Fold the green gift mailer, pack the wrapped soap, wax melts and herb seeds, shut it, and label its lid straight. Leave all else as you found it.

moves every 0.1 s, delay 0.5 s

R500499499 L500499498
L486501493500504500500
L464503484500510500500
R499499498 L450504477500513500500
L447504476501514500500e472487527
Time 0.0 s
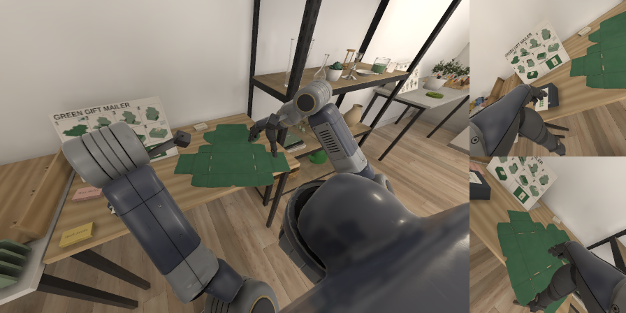C542 R525586359500600500438500578096t515488623i521606624m504606625r487607622l472604602e590586308 L445583311500600500562500422096t515512623i521394624m504394625r487393622l472396602e501584252 E461542

L448504476501514500500e470478528
L449504476500514500500e469466528
L449504476500514500500e466456526
L449505476500514500500e458453523
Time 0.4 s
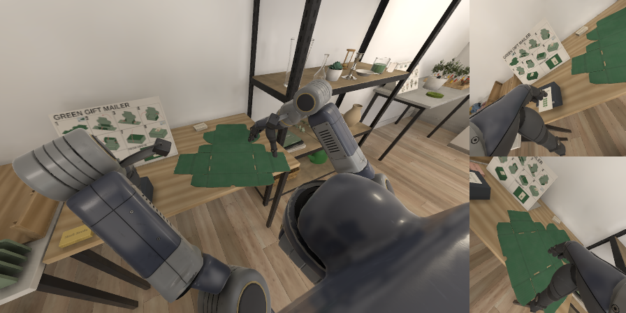C542 R525586359500600500438500578096t515488623i521606624m504606625r487607622l472604602e589586308 L435584306500600499554500416096t515512623i521394624m504394625r487393622l472396602e498583255 E461542

L462504482500510501500e464469515
L484501491500505501500
L498499497
hold
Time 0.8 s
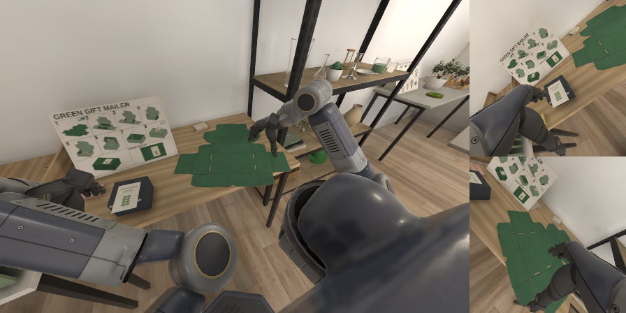C542 R525586359500600500438500578096t515488623i521606624m504606625r487607622l472604602e590586308 L411585297501600500535500406096t515512623i521394624m504394625r487393622l472396602e485573268 E461542

hold
hold
hold
L499500498
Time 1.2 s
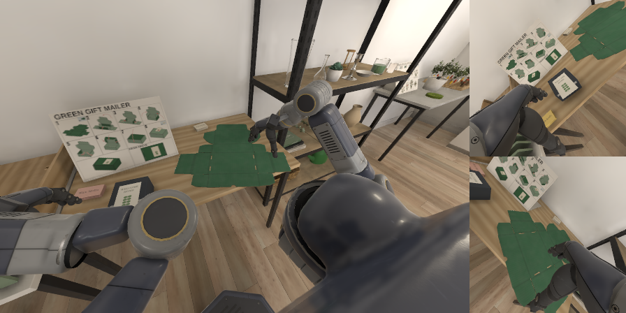C542 R525586359500600500438500578096t515488623i521606624m504606625r487607622l472604602e590587308 L399587291501600500523500403096t515512623i521394624m504394625r487393622l472396602e472560275 E461542

hold
hold
hold
B499497498
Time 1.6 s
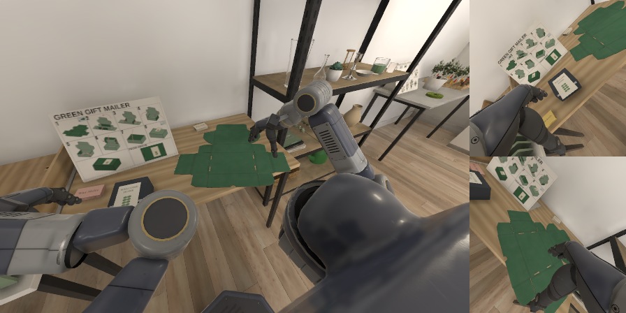C542 R525586359500600500438500578096t515488623i521606624m504606625r487607622l472604602e590587308 L399587291500600500523500403096t515512623i521394624m504394625r487393622l472396602e471560275 E461542

B497489494
B495478489
L504498500 B492468484
B489459479
B486451475
B485446472
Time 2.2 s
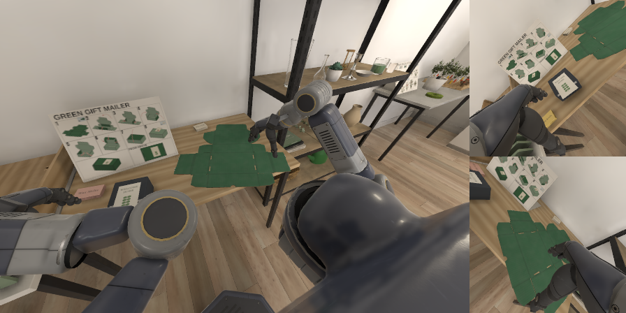C542 R525586359500600500438500578096t515488623i521606624m504606625r487607622l472604602e590587308 L399587291500600500523500403096t515512623i521394624m504394625r487393622l472396602e472560275 E461542

B484444471
B484443470
B484443470
B485446472
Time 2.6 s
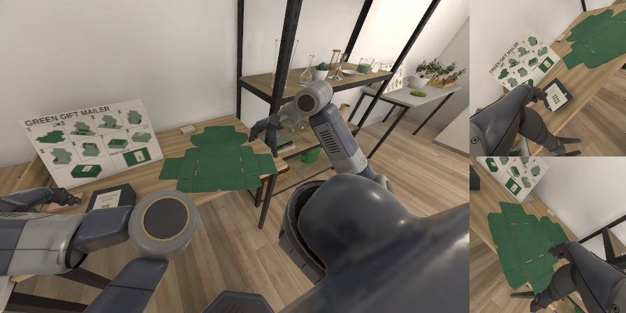C542 R526586359500600500438500578096t515488623i521606624m504606625r487607622l472604602e591587308 L399587291501600500523500403096t515512623i521394624m504394625r487393622l472396602e472560275 E461542

B487451475
B489458478
B491467483
B494477488
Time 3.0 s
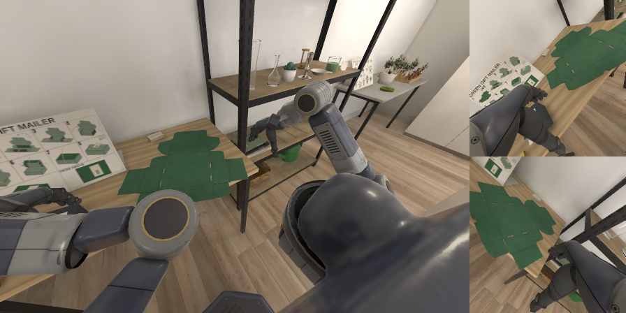C542 R525586359500600500438500578096t515488623i521606624m504606625r487607622l472604602e590587307 L399587291500600500523500403096t515512623i521394624m504394625r487393622l472396602e471560275 E461542

B497487493
hold
hold
hold
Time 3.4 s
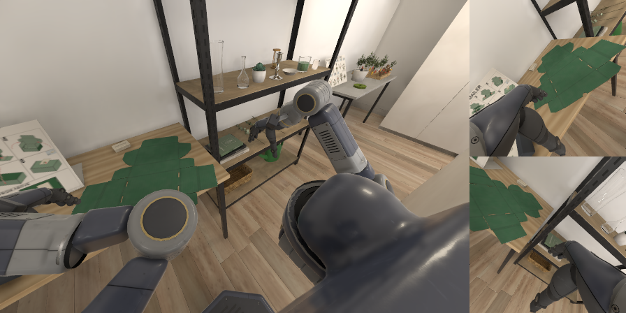C542 R525586359500600500438500578096t515488623i521606624m504606625r487607622l472604602e589587307 L398587291500600500523500403096t515512623i521394624m504394625r487393622l472396602e470560275 E461542

hold
hold
hold
hold
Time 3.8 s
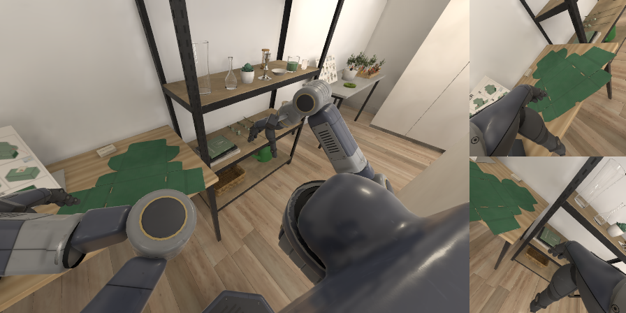C542 R524586358500600500437500578096t515488623i521606624m504606625r487607622l472604602e589586308 L398587291500600500523500403096t515512623i521394624m504394625r487393622l472396602e470560275 E461542

hold
hold
hold
R477503504504496505500t500501500i500499500m500499500r500499500 L480506513500507507500
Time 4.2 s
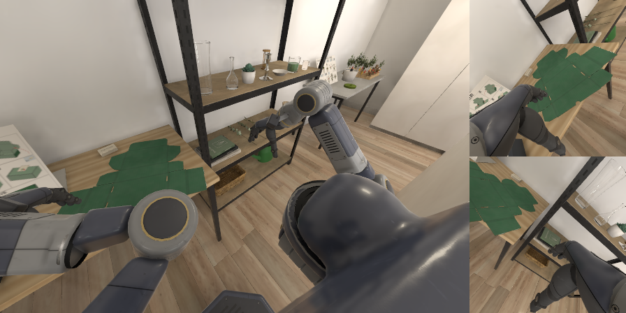C542 R525586359500600500438500578096t515488623i521606624m504606625r487607622l472604602e590587308 L399587291500600500523500403096t515512623i521394624m504394625r487393622l472396602e471560275 E461542

R453508510507492510500i500499500m500499500r500498500l500499501 L459513528501514515500
R443510512507490511500t500506502i500497501m500498500 L450517534501516517500e469515505
R444509512508490511500t500501501i500499501m500498500r500498500l500498501e477520511 L451516534501516517500e469513504
R447509511509491511500m500498500e477521510 L453515532502516518500e468514502
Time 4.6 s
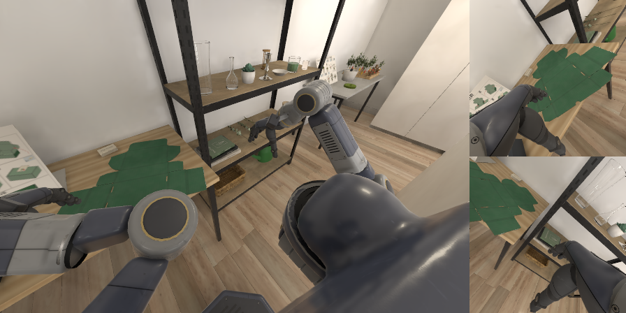C542 R525586359500600500438500578096t515488623i521606624m504606625r487607622l472604602e590587308 L399587291500600500523500403096t515512623i521394624m504394625r487393622l472396602e471560275 E461542

R447509511509491512500t500499500i500499500m500498500r500498500e474522509 L453515531502517518500e465515500
R446508512509490512500t500501500r500499500e472521507 L452515532502517518500e463513498
R446510512508491512500t500502501i500500499m500498500r500498500e472519506 L451517532502516518500e461512496
R445510512508491512500t500505501r500499500l500499501 L451516532502516518500e459511493
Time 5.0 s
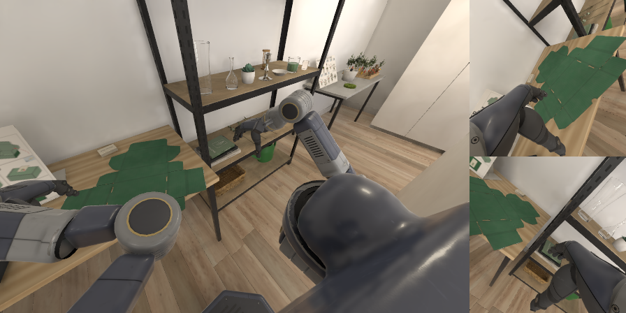C542 R508590363488599507431487571096t515490623i521604625m504605625r488605622l472603603e583594312 L384593302483599502506503400096t515512623i521394624m504394625r487393622l472396602e462566277 E461542

R446509512509491512500t500502500m500498500r500498500l500501500 L452516532502516518500e456509490
R449509512508491511500t500504501m500499500l500498501 L454515530502516517500e454504487
R452509511508491511500t500498500i500506498m500499500l501500500 L456514528502515516500e452500483
R451509512508492511500t500500501i500505498r500499500l500498501 L470508518502510512500
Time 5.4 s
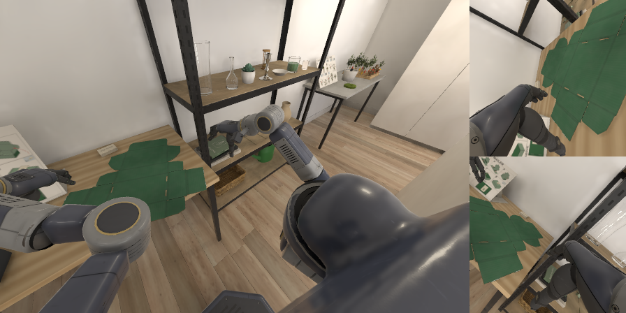C542 R484593370470594516425466557095t515491624i521599626m504603625r488603622l472602603e572602317 L362598317460591511480503402096t515512623i521394624m504394625r487393622l472396602e446570278 E461542

R449509513508492512500t500508502i500501500m500497501 L488503506
R464506509506494509500t500520503i500495501m500494500
R486502504t500524502i500492501m500493500
Rt500490498i500506499m500501500l500502499
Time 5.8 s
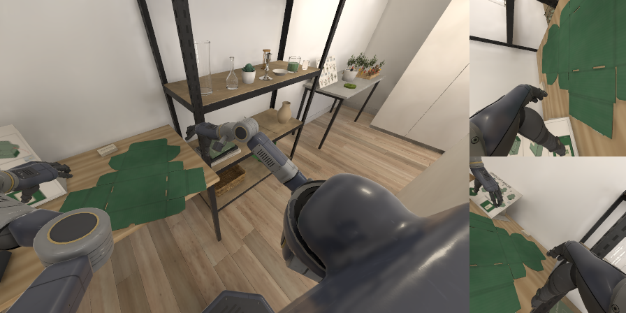C542 R460597376452585521425448541090t515494625i521597627m504601625r488601622l472601604e560607320 L341605332443578524457496410096t515512623i521394624m504394625r487393622l472396602e427573274 E461542

Rt500485498i500507499m500503500l500501500
Rt497483497i500506498m500504500
Rt500494498
hold
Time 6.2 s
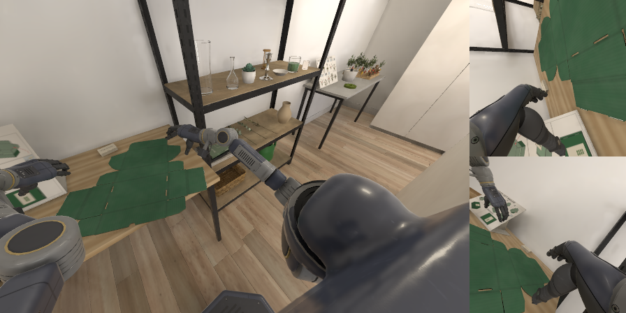C542 R439601381438575523430434526081t515502627i521597627m504598626r488600622l472599605e548610323 L333608338437572530450493414096t515512623i521394624m504394625r487393622l472396602e419573270 E461542

R500499498 L501499499
hold
hold
L501499498
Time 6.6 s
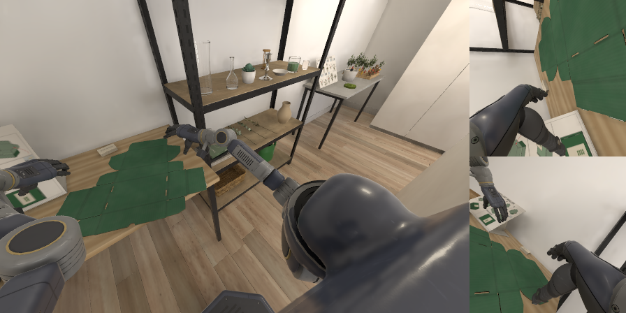C542 R439601382437574523430433526087t515497625i521600626m504598626r488600622l472600605e547610323 L333608338437572530450493414096t515512623i521394624m504394625r487393622l472396602e419573270 E461542

R501502498 L501502498
R501510498e500508501 L501510499e497510499
R500518499e500517501 L501518499e497518499
R500522500e498521501 L500523499e497522499
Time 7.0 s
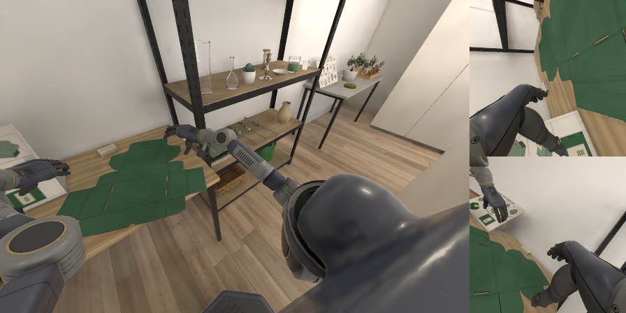C542 R439601382437574523430433526089t515495624i521599625m504599626r488600622l472599605e547610323 L333608338437572530450493414096t515512623i521394624m504394625r487393622l472396602e419573270 E461542

R500520499e498520501 L500521499e497520499
R500516498e499518502 L500516498e497518499
R500508498e499511503 L501507498e498511499
hold
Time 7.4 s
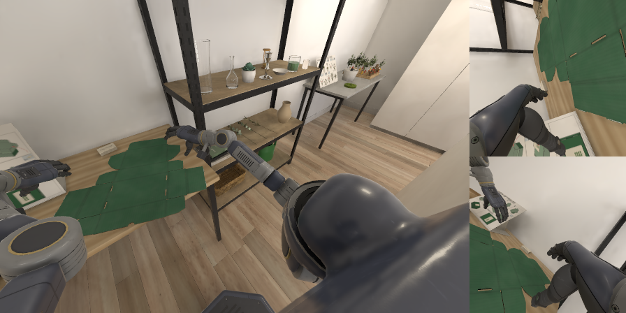C542 R439602381437574523430433526089t515494624i521599625m504599626r488600622l472599605e548609322 L334608338437572530450493414096t515512623i521394624m504394625r487393622l472396602e419572271 E461542

hold
R500499499 L500500499
hold
hold
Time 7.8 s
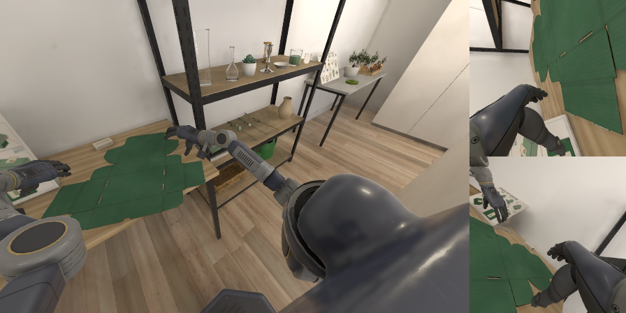C542 R439602381437574523430433526089t515494624i521599625m504599626r488600622l472599605e548609322 L334608338437572530450493414096t515512623i521394624m504394625r487393622l472396602e419573270 E461542

E512503
E538510
E571518
E599525
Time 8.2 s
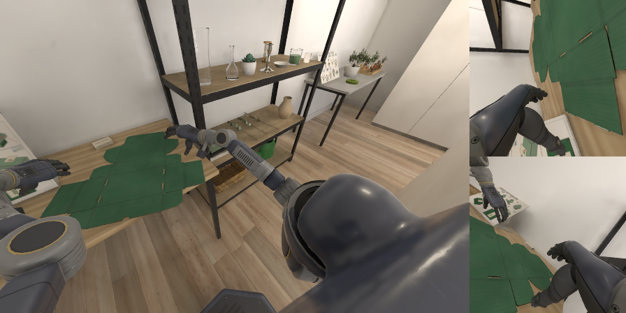C542 R439601381437574523430433526089t515494624i521599625m504599626r488600622l472599605e548610323 L333608338437572530450493414096t515512623i521394624m504394625r487393622l472396602e419573270 E461542

E613529
E609528
E586522
E552513
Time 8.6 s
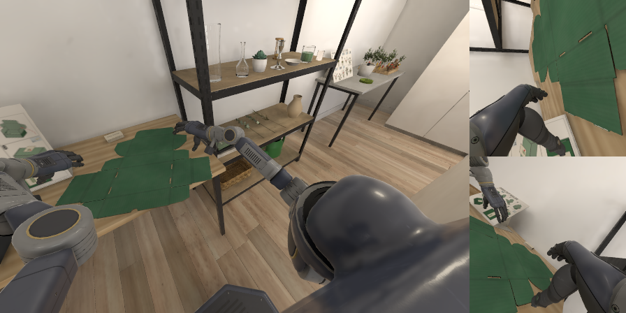C544 R453601387440574529433433532089t515494624i521599625m504599626r488600622l472599605e556609318 L344607353440572536442493419096t515512623i521394624m504394625r487393622l472396602e423573278 E466543

hold
hold
hold
hold
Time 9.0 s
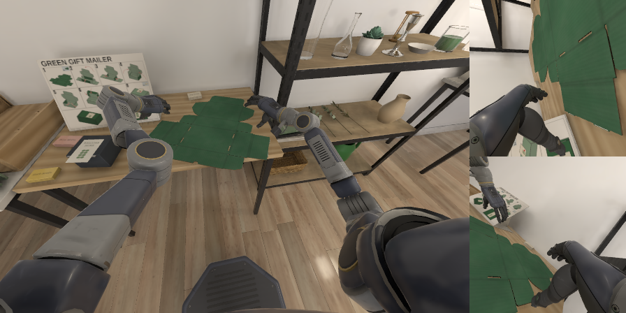C550 R530598392459574553455433559089t515494624i521599625m504599626r488600622l472599605e591606284 L417605410463572559412493453096t515512623i521394624m504394625r487393622l472396602e454570308 E493550

hold
hold
R503511504 L502511504
R506522509500499500500 L505523509
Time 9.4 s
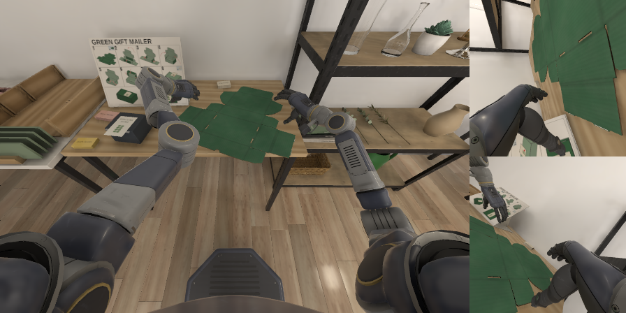C552 R550597387466574558463433564089t515494624i521599625m504599626r488600622l472599605e597606272 L441604420471572563407493465096t515512623i521394624m504394625r487393622l472396602e465569313 E500552

R505525510 L505526509
R503522507 L503521506
R502518503 L501517502
R501513499501499500500 L500513499
R499507492500494500500 L500507492
R498505485499488499500 L499502484500498500500
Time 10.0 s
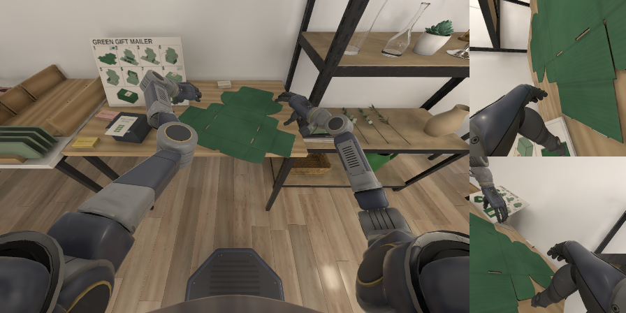C552 R552602389466574557463433564089t515494624i521599625m504599626r488600622l472599605e595607273 L443609422471572563407493465096t515512623i521394624m504394625r487393622l472396602e462571314 E500552

R498503481500483500500t501494499 L499501475500495500500e532511489
R498502479500481500500t502492499 L498501466500493500500e538513485
R497502477500481500500t502489498 L497501461499493500500i502501500e536515481
R497501478500482500500t503488498 L496500460499493501500e532514480
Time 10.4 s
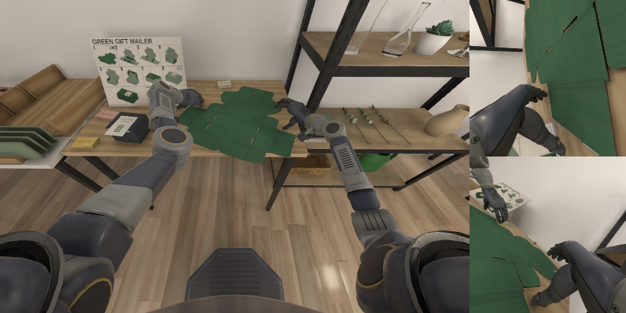C552 R553610391465574558462433563088t515496625i521599625m504599626r488600622l472599605e592610272 L444618424471572563407493465096t515512623i521394624m504394625r487393622l472396602e459574314 E500552

R498502486500489500500t503487497 L496500460499492501500e529513479
Rt504487497 L497501460499492500500i503501501e526512478
R499503498499499500500t504486497 L497501460499492500500i502503502e524511478
Rt505486497 L496501460499492500500i503502501e521511478
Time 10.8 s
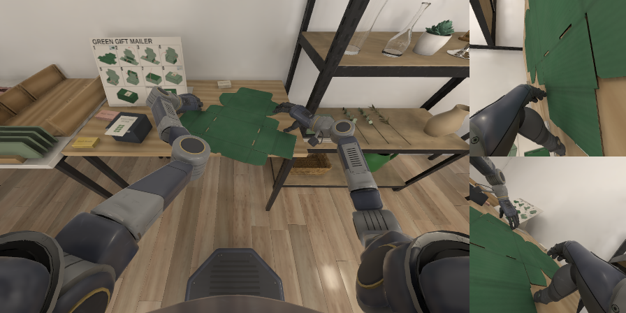C552 R552611384454574548448433553082t513502625i521599625m504599626r488600622l472599605e593609273 L443618414467571562409494459096t515512623i520394624m504394625r487393622l472396602e472579308 E500552

Rt505486497 L496501460499492500500e519510478
Rt505485497 L496501461498492501500i502502501e518509477
Rt505485496 L497501461498492501500e517508477
Rt505485496 L497502463499493500500e515507478
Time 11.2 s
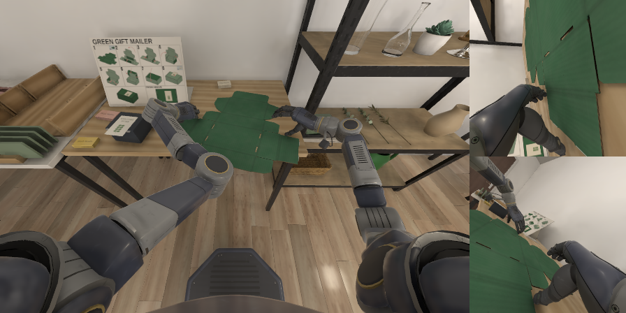C552 R551610378446574541440433543085t513499625i521599625m504599626r488600622l472599605e594608274 L441618397460571558414494449096t515512623i520393623m504394625r487393622l472396602e486585299 E500552

R499504498t505485496 L497502469499494500500e511505482
Rt504484496 L497501477498495501500e508504486
L498501487e504502493
Le501500499
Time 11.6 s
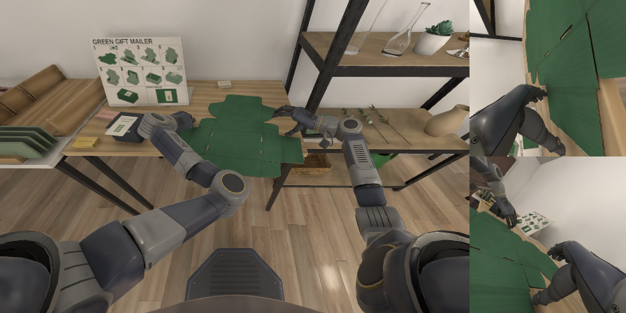C552 R551610378446574540440433543086t514497625i521599625m504599626r488600622l472599605e594607274 L439618380454571553421494439096t515512623i521393624m504394625r487393622l472396602e495589288 E500552

L499502499499500500500
Rt504485495 L499502499
hold
R499503501t502492498r500498500l499500500 L499499500
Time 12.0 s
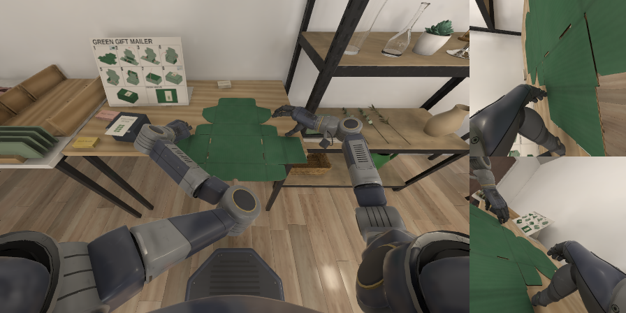C552 R551610378446574540440433543088t515496625i521599625m504599626r488600622l472599605e594607275 L438617366449571548427494432096t515512623i521394624m504394625r487393622l472396602e500592280 E500552

R497495512t501498499i500499500m500499500l499500500 L500487502
R494486524t499503500i500496500m500496500r500496500l500498501 L502473505e503484510
R491481531500500501500t498511502i500496501m500498500 L507466506i499500500e505478510
R489484533500499500500t499521502i500491501m500496500r500495500l500497501 L510466504i498499499e506480506
R488486534t499504500i500497500r500497500l500498501 L507478501e505488502
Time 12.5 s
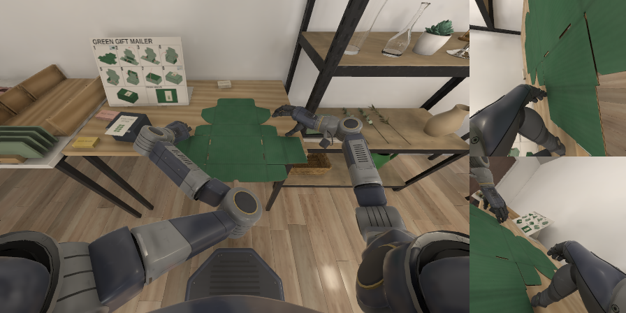C552 R551610378446574540440433543089t515495624i521599625m504599626r488600622l472599605e594607275 L438617365449572548428494431096t515512623i521394624m504394625r487393622l472396602e500592279 E500552

R489487531t499504500i500498500m500498500r500497500 Li499498499
R493491518t500514499i500492500m500493500r500499500
R497496505t500502500i501500500m500499500 L499500499
Rt500508500i500495500m500497500
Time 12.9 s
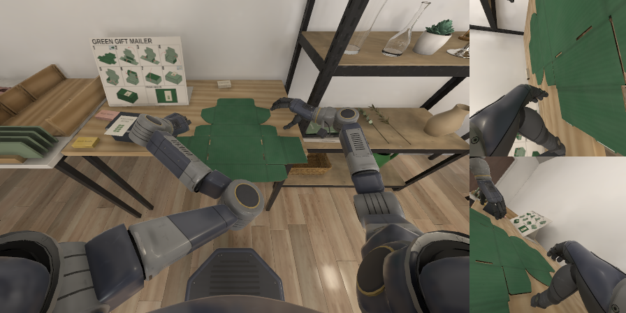C552 R549605387446574539440433544085t516496624i521596626m504596626r488597622l472596606e593600284 L439608367449572547428493431096t515512623i523396625m504394625r487393622l472396602e502586282 E500552

Rt500488499i500506499m500502500
Rt500490499i500504499
hold
B496500500
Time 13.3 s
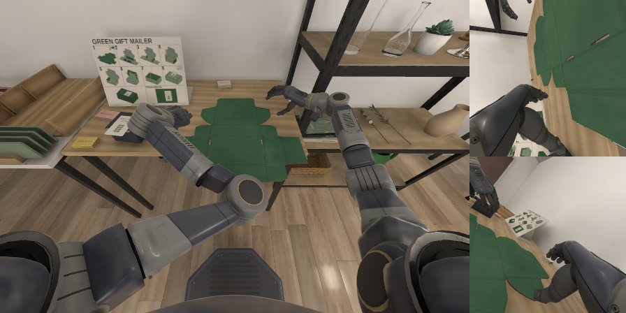C552 R545601400446575538439433543069t515507625i521590626m504593626r488593622l472594607e588590296 L441602367449572547428493431096t515512623i521398625m504394625r487393622l472396602e503583282 E500552

B485500499
R499498497 B471500498
B464499497
B468499497
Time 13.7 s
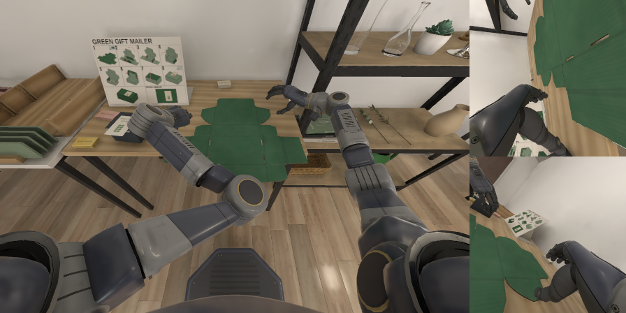C552 R545600400446575539439433543071t515505625i521591626m504592626r488593622l472594607e587590296 L441602367448572547428493431096t515512623i521398625m504394625r487393622l472396602e503583282 E500552

B482500498
hold
hold
hold
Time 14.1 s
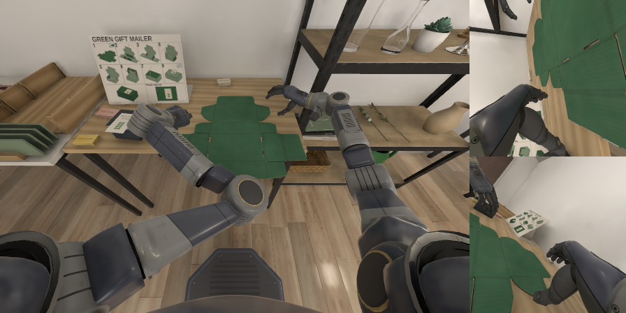C553 R545601399446575538439434544076t515502624i521592625m504592626r488593622l472594607e588590294 L441603366448572546428492431096t515512623i521398625m504394625r487393622l472396602e503583280 E500552

hold
hold
hold
hold
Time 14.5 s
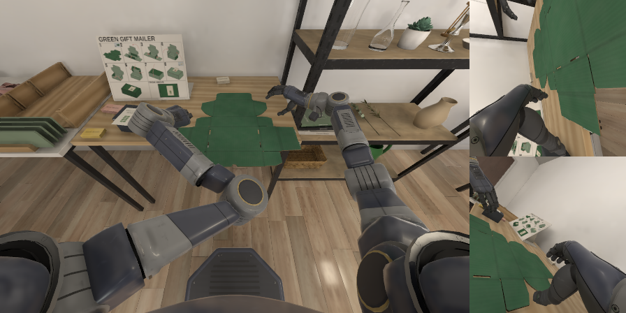C552 R545600401446574539439433543076t515502624i521592625m504592626r488593622l472594607e587590298 L441602368449572547427493431096t515512623i521398625m504394625r487393622l472396602e503583284 E500552

hold
hold
hold
L499498499
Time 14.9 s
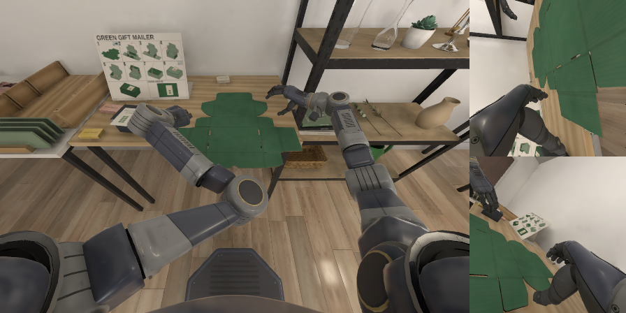C552 R545600400446574539439433543076t515502624i521592625m504592626r488593622l472594607e587591296 L441602367448572547428493431096t515512623i521398625m504394625r487393622l472396602e503583283 E500552

L500496501501500499500
L500492504503499499500e497502502
L501486507504498498500e495505503
L502481509505498497500e493506505
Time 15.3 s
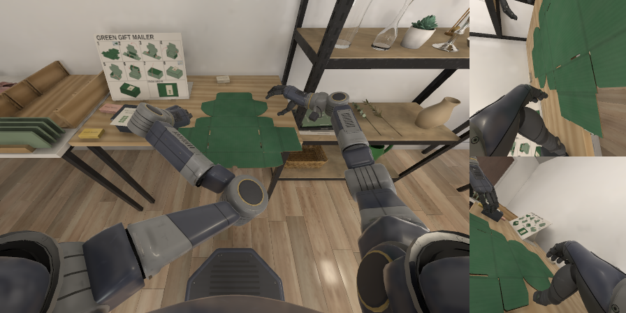C552 R545601400446575539439433543076t515502624i521592625m504592626r488593622l472594607e587590296 L441602367448572547428493431096t515512623i521398625m504394625r487393622l472396602e503583282 E500552

L503476511507498496500e493506505
L506472512508498496500e492506506
L509469513508498495500e491508506
L512466513509499494500e489509507
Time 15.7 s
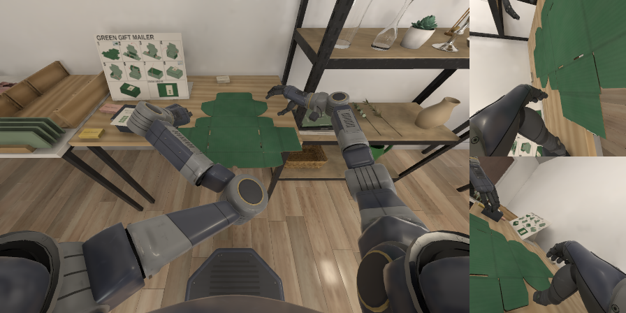C552 R545601400446575539439433543076t515502624i521592625m504592626r488593622l472594607e587590296 L441601368449571548428495431096t515512623i521398625m504394625r487393622l472396602e502583283 E500552

L516463513510500493500e487510507
L520463512510501493500e485511508
L524464511509502493500e485511508
L530466509508503492500e484511508
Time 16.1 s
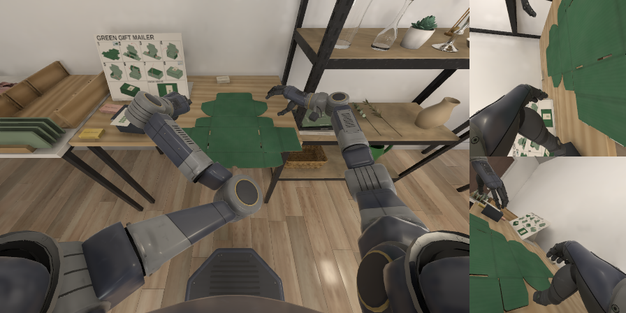C552 R545601400446575539439433543076t515502624i521592625m504592626r488593622l472594607e587591296 L444590374451569553430505429096t515512623i521398625m504394625r487393622l472396602e500585285 E500552

L535469506507504491500e482512507
L540474504505505491500e480513507
L544481501503506492500e480512507
L547488498501507492500e480512506
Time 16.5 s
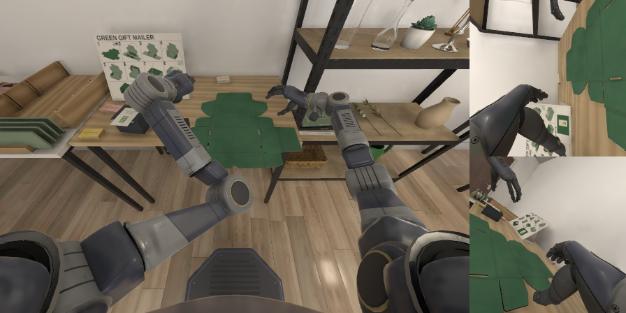C552 R545601400446575539439433543076t515502624i521592625m504592626r488593622l472594607e587591296 L451574380458566562432522430096t515512623i521398625m504394625r487393622l472396602e494590288 E500552

L549495496499507492500e478511507
L548502494497507492500e476510507
L544507492495507492500e475508508
L538512490493506493500e473506509
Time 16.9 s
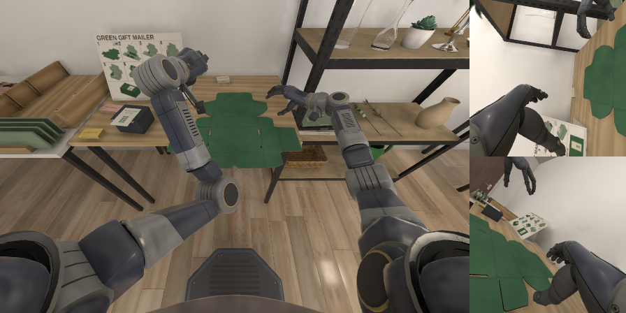C552 R545601400446575539439433543076t515502624i521592625m504592626r488593622l472594607e587591296 L468561384470565570432537437096t515512623i521398625m504394625r487393622l472396602e487594291 E500552

L530516489491505494500e471504510
L522518490490504495500e470501511
L514520491490503497500e468499511
L506523491489501498500e467497510
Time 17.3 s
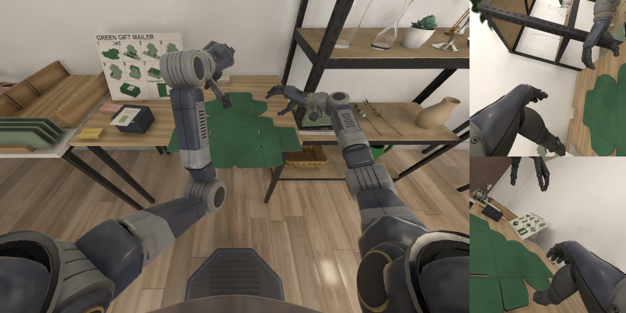C552 R545601400446575539439433543076t515502624i521592625m504592626r488593622l472594607e587590296 L490558382485569571431544443096t515512623i521398625m504394625r487393622l472396602e477599294 E500552

L500526491487500498500e466496509
L495528491487499499500e467495508
L491530492487497501500e469495506
L488531492487496501500e471494504
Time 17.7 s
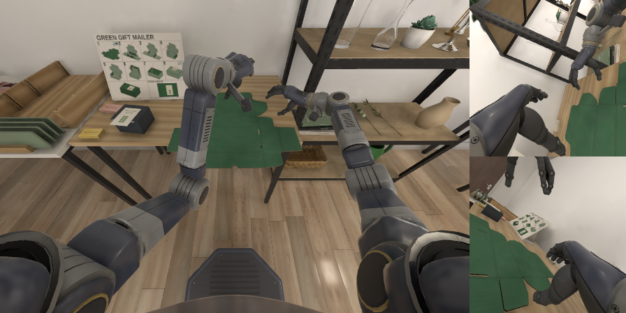C552 R545600400446575539439433543076t515502624i521592625m504592626r488593622l472594607e587591296 L505566378496578562430542442096t515512623i521398625m504394625r487393622l472396602e465601299 E500552

L487530492487496501500e473495502
L486529491488495502500e476495501
L485526491489495502500e478495500
L486523492490495501500e481496499
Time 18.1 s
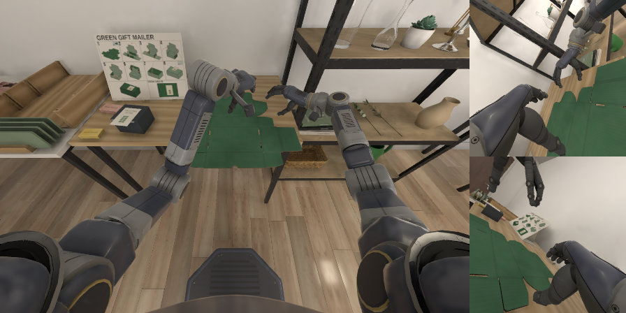C552 R545601400446575539439433543076t515502624i521592625m504592626r488593622l472594607e588591296 L506578373497588547431532435096t515512623i521398625m504394625r487393622l472396602e451599303 E500552

L488520493491496501500e485497499
L490516494493497501500e489498499
L492511495495497501500e491498500
L494507496497498501500e494498500
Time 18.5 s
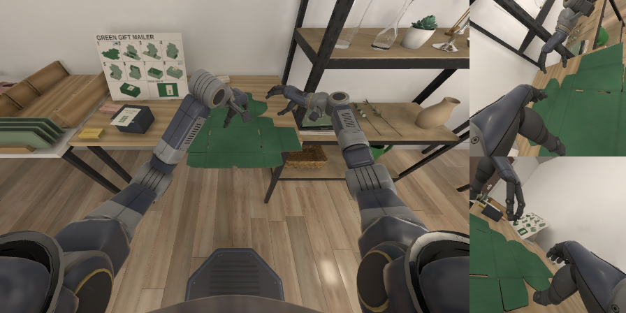C552 R545601400446575539439433543076t515502624i521592625m504592626r488593622l472594607e588591296 L501592369491596528435516425096t515512623i521398625m504394625r487393622l472396602e438598304 E500552

hold
hold
hold
hold
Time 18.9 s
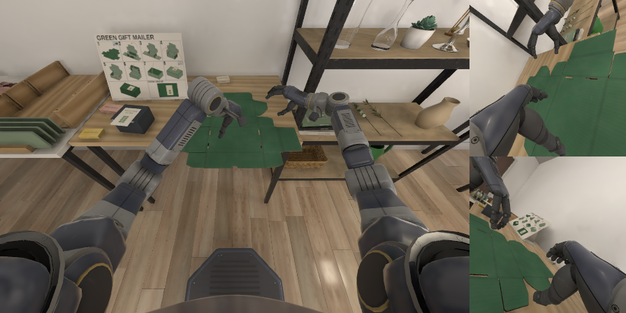C552 R545601400446575539439433543076t515502624i521592625m504592626r488593622l472594607e588591296 L495602366488598514440504420096t515512623i521398625m504394625r487393622l472396602e431596304 E500552

R499501499 L499502499
R499509499 L499514499
R499517499 L499526499
R499521500 L499527499
R498520500 L499521499
R498511499 L500516499
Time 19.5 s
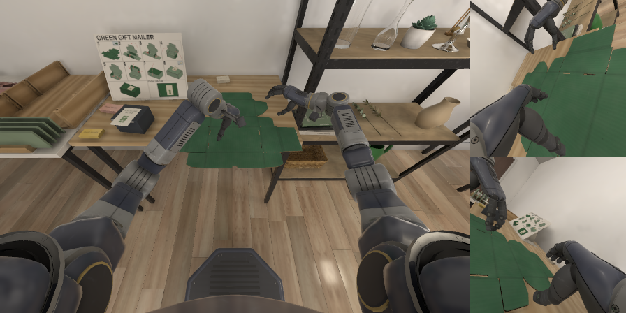C552 R545601400446575539439433543076t515502624i521592625m504592626r488593622l472594607e588591296 L494604365487598511442502419096t515512623i521398625m504394625r487393622l472396602e430596303 E500552

L500512499
R500499498 L499507499
L499502499
Li501496499
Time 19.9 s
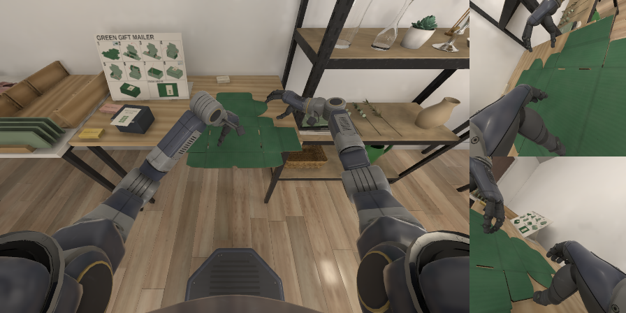C552 R545607401446574539439433543076t515502624i521592625m504592626r488593622l472594607e586593296 L494613365487598511442502419096t515512623i521398625m504394625r487393622l472396602e429601300 E500552

Li501495498
L499502499501499500500
L499502498506499500500i501495498
L499501497511500500500
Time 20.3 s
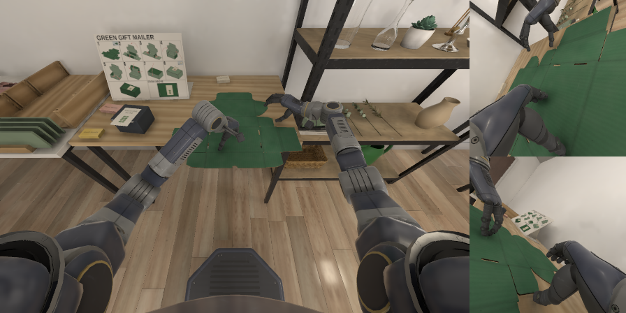C552 R545610401446574539439433543076t515502624i521592625m504592626r488593622l472594607e585593296 L494618365487598512441502419096t515512623i520398625m504394625r487393622l472396602e429604297 E500552

L499501496513500500500
L499502496513500500500i500495498
L499501497511500500500
R498499499 L499501497508500500500i500495498
R493499499 Lt501499501i500497499
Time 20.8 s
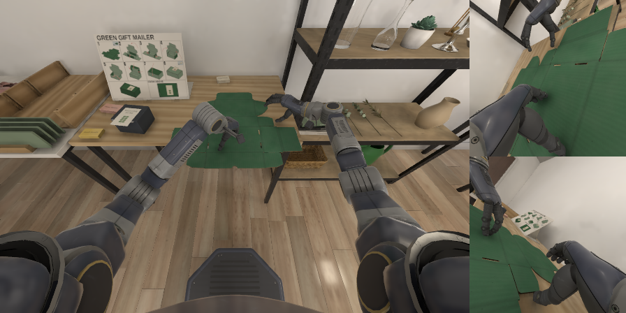C552 R545610401446575539439433543076t515502624i521592625m504592626r488593622l472594607e585593296 L494618365487598516442505419096t515513623i521397625m504394625r487393622l472396602e429605296 E500552

R487499499 Li500499500
R484500499 Li500501500
R485499499 Li500502501
R491499499 L499501501493500500500e499491511
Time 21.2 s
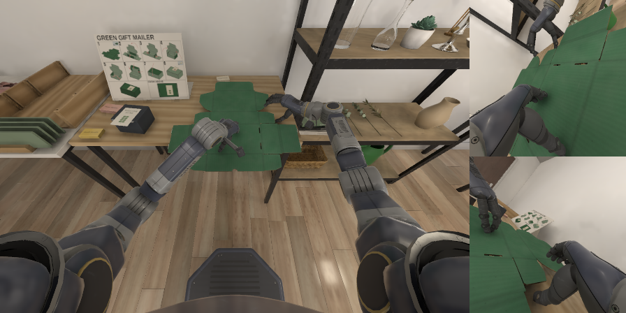C552 R545610401446575539439433543076t515502624i521592625m504592626r488593622l472594607e585593296 L494618365487593533442520421096t515513623i521394624m504394625r487393622l472396602e427611290 E500552

R495498499t500502500i500499500r500497500l500497501 L499501503486500500500
R491492499499501498500t501503500m500499499r500499500l500499500 L500501504483500499500
R486486498497503495500t502502501i500497501m500498500r500498500l500498501e507493502 L500501504484500499500t501498501
R482484498495504494500t503506501m500499500r500495500l500496501 L499501501490500500500
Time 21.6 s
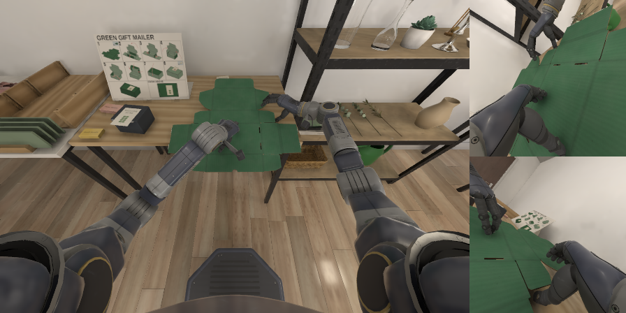C552 R540610401446575539439433543076t515502624i521592625m504592626r488593622l472594607e583595296 L494618364487592536442523422096t515513623i521393624m504393625r487393622l472396602e427612288 E500552

R481485500495504493500t502510501i500495500m500499500
R479489501494505492500t502518500i500492500m500497500 Lt501497501
R477493501493506492500t502519499i500491500m500496500
R476497501493507492500t502522498i500490500m500495500
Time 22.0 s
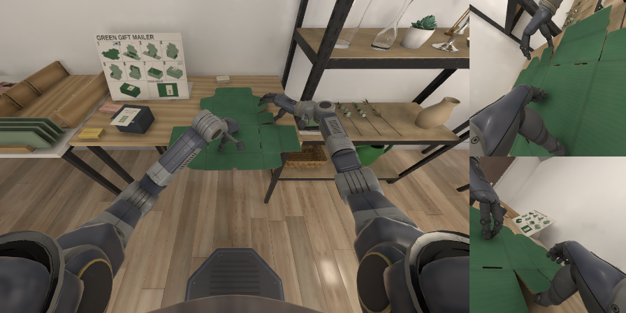C552 R537609401447575539439434544076t513501624i521592625m504592625r488591622l472592608e583595296 L494618365487597520442509419096t515513623i521394624m504394625r487393622l472396602e428606295 E500552

R477501502493508491500t500493500i500501500m500496500r500498500l500499500
R479505502493508492500t500486500 Lm501502501
R479508501494508494500t499484500i500504500m500497500r500497500l500497500e492484510 Li500501501
R482511500496508496500t501490499l500498500
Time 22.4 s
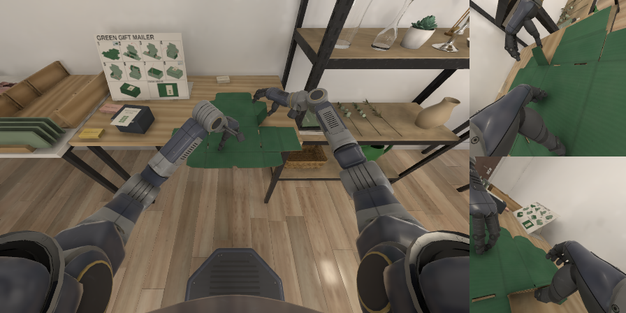C552 R529604401458584535435446553064t515509625i521586626m504590625r488587622l472588609e586590298 L494618365487598511442502418096t515512623i521394624m504393625r487393622l472396602e429604298 E500552

R484514499497507497500t501497500i500501500m499500500
R486517499497505498500t502506500i500498499m499500500 Lm501502500
R489517499498503498500t502514500i500495500m500499500 Lt501499500
R494511499499502499500t502521498i500492499m501496499 Lm501502500
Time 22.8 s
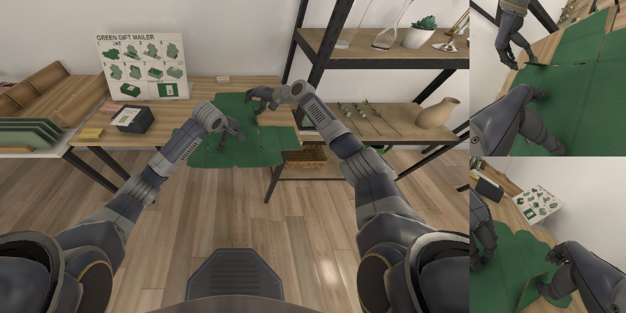C552 R520605402473592529436460566054t514514625i521582626m504585625r488585622l472587609e584582303 L494618365487598511442502418096t515512623i521394624m504393625r487393622l472396602e429604298 E500552

R499501500500500500500t502519498i500492499m501495499
R507493499502497502500t501508499i500497499m500498499
R515485498504494504500t500493501i500503500m500501500 Li501498499
R520482498505493504500t499481502i500511501m500506501r500503500l500503500
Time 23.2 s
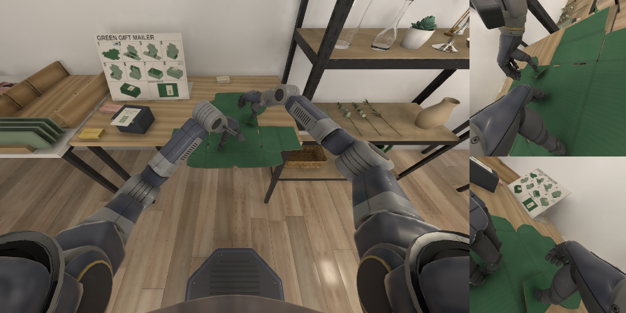C552 R513611402480595525441468574061t514507624i521583626m503584625r488583622l472585609e580580305 L494618365487598512442502418096t515512623i521395625m504393626r487393622l472396602e429604298 E500552

R519481498505493504500t499486502i500505501m500501501r500498500l500498500 Lt501497501
R516477498504494504500t500486501i500507501m500505501r500503500l501501500 Lm500501500
R513473499502496503500t500493500i500504500l500502500e507492499 Lt502496501i500497499
R510469499501498501500t500496500l500504500e506485503 Li500496499
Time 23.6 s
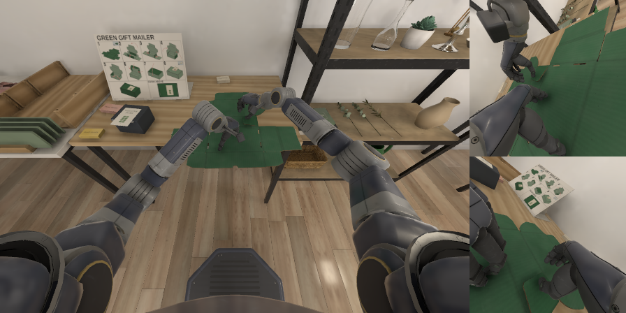C552 R513613402480595525441468574034t516528622i521574624m504579624r488583622l472585609e580581305 L494618365487598512442502418096t515512623i521395625m505394625r487393622l472396602e429604297 E500552

R507470499e504484503 Lt502496501
R503481499 Lt502496501m499501501
R500493499 Lt502495501
Lt501496501i500501501
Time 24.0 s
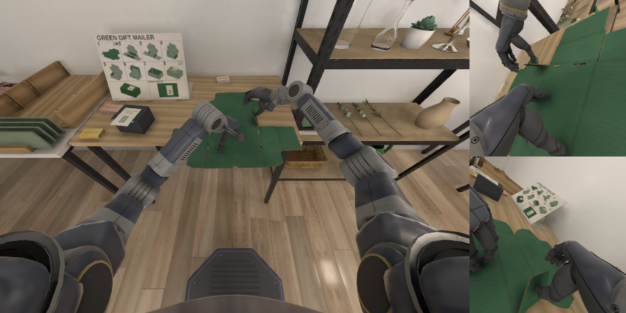C552 R521604402472591529436459565057t515511625i521583626m504583625r488583622l472585609e584582302 L494618365487598512442502418096t515512623i521396625m505394625r487393622l472396602e429604297 E500552

L500502500t501497500
hold
Lm500501500
Lt501497501
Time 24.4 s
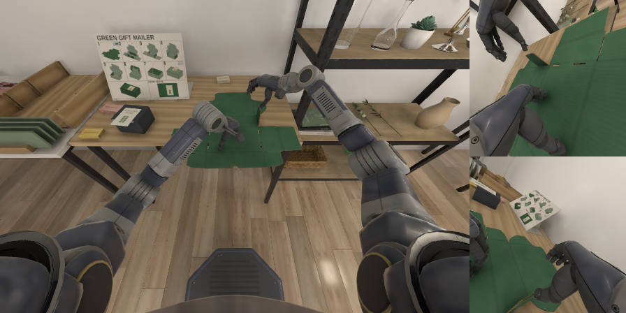C552 R524593402470591530435458563064t515507625i521586625m504586626r488587622l472589609e587577303 L494618365487598511442502419096t515511623i521393624m504394625r487393622l472396602e429604298 E500552

hold
R500500499
hold
Lm500499500
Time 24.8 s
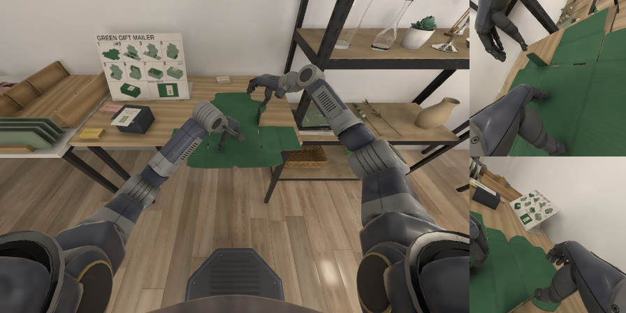C552 R524593402470591530435458564064t515507625i521586625m504586626r488587622l472589609e587577303 L494618365487598511442502419096t515510623i521395624m504394626r487393622l472396602e429604298 E500552

Li500498499
hold
hold
Li500497499
hold
Li500497499
Lm501499500
Li500501500
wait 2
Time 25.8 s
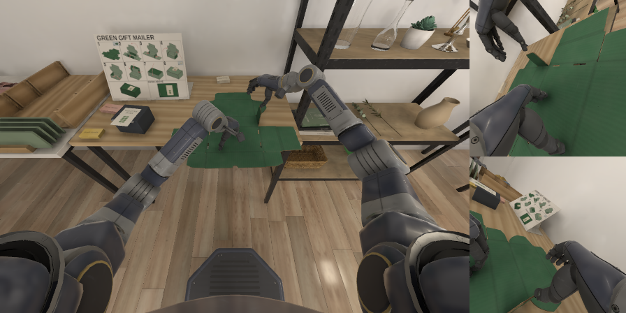C552 R524593402470591530435458564064t515507625i521586625m504586626r488587622l472589609e587577303 L494618365487598511442501419096t515510623i521395624m504394625r487393622l472396602e429604298 E500552

Lm500499500
hold
hold
hold
Lm500498500
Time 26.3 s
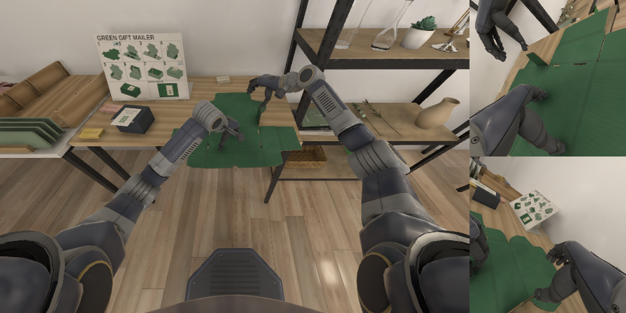C552 R524593402470591530435458564064t515507625i521586625m504586626r488587622l472589609e587577303 L494618365487598511442501418096t516510623i521394624m504393625r487393622l472396602e429604298 E500552

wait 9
Lt501498500m500499499
hold
hold
Li500501501
Lm500500501
hold
Lm500501501
hold
hold
R503499478500503500500t500501500m500499500r500498500l500498500 L499492500500503499500t501497501m500501500
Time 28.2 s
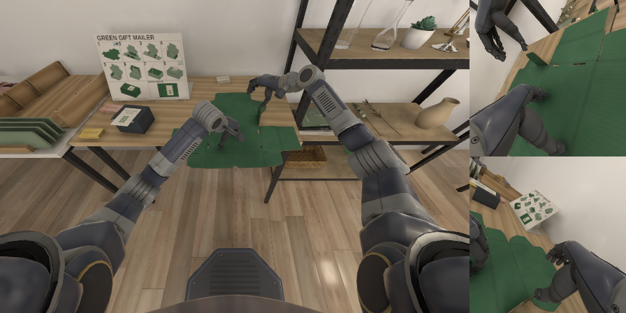C552 R524593402470591530435458564064t515507625i521586625m504586626r488587622l472589609e587577303 L494618365487598511442501418096t516510623i521394624m504393624r487393622l472396602e429604298 E500552

R506499456500505500500t500507500i500497500m500498500r500497500l500496500 L498484501499506499500t500495501i500503501m500504500r500502500l500501501
R508498447500506500500t500503500m500497500l500498500e537512467 L497485502498510499500t499500501i500502501m500503500
R507499447500506500500t500505500i500497500r500496500l500497500e533507468 L495493504497514498500t499500501i500503501m500503500r500504500l500502501
R505502448501507500500t501515498i500491499m500494499e527510467 L493497506497517497500i500501500
R503505448502508501500t500501500i500499500m500499500r500497500l500497500e521517465 L493499506497517497500t500499501i500502500m500503500r500503500l500501501
R499509448504511502500t500507499i500495500m500496500 L494499505497517498500t500495501i500499500m500501500l500502501
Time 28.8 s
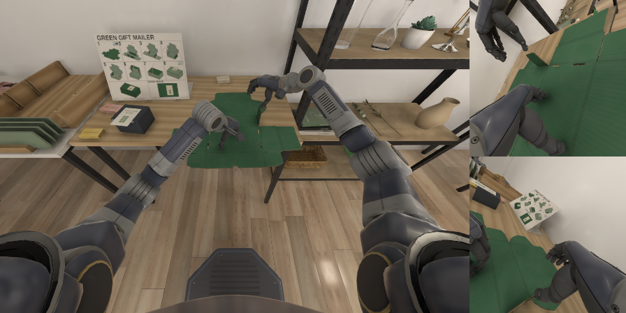C552 R524593398471591530436458565064t515507625i521586625m504586626r488586622l472588609e590578300 L494617365487599511441501420096t516509623i521395624m504394625r487393622l472396602e429603298 E500552

R496514449505513502500t499495500i500501500m500499500 L494500505497517498500t500497500i500498499m500503500r500503500l501500500
R493517454507514503500t500497500 L495500505497516498500i500499499l500502501
R490519459509515503500i500501500 L495500504497514498500i500500499m500503500r500502500l500501500
R489518465509515503500 L496499504498512498500t500499500i500498499m500503500r500502500
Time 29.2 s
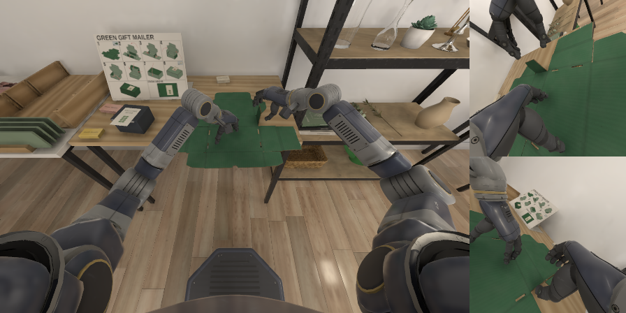C552 R527593376474590534443457570052t515515625i521582625m504582625r488582622l472584610e605583285 L492613368492599509426500433095t515508624i521399626m504397625r488397622l472398603e426600300 E500552

R490515473508513502500 L496500503498510498500m500502500
R492515478507511502500 L497501502498508499500l499498499
R492514480506510502500e471521459 L497501502499508499500t500497500i501492498
R491513480507510502500e488507471 L498502502499507499500t500499500i501493498m500501500r500501500l499498499
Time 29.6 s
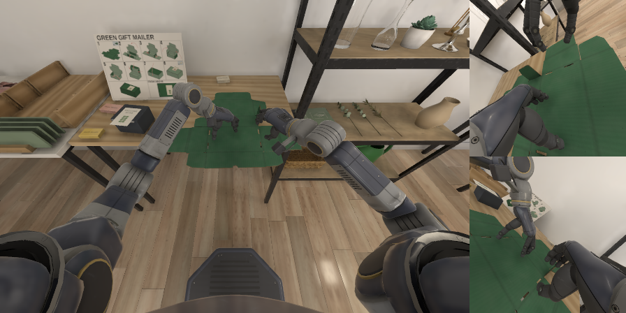C552 R526598355478586547459448575048t515516624i521579625m504580625r488580622l472582609e605600268 L490613370497600506411500455088t515504625i521403627m504400625r488400622l473400605e426596303 E500552

R490515479507511502500e501500482 L498504501499506499500i500497498
R489517478507511502500e507497494 L498507501499505499500
R489518478508510502500e509496504 L499508501499504499500i500504500
R491526485506508501500e510495513 L499511500500503500500i500501500
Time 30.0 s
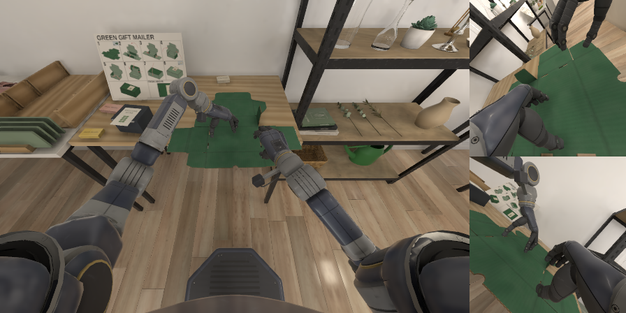C552 R522605343485577561477437574050t515514624i521580625m504580625r488580622l472582609e586622247 L489614372500600502405501469085t515504624i520405627m504403625r488402622l473405607e427593305 E500552

R494534494504506501500e509494519 L500514499i500502500
R497526498e506496514 L499512499
R499511500 L498512499t499498500
hold
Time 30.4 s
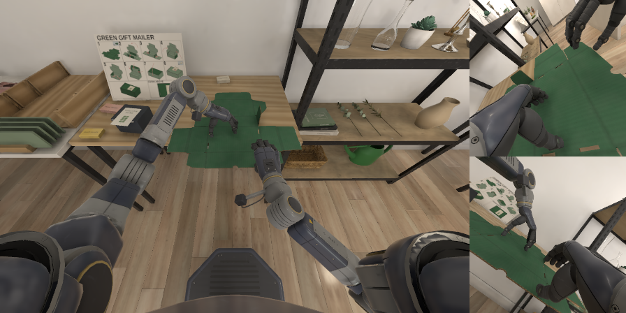C552 R518611334494570571492428569050t515514624i521580625m504580625r488580622l472582609e585623238 L488616373502600501402502479086t515503624i521401625m504403625r488403621l473406607e428591306 E500552

Lt499497501
R500500500500500500500 Lt499496501
hold
hold
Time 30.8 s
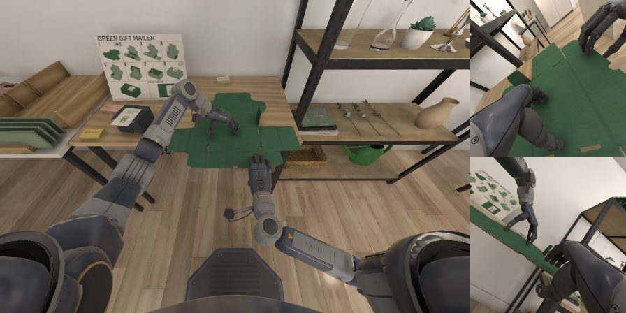C552 R515622331499564577499423564050t515514624i521580625m504580625r488580622l472582609e588621245 L488618374502600501402502482086t515505624i521403625m504404625r488403622l473406607e429592307 E500552

Re503497510 Lt499495501m500500501
Re506494519
Re507493521 Lt499495501m500500502
Re506492521 Lt499494501
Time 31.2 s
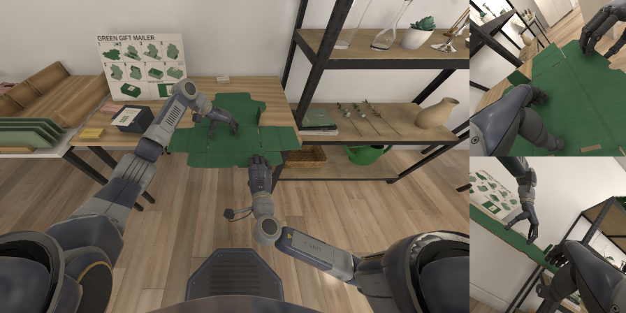C552 R515623331499564577499423564050t515514624i521580625m504580625r488580622l472582609e589621245 L488618374501600501402501482086t515505624i521404625m504404625r488403622l473406607e429591307 E500552

R499499503e504492520
R499496512e500496513
R500493521 Lt498494501
R500486520497500500500 Lt498493501
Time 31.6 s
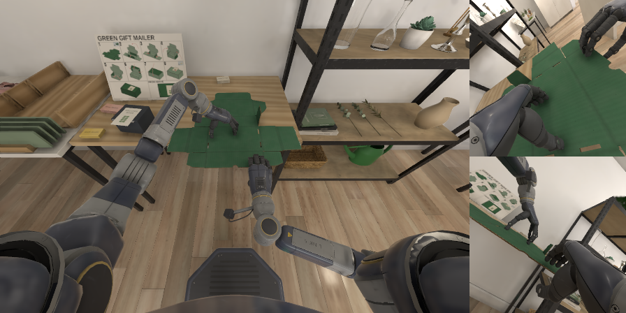C552 R516623331499564577499423564050t515514624i521580625m504580625r488580622l472582609e590620249 L488618374501600501402501482086t515505624i521404625m504404625r488403622l473406607e429591307 E500552

R500479514493500499500
R500474509491500500500
R500472508490500500500
R500475511488500499500t500503500e475507520 Lt498492500m499500500
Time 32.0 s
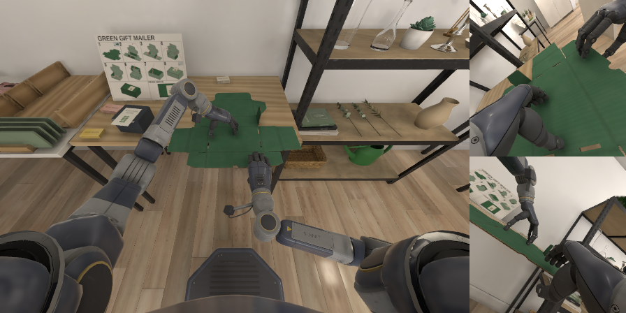C552 R516622335499564576499424564050t515514624i521580625m504580625r488580622l472582609e592617257 L488618374502600501402502482086t516504624i521404625m504404626r488403622l473406607e429592307 E500552

R500479514487500499500t500505500e483495538
R500480519487500500500t500506500e487487546
R499482524486500500500t500507500e487481549
R498486527485500500500t500508500
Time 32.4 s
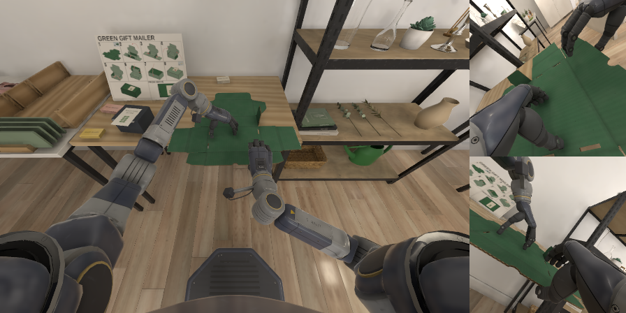C552 R516613341499573569499431573054t515511624i521580625m504580625r488580622l472582609e586620257 L488618374502600501402502482086t515504624i521404625m504403626r488403622l473406607e429592307 E500552

R499490529486501500500t501509500 Lt498492501
R499495530487501500500t503511500 Lt497492501m501502501
R499500531489500500500
R500506529491500501500t504511499 Lt497492502
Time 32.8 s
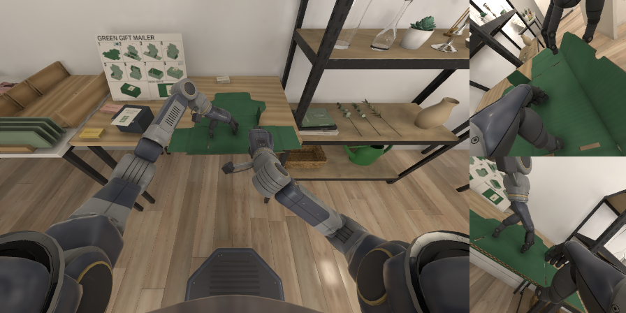C552 R516605347500585552498448585055t514509624i521580625m504580625r488580622l472582609e578619271 L488618374502600501402502482086t515503624i521404625m503402625r488403622l473406607e429591307 E500552

R500510527493501501500t504511499 Lm501503501
R500512524495501500500t504511499 Lm502503501
R501513520496501499500t504510499e499493506 Lt497492501
R501511513e501496503 Lm502503501
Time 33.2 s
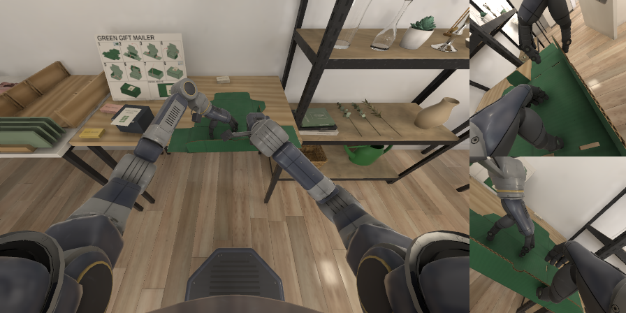C552 R515602359500595533498467595054t513511625i521580625m504580625r488580622l472582609e574609289 L488618374501600501402502481085t515503624i521404625m503402625r488403622l473405607e429591307 E500552

Lt499495500i500502500m501502500
R501505503 Lt500492501i500505501m501503500
Lt501491501
R501499494503501500500 Lt501492501i500502500
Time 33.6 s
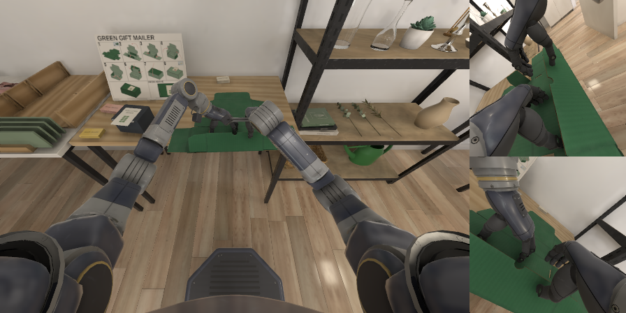C552 R515606369500598522498478598050t515515624i521580625m504580625r488580622l472582609e572604295 L488618374501600501402501481085t515503625i521404625m503403625r488403622l473405607e429591307 E500552

R502491479506501500500 Lt500494501i501500500
R503486468509501501500 Lt500496501i500499500m500502501
R502486463511500501500t502503500
R507488462509500500500t501500500e510513481 Lt499497501i500498500m500501501
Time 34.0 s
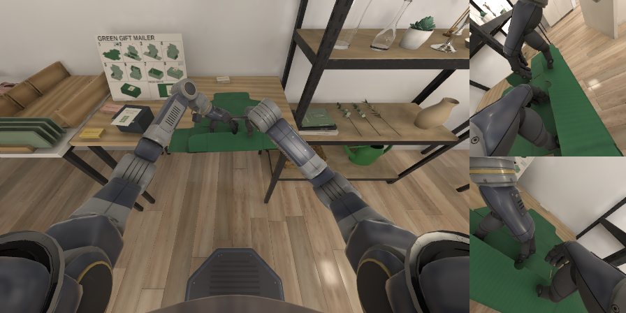C552 R515607371500598520498480598051t515514624i521580625m504580625r488580622l472582609e571602297 L488618374501600501402501481083t515503624i521407626m503403625r488403622l473405607e429591307 E500552

R515489462506501499500t500498501e512510482 Lm500501500
R522489463t499495501e512510482 Lt500494500i500501500
R526488464t498494500e512508483 Lt500490501i500503500m500502500
R520492474t498495500e510504488 Lt500488501i500504501m501503501
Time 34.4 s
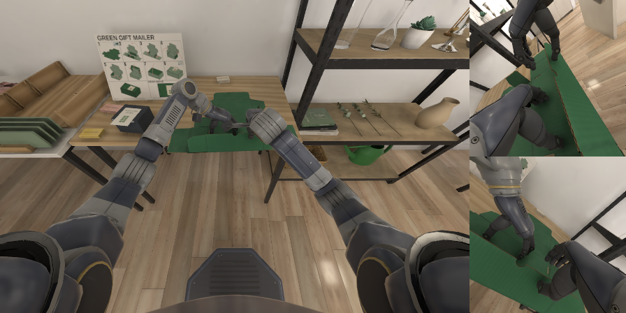C552 R515602361499595530498470595043t517521624i521580625m504580625r488580622l472582609e573606293 L488618374501600501402501482083t515503625i521407626m504403625r488403622l473405607e429591307 E500552

R509497488e505502495 Lt500490501i500503500m501503501
Re501501499 Lt500493501i500501500m501502501
Lt500494501
Lt500496501i500499500m500502500
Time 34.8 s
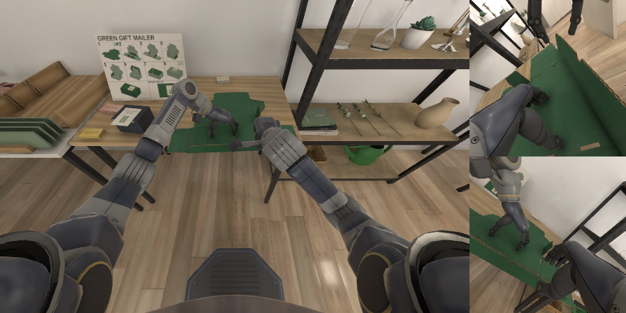C552 R522597344500593538498462593046t517518624i521580625m504580625r488580622l472582609e577611285 L488618374501600501402501482084t515504624i521406626m503404625r488403622l473404607e429591307 E500552

Li500498500
Lt500497500m500501500
R500500500 Lt500497500
hold
Li500498500
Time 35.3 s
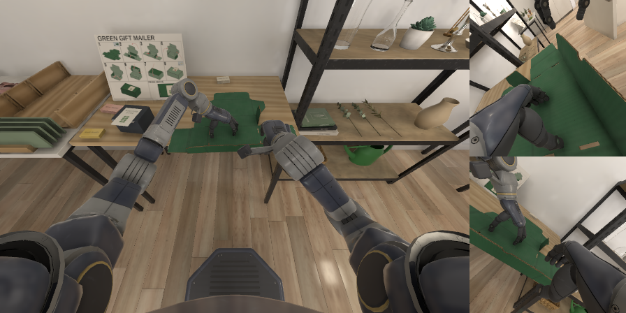C552 R526595340500593537498463593050t515515624i521580625m504580625r488580622l472582609e580613281 L488618374501600501402501482083t515503624i521407626m504403625r488403622l473404607e429591307 E500552

hold
Lt500498501
R503501499500498499500t500497500i500503500m500503500r500502500l500503500
R515503494500488495500
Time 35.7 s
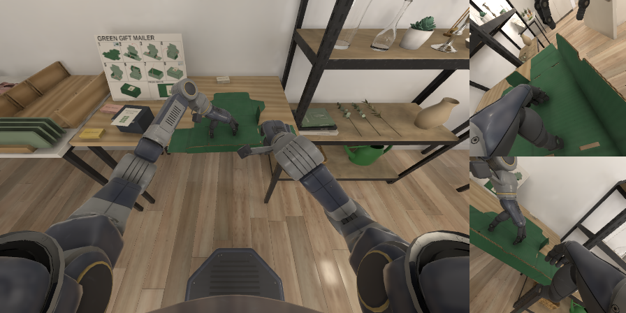C552 R526595340500593537499463593050t515515624i521580625m504580625r488580622l472582609e580613281 L488618374501600501402501482084t515504624i521406626m504403625r488403622l473404607e429591307 E500552

R526504489499479491500t500495500i500504500m500504500r500504500l500504500
R531504486499476490500t500496500i500504500m500504500r500504500l500503500e528506459 Lt500495501i500500499
R531504486499476490500t500495500i500504500m500504500r500504500l500503500e525503459 Lt500493501i500501500m500501501
R531505487499476490500t500495500i500504500m500504500r500505500l500504499e520501462
R529509488499477490500t500496500i500504500m500504500e514502464
R522521490499482492500t500497500r500503500l500503499e499509464 Lt500495501
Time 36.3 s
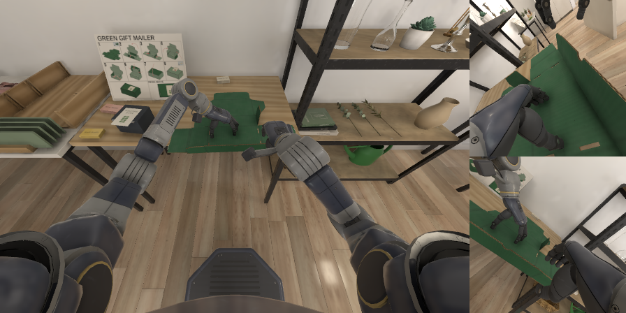C552 R529596338500593537490463592054t515513624i521582625m504582625r488582622l472585609e583614277 L488618374501600501402501482084t515504624i521405626m504404625r488403622l473404607e429591307 E500552

R514531494499489495500e483517464 Lt500494501
R506537500500495498500e471521468
R500535505500498499500e469519477 Lt500493501i500501500
R500522512 Lt500492501
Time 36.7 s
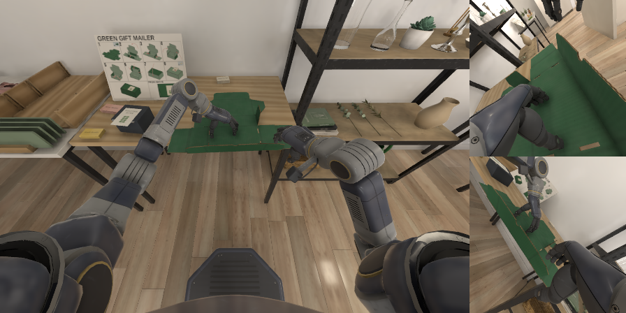C552 R543598332502593536452469582064t515507624i521586625m504586625r488587622l472589609e593616259 L488618374501600501402501482084t515503625i521406626m503404625r488403622l473404607e429591307 E500552

R502508519 Lm501502500
R503498522
R503492523
R501490524497500501500 Lt500494501
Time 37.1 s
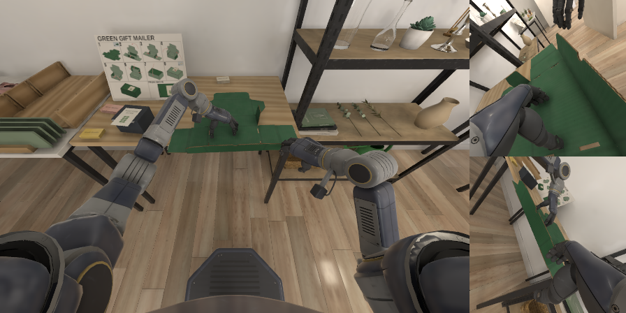C552 R550610330502593536436473572069t515505624i521589625m504589625r488589622l472592608e586622243 L488618374501600501402501482084t515503625i521406626m503404625r488403622l473404607e429591307 E500552

R497489523495499502500r499501500 Li500499500m500501501
R492489522494500503500 Lt500496501
R488490520493502504500
R483491517494506505500m499502500 Lt500496500
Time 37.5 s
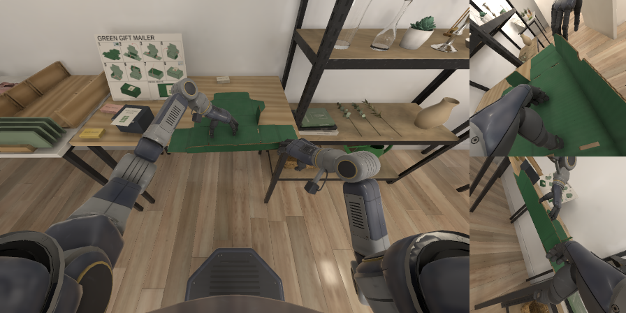C552 R551615337502593536435474571069t515505624i521589625m504589625r488589622l472592608e587622246 L488618374501600501402501482083t515503625i521407626m504404625r488403622l473404607e429591307 E500552

R479493513496509506500l501499500 Lt500493500i500501500
R476496507497509506500r500499500 Lt500491501m500501500
R475498502498509507500t500501500i500499500m500499500r500498500l500498501e492502509 Lt500492501
R475499498500508506500t500506500i500498500m501497500 Lt500494501i500499500m500501500
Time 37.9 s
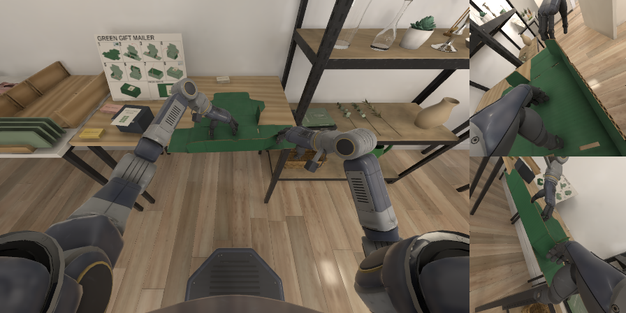C552 R550611347500596529435478573069t515505624i521589625m504588625r487590622l472592608e595614260 L488618374501600501402501482083t515503625i521407626m504404625r488403622l473404607e429591307 E500552

R475500495501508505500t500512500i500495500m501496500r500496500l500496501 Lt500495501
R475502493503508504500t501523498i500489499m500493499 Lt500496501m500500501
R477504491504507502500t501522497i500488499m500492499r500494500l500495500 Lt500497501
R481504489503506501500t501521496i500487499m500489499 Li500498499
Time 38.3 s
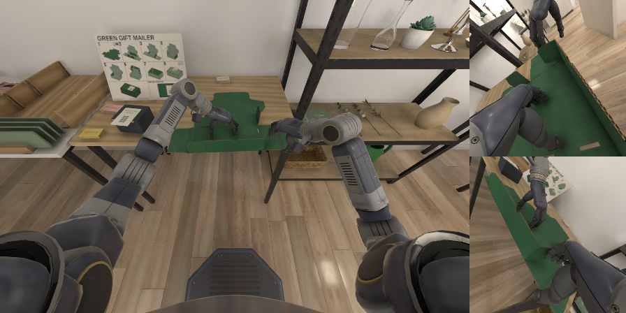C552 R541608352494597522446479581069t515505624i521588625m503590625r487590622l473591608e594610270 L488618374501600501402502482083t515504624i521407626m504404625r488403622l473404607e429591307 E500552

R485505489503505501500t499490501i501502501m500497501r500496500l500497500 Lt500498500
R487506490503504501500i501506501m500499501r500496500l500497500 Lt500497500i500499500
R489506490503504501500t499487503i501505501m500499501r500494500l500495500
R491507490503505501500t500497501
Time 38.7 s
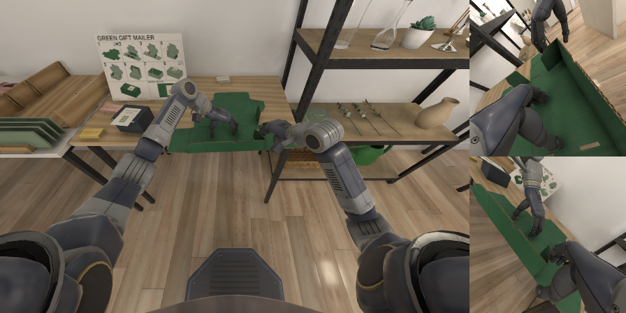C552 R530608351488596525459473587052t515516624i520581625m504585625r487586622l473587610e589613271 L488618374501600501402501482083t515503624i521406626m504404625r488403622l473404607e429591307 E500552

R493506491502504501500l500497500 Lt500497501
R496503495501502500500i500498500m500499500
R500500500t500497500i500501500m500502500r500503500l500502500
R507493508498496499500 Lt500498500
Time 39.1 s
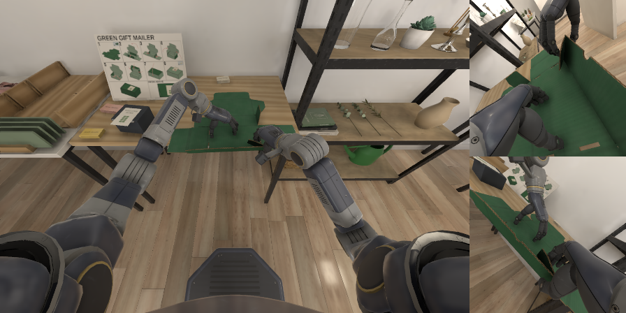C552 R523610347489595530467468589041t515521624i521576625m504578625r487581622l473583609e583619267 L488618374501600501402502482085t515504624i521405625m504404625r488403622l473404607e429591307 E500552

R514486515496493498500t500495500i500504500m500505500r500505500l500505500 Lt500497500
R515481514495493498500t500496500i500504500m500504500e524474528 Lt500496500
R513477509496495499500t500496500i500504500m500504500r500504500l500504500e520475525 Lt500496501
R509471501498497500500t500495500i500504500m500504500r500504500l500504500e515479521 Lt500497501
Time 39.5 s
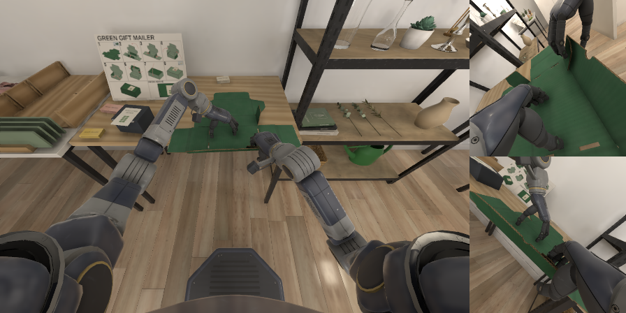C552 R521612343489593534472464589043t515518625i521578626m504576625r487576622l472578609e578623262 L488618374501600501402502482084t515504624i521405626m504404625r488403622l473404607e429591307 E500552

R506467495t500495500m500504500r500504500l500504500
R505466493t500494500i500504500m500505500r500505500l500503500
R505470493t500496500l500503500
R502483496t500498500 Lt500498500
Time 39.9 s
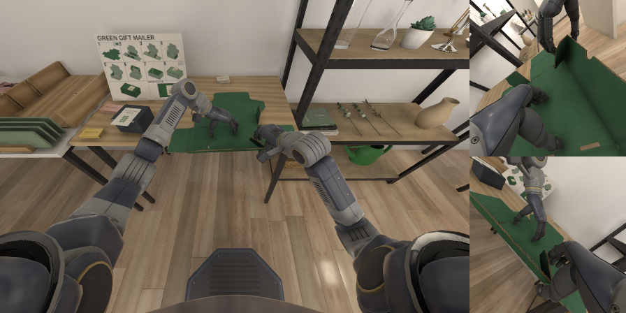C552 R525607348489595529465469588052t515514625i521581626m504580625r487581622l472583609e586616271 L488618374502600501402502482085t515504624i521405626m504404625r488403622l473404607e429591307 E500552

R500495499
hold
hold
hold
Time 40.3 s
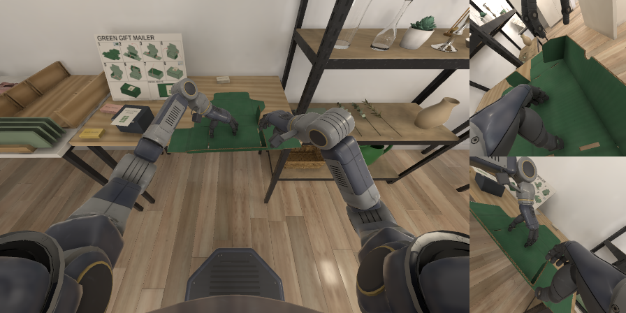C552 R529593346488596527462471588062t515508625i521585626m504585625r487585622l472588609e591607279 L488618374501600501402502482084t515504624i521405626m504404625r488403622l473404607e429591307 E500552

R501500501502500500500t500498500i500502500m500502500r500502500l500503499
R511499502508500503500t500497500i500503500m500504500r500503500l500504499
R521499503514499507500t500495500i500505500m500505500r500505500l500506498
R526499503517499508500t500495500i500505500m500505500r500505500l500505498
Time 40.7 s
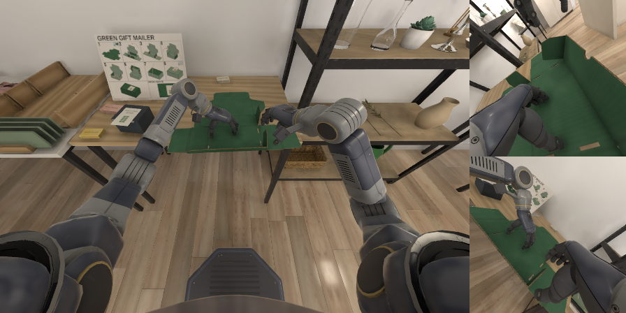C552 R530589345488596527462471588066t515506625i521587626m504587625r487588622l472588610e592604282 L488618374502600501402502482085t515504624i521405626m504404625r488403622l473404607e429591307 E500552

R526499504518500508500t500495500i500505500m500505500r500505500l500504498e486532449
R525501504518500508500t500495500i500505500m500505500r501505500l500504498
R525505504518499508500t500495500i500505500m500505500r501505500l499505498
R525511504517499508500t500495500i500504500m500505500r500505500l499506497
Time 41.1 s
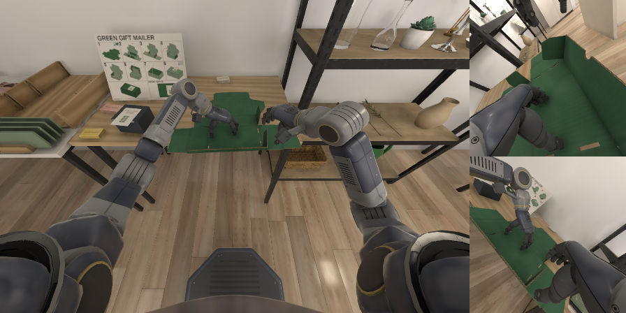C552 R532588346487594532463465586069t515505625i521589626m504589625r487589622l473590609e592607278 L488618374502600501402502482085t515504624i521405626m504404625r488403622l473404607e429591307 E500552

R525519505517500508500t500495500i500504500m500505500r500505500l499506497
R523533505516500507500i500503500m500504500r500504500l500505498
R519544504514500506500t501497499i500503499m500504500r500504500l500506497
R515549503512500504500
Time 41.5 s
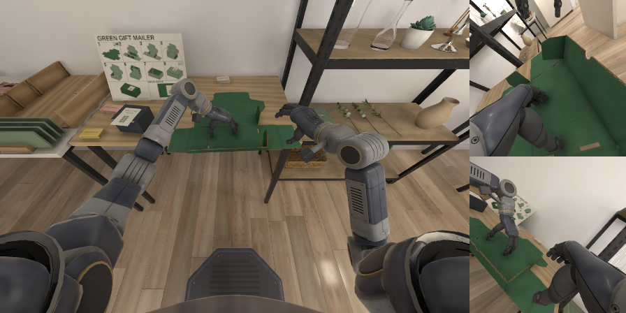C552 R543587348476579556468439573082t515498625i521595626m504595625r487595622l473593608e586621256 L488618374502600501402502482085t515504624i521405626m504405625r488403622l473404607e429591307 E500552

R512548504510500503500t500498500i500503499m500502500r500502500
R506536512506500502500t500498500
R500521522503500501500
R497505527
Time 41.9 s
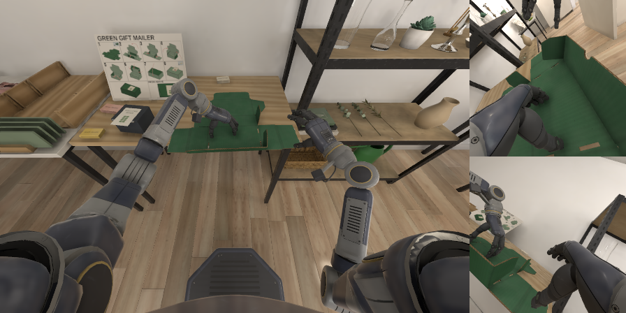C552 R554596351467559574476419554094t514493624i521602626m504601625r488602622l472598605e563630240 L488618374502600501402502482085t515504624i521405626m504404625r488403622l473404607e429591307 E500552

R496493527
R499480518499500499500e534494511
R501471509497500498500
R501466505493500496500
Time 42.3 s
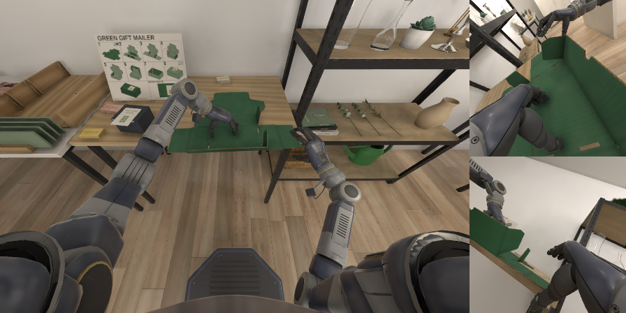C552 R559614354464545582482411541096t515490624i521601626m504604625r488605622l472603603e551631237 L488618374502600501402502482085t515504624i521405626m504404625r488403622l473404607e429591307 E500552

R497465505489499495500t500502501i500501500
R494467506486499494500t499502501
R489469507485498495500t499504501i500499500m500499500r500499500l500499501
R485472507484496497500t499504501i500499500
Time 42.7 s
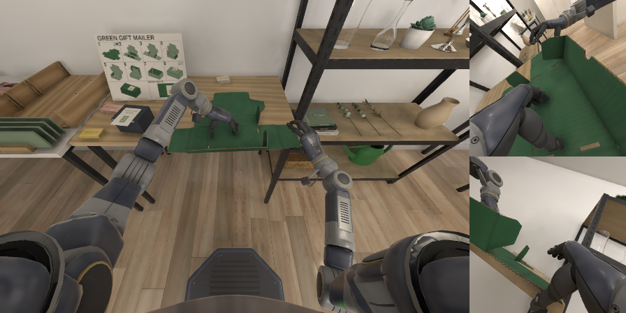C552 R559613365463545581482411541096t515489623i521603625m504604625r488605622l472603603e566630241 L488618374502600501402502482085t515504624i521405626m504404625r488403622l473404607e429591307 E500552

R482476506483495498500t499500500i500499500m500498500r500497500
R479478505483496499500t500503501m500498500
R476480505483496499500i500498500m500497500r500497500l500499501
R472483504483496498500t501507502i500497501m500499500l500498501e514460540
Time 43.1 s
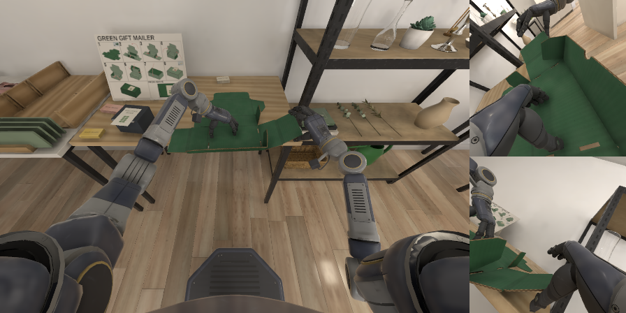C552 R558599367466560572475420555096t516488623i521603625m504604625r488605622l472603603e586622247 L488618374502600501402502482085t515504624i521405626m504404625r488403622l473404607e429591307 E500552

R469486503484496497500t501512502i500494501m500499500r500497500l500497502
R468490501486496496500t501521503i500490502m500496500
R467492500488495496500t501521502i499490502r500497500l500499501
R466495499492493495500t501526499i499487501m500493500
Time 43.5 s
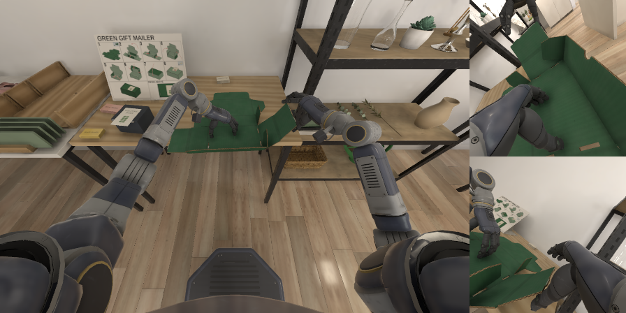C552 R551589369465577553468437571096t514490624i521602625m504602625r488602622l472602604e601607263 L488618374502600501402502482085t515504624i521405626m504405625r488403622l473404607e429591307 E500552

R466498497496491495500t501516499i500492500r500497500l500498501e490481523
R467500496498490495500t501514497i500492499m500495500r500498500
R469498497498490495500t501501499i500499499m500495500
R482488498499494497500t501489500i500505499m500498500
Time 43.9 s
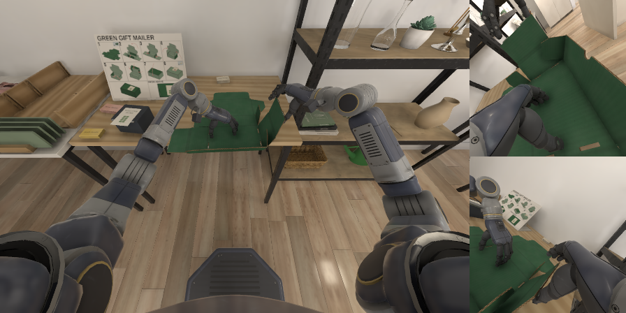C552 R538583369466589530461457582081t515502626i521595626m504600625r488599622l472598605e605590280 L488618374502600501402502482085t515504624i521405626m504405625r488403622l473404607e429591307 E500552

R497477499500498499500t501477499i501507499m500496500r500493500l500494502
R504472500t501468497i501512499m500505500r499500500l500501500
R504473500t501472496r500502500l500502499
R502484500t500486498r500504500l500503499
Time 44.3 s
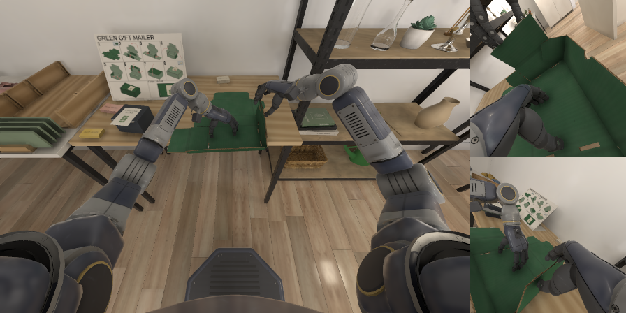C552 R524582368470594518447468579048t515524626i521583627m504593625r488596622l473596607e601581291 L488618374502600501402502482085t515504624i521405626m504405625r488403622l473404607e429591307 E500552

Rt500501501l500501500
Rt499508502
hold
hold
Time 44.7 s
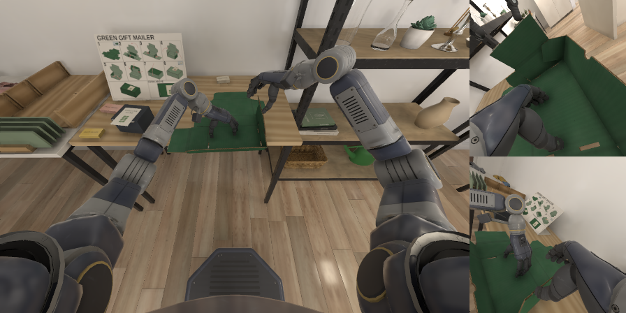C552 R521573367471595515442470576069t515505625i521589626m504590625r488592622l472593608e598575296 L488618374502600501402502482085t515504624i521405626m504404625r488403622l473404607e429591307 E500552

R499500500 L497493499
Rt500501500 L494474501499498498500e495488504
L484464510503494491500e487491500
L472469517507491485500t500498501i500499500r500502500l499500500e483501493
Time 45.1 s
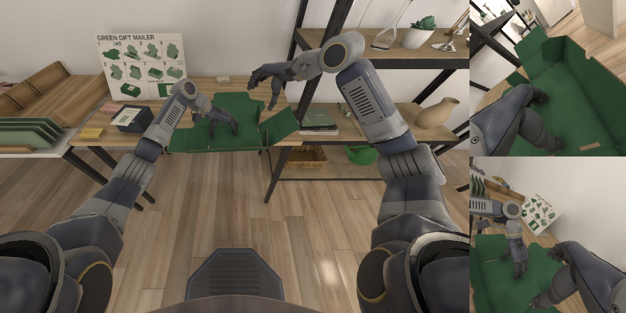C552 R521569367471595515442471576086t515494624i521595626m504595625r488596622l472596607e598572297 L488618374502600501402502482085t515504624i521405626m504404625r488403622l473404607e429591307 E500552

L463479524509488481500t500494501i500501500m500501500l499500500e482510488
R497501499500500499500t500497500i500503500m500503500r500503500l500503498 L460486528510486479500t500498500i500502500m500503500r500503500l500501500
R489510500499502494500e494491507 L459489529510485478500t500497500i500501500m500501500
R479518499497505489500t500496500i500504500m500504500r500504500l499504498e489485512 L460490528510485479500t500490501i500505501m500503500r500502500
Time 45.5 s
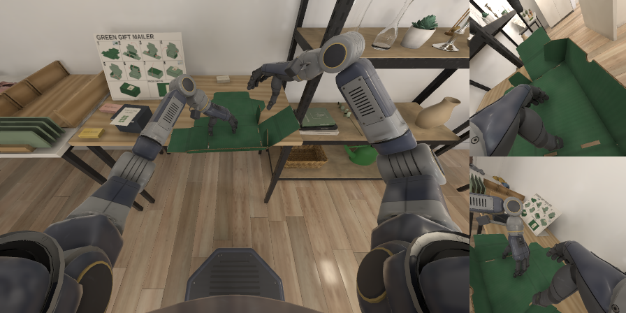C552 R521569367471595515442471576082t515498624i521595626m504595625r488596622l473596607e598572296 L487613373503600500402502481083t515502624i521405626m504404626r488403622l473404607e428589307 E500552

R474521498497506488500t500496500i500504500m500504500r500504500l499506497e483483516 L462492526509486480500t500499500i500499500m500500499
R474521499497506488500t500496500i500504500m500504500r500504500 L466496524509488482500t500495500i500502500m500502500r500501500l499497499
R475523499497505487500t500496499i499504499m500505500r500505500l499506497 L477509516507491488500t500506499i500499499
R476526499497505488500t500496499i499503499m500505500r500504500l499506497 L487521509504494493500t500500499i500499500m500502500
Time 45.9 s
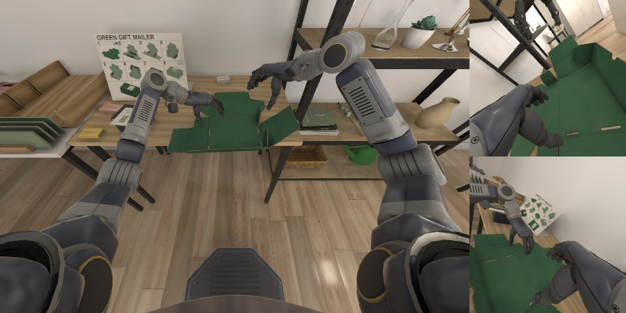C552 R521569367472595515442471576083t515498624i521596626m504596625r488596622l473596607e598572296 L473602385528595515411532466078t515498625i521405626m504405626r488405621l472406608e421592303 E500552

R479534499498505490500i500503499m500504500r500504500 L495527503t500505500i500500499m500501500
R484542499498504492500i500503499e481507508 L500526500t500503500m500499500
R491547499499502495500e489514503 L502516499500500500500m500499500
R497547499e498523497 L501504499
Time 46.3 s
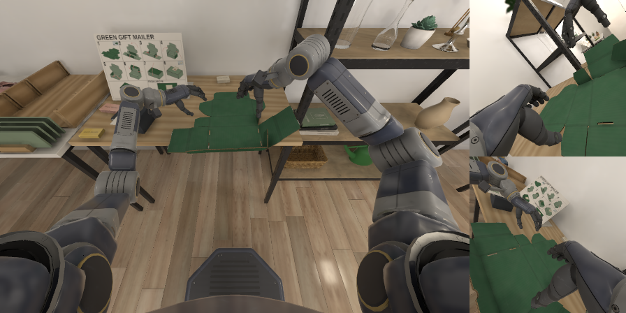C552 R512578367490599511445485582094t515492624i522602625m504601625r487602622l473598605e592565303 L458599398550579535434561456073t515494625i521407626m504407625r488406621l473408608e419597299 E500552

R500545498e501524495
R501540499
R501529499
R501518499
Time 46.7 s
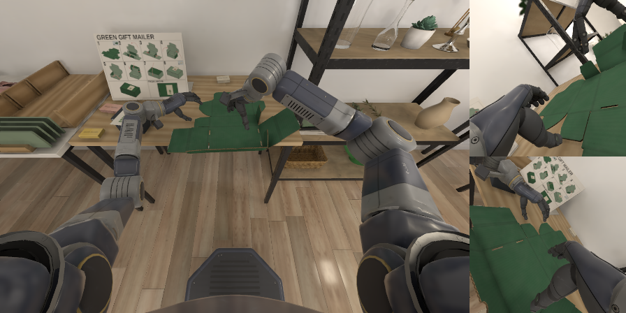C552 R503594367507600507449497586096t515488623i521605624m504606626r487607622l472604603e582564308 L454609401553574540441567455075t515498625i521408625m504408625r488407621l472406607e421601297 E500552

R500507499
hold
R501501499t501500500
hold
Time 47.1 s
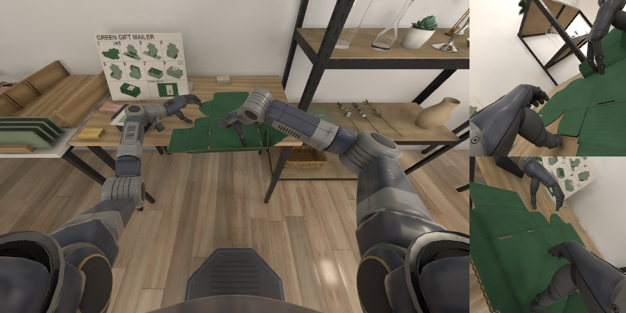C552 R502614367508599507449498586096t515488623i521606624m504606626r487607622l472604602e581574307 L454610401554574540441567455076t515499625i521408625m504407625r488407621l472406607e422601296 E500552

hold
hold
L501499499
Rt501500500 L502499499
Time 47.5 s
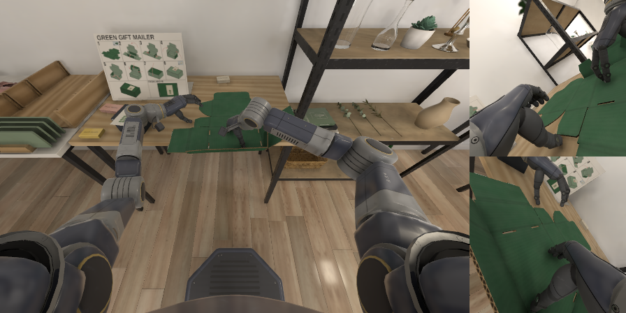C552 R502618367508599507450498586096t514488623i521606624m504606625r487607622l472604602e582577306 L454610401553574540441567455076t515499625i521408625m504407625r488407621l472406607e422601297 E500552

hold
Rt502500500
hold
Rm501501500
R500501498503500499500
R500500497508500499500 L500499498
R501500496512500500500
R501500495514500500500
R501500495512500500500t501502500m499499500e506507494 L501499498
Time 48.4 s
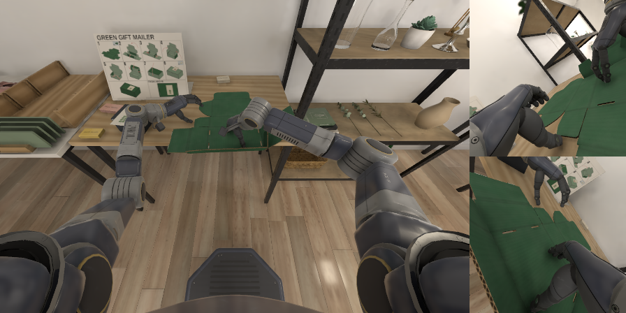C552 R502618367508599507449498586096t515488623i521606624m504606625r487607622l472604602e582577306 L455610401553574540441567455076t515499625i521408625m504407625r488407621l472406607e422601297 E500552

R501500497509500501500e505506495
R500500498506500501500t501502500 L504500499500499500500
R500500499503500500500t501503501 L510500500
Rt502504501 L515499500
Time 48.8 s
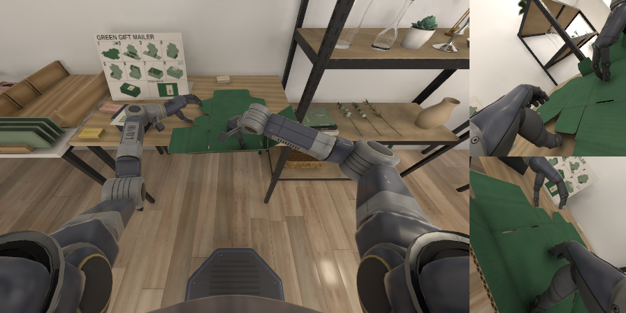C552 R502618367509598518449489586096t515487623i521606624m505607625r487607622l472604602e583579304 L455610401554574540441567455076t515499625i521408625m504407625r488407621l472406607e422602296 E500552

Rt502505501 L515499500
R501501500497501500500 L512499500
R501502502490501500500
R500502504485500500500t501503501 L506496499499500501500t502497501i500504501m500501500r500507500l500506502
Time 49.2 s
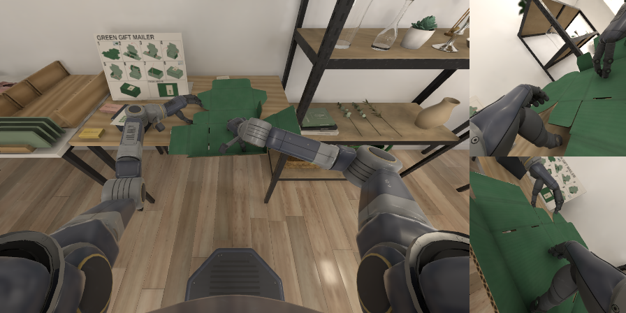C552 R502618366508595531449477583096t515488622i521606624m504607625r487607622l472604602e586581302 L455610401553574541441567454076t515499625i521408625m504407625r488407621l472406607e422602296 E500552

R500503505483500500500e490487509 L512489499497498503500t503491501i500506501m500502500
R500502503487500501500e492490507 L517484500496497505500t503484501i500509501m500504500
R501502500494500501500m501500500 L519485501495496506500t503475500i500512500m500506500
L521488502494496507500t502480499
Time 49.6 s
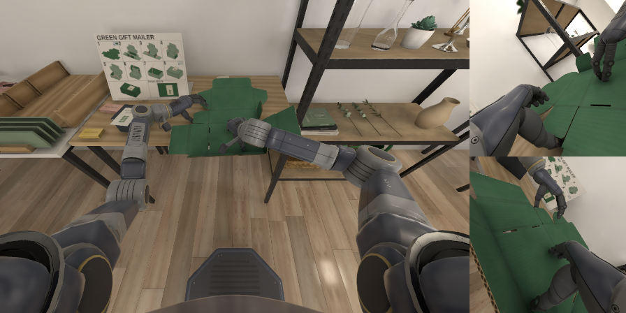C552 R502618366509595530450478584096t516490623i521606624m504607625r487607622l472604602e585581303 L461610401553574541441567454078t513500624i521408625m504407625r488407621l472406607e424603296 E500552

Rt501503500 L522491502493495508500t501508499i500495499m500501500r500498500l500495499
Rt501502500 L522494502493494508500i500493500m500501500r499500500l500498499
L523499503492492508500t501517499l500498499e503487510
Rt501503501 L523503503492491508500t501507499i500501500m500502500r500503500l500501500
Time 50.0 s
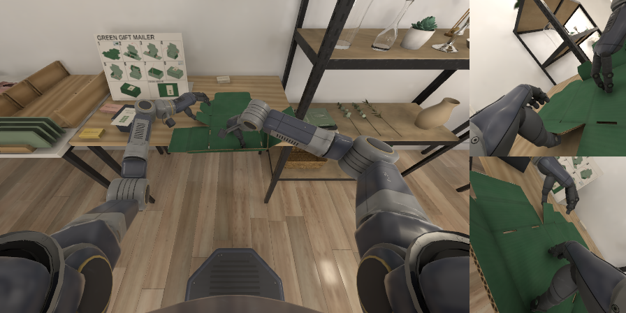C552 R502618367509599508450497586096t515489623i521606624m503606625r487607622l472604602e582576306 L465607401549578539439562451067t514494625i521414626m504409625r488413621l473414610e424603297 E500552

L521507502493492507500t502502499i500501500m500502500
Rm501498501 L519510501495492505500t502498500i500499500m500501500r501505500l500505500
L517513501496493503500t502488501i500503500m500502500r500502500l500502500
L515516501497494502500t501487501m500502500l500501500
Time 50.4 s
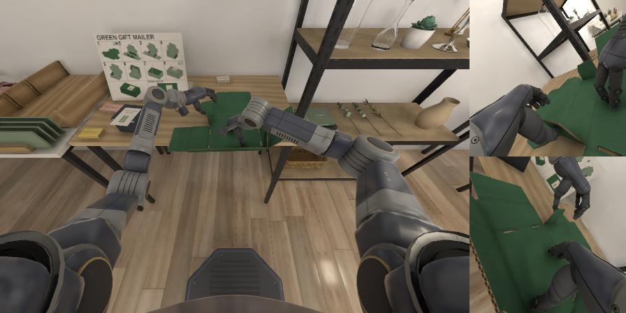C552 R502618367509599507450498587096t516490623i521606624m504607625r487607622l472604602e582575306 L473603402536587534437549440060t514490625i521416625m504413625r488413621l473412609e425599300 E500552

L513518501498496502500t501487500i500505499m500503499
Rt500503501 L508515500498498501500t501489499i500506499m500505499
Lt501504500i500499500m500501500
L496498498501501499500t501510501i500496501m500498501r500499500l500499500
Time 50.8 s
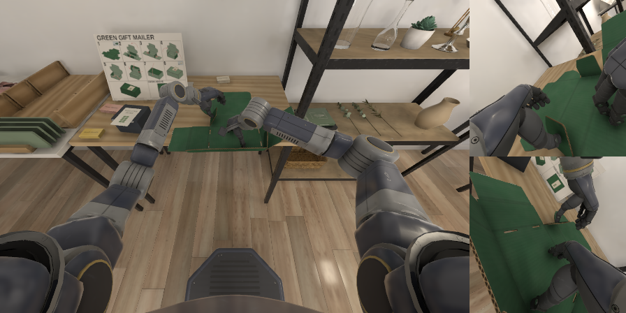C552 R502618367509599507450498587096t516490623i521606624m504607625r487607622l472604602e581576306 L482607403523593528441536428066t514496623i521415626m504415625r488416621l473414610e428595304 E500552

Rt500502500 L489490498504504498500t501512501
Rt500501500 L482484497505506496500t501512500i500496500m500496500r500497500l500497500
L481481497505507496500l500498500
L482479497504507497500t500506499i500497500m500497500r500497500l500498500
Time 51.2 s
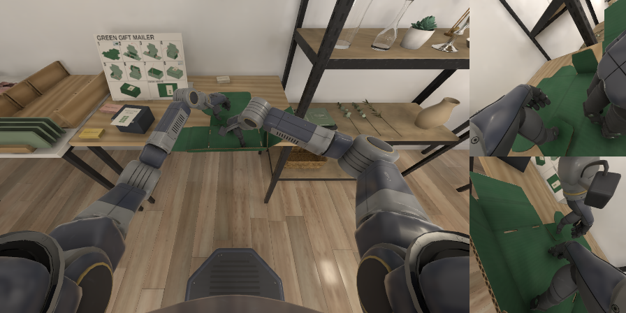C552 R502618367508599507450498587096t516491623i521606624m504606626r487607622l472604602e581576306 L487614404518595525445531423048t514482624i521420625m504418625r487417621l473415609e432596304 E500552

Rm500499500 L485475498503505497500t500501500
L488471498502503498500t499497500i500499500r500499500
L492468498t500495500
L496474499
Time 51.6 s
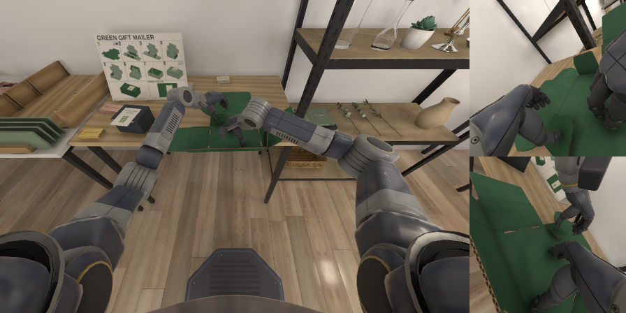C552 R502618367508599507450498587096t516491623i521606624m505606626r487607622l472604602e581576306 L483610403523593528442536427061t515493625i521416626m504416625r487416621l472413610e429597303 E500552

L498488499500500500500t500498500
hold
Rt501502500
hold
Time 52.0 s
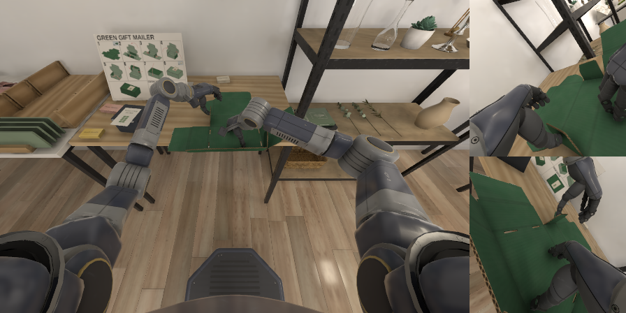C552 R502618367508599507450498587096t515490623i521606624m504606625r487607622l472604602e582576306 L477599403529591530438542434068t515497624i521414626m504414625r487413621l472411609e426595303 E500552

hold
hold
Rm500499500
R500497499500499500500r500499500 L498501489500500501500
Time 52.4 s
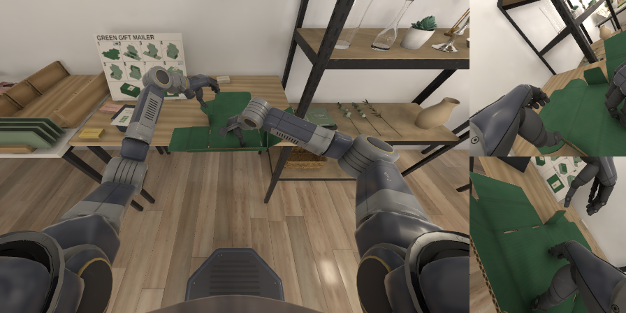C552 R502618367508599507450498587096t515490623i521606624m504606625r487607622l472604602e581576306 L475593403529591531438542434064t515493624i521414626m504414625r487413621l472411609e425591305 E500552

R501488500499496500500 L493503469500498503500e484519482
R504483501499492501500t500501501i500498500m500498500r500498500l500499501 L489504453501497505500t500501500i500499500m500499500r500499500l500499500e479527473
R507487501499487501500t499499501i500498501 L488504447501497505500e483527470
R508494502499483502500t499499501i500497501m500497500r500497500l500498501 L489505448500497506500
R508499503498482502500 L489506449500497506500
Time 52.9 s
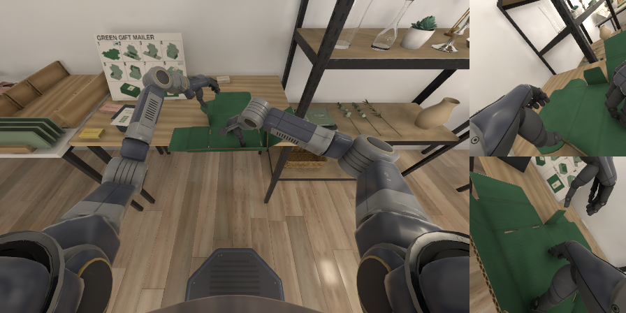C552 R502618367509599507450498586096t516491622i521606624m504606625r487607622l472604602e581576306 L475593402529591531438542434064t515493624i521414626m504414625r487413621l472411609e425591305 E500552

R509500504498482502500t500502501i500497501m500497500r500497500l501498501 L488506449500497506500t500501500i500499500m500499500r500499500
R509500503498482502500i500498500 L488506448499498506500
R509499502498482501500t500503501i500499500m500499500r500497500l500498501 L488506448499498506500t500501500r500499500l500498499
R508500503498482501500t500510502i500497501m500498500 L488506448500497506500t500501500
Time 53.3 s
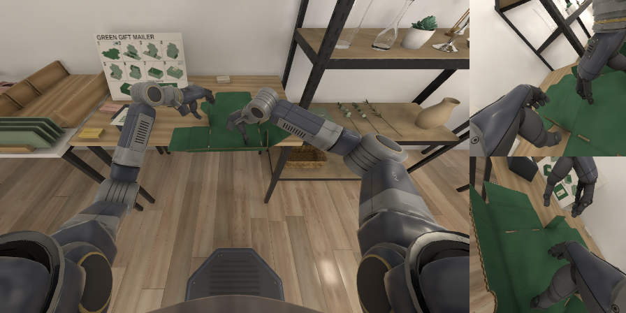C552 R504613368507600506437499578096t516491624i521604625m504604625r487605622l472603603e584574306 L470595382521592533438539432066t515493624i521413626m504413625r487412621l472411609e417602294 E500552

R508500503498482502500t500503500i500498500m500499500r500497500 L488506448500497506500t500501500i500499500m500499500r500499500e502518468
R508501503499482502500t500508501i500494501m500497500l500498501 L488506448499497506500t500501500
R507504503499483501500t500496498i500502499m500497500l500502499 L488506449499497506500t500501500m500499500r500499500l499496499
R506509502499487500500t499499499i500504498m500497500r500498500l500501500 L488506449500497506500
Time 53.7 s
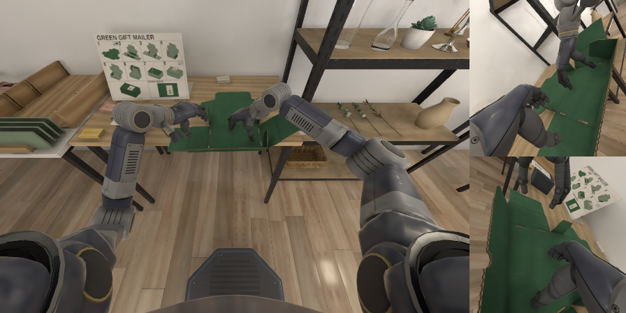C552 R508613370502600504418499557093t515492624i521600626m504601625r488601622l472601604e586576304 L464598360511593535438534429067t515494624i521412626m504412625r487412621l472411609e414613280 E500552

R504513501499491500500l500501500 L490505458500498505500
R502516500e496504500 L495502478
R501513500l501497502e499503499
R502511499t500501500
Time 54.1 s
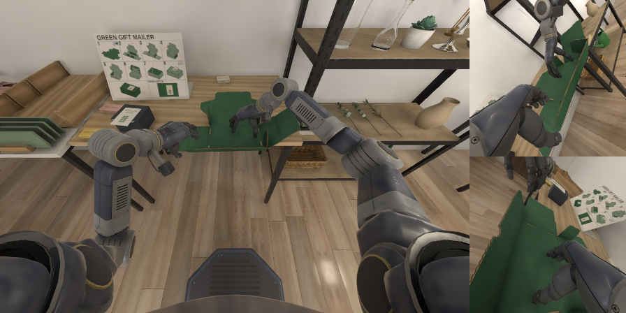C552 R511614371499600502406498533081t515500626i521593628m504599625r488598622l472599605e584577305 L458600338502593536439529426069t515495624i521411626m504411625r487411621l473413610e416621265 E500552

R502511499t500507501i501506498m500498500
Rt501514502i501503500m500496501
Rt501520501i500499500m500495500
Ri500499500
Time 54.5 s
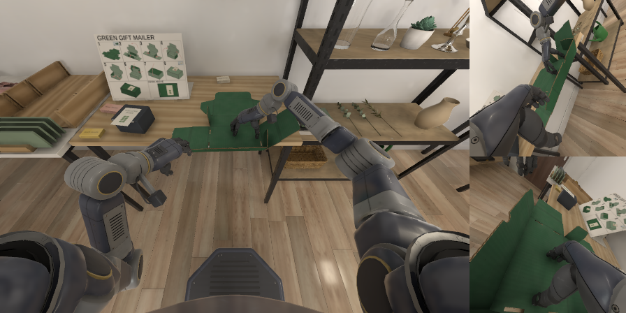C552 R512618372498600501402498522085t515496624i520595627m504597625r488597622l472600605e581578306 L454602324496593537440527425069t515495624i521411626m504411625r487410621l472409609e423627254 E500552

Rt501518501
Rt501514501m500497501 L499501501
Rt500510501i500499500m500498501
Rt500507501i500501500m500499501
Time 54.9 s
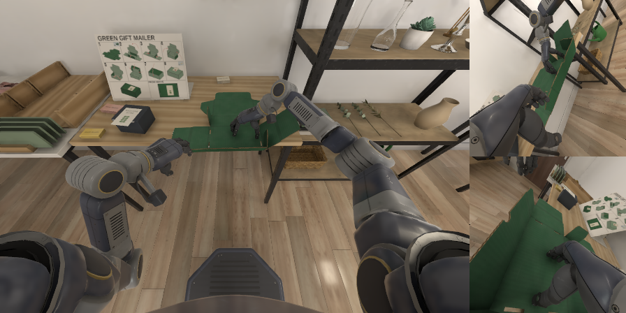C552 R512618373499600501402499522085t515497624i521596627m504597625r488597622l473596607e581578307 L454602325496593536439526425069t515495624i521411626m504411625r487410621l472409609e423627254 E500552

Rt500505501i500502500
Rt500504501i500503500m500500501
Rt500504501 L500502501
Rt500508501i500501500 L500517501
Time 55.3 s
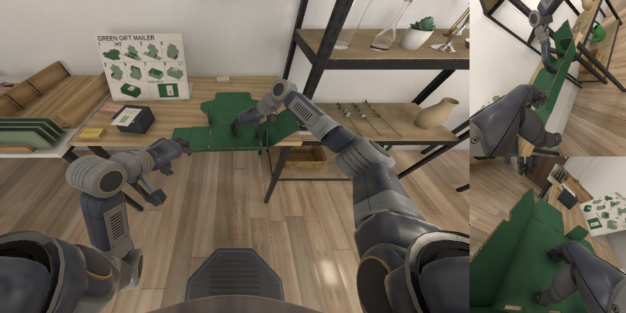C552 R512618373500600501402499522082t515499624i521597627m504595624r488597622l473596607e581578307 L454602325496593536439526425069t515495624i521411626m504411625r487410621l472409609e423627254 E500552

L499535501
Ri500499500 L500540503
L500535506
L497519513
Rt500507501 L494503519
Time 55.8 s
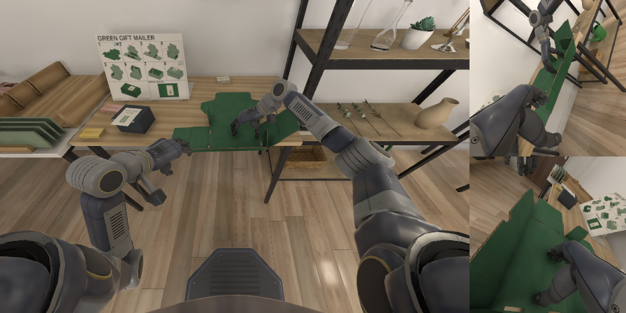C552 R512618373499600501403499522084t515497624i521598626m504594625r488597622l473596607e581578307 L454603325496593536439526425069t515495624i521411626m504411625r487410621l472409609e423627254 E500552

Rt500506501 L492493521
Ri500501500 L492488521499500500500e453493526
Rt500505501 L495485521497501499500e450488532
L499485522495501498500e455483537
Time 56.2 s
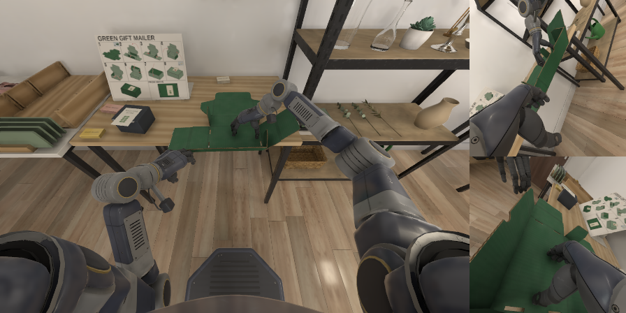C552 R512618373499600501403499522084t515498624i521598626m504594625r488597622l473596607e580578307 L454618327496593536439527425069t515495624i521411626m504411625r487410621l472409609e446631238 E500552

Rt500506501 L505485521494500497500e465481538
Rt500508501i500499500 L509485520494498496500e475481535
Rt500509501 L514487517495495494500m500498500
L519490514496493494500m500498500
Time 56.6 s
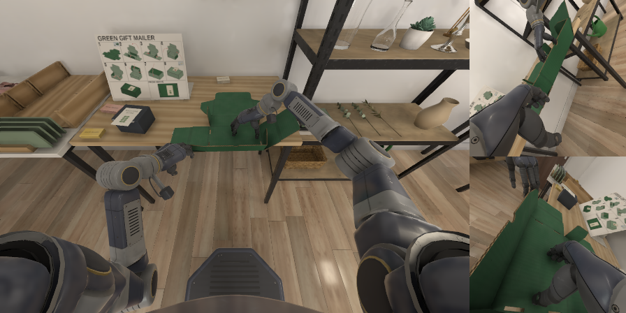C552 R512618373499600501403499522084t515497624i521598626m504594625r488597622l473596607e581578307 L451617335496593535439526425069t515495624i521411626m504411625r487411622l472409609e431630247 E500552

Rt500508501 L523493509497492494500
L524496505499491493500t500499500i500501500m500500499r500501500l500501500
Rt500507501 L525498502500492493500m500501500
L526500499501492494500t500496500i500501500m500503500r500504500l500504501
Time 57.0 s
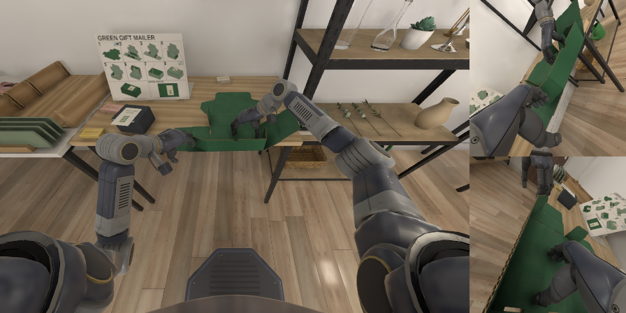C552 R512618373499600501403499522084t515497624i521599626m504593625r488597622l473596607e581578307 L453610344500596527440521423069t515495624i521411626m504412625r487410621l472409609e415622264 E500552

Rt500506501i500501500 L526502496502492496500t500496500m500501500
L525504493504493498500t500488500i500505500m500503500r500506500l500505500
L521506492504494498500t501478498i500510499m500506499
Rt500507501i500499500 L517507492504495499500t501474496i500514499m500509499r500505500l500504500
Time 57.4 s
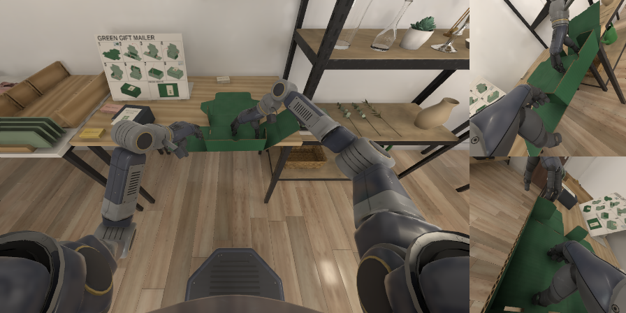C552 R512618373499600501403499522084t515497624i521598626m505594625r488597622l473596607e581578306 L462607348506597522453522415068t515495624i521413626m504411625r487410621l472409609e416619271 E500552

Rt500508501 L514507492503495499500t502475494i500514498m500510499r500505500l500504500
L512508492503495499500t501490498i501507499m500505500l500504500
L511509492503495500500t499516503i501497501m500503501r500505500l500505500
Rt500507501 L509509492503496500500i501493502r500503500l500503500
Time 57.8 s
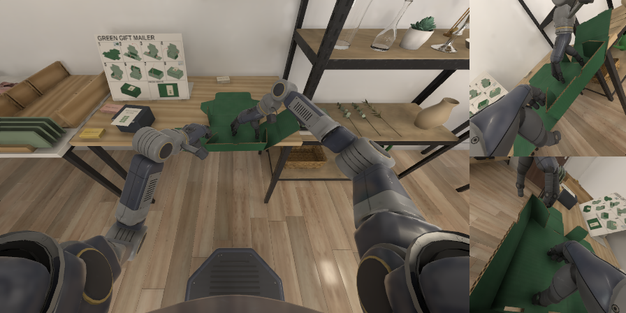C552 R512618373499600501403499522084t515497624i521599626m505594625r488597622l473596607e581578307 L473608347510596526465528411061t515490624i520415626m504413625r487415621l472414610e422622271 E500552

L505506495502498499500i501494501
L500502499t499508501i501495500m500499500r500499500l500498500
L493493506498503501500t500505501i501496500m500497500r500497500l500497500
Rt500506501 L486484511495506502500i500496500l500497500e477485534
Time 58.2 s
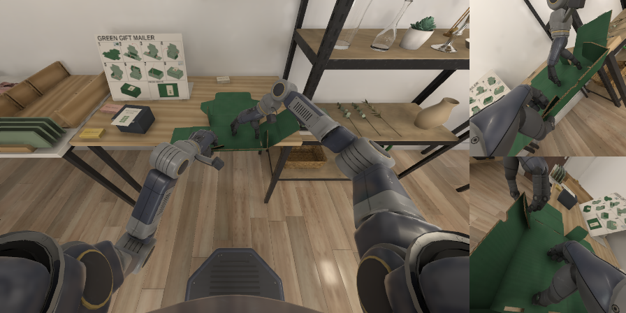C552 R512618373499600501403499522084t515497625i521599626m504594625r488597622l473596607e581578307 L479611343510594532473533410020t517462620i520430624m504424624r487421622l472419609e428626264 E500552

L484478511495507501500t500504500i500495500m500495500r500495500l500496500e474481537
L485475507496506501500t500503500i500498500
L489472501t500505500i500497500m500495500r500495500l501497500
L493468495i499500500l500497500
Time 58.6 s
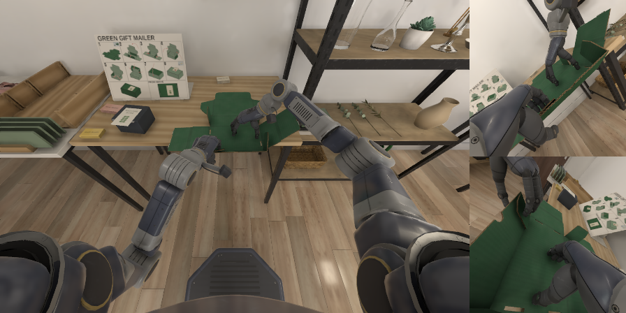C552 R512618373499600501403499522084t515497625i521599626m504594625r488597622l473596607e581578307 L482613341509593535477536410044t515482624i521422626m504424625r487424622l472422609e432628258 E500552

L495466492t500506500i500497500m500495500r500495500l500494500
L495468493i500497500m500496500r500496500
L497480496
hold
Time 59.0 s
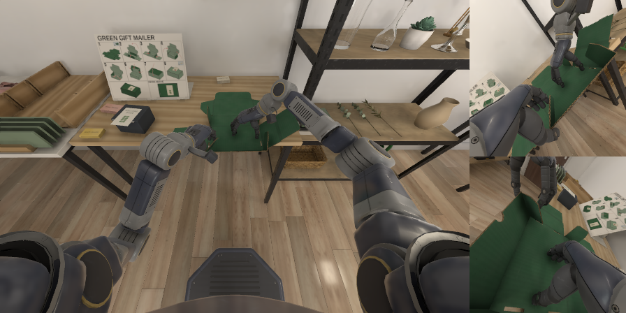C552 R512618373499600501403499522084t515497625i521598626m505594625r488597622l473596607e581578307 L475604345510595528468530410054t515487625i521416626m504419625r487419622l472417609e423621273 E500552

L501500500
hold
L500500500
R501510499 L500500502500502501500t500499500i500502500m500502500r500502500l500501500
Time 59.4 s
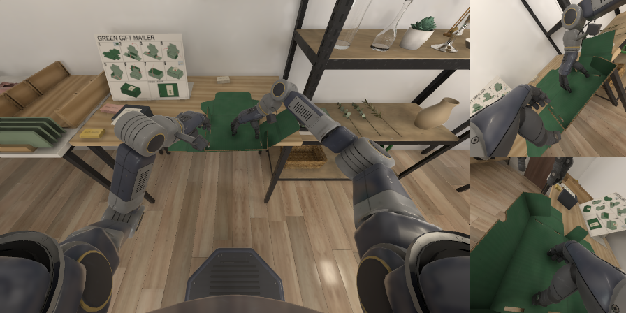C552 R512618373499600501403499522084t515497625i521598626m504594625r488597622l473596607e581578307 L472590342510595528467530410064t515492625i521414626m504414625r487413622l472410609e419612285 E500552

R501502499 L499499513501510504500t500496500i500501500m500501500
R500492499500502501500t500507501 L499498527502519508500t500498500m500502500r500502500
R495488499501508501500t500504500 L499498533503523510500t500496500i500501500r500502500l500500499
R491490497501514500500t500497500i500499500m500501500 L499497532503524510500t501488499i500507500m500504500r500504500l499501499
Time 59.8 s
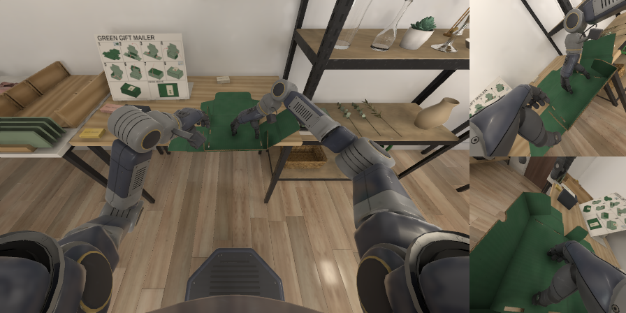C552 R512618373499600501403499522084t515497625i521598626m504594625r488597622l473596607e581578307 L472588342510596528468530410066t515493625i521413626m504413625r487412622l472411609e419611286 E500552

R489495496501517499500t500494499m500502500r500501500l499502499e506495499 L499497531503524510500t500497500i500504500r500503500l499499499e490478515
R489497497501517499500t500494499i500499499 L499497531503524509500t500496500r500504500l499500498
R489499498501517499500 L498498532503525509500t500490498i500506499m500506499l499499498
R489499498501517499500m500501500 L499498533504525510500t500499500i500503500m500503500r500503500l500495498
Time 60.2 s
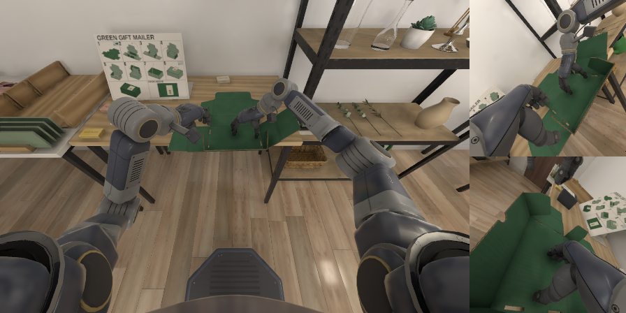C552 R512617372499600500403499523080t515502625i521598626m504595625r488597622l473596607e581577306 L472588348508596527452528417062t515491625i521414626m504414625r487414622l473415610e417608288 E500552

R489499497502517499500t500499500 L499498533504524510500t500498500i500503500r500502500l500501499
R489499497502517499500i500501500 L499499532503524510500t499503501i500502500m500502501r500503500l500503500
R488499497501517500500 L499503532503523510500t500498500i500502500m500501500r500504500l500507500
R488499498501517500500m500501500r500501500l500503499e491493506 L499510531504520509500t500492499i500504500m500502500r500506500l500507500
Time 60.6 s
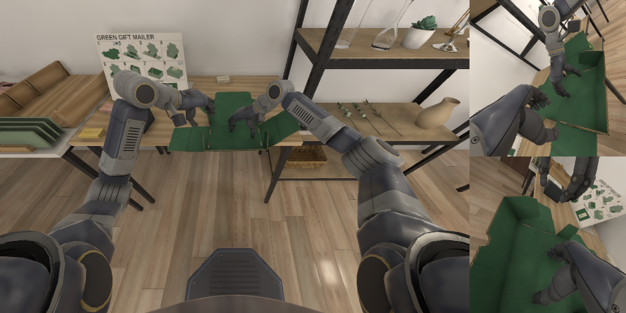C552 R508614371500600502411499545083t515498625i521597626m504596625r488597622l473596607e584576305 L472587362504596529422521441052t515485625i521418626m504418625r487418622l473417611e413598295 E500552

R489499498501517499500e490492506 L499522526503514506500t500498500i500504500m500505500l500504500
R489499498501517499500t500499500l500503499e486494507 L499531520501507503500t500492499i500505500m500504500r500504500l500504500
R488501497501517499500e484496507 L499533515t500501501i500502500m500502500
R489504497501516499500e484498506 L499530511501500500500t500498500i500502500m500501500
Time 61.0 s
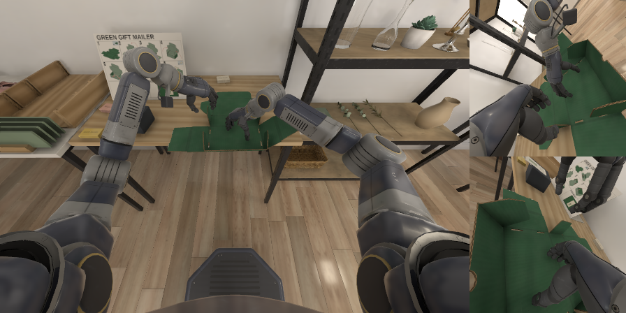C552 R503614371503600504426499567086t515496624i521597625m504597625r488598622l473595607e583574306 L471586378501595532403509476045t515481624i521423625m504421625r487421622l473418609e416585304 E500552

R493509498501511500500 L500525508t500503501m500503500
R497513499501505500500 L500519506t500502500
R500516499 L500511503m500502500
R501516499 Li500499500
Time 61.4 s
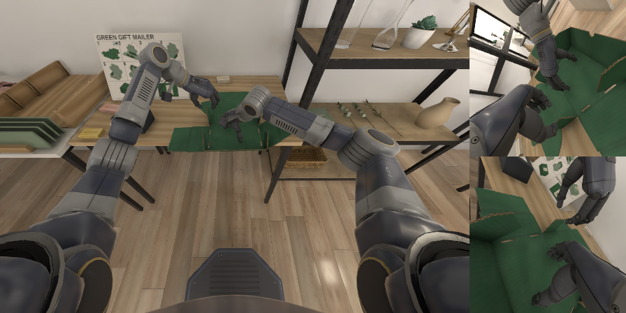C552 R498614370504600504446499584087t515496624i521598625m504598625r488598622l472598606e579571308 L471595390500594535400500498035t515477624i521427625m504426625r487427622l473424609e422578310 E500552

R501516498
Rt501503500m500502500
hold
Rt502504501 L501501501
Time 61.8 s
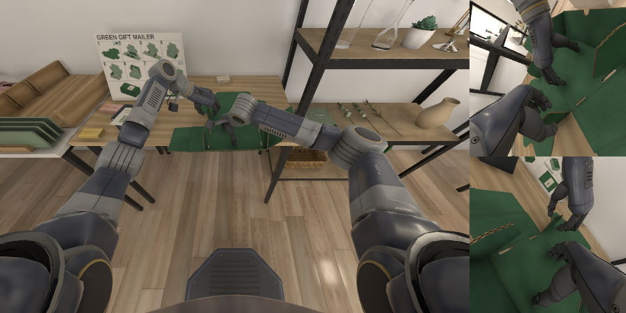C552 R495618370506600505461498592088t515495624i521598625m504598625r488598622l473598606e574572310 L471607394500594535400500498033t515477625i521429625m504428625r487428622l473426609e425581309 E500552

Rt503505502m501503501 Lt500498500i500503500m500503500r500503500l500502500
R502515498500500500500 Lt500495500i500505500m500505500r500505500l500505500
Ri501500500m501503501 Li500505500m500505500r500505500
Rt504506501m501504501 Lt500496500i500505500m500505500r500505500l500505500
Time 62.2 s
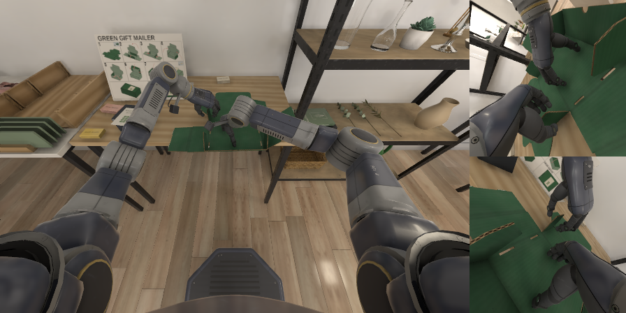C552 R494618371506600505461498592089t513493624i521598625m504597625r488598622l473597606e573573311 L471608395500593536400500498034t515478624i521428625m504429625r487428622l473426609e426582310 E500552

Lt500496500i500505500m500505500r500505500l500505500
Lt500496500i500505500m500505500r500505500l500505500
Rt505507501m501504501 Lt500496500i500505500m500505500r500505500l500505500
Rt505507502m501505501 Lt500496500i500505500m500505500r500505500l500505500
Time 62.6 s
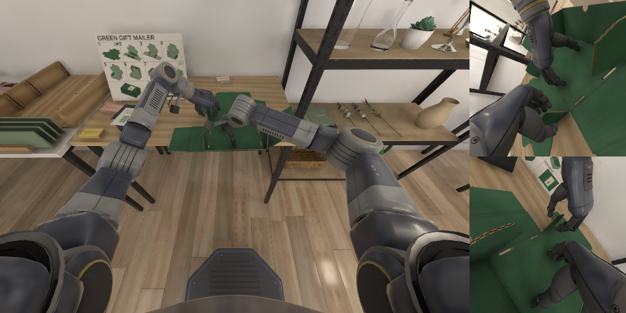C552 R494618371506600504461498592089t513493624i521598625m504597625r488598622l473597606e573572311 L471608395500593536400500498030t515476624i521431625m504431625r487431622l472428609e426581310 E500552

Rt505508502 L500500500t500496500i500505500m500505500r500505500l500505500
Rt505508502i499500500 Lt500496500i500506500m500505500r500505500l500505500
Rt506508502 Lt500496500i500506500m500505500r500505500l500506500
Lt500495500i500506500m500505500r500505500l500506500
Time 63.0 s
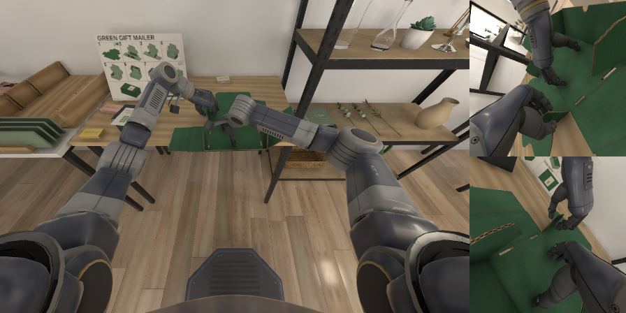C552 R494618371506600504461498592089t513493624i521598625m504597625r488598622l473597606e573572311 L471608395500593536400500498019t515471624i521437625m504438625r487437622l472434609e426581310 E500552

Rt506509502m500505501 Lt500495500i500505500m500504500r500505500l500505500
Lt500497500
Rm500506501 Lt500493498i499505498m500502499r500506500l501505500
R502516498 Lt501485494i499508496m500503497
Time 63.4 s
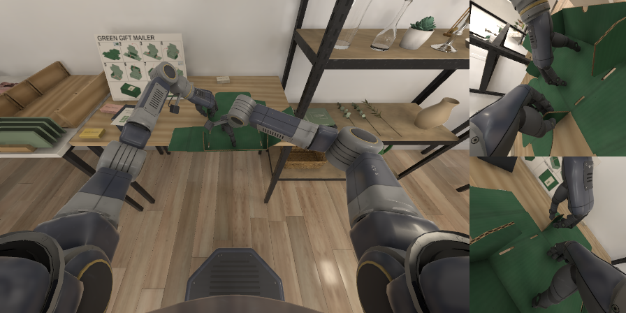C552 R494618371506600504461498592089t514494624i521598625m504597625r488598622l473597606e573572311 L471608395500593536400500498008t515466624i521443626m504444625r487443622l472440609e426581311 E500552

Rt506509502 Lt502478491i499511495m500505497r501504498
L500499495r501505498
Rt507509501 L501497488t502478491i499511496m500505498
L501497483r501504498
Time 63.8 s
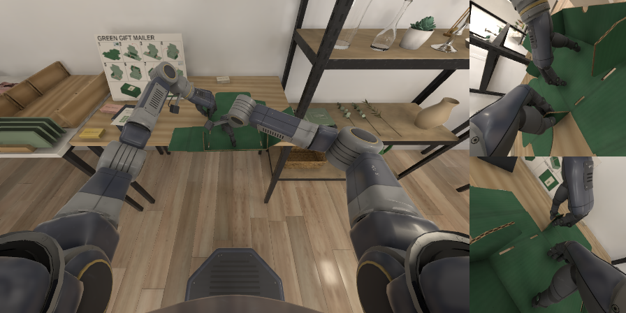C552 R494618371506600504461498592089t514494624i521598625m504598625r488598622l473597606e573572311 L471608395500593536400500498001t515463625i521448626m504448626r487448622l472447609e425581311 E500552

Rt507510501 L501499482r501505498
Rm500506500 L501501481t505477491
Rt507511502 L501503481
Rm499507500 L501506481e491511490
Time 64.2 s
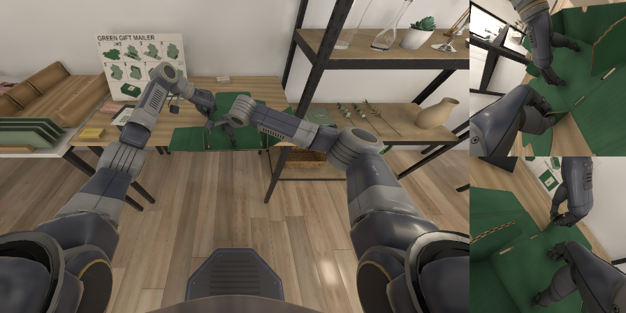C552 R494618371506600504461498592088t514495624i521598625m504598626r488598622l473597606e573572311 L471607395500593536400500498000t515462624i521449625m504449625r487450622l473451609e425582310 E500552

Rt507511502 L501509482t508477491m501503499l499501499
Rt507511502 L501512483498500501500
Rt507512502 L501515485498500503500
L502517487498499508500t510477491
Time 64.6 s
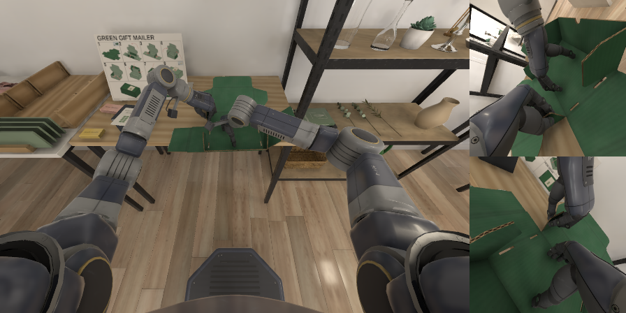C552 R494618371506600505461498592089t515494624i521598625m505598626r488598622l473597606e573572311 L471607388500593537400500498000t512463624i521450625m503450625r487450622l473451610e421587306 E500552

Rm499505500 L504519488499499513500
L503515492499499510500
hold
Rt508512502 L499505498498500501500
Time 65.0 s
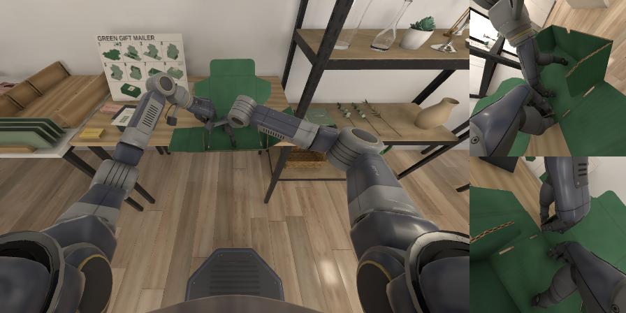C552 R494618371506600504461498592089t515494624i521598625m505599625r488598622l473597606e573573311 L472609382499593538400499499000t511463624i521450625m504449625r487450623l472451609e418592303 E500552

L499504499
Rm499503501
Lt508477490i498512495l501500500
Rm499502501 L499505498
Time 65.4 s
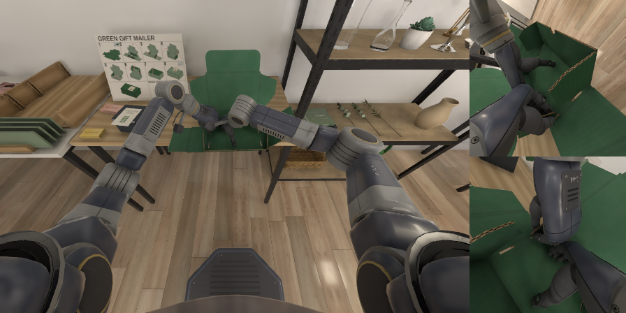C552 R494618371506600504460499592089t515495624i521598625m504600625r488598622l473597606e573573311 L472614377486591539401486498000t514462624i521449626m504450625r487452622l472451609e418594302 E500552

L499507497
Rm499502501 L499509497
R501514499t508513503m499501501 L499509497
R501499497
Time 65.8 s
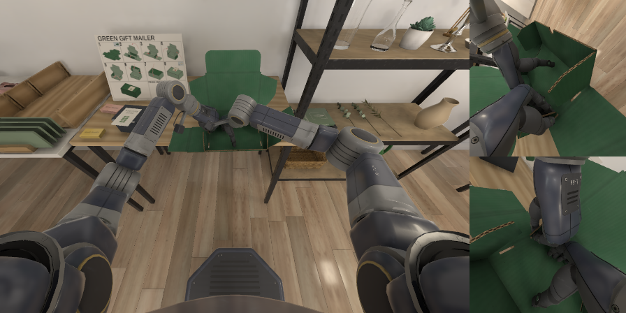C552 R494618371506600504460499592089t515495624i521598625m504600625r488598622l473597606e573573311 L473614377486591538401485499000t514462624i521449626m504450625r487452622l472451609e418594302 E500552

R501479494e505488501 L498506498
R500460492502501501500m500498500e506479502
R500452487503501501500t496495498i500497500m501500499r500499500l500499501e504479502
R500461477509503504500t493493497m501497499r500497500e510488498
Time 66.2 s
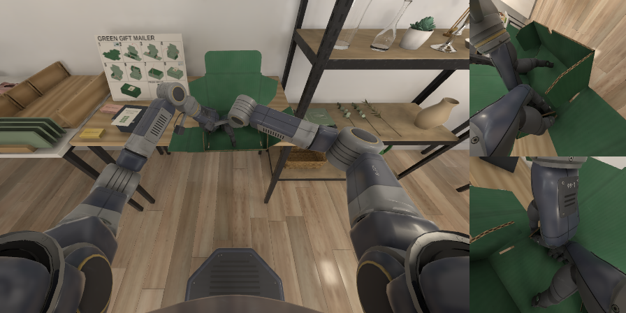C552 R494618371506600504460499592089t515495624i521598625m504600625r488598622l473597606e573573311 L473615377486591538401485499000t515462624i519449626m504450625r487452622l473451609e418595301 E500552

R500475466517507507500i500495500m500496499r500496500l500497501e517498494 Lt505479491i501513494m500502499
R499487460522509509500t496499499m500495500r500496500
R498494458523509510500t499503500i500495500m500494500r500496500l500498501
R497499460522509510500m500494500r500496500l500497501
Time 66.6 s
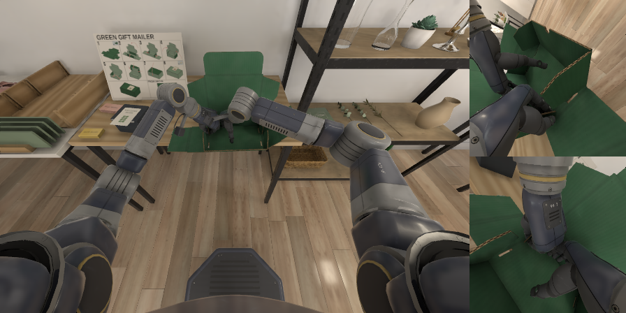C552 R495609368506600504461498592078t522507627i521598625m503601626r488598622l473597606e574567311 L473616375486591538401485499000t516461624i519448626m504450625r487452622l473451609e418595300 E500552

R497505465521508509500m500495500r500496500e490519500
R498518482514505506500t500504500i500497500m500499500l500498501e492517499
R498531501t500501500i500499500m500498500r500499500e498517496
R499525513498501499500l500498501e501510497 Lt503479491
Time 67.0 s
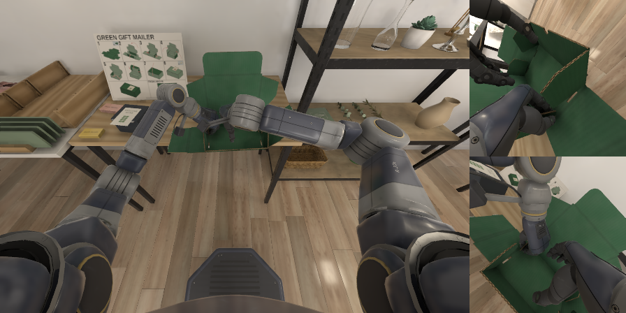C552 R494597356498596527471474592079t516500624i521593625m504597625r488595622l473595607e580566309 L473616375486591538401485499000t516461624i521448626m504449625r487453622l473451609e418595300 E500552

R499506515494500499500l500499500e502497500
R499495514493500499500
R500492513493500498500
R499492513492500498500
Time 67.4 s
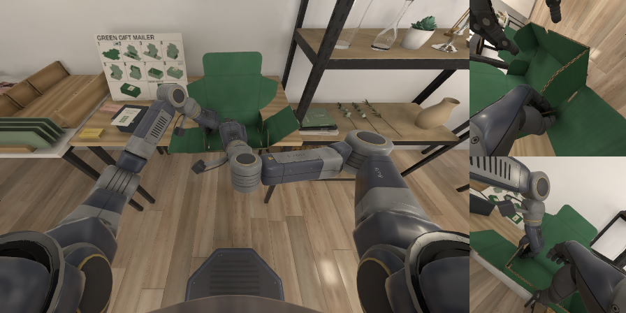C552 R492599344491583555486445582071t515504625i521589625m504591625r488590622l473592608e578574308 L473616376486591538401485499000t517461624i522448626m504449625r487452622l473451609e418595300 E500552

R499493514492500499500
R499495515492499499500l499504499
R499496515493499499500t499501500e497490503
R499497510495500499500 Lt502479491i498514494r501504498
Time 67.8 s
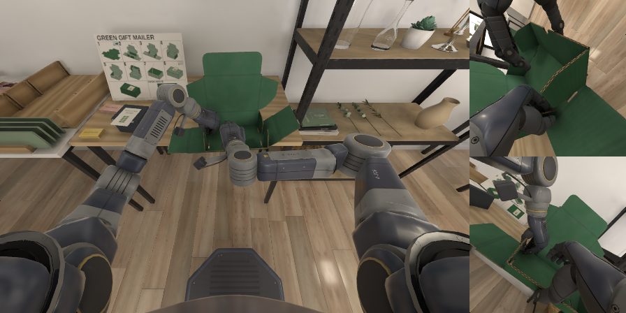C552 R492604350492587549486450586070t515504625i520589625m504589625r488590622l473589609e578575308 L473616375486591538401485499000t517461624i522448626m504449625r487453622l473451609e418595300 E500552

L499502499
Rt500502500
Rt500503500
Lt502481493i500513495m500502500
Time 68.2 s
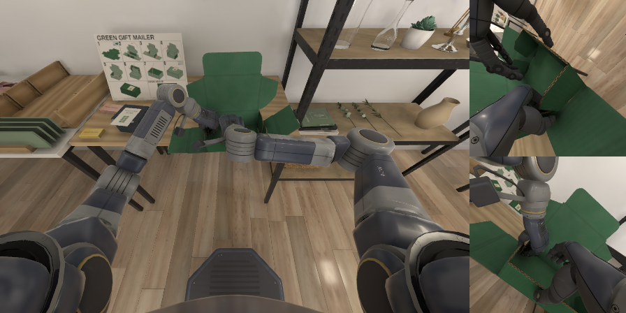C552 R492602356494592538485462591071t515503624i520589625m504589625r488590622l473588609e578571309 L473616375486591538401485499000t517461624i522448626m504449625r487453622l473451609e418595300 E500552

Rt501503500 L499503498503499501500t501483494i500512496m500501500r501503498
L499503498507499501500t501485495i500511496
L500504497509500501500t501486495i499510496r501503499l500499500
L500504497510500501500m500501500r501502499
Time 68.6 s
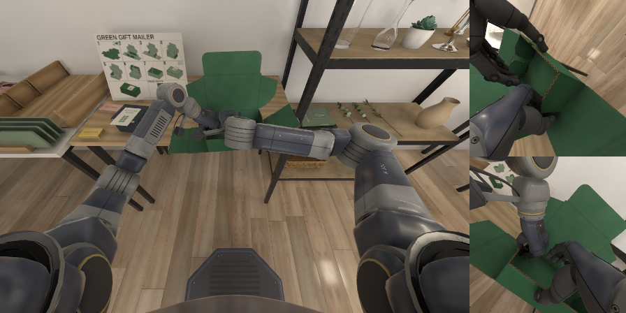C552 R492601358495594533484466593071t514503624i520589625m504589625r488590622l472592608e577569310 L473616375486592538401485499000t516461624i520448626m504449625r487453622l473451609e418595300 E500552

L499504497510500501500t500487495i498509497
L499505498510500501500
L500505498510500501500i499508497l500499500
L500505498510500501500t501487496
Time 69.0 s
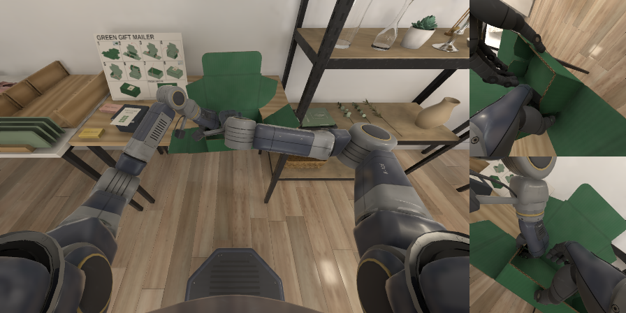C552 R492601358495594534484466593070t514504624i520589625m504589625r488590622l472592608e577569310 L472616375485589542401484497000t516462624i522448626m504449625r487452621l473451609e417597298 E500552

L500504498510500501500i500506498m501502498r500501499
L499504498510500501500i500505498
L499504499507500501500l499499500e498507489
Li499504498r500499500
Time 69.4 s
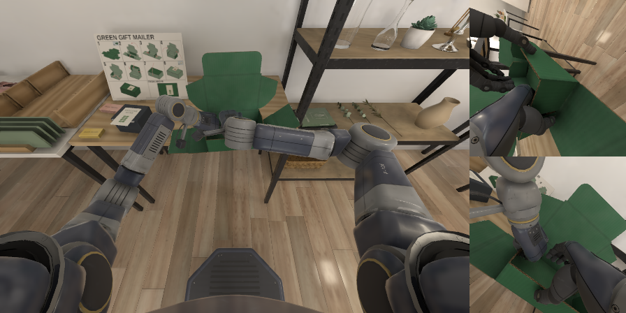C552 R492601358495594534484466593069t515505624i520589625m504589625r488590622l472592608e577569310 L472616375484581556401484495000t516463624i521449626m504449626r488452622l473450609e416603293 E500552

hold
Rt501501500
R501499499 L500504500501500500500t501483494
R503492491 Lt503473489i500509496m500503499r500501499
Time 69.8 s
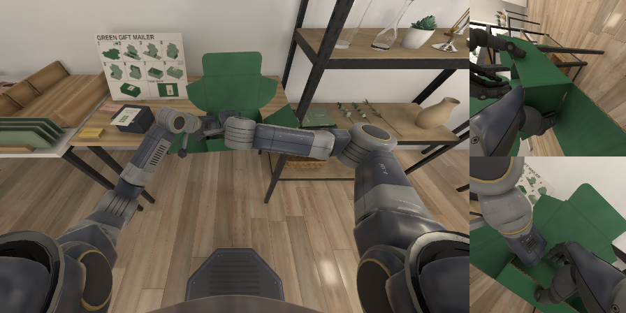C552 R492601358495594534484466593069t515505624i520589625m504589625r488590622l472592608e577569310 L473617375484572568401485493000t515464625i521451625m504451624r488453621l473450609e415609286 E500552

R506482481 Lt505464482i499514493m500506497r500502499l501500500
R516469483500499500500t500499500 Li499515493
R527461493500497500500e528482490
R538468505499491499500t499499500e545486479 Lt503465482
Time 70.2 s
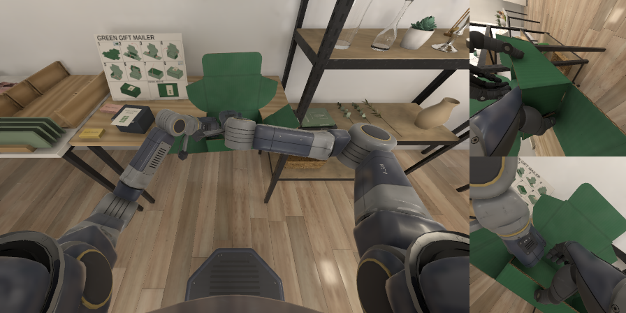C552 R492601358495594534485466593069t515505624i520589625m504589625r488590622l472592608e577569310 L473617375484571569401485492000t515464625i520451625m505451624r488452621l472449609e415609286 E500552

R547481514499484497500e554497467 Li499515492
R552490520499479497500e553505459
R552492522499478498500e547505457
R551493522499478498500
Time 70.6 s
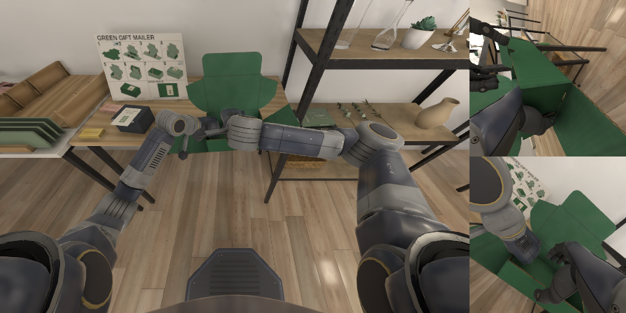C552 R495593353494594534484466593069t516505624i520589625m504589625r488590622l472592608e581566309 L473617375484570569401485492000t516463625i522451625m504451624r488453620l473449609e415609286 E500552

R550494522500478497500t500501500i500499500m500499500r500499500l500499500 Lt503467483r501503499
R549494522500478498500
R550494521500479499500t500502500i500498500m500498500l500498501
R551497519502480500500t500505500i500497500m500499500r500498500
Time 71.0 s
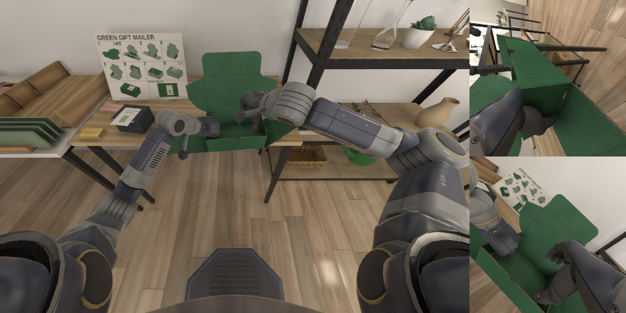C552 R514583358491595531463468587070t515504624i521589625m504589625r488590622l472592608e602563295 L473616375484570570401485492000t516462624i522449626m504451624r488453621l473449609e414609286 E500552

R551500518504482501500t500502500i501498500r500500499l500497501e496510502
R552503516505485503500t500503500i500498500m500499500r500496500e495507504
R553505514506488506500t500509500i500495500m500496500r500495500l500497500e494507506
R546516513506491506500t500503500i500497500m500495500e492509508
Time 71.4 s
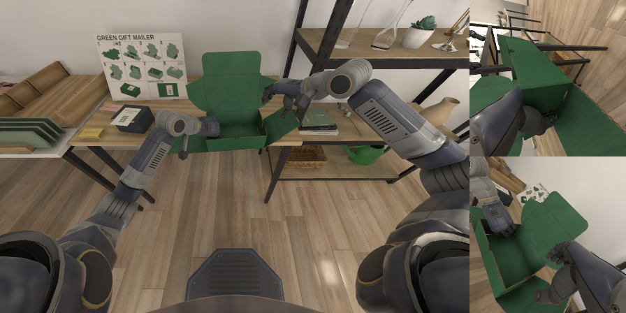C552 R537580367484595526436471571069t515505624i520588625m504589625r488589622l472590609e612566283 L473616375484570570401485492000t517462624i523449625m504451624r488453621l473449609e414609286 E500552

R536529512506492505500t500506500i500496500m500498500l500498499e489511509
R520540509505494504500t500498500i501500500m500498500l500499500e489515507
R505547506504496502500e489519504
R498535503503498500500i500501500
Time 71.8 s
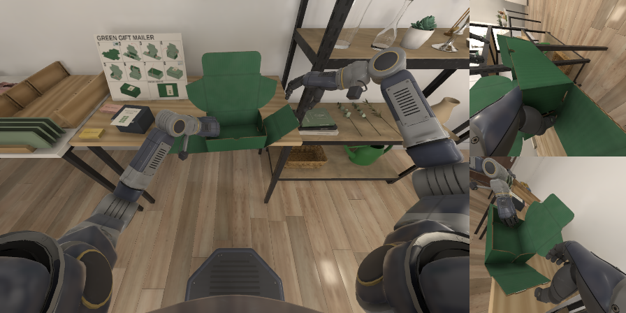C552 R561580375475594525420466550064t515508624i521586625m504588625r488588621l472588610e610572283 L473616375484570570401485492000t517462624i523449625m504451624r488453621l473449609e414609285 E500552

R498513501
R499501500
hold
R499499499 Lt502467483i496517492r500504498
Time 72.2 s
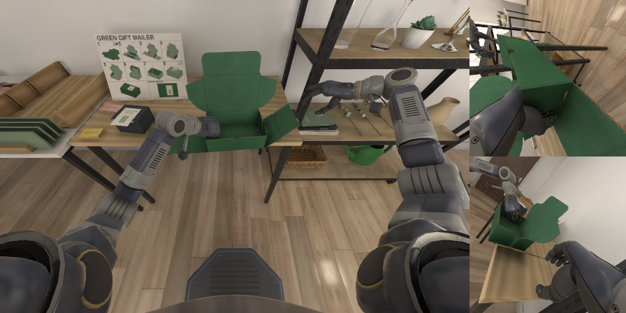C552 R576592380463588529419454536054t515514624i521582625m504584625r488583622l472585609e606577286 L473616375484570570401485492000t517462624i523449625m504451624r488453621l473449609e414609285 E500552

hold
R495499499500499501500 L498505499
R481499498501496503500
R469497498502494504500 Lr502505498
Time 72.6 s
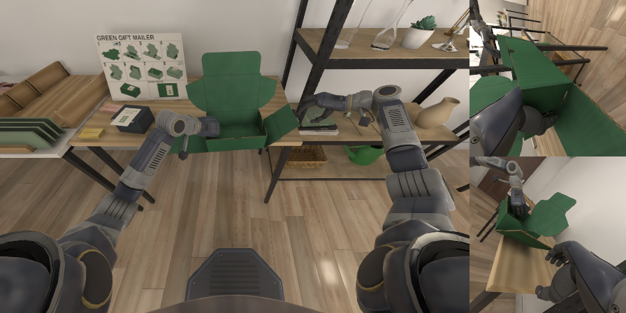C552 R576601381462587531418453533056t515511624i521582625m504583625r488583622l472585609e604581287 L473616375484569570401485492000t517462624i523449625m504451624r488453621l473449609e414609285 E500552

R467494498502494504500
R470491498501494505500
R471490498501493506500e492499509
R473490498501493506500
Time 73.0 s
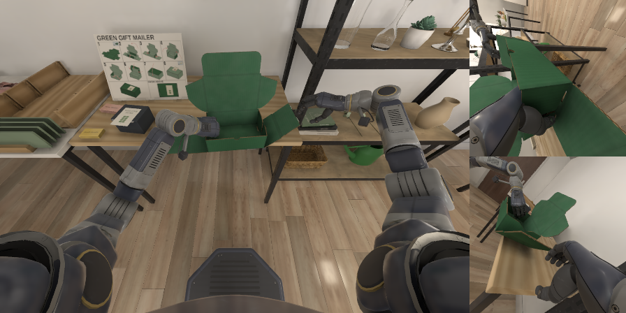C552 R575601381461587530418452532056t515511624i521582625m504583625r488583622l472585609e604581287 L472617375484570569401485492000t516462624i521449625m504451624r487453621l473449609e414609285 E500552

R474490498502494506500
R474491498502494507500
R475492497501493508500
R474494497501492508500
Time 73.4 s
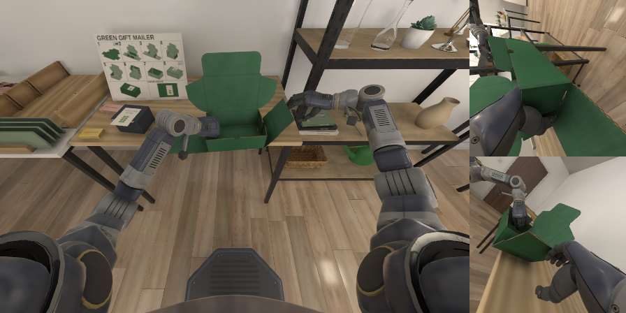C552 R560598381452583528420445523056t515511624i521582625m504583625r488583622l472585609e601584289 L473617375484570569401485492000t516462624i521449625m504451624r488454621l473449609e414609286 E500552

R474497497501492507500
R474500496501493505500
R474504496500496503500
R474509496e493508500
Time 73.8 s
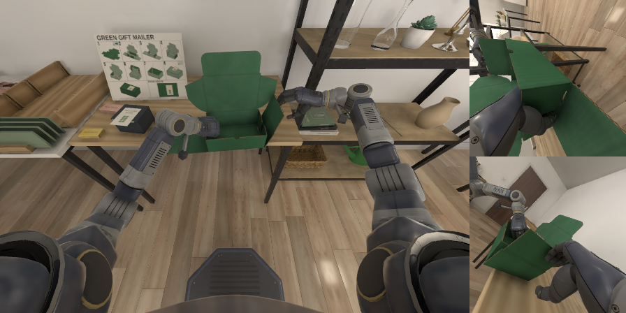C552 R549594380441577525424437513056t515511624i521582625m504582625r488583622l472585609e597585292 L473616375484570569401485492000t516462624i521449625m504451624r488454621l473449609e414609286 E500552

R476514497e494509499
R482516498e493509498
R490511498i501500501e495505500
R496503499e498501500
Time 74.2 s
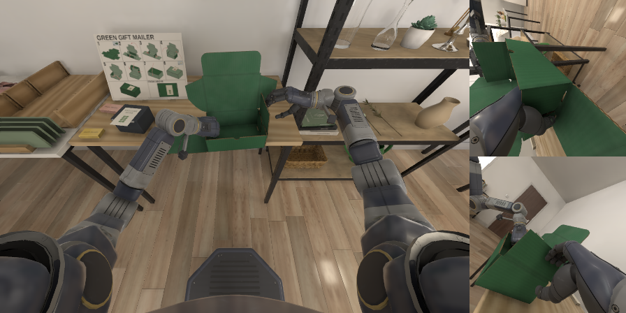C552 R537593379431570519429430505056t515511624i521582625m504582625r488583622l472585609e590586297 L473616375484570569401485492000t516462624i521449625m504451624r488454621l473449609e414609286 E500552

Re500499501
hold
hold
R495508500501500495500t500505500i500496499m500495500r500495500l500496500
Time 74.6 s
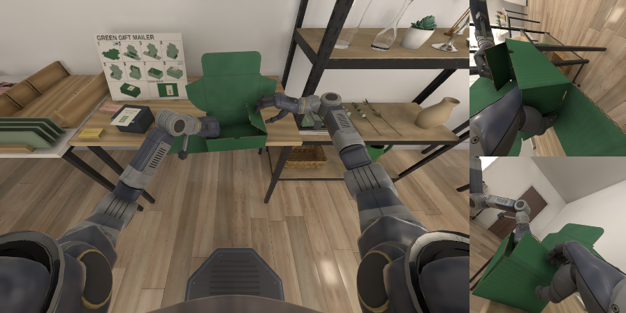C552 R528599378431570518430429505056t515511624i521583625m504582625r488583622l472585609e587591296 L473617375484570569401485492000t516462624i521449625m504451624r488454621l473449609e414609286 E500552

R492515500501499490500
R493515500501499487500t500505500m500495500r500495500
R495513500503500487500t500504500i500495500m500495500r500495500l500497500
R496511499504501487500t500504500i500501500m500501500r500495500l500496500
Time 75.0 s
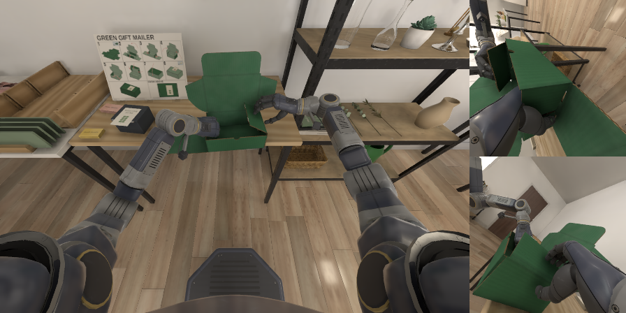C552 R528599378431570518430429505056t515511624i521582626m504582625r488583622l472585609e587591296 L473617375484570569401485492000t516462624i521449625m504451624r488454621l473449609e414609286 E500552

R497510498505501487500t500504499i500498500m500499500l500496500 Lt502468483r501505497
R497509498505500487500t501505499i500497500
R497509499506500488500i500494500m500496500l500498500
R497508499506500488500t501504500m500496500r500498500l500498500
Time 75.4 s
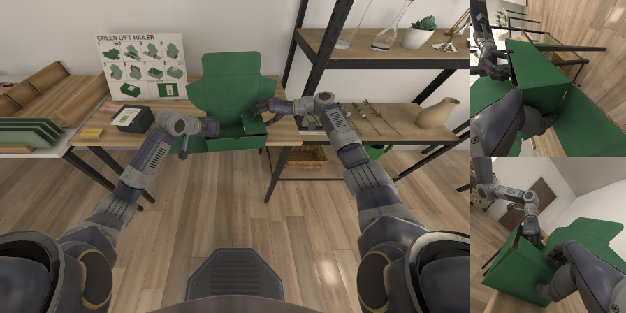C552 R526604378442579519420440503048t515516624i521580625m504578625r488578622l472581610e587590297 L473617375484570569401485492000t516462624i521449625m504451624r488454621l473449609e414609286 E500552

R497508498506500488500i500495500l500498500e506493500
R497507498506500488500t500504500m500497500l500498500
R497506499506499488500t500505500i500496500m500497500r500499500l500497500
R497506499506499488500t501507500i500496500m500497500r500498500
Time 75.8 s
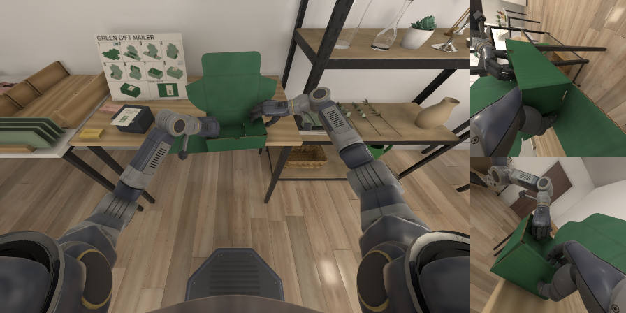C552 R526608378458587526410456499043t515520624i521578625m504578625r488574622l472577610e589588297 L473617375484570569401485492000t516462624i521449625m504451624r489454621l473449609e414609286 E500552

R497506499507499488500t501508499i500495500m500497500l500498500
R498505499507498488500t501510498i500494499m500497499l500498500
R497505498505498489500t501511498i500493499m500497500r500498499l500497500
R497504498503499493500t501511498i500494499m500497500
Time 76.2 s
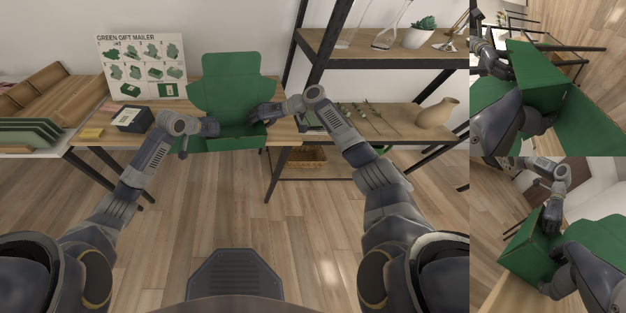C552 R525611378474590534404474496038t515522624i521575625m504574625r488572622l472574610e592586296 L473617375484570569401485492000t516462624i521449625m504451624r489454621l473449609e414609286 E500552

R498502499t502512498i500495499
R499501499500499499500t502514497i500495499m500497499l500498500
R499501499500499499500t502515496i500494499m500497499l500498500
Rt502515496i500493499m500497499l500497500
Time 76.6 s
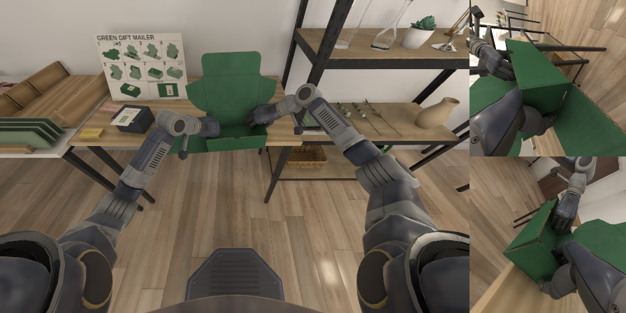C552 R526613379490590542401493492030t515525624i521571625m504570624r488570622l472571610e593583297 L473617375484570569401485492000t516462624i521449625m504451624r489454621l473449609e414609286 E500552

R498500499500500500500i500493499m500497500r500499500 Lt501468484i498516492r500505497
R498500499501500500500t502515496i500492498m500497500
R498500499501500499500t502516496i500491498l500499500
R499500499t502518495i500490497m500496499r500499500l500498500
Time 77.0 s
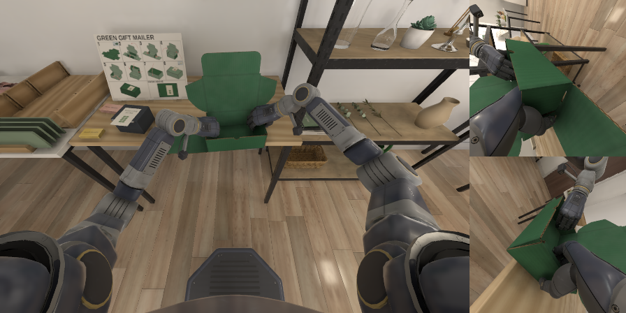C552 R526614379495590544400498491024t515529623i521568624m504567624r488569621l472569610e593582297 L472617375484570569401485492000t516462624i521449625m504451624r489454620l473449609e414609286 E500552

Rt503519494i499489497m500495498 Li495515494m500504498
R499500499500500500500t503520493i499488496m501494498r500499500l500498500
R499500499500500499500t503521493i499487496r500498500
Rt503522492m501494498 Li499517492m501506497r502506497
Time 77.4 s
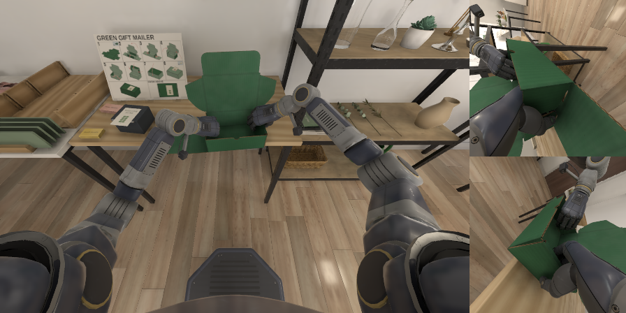C552 R527614379495589545400499491020t515531623i521566625m504565624r488568621l472566610e593582297 L473616375484570570401485492000t517462624i524450625m504451624r488454620l473449609e414609286 E500552

R499499499t503522492i500487496m500494498
R500499499501499499500t503523491i500487496m500493498r500498500l500499500
hold
R499499499500500499500t503523491i499486496m500493498r500498500l500498500
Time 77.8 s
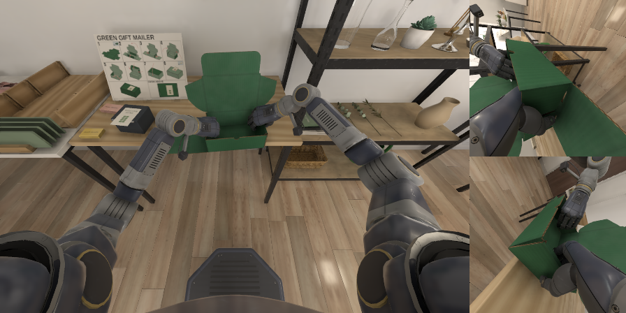C552 R527614379497589546400501492017t515532623i520565624m504564624r488567621l472564610e594581297 L473617375484570570401485492000t515461624i520448626m504451624r487454620l473449609e414609285 E500552

R499499499t503523490i499486495m500493497r500498500
R500499499t503522490i500487495m500492497r500498500l501498500 Li501518491r501504497
R500498499501500499500t503521491i500487495m500492497r500498500l501498500
R501498500t502514495i500490497m500494498
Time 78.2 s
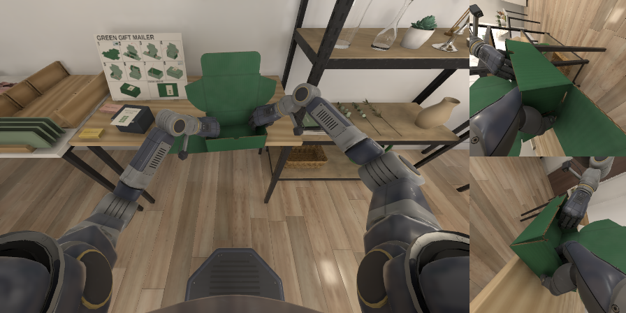C552 R528614379498589546400502491011t515536623i521563624m504562624r488565621l472563610e594581297 L473617375484570569401485493000t515461624i519449626m504451624r488454620l473449609e414609286 E500552

R501499500501500499500t502512496i499492498 Lt501469484r500503498
R502499500r500499500
Rt502513495i500489496m501492497l500498500e502496500
Rt502515494i500488496r500499500
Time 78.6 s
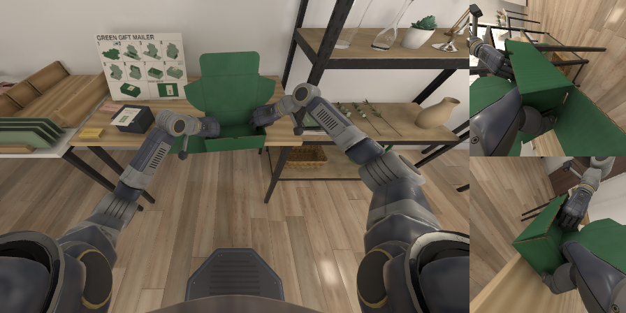C552 R528614378499589546400503491004t515540621i521559623m504560623r488563621l472561610e594581297 L473617375484570569401485493000t515461624i519448626m504451624r489454620l473449609e414609285 E500552

Rt502518492i500486495m501491496r500498500
R502500500500501499500t502521490i499485494m500490495l500498499
Rt502523490i499484494r500498499
Rm500489496r500497499l500498499
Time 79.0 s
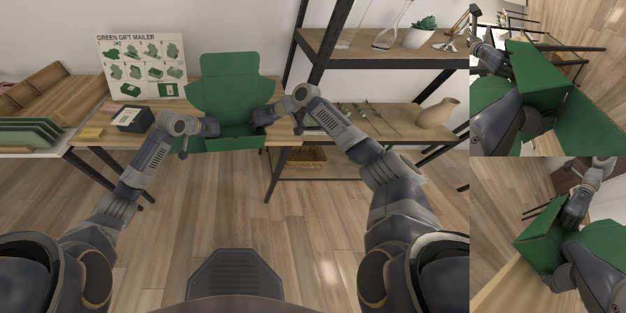C552 R528614379500588547401504491005t515540622i520560624m504560624r488561621l473560610e594580297 L473617375484570569401485492000t515461624i519448625m504451624r488454619l473449609e415609285 E500552

R502499500502500500500t502521491i499485494m501490496
R501501499508500500500t501517493i498488496m501491497r500499500l500499500
R500503497514499500500t501515494i498489496
R499504496517499500500t501513495i499490496m500492496
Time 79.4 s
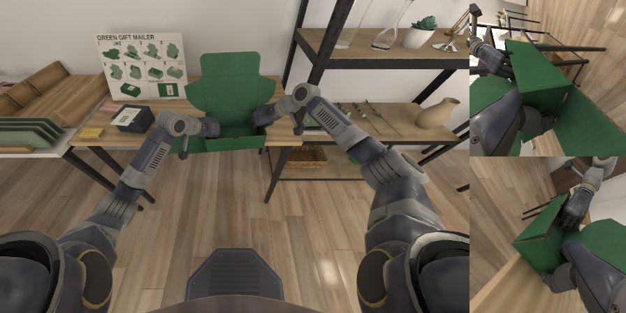C552 R528614379500588547401505491004t516540622i522559624m504559624r488560621l473558609e595579297 L473617375484570569401485492000t515461624i519448625m504451624r488454619l473449609e415609285 E500552

R498506497517499499500t501511496i500491497m500493496
R498509498511499499500t501511496i500492498
R499513499504499500500i500494498m500495498
R499516499t502512496m500496498
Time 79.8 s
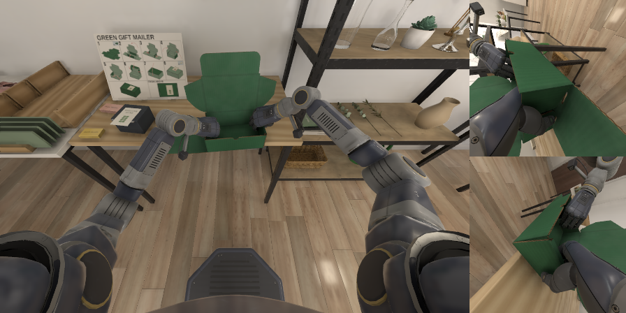C552 R528614379500584554401506491004t515540623i521559624m505559625r488559621l472558609e596581296 L473617375484570569401485492000t515461624i519448625m504451624r488454619l473449609e415609285 E500552

R500519499500500499500t503514495m500499500
R500520499i500496499e499506497
Lt500469485r501502499
hold
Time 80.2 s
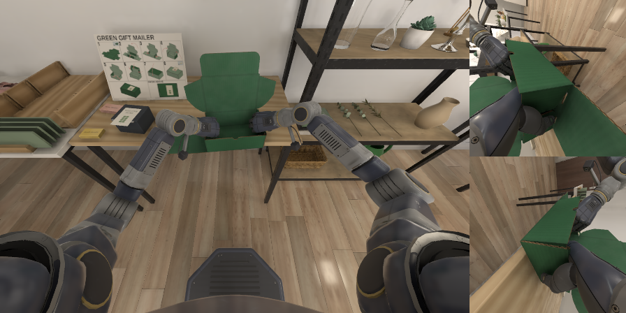C552 R527615379500572570401508491005t514538623i521557624m504557623r488559621l473557609e599588289 L472617375484570569401485492000t515461624i519448625m504451624r488454619l473449609e414609286 E500552

R500517500
hold
hold
R500514500t505516494i499494498m500498499 Lt500484494i501511496m500504498r500501499
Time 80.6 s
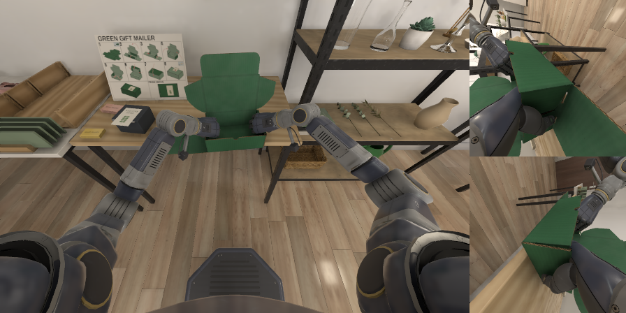C552 R527616379500572569401508492005t512537623i521557624m504557624r488559621l473557609e599588290 L473617376484570569401485492000t515461624i519448625m504451624r488454619l473449609e415609286 E500552

R500511500t504512495i499495498 L499502501t500500499i500501500m500501500r500501500
R500508500503498500500t501504499i500498500m500499500 Lt500501500i500498500m500498500r500498500l500498500
R499505500t500499500i501501500m500501500r500501500l500501500 L499502501i499499500m500499500r500499500l500499500
R500503500t500498500i501502500m500503500r500503500l500503500 L499501501t499500500i499498500m500498500r500498500l500498500
R500500500t500501500i500501500m500501500r500501500l500501500 L499498499500499500500
R500498500t500499500i500502500m500502500r500501500l500502500 L499488494496496495500t499509499i500488499m500488500r500489501l499490500
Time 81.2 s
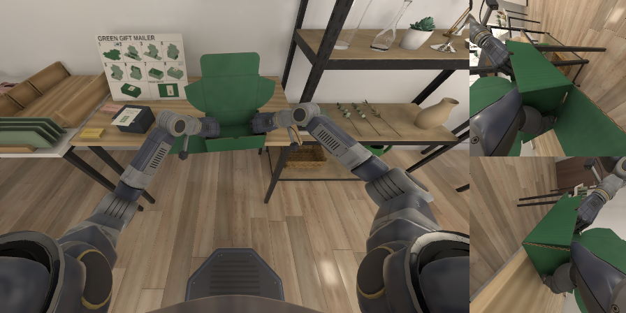C552 R527616379501573568401509492005t512537623i521558624m504558624r488559621l473557609e599587290 L473617376484570569401485492000t515461624i519448626m504450624r489453619l473449609e415609287 E500552

R500494500501499501500t500495500i500504500m500504500r500504500l500505500 L500477489493493491500t500505500i501493500m500493501r500491501l500493500
R500484499499499502500t501490500i500509500m500508500r500507501l500508500 L500472486492492489500t500511500i502488500m500488500r499484501l499487501
R499475498497500503500t502494501i500506501m500505501r500504501l500508500 L500473485491491489500t500503500i502496500m500494500r499491501l500493501
R499472499496500503500t502492501i500508501m500508501r500507501l500510500e500485508 L497475487492491489500t500507500i501491500m500489500r499490501l500490500
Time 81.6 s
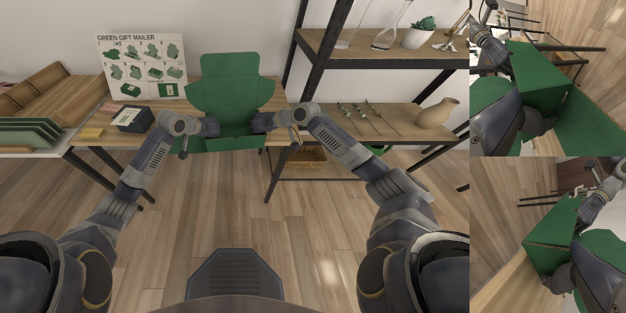C552 R527615378500573569401509491009t512535623i521559624m504559624r488561621l473559609e599587289 L472617375484571569401485492001t515464624i518446626m504449625r489452620l473447609e415609286 E500552

R500473500496500503500i500504500m500505501e500483509 L495478489495490489500t500501500i501497500m500496500l500495500
R500472500495500503500t501493500i500506500m500508501r500508500l500508500 L494480491496489489500t500507500i501492500m500491500r500490500l500491500
R499474499494502504500t501497500i500502500m500502500r500503500l500502500 L493480491497488490500t500503500i500497500m500497500r500495500l499496500
R492482496491510504500t500495500i500505500m500505500r500505500l500505500 L493480491497488490500t500508500i500492500m500492500r500491500l500492500
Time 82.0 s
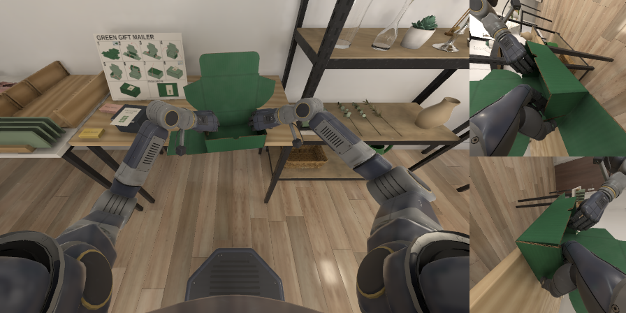C552 R527611378498573568401507490021t513529624i521565625m504565624r488565621l473565609e599586289 L472608370487580559402497483020t515472624i520436625m504438625r488439621l473436609e414607287 E500552

R484492493487518505500t500497500m500503500 L493481491497489490500t500504500i500497500m500497500r500497500l500497500
R480496492486522505500t500496500i500504500m500504500r500504500l499504500 L492481491497489490500t500508500i500493500m500492500r500492500l500493500
R481496493486523505500t500497500i500503500m500503500r500503500l499503500e492483511 L492481491497488489500t500504500i500497500m500497500r500497500l500497500
R482497493485523505500t500497500i500503500m500503500r500503500e490482512 L493481491497488489500t500508500i500493500m500492500r500493500l500493500
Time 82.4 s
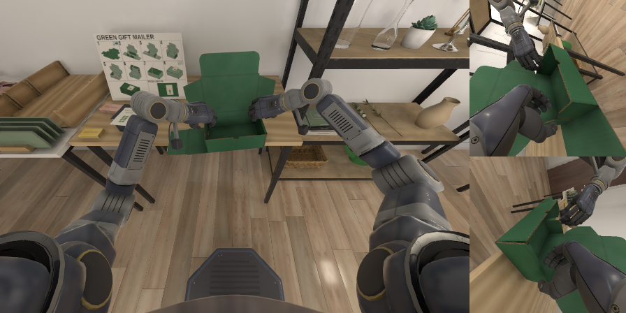C552 R527598378495578562401501490035t515522624i521572625m504572625r488573622l473575609e599579293 L471598365492586550406511467033t515477624i521429625m504429625r487428621l473426610e414606288 E500552

R481497492485522506500t500496500i500503500m500503500r500503500l500503500e488485512 L494481491497489490500t500503500i500497500m500497500r500498500l500497500
R481497492485522506500e486487512 L493481491497489490500t500508500i500492500m500493500r500493500l500495500
R482496493485523505500t500497500i500503500m500503500r500503500l500503500e484489512 L494482492498489491500m500495500
R483497492485523505500l500502500e482491512 L496489495499493494500r500495500
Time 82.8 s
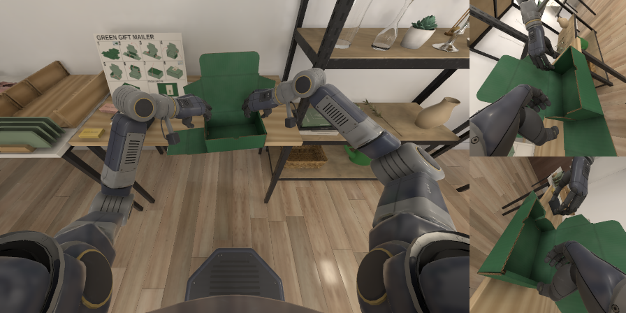C552 R521595375503589546402494518043t515518624i521576625m504576625r488577622l473579609e597573297 L467590361498589545416523450047t515484624i521422625m504422625r487421622l473420610e414606288 E500552

R483499492486522505500t500498500i500503500m500502500r500503500l500502500e482492511 L499496497i500499500l500497499
R485509494488519505500e484497509
R487521495490516504500m500501500r500501500
R492536496494509502500
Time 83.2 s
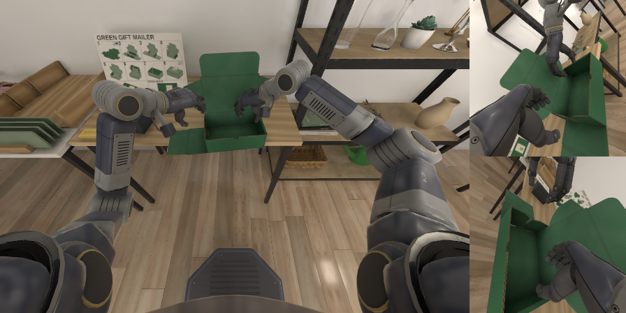C552 R513595372507597523414494551050t515514624i521579625m504579625r488580622l472582609e592566302 L464582357505591541431533435060t515491624i521415626m504416625r487415622l473414610e414606288 E500552

R496545498
R498539499e500520496
R500529499e500513497
R501521499
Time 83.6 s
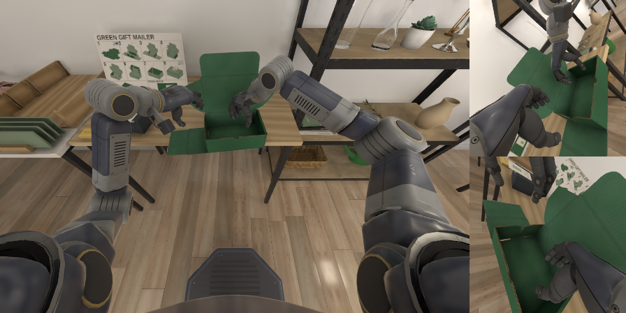C552 R505597368504600501435502576055t514512624i521582625m504582625r488583622l472585609e585563307 L464580357506591541435535432066t515494624i521413625m504413625r487412622l473410609e414605289 E500552

R500517499
R500511498
hold
R501510498i500502501m501502501
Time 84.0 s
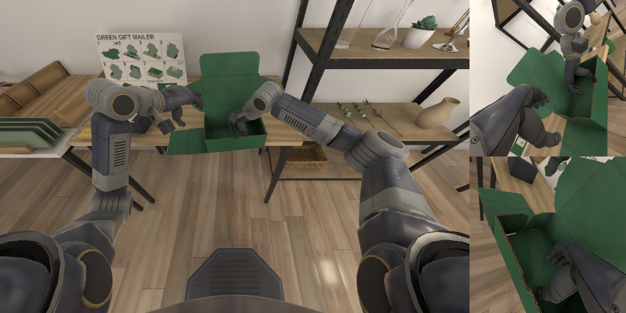C552 R503614368503600497439504579055t514512624i521582625m504582625r488583622l472585609e583571306 L464580357506591541435535432066t515494624i521413625m504413625r487412622l473410609e414605288 E500552

Rm501503501
Rt501500500 L499500500501500499500t500503500i500497500m500497500r500497500
Rm500504501 L492503496506497495500
Ri499503501 L484507491511494490500t500503500i500497500m500497500r500497500l500499500
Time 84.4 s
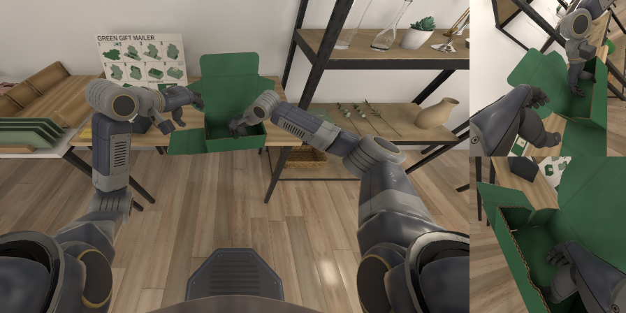C552 R503618369501600499439501579054t514512624i521581625m504581624r488583622l472585609e584575306 L464580357506591541435535433066t515494624i521413625m504413625r487412622l473410609e414606289 E500552

Ri499504501 L480508489514492487500t500504500i500496500m500495500r500496500l500497499
Rm500504502 L480508490514492487500m500496500l500496499
L481511491514493487500t500506500i500494500m500494500r500494500l500494497
Ri501505501 L482515491514493487500t500504500i500497500m500497500r500497500l500496498
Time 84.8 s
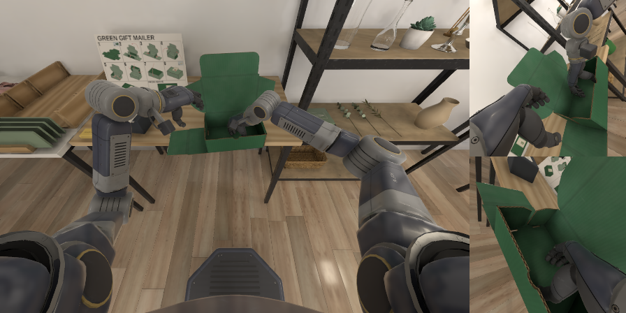C552 R503618369500600500438501579054t515511624i521581625m504581625r488583622l472585609e584575306 L463580357507590543436537433069t515495624i521411626m504411625r487411622l473410609e414606289 E500552

Rm500504501 L481522490514493487500t500506500i500494500m500494500r500494500l500494497
L482531490514493488500i500497500m500497500r500496500l500497499
Ri501506500m500504501 L484542492512493489500t501505500i500495500m500495500r500494500l499496498
L487550494509494491500
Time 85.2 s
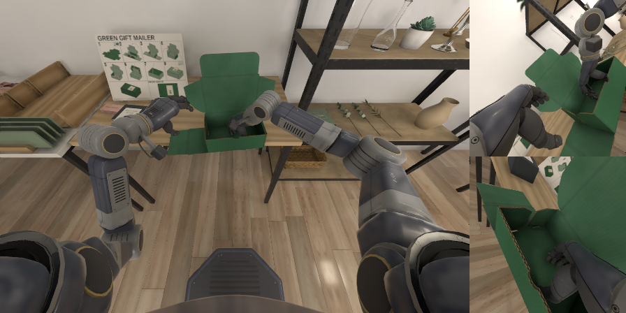C552 R503618369500600500438500579055t515511624i520581625m504582625r488583622l472585609e584575306 L455583353518577561453562437078t515499624i521407626m504406625r487406622l473406608e420622269 E500552

L489554496508495493500t500503499i500497499m500496500r500496500l500498499
L491552498507496494500t500502499i500498499m500497500l500496498
Ri501506500 L494539508505497496500
L497523520503499498500
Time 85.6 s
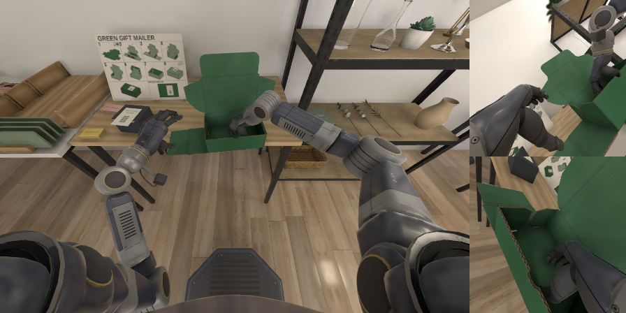C552 R503618369500600500438500579055t515511624i521581626m504582625r488583622l472585609e584575306 L447594350524558578474581448090t514506624i521401626m504401625r487400622l472400605e442631243 E500552

L498507527
Ri501506501 L498493527499500500500
Ri501507501m499503502 L496480517498500501500
L494471507496500501500
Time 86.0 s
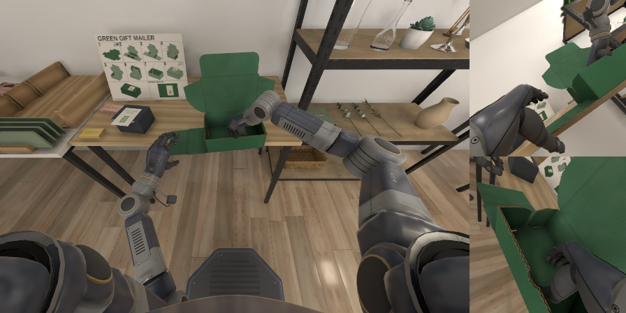C552 R503618369500600500438500579055t515511624i521581625m504583625r488583622l472585609e584575306 L443616349524545586488589456096t515510623i521400626m504397625r487396622l472398604e460629229 E500552

L495466504493500502500
L499465505490500503500i500496499
Ri501508500 L503466507487501503500
L507467508485502502500t499498501i500497499m500501500r500501500l500501500e459495533
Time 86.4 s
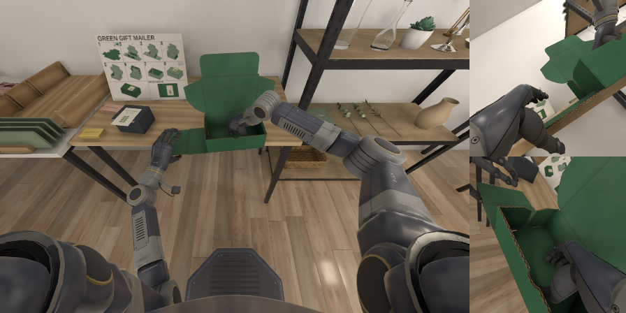C552 R503618369500600500438500579055t515511624i521581625m505582625r488583622l472585609e584575306 L442617360524545586488590457096t515510623i521400626m504396625r487395622l472397603e452631235 E500552

Rm499503501 L511470509483503500500t499497501
L515474509482504498500t499495501i500502500m500502500r500502500l500501501
Rm499503501 L520476510482505498500t500495501
L522478510482505498500t501496501i500503500m500503500r500503500
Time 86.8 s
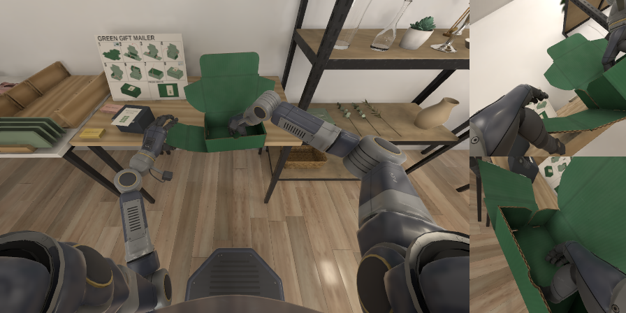C552 R503618369500600500438500579055t515511624i521581626m504583625r488583622l472585609e584575306 L441603362523556580485583447096t515511623i521399626m504396625r487395622l472397603e444631241 E500552

L526482509483504499500t501498501l500502501
Ri501507499 L530486508483503500500t501498501i500502500m500504500r500503500l500501500
L531489508484504501500t501495501i500502501m500501500r500506500l500505503
Rm499502501 L532491507487505501500t501490501i500504501m500501500r500503500l500502501
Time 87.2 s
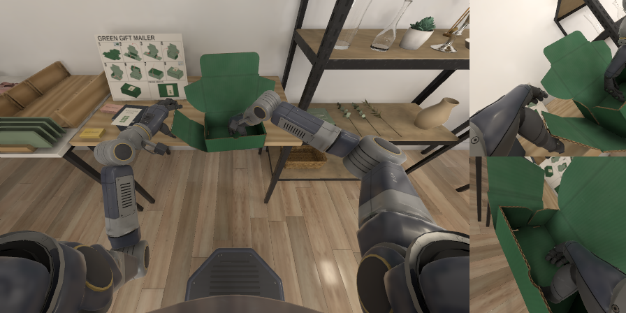C552 R503618369500600500438500579056t515511624i521583626m504583625r488583622l472585609e584575306 L447591365526574562480567428095t514508624i521398625m504397625r487397622l472398603e426627259 E500552

Ri500503500 L533494505491507503500t501482502i500508502m500503501
Rt500501500 L534497503495510505500t501480501i500510501m500504500r500501500l500501501
Rt500504500i500498501m500500501 L534499502497511505500t501477499i500512500m500507500
Rt500509500i499495501m500499501 L531498502497510505500t501485499i500508500e507483518
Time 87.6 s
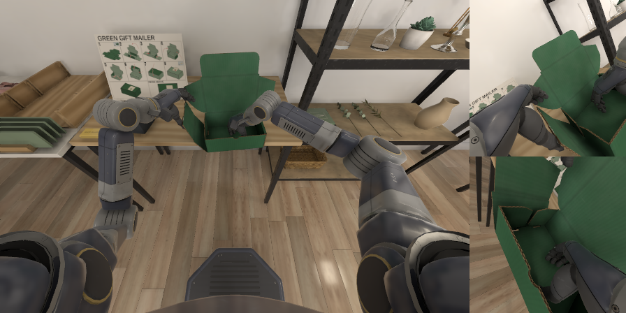C552 R503618369500600500438500579057t515511624i521584625m504583625r488583622l472585609e584575306 L459584368530588538476545414090t515506625i521401625m504401625r487400622l473400604e416614281 E500552

Rt500510499i499493500m501498500 L517488501498506503500t501518498i500492498m500499500e502481516
L503478500t502527498
Rt500504500 L497473500t502528497
Rt500499500 L496474499t502517497
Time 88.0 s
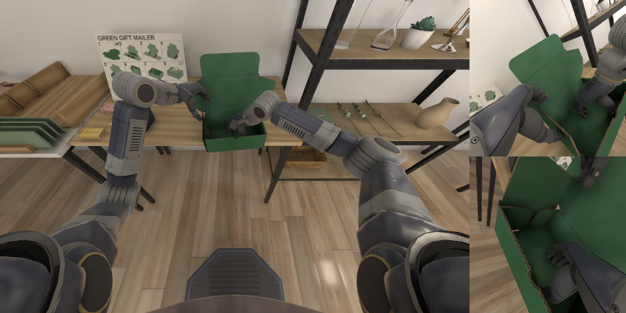C552 R503618369501600500438501579059t515511624i521587625m503582625r488583622l472585609e584575306 L474582369528593523462533413066t515488626i521411627m504404625r487403622l473402606e418603294 E500552

Rt500497501m500501501 L498483499t501507498
Ri500495501 Lt500495501
Rt500496501 L500500500t499491502
Rt500495500
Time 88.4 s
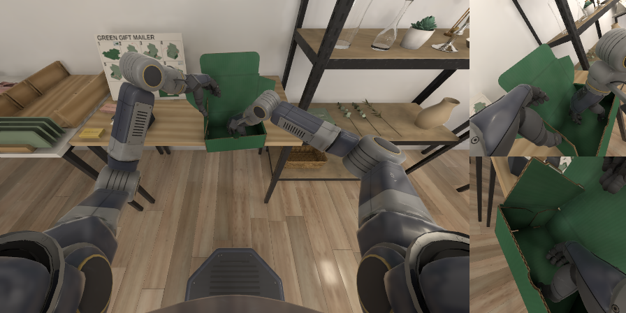C552 R503618369500600500438500579050t515518624i521586625m504581624r488583622l472585609e584575306 L480575369526595519455529416081t514501625i521406625m504405625r487404622l473403606e419595301 E500552

Ri500496500 L497502499501501500500t500493501i500503500m500503500r500503500l500501501
L479511495503507502500t500493501i500505501m500502500l500502501
Rt500497500 L459519491506513503500t500497500i500505500m500503500l500501501
L448520490508514503500i500502500m500501500r500503500l500503501
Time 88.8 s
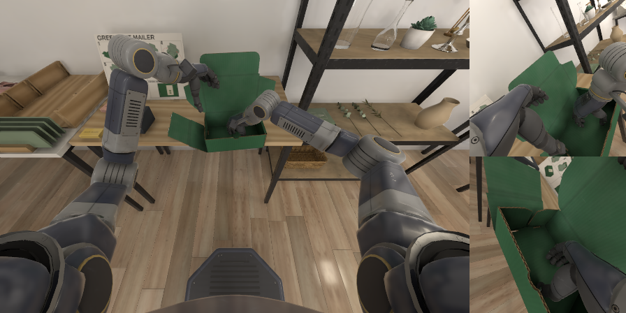C552 R503618369500600499438501579050t515518624i521586625m504580625r488583622l472585609e584575306 L479569369526595519455529416089t516508623i521405625m504405625r487404622l473403606e419590304 E500552

L446517492508512503500t500492500i500505500m500503500r500505500l500505502
L445513495507510502500t500498500i500503500m500503500r500503500l499503501
L445509497507508502500t500496500i500505500m500505500r500505500l499503501e482506480
L444507497507507501500t500497500m500505500e483501483
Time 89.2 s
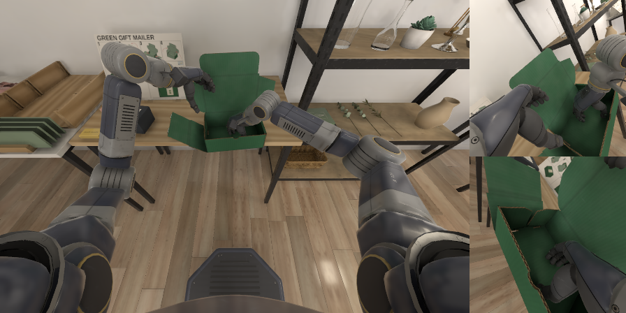C552 R502618369500600500438500579053t515515624i521586625m504581625r488583622l472585609e584575306 L472573367526595520448531420077t515499625i521408625m504406625r487407622l473405607e417592302 E500552

L446508498507506501500t500497500i500504500m500505500r500505500l500502500e486500486
L454519500506506501500t500497500m500505500l500500499
L465532501506506500500t500497500m500504500r500503500l499499499
L482543503505504500500t500497500i500501500l499497498
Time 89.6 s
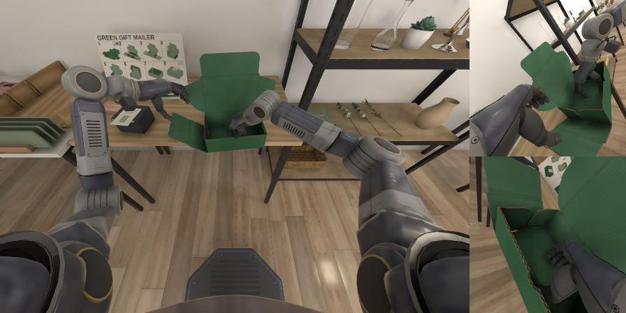C552 R503618369500600500438500579054t515514624i521586625m504580625r488583622l472585609e584575306 L448579365527592527435538435069t515495625i521413625m504410625r487411622l473411609e409601290 E500552

L496546504504503500500t500494500i500504500l499498498
L502529503t500488499i500508500m500503500
L502509501t500499500i500501500m500501500
Lt500503500i500497500
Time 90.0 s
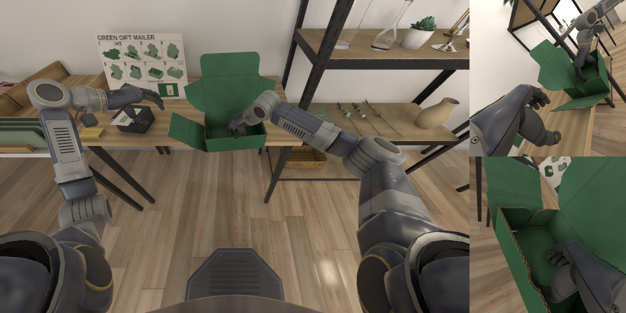C552 R503618369500600500438500579054t515514624i521586625m504580625r488583622l472585609e584575306 L426586365529589534429544446061t515492625i521417625m504416625r487416622l474417611e403603283 E500552

Lm500499500
Lm500499500
L501499500
hold
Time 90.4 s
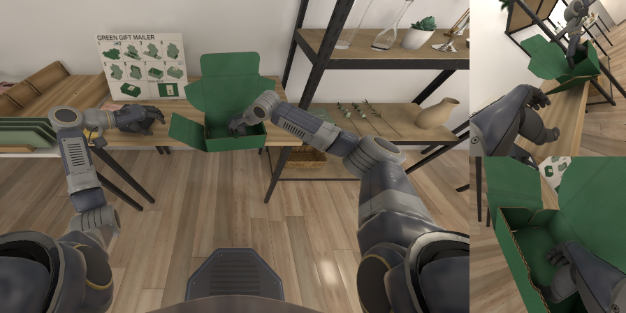C552 R503618369500600500438500579054t515514624i521586625m504580625r488583622l472585609e584575306 L423601367532587537427548451048t515483624i521422625m504419625r487417622l473416609e407610277 E500552

L502498500
hold
hold
hold
L515500504501504498500
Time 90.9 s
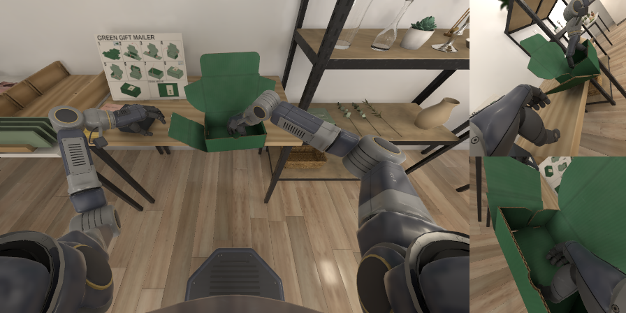C552 R503618369500600500438500579054t515514624i521586625m504580625r488583622l472585609e584575306 L423601367531587537427547451056t515488625i521418625m504418625r487417622l473415609e407610277 E500552

L529499508503507496500
L533495508503508496500
L531491506503507496500
L528490505503506495500
L527490505502506494500
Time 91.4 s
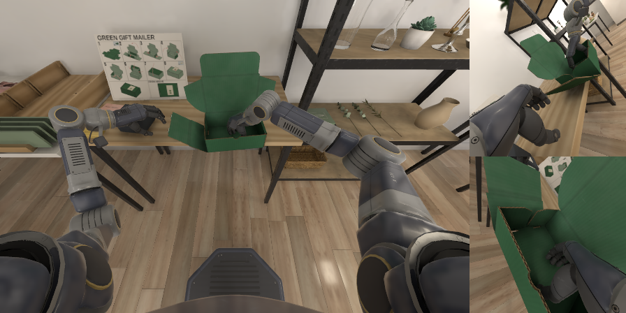C552 R503618369500600500438500579054t515514624i521586625m504580625r488583622l472585609e584575306 L423601367531587537427547451056t515488625i521418625m504418625r487417622l473415609e407610277 E500552

L526490504502507494500
L525491504503507494500
L525493504503507493500e506499506
L526494503503507492500e507499506
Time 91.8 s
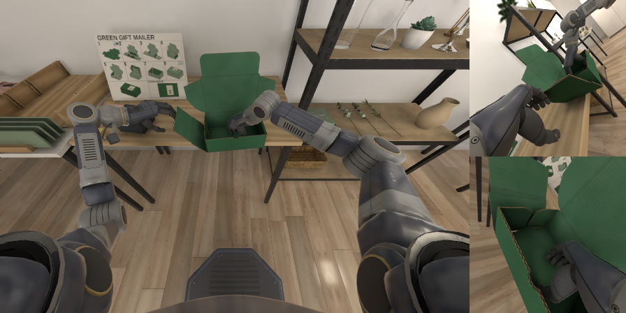C552 R503618369500600500438500579054t515514624i521586625m504580625r488583622l472585609e584575306 L437599370541584537425553461056t515488625i521418625m504418625r487417622l473415609e410610281 E500552

L526497502503507493500
L527500502502507495500
L527504502501505497500
L526507503
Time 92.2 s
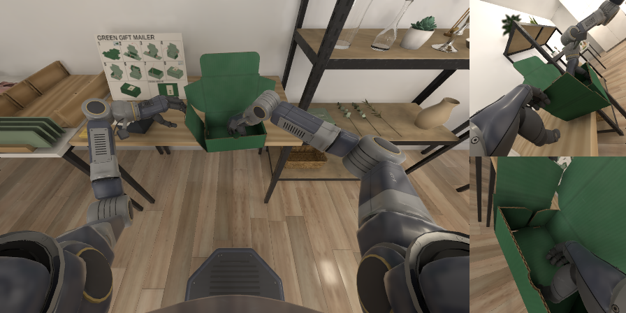C552 R503618369500600500438500579054t515514624i521586625m504580625r488583622l472585609e584575306 L448594371552578535427562471056t515488625i521418625m504418625r487417622l473415609e414609285 E500552

L524513502i501499500
L520517502500500500500i501498500
L512512501
L505505500
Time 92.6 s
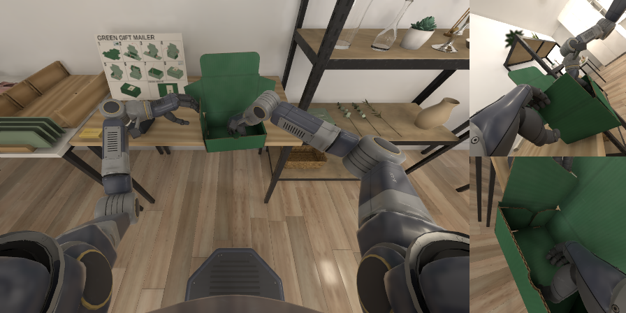C552 R503618369500600500438500579054t515514624i521586625m504580625r488583622l472585609e584575306 L460593372563571531431570481055t515488625i521418625m504418625r487417622l473415609e418609288 E500552

hold
hold
L504508501499500505500t500496500i500504501m500504500r500504500l500505500
L508515501498500510500t500495500i500505500m500505500r500505500l500506500
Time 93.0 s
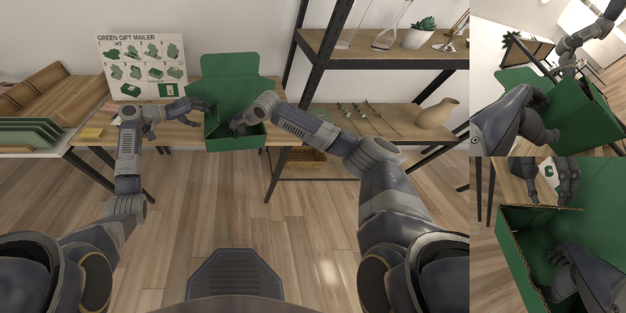C552 R503618369500600500438500579054t515514624i521586625m504580625r488583622l472585609e584575306 L470597373565570530432571482056t515489625i521418625m504418625r487417622l473415609e422611287 E500552

L508515500499500513500i500505500m500505500r500505500l500506500
L505513500500500514500t500496500i500500499m500502500r500505500l500505500
L504512500501500513500t501493499i500503500l500502500
L504510499502499513500
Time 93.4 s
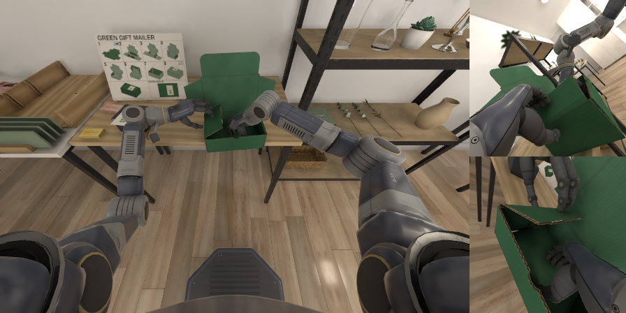C552 R503618369500600500438500579054t515514624i521586625m504580625r488583622l472585609e584575306 L471599373565570530432571482056t515489625i521417625m504418625r487417622l473415609e423612287 E500552

L504508499503499513500t501494499i500505500m500503499r500503500l500501500
L504509500503500513500t501495500i500505500m500505500r500503500l500502500e495496502
L505509500503500513500l500503500
L504508500503500513500m500502500
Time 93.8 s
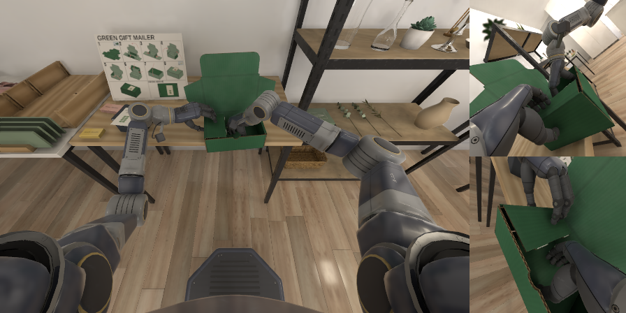C552 R503618369500600500438500579054t515514624i521586625m504580625r488583622l472585609e584575306 L473605374551580530420558482049t515485625i521420625m504422625r487423622l473422609e422611288 E500552

L504508500503501513500t501494500i500503500m500502500r500502500l500502500
L504508500503501513500t501493499i500504499m500503499r500503500l500503500
L503507499503501513500t502492499
L503506499503502513500t502491499i500505500m500503500r500502500
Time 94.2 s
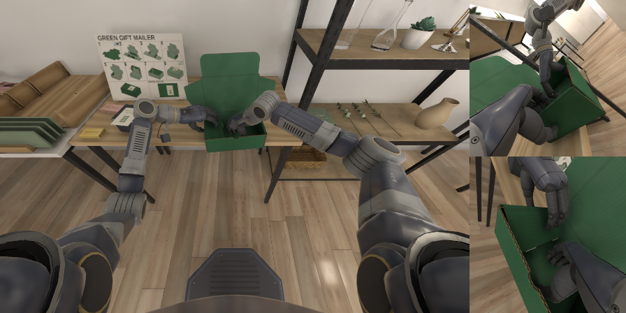C552 R503618369500600500438500579054t515514624i521586625m504580625r488583622l472585609e584575306 L474609374535587534411542483042t515480624i521422625m504424625r487427622l473424609e421610289 E500552

L504506500503502513500t502490498i500504500
L504506500503502512500t502489498i500505500m501502500r500501500l499501500
L503504499502501508500t502488497i500506499m501503499r500502500l499502500
L502503500501501503500t502487497
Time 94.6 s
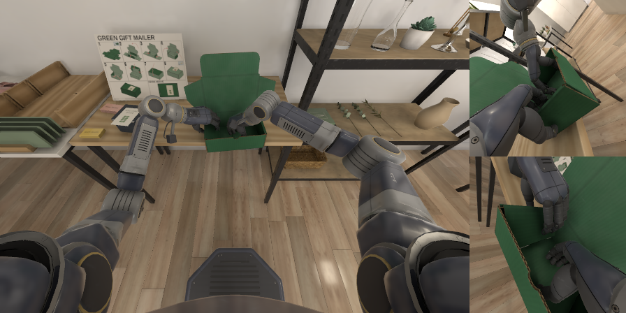C552 R503618369500600500438500579054t515514624i521586625m504580625r488583622l472585609e584575306 L474611374517591539404524485039t514479624i521425625m504427625r487429622l473427609e420608290 E500552

L501502500500501501500t502486497i500505499m500503500l500502500
Lt502486497i500505499r500501500
L502501500500500500500t502485497i500506499m500502500r500501500
L502501500t502484497i500507499m500503500r500502500l500502500
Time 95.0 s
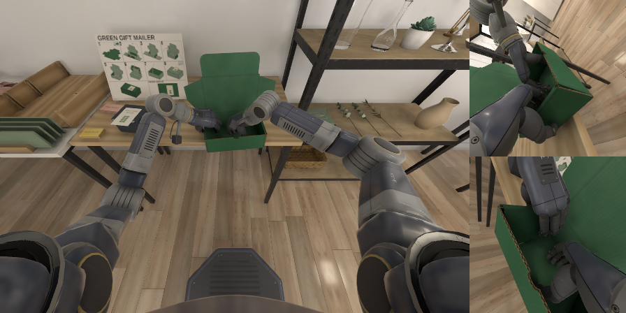C552 R503618369500600500438500579054t515514624i521586625m504580625r488583622l472585609e584575306 L474613374500590543401506488033t515476624i521428625m504429625r487431622l473429609e420606293 E500552

L502501499500500500500t502484496i500507498m500503499
L502500499500501501500t502483495i500508498m500504499r500502500l500503500
Lt503482495i500509498m500504499r500502500
L502500500500500500500t503481495i500510498
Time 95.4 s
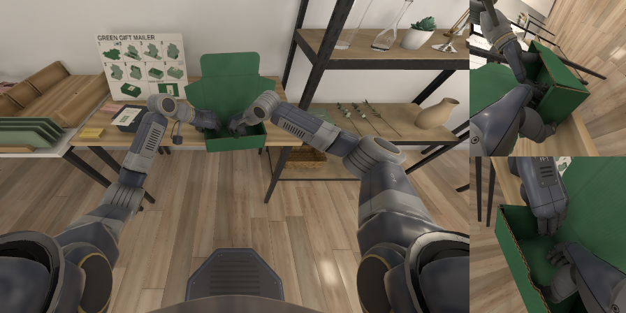C552 R503618369500600500438500579054t515514624i521586625m504580625r488583622l472585609e584575306 L473614374497590544401502489026t515473623i521431625m504433624r487433622l472431609e420605293 E500552

L501500500500500500500t503480494i499511498m500504499
L501501500500500501500t503478493i499512497m500506498r500502500l500502500
L501501500t503477492i499514496m500507498
Lt503476492i500515496m500508498
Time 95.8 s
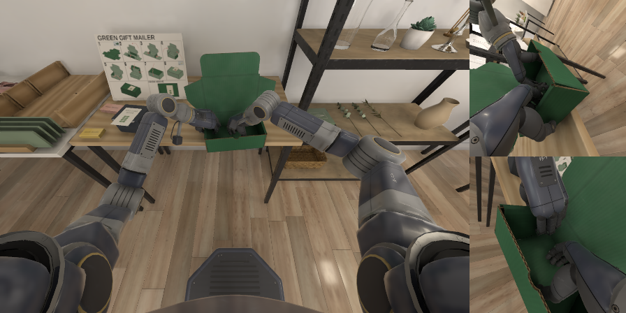C552 R503618369500600500438500579054t515514624i521586625m504580625r488583622l472585609e584575306 L472614374495589544401500489022t515471623i521433624m504434624r487435622l472433609e419605293 E500552

L500501500501501501500t503475491
Lt503474490i500515495r500501500
L500501500500500501500
L499501500t503473489i499516495m500508497
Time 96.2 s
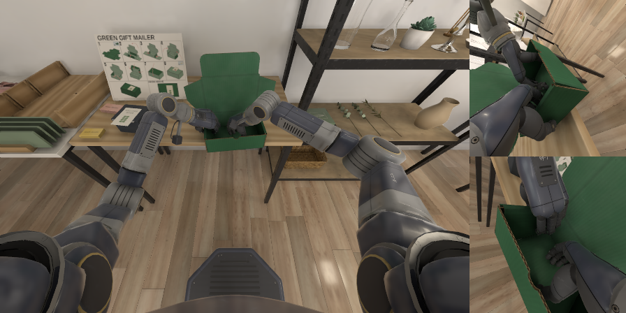C552 R503618369500600500438500579054t515514624i521586625m504580625r488583622l472585609e584575306 L472613374494589545401499489021t515470623i521433625m504434625r487437622l472435609e419605293 E500552

Lt503472488i499517494
L499501500500500501500m500509496r500505498
L498500500
L498500500500499501500
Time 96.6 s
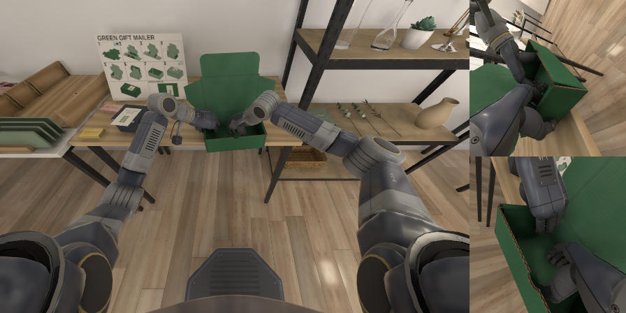C552 R503618369500600500438500579054t515514624i521586625m504581625r488583622l472585609e584575306 L472613374493589546401498490020t515469624i521434625m504436625r487438622l472436609e419605293 E500552

L498500500500499501500t503472489i500517495m501509497l500502500
L499499500500500501500
hold
Lt502478490i499512496m500508498r501502500l500503500
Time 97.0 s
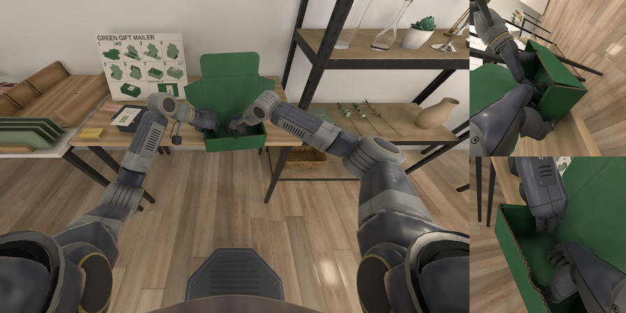C552 R503618369500600500438500579054t515514624i521586625m504581625r488583622l472585609e584575306 L472613374492589546401497490019t515468623i521434625m504436625r487438622l472436609e419605293 E500552

hold
Lt502477490i499513495r501503499l500503500
L502500499502500500500t501478491i499511496
L502501499508500502500t501482493i499509497m501506498
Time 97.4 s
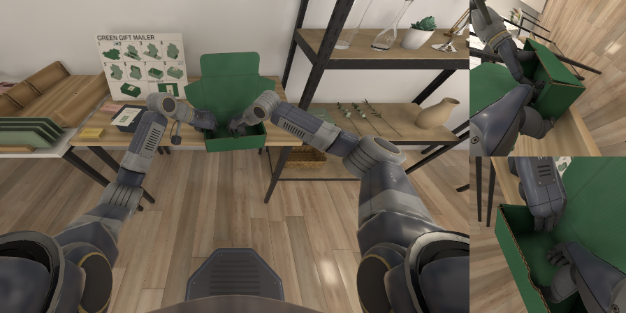C552 R503618369500600500438501579054t515513624i521585625m504580625r488583622l472585609e584575306 L470614374491589546401495489004t516461622i521442623m504441623r487441620l472438609e419605293 E500552

L502503498514501504500t501484494i499508498m501505498r500501500
L502504498516501504500t501486495i500506498
L503506498516501504500t500487495m500504498
L502510499511501503500t501488496i500505498
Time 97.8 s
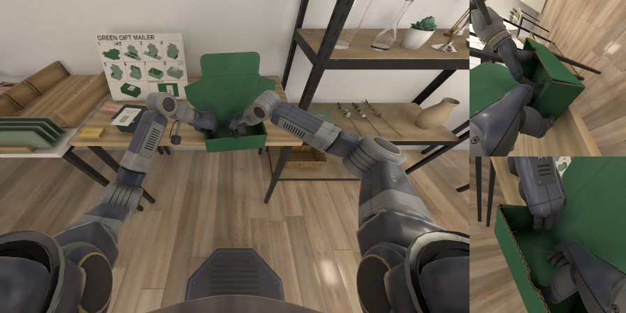C552 R503618369500600500438500579054t515513624i521585625m504580625r488583622l472585609e584575306 L470614373491588546401495489004t516461622i521442623m504442624r488442621l473441609e419605293 E500552

L502513500i500504499
L502516500t502488496m500503499
L501519501500501501500t503486495m500501500
L501518501
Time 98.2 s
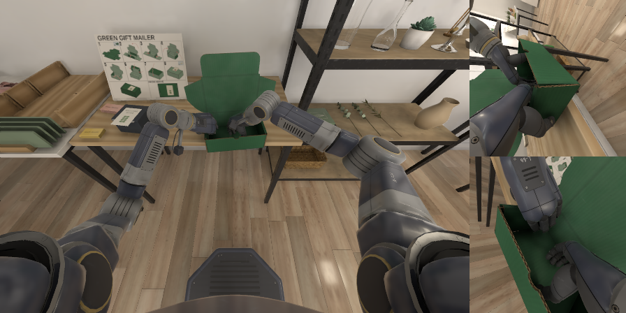C552 R503618369500600500438500579055t515513624i521586625m504580625r488583622l472585609e584575306 L471614373487577563401493489005t515462623i520443624m505443624r488443621l473441609e418610287 E500552

L501517501t504486495
R502510499497500498500
hold
hold
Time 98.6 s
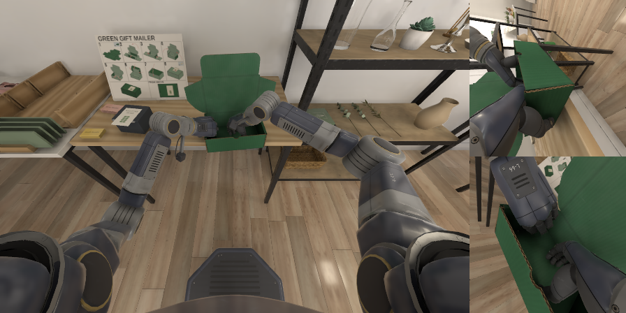C552 R503618369500600500439500579055t515513624i521586625m504581625r488583622l472585609e584575306 L471616374486572568401492488005t513463623i521443624m504443623r488443620l473441609e419614283 E500552

R502505499 L501511501t505479492i500507497m500503499
R502500499 L501506501t506477490i500509496r500501500
R502496499t500499500m500501500 L501501501502501502500t506475489i500510496m500505498l500502500
R502492499i500496500m500501500 L502497500
R502492496500502499500m500501500 L502496499503503501500t505477490i499511496
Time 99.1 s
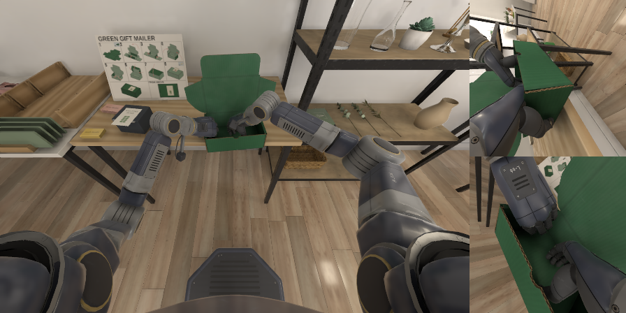C552 R503618369500600500439500579055t515513624i521586625m504581625r488583622l472585609e584575307 L471616374486573567401492489006t512463623i521443624m504443624r488443620l473441609e419614284 E500552

R501495492500504500500i500500501 L501497497503505500500t504480492i499510497m500505498
R500498491500505500500i500501500 L500498496502505500500t503485495i499507498m500504499
R500500491500505500500 L501499497501505500500e495497500
R501500491500505500500e502496500 L501499498500505500500i499508497
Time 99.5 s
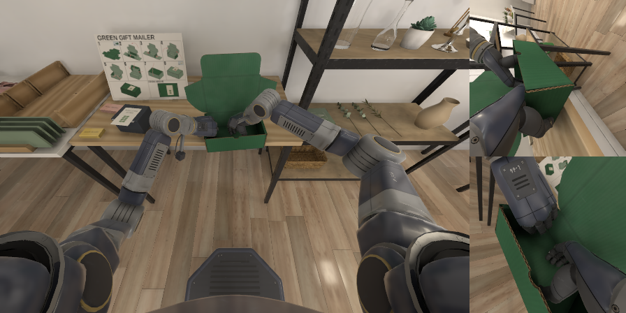C552 R504617368502600498439503579055t515512624i521583625m504581625r488583622l472585609e584574306 L471615373486573566401490489005t513462623i521443624m504443624r488443621l473442609e419613284 E500552

R501500492500505500500e502496500 L501499498500505500500t503483494i499510497m500506498l500501500
Re500499500
R500500498 L500500499500501500500
hold
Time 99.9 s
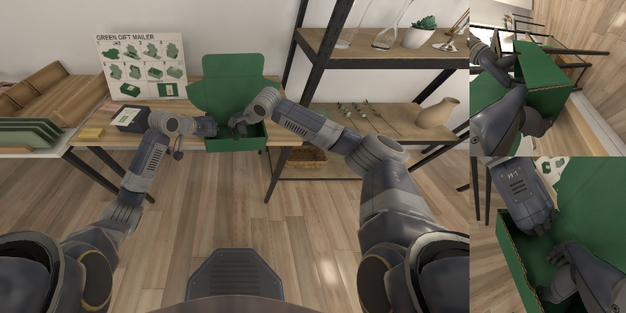C552 R504615366502600498443503582055t515512624i521582626m504582625r488583622l472585609e585573305 L471615372489572569401490495005t513462623i521442625m504443624r488443621l473443609e418613283 E500552

hold
hold
hold
R500499498 L499500498
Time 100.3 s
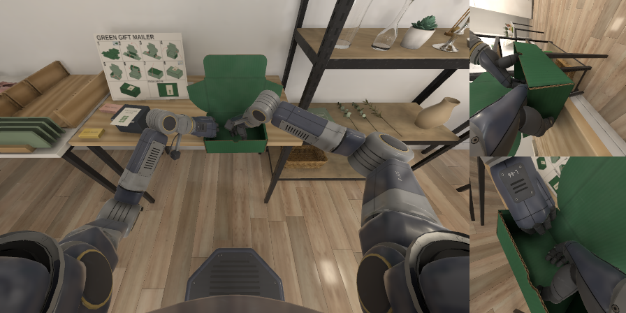C552 R504615363502600498448503585055t515512624i521582625m504582625r488583622l472585609e586572305 L472614372493572569401490501005t513462623i521442625m504443625r488443621l473444609e417612283 E500552

hold
hold
Lt502483494i500510496
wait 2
R500500498 B504500500
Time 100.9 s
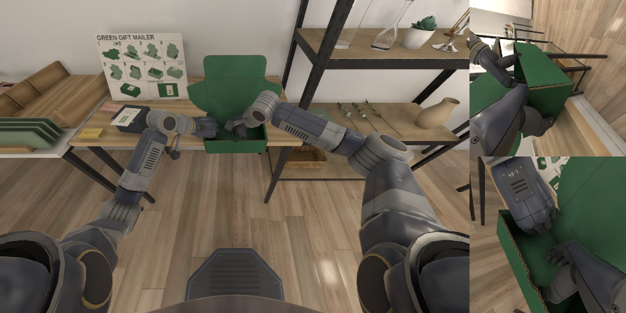C552 R504616363502600497448503585055t515512624i521582625m504582625r488583622l472585609e586572305 L472615372493572569401490501005t513462623i521442625m504443625r488443621l473444609e417612283 E500552

B514499500
B527498500
B536498500
R500502503499500500500 B538498499
Lt502483493 B532499499
Lt502481492m501506497 B521499500
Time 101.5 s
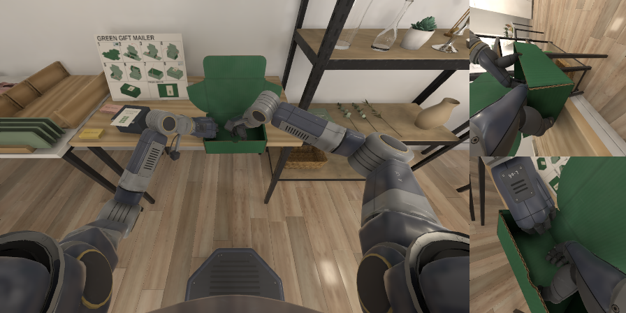C552 R504615363502600498448503585055t515512624i521582625m504582625r488583622l472585609e586573305 L472615372493572570401490501005t513462624i521442625m504443625r488443621l473444609e417612283 E500552

Lt502483493
hold
R501498497 Li499509497
hold
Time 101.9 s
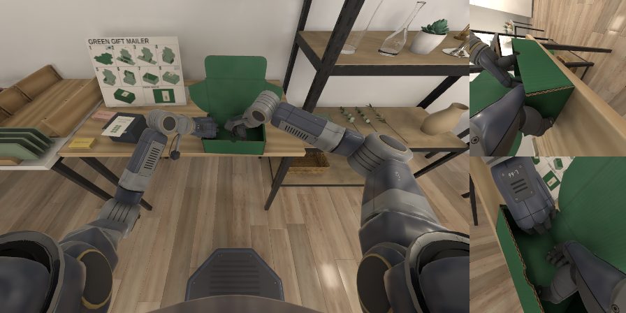C552 R504616363502600497448504585055t515512624i521582625m504582625r488583622l472585609e585573302 L472615371494572569401490501005t512463624i521443625m504443625r488443621l473444609e416612280 E500552

hold
hold
hold
hold
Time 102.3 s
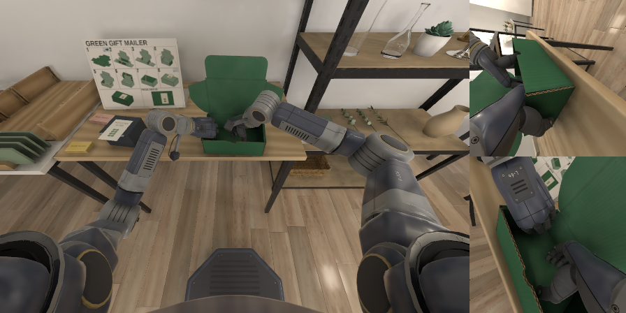C552 R504615362502600497448503585055t515512624i521582625m504582625r488583622l472585609e586572305 L471615371493572569401490501005t512463623i521443624m504443625r488443621l473444609e416612283 E500552

R500504497500503500500 L500499499500500500500t502485495i500507497m500505498r499500500
R501509496500506500500 L500499499t501490497i500505498m500503499
R500511497 Lt500497499i500502499m500501499r501500500
R501511498500502500500 L500497499t500501500i500499500m500499500r501499500l500499500
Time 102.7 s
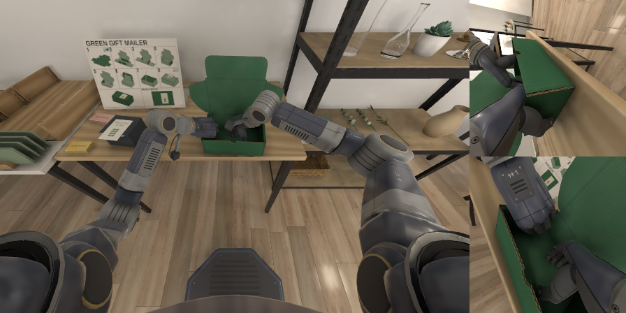C552 R504616363502600497448504585055t515512624i521582625m504582625r488583622l472585609e586572305 L472615372494572569401490501005t512463623i521443625m504443625r488443621l473444609e417612282 E500552

R501510498 Lt500502500i500498500m500498500r501498500l500498500
Ri500501501m500501501 L501497500t499500500i499500500m500500499r500499500l500499500
Ri500501501 Lt500501500i500499500m500499500r500498500l500498500
L500497499t500503499i500496500m500496500r500496500l500496500
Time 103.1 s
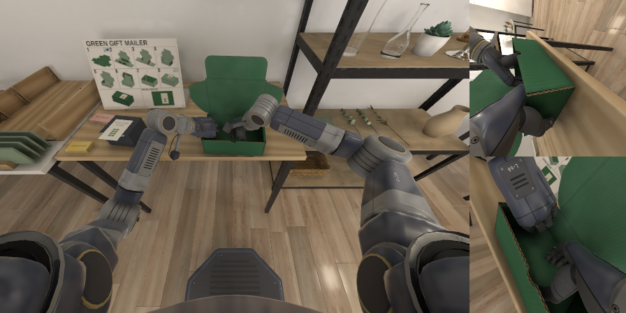C552 R504618362501600497452503588055t515512624i521582625m504582625r488583622l472585609e586574305 L472615372494572569401490502006t512463624i521443625m504443625r487443621l473444609e417612283 E500552

Ri500502501m500502501 L500481495t501511500i500491501m500490501r499490500l500487500
Ri500503501 L499465493t502505500i500497500m500496500r499496500l500492500
Rm500503501 L497459493497498498500t502509500i500492500m500492500r499491501l500488500
L493462496494494495500t501503500i500497500m500497500r500497501l500495500
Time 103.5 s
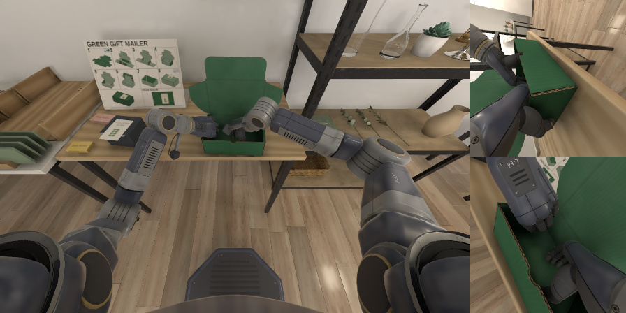C552 R503618363500600499453501588054t515512624i521581625m504581625r488583622l472585609e586575305 L472614372494572569401490501009t512465624i521441625m504441624r488441621l473443609e416612284 E500552

R501510498i500504500 L487472502490490490500t501506500i500493500m500494500r500494500l500494500
Rm500503501 L481484507485486486500m500496500r500496500l500497500
L479489510483484484500l500497500
L479490510484484484500t500502500i500498500m500498500r500498500
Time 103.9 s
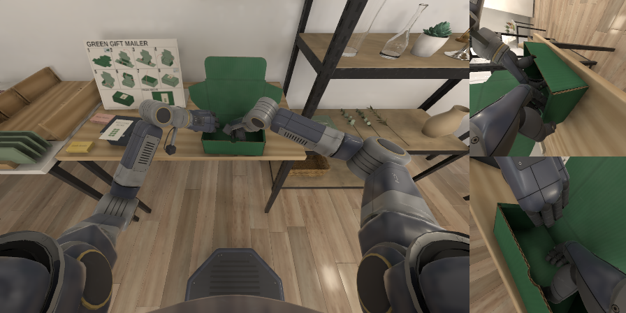C552 R503618363500600499453500588054t515512624i521581625m504581625r488583622l472585609e586575305 L471604370494572569400490501023t514473624i521435625m504434625r488434621l473433609e415609287 E500552

Ri500504501m500504502 L479491510484485485500
L478492510484485485500t500502500i500498500m500498500r500499500l500499500
Ri500505501 L478492510484484485500m500499500r500499500
L478492510484484485500m500499500r500498500l500498500
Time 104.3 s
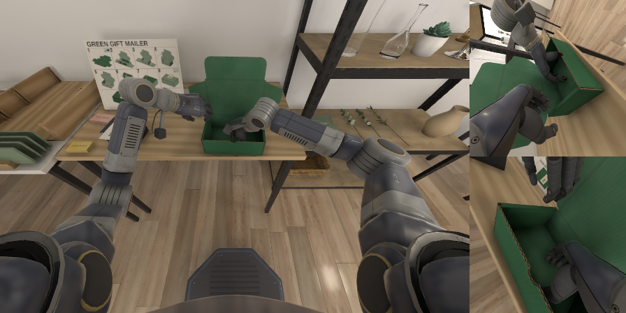C552 R503618363500600500453500588054t515512624i521581625m504581625r488583622l472585609e586575305 L465593371496585553401506484035t515478624i521428625m504428625r487428622l473426609e414602293 E500552

Ri500505500 L479492511484484485500m500499500r500499500
Rm500504501 L480493512484484485500t500501500i500499500r500499500
Ri500506500 L483494515484485485500e496486506
Rm500505501 L486495517484485485500t500502500i500499500m500499500r500499500l500499500
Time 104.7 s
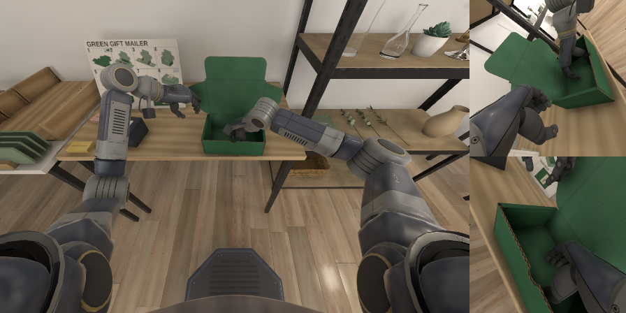C552 R503618363500600500453500588054t515512624i521581626m504582625r488583622l472585609e586575305 L456590375508595530412521458039t515480624i521426625m504426625r487426622l473424609e413597296 E500552

L490497521484484485500r500499500
L495499525484484485500i500499500m500498500r500498500l500498500
L500500529484484485500m500499500r500499500
L504501532484484485500t500501500i500498500m500499500r500499500
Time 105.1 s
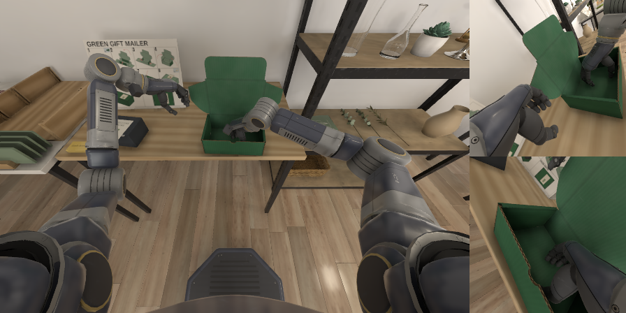C552 R503618363500600500453500588054t515512624i521581626m504582625r488583622l472585609e586575305 L448586379526596509431525432041t515481624i521425625m504425625r487425622l473423609e412593299 E500552

L506502533485485485500r500499500
Ri501506500 L509502531486486486500
L519502522489489490500
Rm500505502 L529501512493492494500
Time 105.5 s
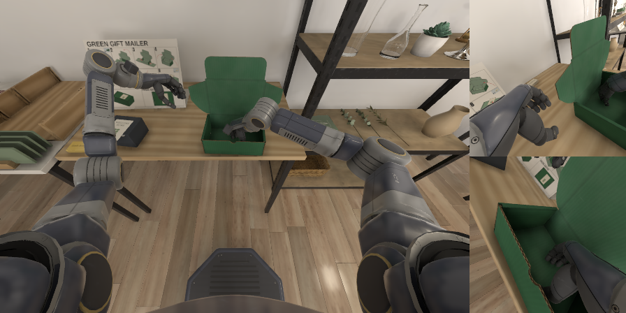C552 R503618363500600500453500588055t515512624i521582626m504582625r488583622l472585609e586575305 L445585388547588494455518413043t515482624i521424625m504424625r487423622l473421609e413585303 E500552

Ri501507500 L534500504
L533501499
L521501498500500500500
Ri500505500m500506502 L507500499
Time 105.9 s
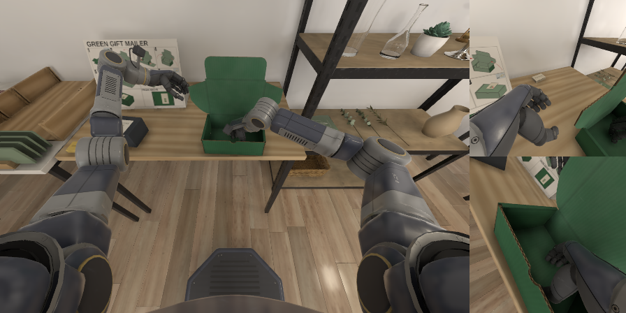C552 R503618362500600500453500588055t515512624i521582625m504582625r488583622l472585609e586575305 L449585402568573487478503403045t515483624i521423625m504423625r487422622l473421609e419574310 E500552

hold
Ri500503500
Ri500502500
hold
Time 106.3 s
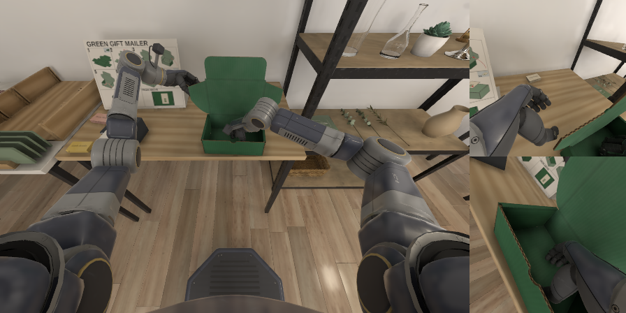C552 R503618362500600500453500588056t515512624i522584625m504582625r488583622l472585609e586575305 L463585403571570487482500402045t515483624i521423625m504423625r487422622l473421609e425577311 E500552

Ri499501500 L500501500
hold
Ri499500500
Rm500507502
hold
Ri499499500 L500500500
L499501494t500501500m500499500r500499500l499499500
Ri499498500 L497501482500499500500
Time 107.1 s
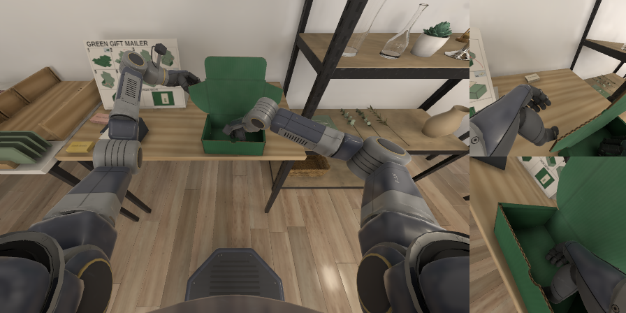C552 R503618362500600500453500588056t515512624i521585625m504582625r488583622l472585609e586575305 L464585403571570487483500402045t515483624i521423625m504423625r487422622l473421609e425578311 E500552

Ri499498501m501508503 L496502474t500502500i500498500m500498500r500498500l500498500e486527484
L497503471t501503501
Ri499497501 L501504472500500500500t501506501i500496500m500496500r500496500l500496500
L506505475500499500500t501507501
Ri499497500m501509502 L513503480499499500500t500511500i500497500m500496500r500497500l500497500
L520500485499498500500t500512500m500498500l500498500
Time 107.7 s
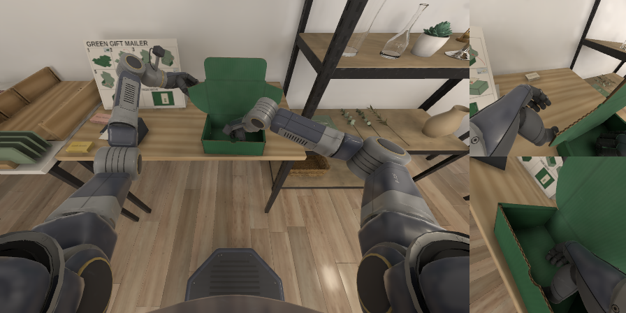C552 R503618362500600500453500588056t515512624i521584625m504581625r488583622l472585609e586575304 L463586398571570488484500401046t515483624i521423625m504422625r487422622l472420609e424583309 E500552

Ri499497499m501510502 L525498491500498499500t501508500i500501500m500501500r500502500l500502500
L524497497500498500500r500502500
Ri499496500 L520497500500498500500t502496500i500505500m500505500r500505500l500505500
Ri500498500 L516498501500498500500t501495500
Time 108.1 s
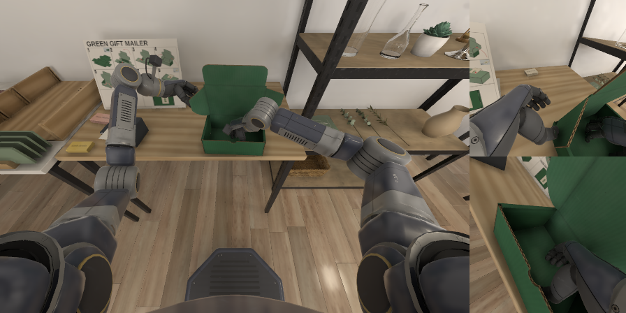C552 R503618362500600500453500588055t515512624i521584626m504581626r488583622l472585609e586575304 L464587386571570490485500401049t515483624i521419625m504419625r487418622l472416609e420594302 E500552

L512499501t501495500i500505500m500505500r500505500l500505500
Rm500510502 L510500501500498500500t501495500i500504500m500505500r500504500l500504500
L508500501t502490500i500504500m500505500r500505500l500505500
L507500501500499500500t502500500i500504500m500505500r500505500l500504500
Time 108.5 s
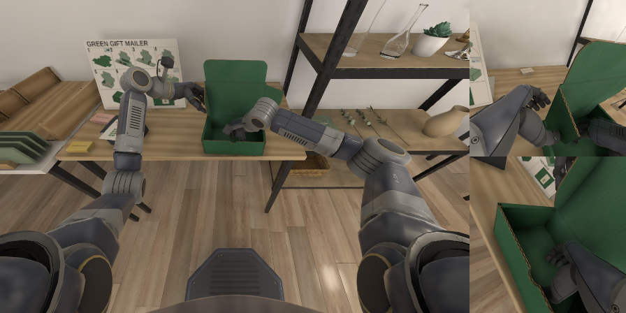C552 R503618363500600500453500588055t515512624i520582625m504582625r488583622l472585609e586575305 L474586383571570492489500401057t514491624i521419625m504419625r487419622l473417609e422598300 E500552

Ri501499500 L506500502500498500500i500504500m500505500r500505500l500505500
L506500502i500504500m500505500r500505500l500505500
L505500502500499500500i500504500m500505500r500505500l500505500
Rm499510502 L504500502i500504500m500505500r500505500l500505500
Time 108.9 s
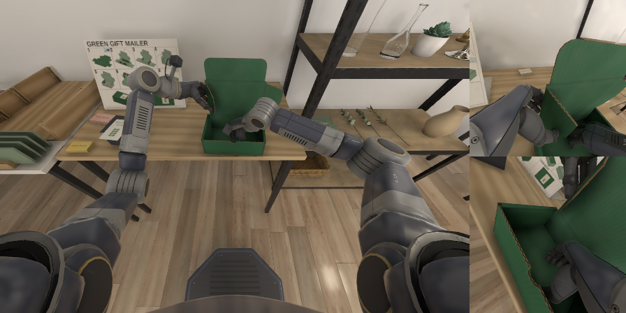C552 R503618363500600500453500588055t515512624i520582625m504582625r488583622l472585609e586575305 L479586384571570494491500400045t513485624i521425625m504425625r487425622l473423609e425599301 E500552

L503501501500499500500i500504500m500505500r500505500l500505500
L502501501i500504500m500505500r500505500l500505500
L502501501i500504500
Li500504500m500499500r500501500
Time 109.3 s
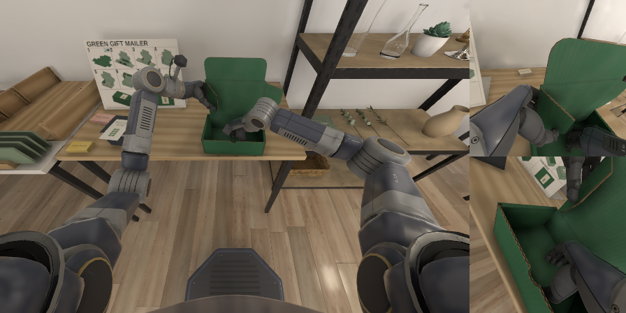C552 R503618363500600500453500589055t515512624i521582625m505582625r488583622l472585609e586575305 L481586384571570495493500400041t513486624i521430625m504431625r487431622l473429609e426599301 E500552

Lt501490499i500502499m500501499r500501500l500503500
Lt502477497i500507498m500505498r500503499
Ri501500500 Lt503466492i499513495m500509497r501505498
Ri501500501 Lt503470491i499515494m500510496r501506498
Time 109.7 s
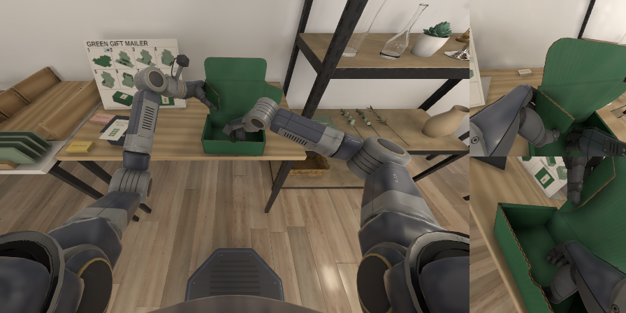C552 R503618363500600500453500588055t515512624i521582625m504582625r488583622l472585609e586575305 L482586385571570495494500400036t514487624i521435625m504437625r487437622l473435609e426599301 E500552

Lt502480494i499515495m500512497r501505498l500503500
Lt500494499i500510498l500506500
Rm499510502 Lt501490497i500511497r500503499
Lt501486495i500512495m501509496r500503499
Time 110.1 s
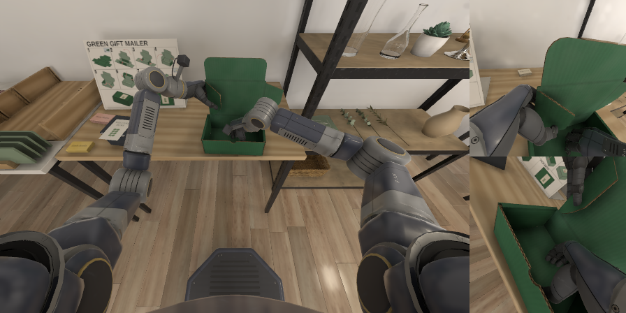C552 R503618362500600500453500588055t515512624i521582625m504582625r488583622l472585609e586575305 L482586385571570495494500400022t515476623i521439624m504438625r487438622l473438609e427599301 E500552

Lt501488496i499509496m501507497
Ri501501500 L497500499t500495499i499503499m500503499r500501500l500499500
Rm499509502 L495500498500501500500t500501500i500499500m500499500r500499500
L493501497t500502500i500498500m500498500r500498500l500497500
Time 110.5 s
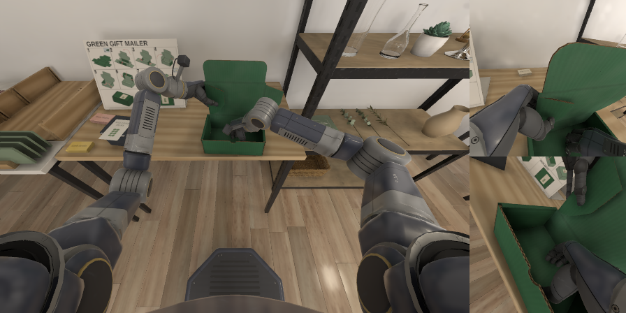C552 R503618362500600500453500588055t515512624i521582626m504583625r488583622l472585609e586575305 L482586385571570496494500400004t515464621i521446623m504444624r488442620l473442609e427599301 E500552

L491501497500501500500t500499499i500501499m500501499r500501500l500499500
L491501498t500499499i500501499m500501499r500500499l500499500
L492501498499501500500t500500499i500500499m500500499r500498499l500497500
L491501497t500509501i500490500m500488499r501495499l500486500
Rm498508502 L489501497t500507502i500492501m500492499r500494501l499490500
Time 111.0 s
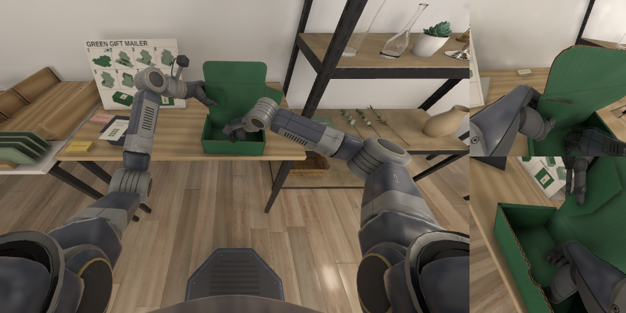C552 R503618362500600500453500588056t515512624i521582626m504583625r488583622l472585609e586575305 L482586385572570495493500400006t515465622i520445624m504444625r488442620l473443609e426599301 E500552

L488501496t500514502i500485501m500488499r500487501l500490500
L487502496500500501500t500512501m500495500r500490501l500494500
Ri500501500m499507502 L483502495t501512501i500487500m500493501r500491501l500492500
L479502494500499501500t500504500i500496500r500497500l500494500e488502493
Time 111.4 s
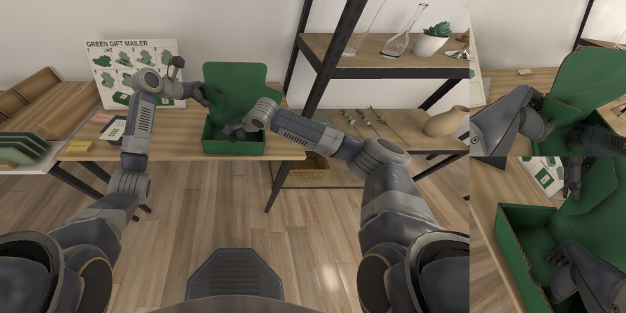C552 R503618362500600500453500588056t515512624i521582626m504583625r488583622l472585609e586575305 L479586384572570494492500400013t515468622i521442624m504440626r488439620l473441609e425599301 E500552

L476502493500498502500t500502500i500498500m500495500r499496500l500493500
Rm500507502 L476502493500498502500t500498500
L485501496
R502510499
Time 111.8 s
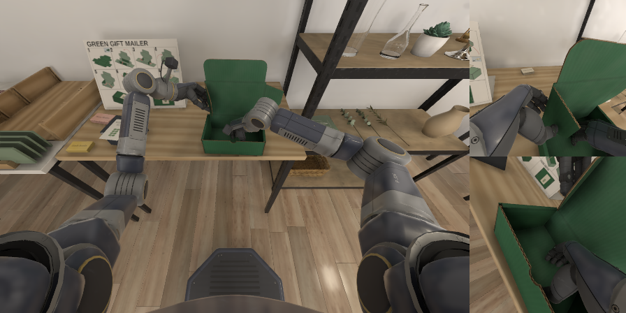C552 R503618362500600500453500588056t515512624i521582626m503583625r488583622l472585609e586575305 L474587382571570494491500400040t515482624i521426625m504427625r488427621l473428609e423600299 E500552

L500500500
hold
R502509499m500506502
R502498499
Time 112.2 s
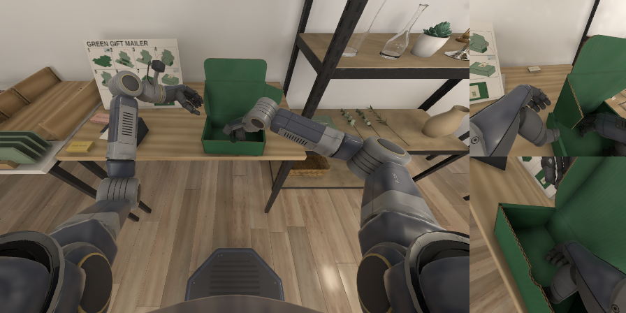C552 R503618362500600500453500588056t515512624i521582625m503583625r488583622l472585609e586575305 L464587380570572496494500400050t515486624i521421625m504422625r487422621l473420609e418601296 E500552

R501483498497499498500
R500465497e498479506
R500453493m500496499e501473505
R501450488501501502500i500499500m500494498e504475502
R503453484503503504500t500499500i499500500r500501500l500501500
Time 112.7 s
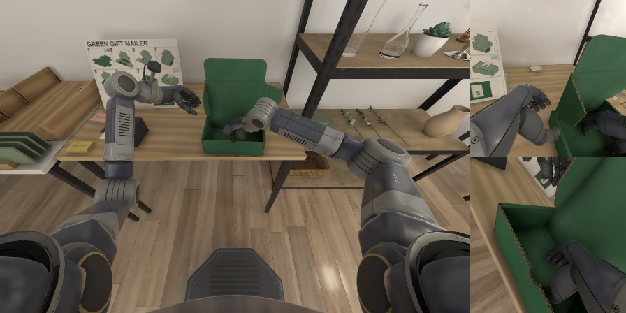C552 R503618362500600500453500588056t515512624i521582625m504583625r488583622l472585609e586575305 L463587379570572496494500400049t515485624i521421625m503422625r487421621l473419609e418601296 E500552

R509465474506508509500
R515479464510512515500 L500500497500500501500t500501500i500499500m501499500r500498500l500499500
R524487466509514519500 L496499478503503505500
R533489477504513520500t500501500i501498500m500498500r500498500l500498500e539529460 L490499457506506509500t500503500i500497500m500497500r500497500l500497500
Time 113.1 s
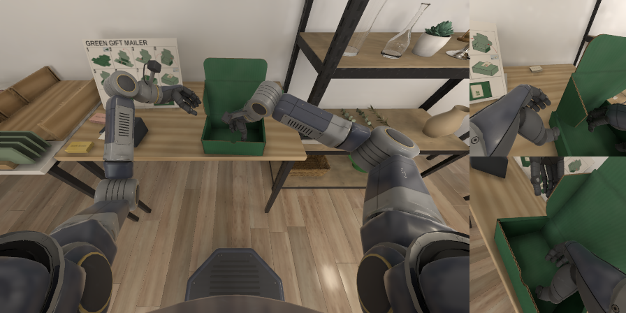C552 R504605360502600497452503588059t515512624i521583626m504588627r488583622l472585609e586567306 L463588379569572496494500400049t515485624i521421625m503422625r487421621l473419609e418601295 E500552

R542493497497510520500t501505500m500499500e534528456 L487500448506508511500i500498500
R549497516492506519500t500503500m500498500r500498500l500498500e526529457 L488500447506508512500t500503500i500498500m500497500r500498500l500498500
R553499525490504518500t500506500i500498500m500498500r500498500l500498500e517526463 L503500453508508514500
R554500526490504518500t500501500i500497500r500498500l500497500e510521471 L522499461510507515500i500499500
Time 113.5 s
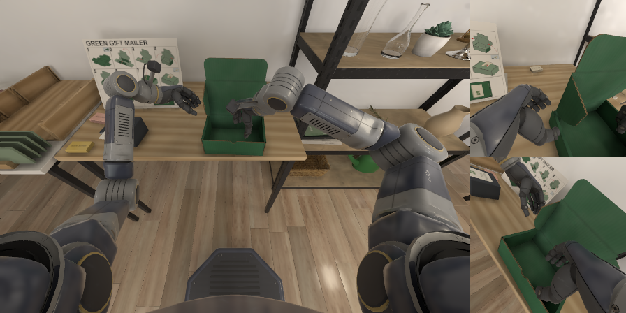C552 R507589350488599508463488592057t515511624i520583626m504583625r487584622l472586609e595565300 L463588378569572496494500400049t515485624i521421625m504421625r487421621l473419609e418601295 E500552

R554500526490504518500t500503500r500497500l500498500 L538498474511505515500
R552499526490504517500t501508499i500495499m500497499r500497500l500498500 L548498487510503514500
R544500531491503515500t500501500i500499500m500499500 L552499494510502513500
R535500538493502512500t500498500m500498500 L552500497510502513500
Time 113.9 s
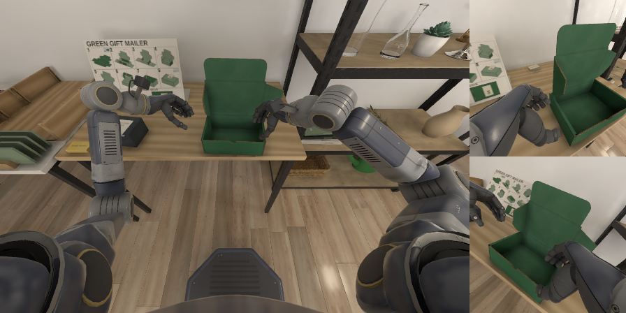C552 R523585348461591511483482597052t515514624i521581626m504582625r488582622l473583609e610578282 L457588358557582497484508402054t515488624i521419625m504418625r487418621l473416609e414608286 E500552

R520500544496502507500e489487527 L545503506505506514500
R507500548498501503500e484481534 L537508516498511516500
R499501550e478479539 L527513525492515517500
R495500549e474479538 L517517529489516516500
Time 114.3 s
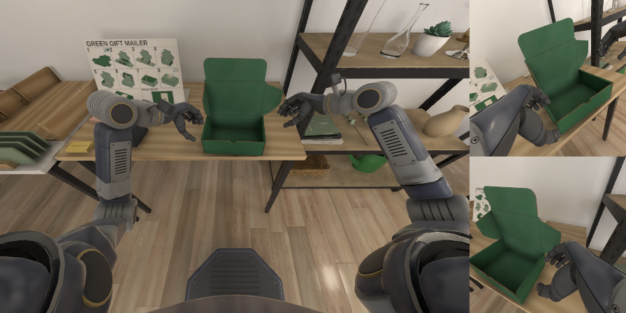C552 R546585359438578501493493600045t515518624i521578625m504580625r488579622l473581609e612586272 L471587347537593508474519405056t515489624i521418625m504417625r487418621l473415609e416610286 E500552

R484500537e475484530 L510524525491512511500
R472499522 L505532517494507506500
R465498509 L501538510497504503500
R465499501 L499540506e497517488
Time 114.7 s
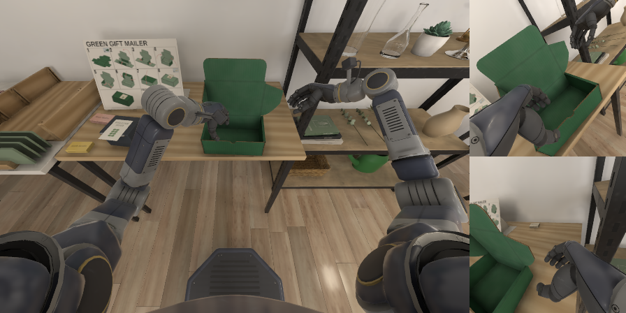C552 R556585378428569496495500600046t515517624i521578626m504578625r488578622l473580609e607582283 L490590350516598512460518410056t515489624i521418625m504417625r487417621l473415609e424602297 E500552

R477500499 L499534503e496516488
R491500499 L499527501e498514490
L500521500e499511491
L499517499e499508493
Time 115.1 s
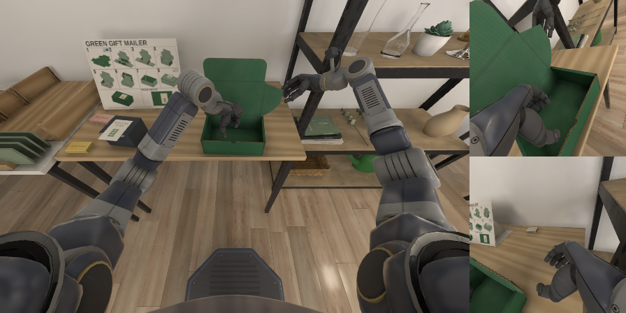C552 R550585394428569496495501600046t515516624i521578626m504578625r488578622l473580609e597575296 L496601360498600498443497418056t515489624i521418625m504417625r487417621l473415609e429594304 E500552

L498512498
Li500498501
L499511499m500500501
Li500498501
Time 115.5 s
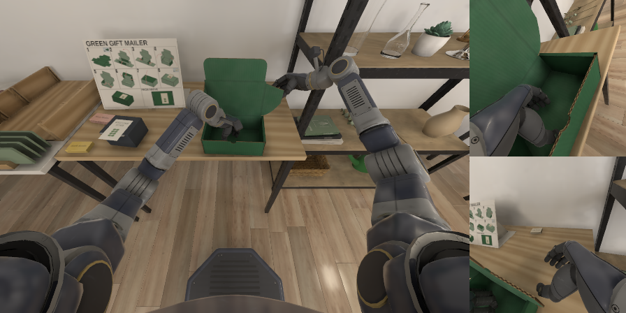C552 R541585396428569496495500600046t515516624i521578626m504578625r488578622l473580609e594575298 L496616362497600497442496419056t515489624i521418625m504417625r487417621l473415609e429601300 E500552

Li500497501m499499501
Lt500499500i500496501m499498501
hold
R500499501 Li500495501
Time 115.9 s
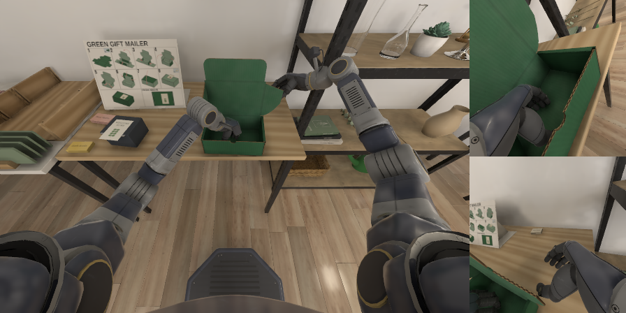C552 R541585396428569497495500600046t515516624i521578626m504578625r488578622l473580609e594575299 L496618363499600500442499419055t515489624i521419625m504418624r487417621l473415609e428603299 E500552

Lm500497501
R499500501 Lt500498500i501494501
Lt500499500
hold
R500501495t500499500r500501500l500501500 Li500493500m499497501
R500502484500501500500
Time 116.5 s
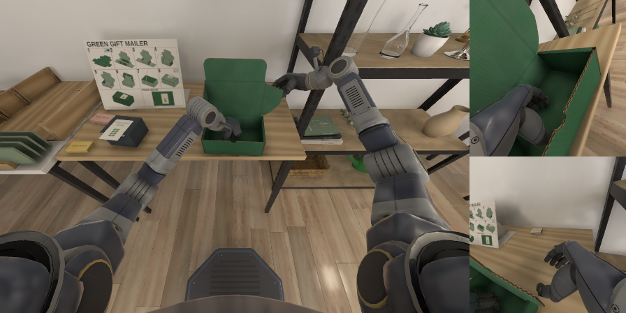C552 R541585396428569497495500600046t515516624i521578626m504578625r488578622l473580609e594575299 L496618363500600500442500419055t515489624i521420625m504419625r487417621l473415609e428603299 E500552

R500504475t500498500i500501500m500502500r500502500
R499504472l500501500e518512479 Li500492500m499496501
R496505473t500494500i500504500m500504500r500504500l500504500 Lt500501500
R491506477500501500500t500492501
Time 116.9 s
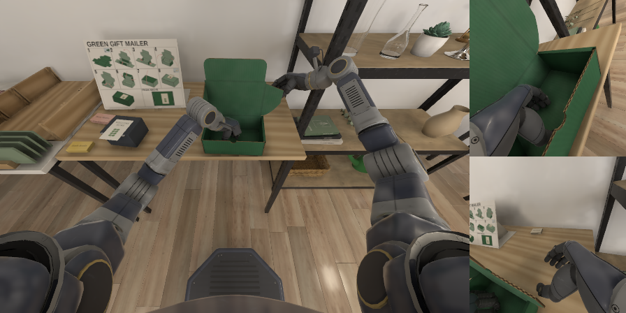C552 R541585396428569497495500600046t515516624i521578626m504578625r488578622l473580609e594575300 L496618363500600500442500419054t515488624i521420626m504418625r487417621l473415609e428603298 E500552

R484504483500502500500t500489501i500504500m500503500r500503500l500503500 Li501492501
R477500490499502500500t500489501 Li501491501m500496502
R474497496499502500500t500494500i500498500m500498500r500498500l500498500
R476496500500502500500t501497500l500497500e496493508
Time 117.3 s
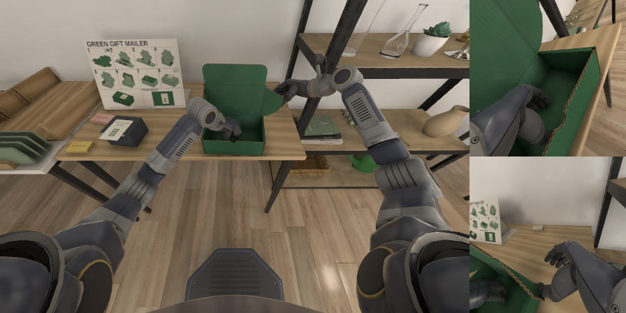C552 R540586386428570498497499600046t515518624i521578626m504579625r488580622l473581609e600580292 L496618363500600500442500419055t515488624i521419625m504418625r487417621l473415609e428603299 E500552

R481496503500502500500t501503500i500495500m500495500r500495500l500495500 Li500490500
R485497503500502500500t502504500
R488499503500502500500t502510500i500495500m500495500r500495500l500495500
R491499503t502504500i500496500m500496500r500496500l500496500
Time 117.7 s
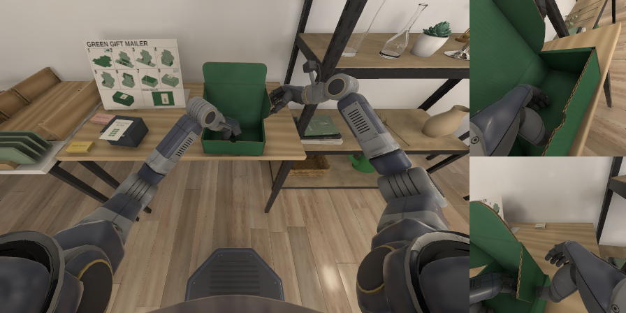C552 R533587380428569500500500600057t514510625i521583626m504582625r487583622l473585609e602583289 L496618363500600500442500419056t515489624i521419626m504418625r487417621l473415609e428603299 E500552

R492499503500501500500t501510500i500495500m500495500r500495500l500495500
R493500503500502500500t501500500i500495500m500495500r500495500l500496500 Li500489500
R494501502500502500500t502507499i500497499m500499500r500495500l500495500
R495501502500502500500m500501500 Li500489499
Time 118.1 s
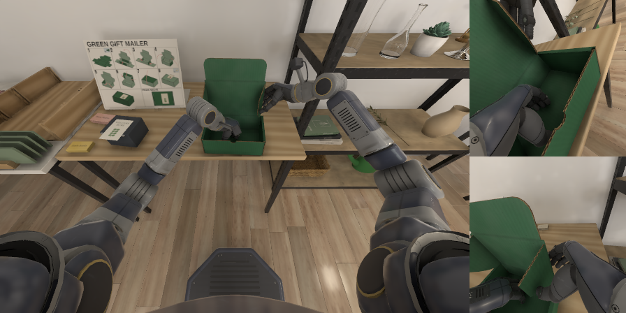C552 R525586380428570502502500600051t513512624i521578626m504578625r488578622l473580609e601581292 L496618363500600500442500419056t515489624i521419626m504418625r487417621l473415609e428603299 E500552

R495500502t502508499i500496499m500499500r500495500l500495500
R496500503 Lm500496501
R497500502 Lt500499500i500495500m500497501
R498500502t501506499i500497500m500498500r500497500l500498500 Lt500493500i500505501m500500501
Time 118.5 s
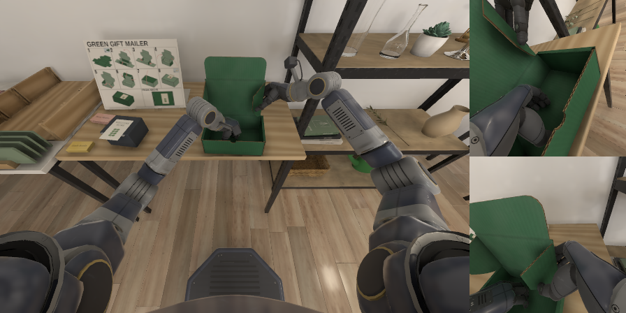C552 R522585382428570503505500600039t513518625i521572626m504572625r488572622l473574609e599580293 L496618363500600500442500419056t515489624i521419626m504418625r487417621l473415609e428603299 E500552

R498501501t501507499i500497500m500497500l500498500 Lt501487499i500510500m500502500
Rt501509499i500496500r500498499l500498500 Lt501481498i500513500m500504500
Rt501509498i499495499m500497499r500498499l500498500 Lt501481498i500514500
R499500500t501510498i499494499m500497499r500497499l500497500 Lt501489499m500502500
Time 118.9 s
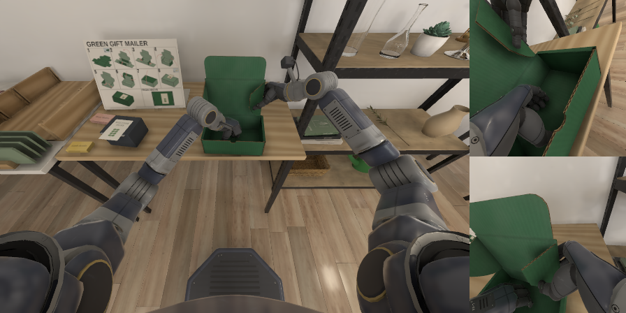C552 R520586382428569504506500600032t514523624i521568625m504571625r488568622l473569609e598580294 L496618363499600500442499419061t515490624i521409625m504419624r487417621l473415609e428603299 E500552

Rt500509498i499493498m500496499r500498500 Lt500502500
Rt500509498i500493498l499498500 Lt499517502i500507501m500496501
Rt500509498i500492498m500497500r500497499l499498500 Lt499518502i500508501m500495502
Rt501509498i500492499m500497500r500498500 Lt499519501i500509500m500495501
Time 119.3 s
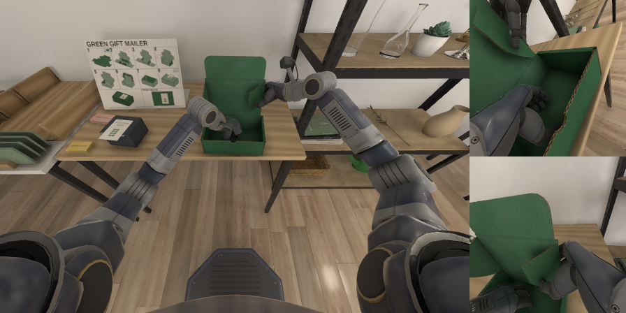C552 R520586383428569504506500600026t515527624i521566625m504568625r487566622l473567609e598580294 L496618363499600500442499419049t515480624i521411625m504420624r487417621l473415609e428603299 E500552

Rt500506499l500498500 Lt499518500i500511500m500495501
Rt501509497i500492498m500497499 Lt500515500i500512500
Rt500504499i500495498m500499500r500499500 Lt500509500i500513500m499494501
Rt500506498i500493498m500497500l500497500 Lt500497501i499514500
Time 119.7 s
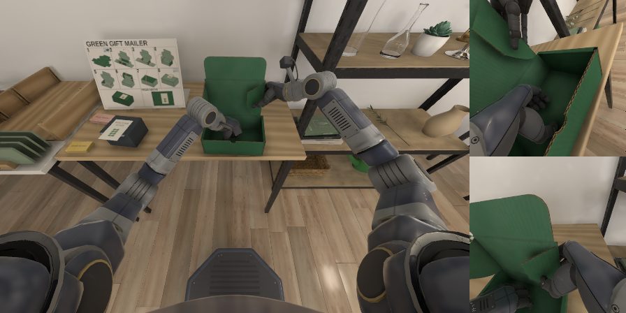C552 R520586383428569504506500600016t515532622i521563624m504564624r487564621l473564609e598580294 L496618363500600500442500419046t516477623i521412625m504421625r487417621l473415609e428603298 E500552

Rt500505499r500499500 Lt500493501i499516500m499493502
Rr500499500l500497500 Lt500491500i499516500
Rt500508498i499493498m500497499r500498500 Lt500491500i500516500
Rt500511496i499491497m500497499 Lt500492499i500515499
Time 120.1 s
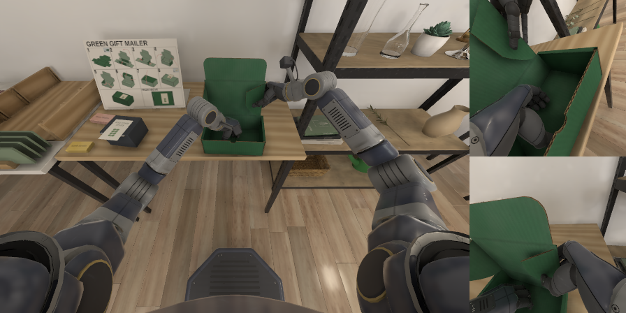C552 R520586383428569504506500600009t515536622i521559624m504561624r487562621l472562609e598580294 L496618363500600500442500419066t515496624i521412625m504420625r487417621l473415609e428603298 E500552

Rt500513495i499490496m500496498r500498499
Rt500511496i500491497r500498499 Lm500495501
R502500499t500509497m501496499l500498500 Lt501500500
R504500498r500499500 Lt500502500i500508499
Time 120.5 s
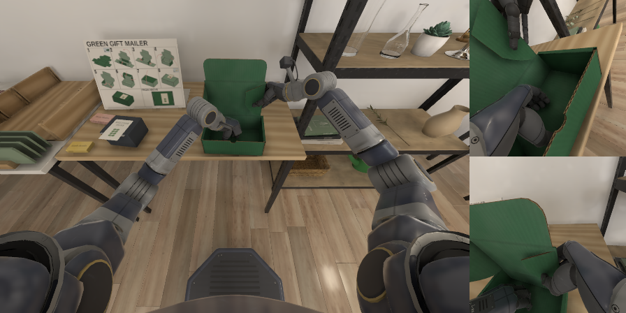C552 R520586383428569504506500600007t515537622i521558624m504560624r487561621l472559609e598580294 L496618363500600500442500419060t515492625i521416626m504418625r487417621l473415609e428603298 E500552

R505500497t500504499i500496499m500498500l500499500 Lt500503500i500507499
R507500497500499500500t500501500i499500500m499499500l500501500 Li500506499
R508501497t500500499i499501499m499501499r500501500l500503500 Lt500503501i500504500
R508501497500499500500t500502499i499498499m500499499r500499500l500501500 Li500501500m500496502
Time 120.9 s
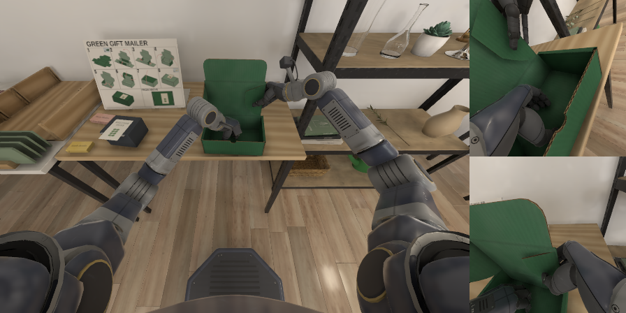C552 R520586383428569504506500600004t514539622i521557624m504558624r487559621l472559609e598580294 L496618363500600500442500419051t515486624i521422625m504418625r487417621l473415609e428603298 E500552

R507501496t500501499i500499499m500499499r500500499l500501500 Lt500503501i500500501
R507501496500499499500t500501499i500500499m500500499r500500499l500502500 Lt500504501i500498501
R509501496t500490500i500510500m500509499r500507499l500514500 Li500497501
R511501495t500493501i500507500m500505499r500505500l500507500 Lt500504500i501495501m500497502
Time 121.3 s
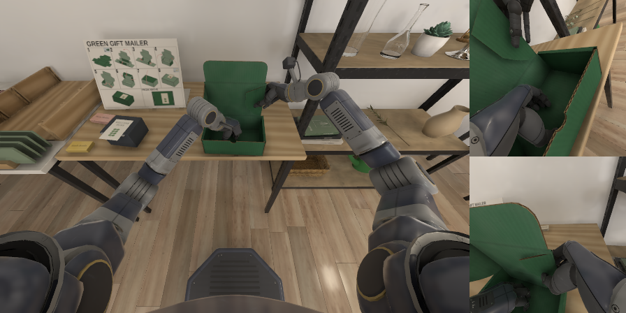C552 R522586382428569504505500600006t515538623i521558625m504559625r487560621l472558609e599581293 L496618363500600500442500419051t515487624i521425625m504417625r487417621l473415609e428603298 E500552

R515502493499501499500t501485502i500513501m501511500r500511501l500510500e509499491 Li501494501
R520502491499501498500t501493502i500508501r500505501e512499488 Li501493500
R523502490500501498500t501489501i500514500m501511501r500511500l500512500e512502486 Lt500500499i500492500
R525502490500502498500t500493500i500509499m500506500e511503485 Lt500498500i500491500m499498502
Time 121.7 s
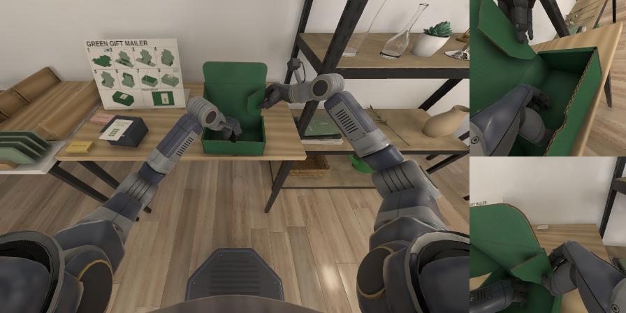C552 R525586380428570503504499600012t514535622i521561624m503563625r487561621l473560609e600582292 L496618363499600500442499419053t515488625i521425625m504417625r487417621l473415609e428603299 E500552

R518501493i500503500m500503501e508502489 Lt500497500i500492500m499499502
Ri500497500 Lt500498500
R500501500
Lm500499502
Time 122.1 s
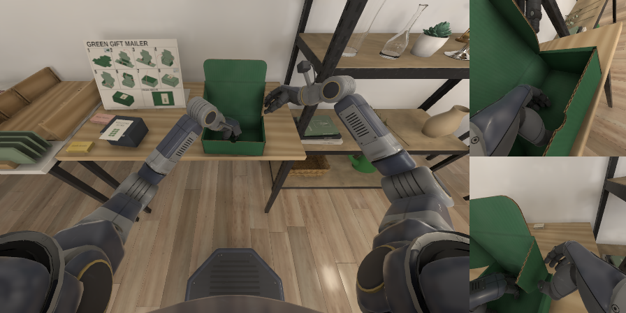C552 R532587377430571504505500600038t515522624i521575625m504574625r487571622l473572609e604582288 L496618363499600500442500419057t515491625i521423625m504416625r487417621l473415609e428603299 E500552

Lt500498500
R509500490500500498500 L498501497i500500501m500499502
R522502475500500495500 L498487497
R518504462500499489500 L499470497i500503500m500501501
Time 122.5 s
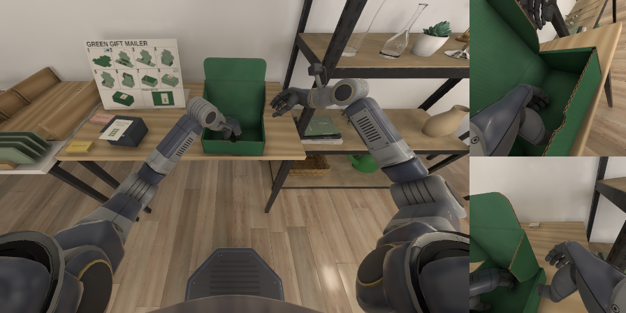C552 R538587375431572505506500600048t515516624i521580625m504579626r487579621l473580609e607583283 L496618363499600500442500419059t515490624i521415625m504416625r487417621l473415609e428603299 E500552

R502506453499498482500e516486482 L499455494m500502499
R490508450499499477500e515477489 L497451490500499499500t500501500i500503499
R486510450499499476500e510475497 L496452487501498497500i500501500r500499500l500499500
R486511451499498476500e506474504 L491462477505494492500m500500499
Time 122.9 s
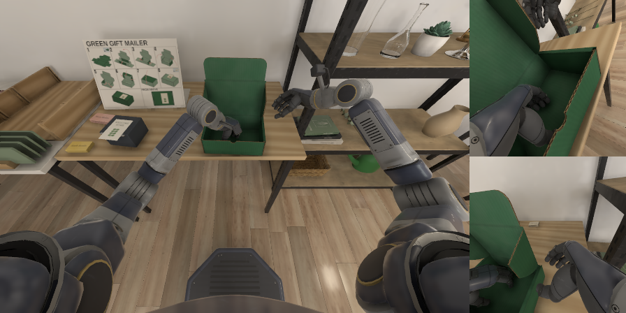C552 R542588371432573505507500600048t515516624i521579625m504579626r487579621l473580609e608583281 L496617362498600499442498419059t515489624i521414626m504415627r487417621l473415609e428602298 E500552

R486511451499498476500e503471511 L484476465509488485500t500501500i500499500m500499499
R485510451499498476500e496468521 L475481462510485483500
R485510451499498476500e489468530 L467479465511485486500
R491508466499499483500e488477525 L460476476509485493500
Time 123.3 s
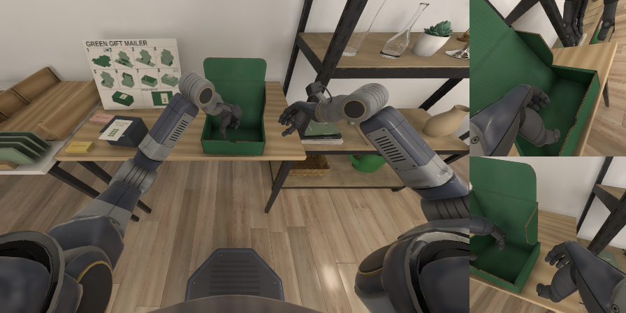C552 R543592351455589503505499600048t515516624i521579625m504579626r487579621l473580609e615579272 L495598360499600498443498418056t515488624i521418625m504417626r487417621l473415609e429594305 E500552

R496503487e494489512 L453472489507486499500m500501500
R499501497 L450470496506488503500
L449470497506488504500
L449470496506488504500e464474495
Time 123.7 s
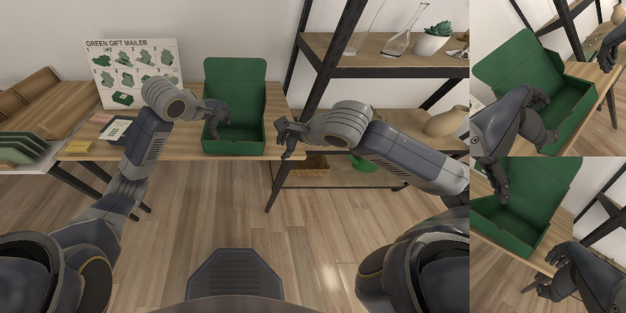C552 R538597330490599501502499600048t515516624i521579625m504579626r487579621l473580609e616566276 L488586346519597513460520411058t515489624i521417625m504417625r487417621l473414609e423600298 E500552

L448470496506488504500t500499500i500501500r500501500l500501500e448463485
L448469496506487504500e446460477
L450470497506488504500e461468477
L466480498504492503500e480484485
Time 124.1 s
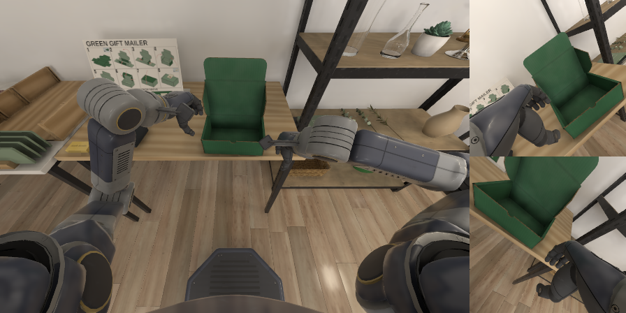C552 R537599323500600500502500600048t515516624i521579625m504579626r487579621l473580609e613560282 L467574343516594528479531407058t515489624i521417625m504417625r487417621l473414609e414601294 E500552

L487492499
L499498500501499501500
hold
hold
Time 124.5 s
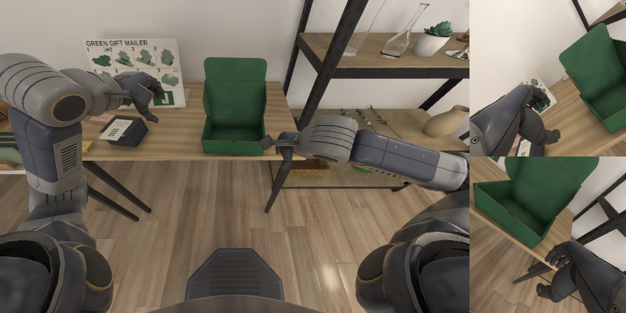C552 R537599323500600500502500600048t515515624i521579625m504579626r487579621l473580609e614560282 L444560342504592540495540408057t515489624i521417625m504417625r487417621l473415609e395586289 E500552

hold
hold
hold
L500499498
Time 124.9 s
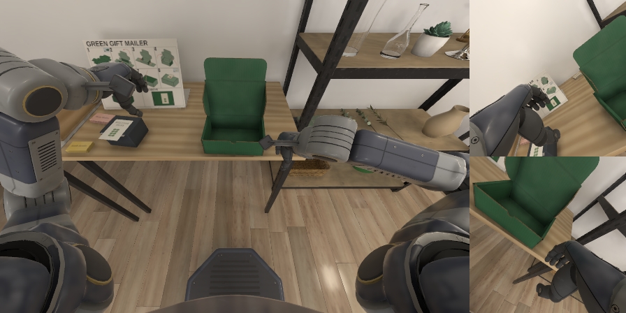C552 R537599324500600500502500600048t515516624i521579625m504579626r487579621l473580609e613560282 L437557342500591542499542409056t515489624i521418625m504417625r487417621l473415609e390582285 E500552

hold
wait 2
B504501497
B512504490
R500500500 B523508482
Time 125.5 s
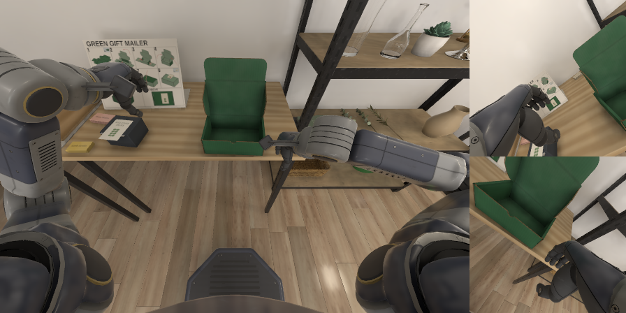C552 R537599323500600500502500600048t515516624i521579625m504579626r487579621l473580609e613560282 L437556342500591542499542409056t515489624i521418625m504417625r487417621l473415609e390582285 E500552

B533512474
B542514468
B548516462
B553518458
B556518456
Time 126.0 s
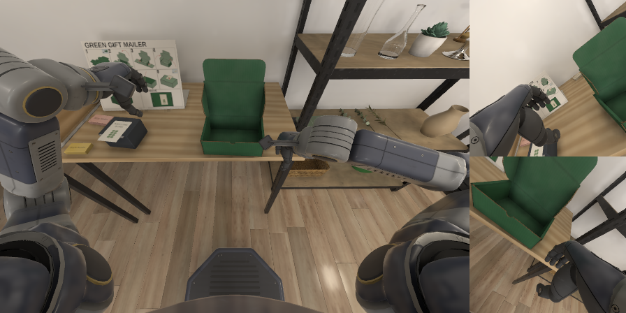C552 R537599324500600500502500600048t515515624i521579625m504579626r487579621l473580609e613560283 L437556342500590543499543410056t515489624i521418625m504417625r487417621l473415609e389582286 E500552

B556518456
B554517457
B550516460
B544515465
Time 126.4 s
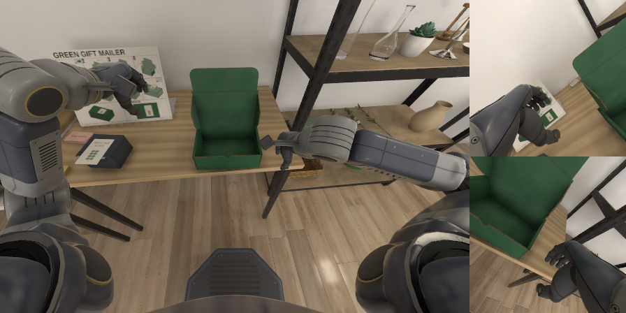C552 R537599324500600500502500600048t515515624i521579625m504579626r487579621l473580609e614560282 L437556342500591542499542409056t515489624i521418625m504417625r487417621l473415609e390582285 E500552

B536512472
B526509479
B516506487
hold
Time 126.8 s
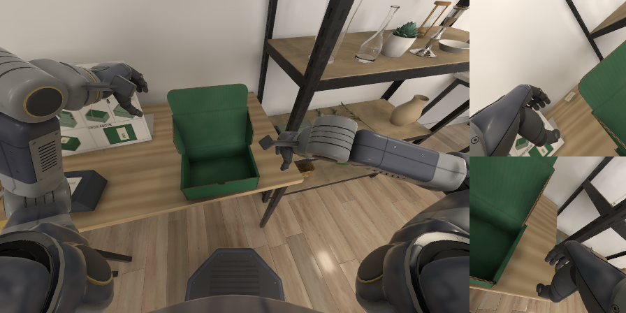C552 R537599323500600500502500600048t515516624i521579625m504579626r487579621l473580609e614560282 L438557342500591542499542409056t515489624i521418625m504417625r487417621l473415609e390582284 E500552

hold
hold
hold
hold
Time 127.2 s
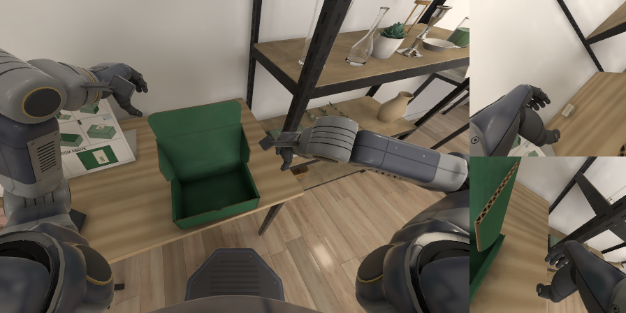C552 R537599323500600500502500600048t515516624i521579625m504579626r487579621l473580609e614560281 L438557341500591542499542409056t515489624i521418625m504417625r487417621l473415609e390582284 E500552

hold
hold
hold
L498514518496496499500t500502500i500499500m500499500r500498500l500498500
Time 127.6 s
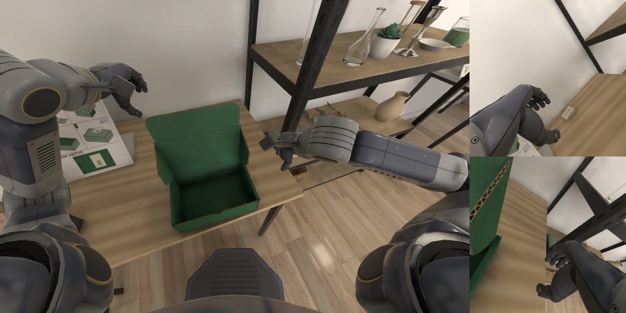C552 R537598323500600500502500600048t515515624i521579625m504579626r487579621l473580609e613560282 L437556342500590543499543410056t515489624i521418625m504417625r487417621l473415609e389582285 E500552

L495530539492491498500t500503500i500497500m500497500r500496500
L494537547491489498500l500498500
R500500500 L494536546491489498500t500504500i500496500m500496500r500496500l500497500e511506510
L495535544492490497500e513503512
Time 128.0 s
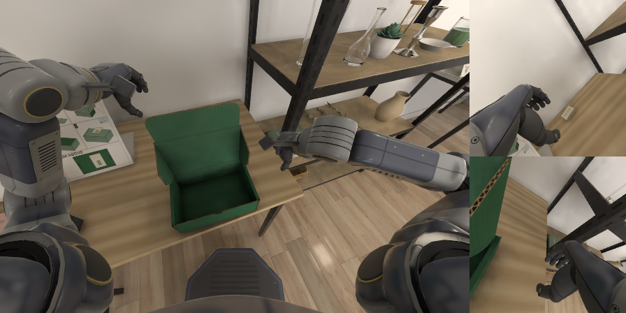C552 R537599323500600500502500600048t515516624i521579625m504579626r487579621l473580609e613560282 L437556342500591542499542409056t515489624i521418625m504417625r487417621l473415609e390582285 E500552

L494535544492490498500t500504500i500497500m500497500r500497500e514502514
L494536545491489498500i500498500l500498499e517499517
L494535545492489498500t500503500i500497500m500497500r500497500l500497499e519496519
L494535545492489498500e521493521
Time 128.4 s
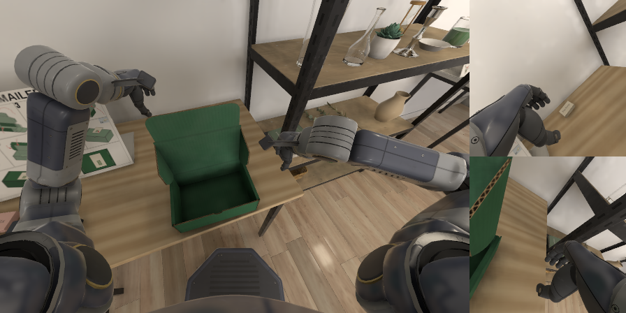C552 R537599323500600500502500600048t515516624i521579625m504579626r487579621l473580609e613560282 L436567356498594533509533406061t515491624i521415625m504415625r487414621l473413609e393585287 E500552

L494536545492489498500t500503500i500497500m500496500r501497500l499495498e524490523
L494534544492490498500
L494531541493491498500i500498500
L496520526496493499500r500499500
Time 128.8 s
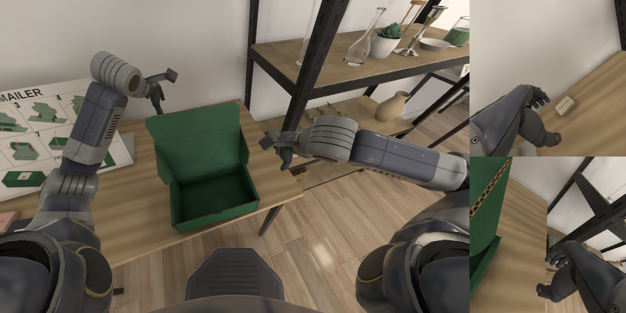C552 R537599323500600500502500600048t515515624i521579625m504579626r487579621l473580609e613560282 L433583375498598518525518405068t515495625i521412625m504412625r487411621l473411609e400585294 E500552

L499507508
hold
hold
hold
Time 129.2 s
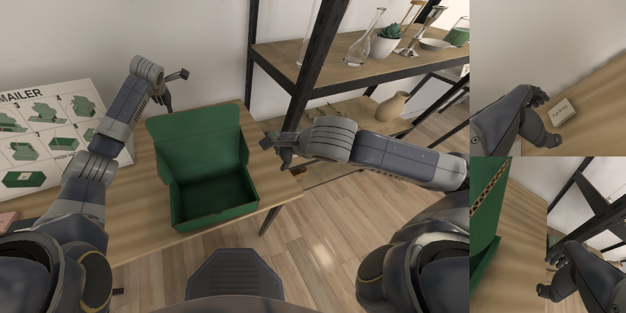C552 R537599323500600500502500600048t515516624i521579625m504579626r487579621l473580609e613560282 L431599395499600504541504409075t515498625i521409625m504408625r488408621l473408608e410581303 E500552

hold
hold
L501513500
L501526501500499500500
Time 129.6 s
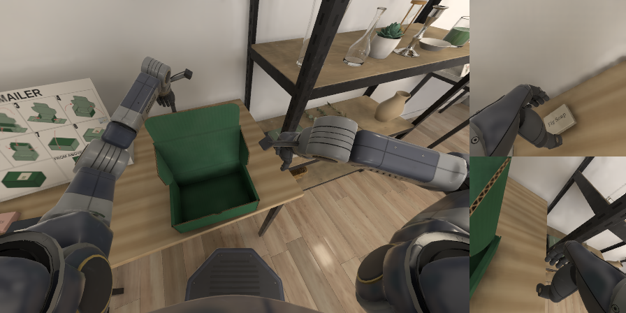C552 R537599323500600500502500600048t515515624i521579625m504579626r487579621l473580609e613560282 L430605401500600500546500411076t515498625i521408625m504407625r488407621l473409608e416578307 E500552

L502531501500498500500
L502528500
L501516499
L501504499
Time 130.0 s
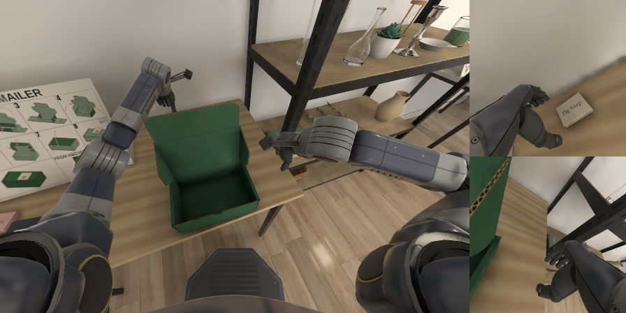C552 R537599323500600500502500600048t515515624i521579625m504579626r487579621l473580609e613560282 L430605401499600500546500411076t515498625i521408625m504407625r488407621l473409608e416578307 E500552

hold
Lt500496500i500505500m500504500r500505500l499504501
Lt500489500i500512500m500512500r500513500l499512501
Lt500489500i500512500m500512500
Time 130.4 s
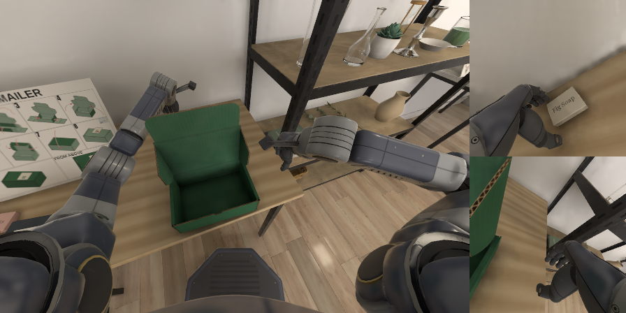C552 R537599323500600500502500600048t515515624i521579625m504579626r487579621l473580609e613560282 L431617402499600500548500412076t515498625i521408625m504407625r488407621l473409608e418584306 E500552

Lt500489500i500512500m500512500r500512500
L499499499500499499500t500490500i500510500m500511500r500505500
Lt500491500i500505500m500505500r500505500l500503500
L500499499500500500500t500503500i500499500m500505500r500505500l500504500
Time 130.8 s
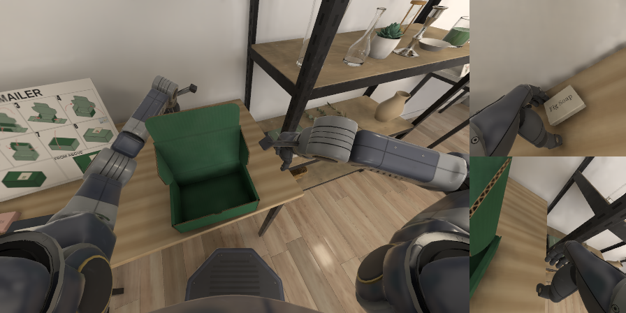C552 R537599323500600500502500600048t515516624i521579625m504579626r487579621l473580609e613560282 L431619402499600500548500412075t515498625i521409625m504408625r488408621l473410609e418584306 E500552

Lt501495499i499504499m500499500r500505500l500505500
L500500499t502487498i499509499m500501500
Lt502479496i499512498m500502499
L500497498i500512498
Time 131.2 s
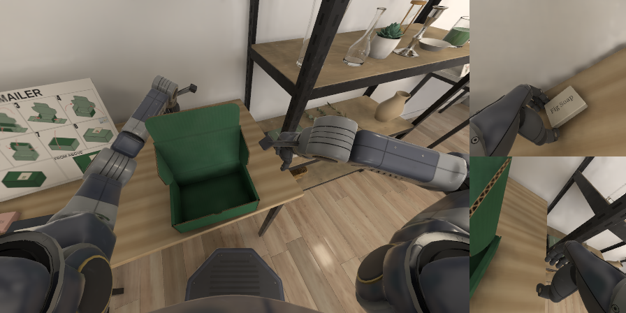C552 R537599323500600500502500600048t515516624i521579625m504579626r487579621l473580609e613560282 L431619402500600500548500412049t515486625i521422626m504423625r488423621l472421610e418584306 E500552

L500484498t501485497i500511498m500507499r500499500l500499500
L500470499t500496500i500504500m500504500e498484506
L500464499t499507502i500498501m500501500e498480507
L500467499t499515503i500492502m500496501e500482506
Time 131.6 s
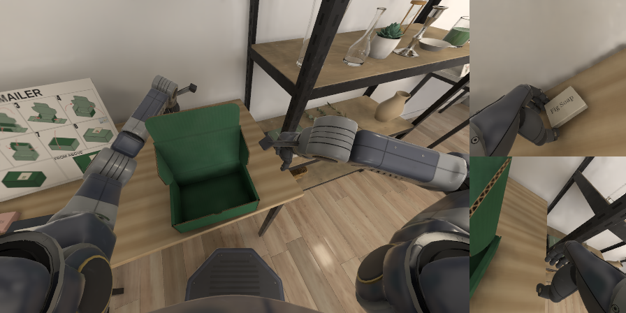C552 R537599323500600500502500600048t515515624i521579625m504579626r487579621l473580609e613560282 L431619402500600500548500412047t515485624i521422625m504426625r488428621l472426610e418584306 E500552

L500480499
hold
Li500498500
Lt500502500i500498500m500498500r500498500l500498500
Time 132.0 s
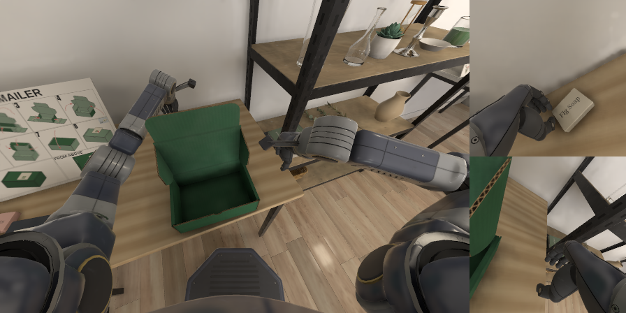C552 R537599323500600500502500600048t515516624i521579625m504579626r487579621l473580609e613560282 L431612402500600500548500412015t516464621i521436623m504432624r488427621l472426610e417581307 E500552

L503500500t500503500i500496500m500497500r500497500l500497500
L506502501t500502500i500498500m500498500r500498500
L508503502t500505500i500495500m500495500r500495500l500495500
L509503503500499500500t500502500i500498500m500498500r500498500l500498500
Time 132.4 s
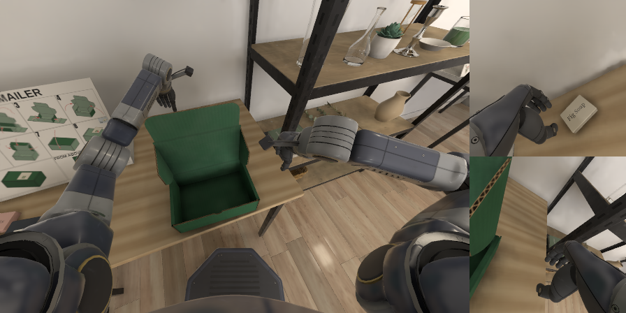C552 R537599323500600500502500600048t515516624i521579625m504579626r487579621l473580609e613560282 L431603402500600500548500412036t515479624i521429625m504428625r488427621l472425610e417576308 E500552

L509503503t500507500i500494500m500494500r500494500l500494500
L508503503t500502500i500499500m500499500r500499500l500499500
L509503503t500507500i500493500m500493500r500493500l500493500
L509503503t500501500i500499500m500499500r500499500l500499500
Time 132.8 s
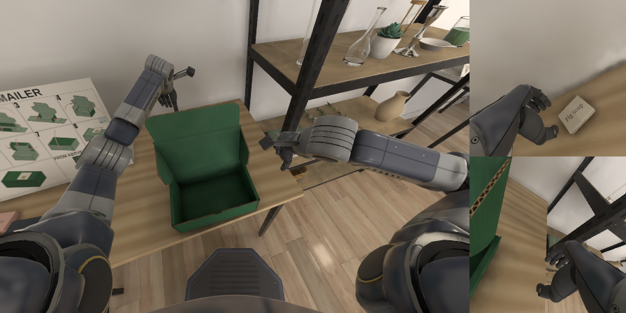C552 R537599323500600500502500600048t515516624i521579625m504579626r487579621l473580609e613560282 L433604403500600500548500412041t515481624i521425625m504425625r488425621l472423610e418576309 E500552

L509503502500499500500t500508500i500492500m500492500r500492500l501495500
L508503502t500501500i500499500m500499500r500499500l501499500
L508503503t500509500i500492500m500492500r500492500l500493498
L508504503t500501500i500499500m500499500r500499500l500498499
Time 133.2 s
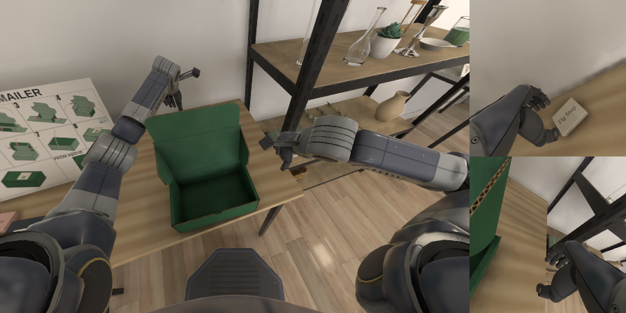C552 R537599323500600500502500600048t515516624i521579625m504579626r487579621l473580609e613560282 L437606404500600500549500413050t515486624i521421625m504421625r488420621l472418610e421576310 E500552

L507508502501499500500t500508500i500492500m500492500r500492500l499493498
L507513502t500501500i500499500m500499500r500499500l499496499
L505520501t500506500i500494500m500494500r500494500l499493498
L501524499l499495498
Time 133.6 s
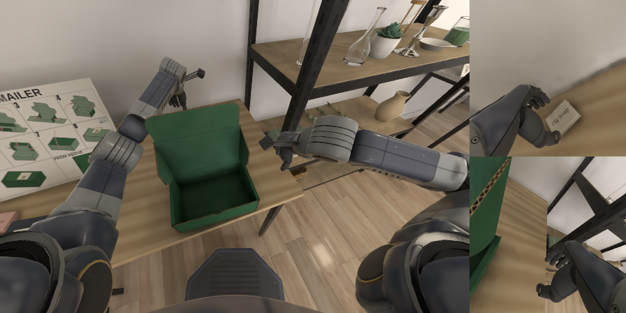C552 R537599323500600500502500600048t515515624i521579625m504579626r487579621l473580609e613560282 L441607406500600499550500413061t515491624i521415625m504415625r488414622l473413610e425575311 E500552

L500518498
L499507499
L500500499
Lt500497500i500501500m501502500r500501500l500502501
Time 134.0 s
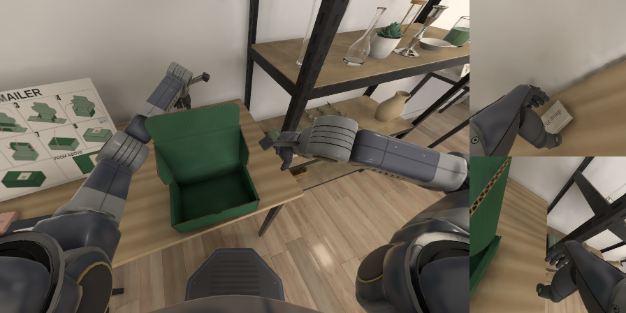C552 R537599323500600500502500600048t515515624i521579625m504579626r487579621l473580609e613560282 L444612408500600500551500414072t515497624i521410626m504410625r488409622l473409609e428576312 E500552

Lt500489500i500509500m500510500r500510500l500511502
Lt500487500i500511500m500512500r500512500l500512501
Lt500487500i500511500m500512500r500512500l500512500
Lt500489500i500511500m500512500r500512500l500509499
Lt500491500i500511500m500511500r500510500l500505500
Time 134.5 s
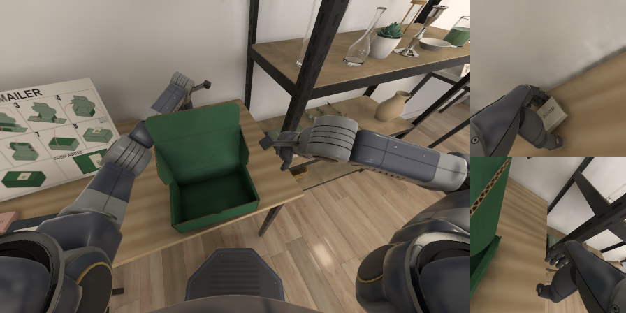C552 R537599323500600500502500600048t515515624i521579625m504579626r487579621l473580609e613560282 L444618408500600500551500414079t515500624i521406626m504406625r488405622l472407608e429579311 E500552

Lt500497500i500502500m500499500r500503500l500499500
Lt501488498i500504499m500498499
Lt502480497i500507499m500500499
L499487499t502482497i500509499m500503499
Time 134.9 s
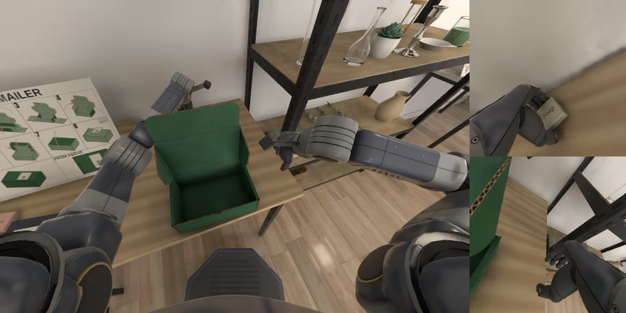C552 R537599323500600500502500600048t515515624i521579625m504579626r487579621l473580609e613560282 L444618408500600500551500414057t515488624i521416626m504417625r488417622l473420609e429579311 E500552

L499470498t502481496i499514498m500507499r500504500l500503500
L497460492500501500500m500508499r500504499e491484502
L493461484500502500500
L489466475500504500500t501481496r500503499
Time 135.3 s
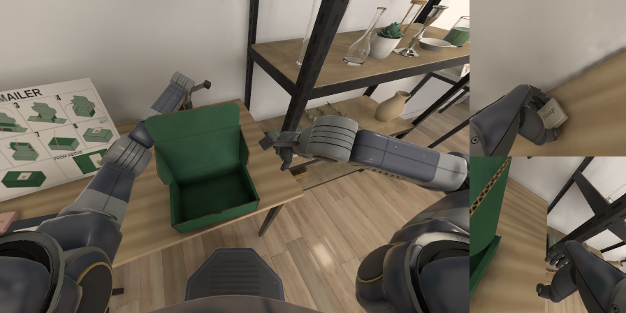C552 R537599323500600500502500600048t515515624i521579625m504579626r487579621l473580609e613560282 L444618408500600500551500414050t515485624i521420626m504421625r488424622l473422609e429579311 E500552

L487471468500505500500
L485474465499505499500
L485476465499505499500
L490483475500504500500
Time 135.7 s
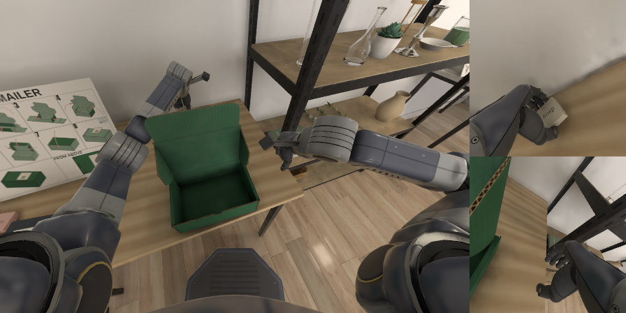C552 R537599323500600500502500600048t515515624i521579625m504579626r487579621l473580609e613560282 L444608406500600500550500413047t516483624i521419625m504422625r488424622l473424609e427575312 E500552

L496493490
L500499498499501500500t500480496m501505499
hold
L500499499
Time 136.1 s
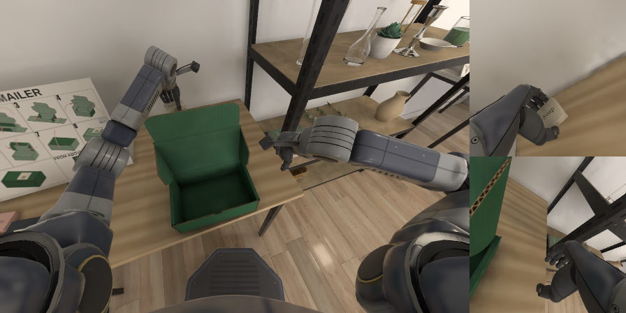C552 R537599323500600500502500600048t515516624i521579625m504579626r487579621l473580609e613560282 L438595394500600500544500410047t516483624i520420625m503422625r487425621l473424609e415577307 E500552

R517499499
R541500499
R554500500e528512436
R555499500e521511436
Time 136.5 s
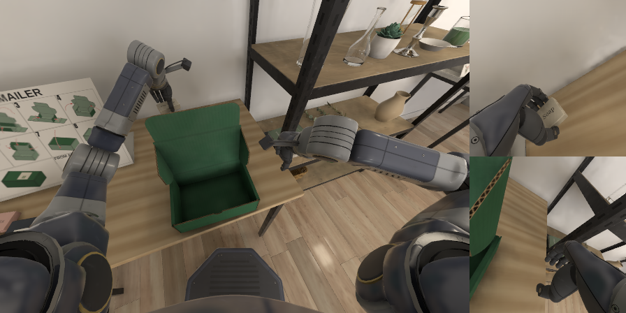C552 R537599323500600500502500600048t515515624i521579625m504579626r487579621l473580609e613560282 L436591388500600500541500409047t516483624i520420625m504422625r487425621l473424609e411578305 E500552

R539499500e511508456
R515500499 Le499496501
Lt499480496i500513499
hold
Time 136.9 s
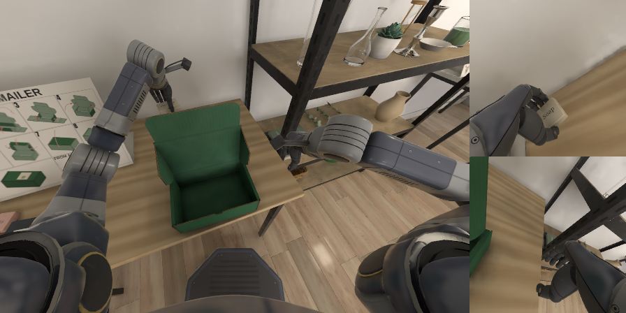C552 R546599323500600500502500600048t515515624i521579625m504579626r487579621l473580609e619563271 L436591388500600500541500409047t515483624i521420625m504422625r487425621l473424609e411578304 E500552

hold
R500499499
B498500501
B489500507
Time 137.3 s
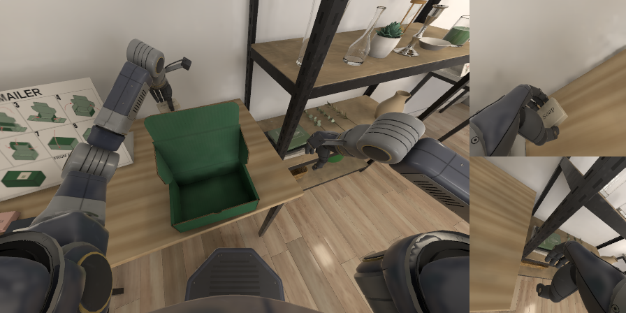C552 R562598323499600500502500600048t515515624i521579625m504579626r487579621l473580609e624566252 L436590388500600500541500409047t515483624i521420625m504422625r487425621l473424609e410577305 E500552

B475500516
B461499524
B451498530
B446498533
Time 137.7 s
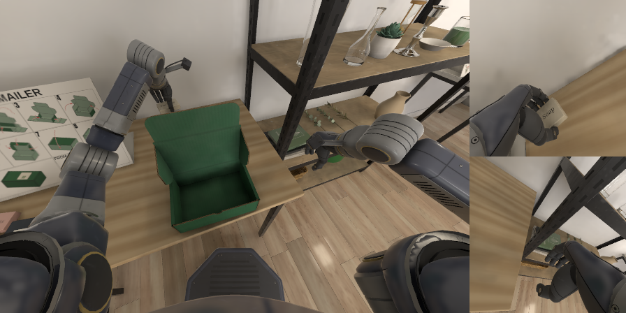C552 R562599323500600500502500600048t515515624i521579625m504579626r487579621l473580609e624566252 L436591388500600500541500409047t514483624i521420626m504422625r487424621l473424609e410577305 E500552

B447499533
B453499529
B463499523
Lt502480496m500506499r501502500 B478499514
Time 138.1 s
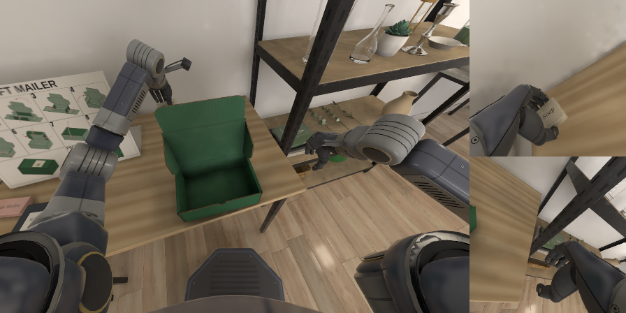C553 R562599322500600500502500600048t515515624i521579625m504579626r487579621l473580609e624566250 L436591387500600500541500409047t514483624i521420626m504422625r487424621l473424609e410577303 E500552

hold
hold
hold
hold
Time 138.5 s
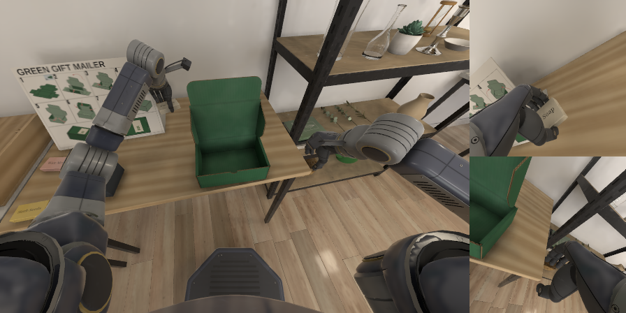C552 R562598324500600500502500600048t515515624i521579625m504579626r487579621l473580609e625566253 L436590388500600500541500409047t514483624i521420626m504422625r487424621l473424609e410578306 E500552

hold
hold
hold
hold
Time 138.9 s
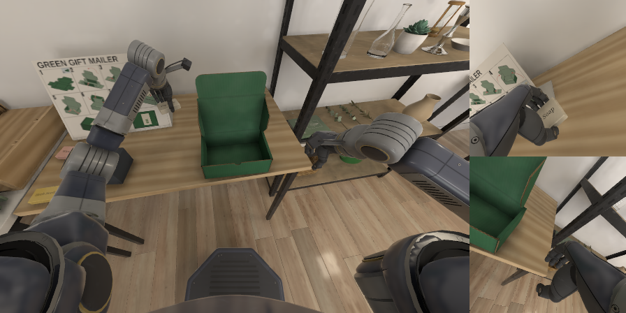C552 R562599324500600500502500600048t515515624i521579625m504579626r487579621l473580609e624566253 L436591388500600500541500409047t515483624i521420626m504422625r488424622l473424609e410577305 E500552

hold
hold
L515480510500502500500
L531462521500504500500
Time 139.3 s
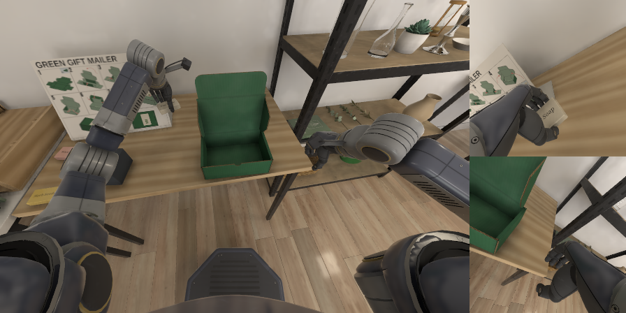C552 R562599323500600500502500600048t515515624i521579625m504579626r487579621l473580609e624566252 L436590388500600500541500409047t515483624i521420626m504422625r488424622l473424609e410577305 E500552

L539454524500505500500
L536456519500505500500
L526463495501505500500
L514473469501504500500e493495498
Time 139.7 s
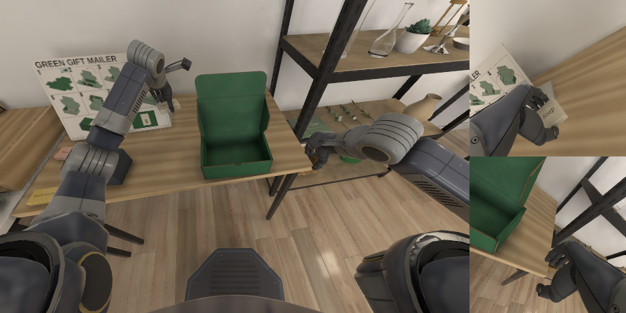C552 R562599323500600500502500600048t515515624i521579625m504579626r487579621l473580609e624566252 L436591388500600500541500409047t515483624i521420626m504422625r488424622l473424609e410577305 E500552

L499487451e476511491
L489499442e469522486
L485505439e466522482
L485506438e458510476
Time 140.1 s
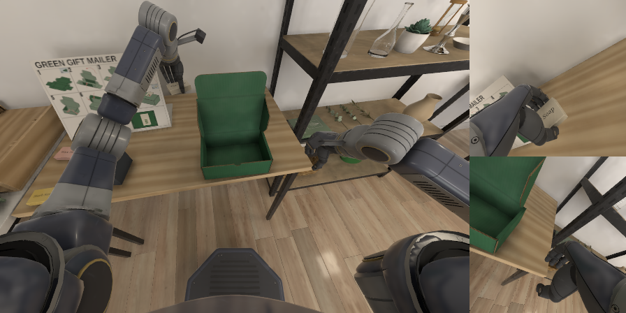C552 R562599323500600500502500600048t515515624i521579625m504579626r487579621l473580609e624566252 L450573397500600499534499406047t515483624i521420626m504422625r488424622l473424609e424561314 E500552

L485506437499501500500e452495470
L484506437e451487465
L484506437e454482461
L486507437e459476457
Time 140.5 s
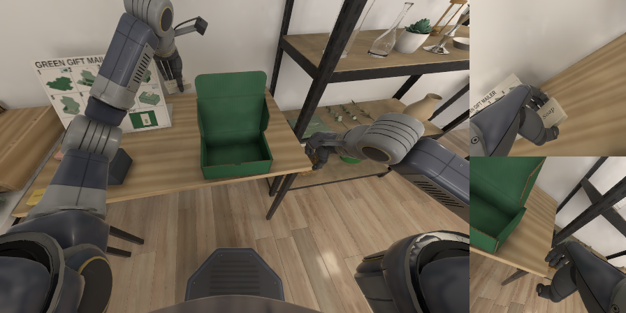C552 R562598323500600500502500600048t515515624i521579625m504579626r487579621l473580609e624566252 L452566379500600501531501405047t515483624i521420626m504422625r488424622l473424609e417564311 E500552

L492508438e464471454
L502511441499502500500e473467457
L524517457499503500500e492468484
L544521475498504500500e516476521
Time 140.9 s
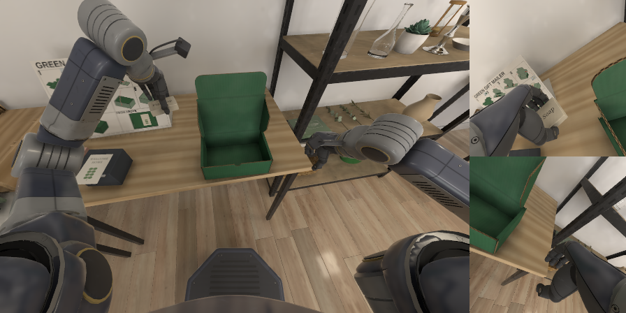C552 R562599323500600500502500600048t515515624i521579625m504579626r487579621l473580609e624566252 L446569352500600502530501405047t515483624i521420626m504422625r488424622l473424609e397564299 E500552

L555521490498505500500
L558520499499505499500e542484546
L559520501500505499500e547476540
L558519500500505500500e552476536
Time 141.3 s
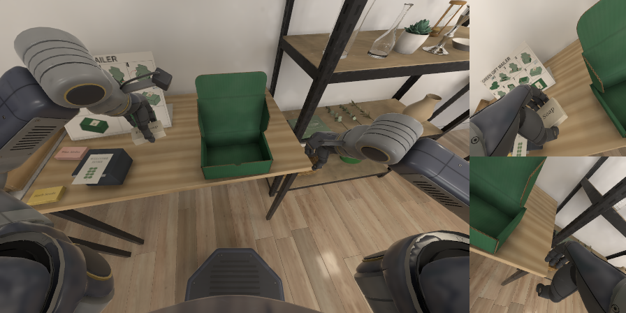C552 R562599324500600500502500600048t515515624i521579625m504579626r487579621l473580609e625566252 L443572327500600502529502404047t515483624i521420626m504422625r488424622l473424609e381552280 E500552

L558519500500505500500e555487534
L557519503500505499500e555500530
L550517512500504499500e546506522
L539515522500504499500
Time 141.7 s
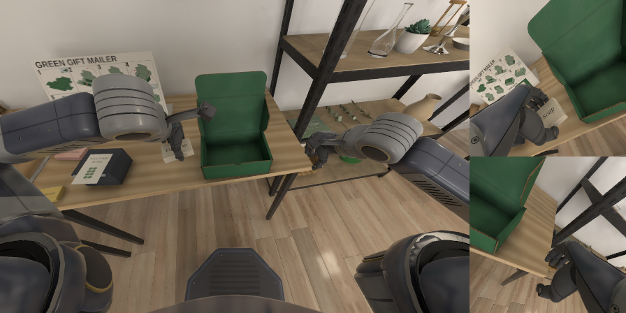C552 R562599324500600500502500600048t515515624i521579625m504579626r487579621l473580609e624566252 L465581320500600500522500402047t515483624i521420626m504422625r488424622l473424609e393542294 E500552

L522510534t503480496r499502500
L506505540e501507502
L498502527
L497500509
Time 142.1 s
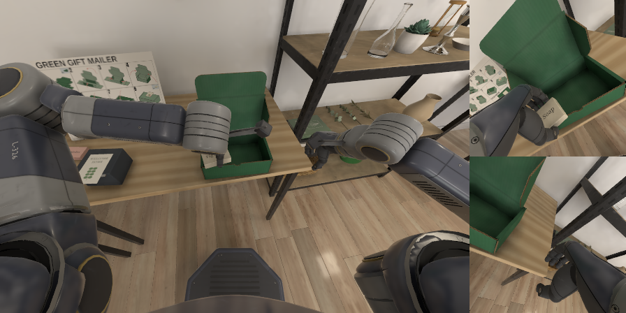C552 R562599324500600500502500600048t515515624i521579625m504579626r487579621l473580609e624566252 L491591321499600500515500401047t515483624i521420626m504422625r488424622l473424609e418536309 E500552

hold
hold
Lt500480496r500502500
hold
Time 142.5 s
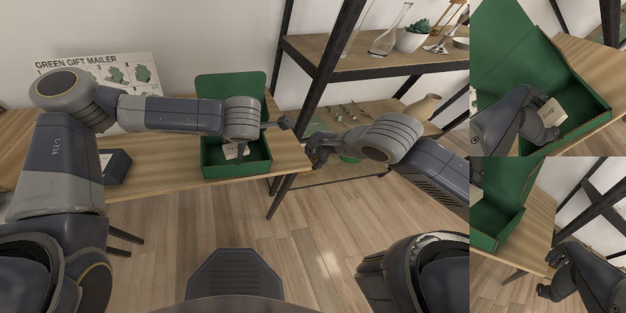C552 R562599323500600500502500600048t515515624i521579625m504579626r487579621l473580609e624566252 L503595335500600499512500401047t516483624i521420626m504422625r487424622l473424609e427539313 E500552

L498499499
L498499499
hold
hold
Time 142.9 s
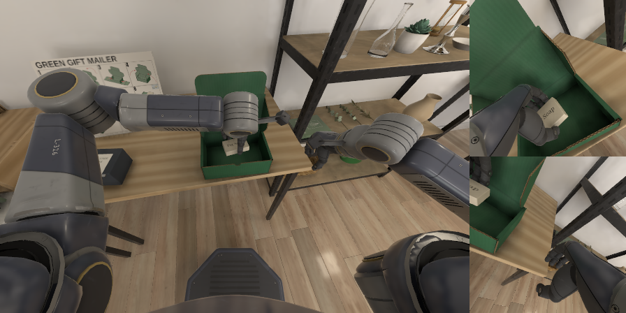C552 R562599323500600500502500600048t515515624i521579625m504579626r487579621l473580609e624566252 L502596337500600500511500401047t516483624i521420626m504422625r487425622l473424609e427540313 E500552

L498518501
L498536502
L498542502e502521504
L499538502e503517503
L499528501e502514502
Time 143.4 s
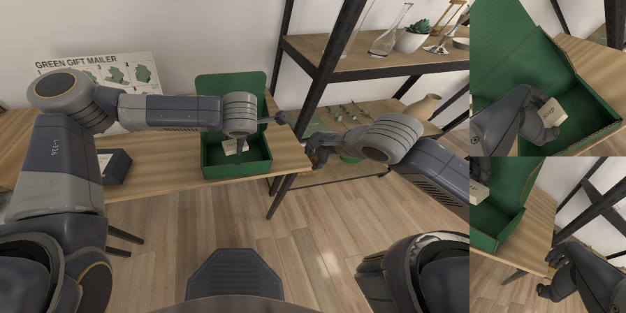C552 R562599323500600500502500600048t515515624i521579625m504579626r487579621l473580609e624566252 L502596337500600500511500401047t516483624i521420626m504422625r487425622l473424609e426540313 E500552

L499517499t500485498i500510499m500504499e502510501
L499507499t500495500i500503500m500502500r500501500
Lt500501500i500499500m500499500r500499500l500499500
Lt500502500i500498500m500498500r500497500l500497500
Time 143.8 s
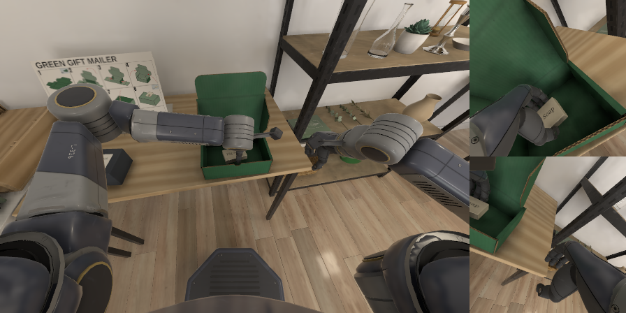C552 R562599323500600500502500600048t515515624i521579625m504579626r487579621l473580609e624566252 L502611338500600500511500401047t516483624i521420626m504422625r487425622l473424609e427547314 E500552

Lt500502500i500496500m500496500r500496500l500496500
L499500499t500503500i500496500m500495500r500495500l500495500
Lt500507500i500494500m500494500r500490500l500490500
Li500498500r500492500
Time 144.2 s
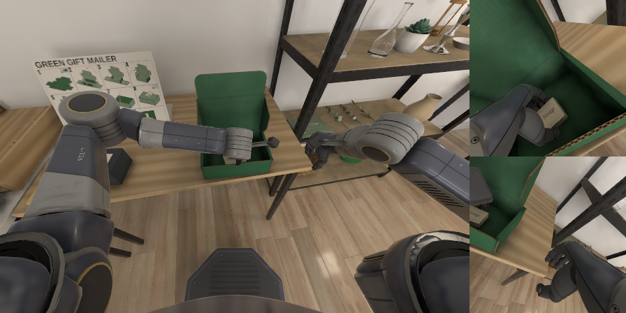C552 R562599323500600500502500600048t515515624i521579625m504579626r487579621l473580609e624566252 L502617339500600500511500401049t515485624i521420626m504422625r487425622l473424609e427551315 E500552

Lm500497500
Lm500498500
Ll500499500
hold
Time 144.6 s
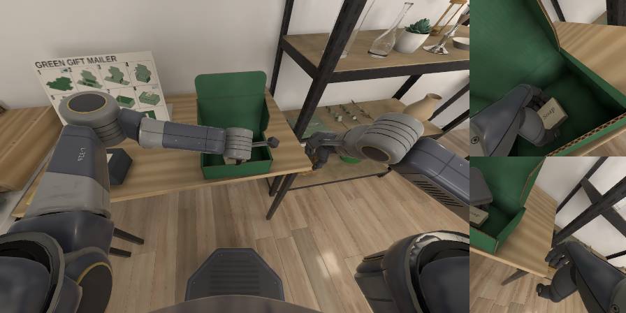C552 R562599323500600500502500600048t515515624i521579625m504579626r487579621l473580609e624566252 L502617339500600500511500401056t515488624i521415626m504417625r487420622l473419609e427551315 E500552

hold
L499475498i500499500m500499500r501499500l500499500
L500451497t500502500i500498500m500498500r501498500e497474496
L500444493l500499500e499470495
L501449486t500503500i500497500m500497500r500497500l500498499e501474495
L504467466e507482498
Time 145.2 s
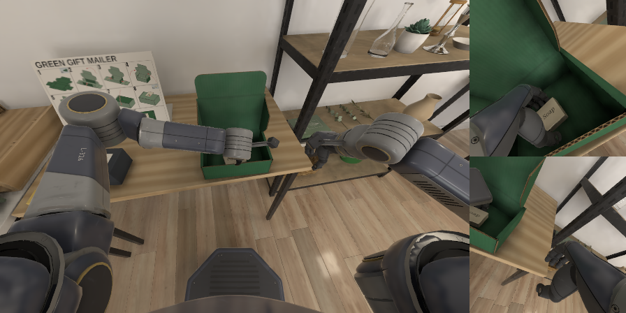C552 R562599323500600500502500600048t515515624i521579625m504579626r487579621l473580609e624566252 L502617339500600500511500401065t515493624i521414626m504414625r487413622l473411609e427551315 E500552

L503486449e513489500
L485497455
L464502471500501500500t500501500i500499500m500499500r500499500l499496499
L448504489e447503480
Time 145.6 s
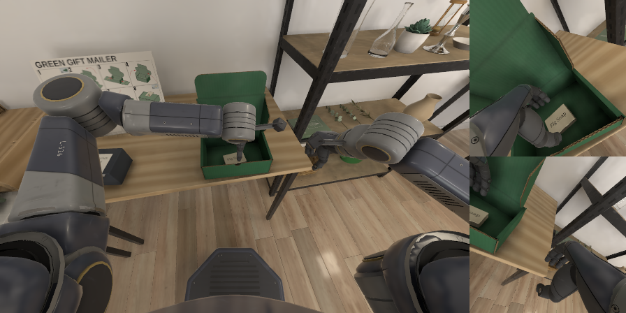C552 R562599323500600500502500600048t515515624i521579625m504579626r487579621l473580609e624566252 L502598337500600500512500401068t515495624i521412626m504412625r488411622l473410609e426542313 E500552

L441505501499502500500
L440504505
L440503506500501500500t500501500m500499500
L441501507500502500500
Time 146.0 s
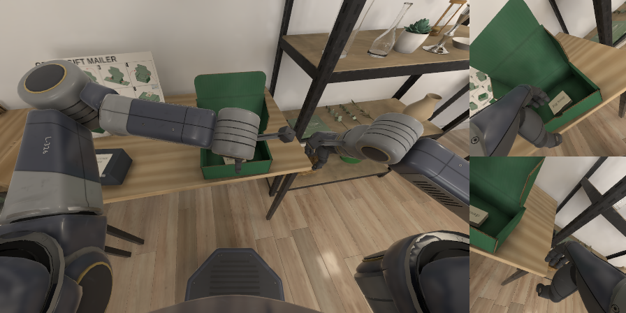C552 R562599324500600500502500600048t515515624i521579625m504579626r487579621l473580609e624566252 L498592319500600501511501401071t515496624i521410626m504410625r488409622l473411609e427536312 E500552

L440500508i500499500r500499500l500499499
L440500509500501501500
L440500509500501501500t500501500
L441499509500501500500l499497499e482518438
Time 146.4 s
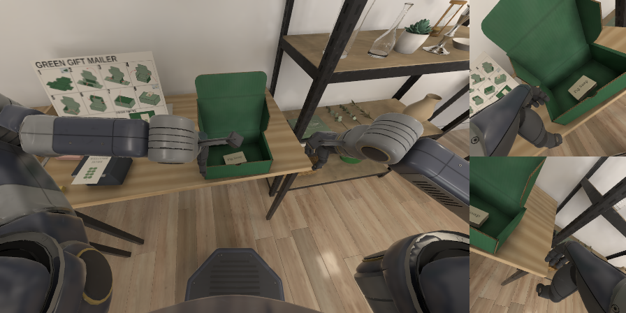C552 R562599324500600500502500600048t515515624i521579625m504579626r487579621l473580609e624566252 L473594320500600500509500400073t515497624i521409626m504409625r488409622l473408608e400540300 E500552

L441499509500501500500m500499500e488515444
L440499509501502501500e495515452
L441499509i500499500r500499500e498514460
L441499509500501500500e501510472
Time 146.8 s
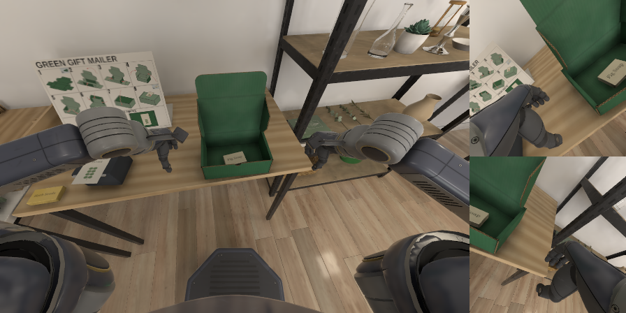C552 R562599324500600500502500600048t515515624i521579625m504579626r487579621l473580609e624566252 L447594325500600500506500400074t515498624i521409626m504409625r488408622l473410609e377550272 E500552

L441500509500501500500t500501500l500499499e502510481
L441500509500502501500e501510486
L441499509l500498499e501507494
L442501510501501501500e501507502
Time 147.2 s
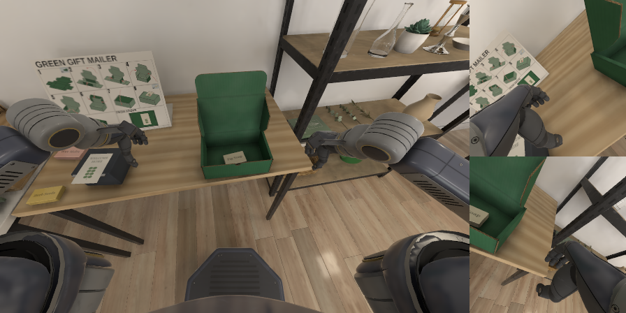C552 R562598324500600500502500600048t515515624i521579625m504579626r487579621l473580609e624566253 L420593330500600500504500400075t515498624i521408626m504408625r488408622l472407608e371557246 E500552

L443504512501502500500i500499499m500499500r500499500e500505506
L443507513e500506513
L444510514500501501500t500501500i500499500e500506517
L445513515500502501500e500504523
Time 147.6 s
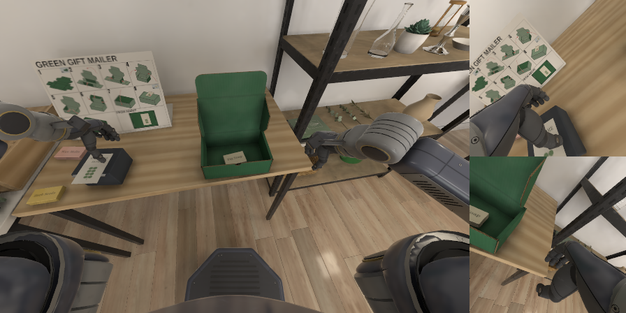C552 R562598324500600500502500600048t515515624i521579625m504579626r487579621l473580609e624566253 L394594334500600500502500400077t515499624i521408626m504408625r488407622l473409608e371562236 E500552

L445514515m500499500l499497499e501503527
L448514515500501501500e502500533
L452513514500501501500e504497536
L468508510
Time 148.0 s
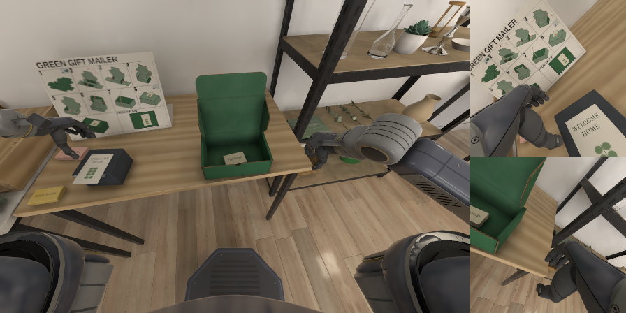C552 R562599324500600500502500600048t515515624i521579625m504579626r487579621l473580609e625566253 L368597341501600500500500400077t515499624i521407625m504407625r488406622l473408608e371566239 E500552

L488502503
hold
hold
hold
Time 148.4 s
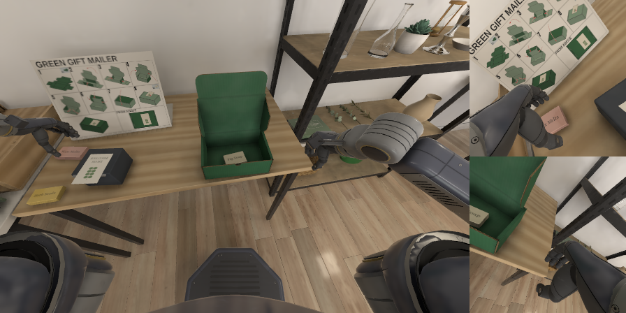C552 R562598324500600500502500600048t515515624i521579625m504579626r487579621l473580609e625566253 L344603348501600499498499400079t515500624i521406626m504406625r488406622l472406607e372566251 E500552

hold
L501499500
L503499500
hold
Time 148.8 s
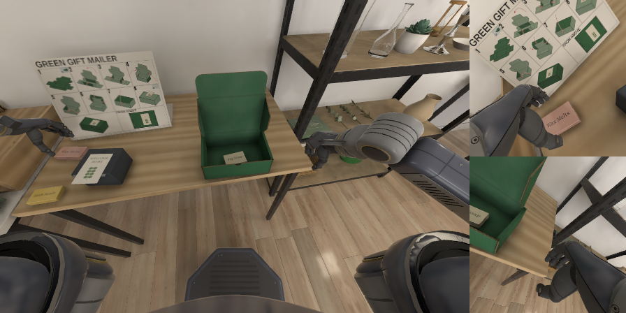C552 R562598324500600500502500600048t515515624i521579625m504579626r487579621l473580609e625566253 L338605350501600500497500400079t515500624i521406626m503406625r488406622l472405607e373565258 E500552

hold
L501512499
L501525499
L501530498
L501528498t500496500i500503500m501504500r500503500l500504501
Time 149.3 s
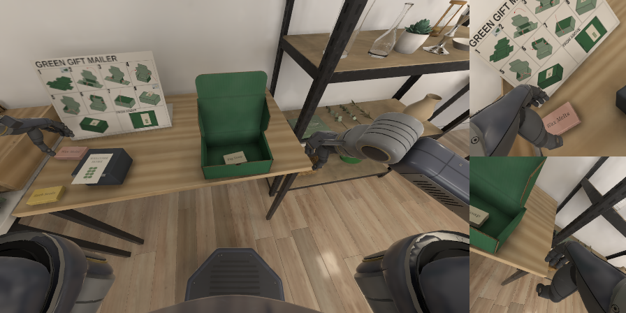C552 R562598324500600500502500600048t515515624i521579625m504579626r487579621l473580609e625566252 L339605350500600500497500400079t515500624i521406626m503406625r488406622l472405607e373565258 E500552

L501517499t500488500i500511500m501512500r500511500l500511502
Li500511500m500512500
Lt500489500i500511500m500512500r500511499l500513501
Lt500490500i500511500m500511500r500511500l500506500
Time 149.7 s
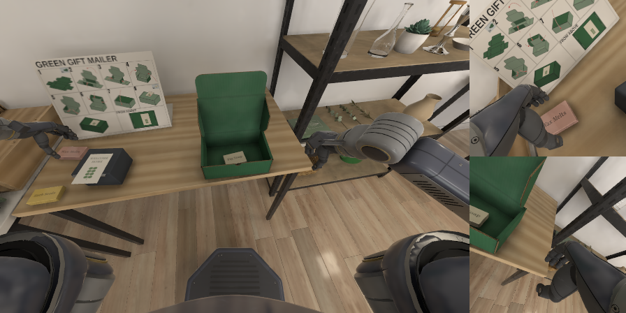C552 R562598324500600500502500600048t515515624i521579625m504579626r487579621l473580609e625566253 L339610350500600500497500400079t515500624i521406626m503406625r488406622l472405607e373569258 E500552

Lt500498500i500501500m500501500r500505500
Lt500491499i500502499m500501500r500501500
Lt500482497i499505499m500501499r500502499
L500496499t500480497i499508499m500503499
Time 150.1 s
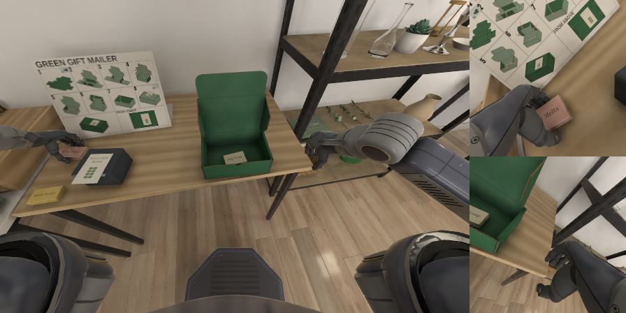C552 R562598324500600500502500600048t515515624i521579625m504579626r487579621l473580609e625566253 L339618350500600500497500400061t515491625i521415626m504415625r488415622l472415609e374573257 E500552

L501477499t500479497i500512499m500507499l500501500e497486499
L504457498m500508499l500504500e495477498
L520454493e495481485
L537462487e495488473
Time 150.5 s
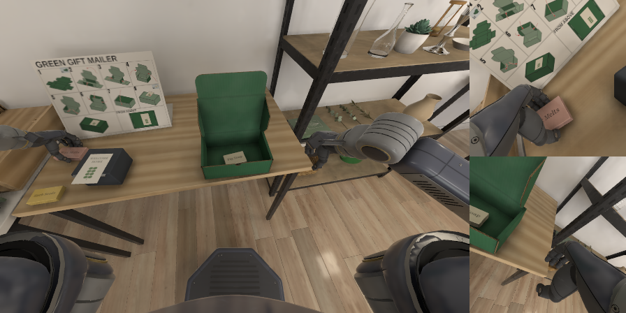C552 R562598324500600500502500600048t515515624i521579625m504579626r487579621l473580609e625566253 L339618350500600500497500400053t516488625i521420626m504420625r487421622l472421609e374573257 E500552

L547471483500499500500e496493470
L553477482e498495470
L556482482500499500500e499494474
L557484482500498499500e500493479
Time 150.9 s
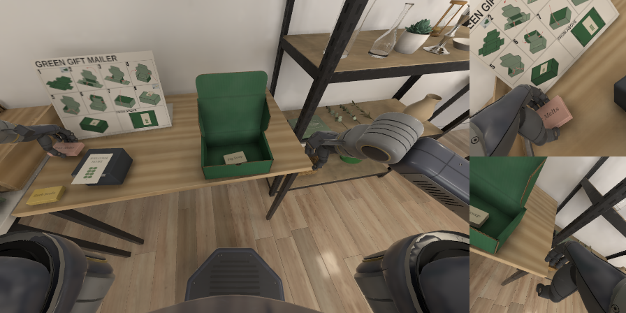C552 R562598324500600500502500600048t515515624i521579625m504579626r487579621l473580609e625566252 L340609349500600500497500400050t516485624i521421625m504421625r487421622l472422609e373568256 E500552

L558488482e501496483
L559492483500499499500e501496488
L559496484500498499500e501493494
L559498484500498499500e500490497
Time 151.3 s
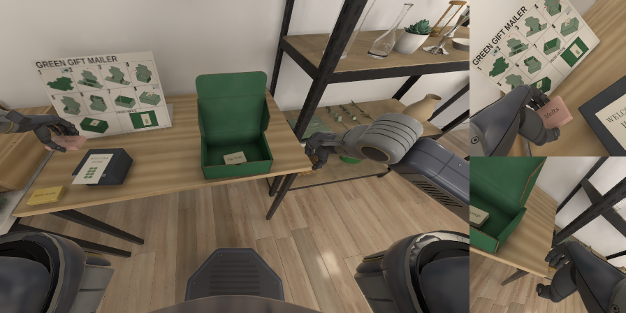C552 R562599324500600500502500600048t515515624i521579625m504579626r487579621l473580609e625566253 L359595343499600500498500400050t516486625i521421626m504421625r487421621l472425609e371564243 E500552

L559498484500498500500
L560498485499498500500
L559498486500498499500e499485521
L559500487500498499500e499481528
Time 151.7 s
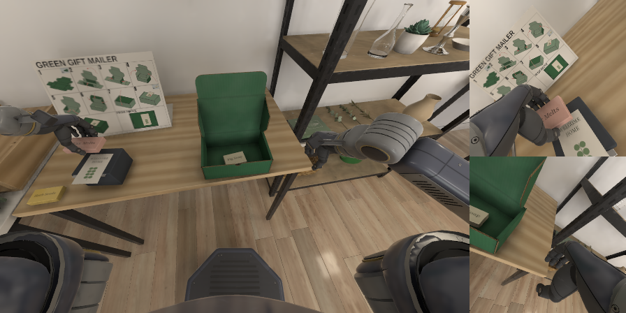C552 R562599324500600500502500600048t515515624i521579625m504579626r487579621l473580609e625566253 L384590335500600500501500400050t516486625i521421626m504421625r487421621l472425609e371562235 E500552

L560500489
L560500491500499499500
L560501495500498500500t499479496e513475565
L560503498e523483576
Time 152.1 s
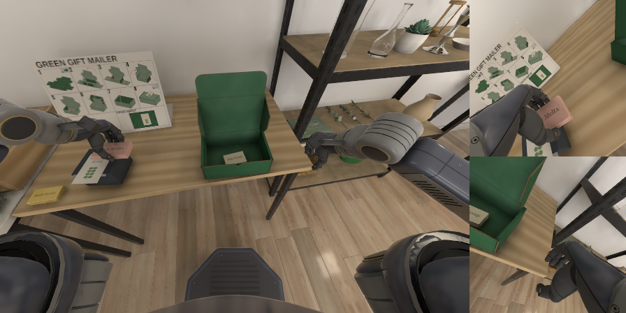C552 R562599324500600500502500600048t515515624i521579625m504579626r487579621l473580609e624566253 L410590328499600500504500400050t516486625i521421626m504421625r487421621l472425609e371557237 E500552

L561503499499499499500e534496580
L561503499499498499500e546500579
L560503499
L561503499
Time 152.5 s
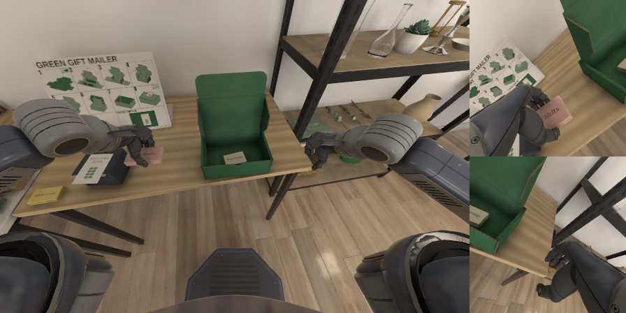C552 R562599324500600500502500600048t515515624i521579625m504579626r487579621l473580609e624566253 L437590323500600500506500400050t516486625i521421626m504421625r487421621l472425609e372549254 E500552

L561503499501499500500e566491548
L560503500e567492537
L552503510500499499500e555499525
L541504521e540503515
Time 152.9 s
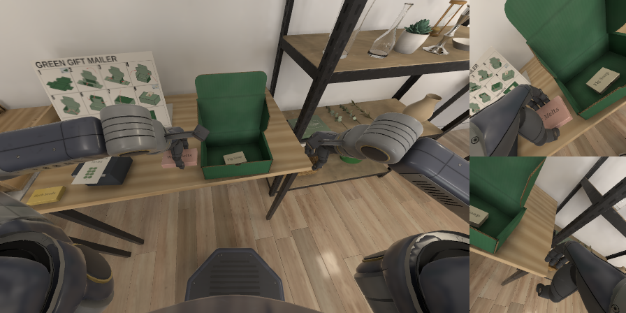C552 R562599324500600500502500600048t515515624i521579625m504579626r487579621l473580609e624566252 L463592322500600500509500400050t515486624i521421626m504421625r487421621l472425609e388544288 E500552

L523504533e519505507
L508503539e503506502
L499502526
L498501508
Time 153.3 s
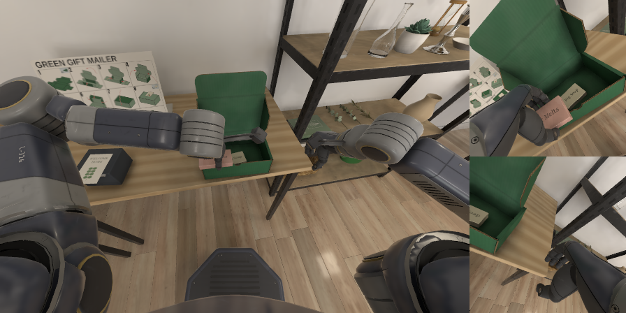C552 R562599323500600500502500600048t515515624i521579625m504579626r487579621l473580609e624566252 L490593322499600500511500401050t515486624i521421626m504421625r487421621l472425609e416540309 E500552

L498499500
L499499499501500500500
L499501500
L499515501
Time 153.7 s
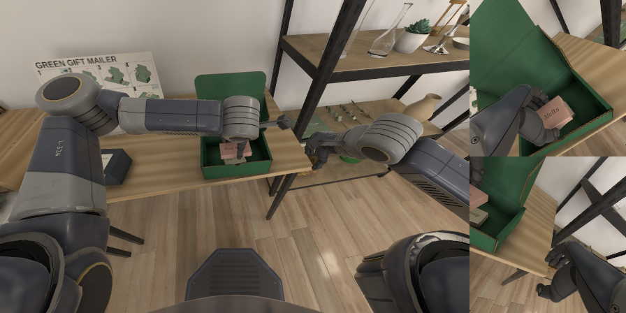C552 R562599324500600500502500600048t515515624i521579625m504579626r487579621l473580609e624566252 L502595335500600499512499401050t515486624i521421626m504421625r487421621l472425609e427542314 E500552

L498528502
L498531502e500515502
L498528502e500511501
L499520501
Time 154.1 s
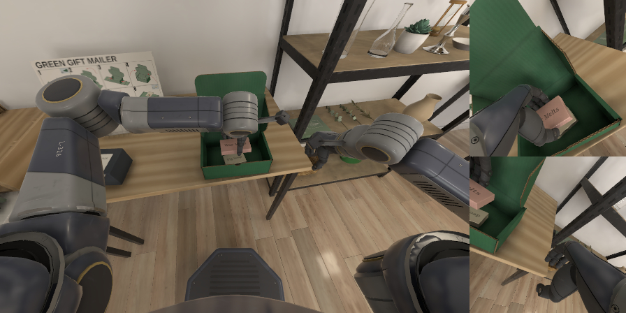C552 R562599323500600500502500600048t515515624i521579625m504579626r487579621l473580609e624566252 L502596337500600500511500401050t515486624i521421626m504421625r487421621l472425609e427543314 E500552

L500513499t500484498i499508499m500505499r501502500
L499506499t500495500i500503500m500502500r500501500
Lt500501500i500499500m500499500r500499500l500499500
Lt500502500i500498500m500498500r500498500l500497500
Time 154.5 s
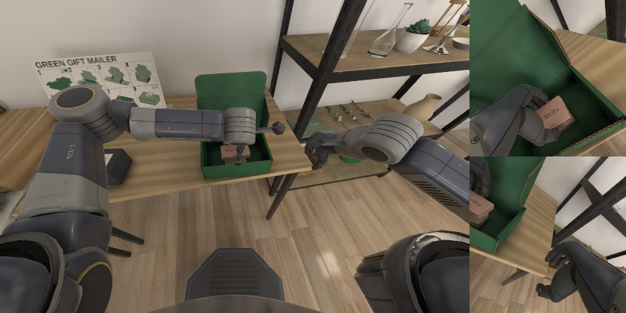C552 R562599323500600500502500600048t515515624i521579625m504579626r487579621l473580609e624566252 L502606338500600500511500401050t515486624i521421626m504421625r487421621l472425609e427548314 E500552

Lt500503500i500496500m500496500r500496500l500496500
Lt500504500i500496500m500496500r500495500l500495500
Lt500507500i500494500m500494500r500493500l500487500
Lt500505500i500495500m500495500
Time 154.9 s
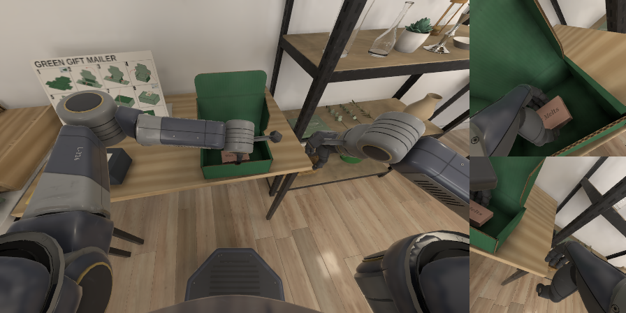C552 R562598323500600500502500600048t515515624i521579625m504579626r487579621l473580609e624565252 L502612339500600500511500401051t515486625i521421626m504421625r488421622l472425609e427551315 E500552

hold
hold
Ll500499500
hold
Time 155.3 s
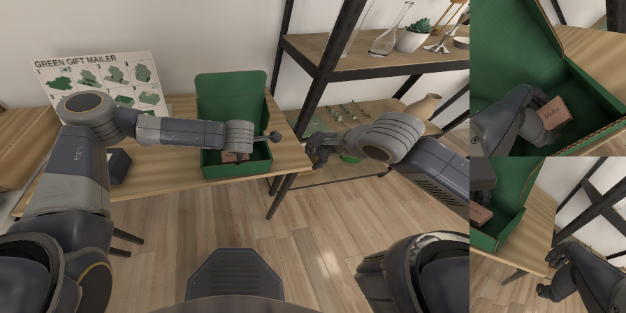C552 R562598323500600500502500600048t515515624i521579625m504579626r487579621l473580609e624565252 L502612339500600500511500401059t515490625i521416626m504416625r487416622l472419609e427551315 E500552

hold
hold
hold
L498499499
hold
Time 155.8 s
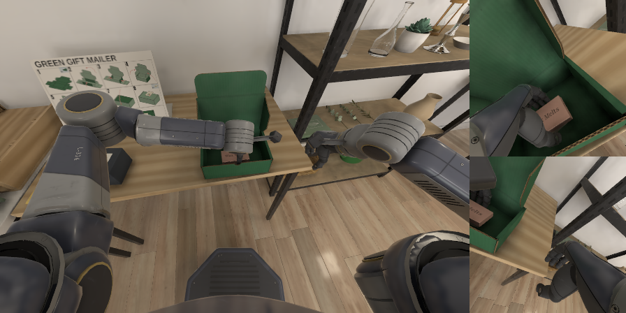C552 R562598323500600500502500600048t515515624i521579625m504579626r487579621l473580609e624565252 L502612339500600500511500401068t515495625i521412626m504412625r487412622l473410609e427551315 E500552

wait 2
L499475498t500501500i500499500m500499500r500498500l500499500
L500452495t500502500i500497500m500497500r500497500l500498499e499476497
L502452481e503473497
L503463465t500503500i500497500m500497500r500497500l500497499e507478498
L499477452e508486499
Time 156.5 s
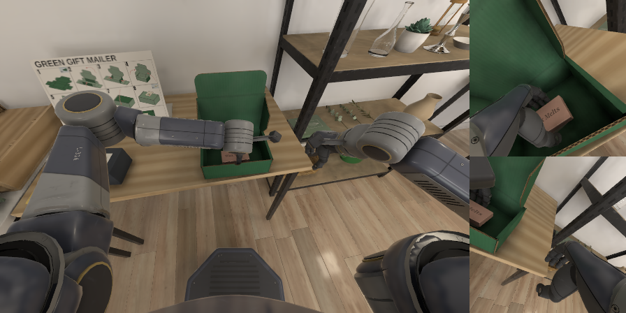C552 R562598323500600500502500600048t515515624i521579625m504579626r487579621l473580609e624565252 L502612339500600500511500401068t515495625i521412626m504412625r487412622l473410609e427551314 E500552

L491488447e503478495
L469490464e478478486
L448487484e447489477
L438487494e434505470
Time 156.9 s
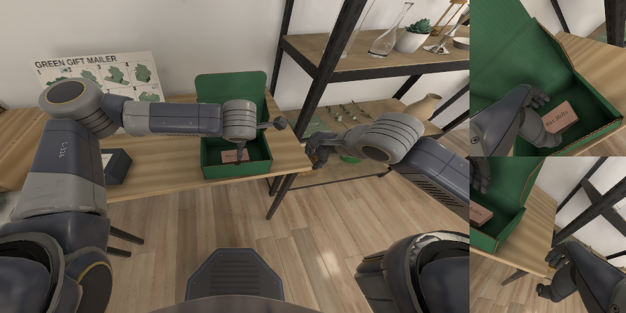C552 R562598323500600500502500600048t515515624i521579625m504579626r487579621l473580609e624566252 L502597335500600500511500401071t515496625i521410626m504410625r487409622l473410609e427543313 E500552

L437487497499499500500e434523467
L439486498e437532461
L440486498
L440489500e447519437
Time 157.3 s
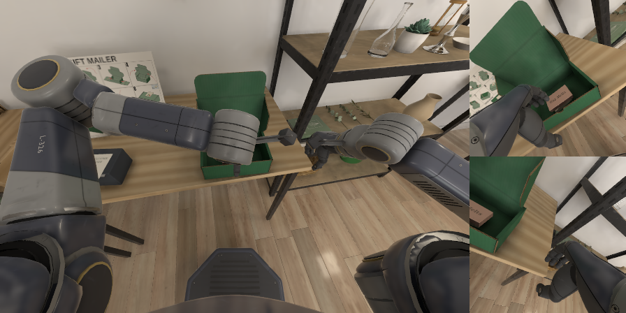C552 R562599324500600500502500600048t515515624i521579625m504579626r487579621l473580609e624566252 L496589317500600501511501401075t515498625i521408626m504408625r487408622l473407608e424534311 E500552

L441492502e454510426
L440494504e466517427
L439495507500499500500t500501500i500499500e478529437
L439497508t500496500i500501500m500501500e487532445
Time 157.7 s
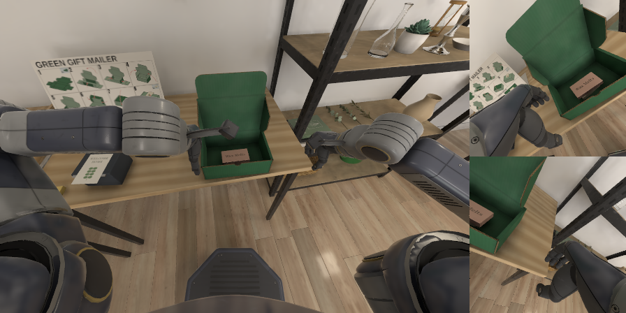C552 R562599324500600500502500600048t515515624i521579625m504579626r487579621l473580609e624566252 L470583315501600500512500401075t515498625i521408626m504408625r487408622l473406608e395542296 E500552

L439498509500499501500t500499500m501500500e493529454
L439500507t500497500m500501500e498524460
L439503504t500501500m500499500e501522463
L440509498e504523464
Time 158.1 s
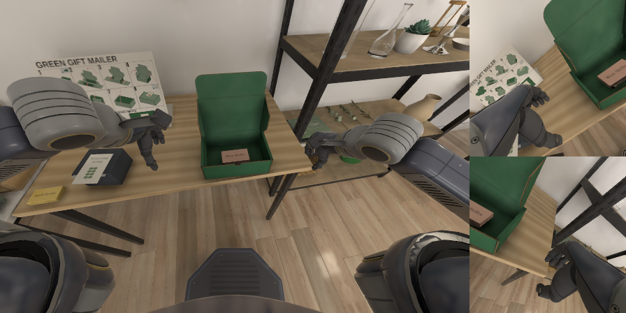C552 R562599324500600500502500600048t515515624i521579625m504579626r487579621l473580609e624566253 L443579317500600500512500401075t515498625i521408626m504408625r487408622l473406608e375550266 E500552

L441514492t500502500
L443518487i500499500e511535474
L446521483e516548487
L447523481500499501500e518548495
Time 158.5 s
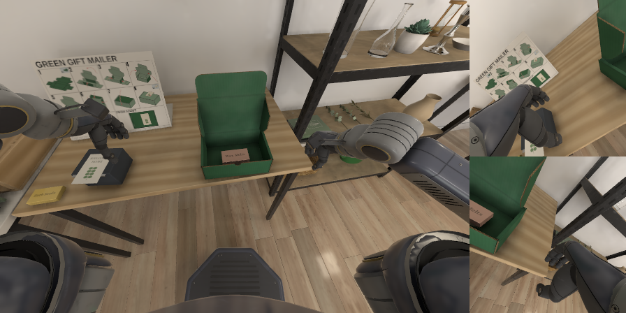C552 R562598324500600500502500600048t515515624i521579625m504579626r487579621l473580609e624566253 L416578321501600500513500401073t515496625i521409626m504409625r487408622l473406608e371563244 E500552

L447524481e518540498
L447524481e516532502
L447524481e514525506
L447523482e510519510
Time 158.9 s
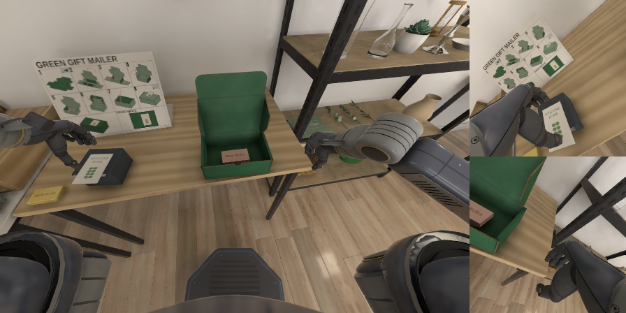C552 R562599324500600500502500600048t515515624i521579625m504579626r487579621l473580609e624566253 L390584319501600500514500401074t515498625i521409626m504408625r487408622l473406608e374575230 E500552

L450522483e505509506
L468514488
L489504495
hold
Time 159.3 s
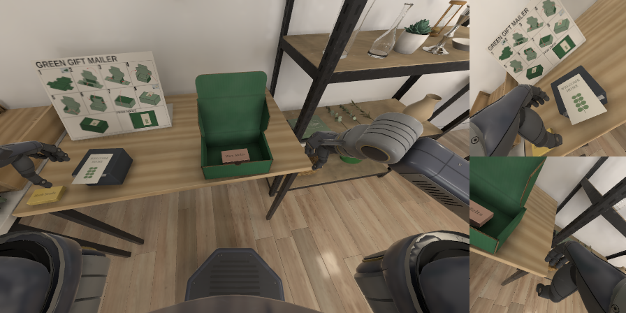C552 R562599324500600500502500600048t515515624i521579625m504579626r487579621l473580609e625566253 L366595312501600500514500401075t515498625i521408626m504408625r487408622l473406608e382594229 E500552

L501498500
L501500500
L501510500500499500500e507511506
L501523500500498500500e515523512
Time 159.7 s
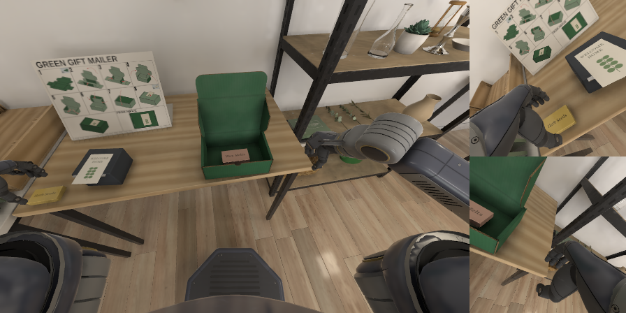C552 R562599324500600500502500600048t515515624i521579625m504579626r487579621l473580609e625566253 L346605305501600500514500401075t515498625i521408626m504408625r487408622l473406608e385599231 E500552

L502529500500498500500e519526512
L502528499500498500500t500498500i500502500m500503500r500503500l500503501e519523510
L501518499t500490500i500510500m500512500r500512500l500511502
L501506499t500490500i500511500r500512500
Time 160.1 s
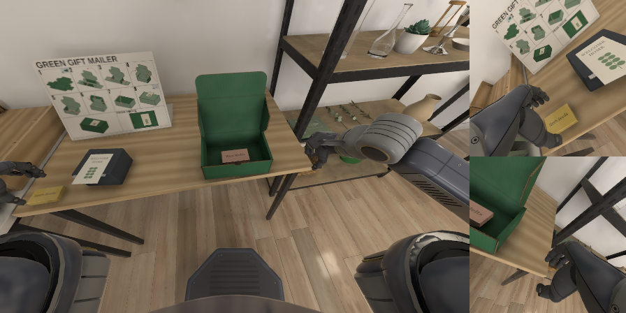C552 R562599324500600500502500600048t515515624i521579625m504579626r487579621l473580609e624566253 L345605305500600500514500401075t515498625i521408626m504408625r487408622l473406608e385599231 E500552

Lt500490500i500510500m500512500r500512500l500513500
Lt500491500i500511500m500512500r500511500l500510500
Lt500491500i500505500m500505500r500505500l500503500
Lt500501500i500506500m500501500r500505500l500503500
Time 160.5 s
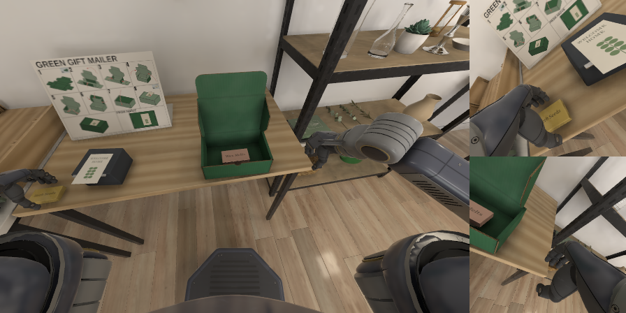C552 R562599324500600500502500600048t515515624i521579625m504579626r487579621l473580609e625566253 L346617305500600500517500402074t515498625i521409626m504408625r487408622l473407608e392609236 E500552

L500500499t500498499i500503499m500501499r500501500l500504500
Lt500490498i500507499m500504499
Lt501480497i500509498m500506499r500502499
L500497499t501479497i499510499r500503499
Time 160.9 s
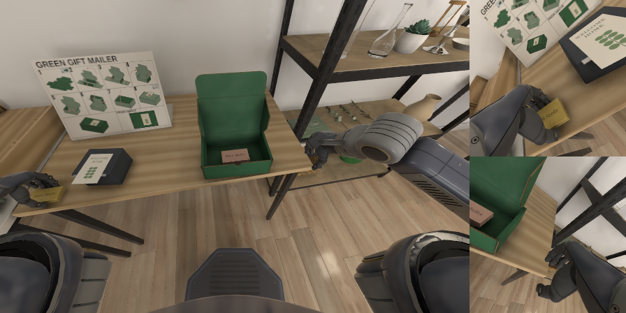C552 R562599324500600500502500600048t515515624i521579625m504579626r487579621l473580609e625566253 L346618305500600500518500402049t515486625i521422626m504423625r487423622l473423609e393610236 E500552

L501480499t500479496i499512498m500507498l500502500
L503460500t500479496m501508498
L515454505
L530459510
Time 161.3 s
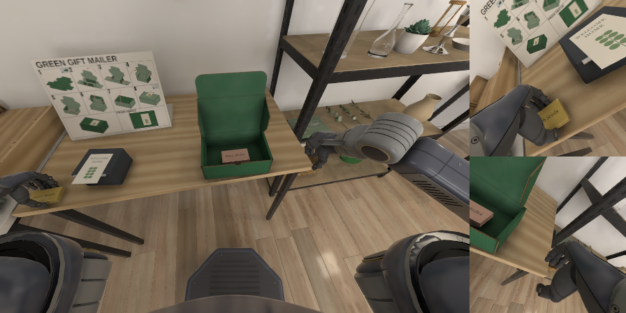C552 R562599324500600500502500600048t515515624i521579625m504579626r487579621l473580609e625566253 L346618305500600500518500402047t516487624i521425625m504425625r487426622l473427609e393610236 E500552

L542467515500501500500
L548473517e495494512
L551478519500501500500e496494514
L552481520e493490511
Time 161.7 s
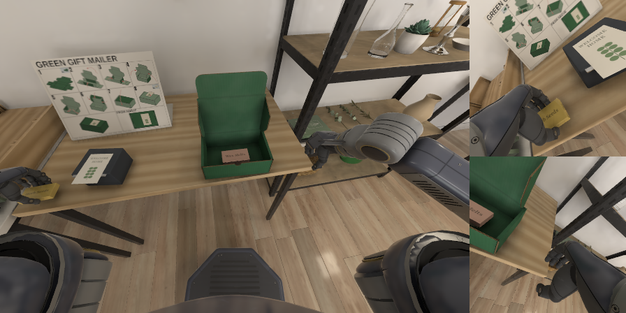C552 R562599324500600500502500600048t515515624i521579625m504579626r487579621l473580609e625566253 L346610305500600500518500402044t516484624i521425626m504425625r487426621l473429610e390606237 E500552

L552485521500501499500e488483505
L553489521e484476501
L555492518e484474504
L556495515e487476512
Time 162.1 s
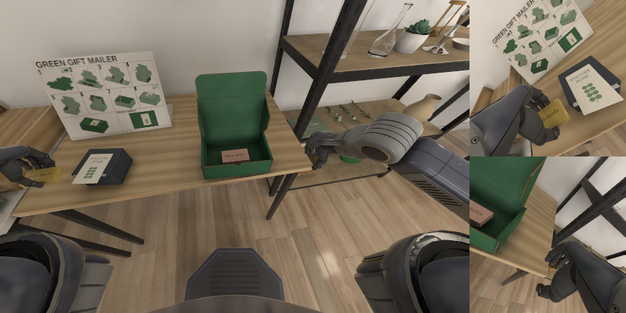C552 R562599324500600500502500600048t515515624i521579625m504579626r487579621l473580609e625566253 L363594311499600500517500401044t516485624i521425626m504426625r487426621l473430610e386602242 E500552

L557498511e489476515
L558500506t499480496e490474517
L558502501501501499500e494474522
L559503498e495469527
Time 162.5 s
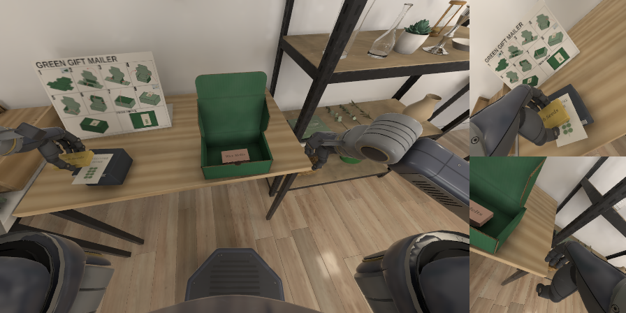C552 R562599324500600500502500600048t515515624i521579625m504579626r487579621l473580609e624566253 L386588320499600500516500401044t516485624i521425626m504426625r487426621l473430610e381595245 E500552

L559504497e499470537
L558504498e505465545
L558504498500501499500e512462550
L558504497e522458554
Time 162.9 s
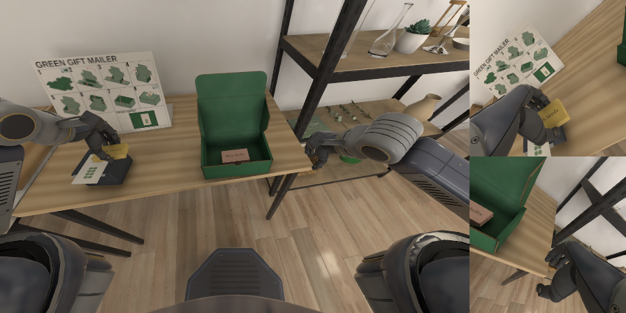C552 R562599324500600500502500600048t515515624i521579625m504579626r487579621l473580609e624566253 L412587325499600500516500401044t516485624i521425626m504426625r487426621l473430610e376583251 E500552

L559504497e531456556
L559504498500501500500e541461556
L558504498e549465551
L558504497e555471545
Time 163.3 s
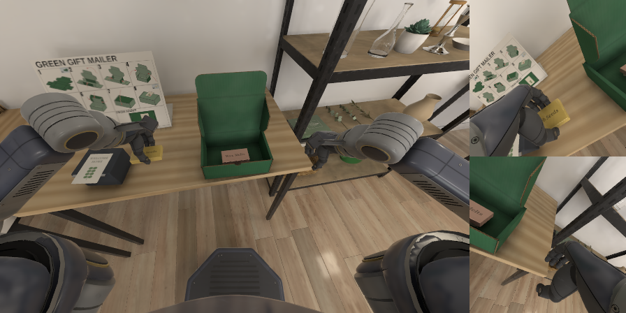C552 R562599324500600500502500600048t515515624i521579625m504579626r487579621l473580609e624566253 L438589324500600500515500401044t515485624i521425626m504426625r487426621l473430610e376568268 E500552

L558503497e560483540
L557503498500501499500e560494533
L550504508e551500523
L541505520e538503515
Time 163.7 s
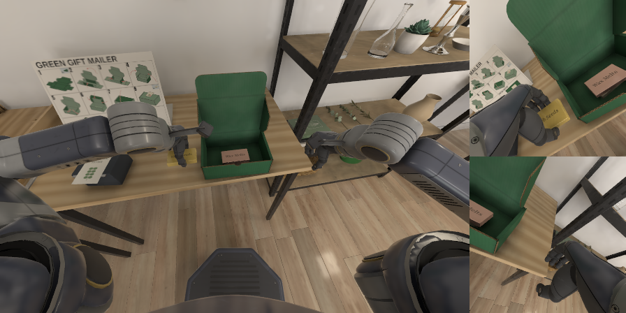C552 R562599324500600500502500600048t515515624i521579625m504579626r487579621l473580609e624566253 L464591323499600500513500401044t515485624i521425626m504426625r487426621l473430610e390550292 E500552

L524505532e518504507
L507504538
L499502527
L497500510
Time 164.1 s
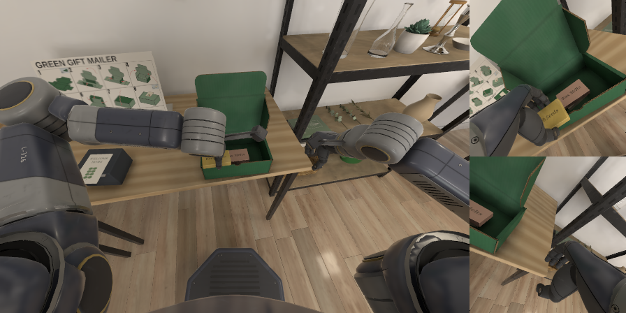C552 R562599324500600500502500600048t515515624i521579625m504579626r487579621l473580609e624566252 L490593322499600500512500401044t515485624i521425626m504426625r487426621l473430610e416541310 E500552

hold
hold
L499517502
L498533505501501500500
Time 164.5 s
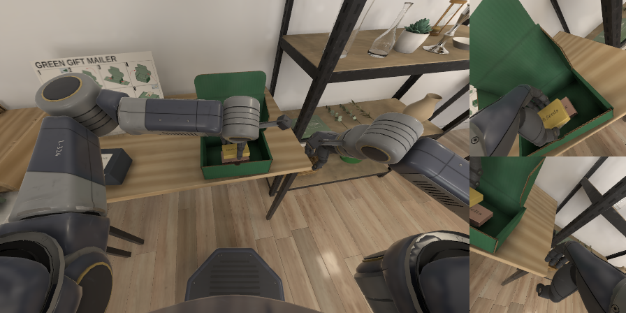C552 R562599323500600500502500600048t515515624i521579625m504579626r487579621l473580609e624566252 L502595335499600499512499401044t515485624i521425626m504426625r487426621l473430610e427542314 E500552

L498530504e498515502
L498518501t499484498i500509499m500506499r501502500e500507501
L499508499t500495500i500503500m500502500r500501500e499502500
Lt500501500i500499500m500499500r500499500l500499500
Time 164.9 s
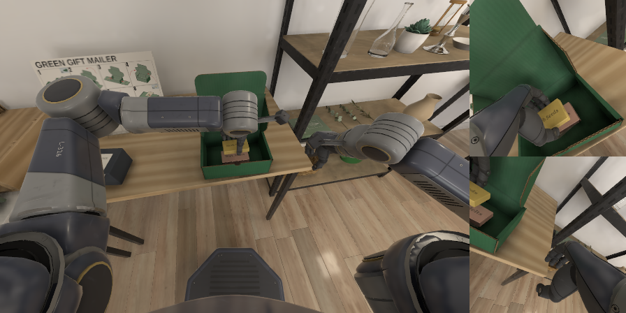C552 R562598323500600500502500600048t515515624i521579625m504579626r487579621l473580609e624566252 L502595337500600500512500401044t515485624i521425626m504426625r487426621l473430610e426543314 E500552

Lt500502500i500498500m500498500r500498500l500497500
Lt500503500i500496500m500496500r500496500l500496500
Lt500503500i500496500m500496500r500495500l500495500
Lt500506500i500491500m500491500r500491500l500487500
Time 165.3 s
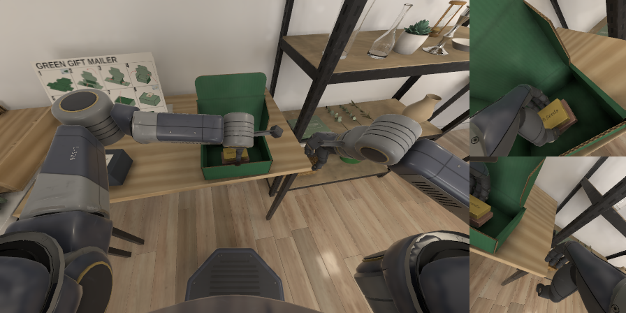C552 R562600323500600500502500600048t515515624i521579625m504579626r487579621l473580609e624566252 L502608339500600500511500401044t515485624i521425626m504426625r487426621l473430610e426550314 E500552

Lt500504500r500492500
Lt500502500
Ll500496499
Lt500499500
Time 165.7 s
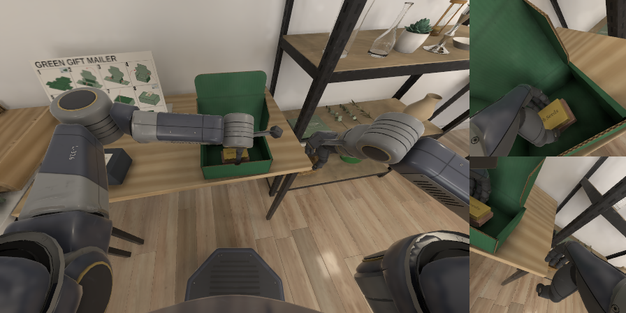C552 R562598323500600500502500600048t515515624i521579625m504579626r487579621l473580609e624566252 L502608339500600500511500401050t515488624i521423626m504423626r487424622l473427610e426549314 E500552

hold
hold
L500475497t500502500i500499500m500499500r500498500l500498500
L500453491t500503500i500497500m500497500r500497500l500497500e500478497
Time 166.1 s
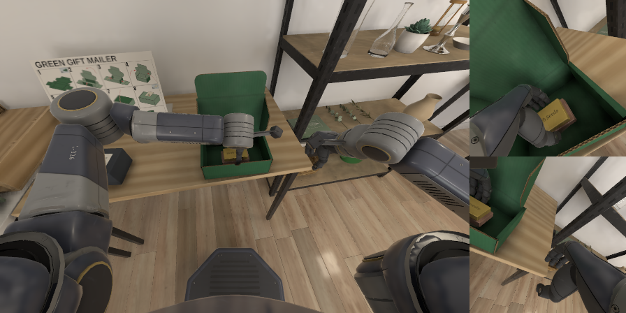C552 R562598323500600500502500600048t515515624i521579625m504579626r487579621l473580609e624566252 L502608339500600500511500401063t515492625i521414626m504415626r487414622l473414610e426549314 E500552

L502460471e504478498
L503477452499500499500t500503500i500497500m500497500r500497500l500498500e509485499
L492485450499500498500e496490497
L476487459498501496500t500502500m500498500r500498500l500498499e474484488
L457487477496502493500e443491475
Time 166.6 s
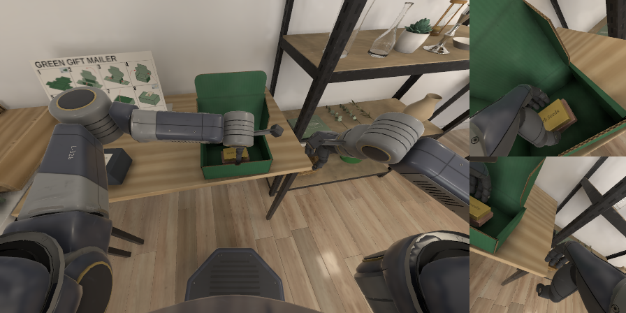C552 R562598323500600500502500600048t515515624i521579625m504579626r487579621l473580609e624566252 L502603339500600500511500401063t515492625i521414626m504414625r487414622l473412609e426547314 E500552

L444485493496503491500t500502500i500498500m500498500r500498500l499497499e421509461
L439484501495503490500e418526449
L440485506495503490500t500502500i500498500m500498500r500498500l499496499e429536441
L448491521495503489500e447544445
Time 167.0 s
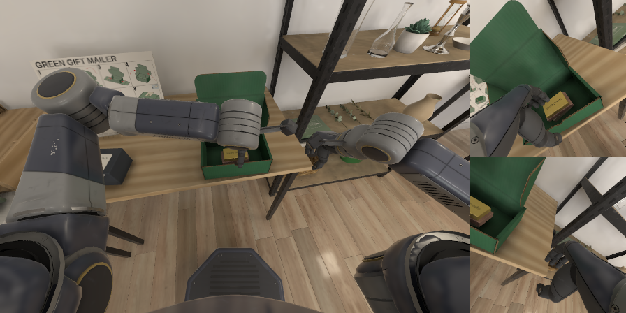C552 R562599323500600500502500600048t515515624i521579625m504579626r487579621l473580609e624566252 L501590322501600500511500401070t515495625i521411626m504411625r487410622l473410609e426539313 E500552

L458498537494504487500t500502500i500498500m500498500r500498500l500497499e469546459
L472507550494504487500e489540482
L485513557495504487500t500502500i500498500m500498500r500498500e504532503
L492514559496503488500e512524515
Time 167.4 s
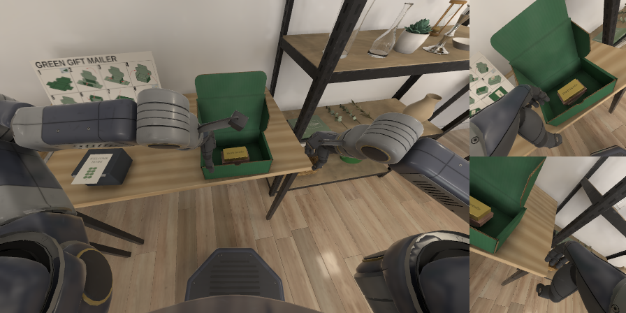C552 R562599324500600500502500600048t515515624i521579625m504579626r487579621l473580609e624566252 L480584317514599494507493400073t515497625i521409626m504409625r487408622l473409608e396542297 E500552

L493515559496503488500t500502500i500498500m500498500r500498500l500499499e517519521
L494515558496503488500e521515525
L494516558496503488500t500502500i500498500m500498500r500498500l500498499e525512528
L495515554496503489500
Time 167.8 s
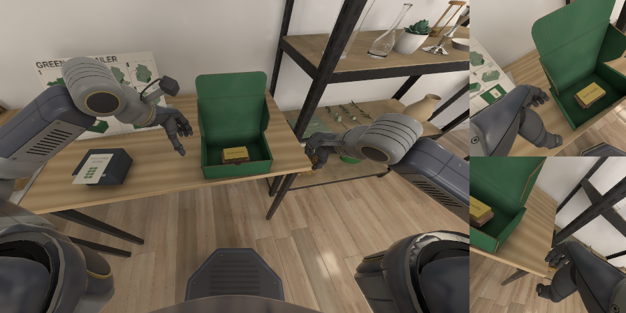C552 R562599324500600500502500600048t515515624i521579625m504579626r487579621l473580609e625566253 L462583333532593484499483401077t515499625i521407626m504407625r487406622l472405607e381561280 E500552

L496513549496503490500
L498509536497502493500
L501503516
L502499502501500500500
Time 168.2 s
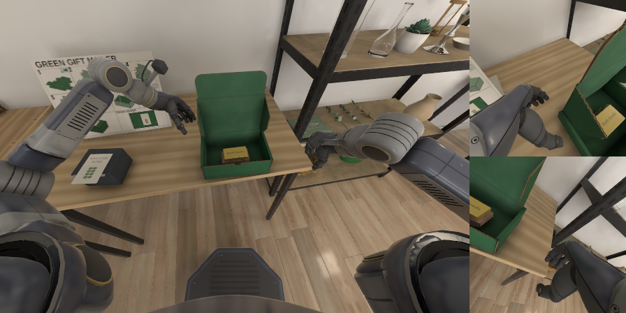C552 R562598324500600500502500600048t515515624i521579625m504579626r487579621l473580609e624566252 L459589359548584475490477403081t515501625i521405626m504405625r487404622l473406607e388570288 E500552

hold
hold
hold
hold
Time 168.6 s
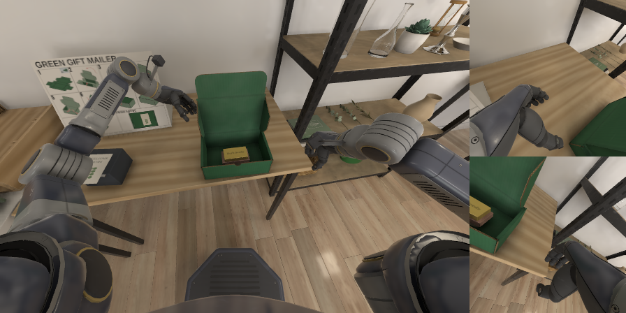C552 R562599323500600500502500600048t515515624i521579625m504579626r487579621l473580609e624566252 L457595379559573467481472406084t515503625i521404626m504404625r487403622l473405607e400572299 E500552

L502499499
hold
hold
hold
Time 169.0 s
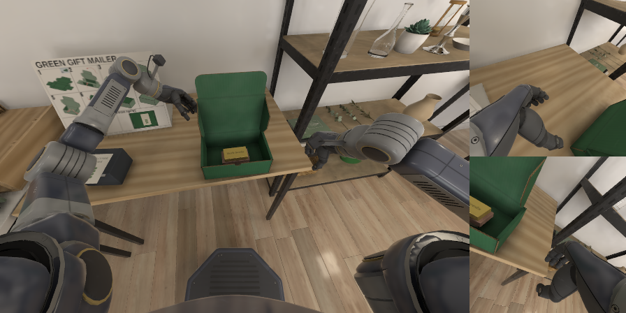C552 R562599323500600500502500600048t515515624i521579625m504579626r487579621l473580609e624566252 L458595381559574467481473406084t515503625i521404626m504404625r487403622l473405607e401572300 E500552

B497498502
B487492509
B473483518
B463475524
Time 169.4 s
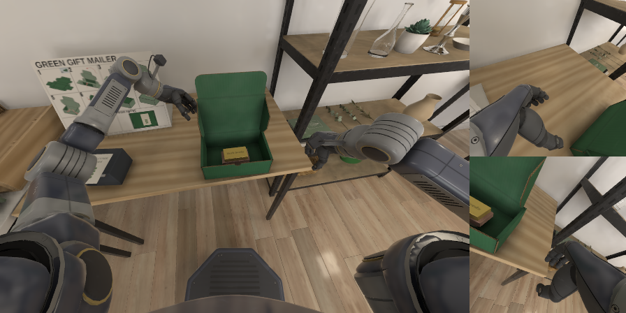C552 R562599323500600500502500600048t515515624i521579625m504579626r487579621l473580609e624566252 L458595380559574467481473406084t515503625i521404626m504404625r487403622l473405607e401572300 E500552

B457472527
B457472528
B463476525
B474483518
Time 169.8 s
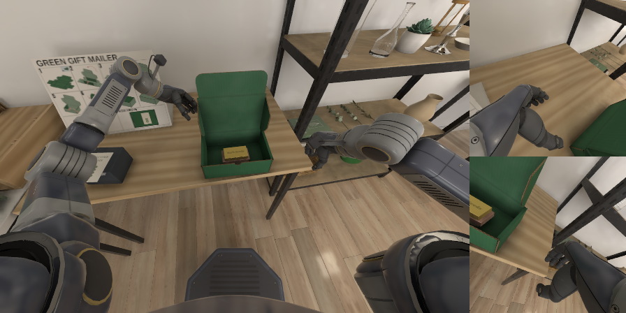C552 R562599323500600499502501600048t515515624i521579625m504579626r487579621l473580609e625566250 L458595380559573467481472406084t515503625i521404626m504404625r487403622l473405607e402572299 E500552

B488492509
hold
hold
hold
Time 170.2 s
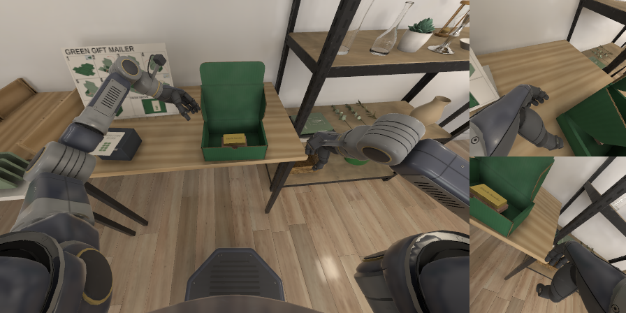C552 R562598323500600500502500600048t515515624i521579625m504579626r487579621l473580609e624566253 L458594380559574467481473405084t515503625i521404626m504404625r487403622l473405607e400572301 E500552

hold
hold
L500499498
hold
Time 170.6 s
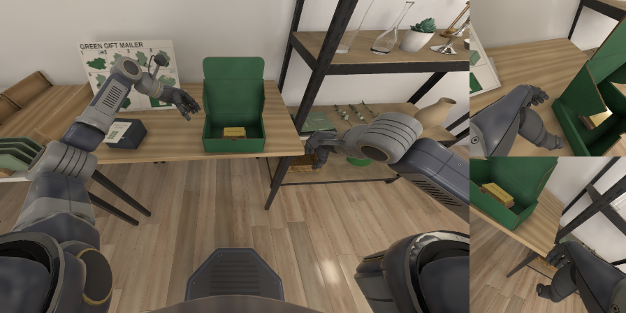C552 R562599324500600500502500600048t515515624i521579625m504579626r487579621l473580609e624566253 L458595381559574467482473406084t515503625i521404626m504404625r487403622l473405607e401572301 E500552

hold
hold
R483485508503500500500t500501500i500499500m500499499r500499500 L513503501
R465470517506500500500i501500500r500498500l500499500 L526507504
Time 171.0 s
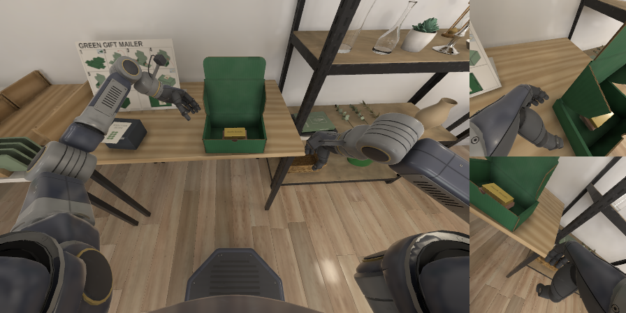C552 R562599323500600500502500600048t515515624i521579625m504579626r487579621l473580609e624566252 L458594380559574467481473406084t515503625i521404626m504404625r487403622l473405607e401572300 E500552

R459465521507500500500t500505500i500498500m500498500e482472557 L531509507
R459465521507500500500t500502500i500498500l500498500e477468552 L528508506
R459465519507500500500t500505500i500497500m500499500 L517504502
R459465519507500500500t500500501m500498500r500498500l500498500 L505500499
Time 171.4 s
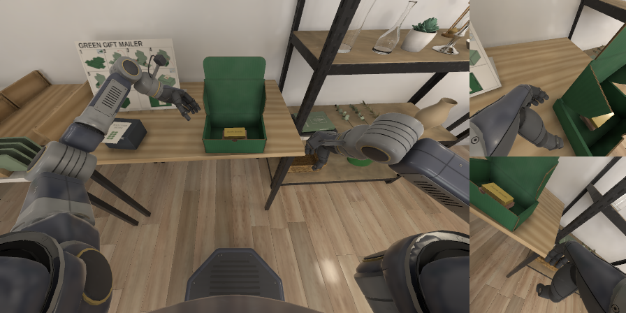C552 R562599323500600500502500600048t515515624i521579625m504579626r487579621l473580609e624566252 L458595380559574467481473406084t515503625i521404626m504404625r487403622l473405607e401572300 E500552

R459466519507500500500t500503500
R459466520507500500500t500499500i500499500m500498500l500498500e465473533 L500499499
R460466520507500500500i500499500e464474528
R461465519507500500500t500499500i500498500m500499500r500498500l500498500e462479525 L500499499
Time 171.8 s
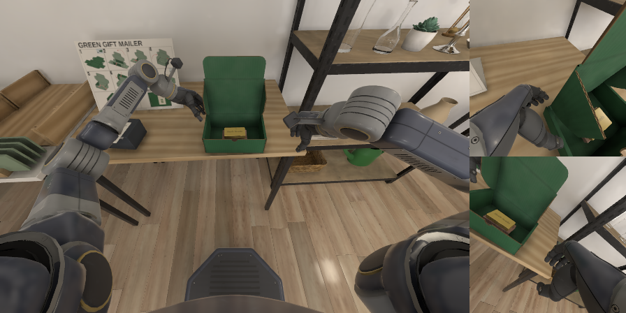C552 R546584333500600509502491600043t515519624i521577625m504577625r487577621l473579609e617554275 L470598383559574467481472406084t515503625i521404626m504404625r487403622l473405607e407573304 E500552

R461466519507500501500t500505499i500499500l500499500e459491526
R460466520507499500500t500502500i500498500m500498500l500499500e458492523
R460467520507499500500t500505500l500499500e459485516
R461466519508500500500t500500501i500498500m500498500r500499500l500498500
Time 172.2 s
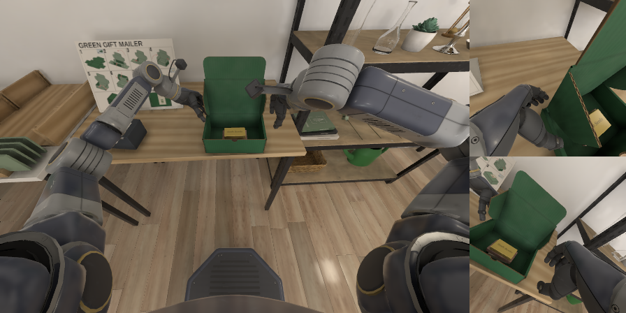C552 R528569343501598519502481598039t515521624i521575625m504575625r487575621l473577609e603542293 L472599383559574467482473406084t515503625i521404626m504404625r487403622l473405607e408574304 E500552

R461466519508500500500t500503500e456492512
R462468521507500501500t500501500i500498500m500497500r500497500l500497500e456499511
R468480528505500501500t500504499i500499500m500499500e463500507
R476491535504500500500t500509498i500496499m500498499r500496500l500496500e470500504
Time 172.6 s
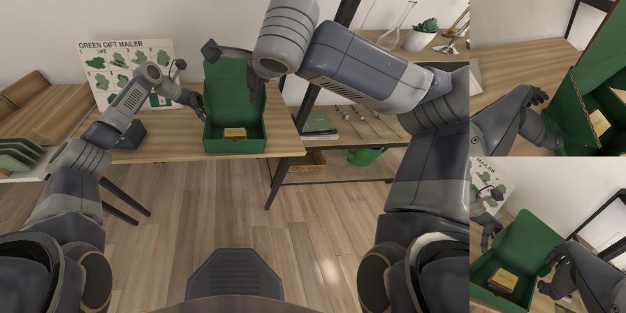C552 R510554353501596529501471596036t515522624i521573625m504574625r487574621l473576609e585535304 L472599383559574467482473406084t515503625i521404626m504404625r487403622l473405607e408574304 E500552

R483501539t500501500i500501500m499500500e476505504
R488506537t501508498i500496499m500497499e480508504
R495506523t500497501i500499501m500498501
R500502507t500503500i500499500m500499500
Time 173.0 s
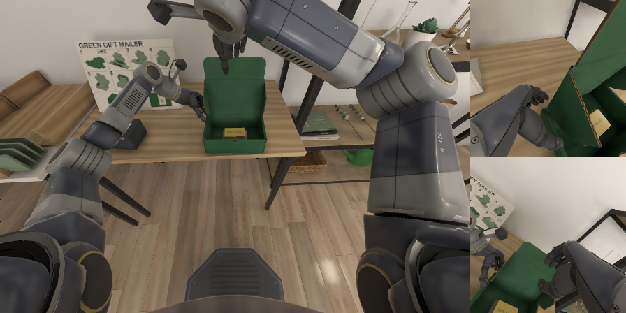C552 R492539363501592539501461592032t515524624i521571625m504571625r487572621l473574609e565530309 L472599383559574467481473406084t515503625i521404626m504404625r487403622l473405607e408574304 E500552

R502500500t501510497i500496499m500498499
Rt500497501i500499500m500499500
hold
hold
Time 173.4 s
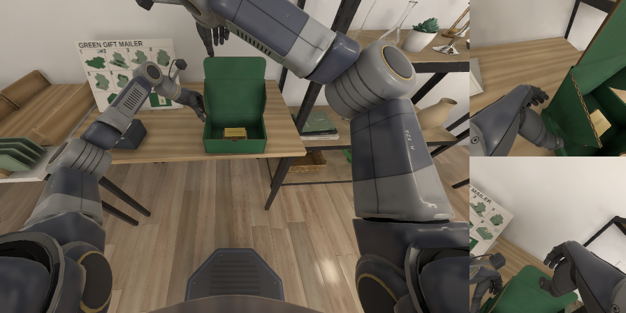C552 R484538379501591541501459591025t515529624i521570625m504570625r487568621l473570609e553531311 L472599383559574467481473406084t515503625i521404626m504404625r487403622l473405607e408574304 E500552

hold
hold
hold
R502509503 L501502495t500499500i500499500r500502500l499500500
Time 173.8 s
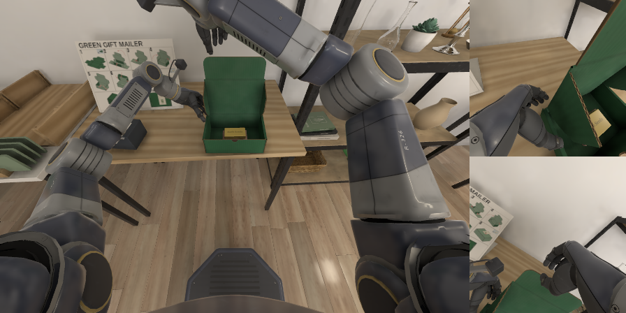C552 R483539382501591542501458591016t516536622i521566624m504567624r487568621l473570609e552531311 L472599383559574467481473406084t515503625i521404626m504404625r487403622l473405607e408574304 E500552

R502518506 L501504492t500494501i500501500m500501500r500504500l499501501
R502521508 L501506492t500497500m500503500r500503500
R501519507t500505500i500497500m500496500r500497500l500496500 L501507492t500498500i500503500m500504500r500502500
R501512504t500506500i500496500m500495500r500496500l500495500 L500508495i500503500
R501503499m500495500r500496500l500495500 L500507498t500501500i500500499m501500500
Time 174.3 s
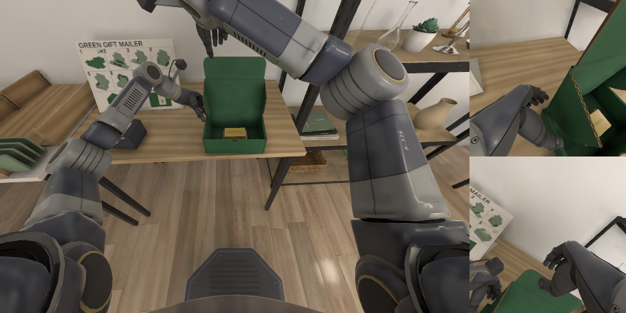C552 R483539382501591542501458591025t515527625i521567625m504567625r487568621l473570609e553532311 L472599383559574467481473406084t515503625i521404626m504404625r487403622l473405607e408574304 E500552

R502501489501500500500t500505500i500496500m500495500r500496500l500495500 L501505498t500492500i500501500m500502500
R502503481503500500500t500505500i500496500m500495500r500496500l500495500e510499499 L502503498t499483501i500505501m500504500
R502507481509500500500t500505500i500496500m500495500r500496500l500495500 Lt498480500i500508501m500505500
R501511484514500500500t500505500i500496500m500495500r500496500 Lt498483500i500506500r500504500l500504501
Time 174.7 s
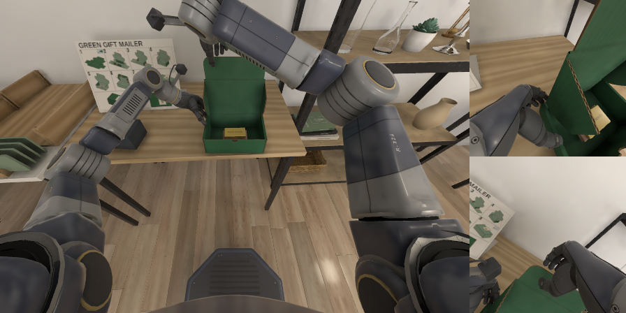C552 R484548385501591542501458591024t515528625i521567625m504567625r487568621l473569609e554537313 L472602380559574467481473406078t515499625i521405626m504406625r487406622l472406607e406576302 E500552

R501514489516500500500t500505500i500496500m500501500r500496500l500501500 Lt498485500i500504500r500505500
R502514492517500500500t499505500i500496500m500502500r500496500l500501500 Lt497487500
R501514493517500500500t499500500i500495500r500496500 L502503499t497489500i500502500l500501501
R501514495517500501500t500501499i500498500m500499500r501500500e503508501 Lt497491500i500501500m500503500
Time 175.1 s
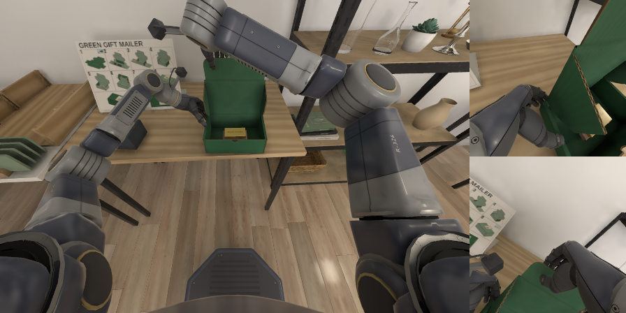C552 R484550382501590544501456590011t515535625i521562625m504560625r487562621l473562609e556537313 L472603380559573467481472406077t518499625i521408626m504408625r487407622l472406607e406577302 E500552

R501515497517500501500t501510496i500496498m500497499r501499500l500498499e499511502 Lt497493500
R501517499517501500500t503520493i499493497m500495498r500499500e497515503 Lt497494500i499500500m500502500
R501519500517501500500t503523491i499490496m500495498r500497499e495516503 Lt497496500i500499500
R501521501517500500500t502515494i499492497m500496498l500498500e493518503 Lt497497500
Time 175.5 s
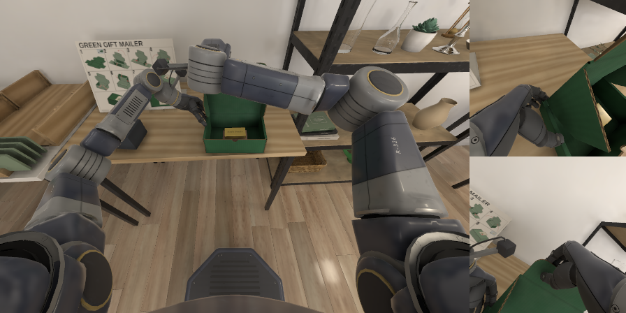C552 R484554377501577564500436577003t515540625i521557625m504558625r487558621l472563610e561541313 L472603380559573466481472406074t518498625i521409626m504408626r487411622l472410608e406577302 E500552

R501525502516500500500t501502499i500496499m500498499r501498499l500499500e493521503 Lt497498500i500499500m500502500
R501528503515501500500t500495501i500498499m500498499r501498499l501500500e490521502 Li500499500
R501529504513501501500t500493501i500499499m500499499r501500499l500502500e489521502 Lt497499500e498502499
R501525505511500501500t500496501i500497499m500498499r500499500l500501500 Lm500501500
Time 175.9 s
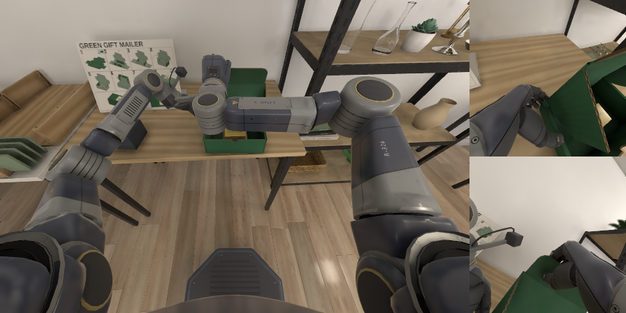C552 R484559376501557582500418557000t515543624i521557625m504557625r488558622l472564609e562545314 L471603380559573467481472406075t518498625i521408626m504408626r487412622l472410609e406577302 E500552

R501522504507500500500t500497500i500498499m501498499r500500499l500502500 Li500499500
R501522505504500499500t500494500i500500498m501499498r500503499l500505500
R501522507501500500500t500490500i500500498m501499498r500504499
R501521507499501500500t500490500m500496497r500502498l500501500 Lt497497501i500501500m500502500
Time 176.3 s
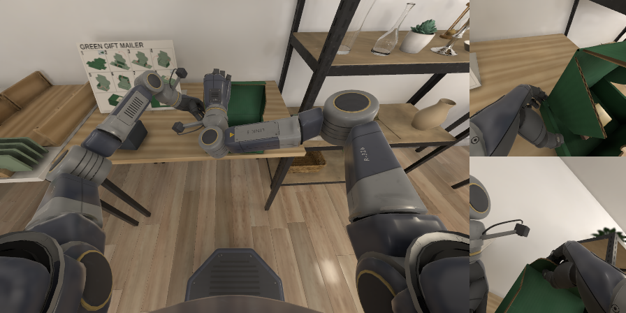C552 R483565376501533594500406533001t515545623i521560626m504560626r488560622l472563609e558552316 L471602381559573467482473406077t518499624i521407626m504408626r487412622l472410609e406577303 E500552

R501513505499501500500t500493500i499496498m500494497 Lt497496501m500503500
R501503501i499500499m500496497l500501500 Lt497493501i500502500
R501494494495500500500 Lt497489500i500504500m500504499
R502487487491500500500t500498500i500505500m500501499r500503501l500504500e506484501 Lt497485500i500506501m500505500
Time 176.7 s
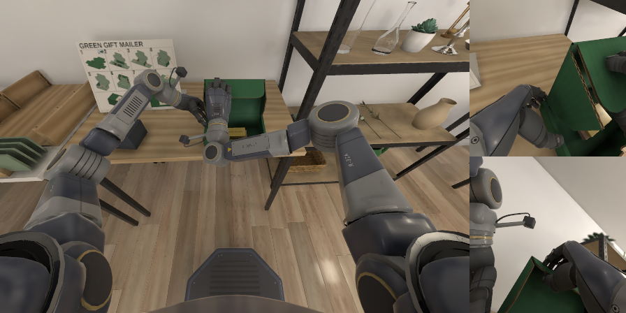C552 R484572378500519598500402519017t515536624i521567627m504570628r488566623l473566609e555559316 L471603380559573467482472406078t518499624i521406626m504407626r487412622l472410609e406577303 E500552

R502484484489500500500i500505500e508482501
R501485486490501500500m500502500 Lt497487500i500503500m500504500
R501490492494501500500 Lt497491500i500502500r500501500
R501497497498500500500i500500501 Lt497494501i500501500m500503500
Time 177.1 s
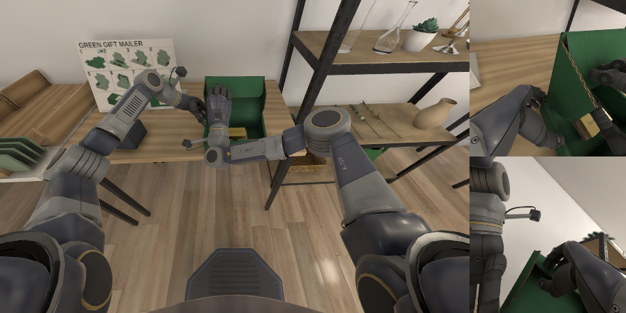C552 R484577379501519598500402519025t515527624i521566624m504568625r488567621l473568609e554562315 L472603380559573467481472406078t518500625i521407626m504407625r487412622l472410609e406577302 E500552

Rm500500501 Lt497495500i500499500m500502500
Lt497496500
R501499499499500500500t501497500i501501500m500502501r500502500l500502500 Lt497497500
R501493496492500500500 Li500499500
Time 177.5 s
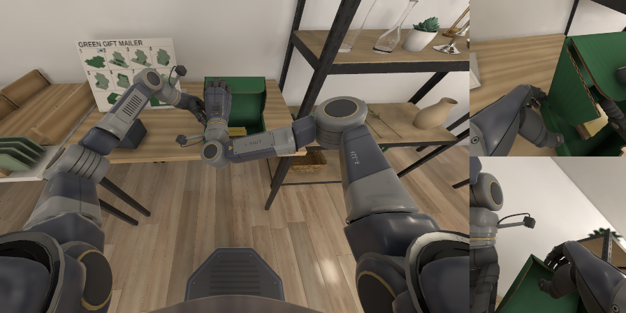C552 R484571372501532595500405532031t514525624i521571624m504570624r488570622l473571609e558555315 L472602380559573467481472406075t518498625i521409626m504408625r487412622l472410609e406576302 E500552

R502486493485500500500t500496500i501503500m500504500r500503500l500504500 Lt497498501m500501500
R501483492483500500500i500502500m500504500 Lt497498500
R501482491482500500500t500496500i500503500m500504500r500503500l500504500e504483498 Li500499500
R501480492480500500500m500501500 Lt497494500i500501500m500502500
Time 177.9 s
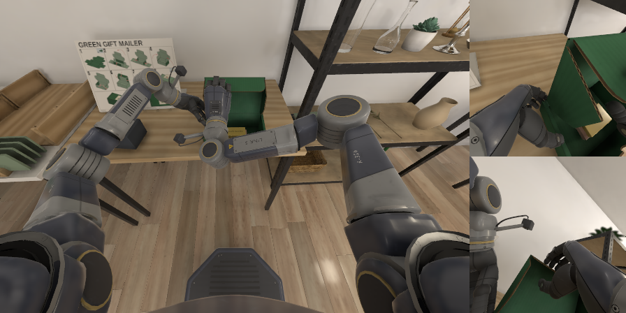C552 R484570372501534594500406534032t514525624i521572625m504571625r488570622l473571609e558555315 L472602380559573466481472406076t518498624i521408626m504408625r487412622l472410609e406576302 E500552

R501478493478500500500t500495500i500504500m500502500r500505500l500505500 Lt497492501i500502500m500503500
R500478496477500500500i499502500 Lt497494501
R499479500477500500500t500496500i499503500m500503500r500505500l499504500e496484498 Lm500502500
R498483507481499500500t500496500i500503500m500503500r500504500l499504500 Lt497496500i500499500
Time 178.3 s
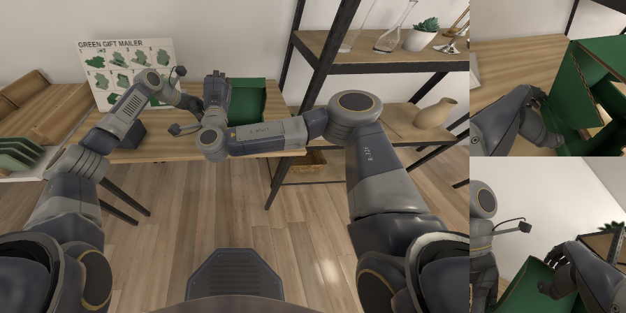C552 R484566369501551586501414551039t515521624i522575625m504575625r487573622l473575609e561551315 L471602380559573467481472406077t518499625i521407626m504408625r487412622l472410609e406576302 E500552

R497487514486499500500t500496500i500503500m500503500 Lt497495500i500501500
R497490518489500500500t500495500i500505500m500505500r500505500l500504500 Lt497494500m500503500
R497491518490500500500i500503500m500503500r500503500 Li500501500
R497491518490500500500t500494500i500506500m500506500r500506500l501505500 Lt497495500m500502500
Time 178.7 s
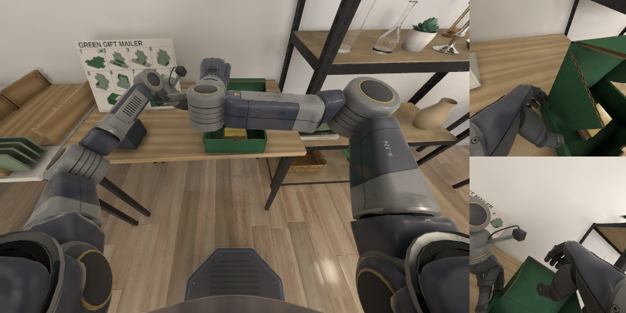C552 R484558366501576565501435576046t515516624i521578625m504578625r487578622l473580609e561544314 L471602380559573467481472406076t518498625i521408626m504408625r487412622l472410609e406576302 E500552

R497491519491500500500t500497500i500503500m500503500r500503500l500503500 Lt497496500i500499500
R496491519491500500500t500494500i500506500m500506500r500506500l500505499 Lt497497500
R497491520491500500500t500497500i500503500m500503500r500503500l500502499 Li500499500
R497496525492500501500t500494500i500505500m500505500r500505500l500504498 Li500499500
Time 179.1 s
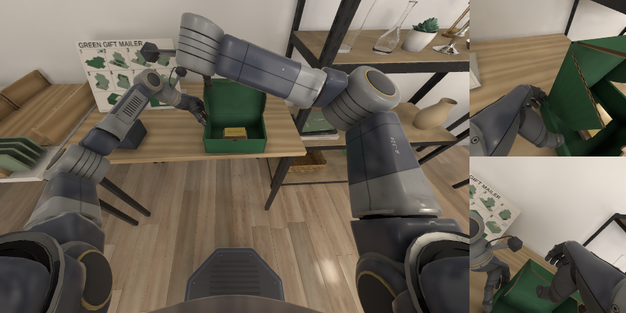C552 R482553371501590544500456590055t515512624i521582625m504582625r487582622l472585609e557540313 L471603380559573467481472406076t518499624i521408626m504408625r487412622l472410609e406576302 E500552

R499501529494500501500l500503499 Lt497498501m500501500
R500502519
R501500506
Lt496495500i500501500m500502500
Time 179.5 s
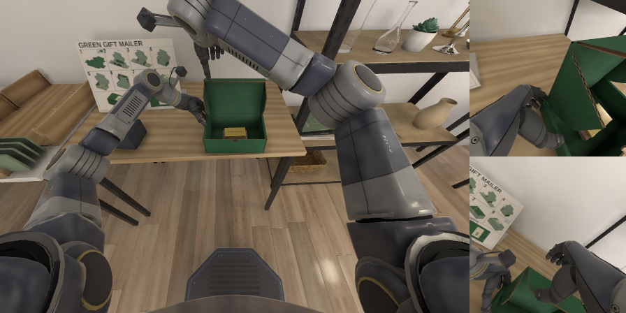C552 R480549379501596530500470596065t515507624i521587625m504587625r487588622l472590609e549537313 L472603380559573467481472406076t518499624i521408626m504408626r487412622l472410609e406576302 E500552

R502499499501501500500 Lt497491500i500503500m500503500
R502500499 Lt497486500i500505500m500504500
R501502498500500500500t501501500r500498500l500498501 Lt497488500
R502511495497500500500t501506500i500498500m500498500e502502502 Lt497491500i500501500
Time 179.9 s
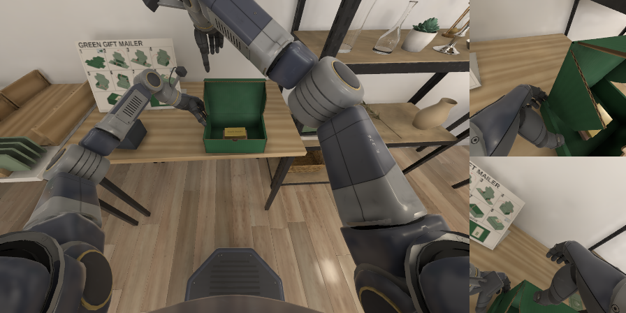C552 R479549389500598520500480598075t514501624i521592625m504592625r487592622l472594607e539536311 L472603380559573467481472406077t519499625i521407626m504408626r487412622l472410609e406576302 E500552

R502520491493500500500t500504500i500497500m500497500l500497501e503505502 Lt497493500m500503500l500501500
R502525489492500500500t500507500i500497500r500497500l500497501 Lt497495500i500499500m500502500
R501524489492500500500t500516500i500491500m500495500r500494500l500495501 Lt497496501
R501519490494500500500t500503500i500495500m500495500r500496500 Li500499500
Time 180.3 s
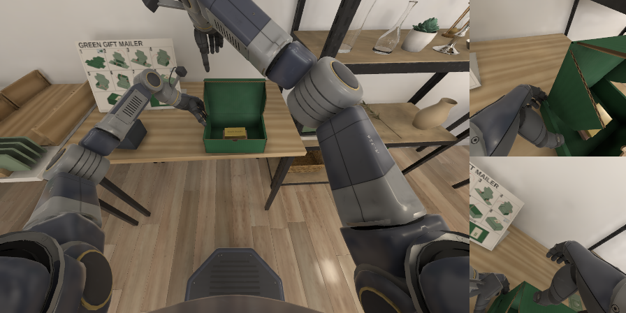C552 R479549390500598521501479598076t515501624i521592625m504592625r487593622l473594607e539536312 L472603380559573467481472406075t519499625i521409626m504408626r487412622l472410609e406576302 E500552

R501514491t500503500i500498500m500498500r500494500l500495500 Lt497497500i500499500
R502509491t501512499i500494500m500495500 Lm500501500
R502508491t502521497i500490499m500494499r500494500l500495500 Lt497495500m500502500
R502507491t502528494i500485498m500491499r500495500 Lt497496501
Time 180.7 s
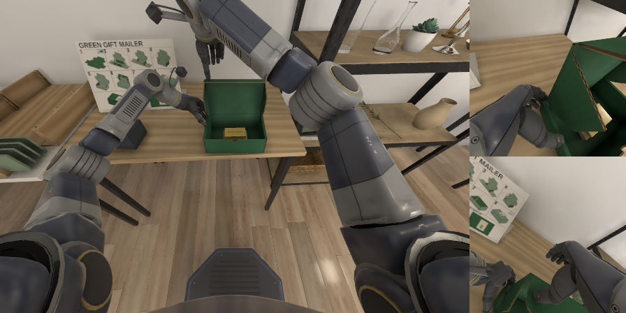C552 R479557386500599513501487599068t515506624i521589625m504589625r487590622l473591609e540539313 L472603380559573467481472406075t519499624i521409626m504408626r487412622l472412609e406577302 E500552

R501507491501500500500t502524493i500485497m500489498r500493500l500494500 Lr500501500
R501508489503500500500t501510498i500491499m500492500r500492500l500492500 Lt497497500
R501510486505500500500t499496502i500497500r500491499l500491500 Lt497496500
R501513480509500500500t499492503i500499501r500493499l500493500e519510502 Lt497493500i500502500m500503500
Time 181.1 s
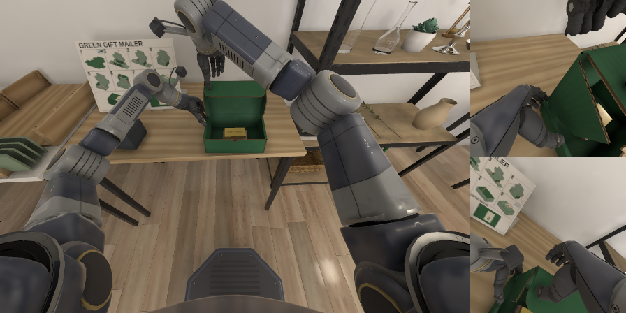C552 R479563382500600507501493600055t515514624i521584626m504585625r487583622l473584609e543542314 L472603380559573467481472406076t518499624i521407626m504408626r487412622l472411609e406577302 E500552

R502516476514500500500t499492503r500495500l500495500e521510502 Lt497494500
R502518474517500500500t499493502i500500501r500499500l499499500e521511501 Lt497495500i500501500m500502500
R502519475518500500500t500491502i500501501m500501501r500502500l499503500 Lt497496500i500499500
R501521477517500500500t499490502i500502501r500504500l500505500
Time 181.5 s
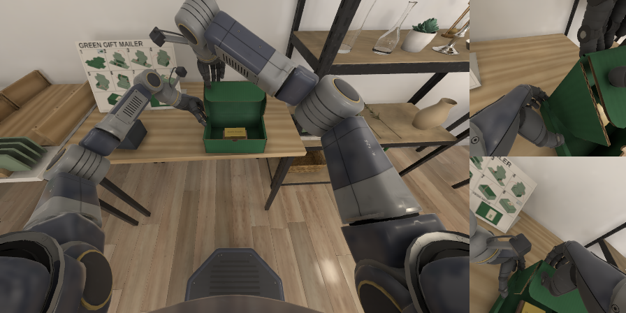C552 R479566378500599510501490599018t517539620i521571624m504573624r487576622l473578609e546545314 L471603380559573467481472406076t519499625i521407626m504408626r487413622l472411609e406577302 E500552

R501521479517500500500t500491501i500502500 Lt497497501
R501521482518500500500t500493501r500502500 Li500499500
R501519484517500500500l500501500
R500512490510500500500
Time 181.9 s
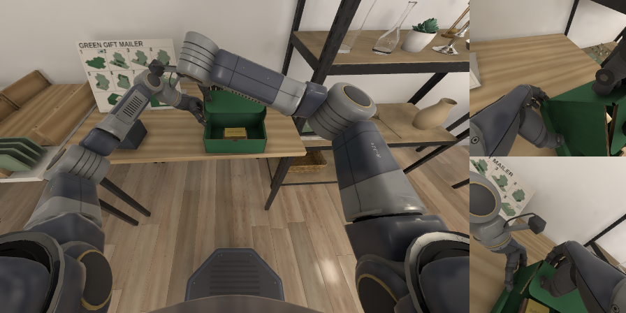C552 R479572369500595530501470595025t516531623i521571625m504572624r487570622l473570609e555548315 L472603380559573467481472406075t519499624i521409626m504408626r487413622l472411609e406577302 E500552

Lt497494500i500502500
Lt497491500i500503500m500503500
R501501500500500500500 Lt497490500i500503500
R501502499502500500500t500498500i500502500m500502500r500502500l500502500e499498500 Lt497492500i500501500
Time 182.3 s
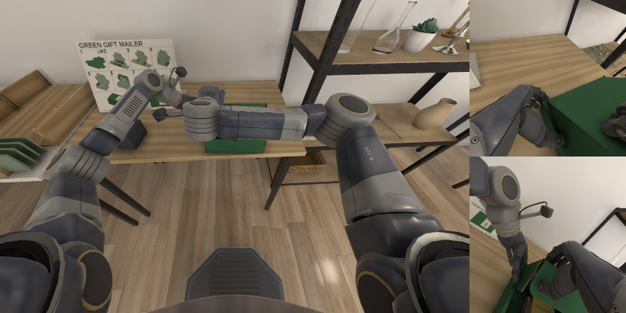C552 R479580361501584554501446584038t515521624i521574626m504573625r487574622l473575609e558554315 L471603380559573467481472406076t519499625i521408626m504409626r487413622l472411609e406577302 E500552

R501508495507500500500e497501501 Lt497494500m500502500
R501515491513500500500t500497500m500503500r500502500l500503500 Lt497495500i500499500
R501519490515500500500m500502499 Lt497496500
R501519491513500500500t500497500i500502500m500503499r500502500l500503500 Li500499500
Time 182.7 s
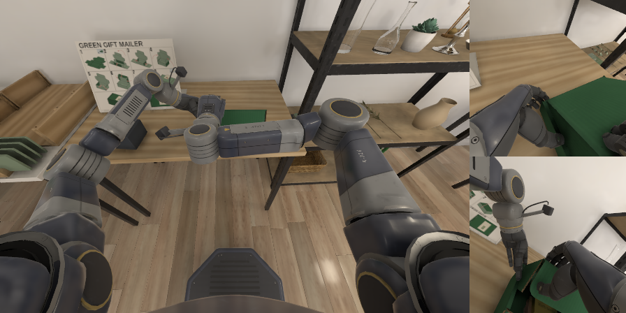C552 R479582359501579562500438579040t515519625i521574626m504573626r487574622l473576609e557556315 L471603380559573467481472406075t518499625i521409626m504409626r487413622l472411609e406577302 E500552

R500515491504500500500t500497500r500502500 Lt497497500i500499500
R501510491494500500500t501495499i500503499m500502500r500504500l500503500
R501506491487500500500i500503500e504500500
R501505491484500500500t501496500i500504500m500502501r500504500l500503500e505499500 Lt497497501m500501500
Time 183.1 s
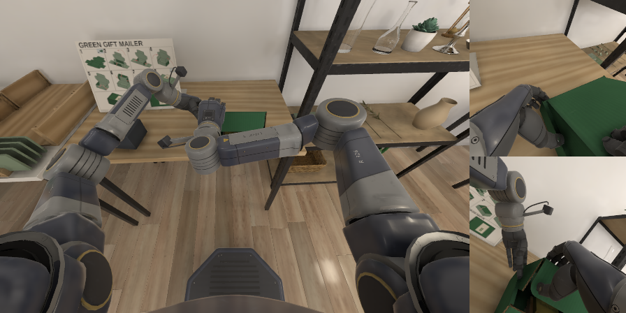C552 R479585357501572569500431572044t515517625i521576626m504576626r487576622l473578609e556557316 L472603380559573467481472406075t519499624i521409626m504408626r487413622l472411609e406576302 E500552

R501506491483500500500t500499500r500502500e505500500
R501509491483500500500i500502500m500502500r500502500l500503500
R500512493486500500500
R500515494489500500500t499500500r500502500 Lt496495500m500502500
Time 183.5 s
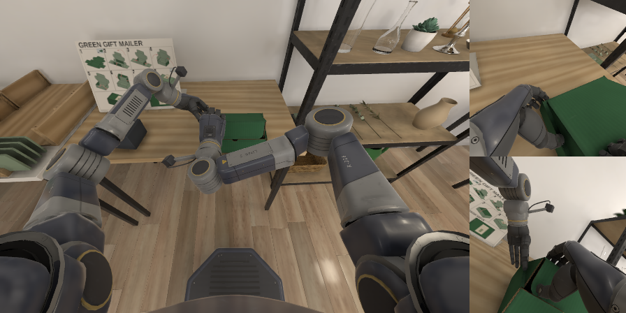C552 R479591353501567574500426567051t515514624i521580625m504580625r487579622l473581609e554562315 L472603380559573467481472406076t519499624i521407626m504409626r487413622l472411609e406576302 E500552

R501517495492500500500l500501500 Lt497493500i500501500
R501516496495500500500m500498500 Li500502500
R501510498497500500500i500499500m500497500 Li500501500
Rm500496500 L502501499t497495500
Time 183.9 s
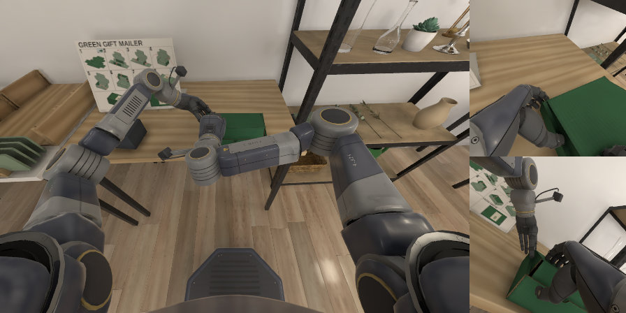C552 R479595349500584554501446584059t515511624i521584625m504584626r487582622l473584609e555562315 L472602380559573467481472406076t519499625i521407626m504409626r487413622l472411609e406576302 E500552

R501500499i500499500m500496499 L502495501t496496500i500499500m500501500r500498500l500498500
R501499499m500496499 L499489502501499500500t496500500i500498500m500498500r500494500l500495499
R501493499 L488486498t498504500i500497500m500496500r500492500l500493498
R502484499t500502500i500497500m500496500r500497500l500497500e502490501 L476486493
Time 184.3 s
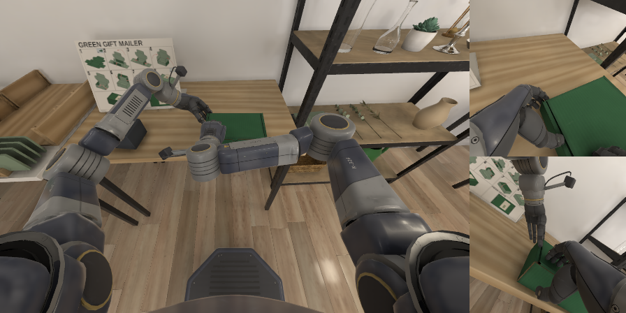C552 R479602347500590543501457590060t515511624i521585625m504586625r487584622l473586609e556566315 L472602380559573467481472406076t519499624i521408626m504409626r487413622l472411609e406576302 E500552

R510470499t501506500m500500501e510483501 L471487490
R519459499t501513499i500494499m500499500r500495500l500495500e518480500 L473489490
R523456499t500502500i500499500e522480499 L484493494
R523458499t500509499i500494499m500495499e519481498
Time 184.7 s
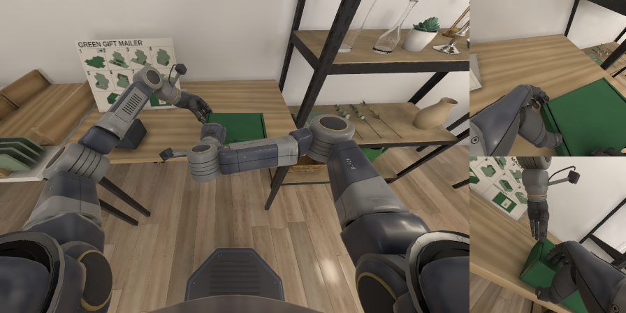C552 R479603346500591542501458591058t515511624i521584625m504584625r487584622l473586609e556566314 L471600380559573467482472406073t515496624i521408626m504409626r487411622l472409609e406575302 E500552

R514474500t499496501i500499501m500498501e512488498
R505492499m500499501
hold
Ri500501500
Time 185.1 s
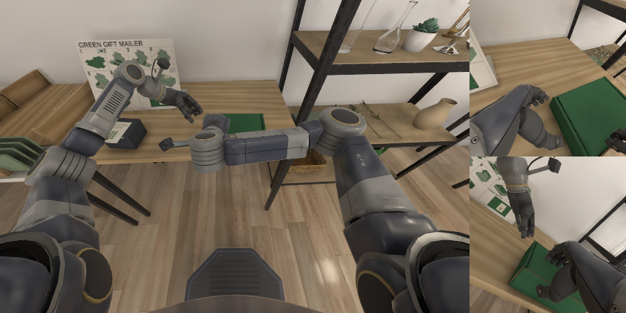C552 R483591346500591542501458591050t515516624i521580625m504581625r487581622l473583609e560560315 L460596378560574468482473405081t515501624i521406626m504405626r487405622l472404607e400574298 E500552

R503500501500500500500t500502500i500497500m500497500r500497500l499497500 L498499497501500501500t500497500i500503500m500503500r500503500l500501500
R517500508496497500500t501505499i500496499m500498499 L483500488508498504500t500493501m500501500l500502501
R532500515492495501500t501503500i500496500m500496500r500497500 L466501478516496507500t500497500m500503500l500505502
R538499518491494501500t501505499i500497499r500496500l500496500e548508484 L459500473520495509500i499500500m499500500r500504500e466519451
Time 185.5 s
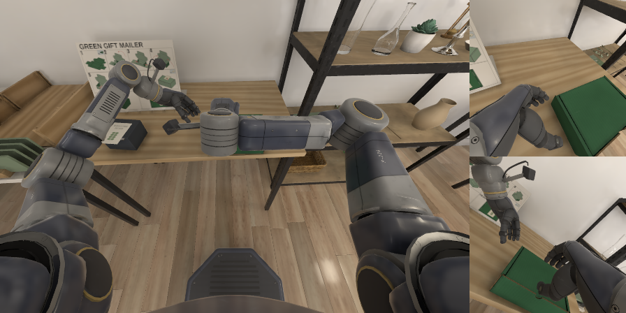C552 R489581346500591542501458591045t515518624i521578626m504579625r487579622l473581609e565556314 L458596377560574468482473405081t515501624i521405626m504405626r487405622l472404607e399575297 E500552

R538499518491494501500t501513498i500493499m500496499r500494500l500494500e544507482 L459500472520495509500t500492500i500504500m500503499r500505500l500504502
R538499519490494502500t500503500i500495500m500495500l500495500e541507480 L460502472519495509500t500498500i500503500m500503500r500503500l500504501
R538500520490494502500t499501501m500495500r500495500l500495500 L460502473519496509500t500496500i500508500m500505500r500505500l500506501
R539501520491494501500t499499502i500497501r500496500l500496500 L459503473519496509500t500497500i500504500m500505500r500505500l500503500
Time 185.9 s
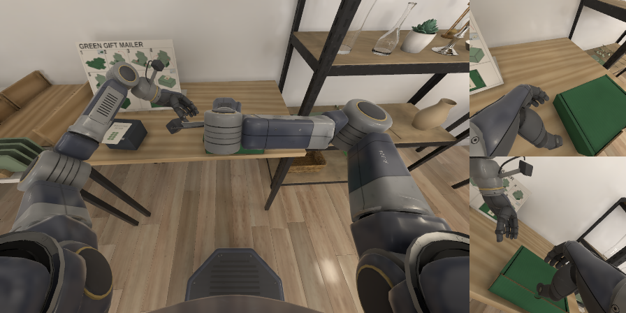C552 R492581348500592540499460592044t515518624i521576626m504577625r487577622l472578609e570557313 L455597375558577472484477404076t515498625i521408626m504407626r487407622l472405607e396576294 E500552

R539501519491494501500t500502500i500496500m500495500r500495500l500495500 L459503473519495509500t500497500i500504500m500508500r500505500
R538500519491494501500t500505500i500495500m500495500r500495500l500495500 L460503473519495509500t500497500i500504500m500505500r500505500l499497498e512531447
R538500519491494501500t500506500i500494500m500495500r500495500l500494500 L460504474519496509500t500493500i500504500m500505500r500505500l499501498e519530450
R538501519491494501500i500495500m500495500r500495500 L459504474519496509500t500497500i500505500m500505500r500505500l499504498e527532455
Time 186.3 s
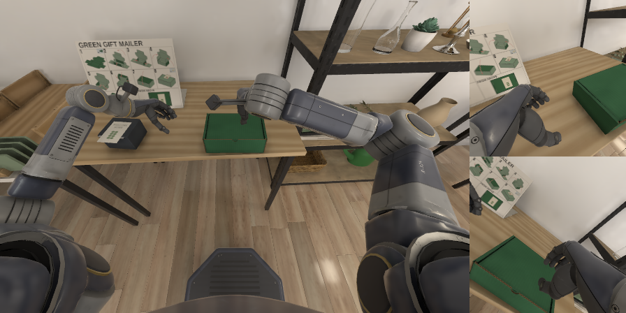C552 R509580356495597525491474596029t516527623i521569625m504572625r487571622l472573609e589559305 L436596365548588502493507400067t515492625i521411626m504410625r487412622l472411609e383585271 E500552

R535501517491494501500t500504500m500495500r500497500 L459504474519495509500t500493500i500505500m500505500r500505500l499492498e539537465
R521500510t500507498i500496499m500498499 L459504474519495509500t500496500i500505500m500505500r500505500e552543481
R507500502499499500500t500502500i500499500m500498500 L460504474519496509500t500493500i500505500m500505500r500505500e559542497
L459506474519496509500t500496500i500505500m500505500r500505500e556534508
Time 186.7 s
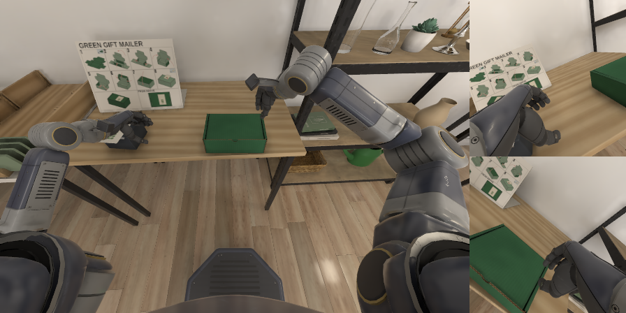C552 R525581364491599510482488598024t515527624i521565625m504567625r487565622l472567609e599562298 L416598355535588533498536407059t515490625i521416626m504417625r487417622l473417611e384599246 E500552

L462506476518496509500t500496500i500506500m500505500r500505500e544523513
L477504485511497506500t500496500i500505500m500505500e523511509
L493501495t500493499m500501500l500501500e505502503
R500499499 Lt501484496i500507498m500504499
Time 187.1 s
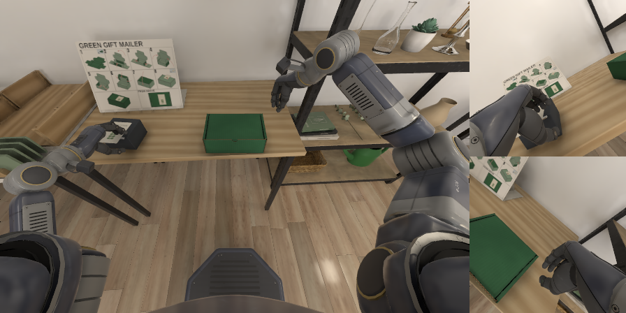C552 R539581371489599498475499597013t515533624i521560625m504561625r487561622l472563609e602563295 L397599345520577560498562421046t515483625i521422626m504423625r487424622l472411609e402616230 E500552

Lt500498500i500502500m500501500l500507500
Lt500503501i500499500l499515501
hold
L501501505501500500500l500509500
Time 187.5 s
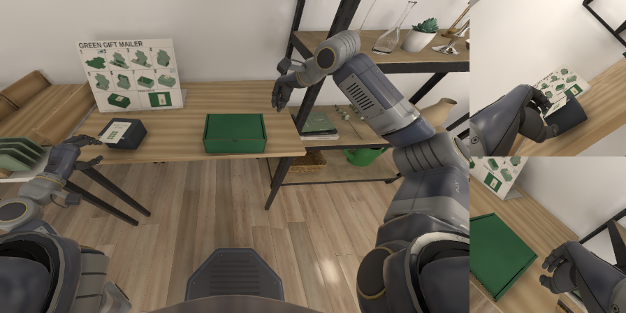C552 R539581371489599498475500597012t515533625i521560625m504560625r487561622l472563609e602563295 L381601337508561579494579439035t515479625i521429626m504429625r487430622l472409609e421627234 E500552

L501504515502500500500l501505499e500501510
L502505520503500500500t500501500e500502515
L502503520e499501514
L501500518501500500500e496499512
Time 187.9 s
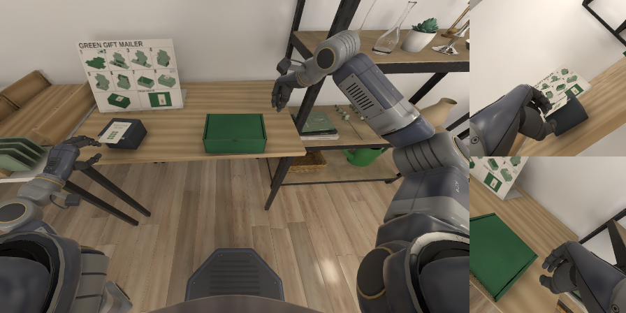C552 R539581371489599498475500597012t515533625i521560625m504560625r487561622l472563609e602563295 L381601337507561579494579439025t515472624i521432625m504431625r487430622l472417609e421627234 E500552

L502499516
L502499512
L501499505
hold
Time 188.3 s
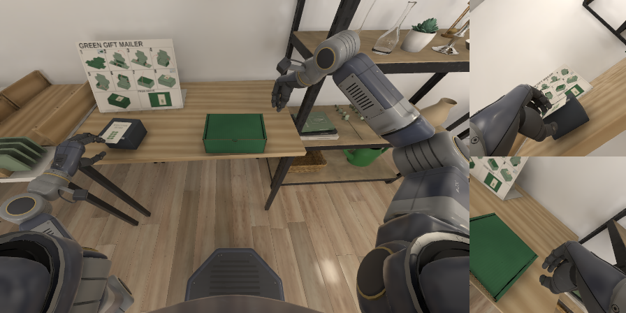C552 R539581371489599498475499597012t515533625i521560625m504560625r487561622l472563609e602563296 L382602343508559580494580441030t515475625i521431625m504431625r487430622l472428609e421627237 E500552

hold
Lt500495500i500504500m500505500r500505500l500505500
hold
Lt500495500i500505500m500505500r500505500l500505500
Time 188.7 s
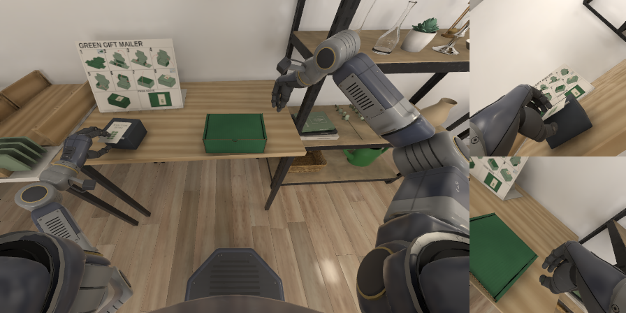C552 R539581371489599498475499597012t515533625i521560625m504560625r487561622l472563609e602563295 L382603350508559580494581441030t515476625i521431625m504431625r487430622l472428609e419626241 E500552

Lt500495500i500505500m500505500r500506500l500505500
Lt500495500i500505500m500505500r500505500l500505500
Lt500495500i500505500m500505500r500506500l500504500
Lt500495500i500505500m500505500r500506500l500504500
Lt500495500i500505500m500505500r500506500l500504500
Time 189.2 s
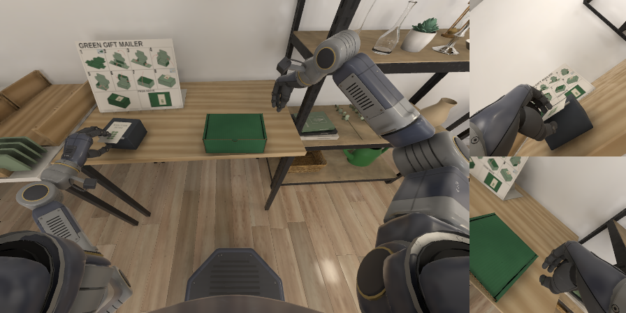C552 R539581371489599498475499597012t515533625i521560625m504560625r487561622l472563609e602563295 L382602350508559580494581441024t515472625i521433625m504434625r487434622l472432609e419626241 E500552

Lt500495500i500505500m500505500r500506500l500504500
Lt500495500i500505500m500501500r500505500l500504500
Lt500493499m500500499l500504500
Lt500494498i500502499m500503498l500506500
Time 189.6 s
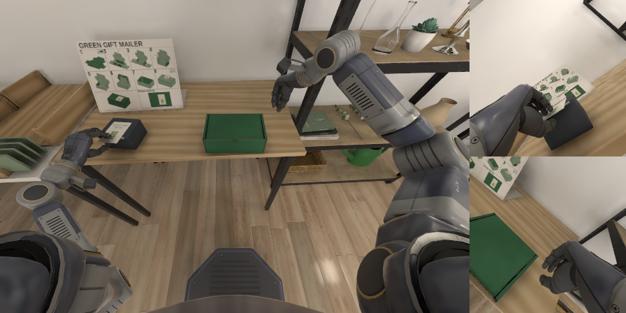C552 R539581371489599498475499597012t515533625i521560625m504560625r487561622l472563609e602563295 L382602350508559580494581441012t515467625i521439625m504440625r487440622l472437609e419626241 E500552

Lt501491497i500504498m500504499r501503499
Li500505498r501504498
Lt501491497i500506498m500504499l500502500
Lt501491497
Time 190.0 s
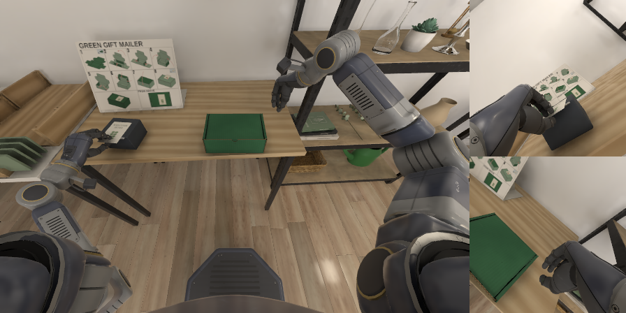C552 R539581371489599498475499597012t515533625i521560625m504560625r487561622l472563609e602563296 L382602350508559581494581442005t515463625i521444626m504443626r487447622l472442609e419626241 E500552

Lt501490497m500505498
Lt501489496i499506498
Lt501488496i499507498
L500497498501500499500
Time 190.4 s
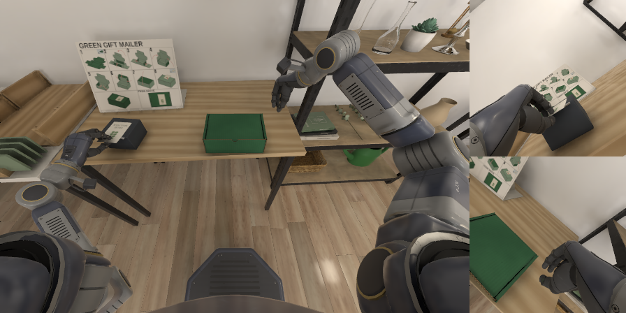C552 R539581371489599498475499597012t515533625i521560625m504560625r487561622l472563609e602563296 L382602350507558581494581442002t515462625i521445625m504444626r487447622l472448609e419626241 E500552

L500488495504500499500t501487496i500508497m501506498
L499477489506500499500
L499467481508500499500i499509497m500506498r500503499l500501500
L503462479509500499500
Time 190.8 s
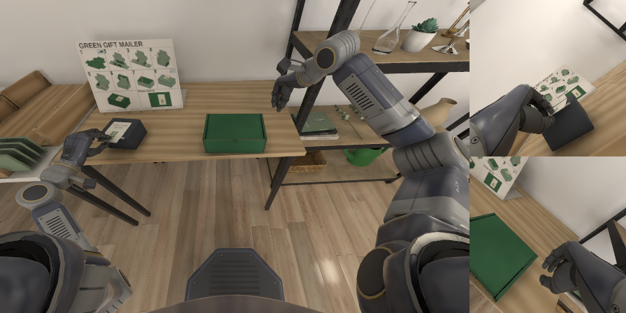C552 R539581371489599498475499597012t515533625i521560625m504560625r487561622l472563609e602563296 L382602350507558581494581442001t515460624i521445625m504444626r487447622l472449609e419626241 E500552

L512462481509500499500
L526470489507500499500e513504496
L543483500504499500500e523507497
L554492508502499500500
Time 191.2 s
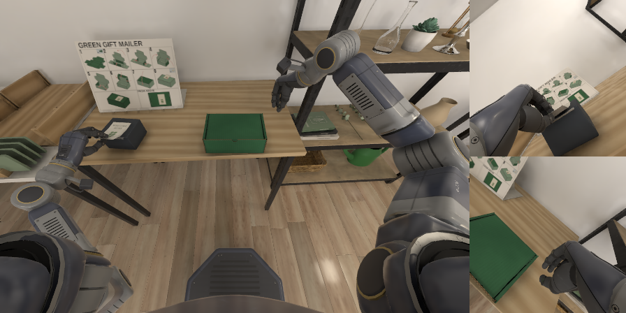C552 R539582370489599498475500597012t515533625i521560625m504560625r487561622l472563609e602563295 L382597348508554584494584446000t515457624i521446625m504446625r488450621l472449609e419626241 E500552

L557496511502499500500
L557498512
L557498512501499500500
L557498511
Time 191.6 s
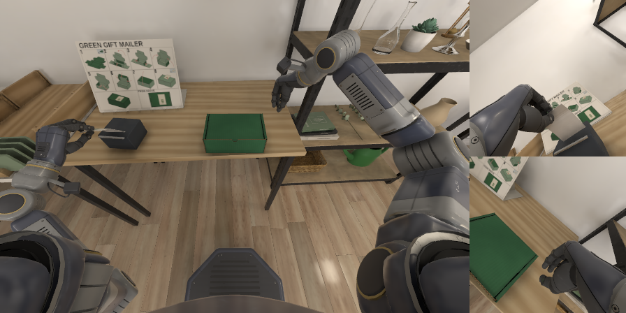C552 R539581371489599498475499597012t515533625i521560625m504560625r487561622l472563609e602563295 L388581341509543590496590457000t515458624i520447626m503447625r488451621l472450609e423628240 E500552

L557498510501499500500
L553499510
L549499509501499500500
L544499508
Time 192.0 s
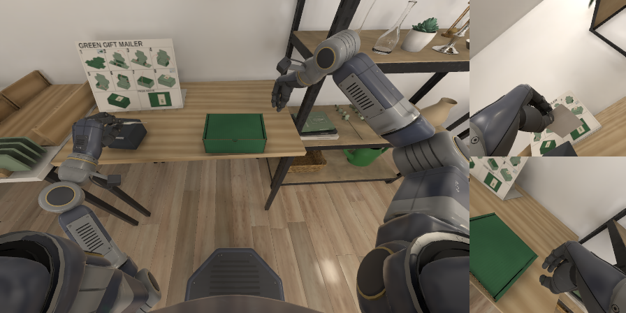C552 R539581371489599498475500597012t515533625i521560625m504560625r487561622l472563609e602563295 L412579346507541591497591459000t515458624i520447626m503447625r488451621l472450609e438631240 E500552

L535499506501499500500
L526499504
L523499503
L523500504e479500508
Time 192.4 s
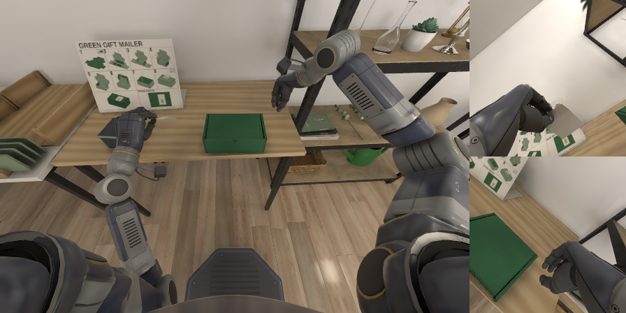C552 R539581371489599498475499597012t515533625i521560625m504560625r487561622l472563609e601563295 L437578350506540591498592460000t515458624i520447626m503447625r488451621l472450609e449631237 E500552

L525500504e474499513
L529500505501499500500e471498521
L535499506e471496531
L538498507501499500500e477494541
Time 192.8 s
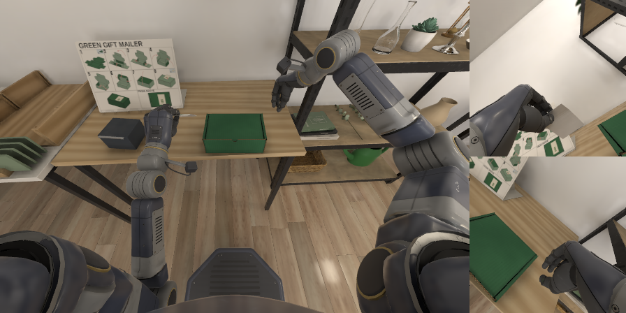C552 R539581371489599498475499597012t515533625i521560625m504560625r487561622l472563609e601563295 L454578353504539592498592461000t515458624i520447626m503447625r488451621l472450609e447631236 E500552

L546497508501498500500e485490552
L554497509502498500500e495485560
L557497509e508482560
L553501507502499499500e517483549
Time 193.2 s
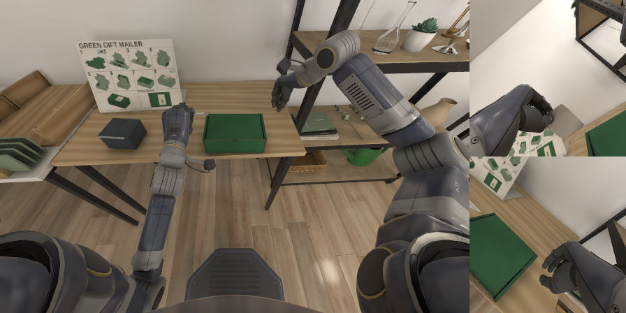C552 R539581371489599498475499597012t515533625i521560625m504560625r487561622l472563609e602563295 L466578355504539592498592461000t515458624i520447626m503447625r488451621l472450609e437631242 E500552

L540510503t502491496i500509496m501505497
L525515499502500500500
L511510498
hold
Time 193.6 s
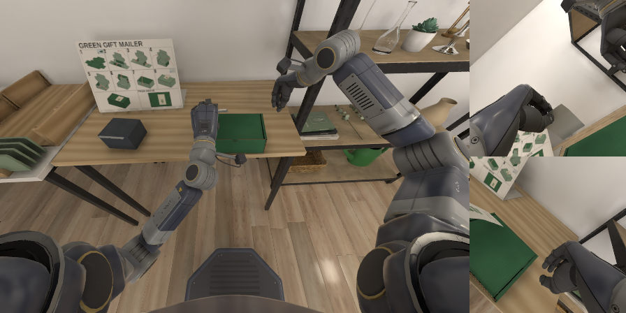C552 R539581371489599498475499597012t515533625i521560625m504560625r487561622l472563609e602563295 L486577359502537593499593463000t515458624i520447626m503447625r488451621l472450609e431626264 E500552

hold
hold
hold
hold
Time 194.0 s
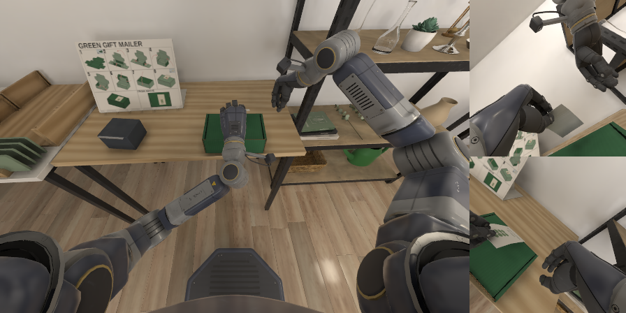C552 R539581370489599498475499597012t515533625i521560625m504560625r487561622l472563609e601563295 L504581361501534594500594466000t515458624i521447625m504447625r488451621l472450609e437622277 E500552

L498500499
hold
hold
R482503499498501499500 L498508499
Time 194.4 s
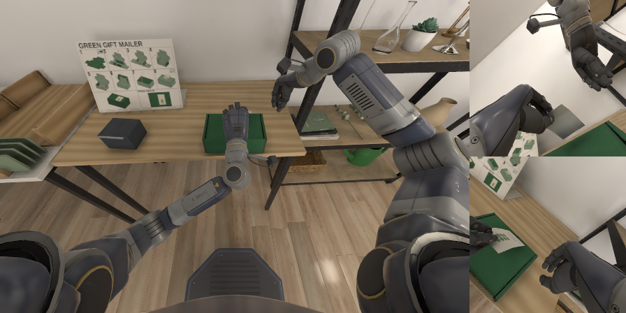C552 R539581370489599498475499597012t515533625i521560625m504560625r487561622l472563609e601563295 L505582361501534594500594466000t515458624i521448625m504448625r488451621l472450609e437622277 E500552

R465507499496503498500e479492518 L497517499499501500500
R458508500496503498500e473491521 L497518497497501500500
R459508500496503499500e471494520 L498514493495500500500
R460509498496503499500e471495518 L500513492494500500500
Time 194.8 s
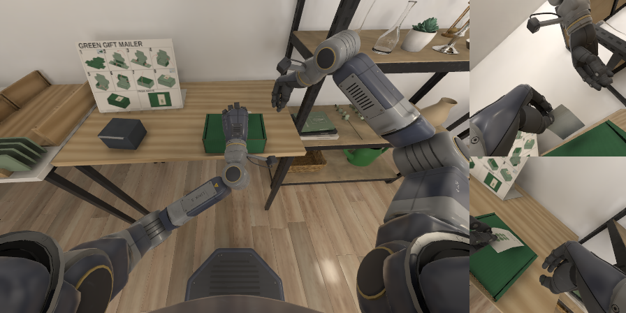C552 R539581370489599498475499597012t515533625i521560625m504560625r487561622l472563609e601563295 L505582361501534594500594466000t515458624i521448625m504448625r488451621l472450609e437622277 E500552

R460509498496503499500 L500512494493500500500
R461509499496503499500 L499512495492500500500
R464510499496503499500 L499510496492500500500
R478515499 L500506497
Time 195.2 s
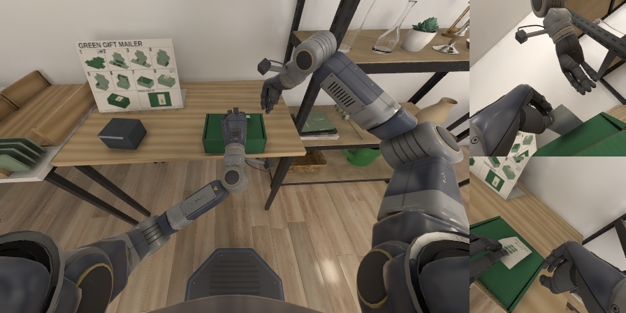C552 R527584371491599493478505597012t515533625i521560625m504560625r487561622l472563609e594560301 L504588361502536593499593464000t515458624i521448625m504448625r488451621l472450609e436624273 E500552

R491519499
R499517499e502506499
R500513499e502505499
R500512499e501507499
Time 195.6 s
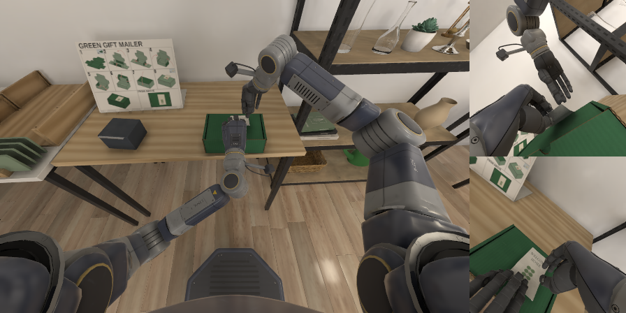C552 R510589371492599487482512598012t515533625i521560625m504560625r487561622l472563609e581559309 L504594358502546589499589454000t515458624i521448625m504448625r488451621l472450609e437625270 E500552

R500512499
R501510498i500501500m500502501
R501510498
Rm500504502
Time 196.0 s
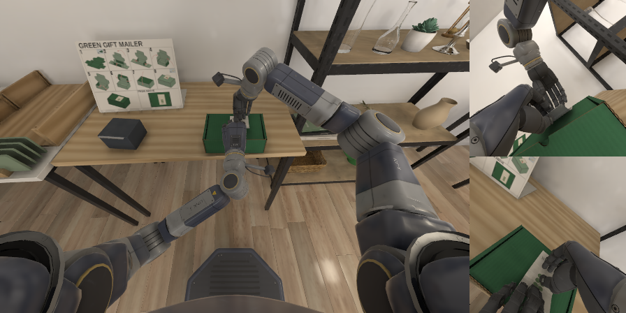C552 R503596371492599485484514598012t515533625i521560625m504560625r487561622l472563609e576561311 L504596357501550587499587450000t515458624i521448625m504448625r488451621l472450609e437626269 E500552

Rt500502499i500503501
Rm500505503 Lt501492498i499505498m500503498
Rr500501501 L500497500t500497499i500502499m500501499
Ri500504501m500506503r500502501 L500496501t500501500i500499500m500499500r500499500l500499500
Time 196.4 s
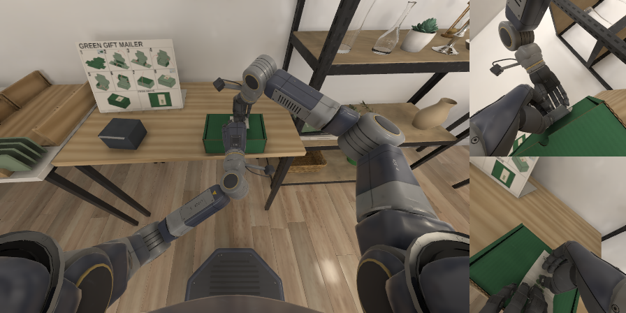C552 R503599371492599486484512598011t515532625i521559625m504558624r487560621l472563609e577563311 L504596358501550587499587450000t515459624i521448625m504448625r487451621l472450609e437626270 E500552

R501509498498500500500m500507503 L499496501t500502500i500498500m500498500r500497500l500497500
Rt500502500i500505502m500507504 L499496501t500503499i500496500m500496500r500496500l500496500
Rm500508504 L500496501t500503499i500495500m500495500r500495500l500495500
L500497501499500500500t500509499i500490500m500490500r500490500l500487500
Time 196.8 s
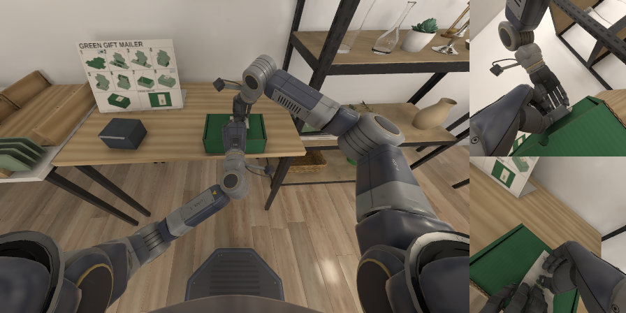C552 R503599371492599486484512598011t515532624i521558625m504558624r487560621l472563609e577563311 L504596358502550587499587450000t515459624i521448625m504448625r487451621l472450609e437626270 E500552

Rm500509504 L499497501t500509500i500491501m500491501l500490500
Ri500506501 L499497501t500509500r500491501l500492500
Rt500499500r500502500 L500498499t500506500i500496501r500494501l500495500
Rm500510504 L500499497i500495501
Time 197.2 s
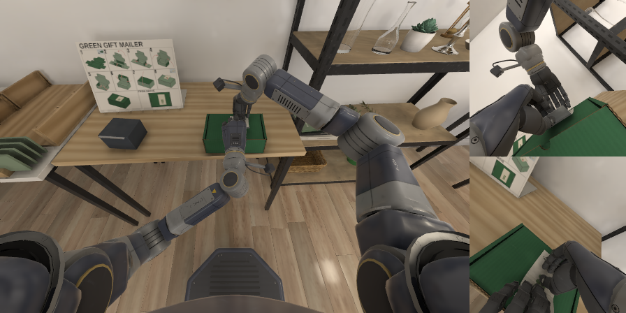C552 R503599371492599486483512598010t515533624i521559625m504558624r487560621l472563609e577563311 L504594359502549587499587451002t515463624i521446625m504446625r487448621l472447609e437625271 E500552

Ri500506502m499510505 L500499495
Rt500497500m499511505r500502501 L500499494t499499500i501496501l500499500
Ri500507502m499512505 L500498492t499497500i501497500
Rt500497501i501507502 L500498491t499496500
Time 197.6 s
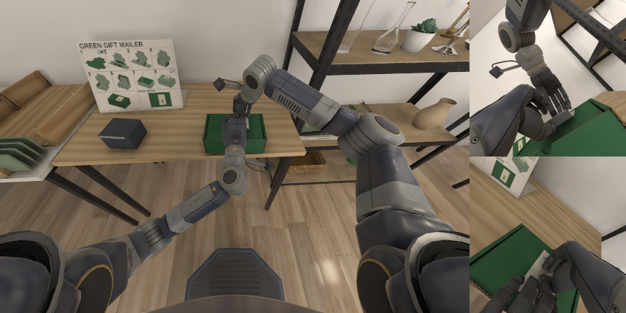C552 R503598372492599486484512598008t515536624i521559625m504558624r487560622l472563609e577563311 L504593359502550586499587450021t515473624i521438625m504436625r487438621l472436609e437625273 E500552

R501510498t500497501i501507502m500512505 L500498489t499495500i500500499
R501510498m500513505 L501497487t499495499i500501500
Ri501507502 L501497486
Rm500513505r500500501 L501497485t499496499
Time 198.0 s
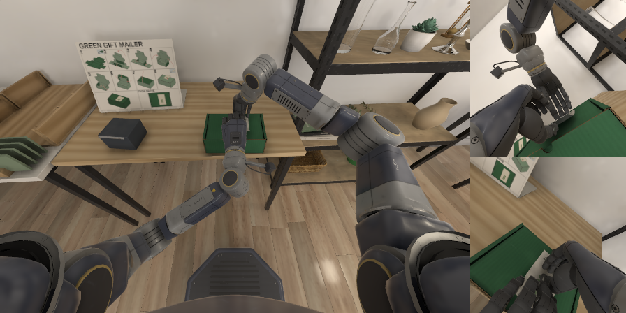C552 R503598371492599486484513598008t515535624i521559625m504558624r488561621l472563609e576563311 L504593358501550587499587450028t516478624i521435626m504435625r487435622l472433609e437625271 E500552

Ri500505501r500499500 L501497484t499497499i500501500
Rt499501500 L501497483
Rm499513506r500501500 L501497488
Rt500501500m499514506
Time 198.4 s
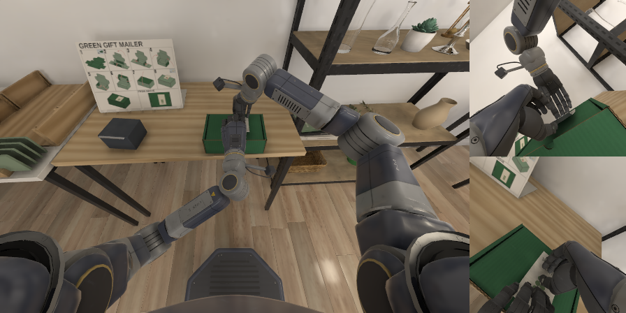C552 R503598371492599486484513598012t515532624i521560626m504559625r488562622l472563609e577563311 L504593355501550587499587450026t515475625i521433625m504435625r487435622l472432609e438626269 E500552

L500501501t501501500
Rm499514506
hold
Rm499515506
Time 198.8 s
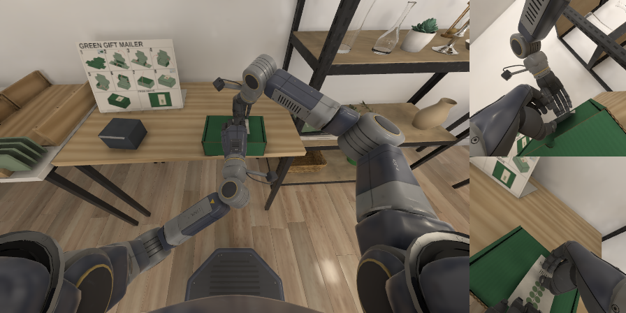C552 R503598371492599486483512598012t515532624i521560625m504559624r488560622l472563609e577563311 L504592349502550587499587450022t514471624i521434625m504435625r487435622l472432609e438627266 E500552

L501501501
hold
Ri500506501m499516506
hold
Rm499516507
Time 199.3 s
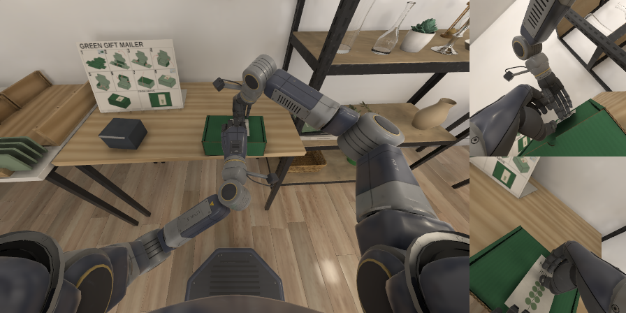C552 R503598371492599486483512598012t515533624i521560625m504559624r488561622l472563609e577563312 L504592349502550587499587450022t515472624i521435625m504435625r487435622l472432609e438628266 E500552

Rm499517507
R502504499i501505501 L490497501
R502492499 L471491501e491505478
R502487502499501500500i501500500m499517506 L457487501t500501500i500499500m500499500r500499500l500499500
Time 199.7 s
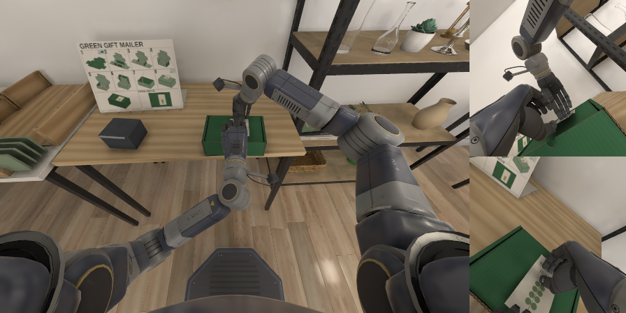C552 R503598371492599486483512598012t515533624i521560625m504559624r488561622l472563609e577563312 L504592349502550587499587450022t515472624i521435625m504435625r487435622l472432609e438627266 E500552

R500490506499502500500i500496500 L452486500498500500500
R500497506500502500500i499495499m500492497 L449488500495500500500t500503500i500497500m500496500r500496500l500496500
R500505502m501486494 L445491501493500500500
R500510500m501487495 L444494503491500500500t500505500i500495500m500495500r500495500l500495500
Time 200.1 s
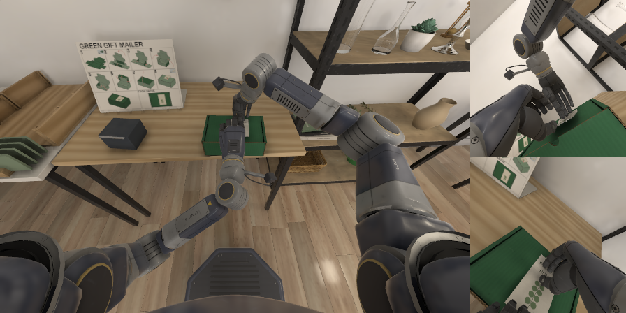C552 R503597371492599485484513598016t515533624i521565626m504562627r488561622l472563609e576563311 L501591349502550586499586450022t515472624i521435625m504435625r487435622l472432609e438628264 E500552

R500512500m501493497 L444495503490501500500e483497506
R500509499m500497499 L444496502490501500500t500506500i500495500m500495500r500495500l500495500e470494513
R500505498m500499500 L445496502490501500500
R500499498 L458497501492501500500
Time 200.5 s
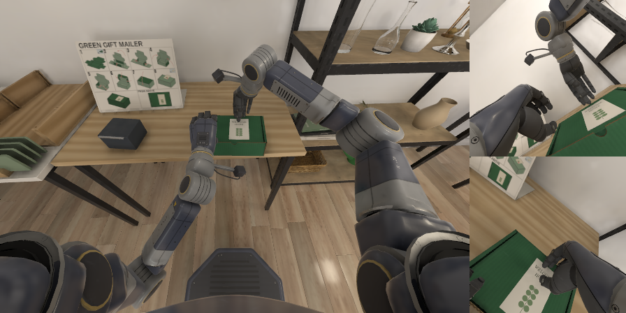C552 R504595373492599485486514598018t515533624i521561626m503571630r488561622l472563609e575560312 L479586350502555583499583445026t515474624i521433625m504433625r487432622l472430609e437631249 E500552

R501490498m500501501 L481499500
R501486491
R501491478e510494497
R500496469
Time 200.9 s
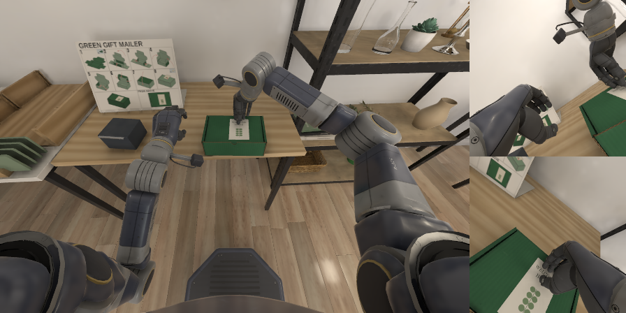C552 R504598373492599486486513598012t515533625i521560625m504559624r488561622l472563609e575563311 L454584351502567575498575433037t515479624i521427625m504427626r487427622l473425609e430629249 E500552

R500498466
R499501474
R500507488
R500511497
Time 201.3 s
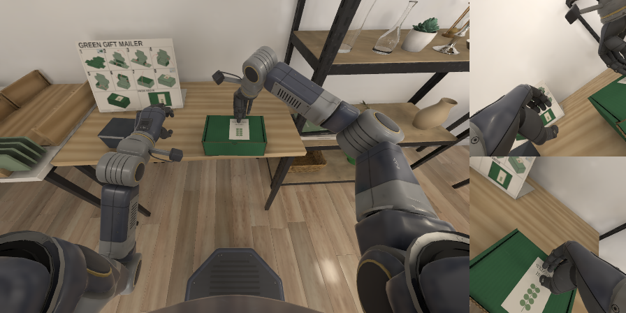C552 R504594370492599485486514598012t515533624i521560625m504560625r488561622l472563609e576561311 L446584351503570571497571430040t515481624i521426625m504426626r487425622l473423609e422627252 E500552

R500512499
R500509499
hold
R501497499
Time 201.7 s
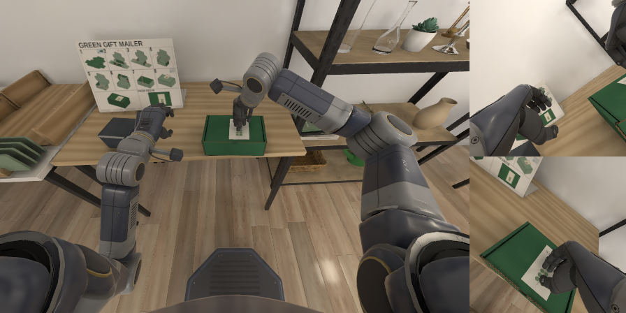C552 R503594359492599485486513598012t515533624i521560625m504560625r488561622l472563609e581561309 L446584352503570571497571430040t515481624i521426625m504426626r487425622l473423609e422627252 E500552

R501489499
R500485491e502490500
R500490475
R500498473
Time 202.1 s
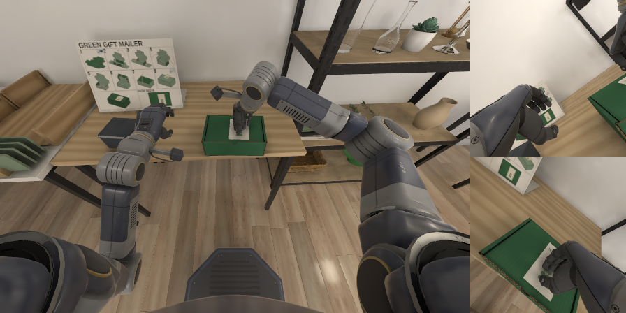C552 R503598359492599485486513598012t515533624i521560625m504559624r488561622l472563609e581564309 L446584352503570571497571430040t515481624i521426625m504426626r487425622l473423609e422627252 E500552

R500505486
R500510497
R500513500
R500509499
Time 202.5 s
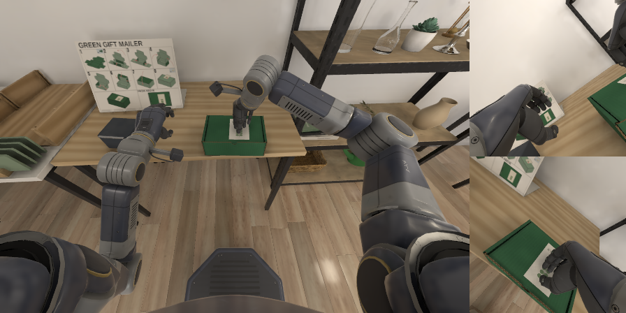C552 R503594356492599485486514598012t515533624i521560625m504560625r488561622l472563609e581562309 L446584352503570571497571430040t515481624i521426625m504426626r487425622l473423609e422627252 E500552

hold
R501496498
R501487499
R503476499t500499500i500501500m500502500r500501500l500501500e501486501
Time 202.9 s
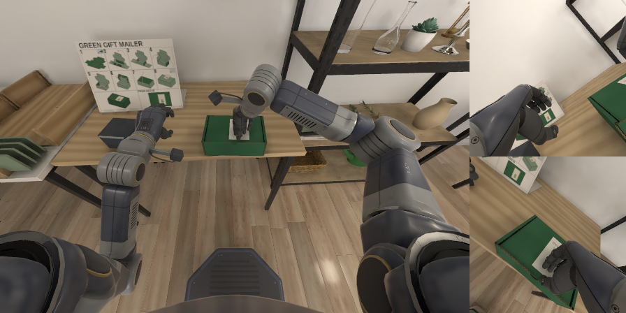C552 R503597350492599485486514598012t515533624i521560625m504560625r488561622l472563609e583563308 L446584352503570571497571430040t515481624i521426625m504426626r487425622l473423609e422627252 E500552

R508469498e503481500
R517473497t500496500i500504500m500504500r500504500l500504500
R526484497t500497500
R533492496t500495500i500506500m500505500r500505500l500505500 L501499499
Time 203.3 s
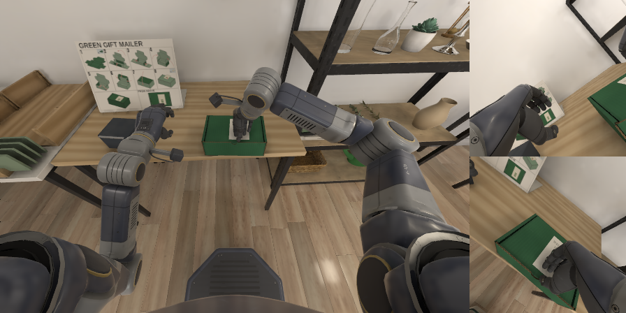C552 R503597350492599485486514598012t515533624i521560625m504560625r488561622l472563609e583564308 L446584352503570571497571430040t515481624i521426625m504426626r487425622l473423609e422627252 E500552

R534495496
R533495496t500494500i500506500m500506500r500506500l500506500e525502483
R533496496m500504500r500504500l500504500 Le499498501
R533495496t500494500i500505500m500506500r500506500l500506500
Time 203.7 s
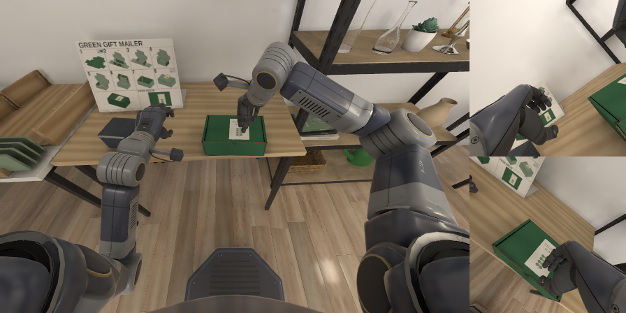C552 R508586350492599485486514598017t515531625i521563625m504563625r488564622l472566609e586558307 L446584352503570571497571430040t515481624i521426625m504426626r487425622l473423609e422627252 E500552

R533495496
R533495496t500494500i500505500m500506500r500506500l500506500
R533496495i500504500e519502480
R533495495t500494500i500506500m500505500r500505500l500505500
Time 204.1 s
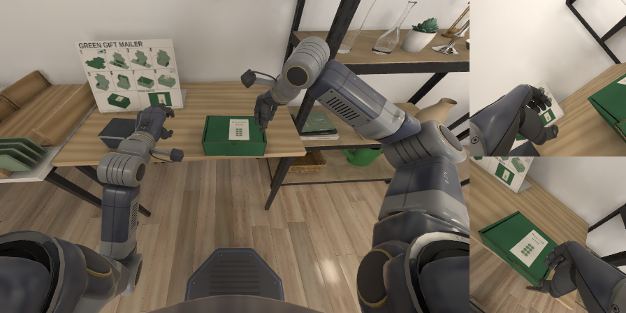C552 R523584348491599485486514598029t515525625i521569625m504569625r488569622l472571609e596560300 L446584352503570571497571430040t515481624i521426625m504426626r487425622l473423609e423627251 E500552

R533495496
R525497497
R512498498m500501500r500501500l500501500
hold
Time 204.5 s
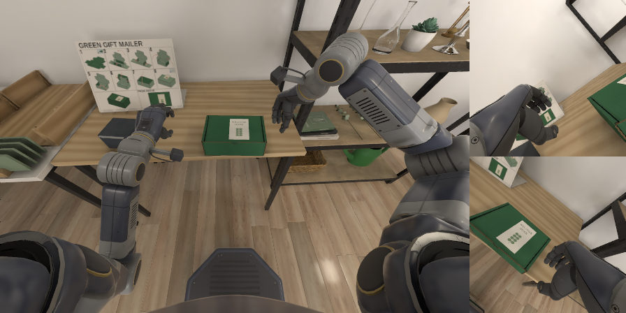C552 R538582346491598485486514598040t515519624i521574625m504575625r488575622l473578609e605562292 L446584352503570571497571430040t515481624i521426625m504426626r487425622l473423609e422627252 E500552

hold
hold
hold
hold
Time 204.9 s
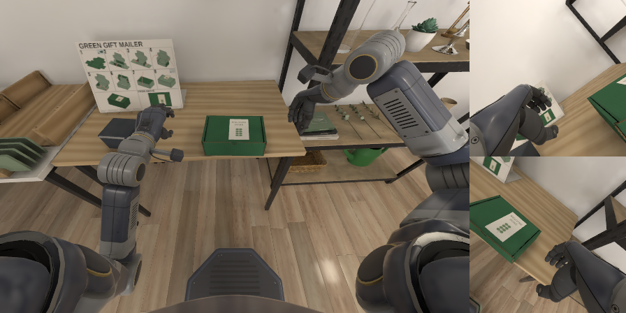C552 R550581345491599485486514598049t514515624i521579625m504579625r488579622l473581609e612564284 L446584352503570571497571430040t515481624i521426625m504426626r487425622l473423609e422627252 E500552

R498499499 L499499498
hold
hold
hold
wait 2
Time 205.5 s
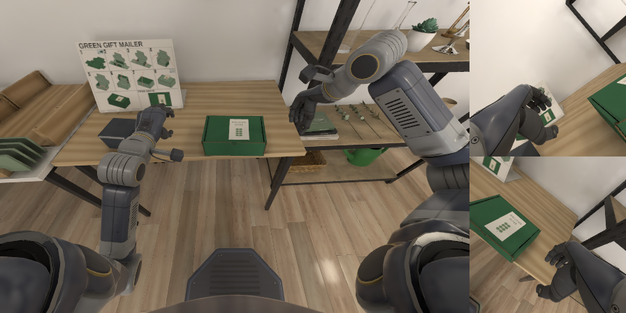C552 R550581345492598485486514598050t515514624i521579625m504579625r488579622l473582609e612564283 L446584352503570571497571430040t515481624i521426625m504426626r487425622l473423609e422627252 E500552

hold
hold
hold
hold
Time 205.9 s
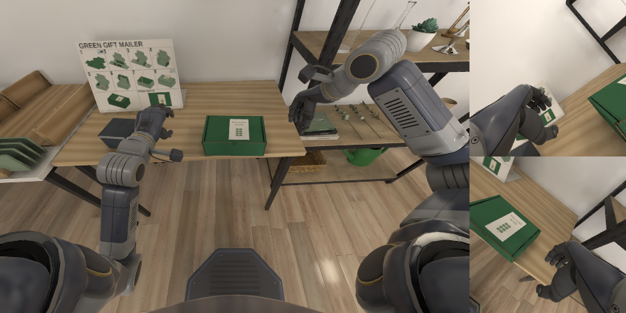C552 R550581345492598485486514598050t515514624i521579625m504579625r488579622l473582609e612563284 L446584351503570571497571430040t515481624i521426625m504426626r487425622l473423609e422627251 E500552

hold
hold
hold
hold
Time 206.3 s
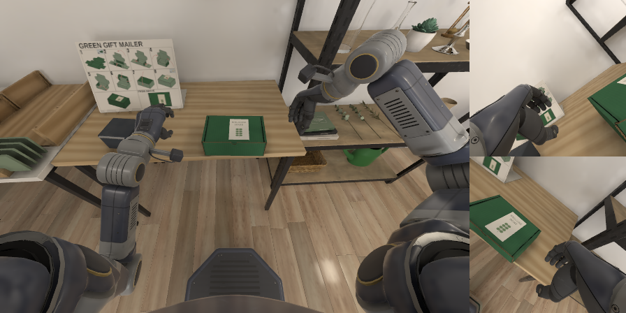C552 R550581345492598485486514598050t515514624i521579625m504579625r488579622l473582609e612563284 L446584351503570571497571430040t515481624i521426625m504426626r487425622l473423609e422627251 E500552

hold
hold
hold
hold
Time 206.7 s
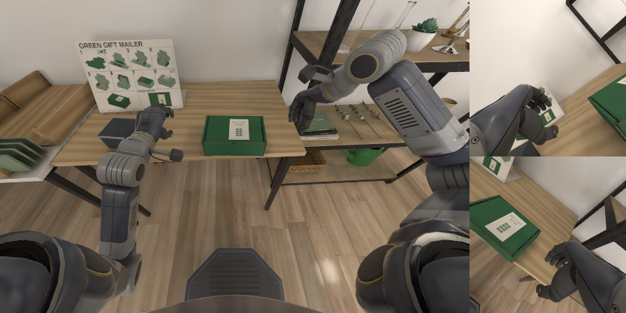C552 R550581345492598485486514598050t515514624i521579625m504579625r488579622l473582609e612563284 L446584351503570571497571430040t515481624i521426625m504426626r487425622l473423609e422627251 E500552

done
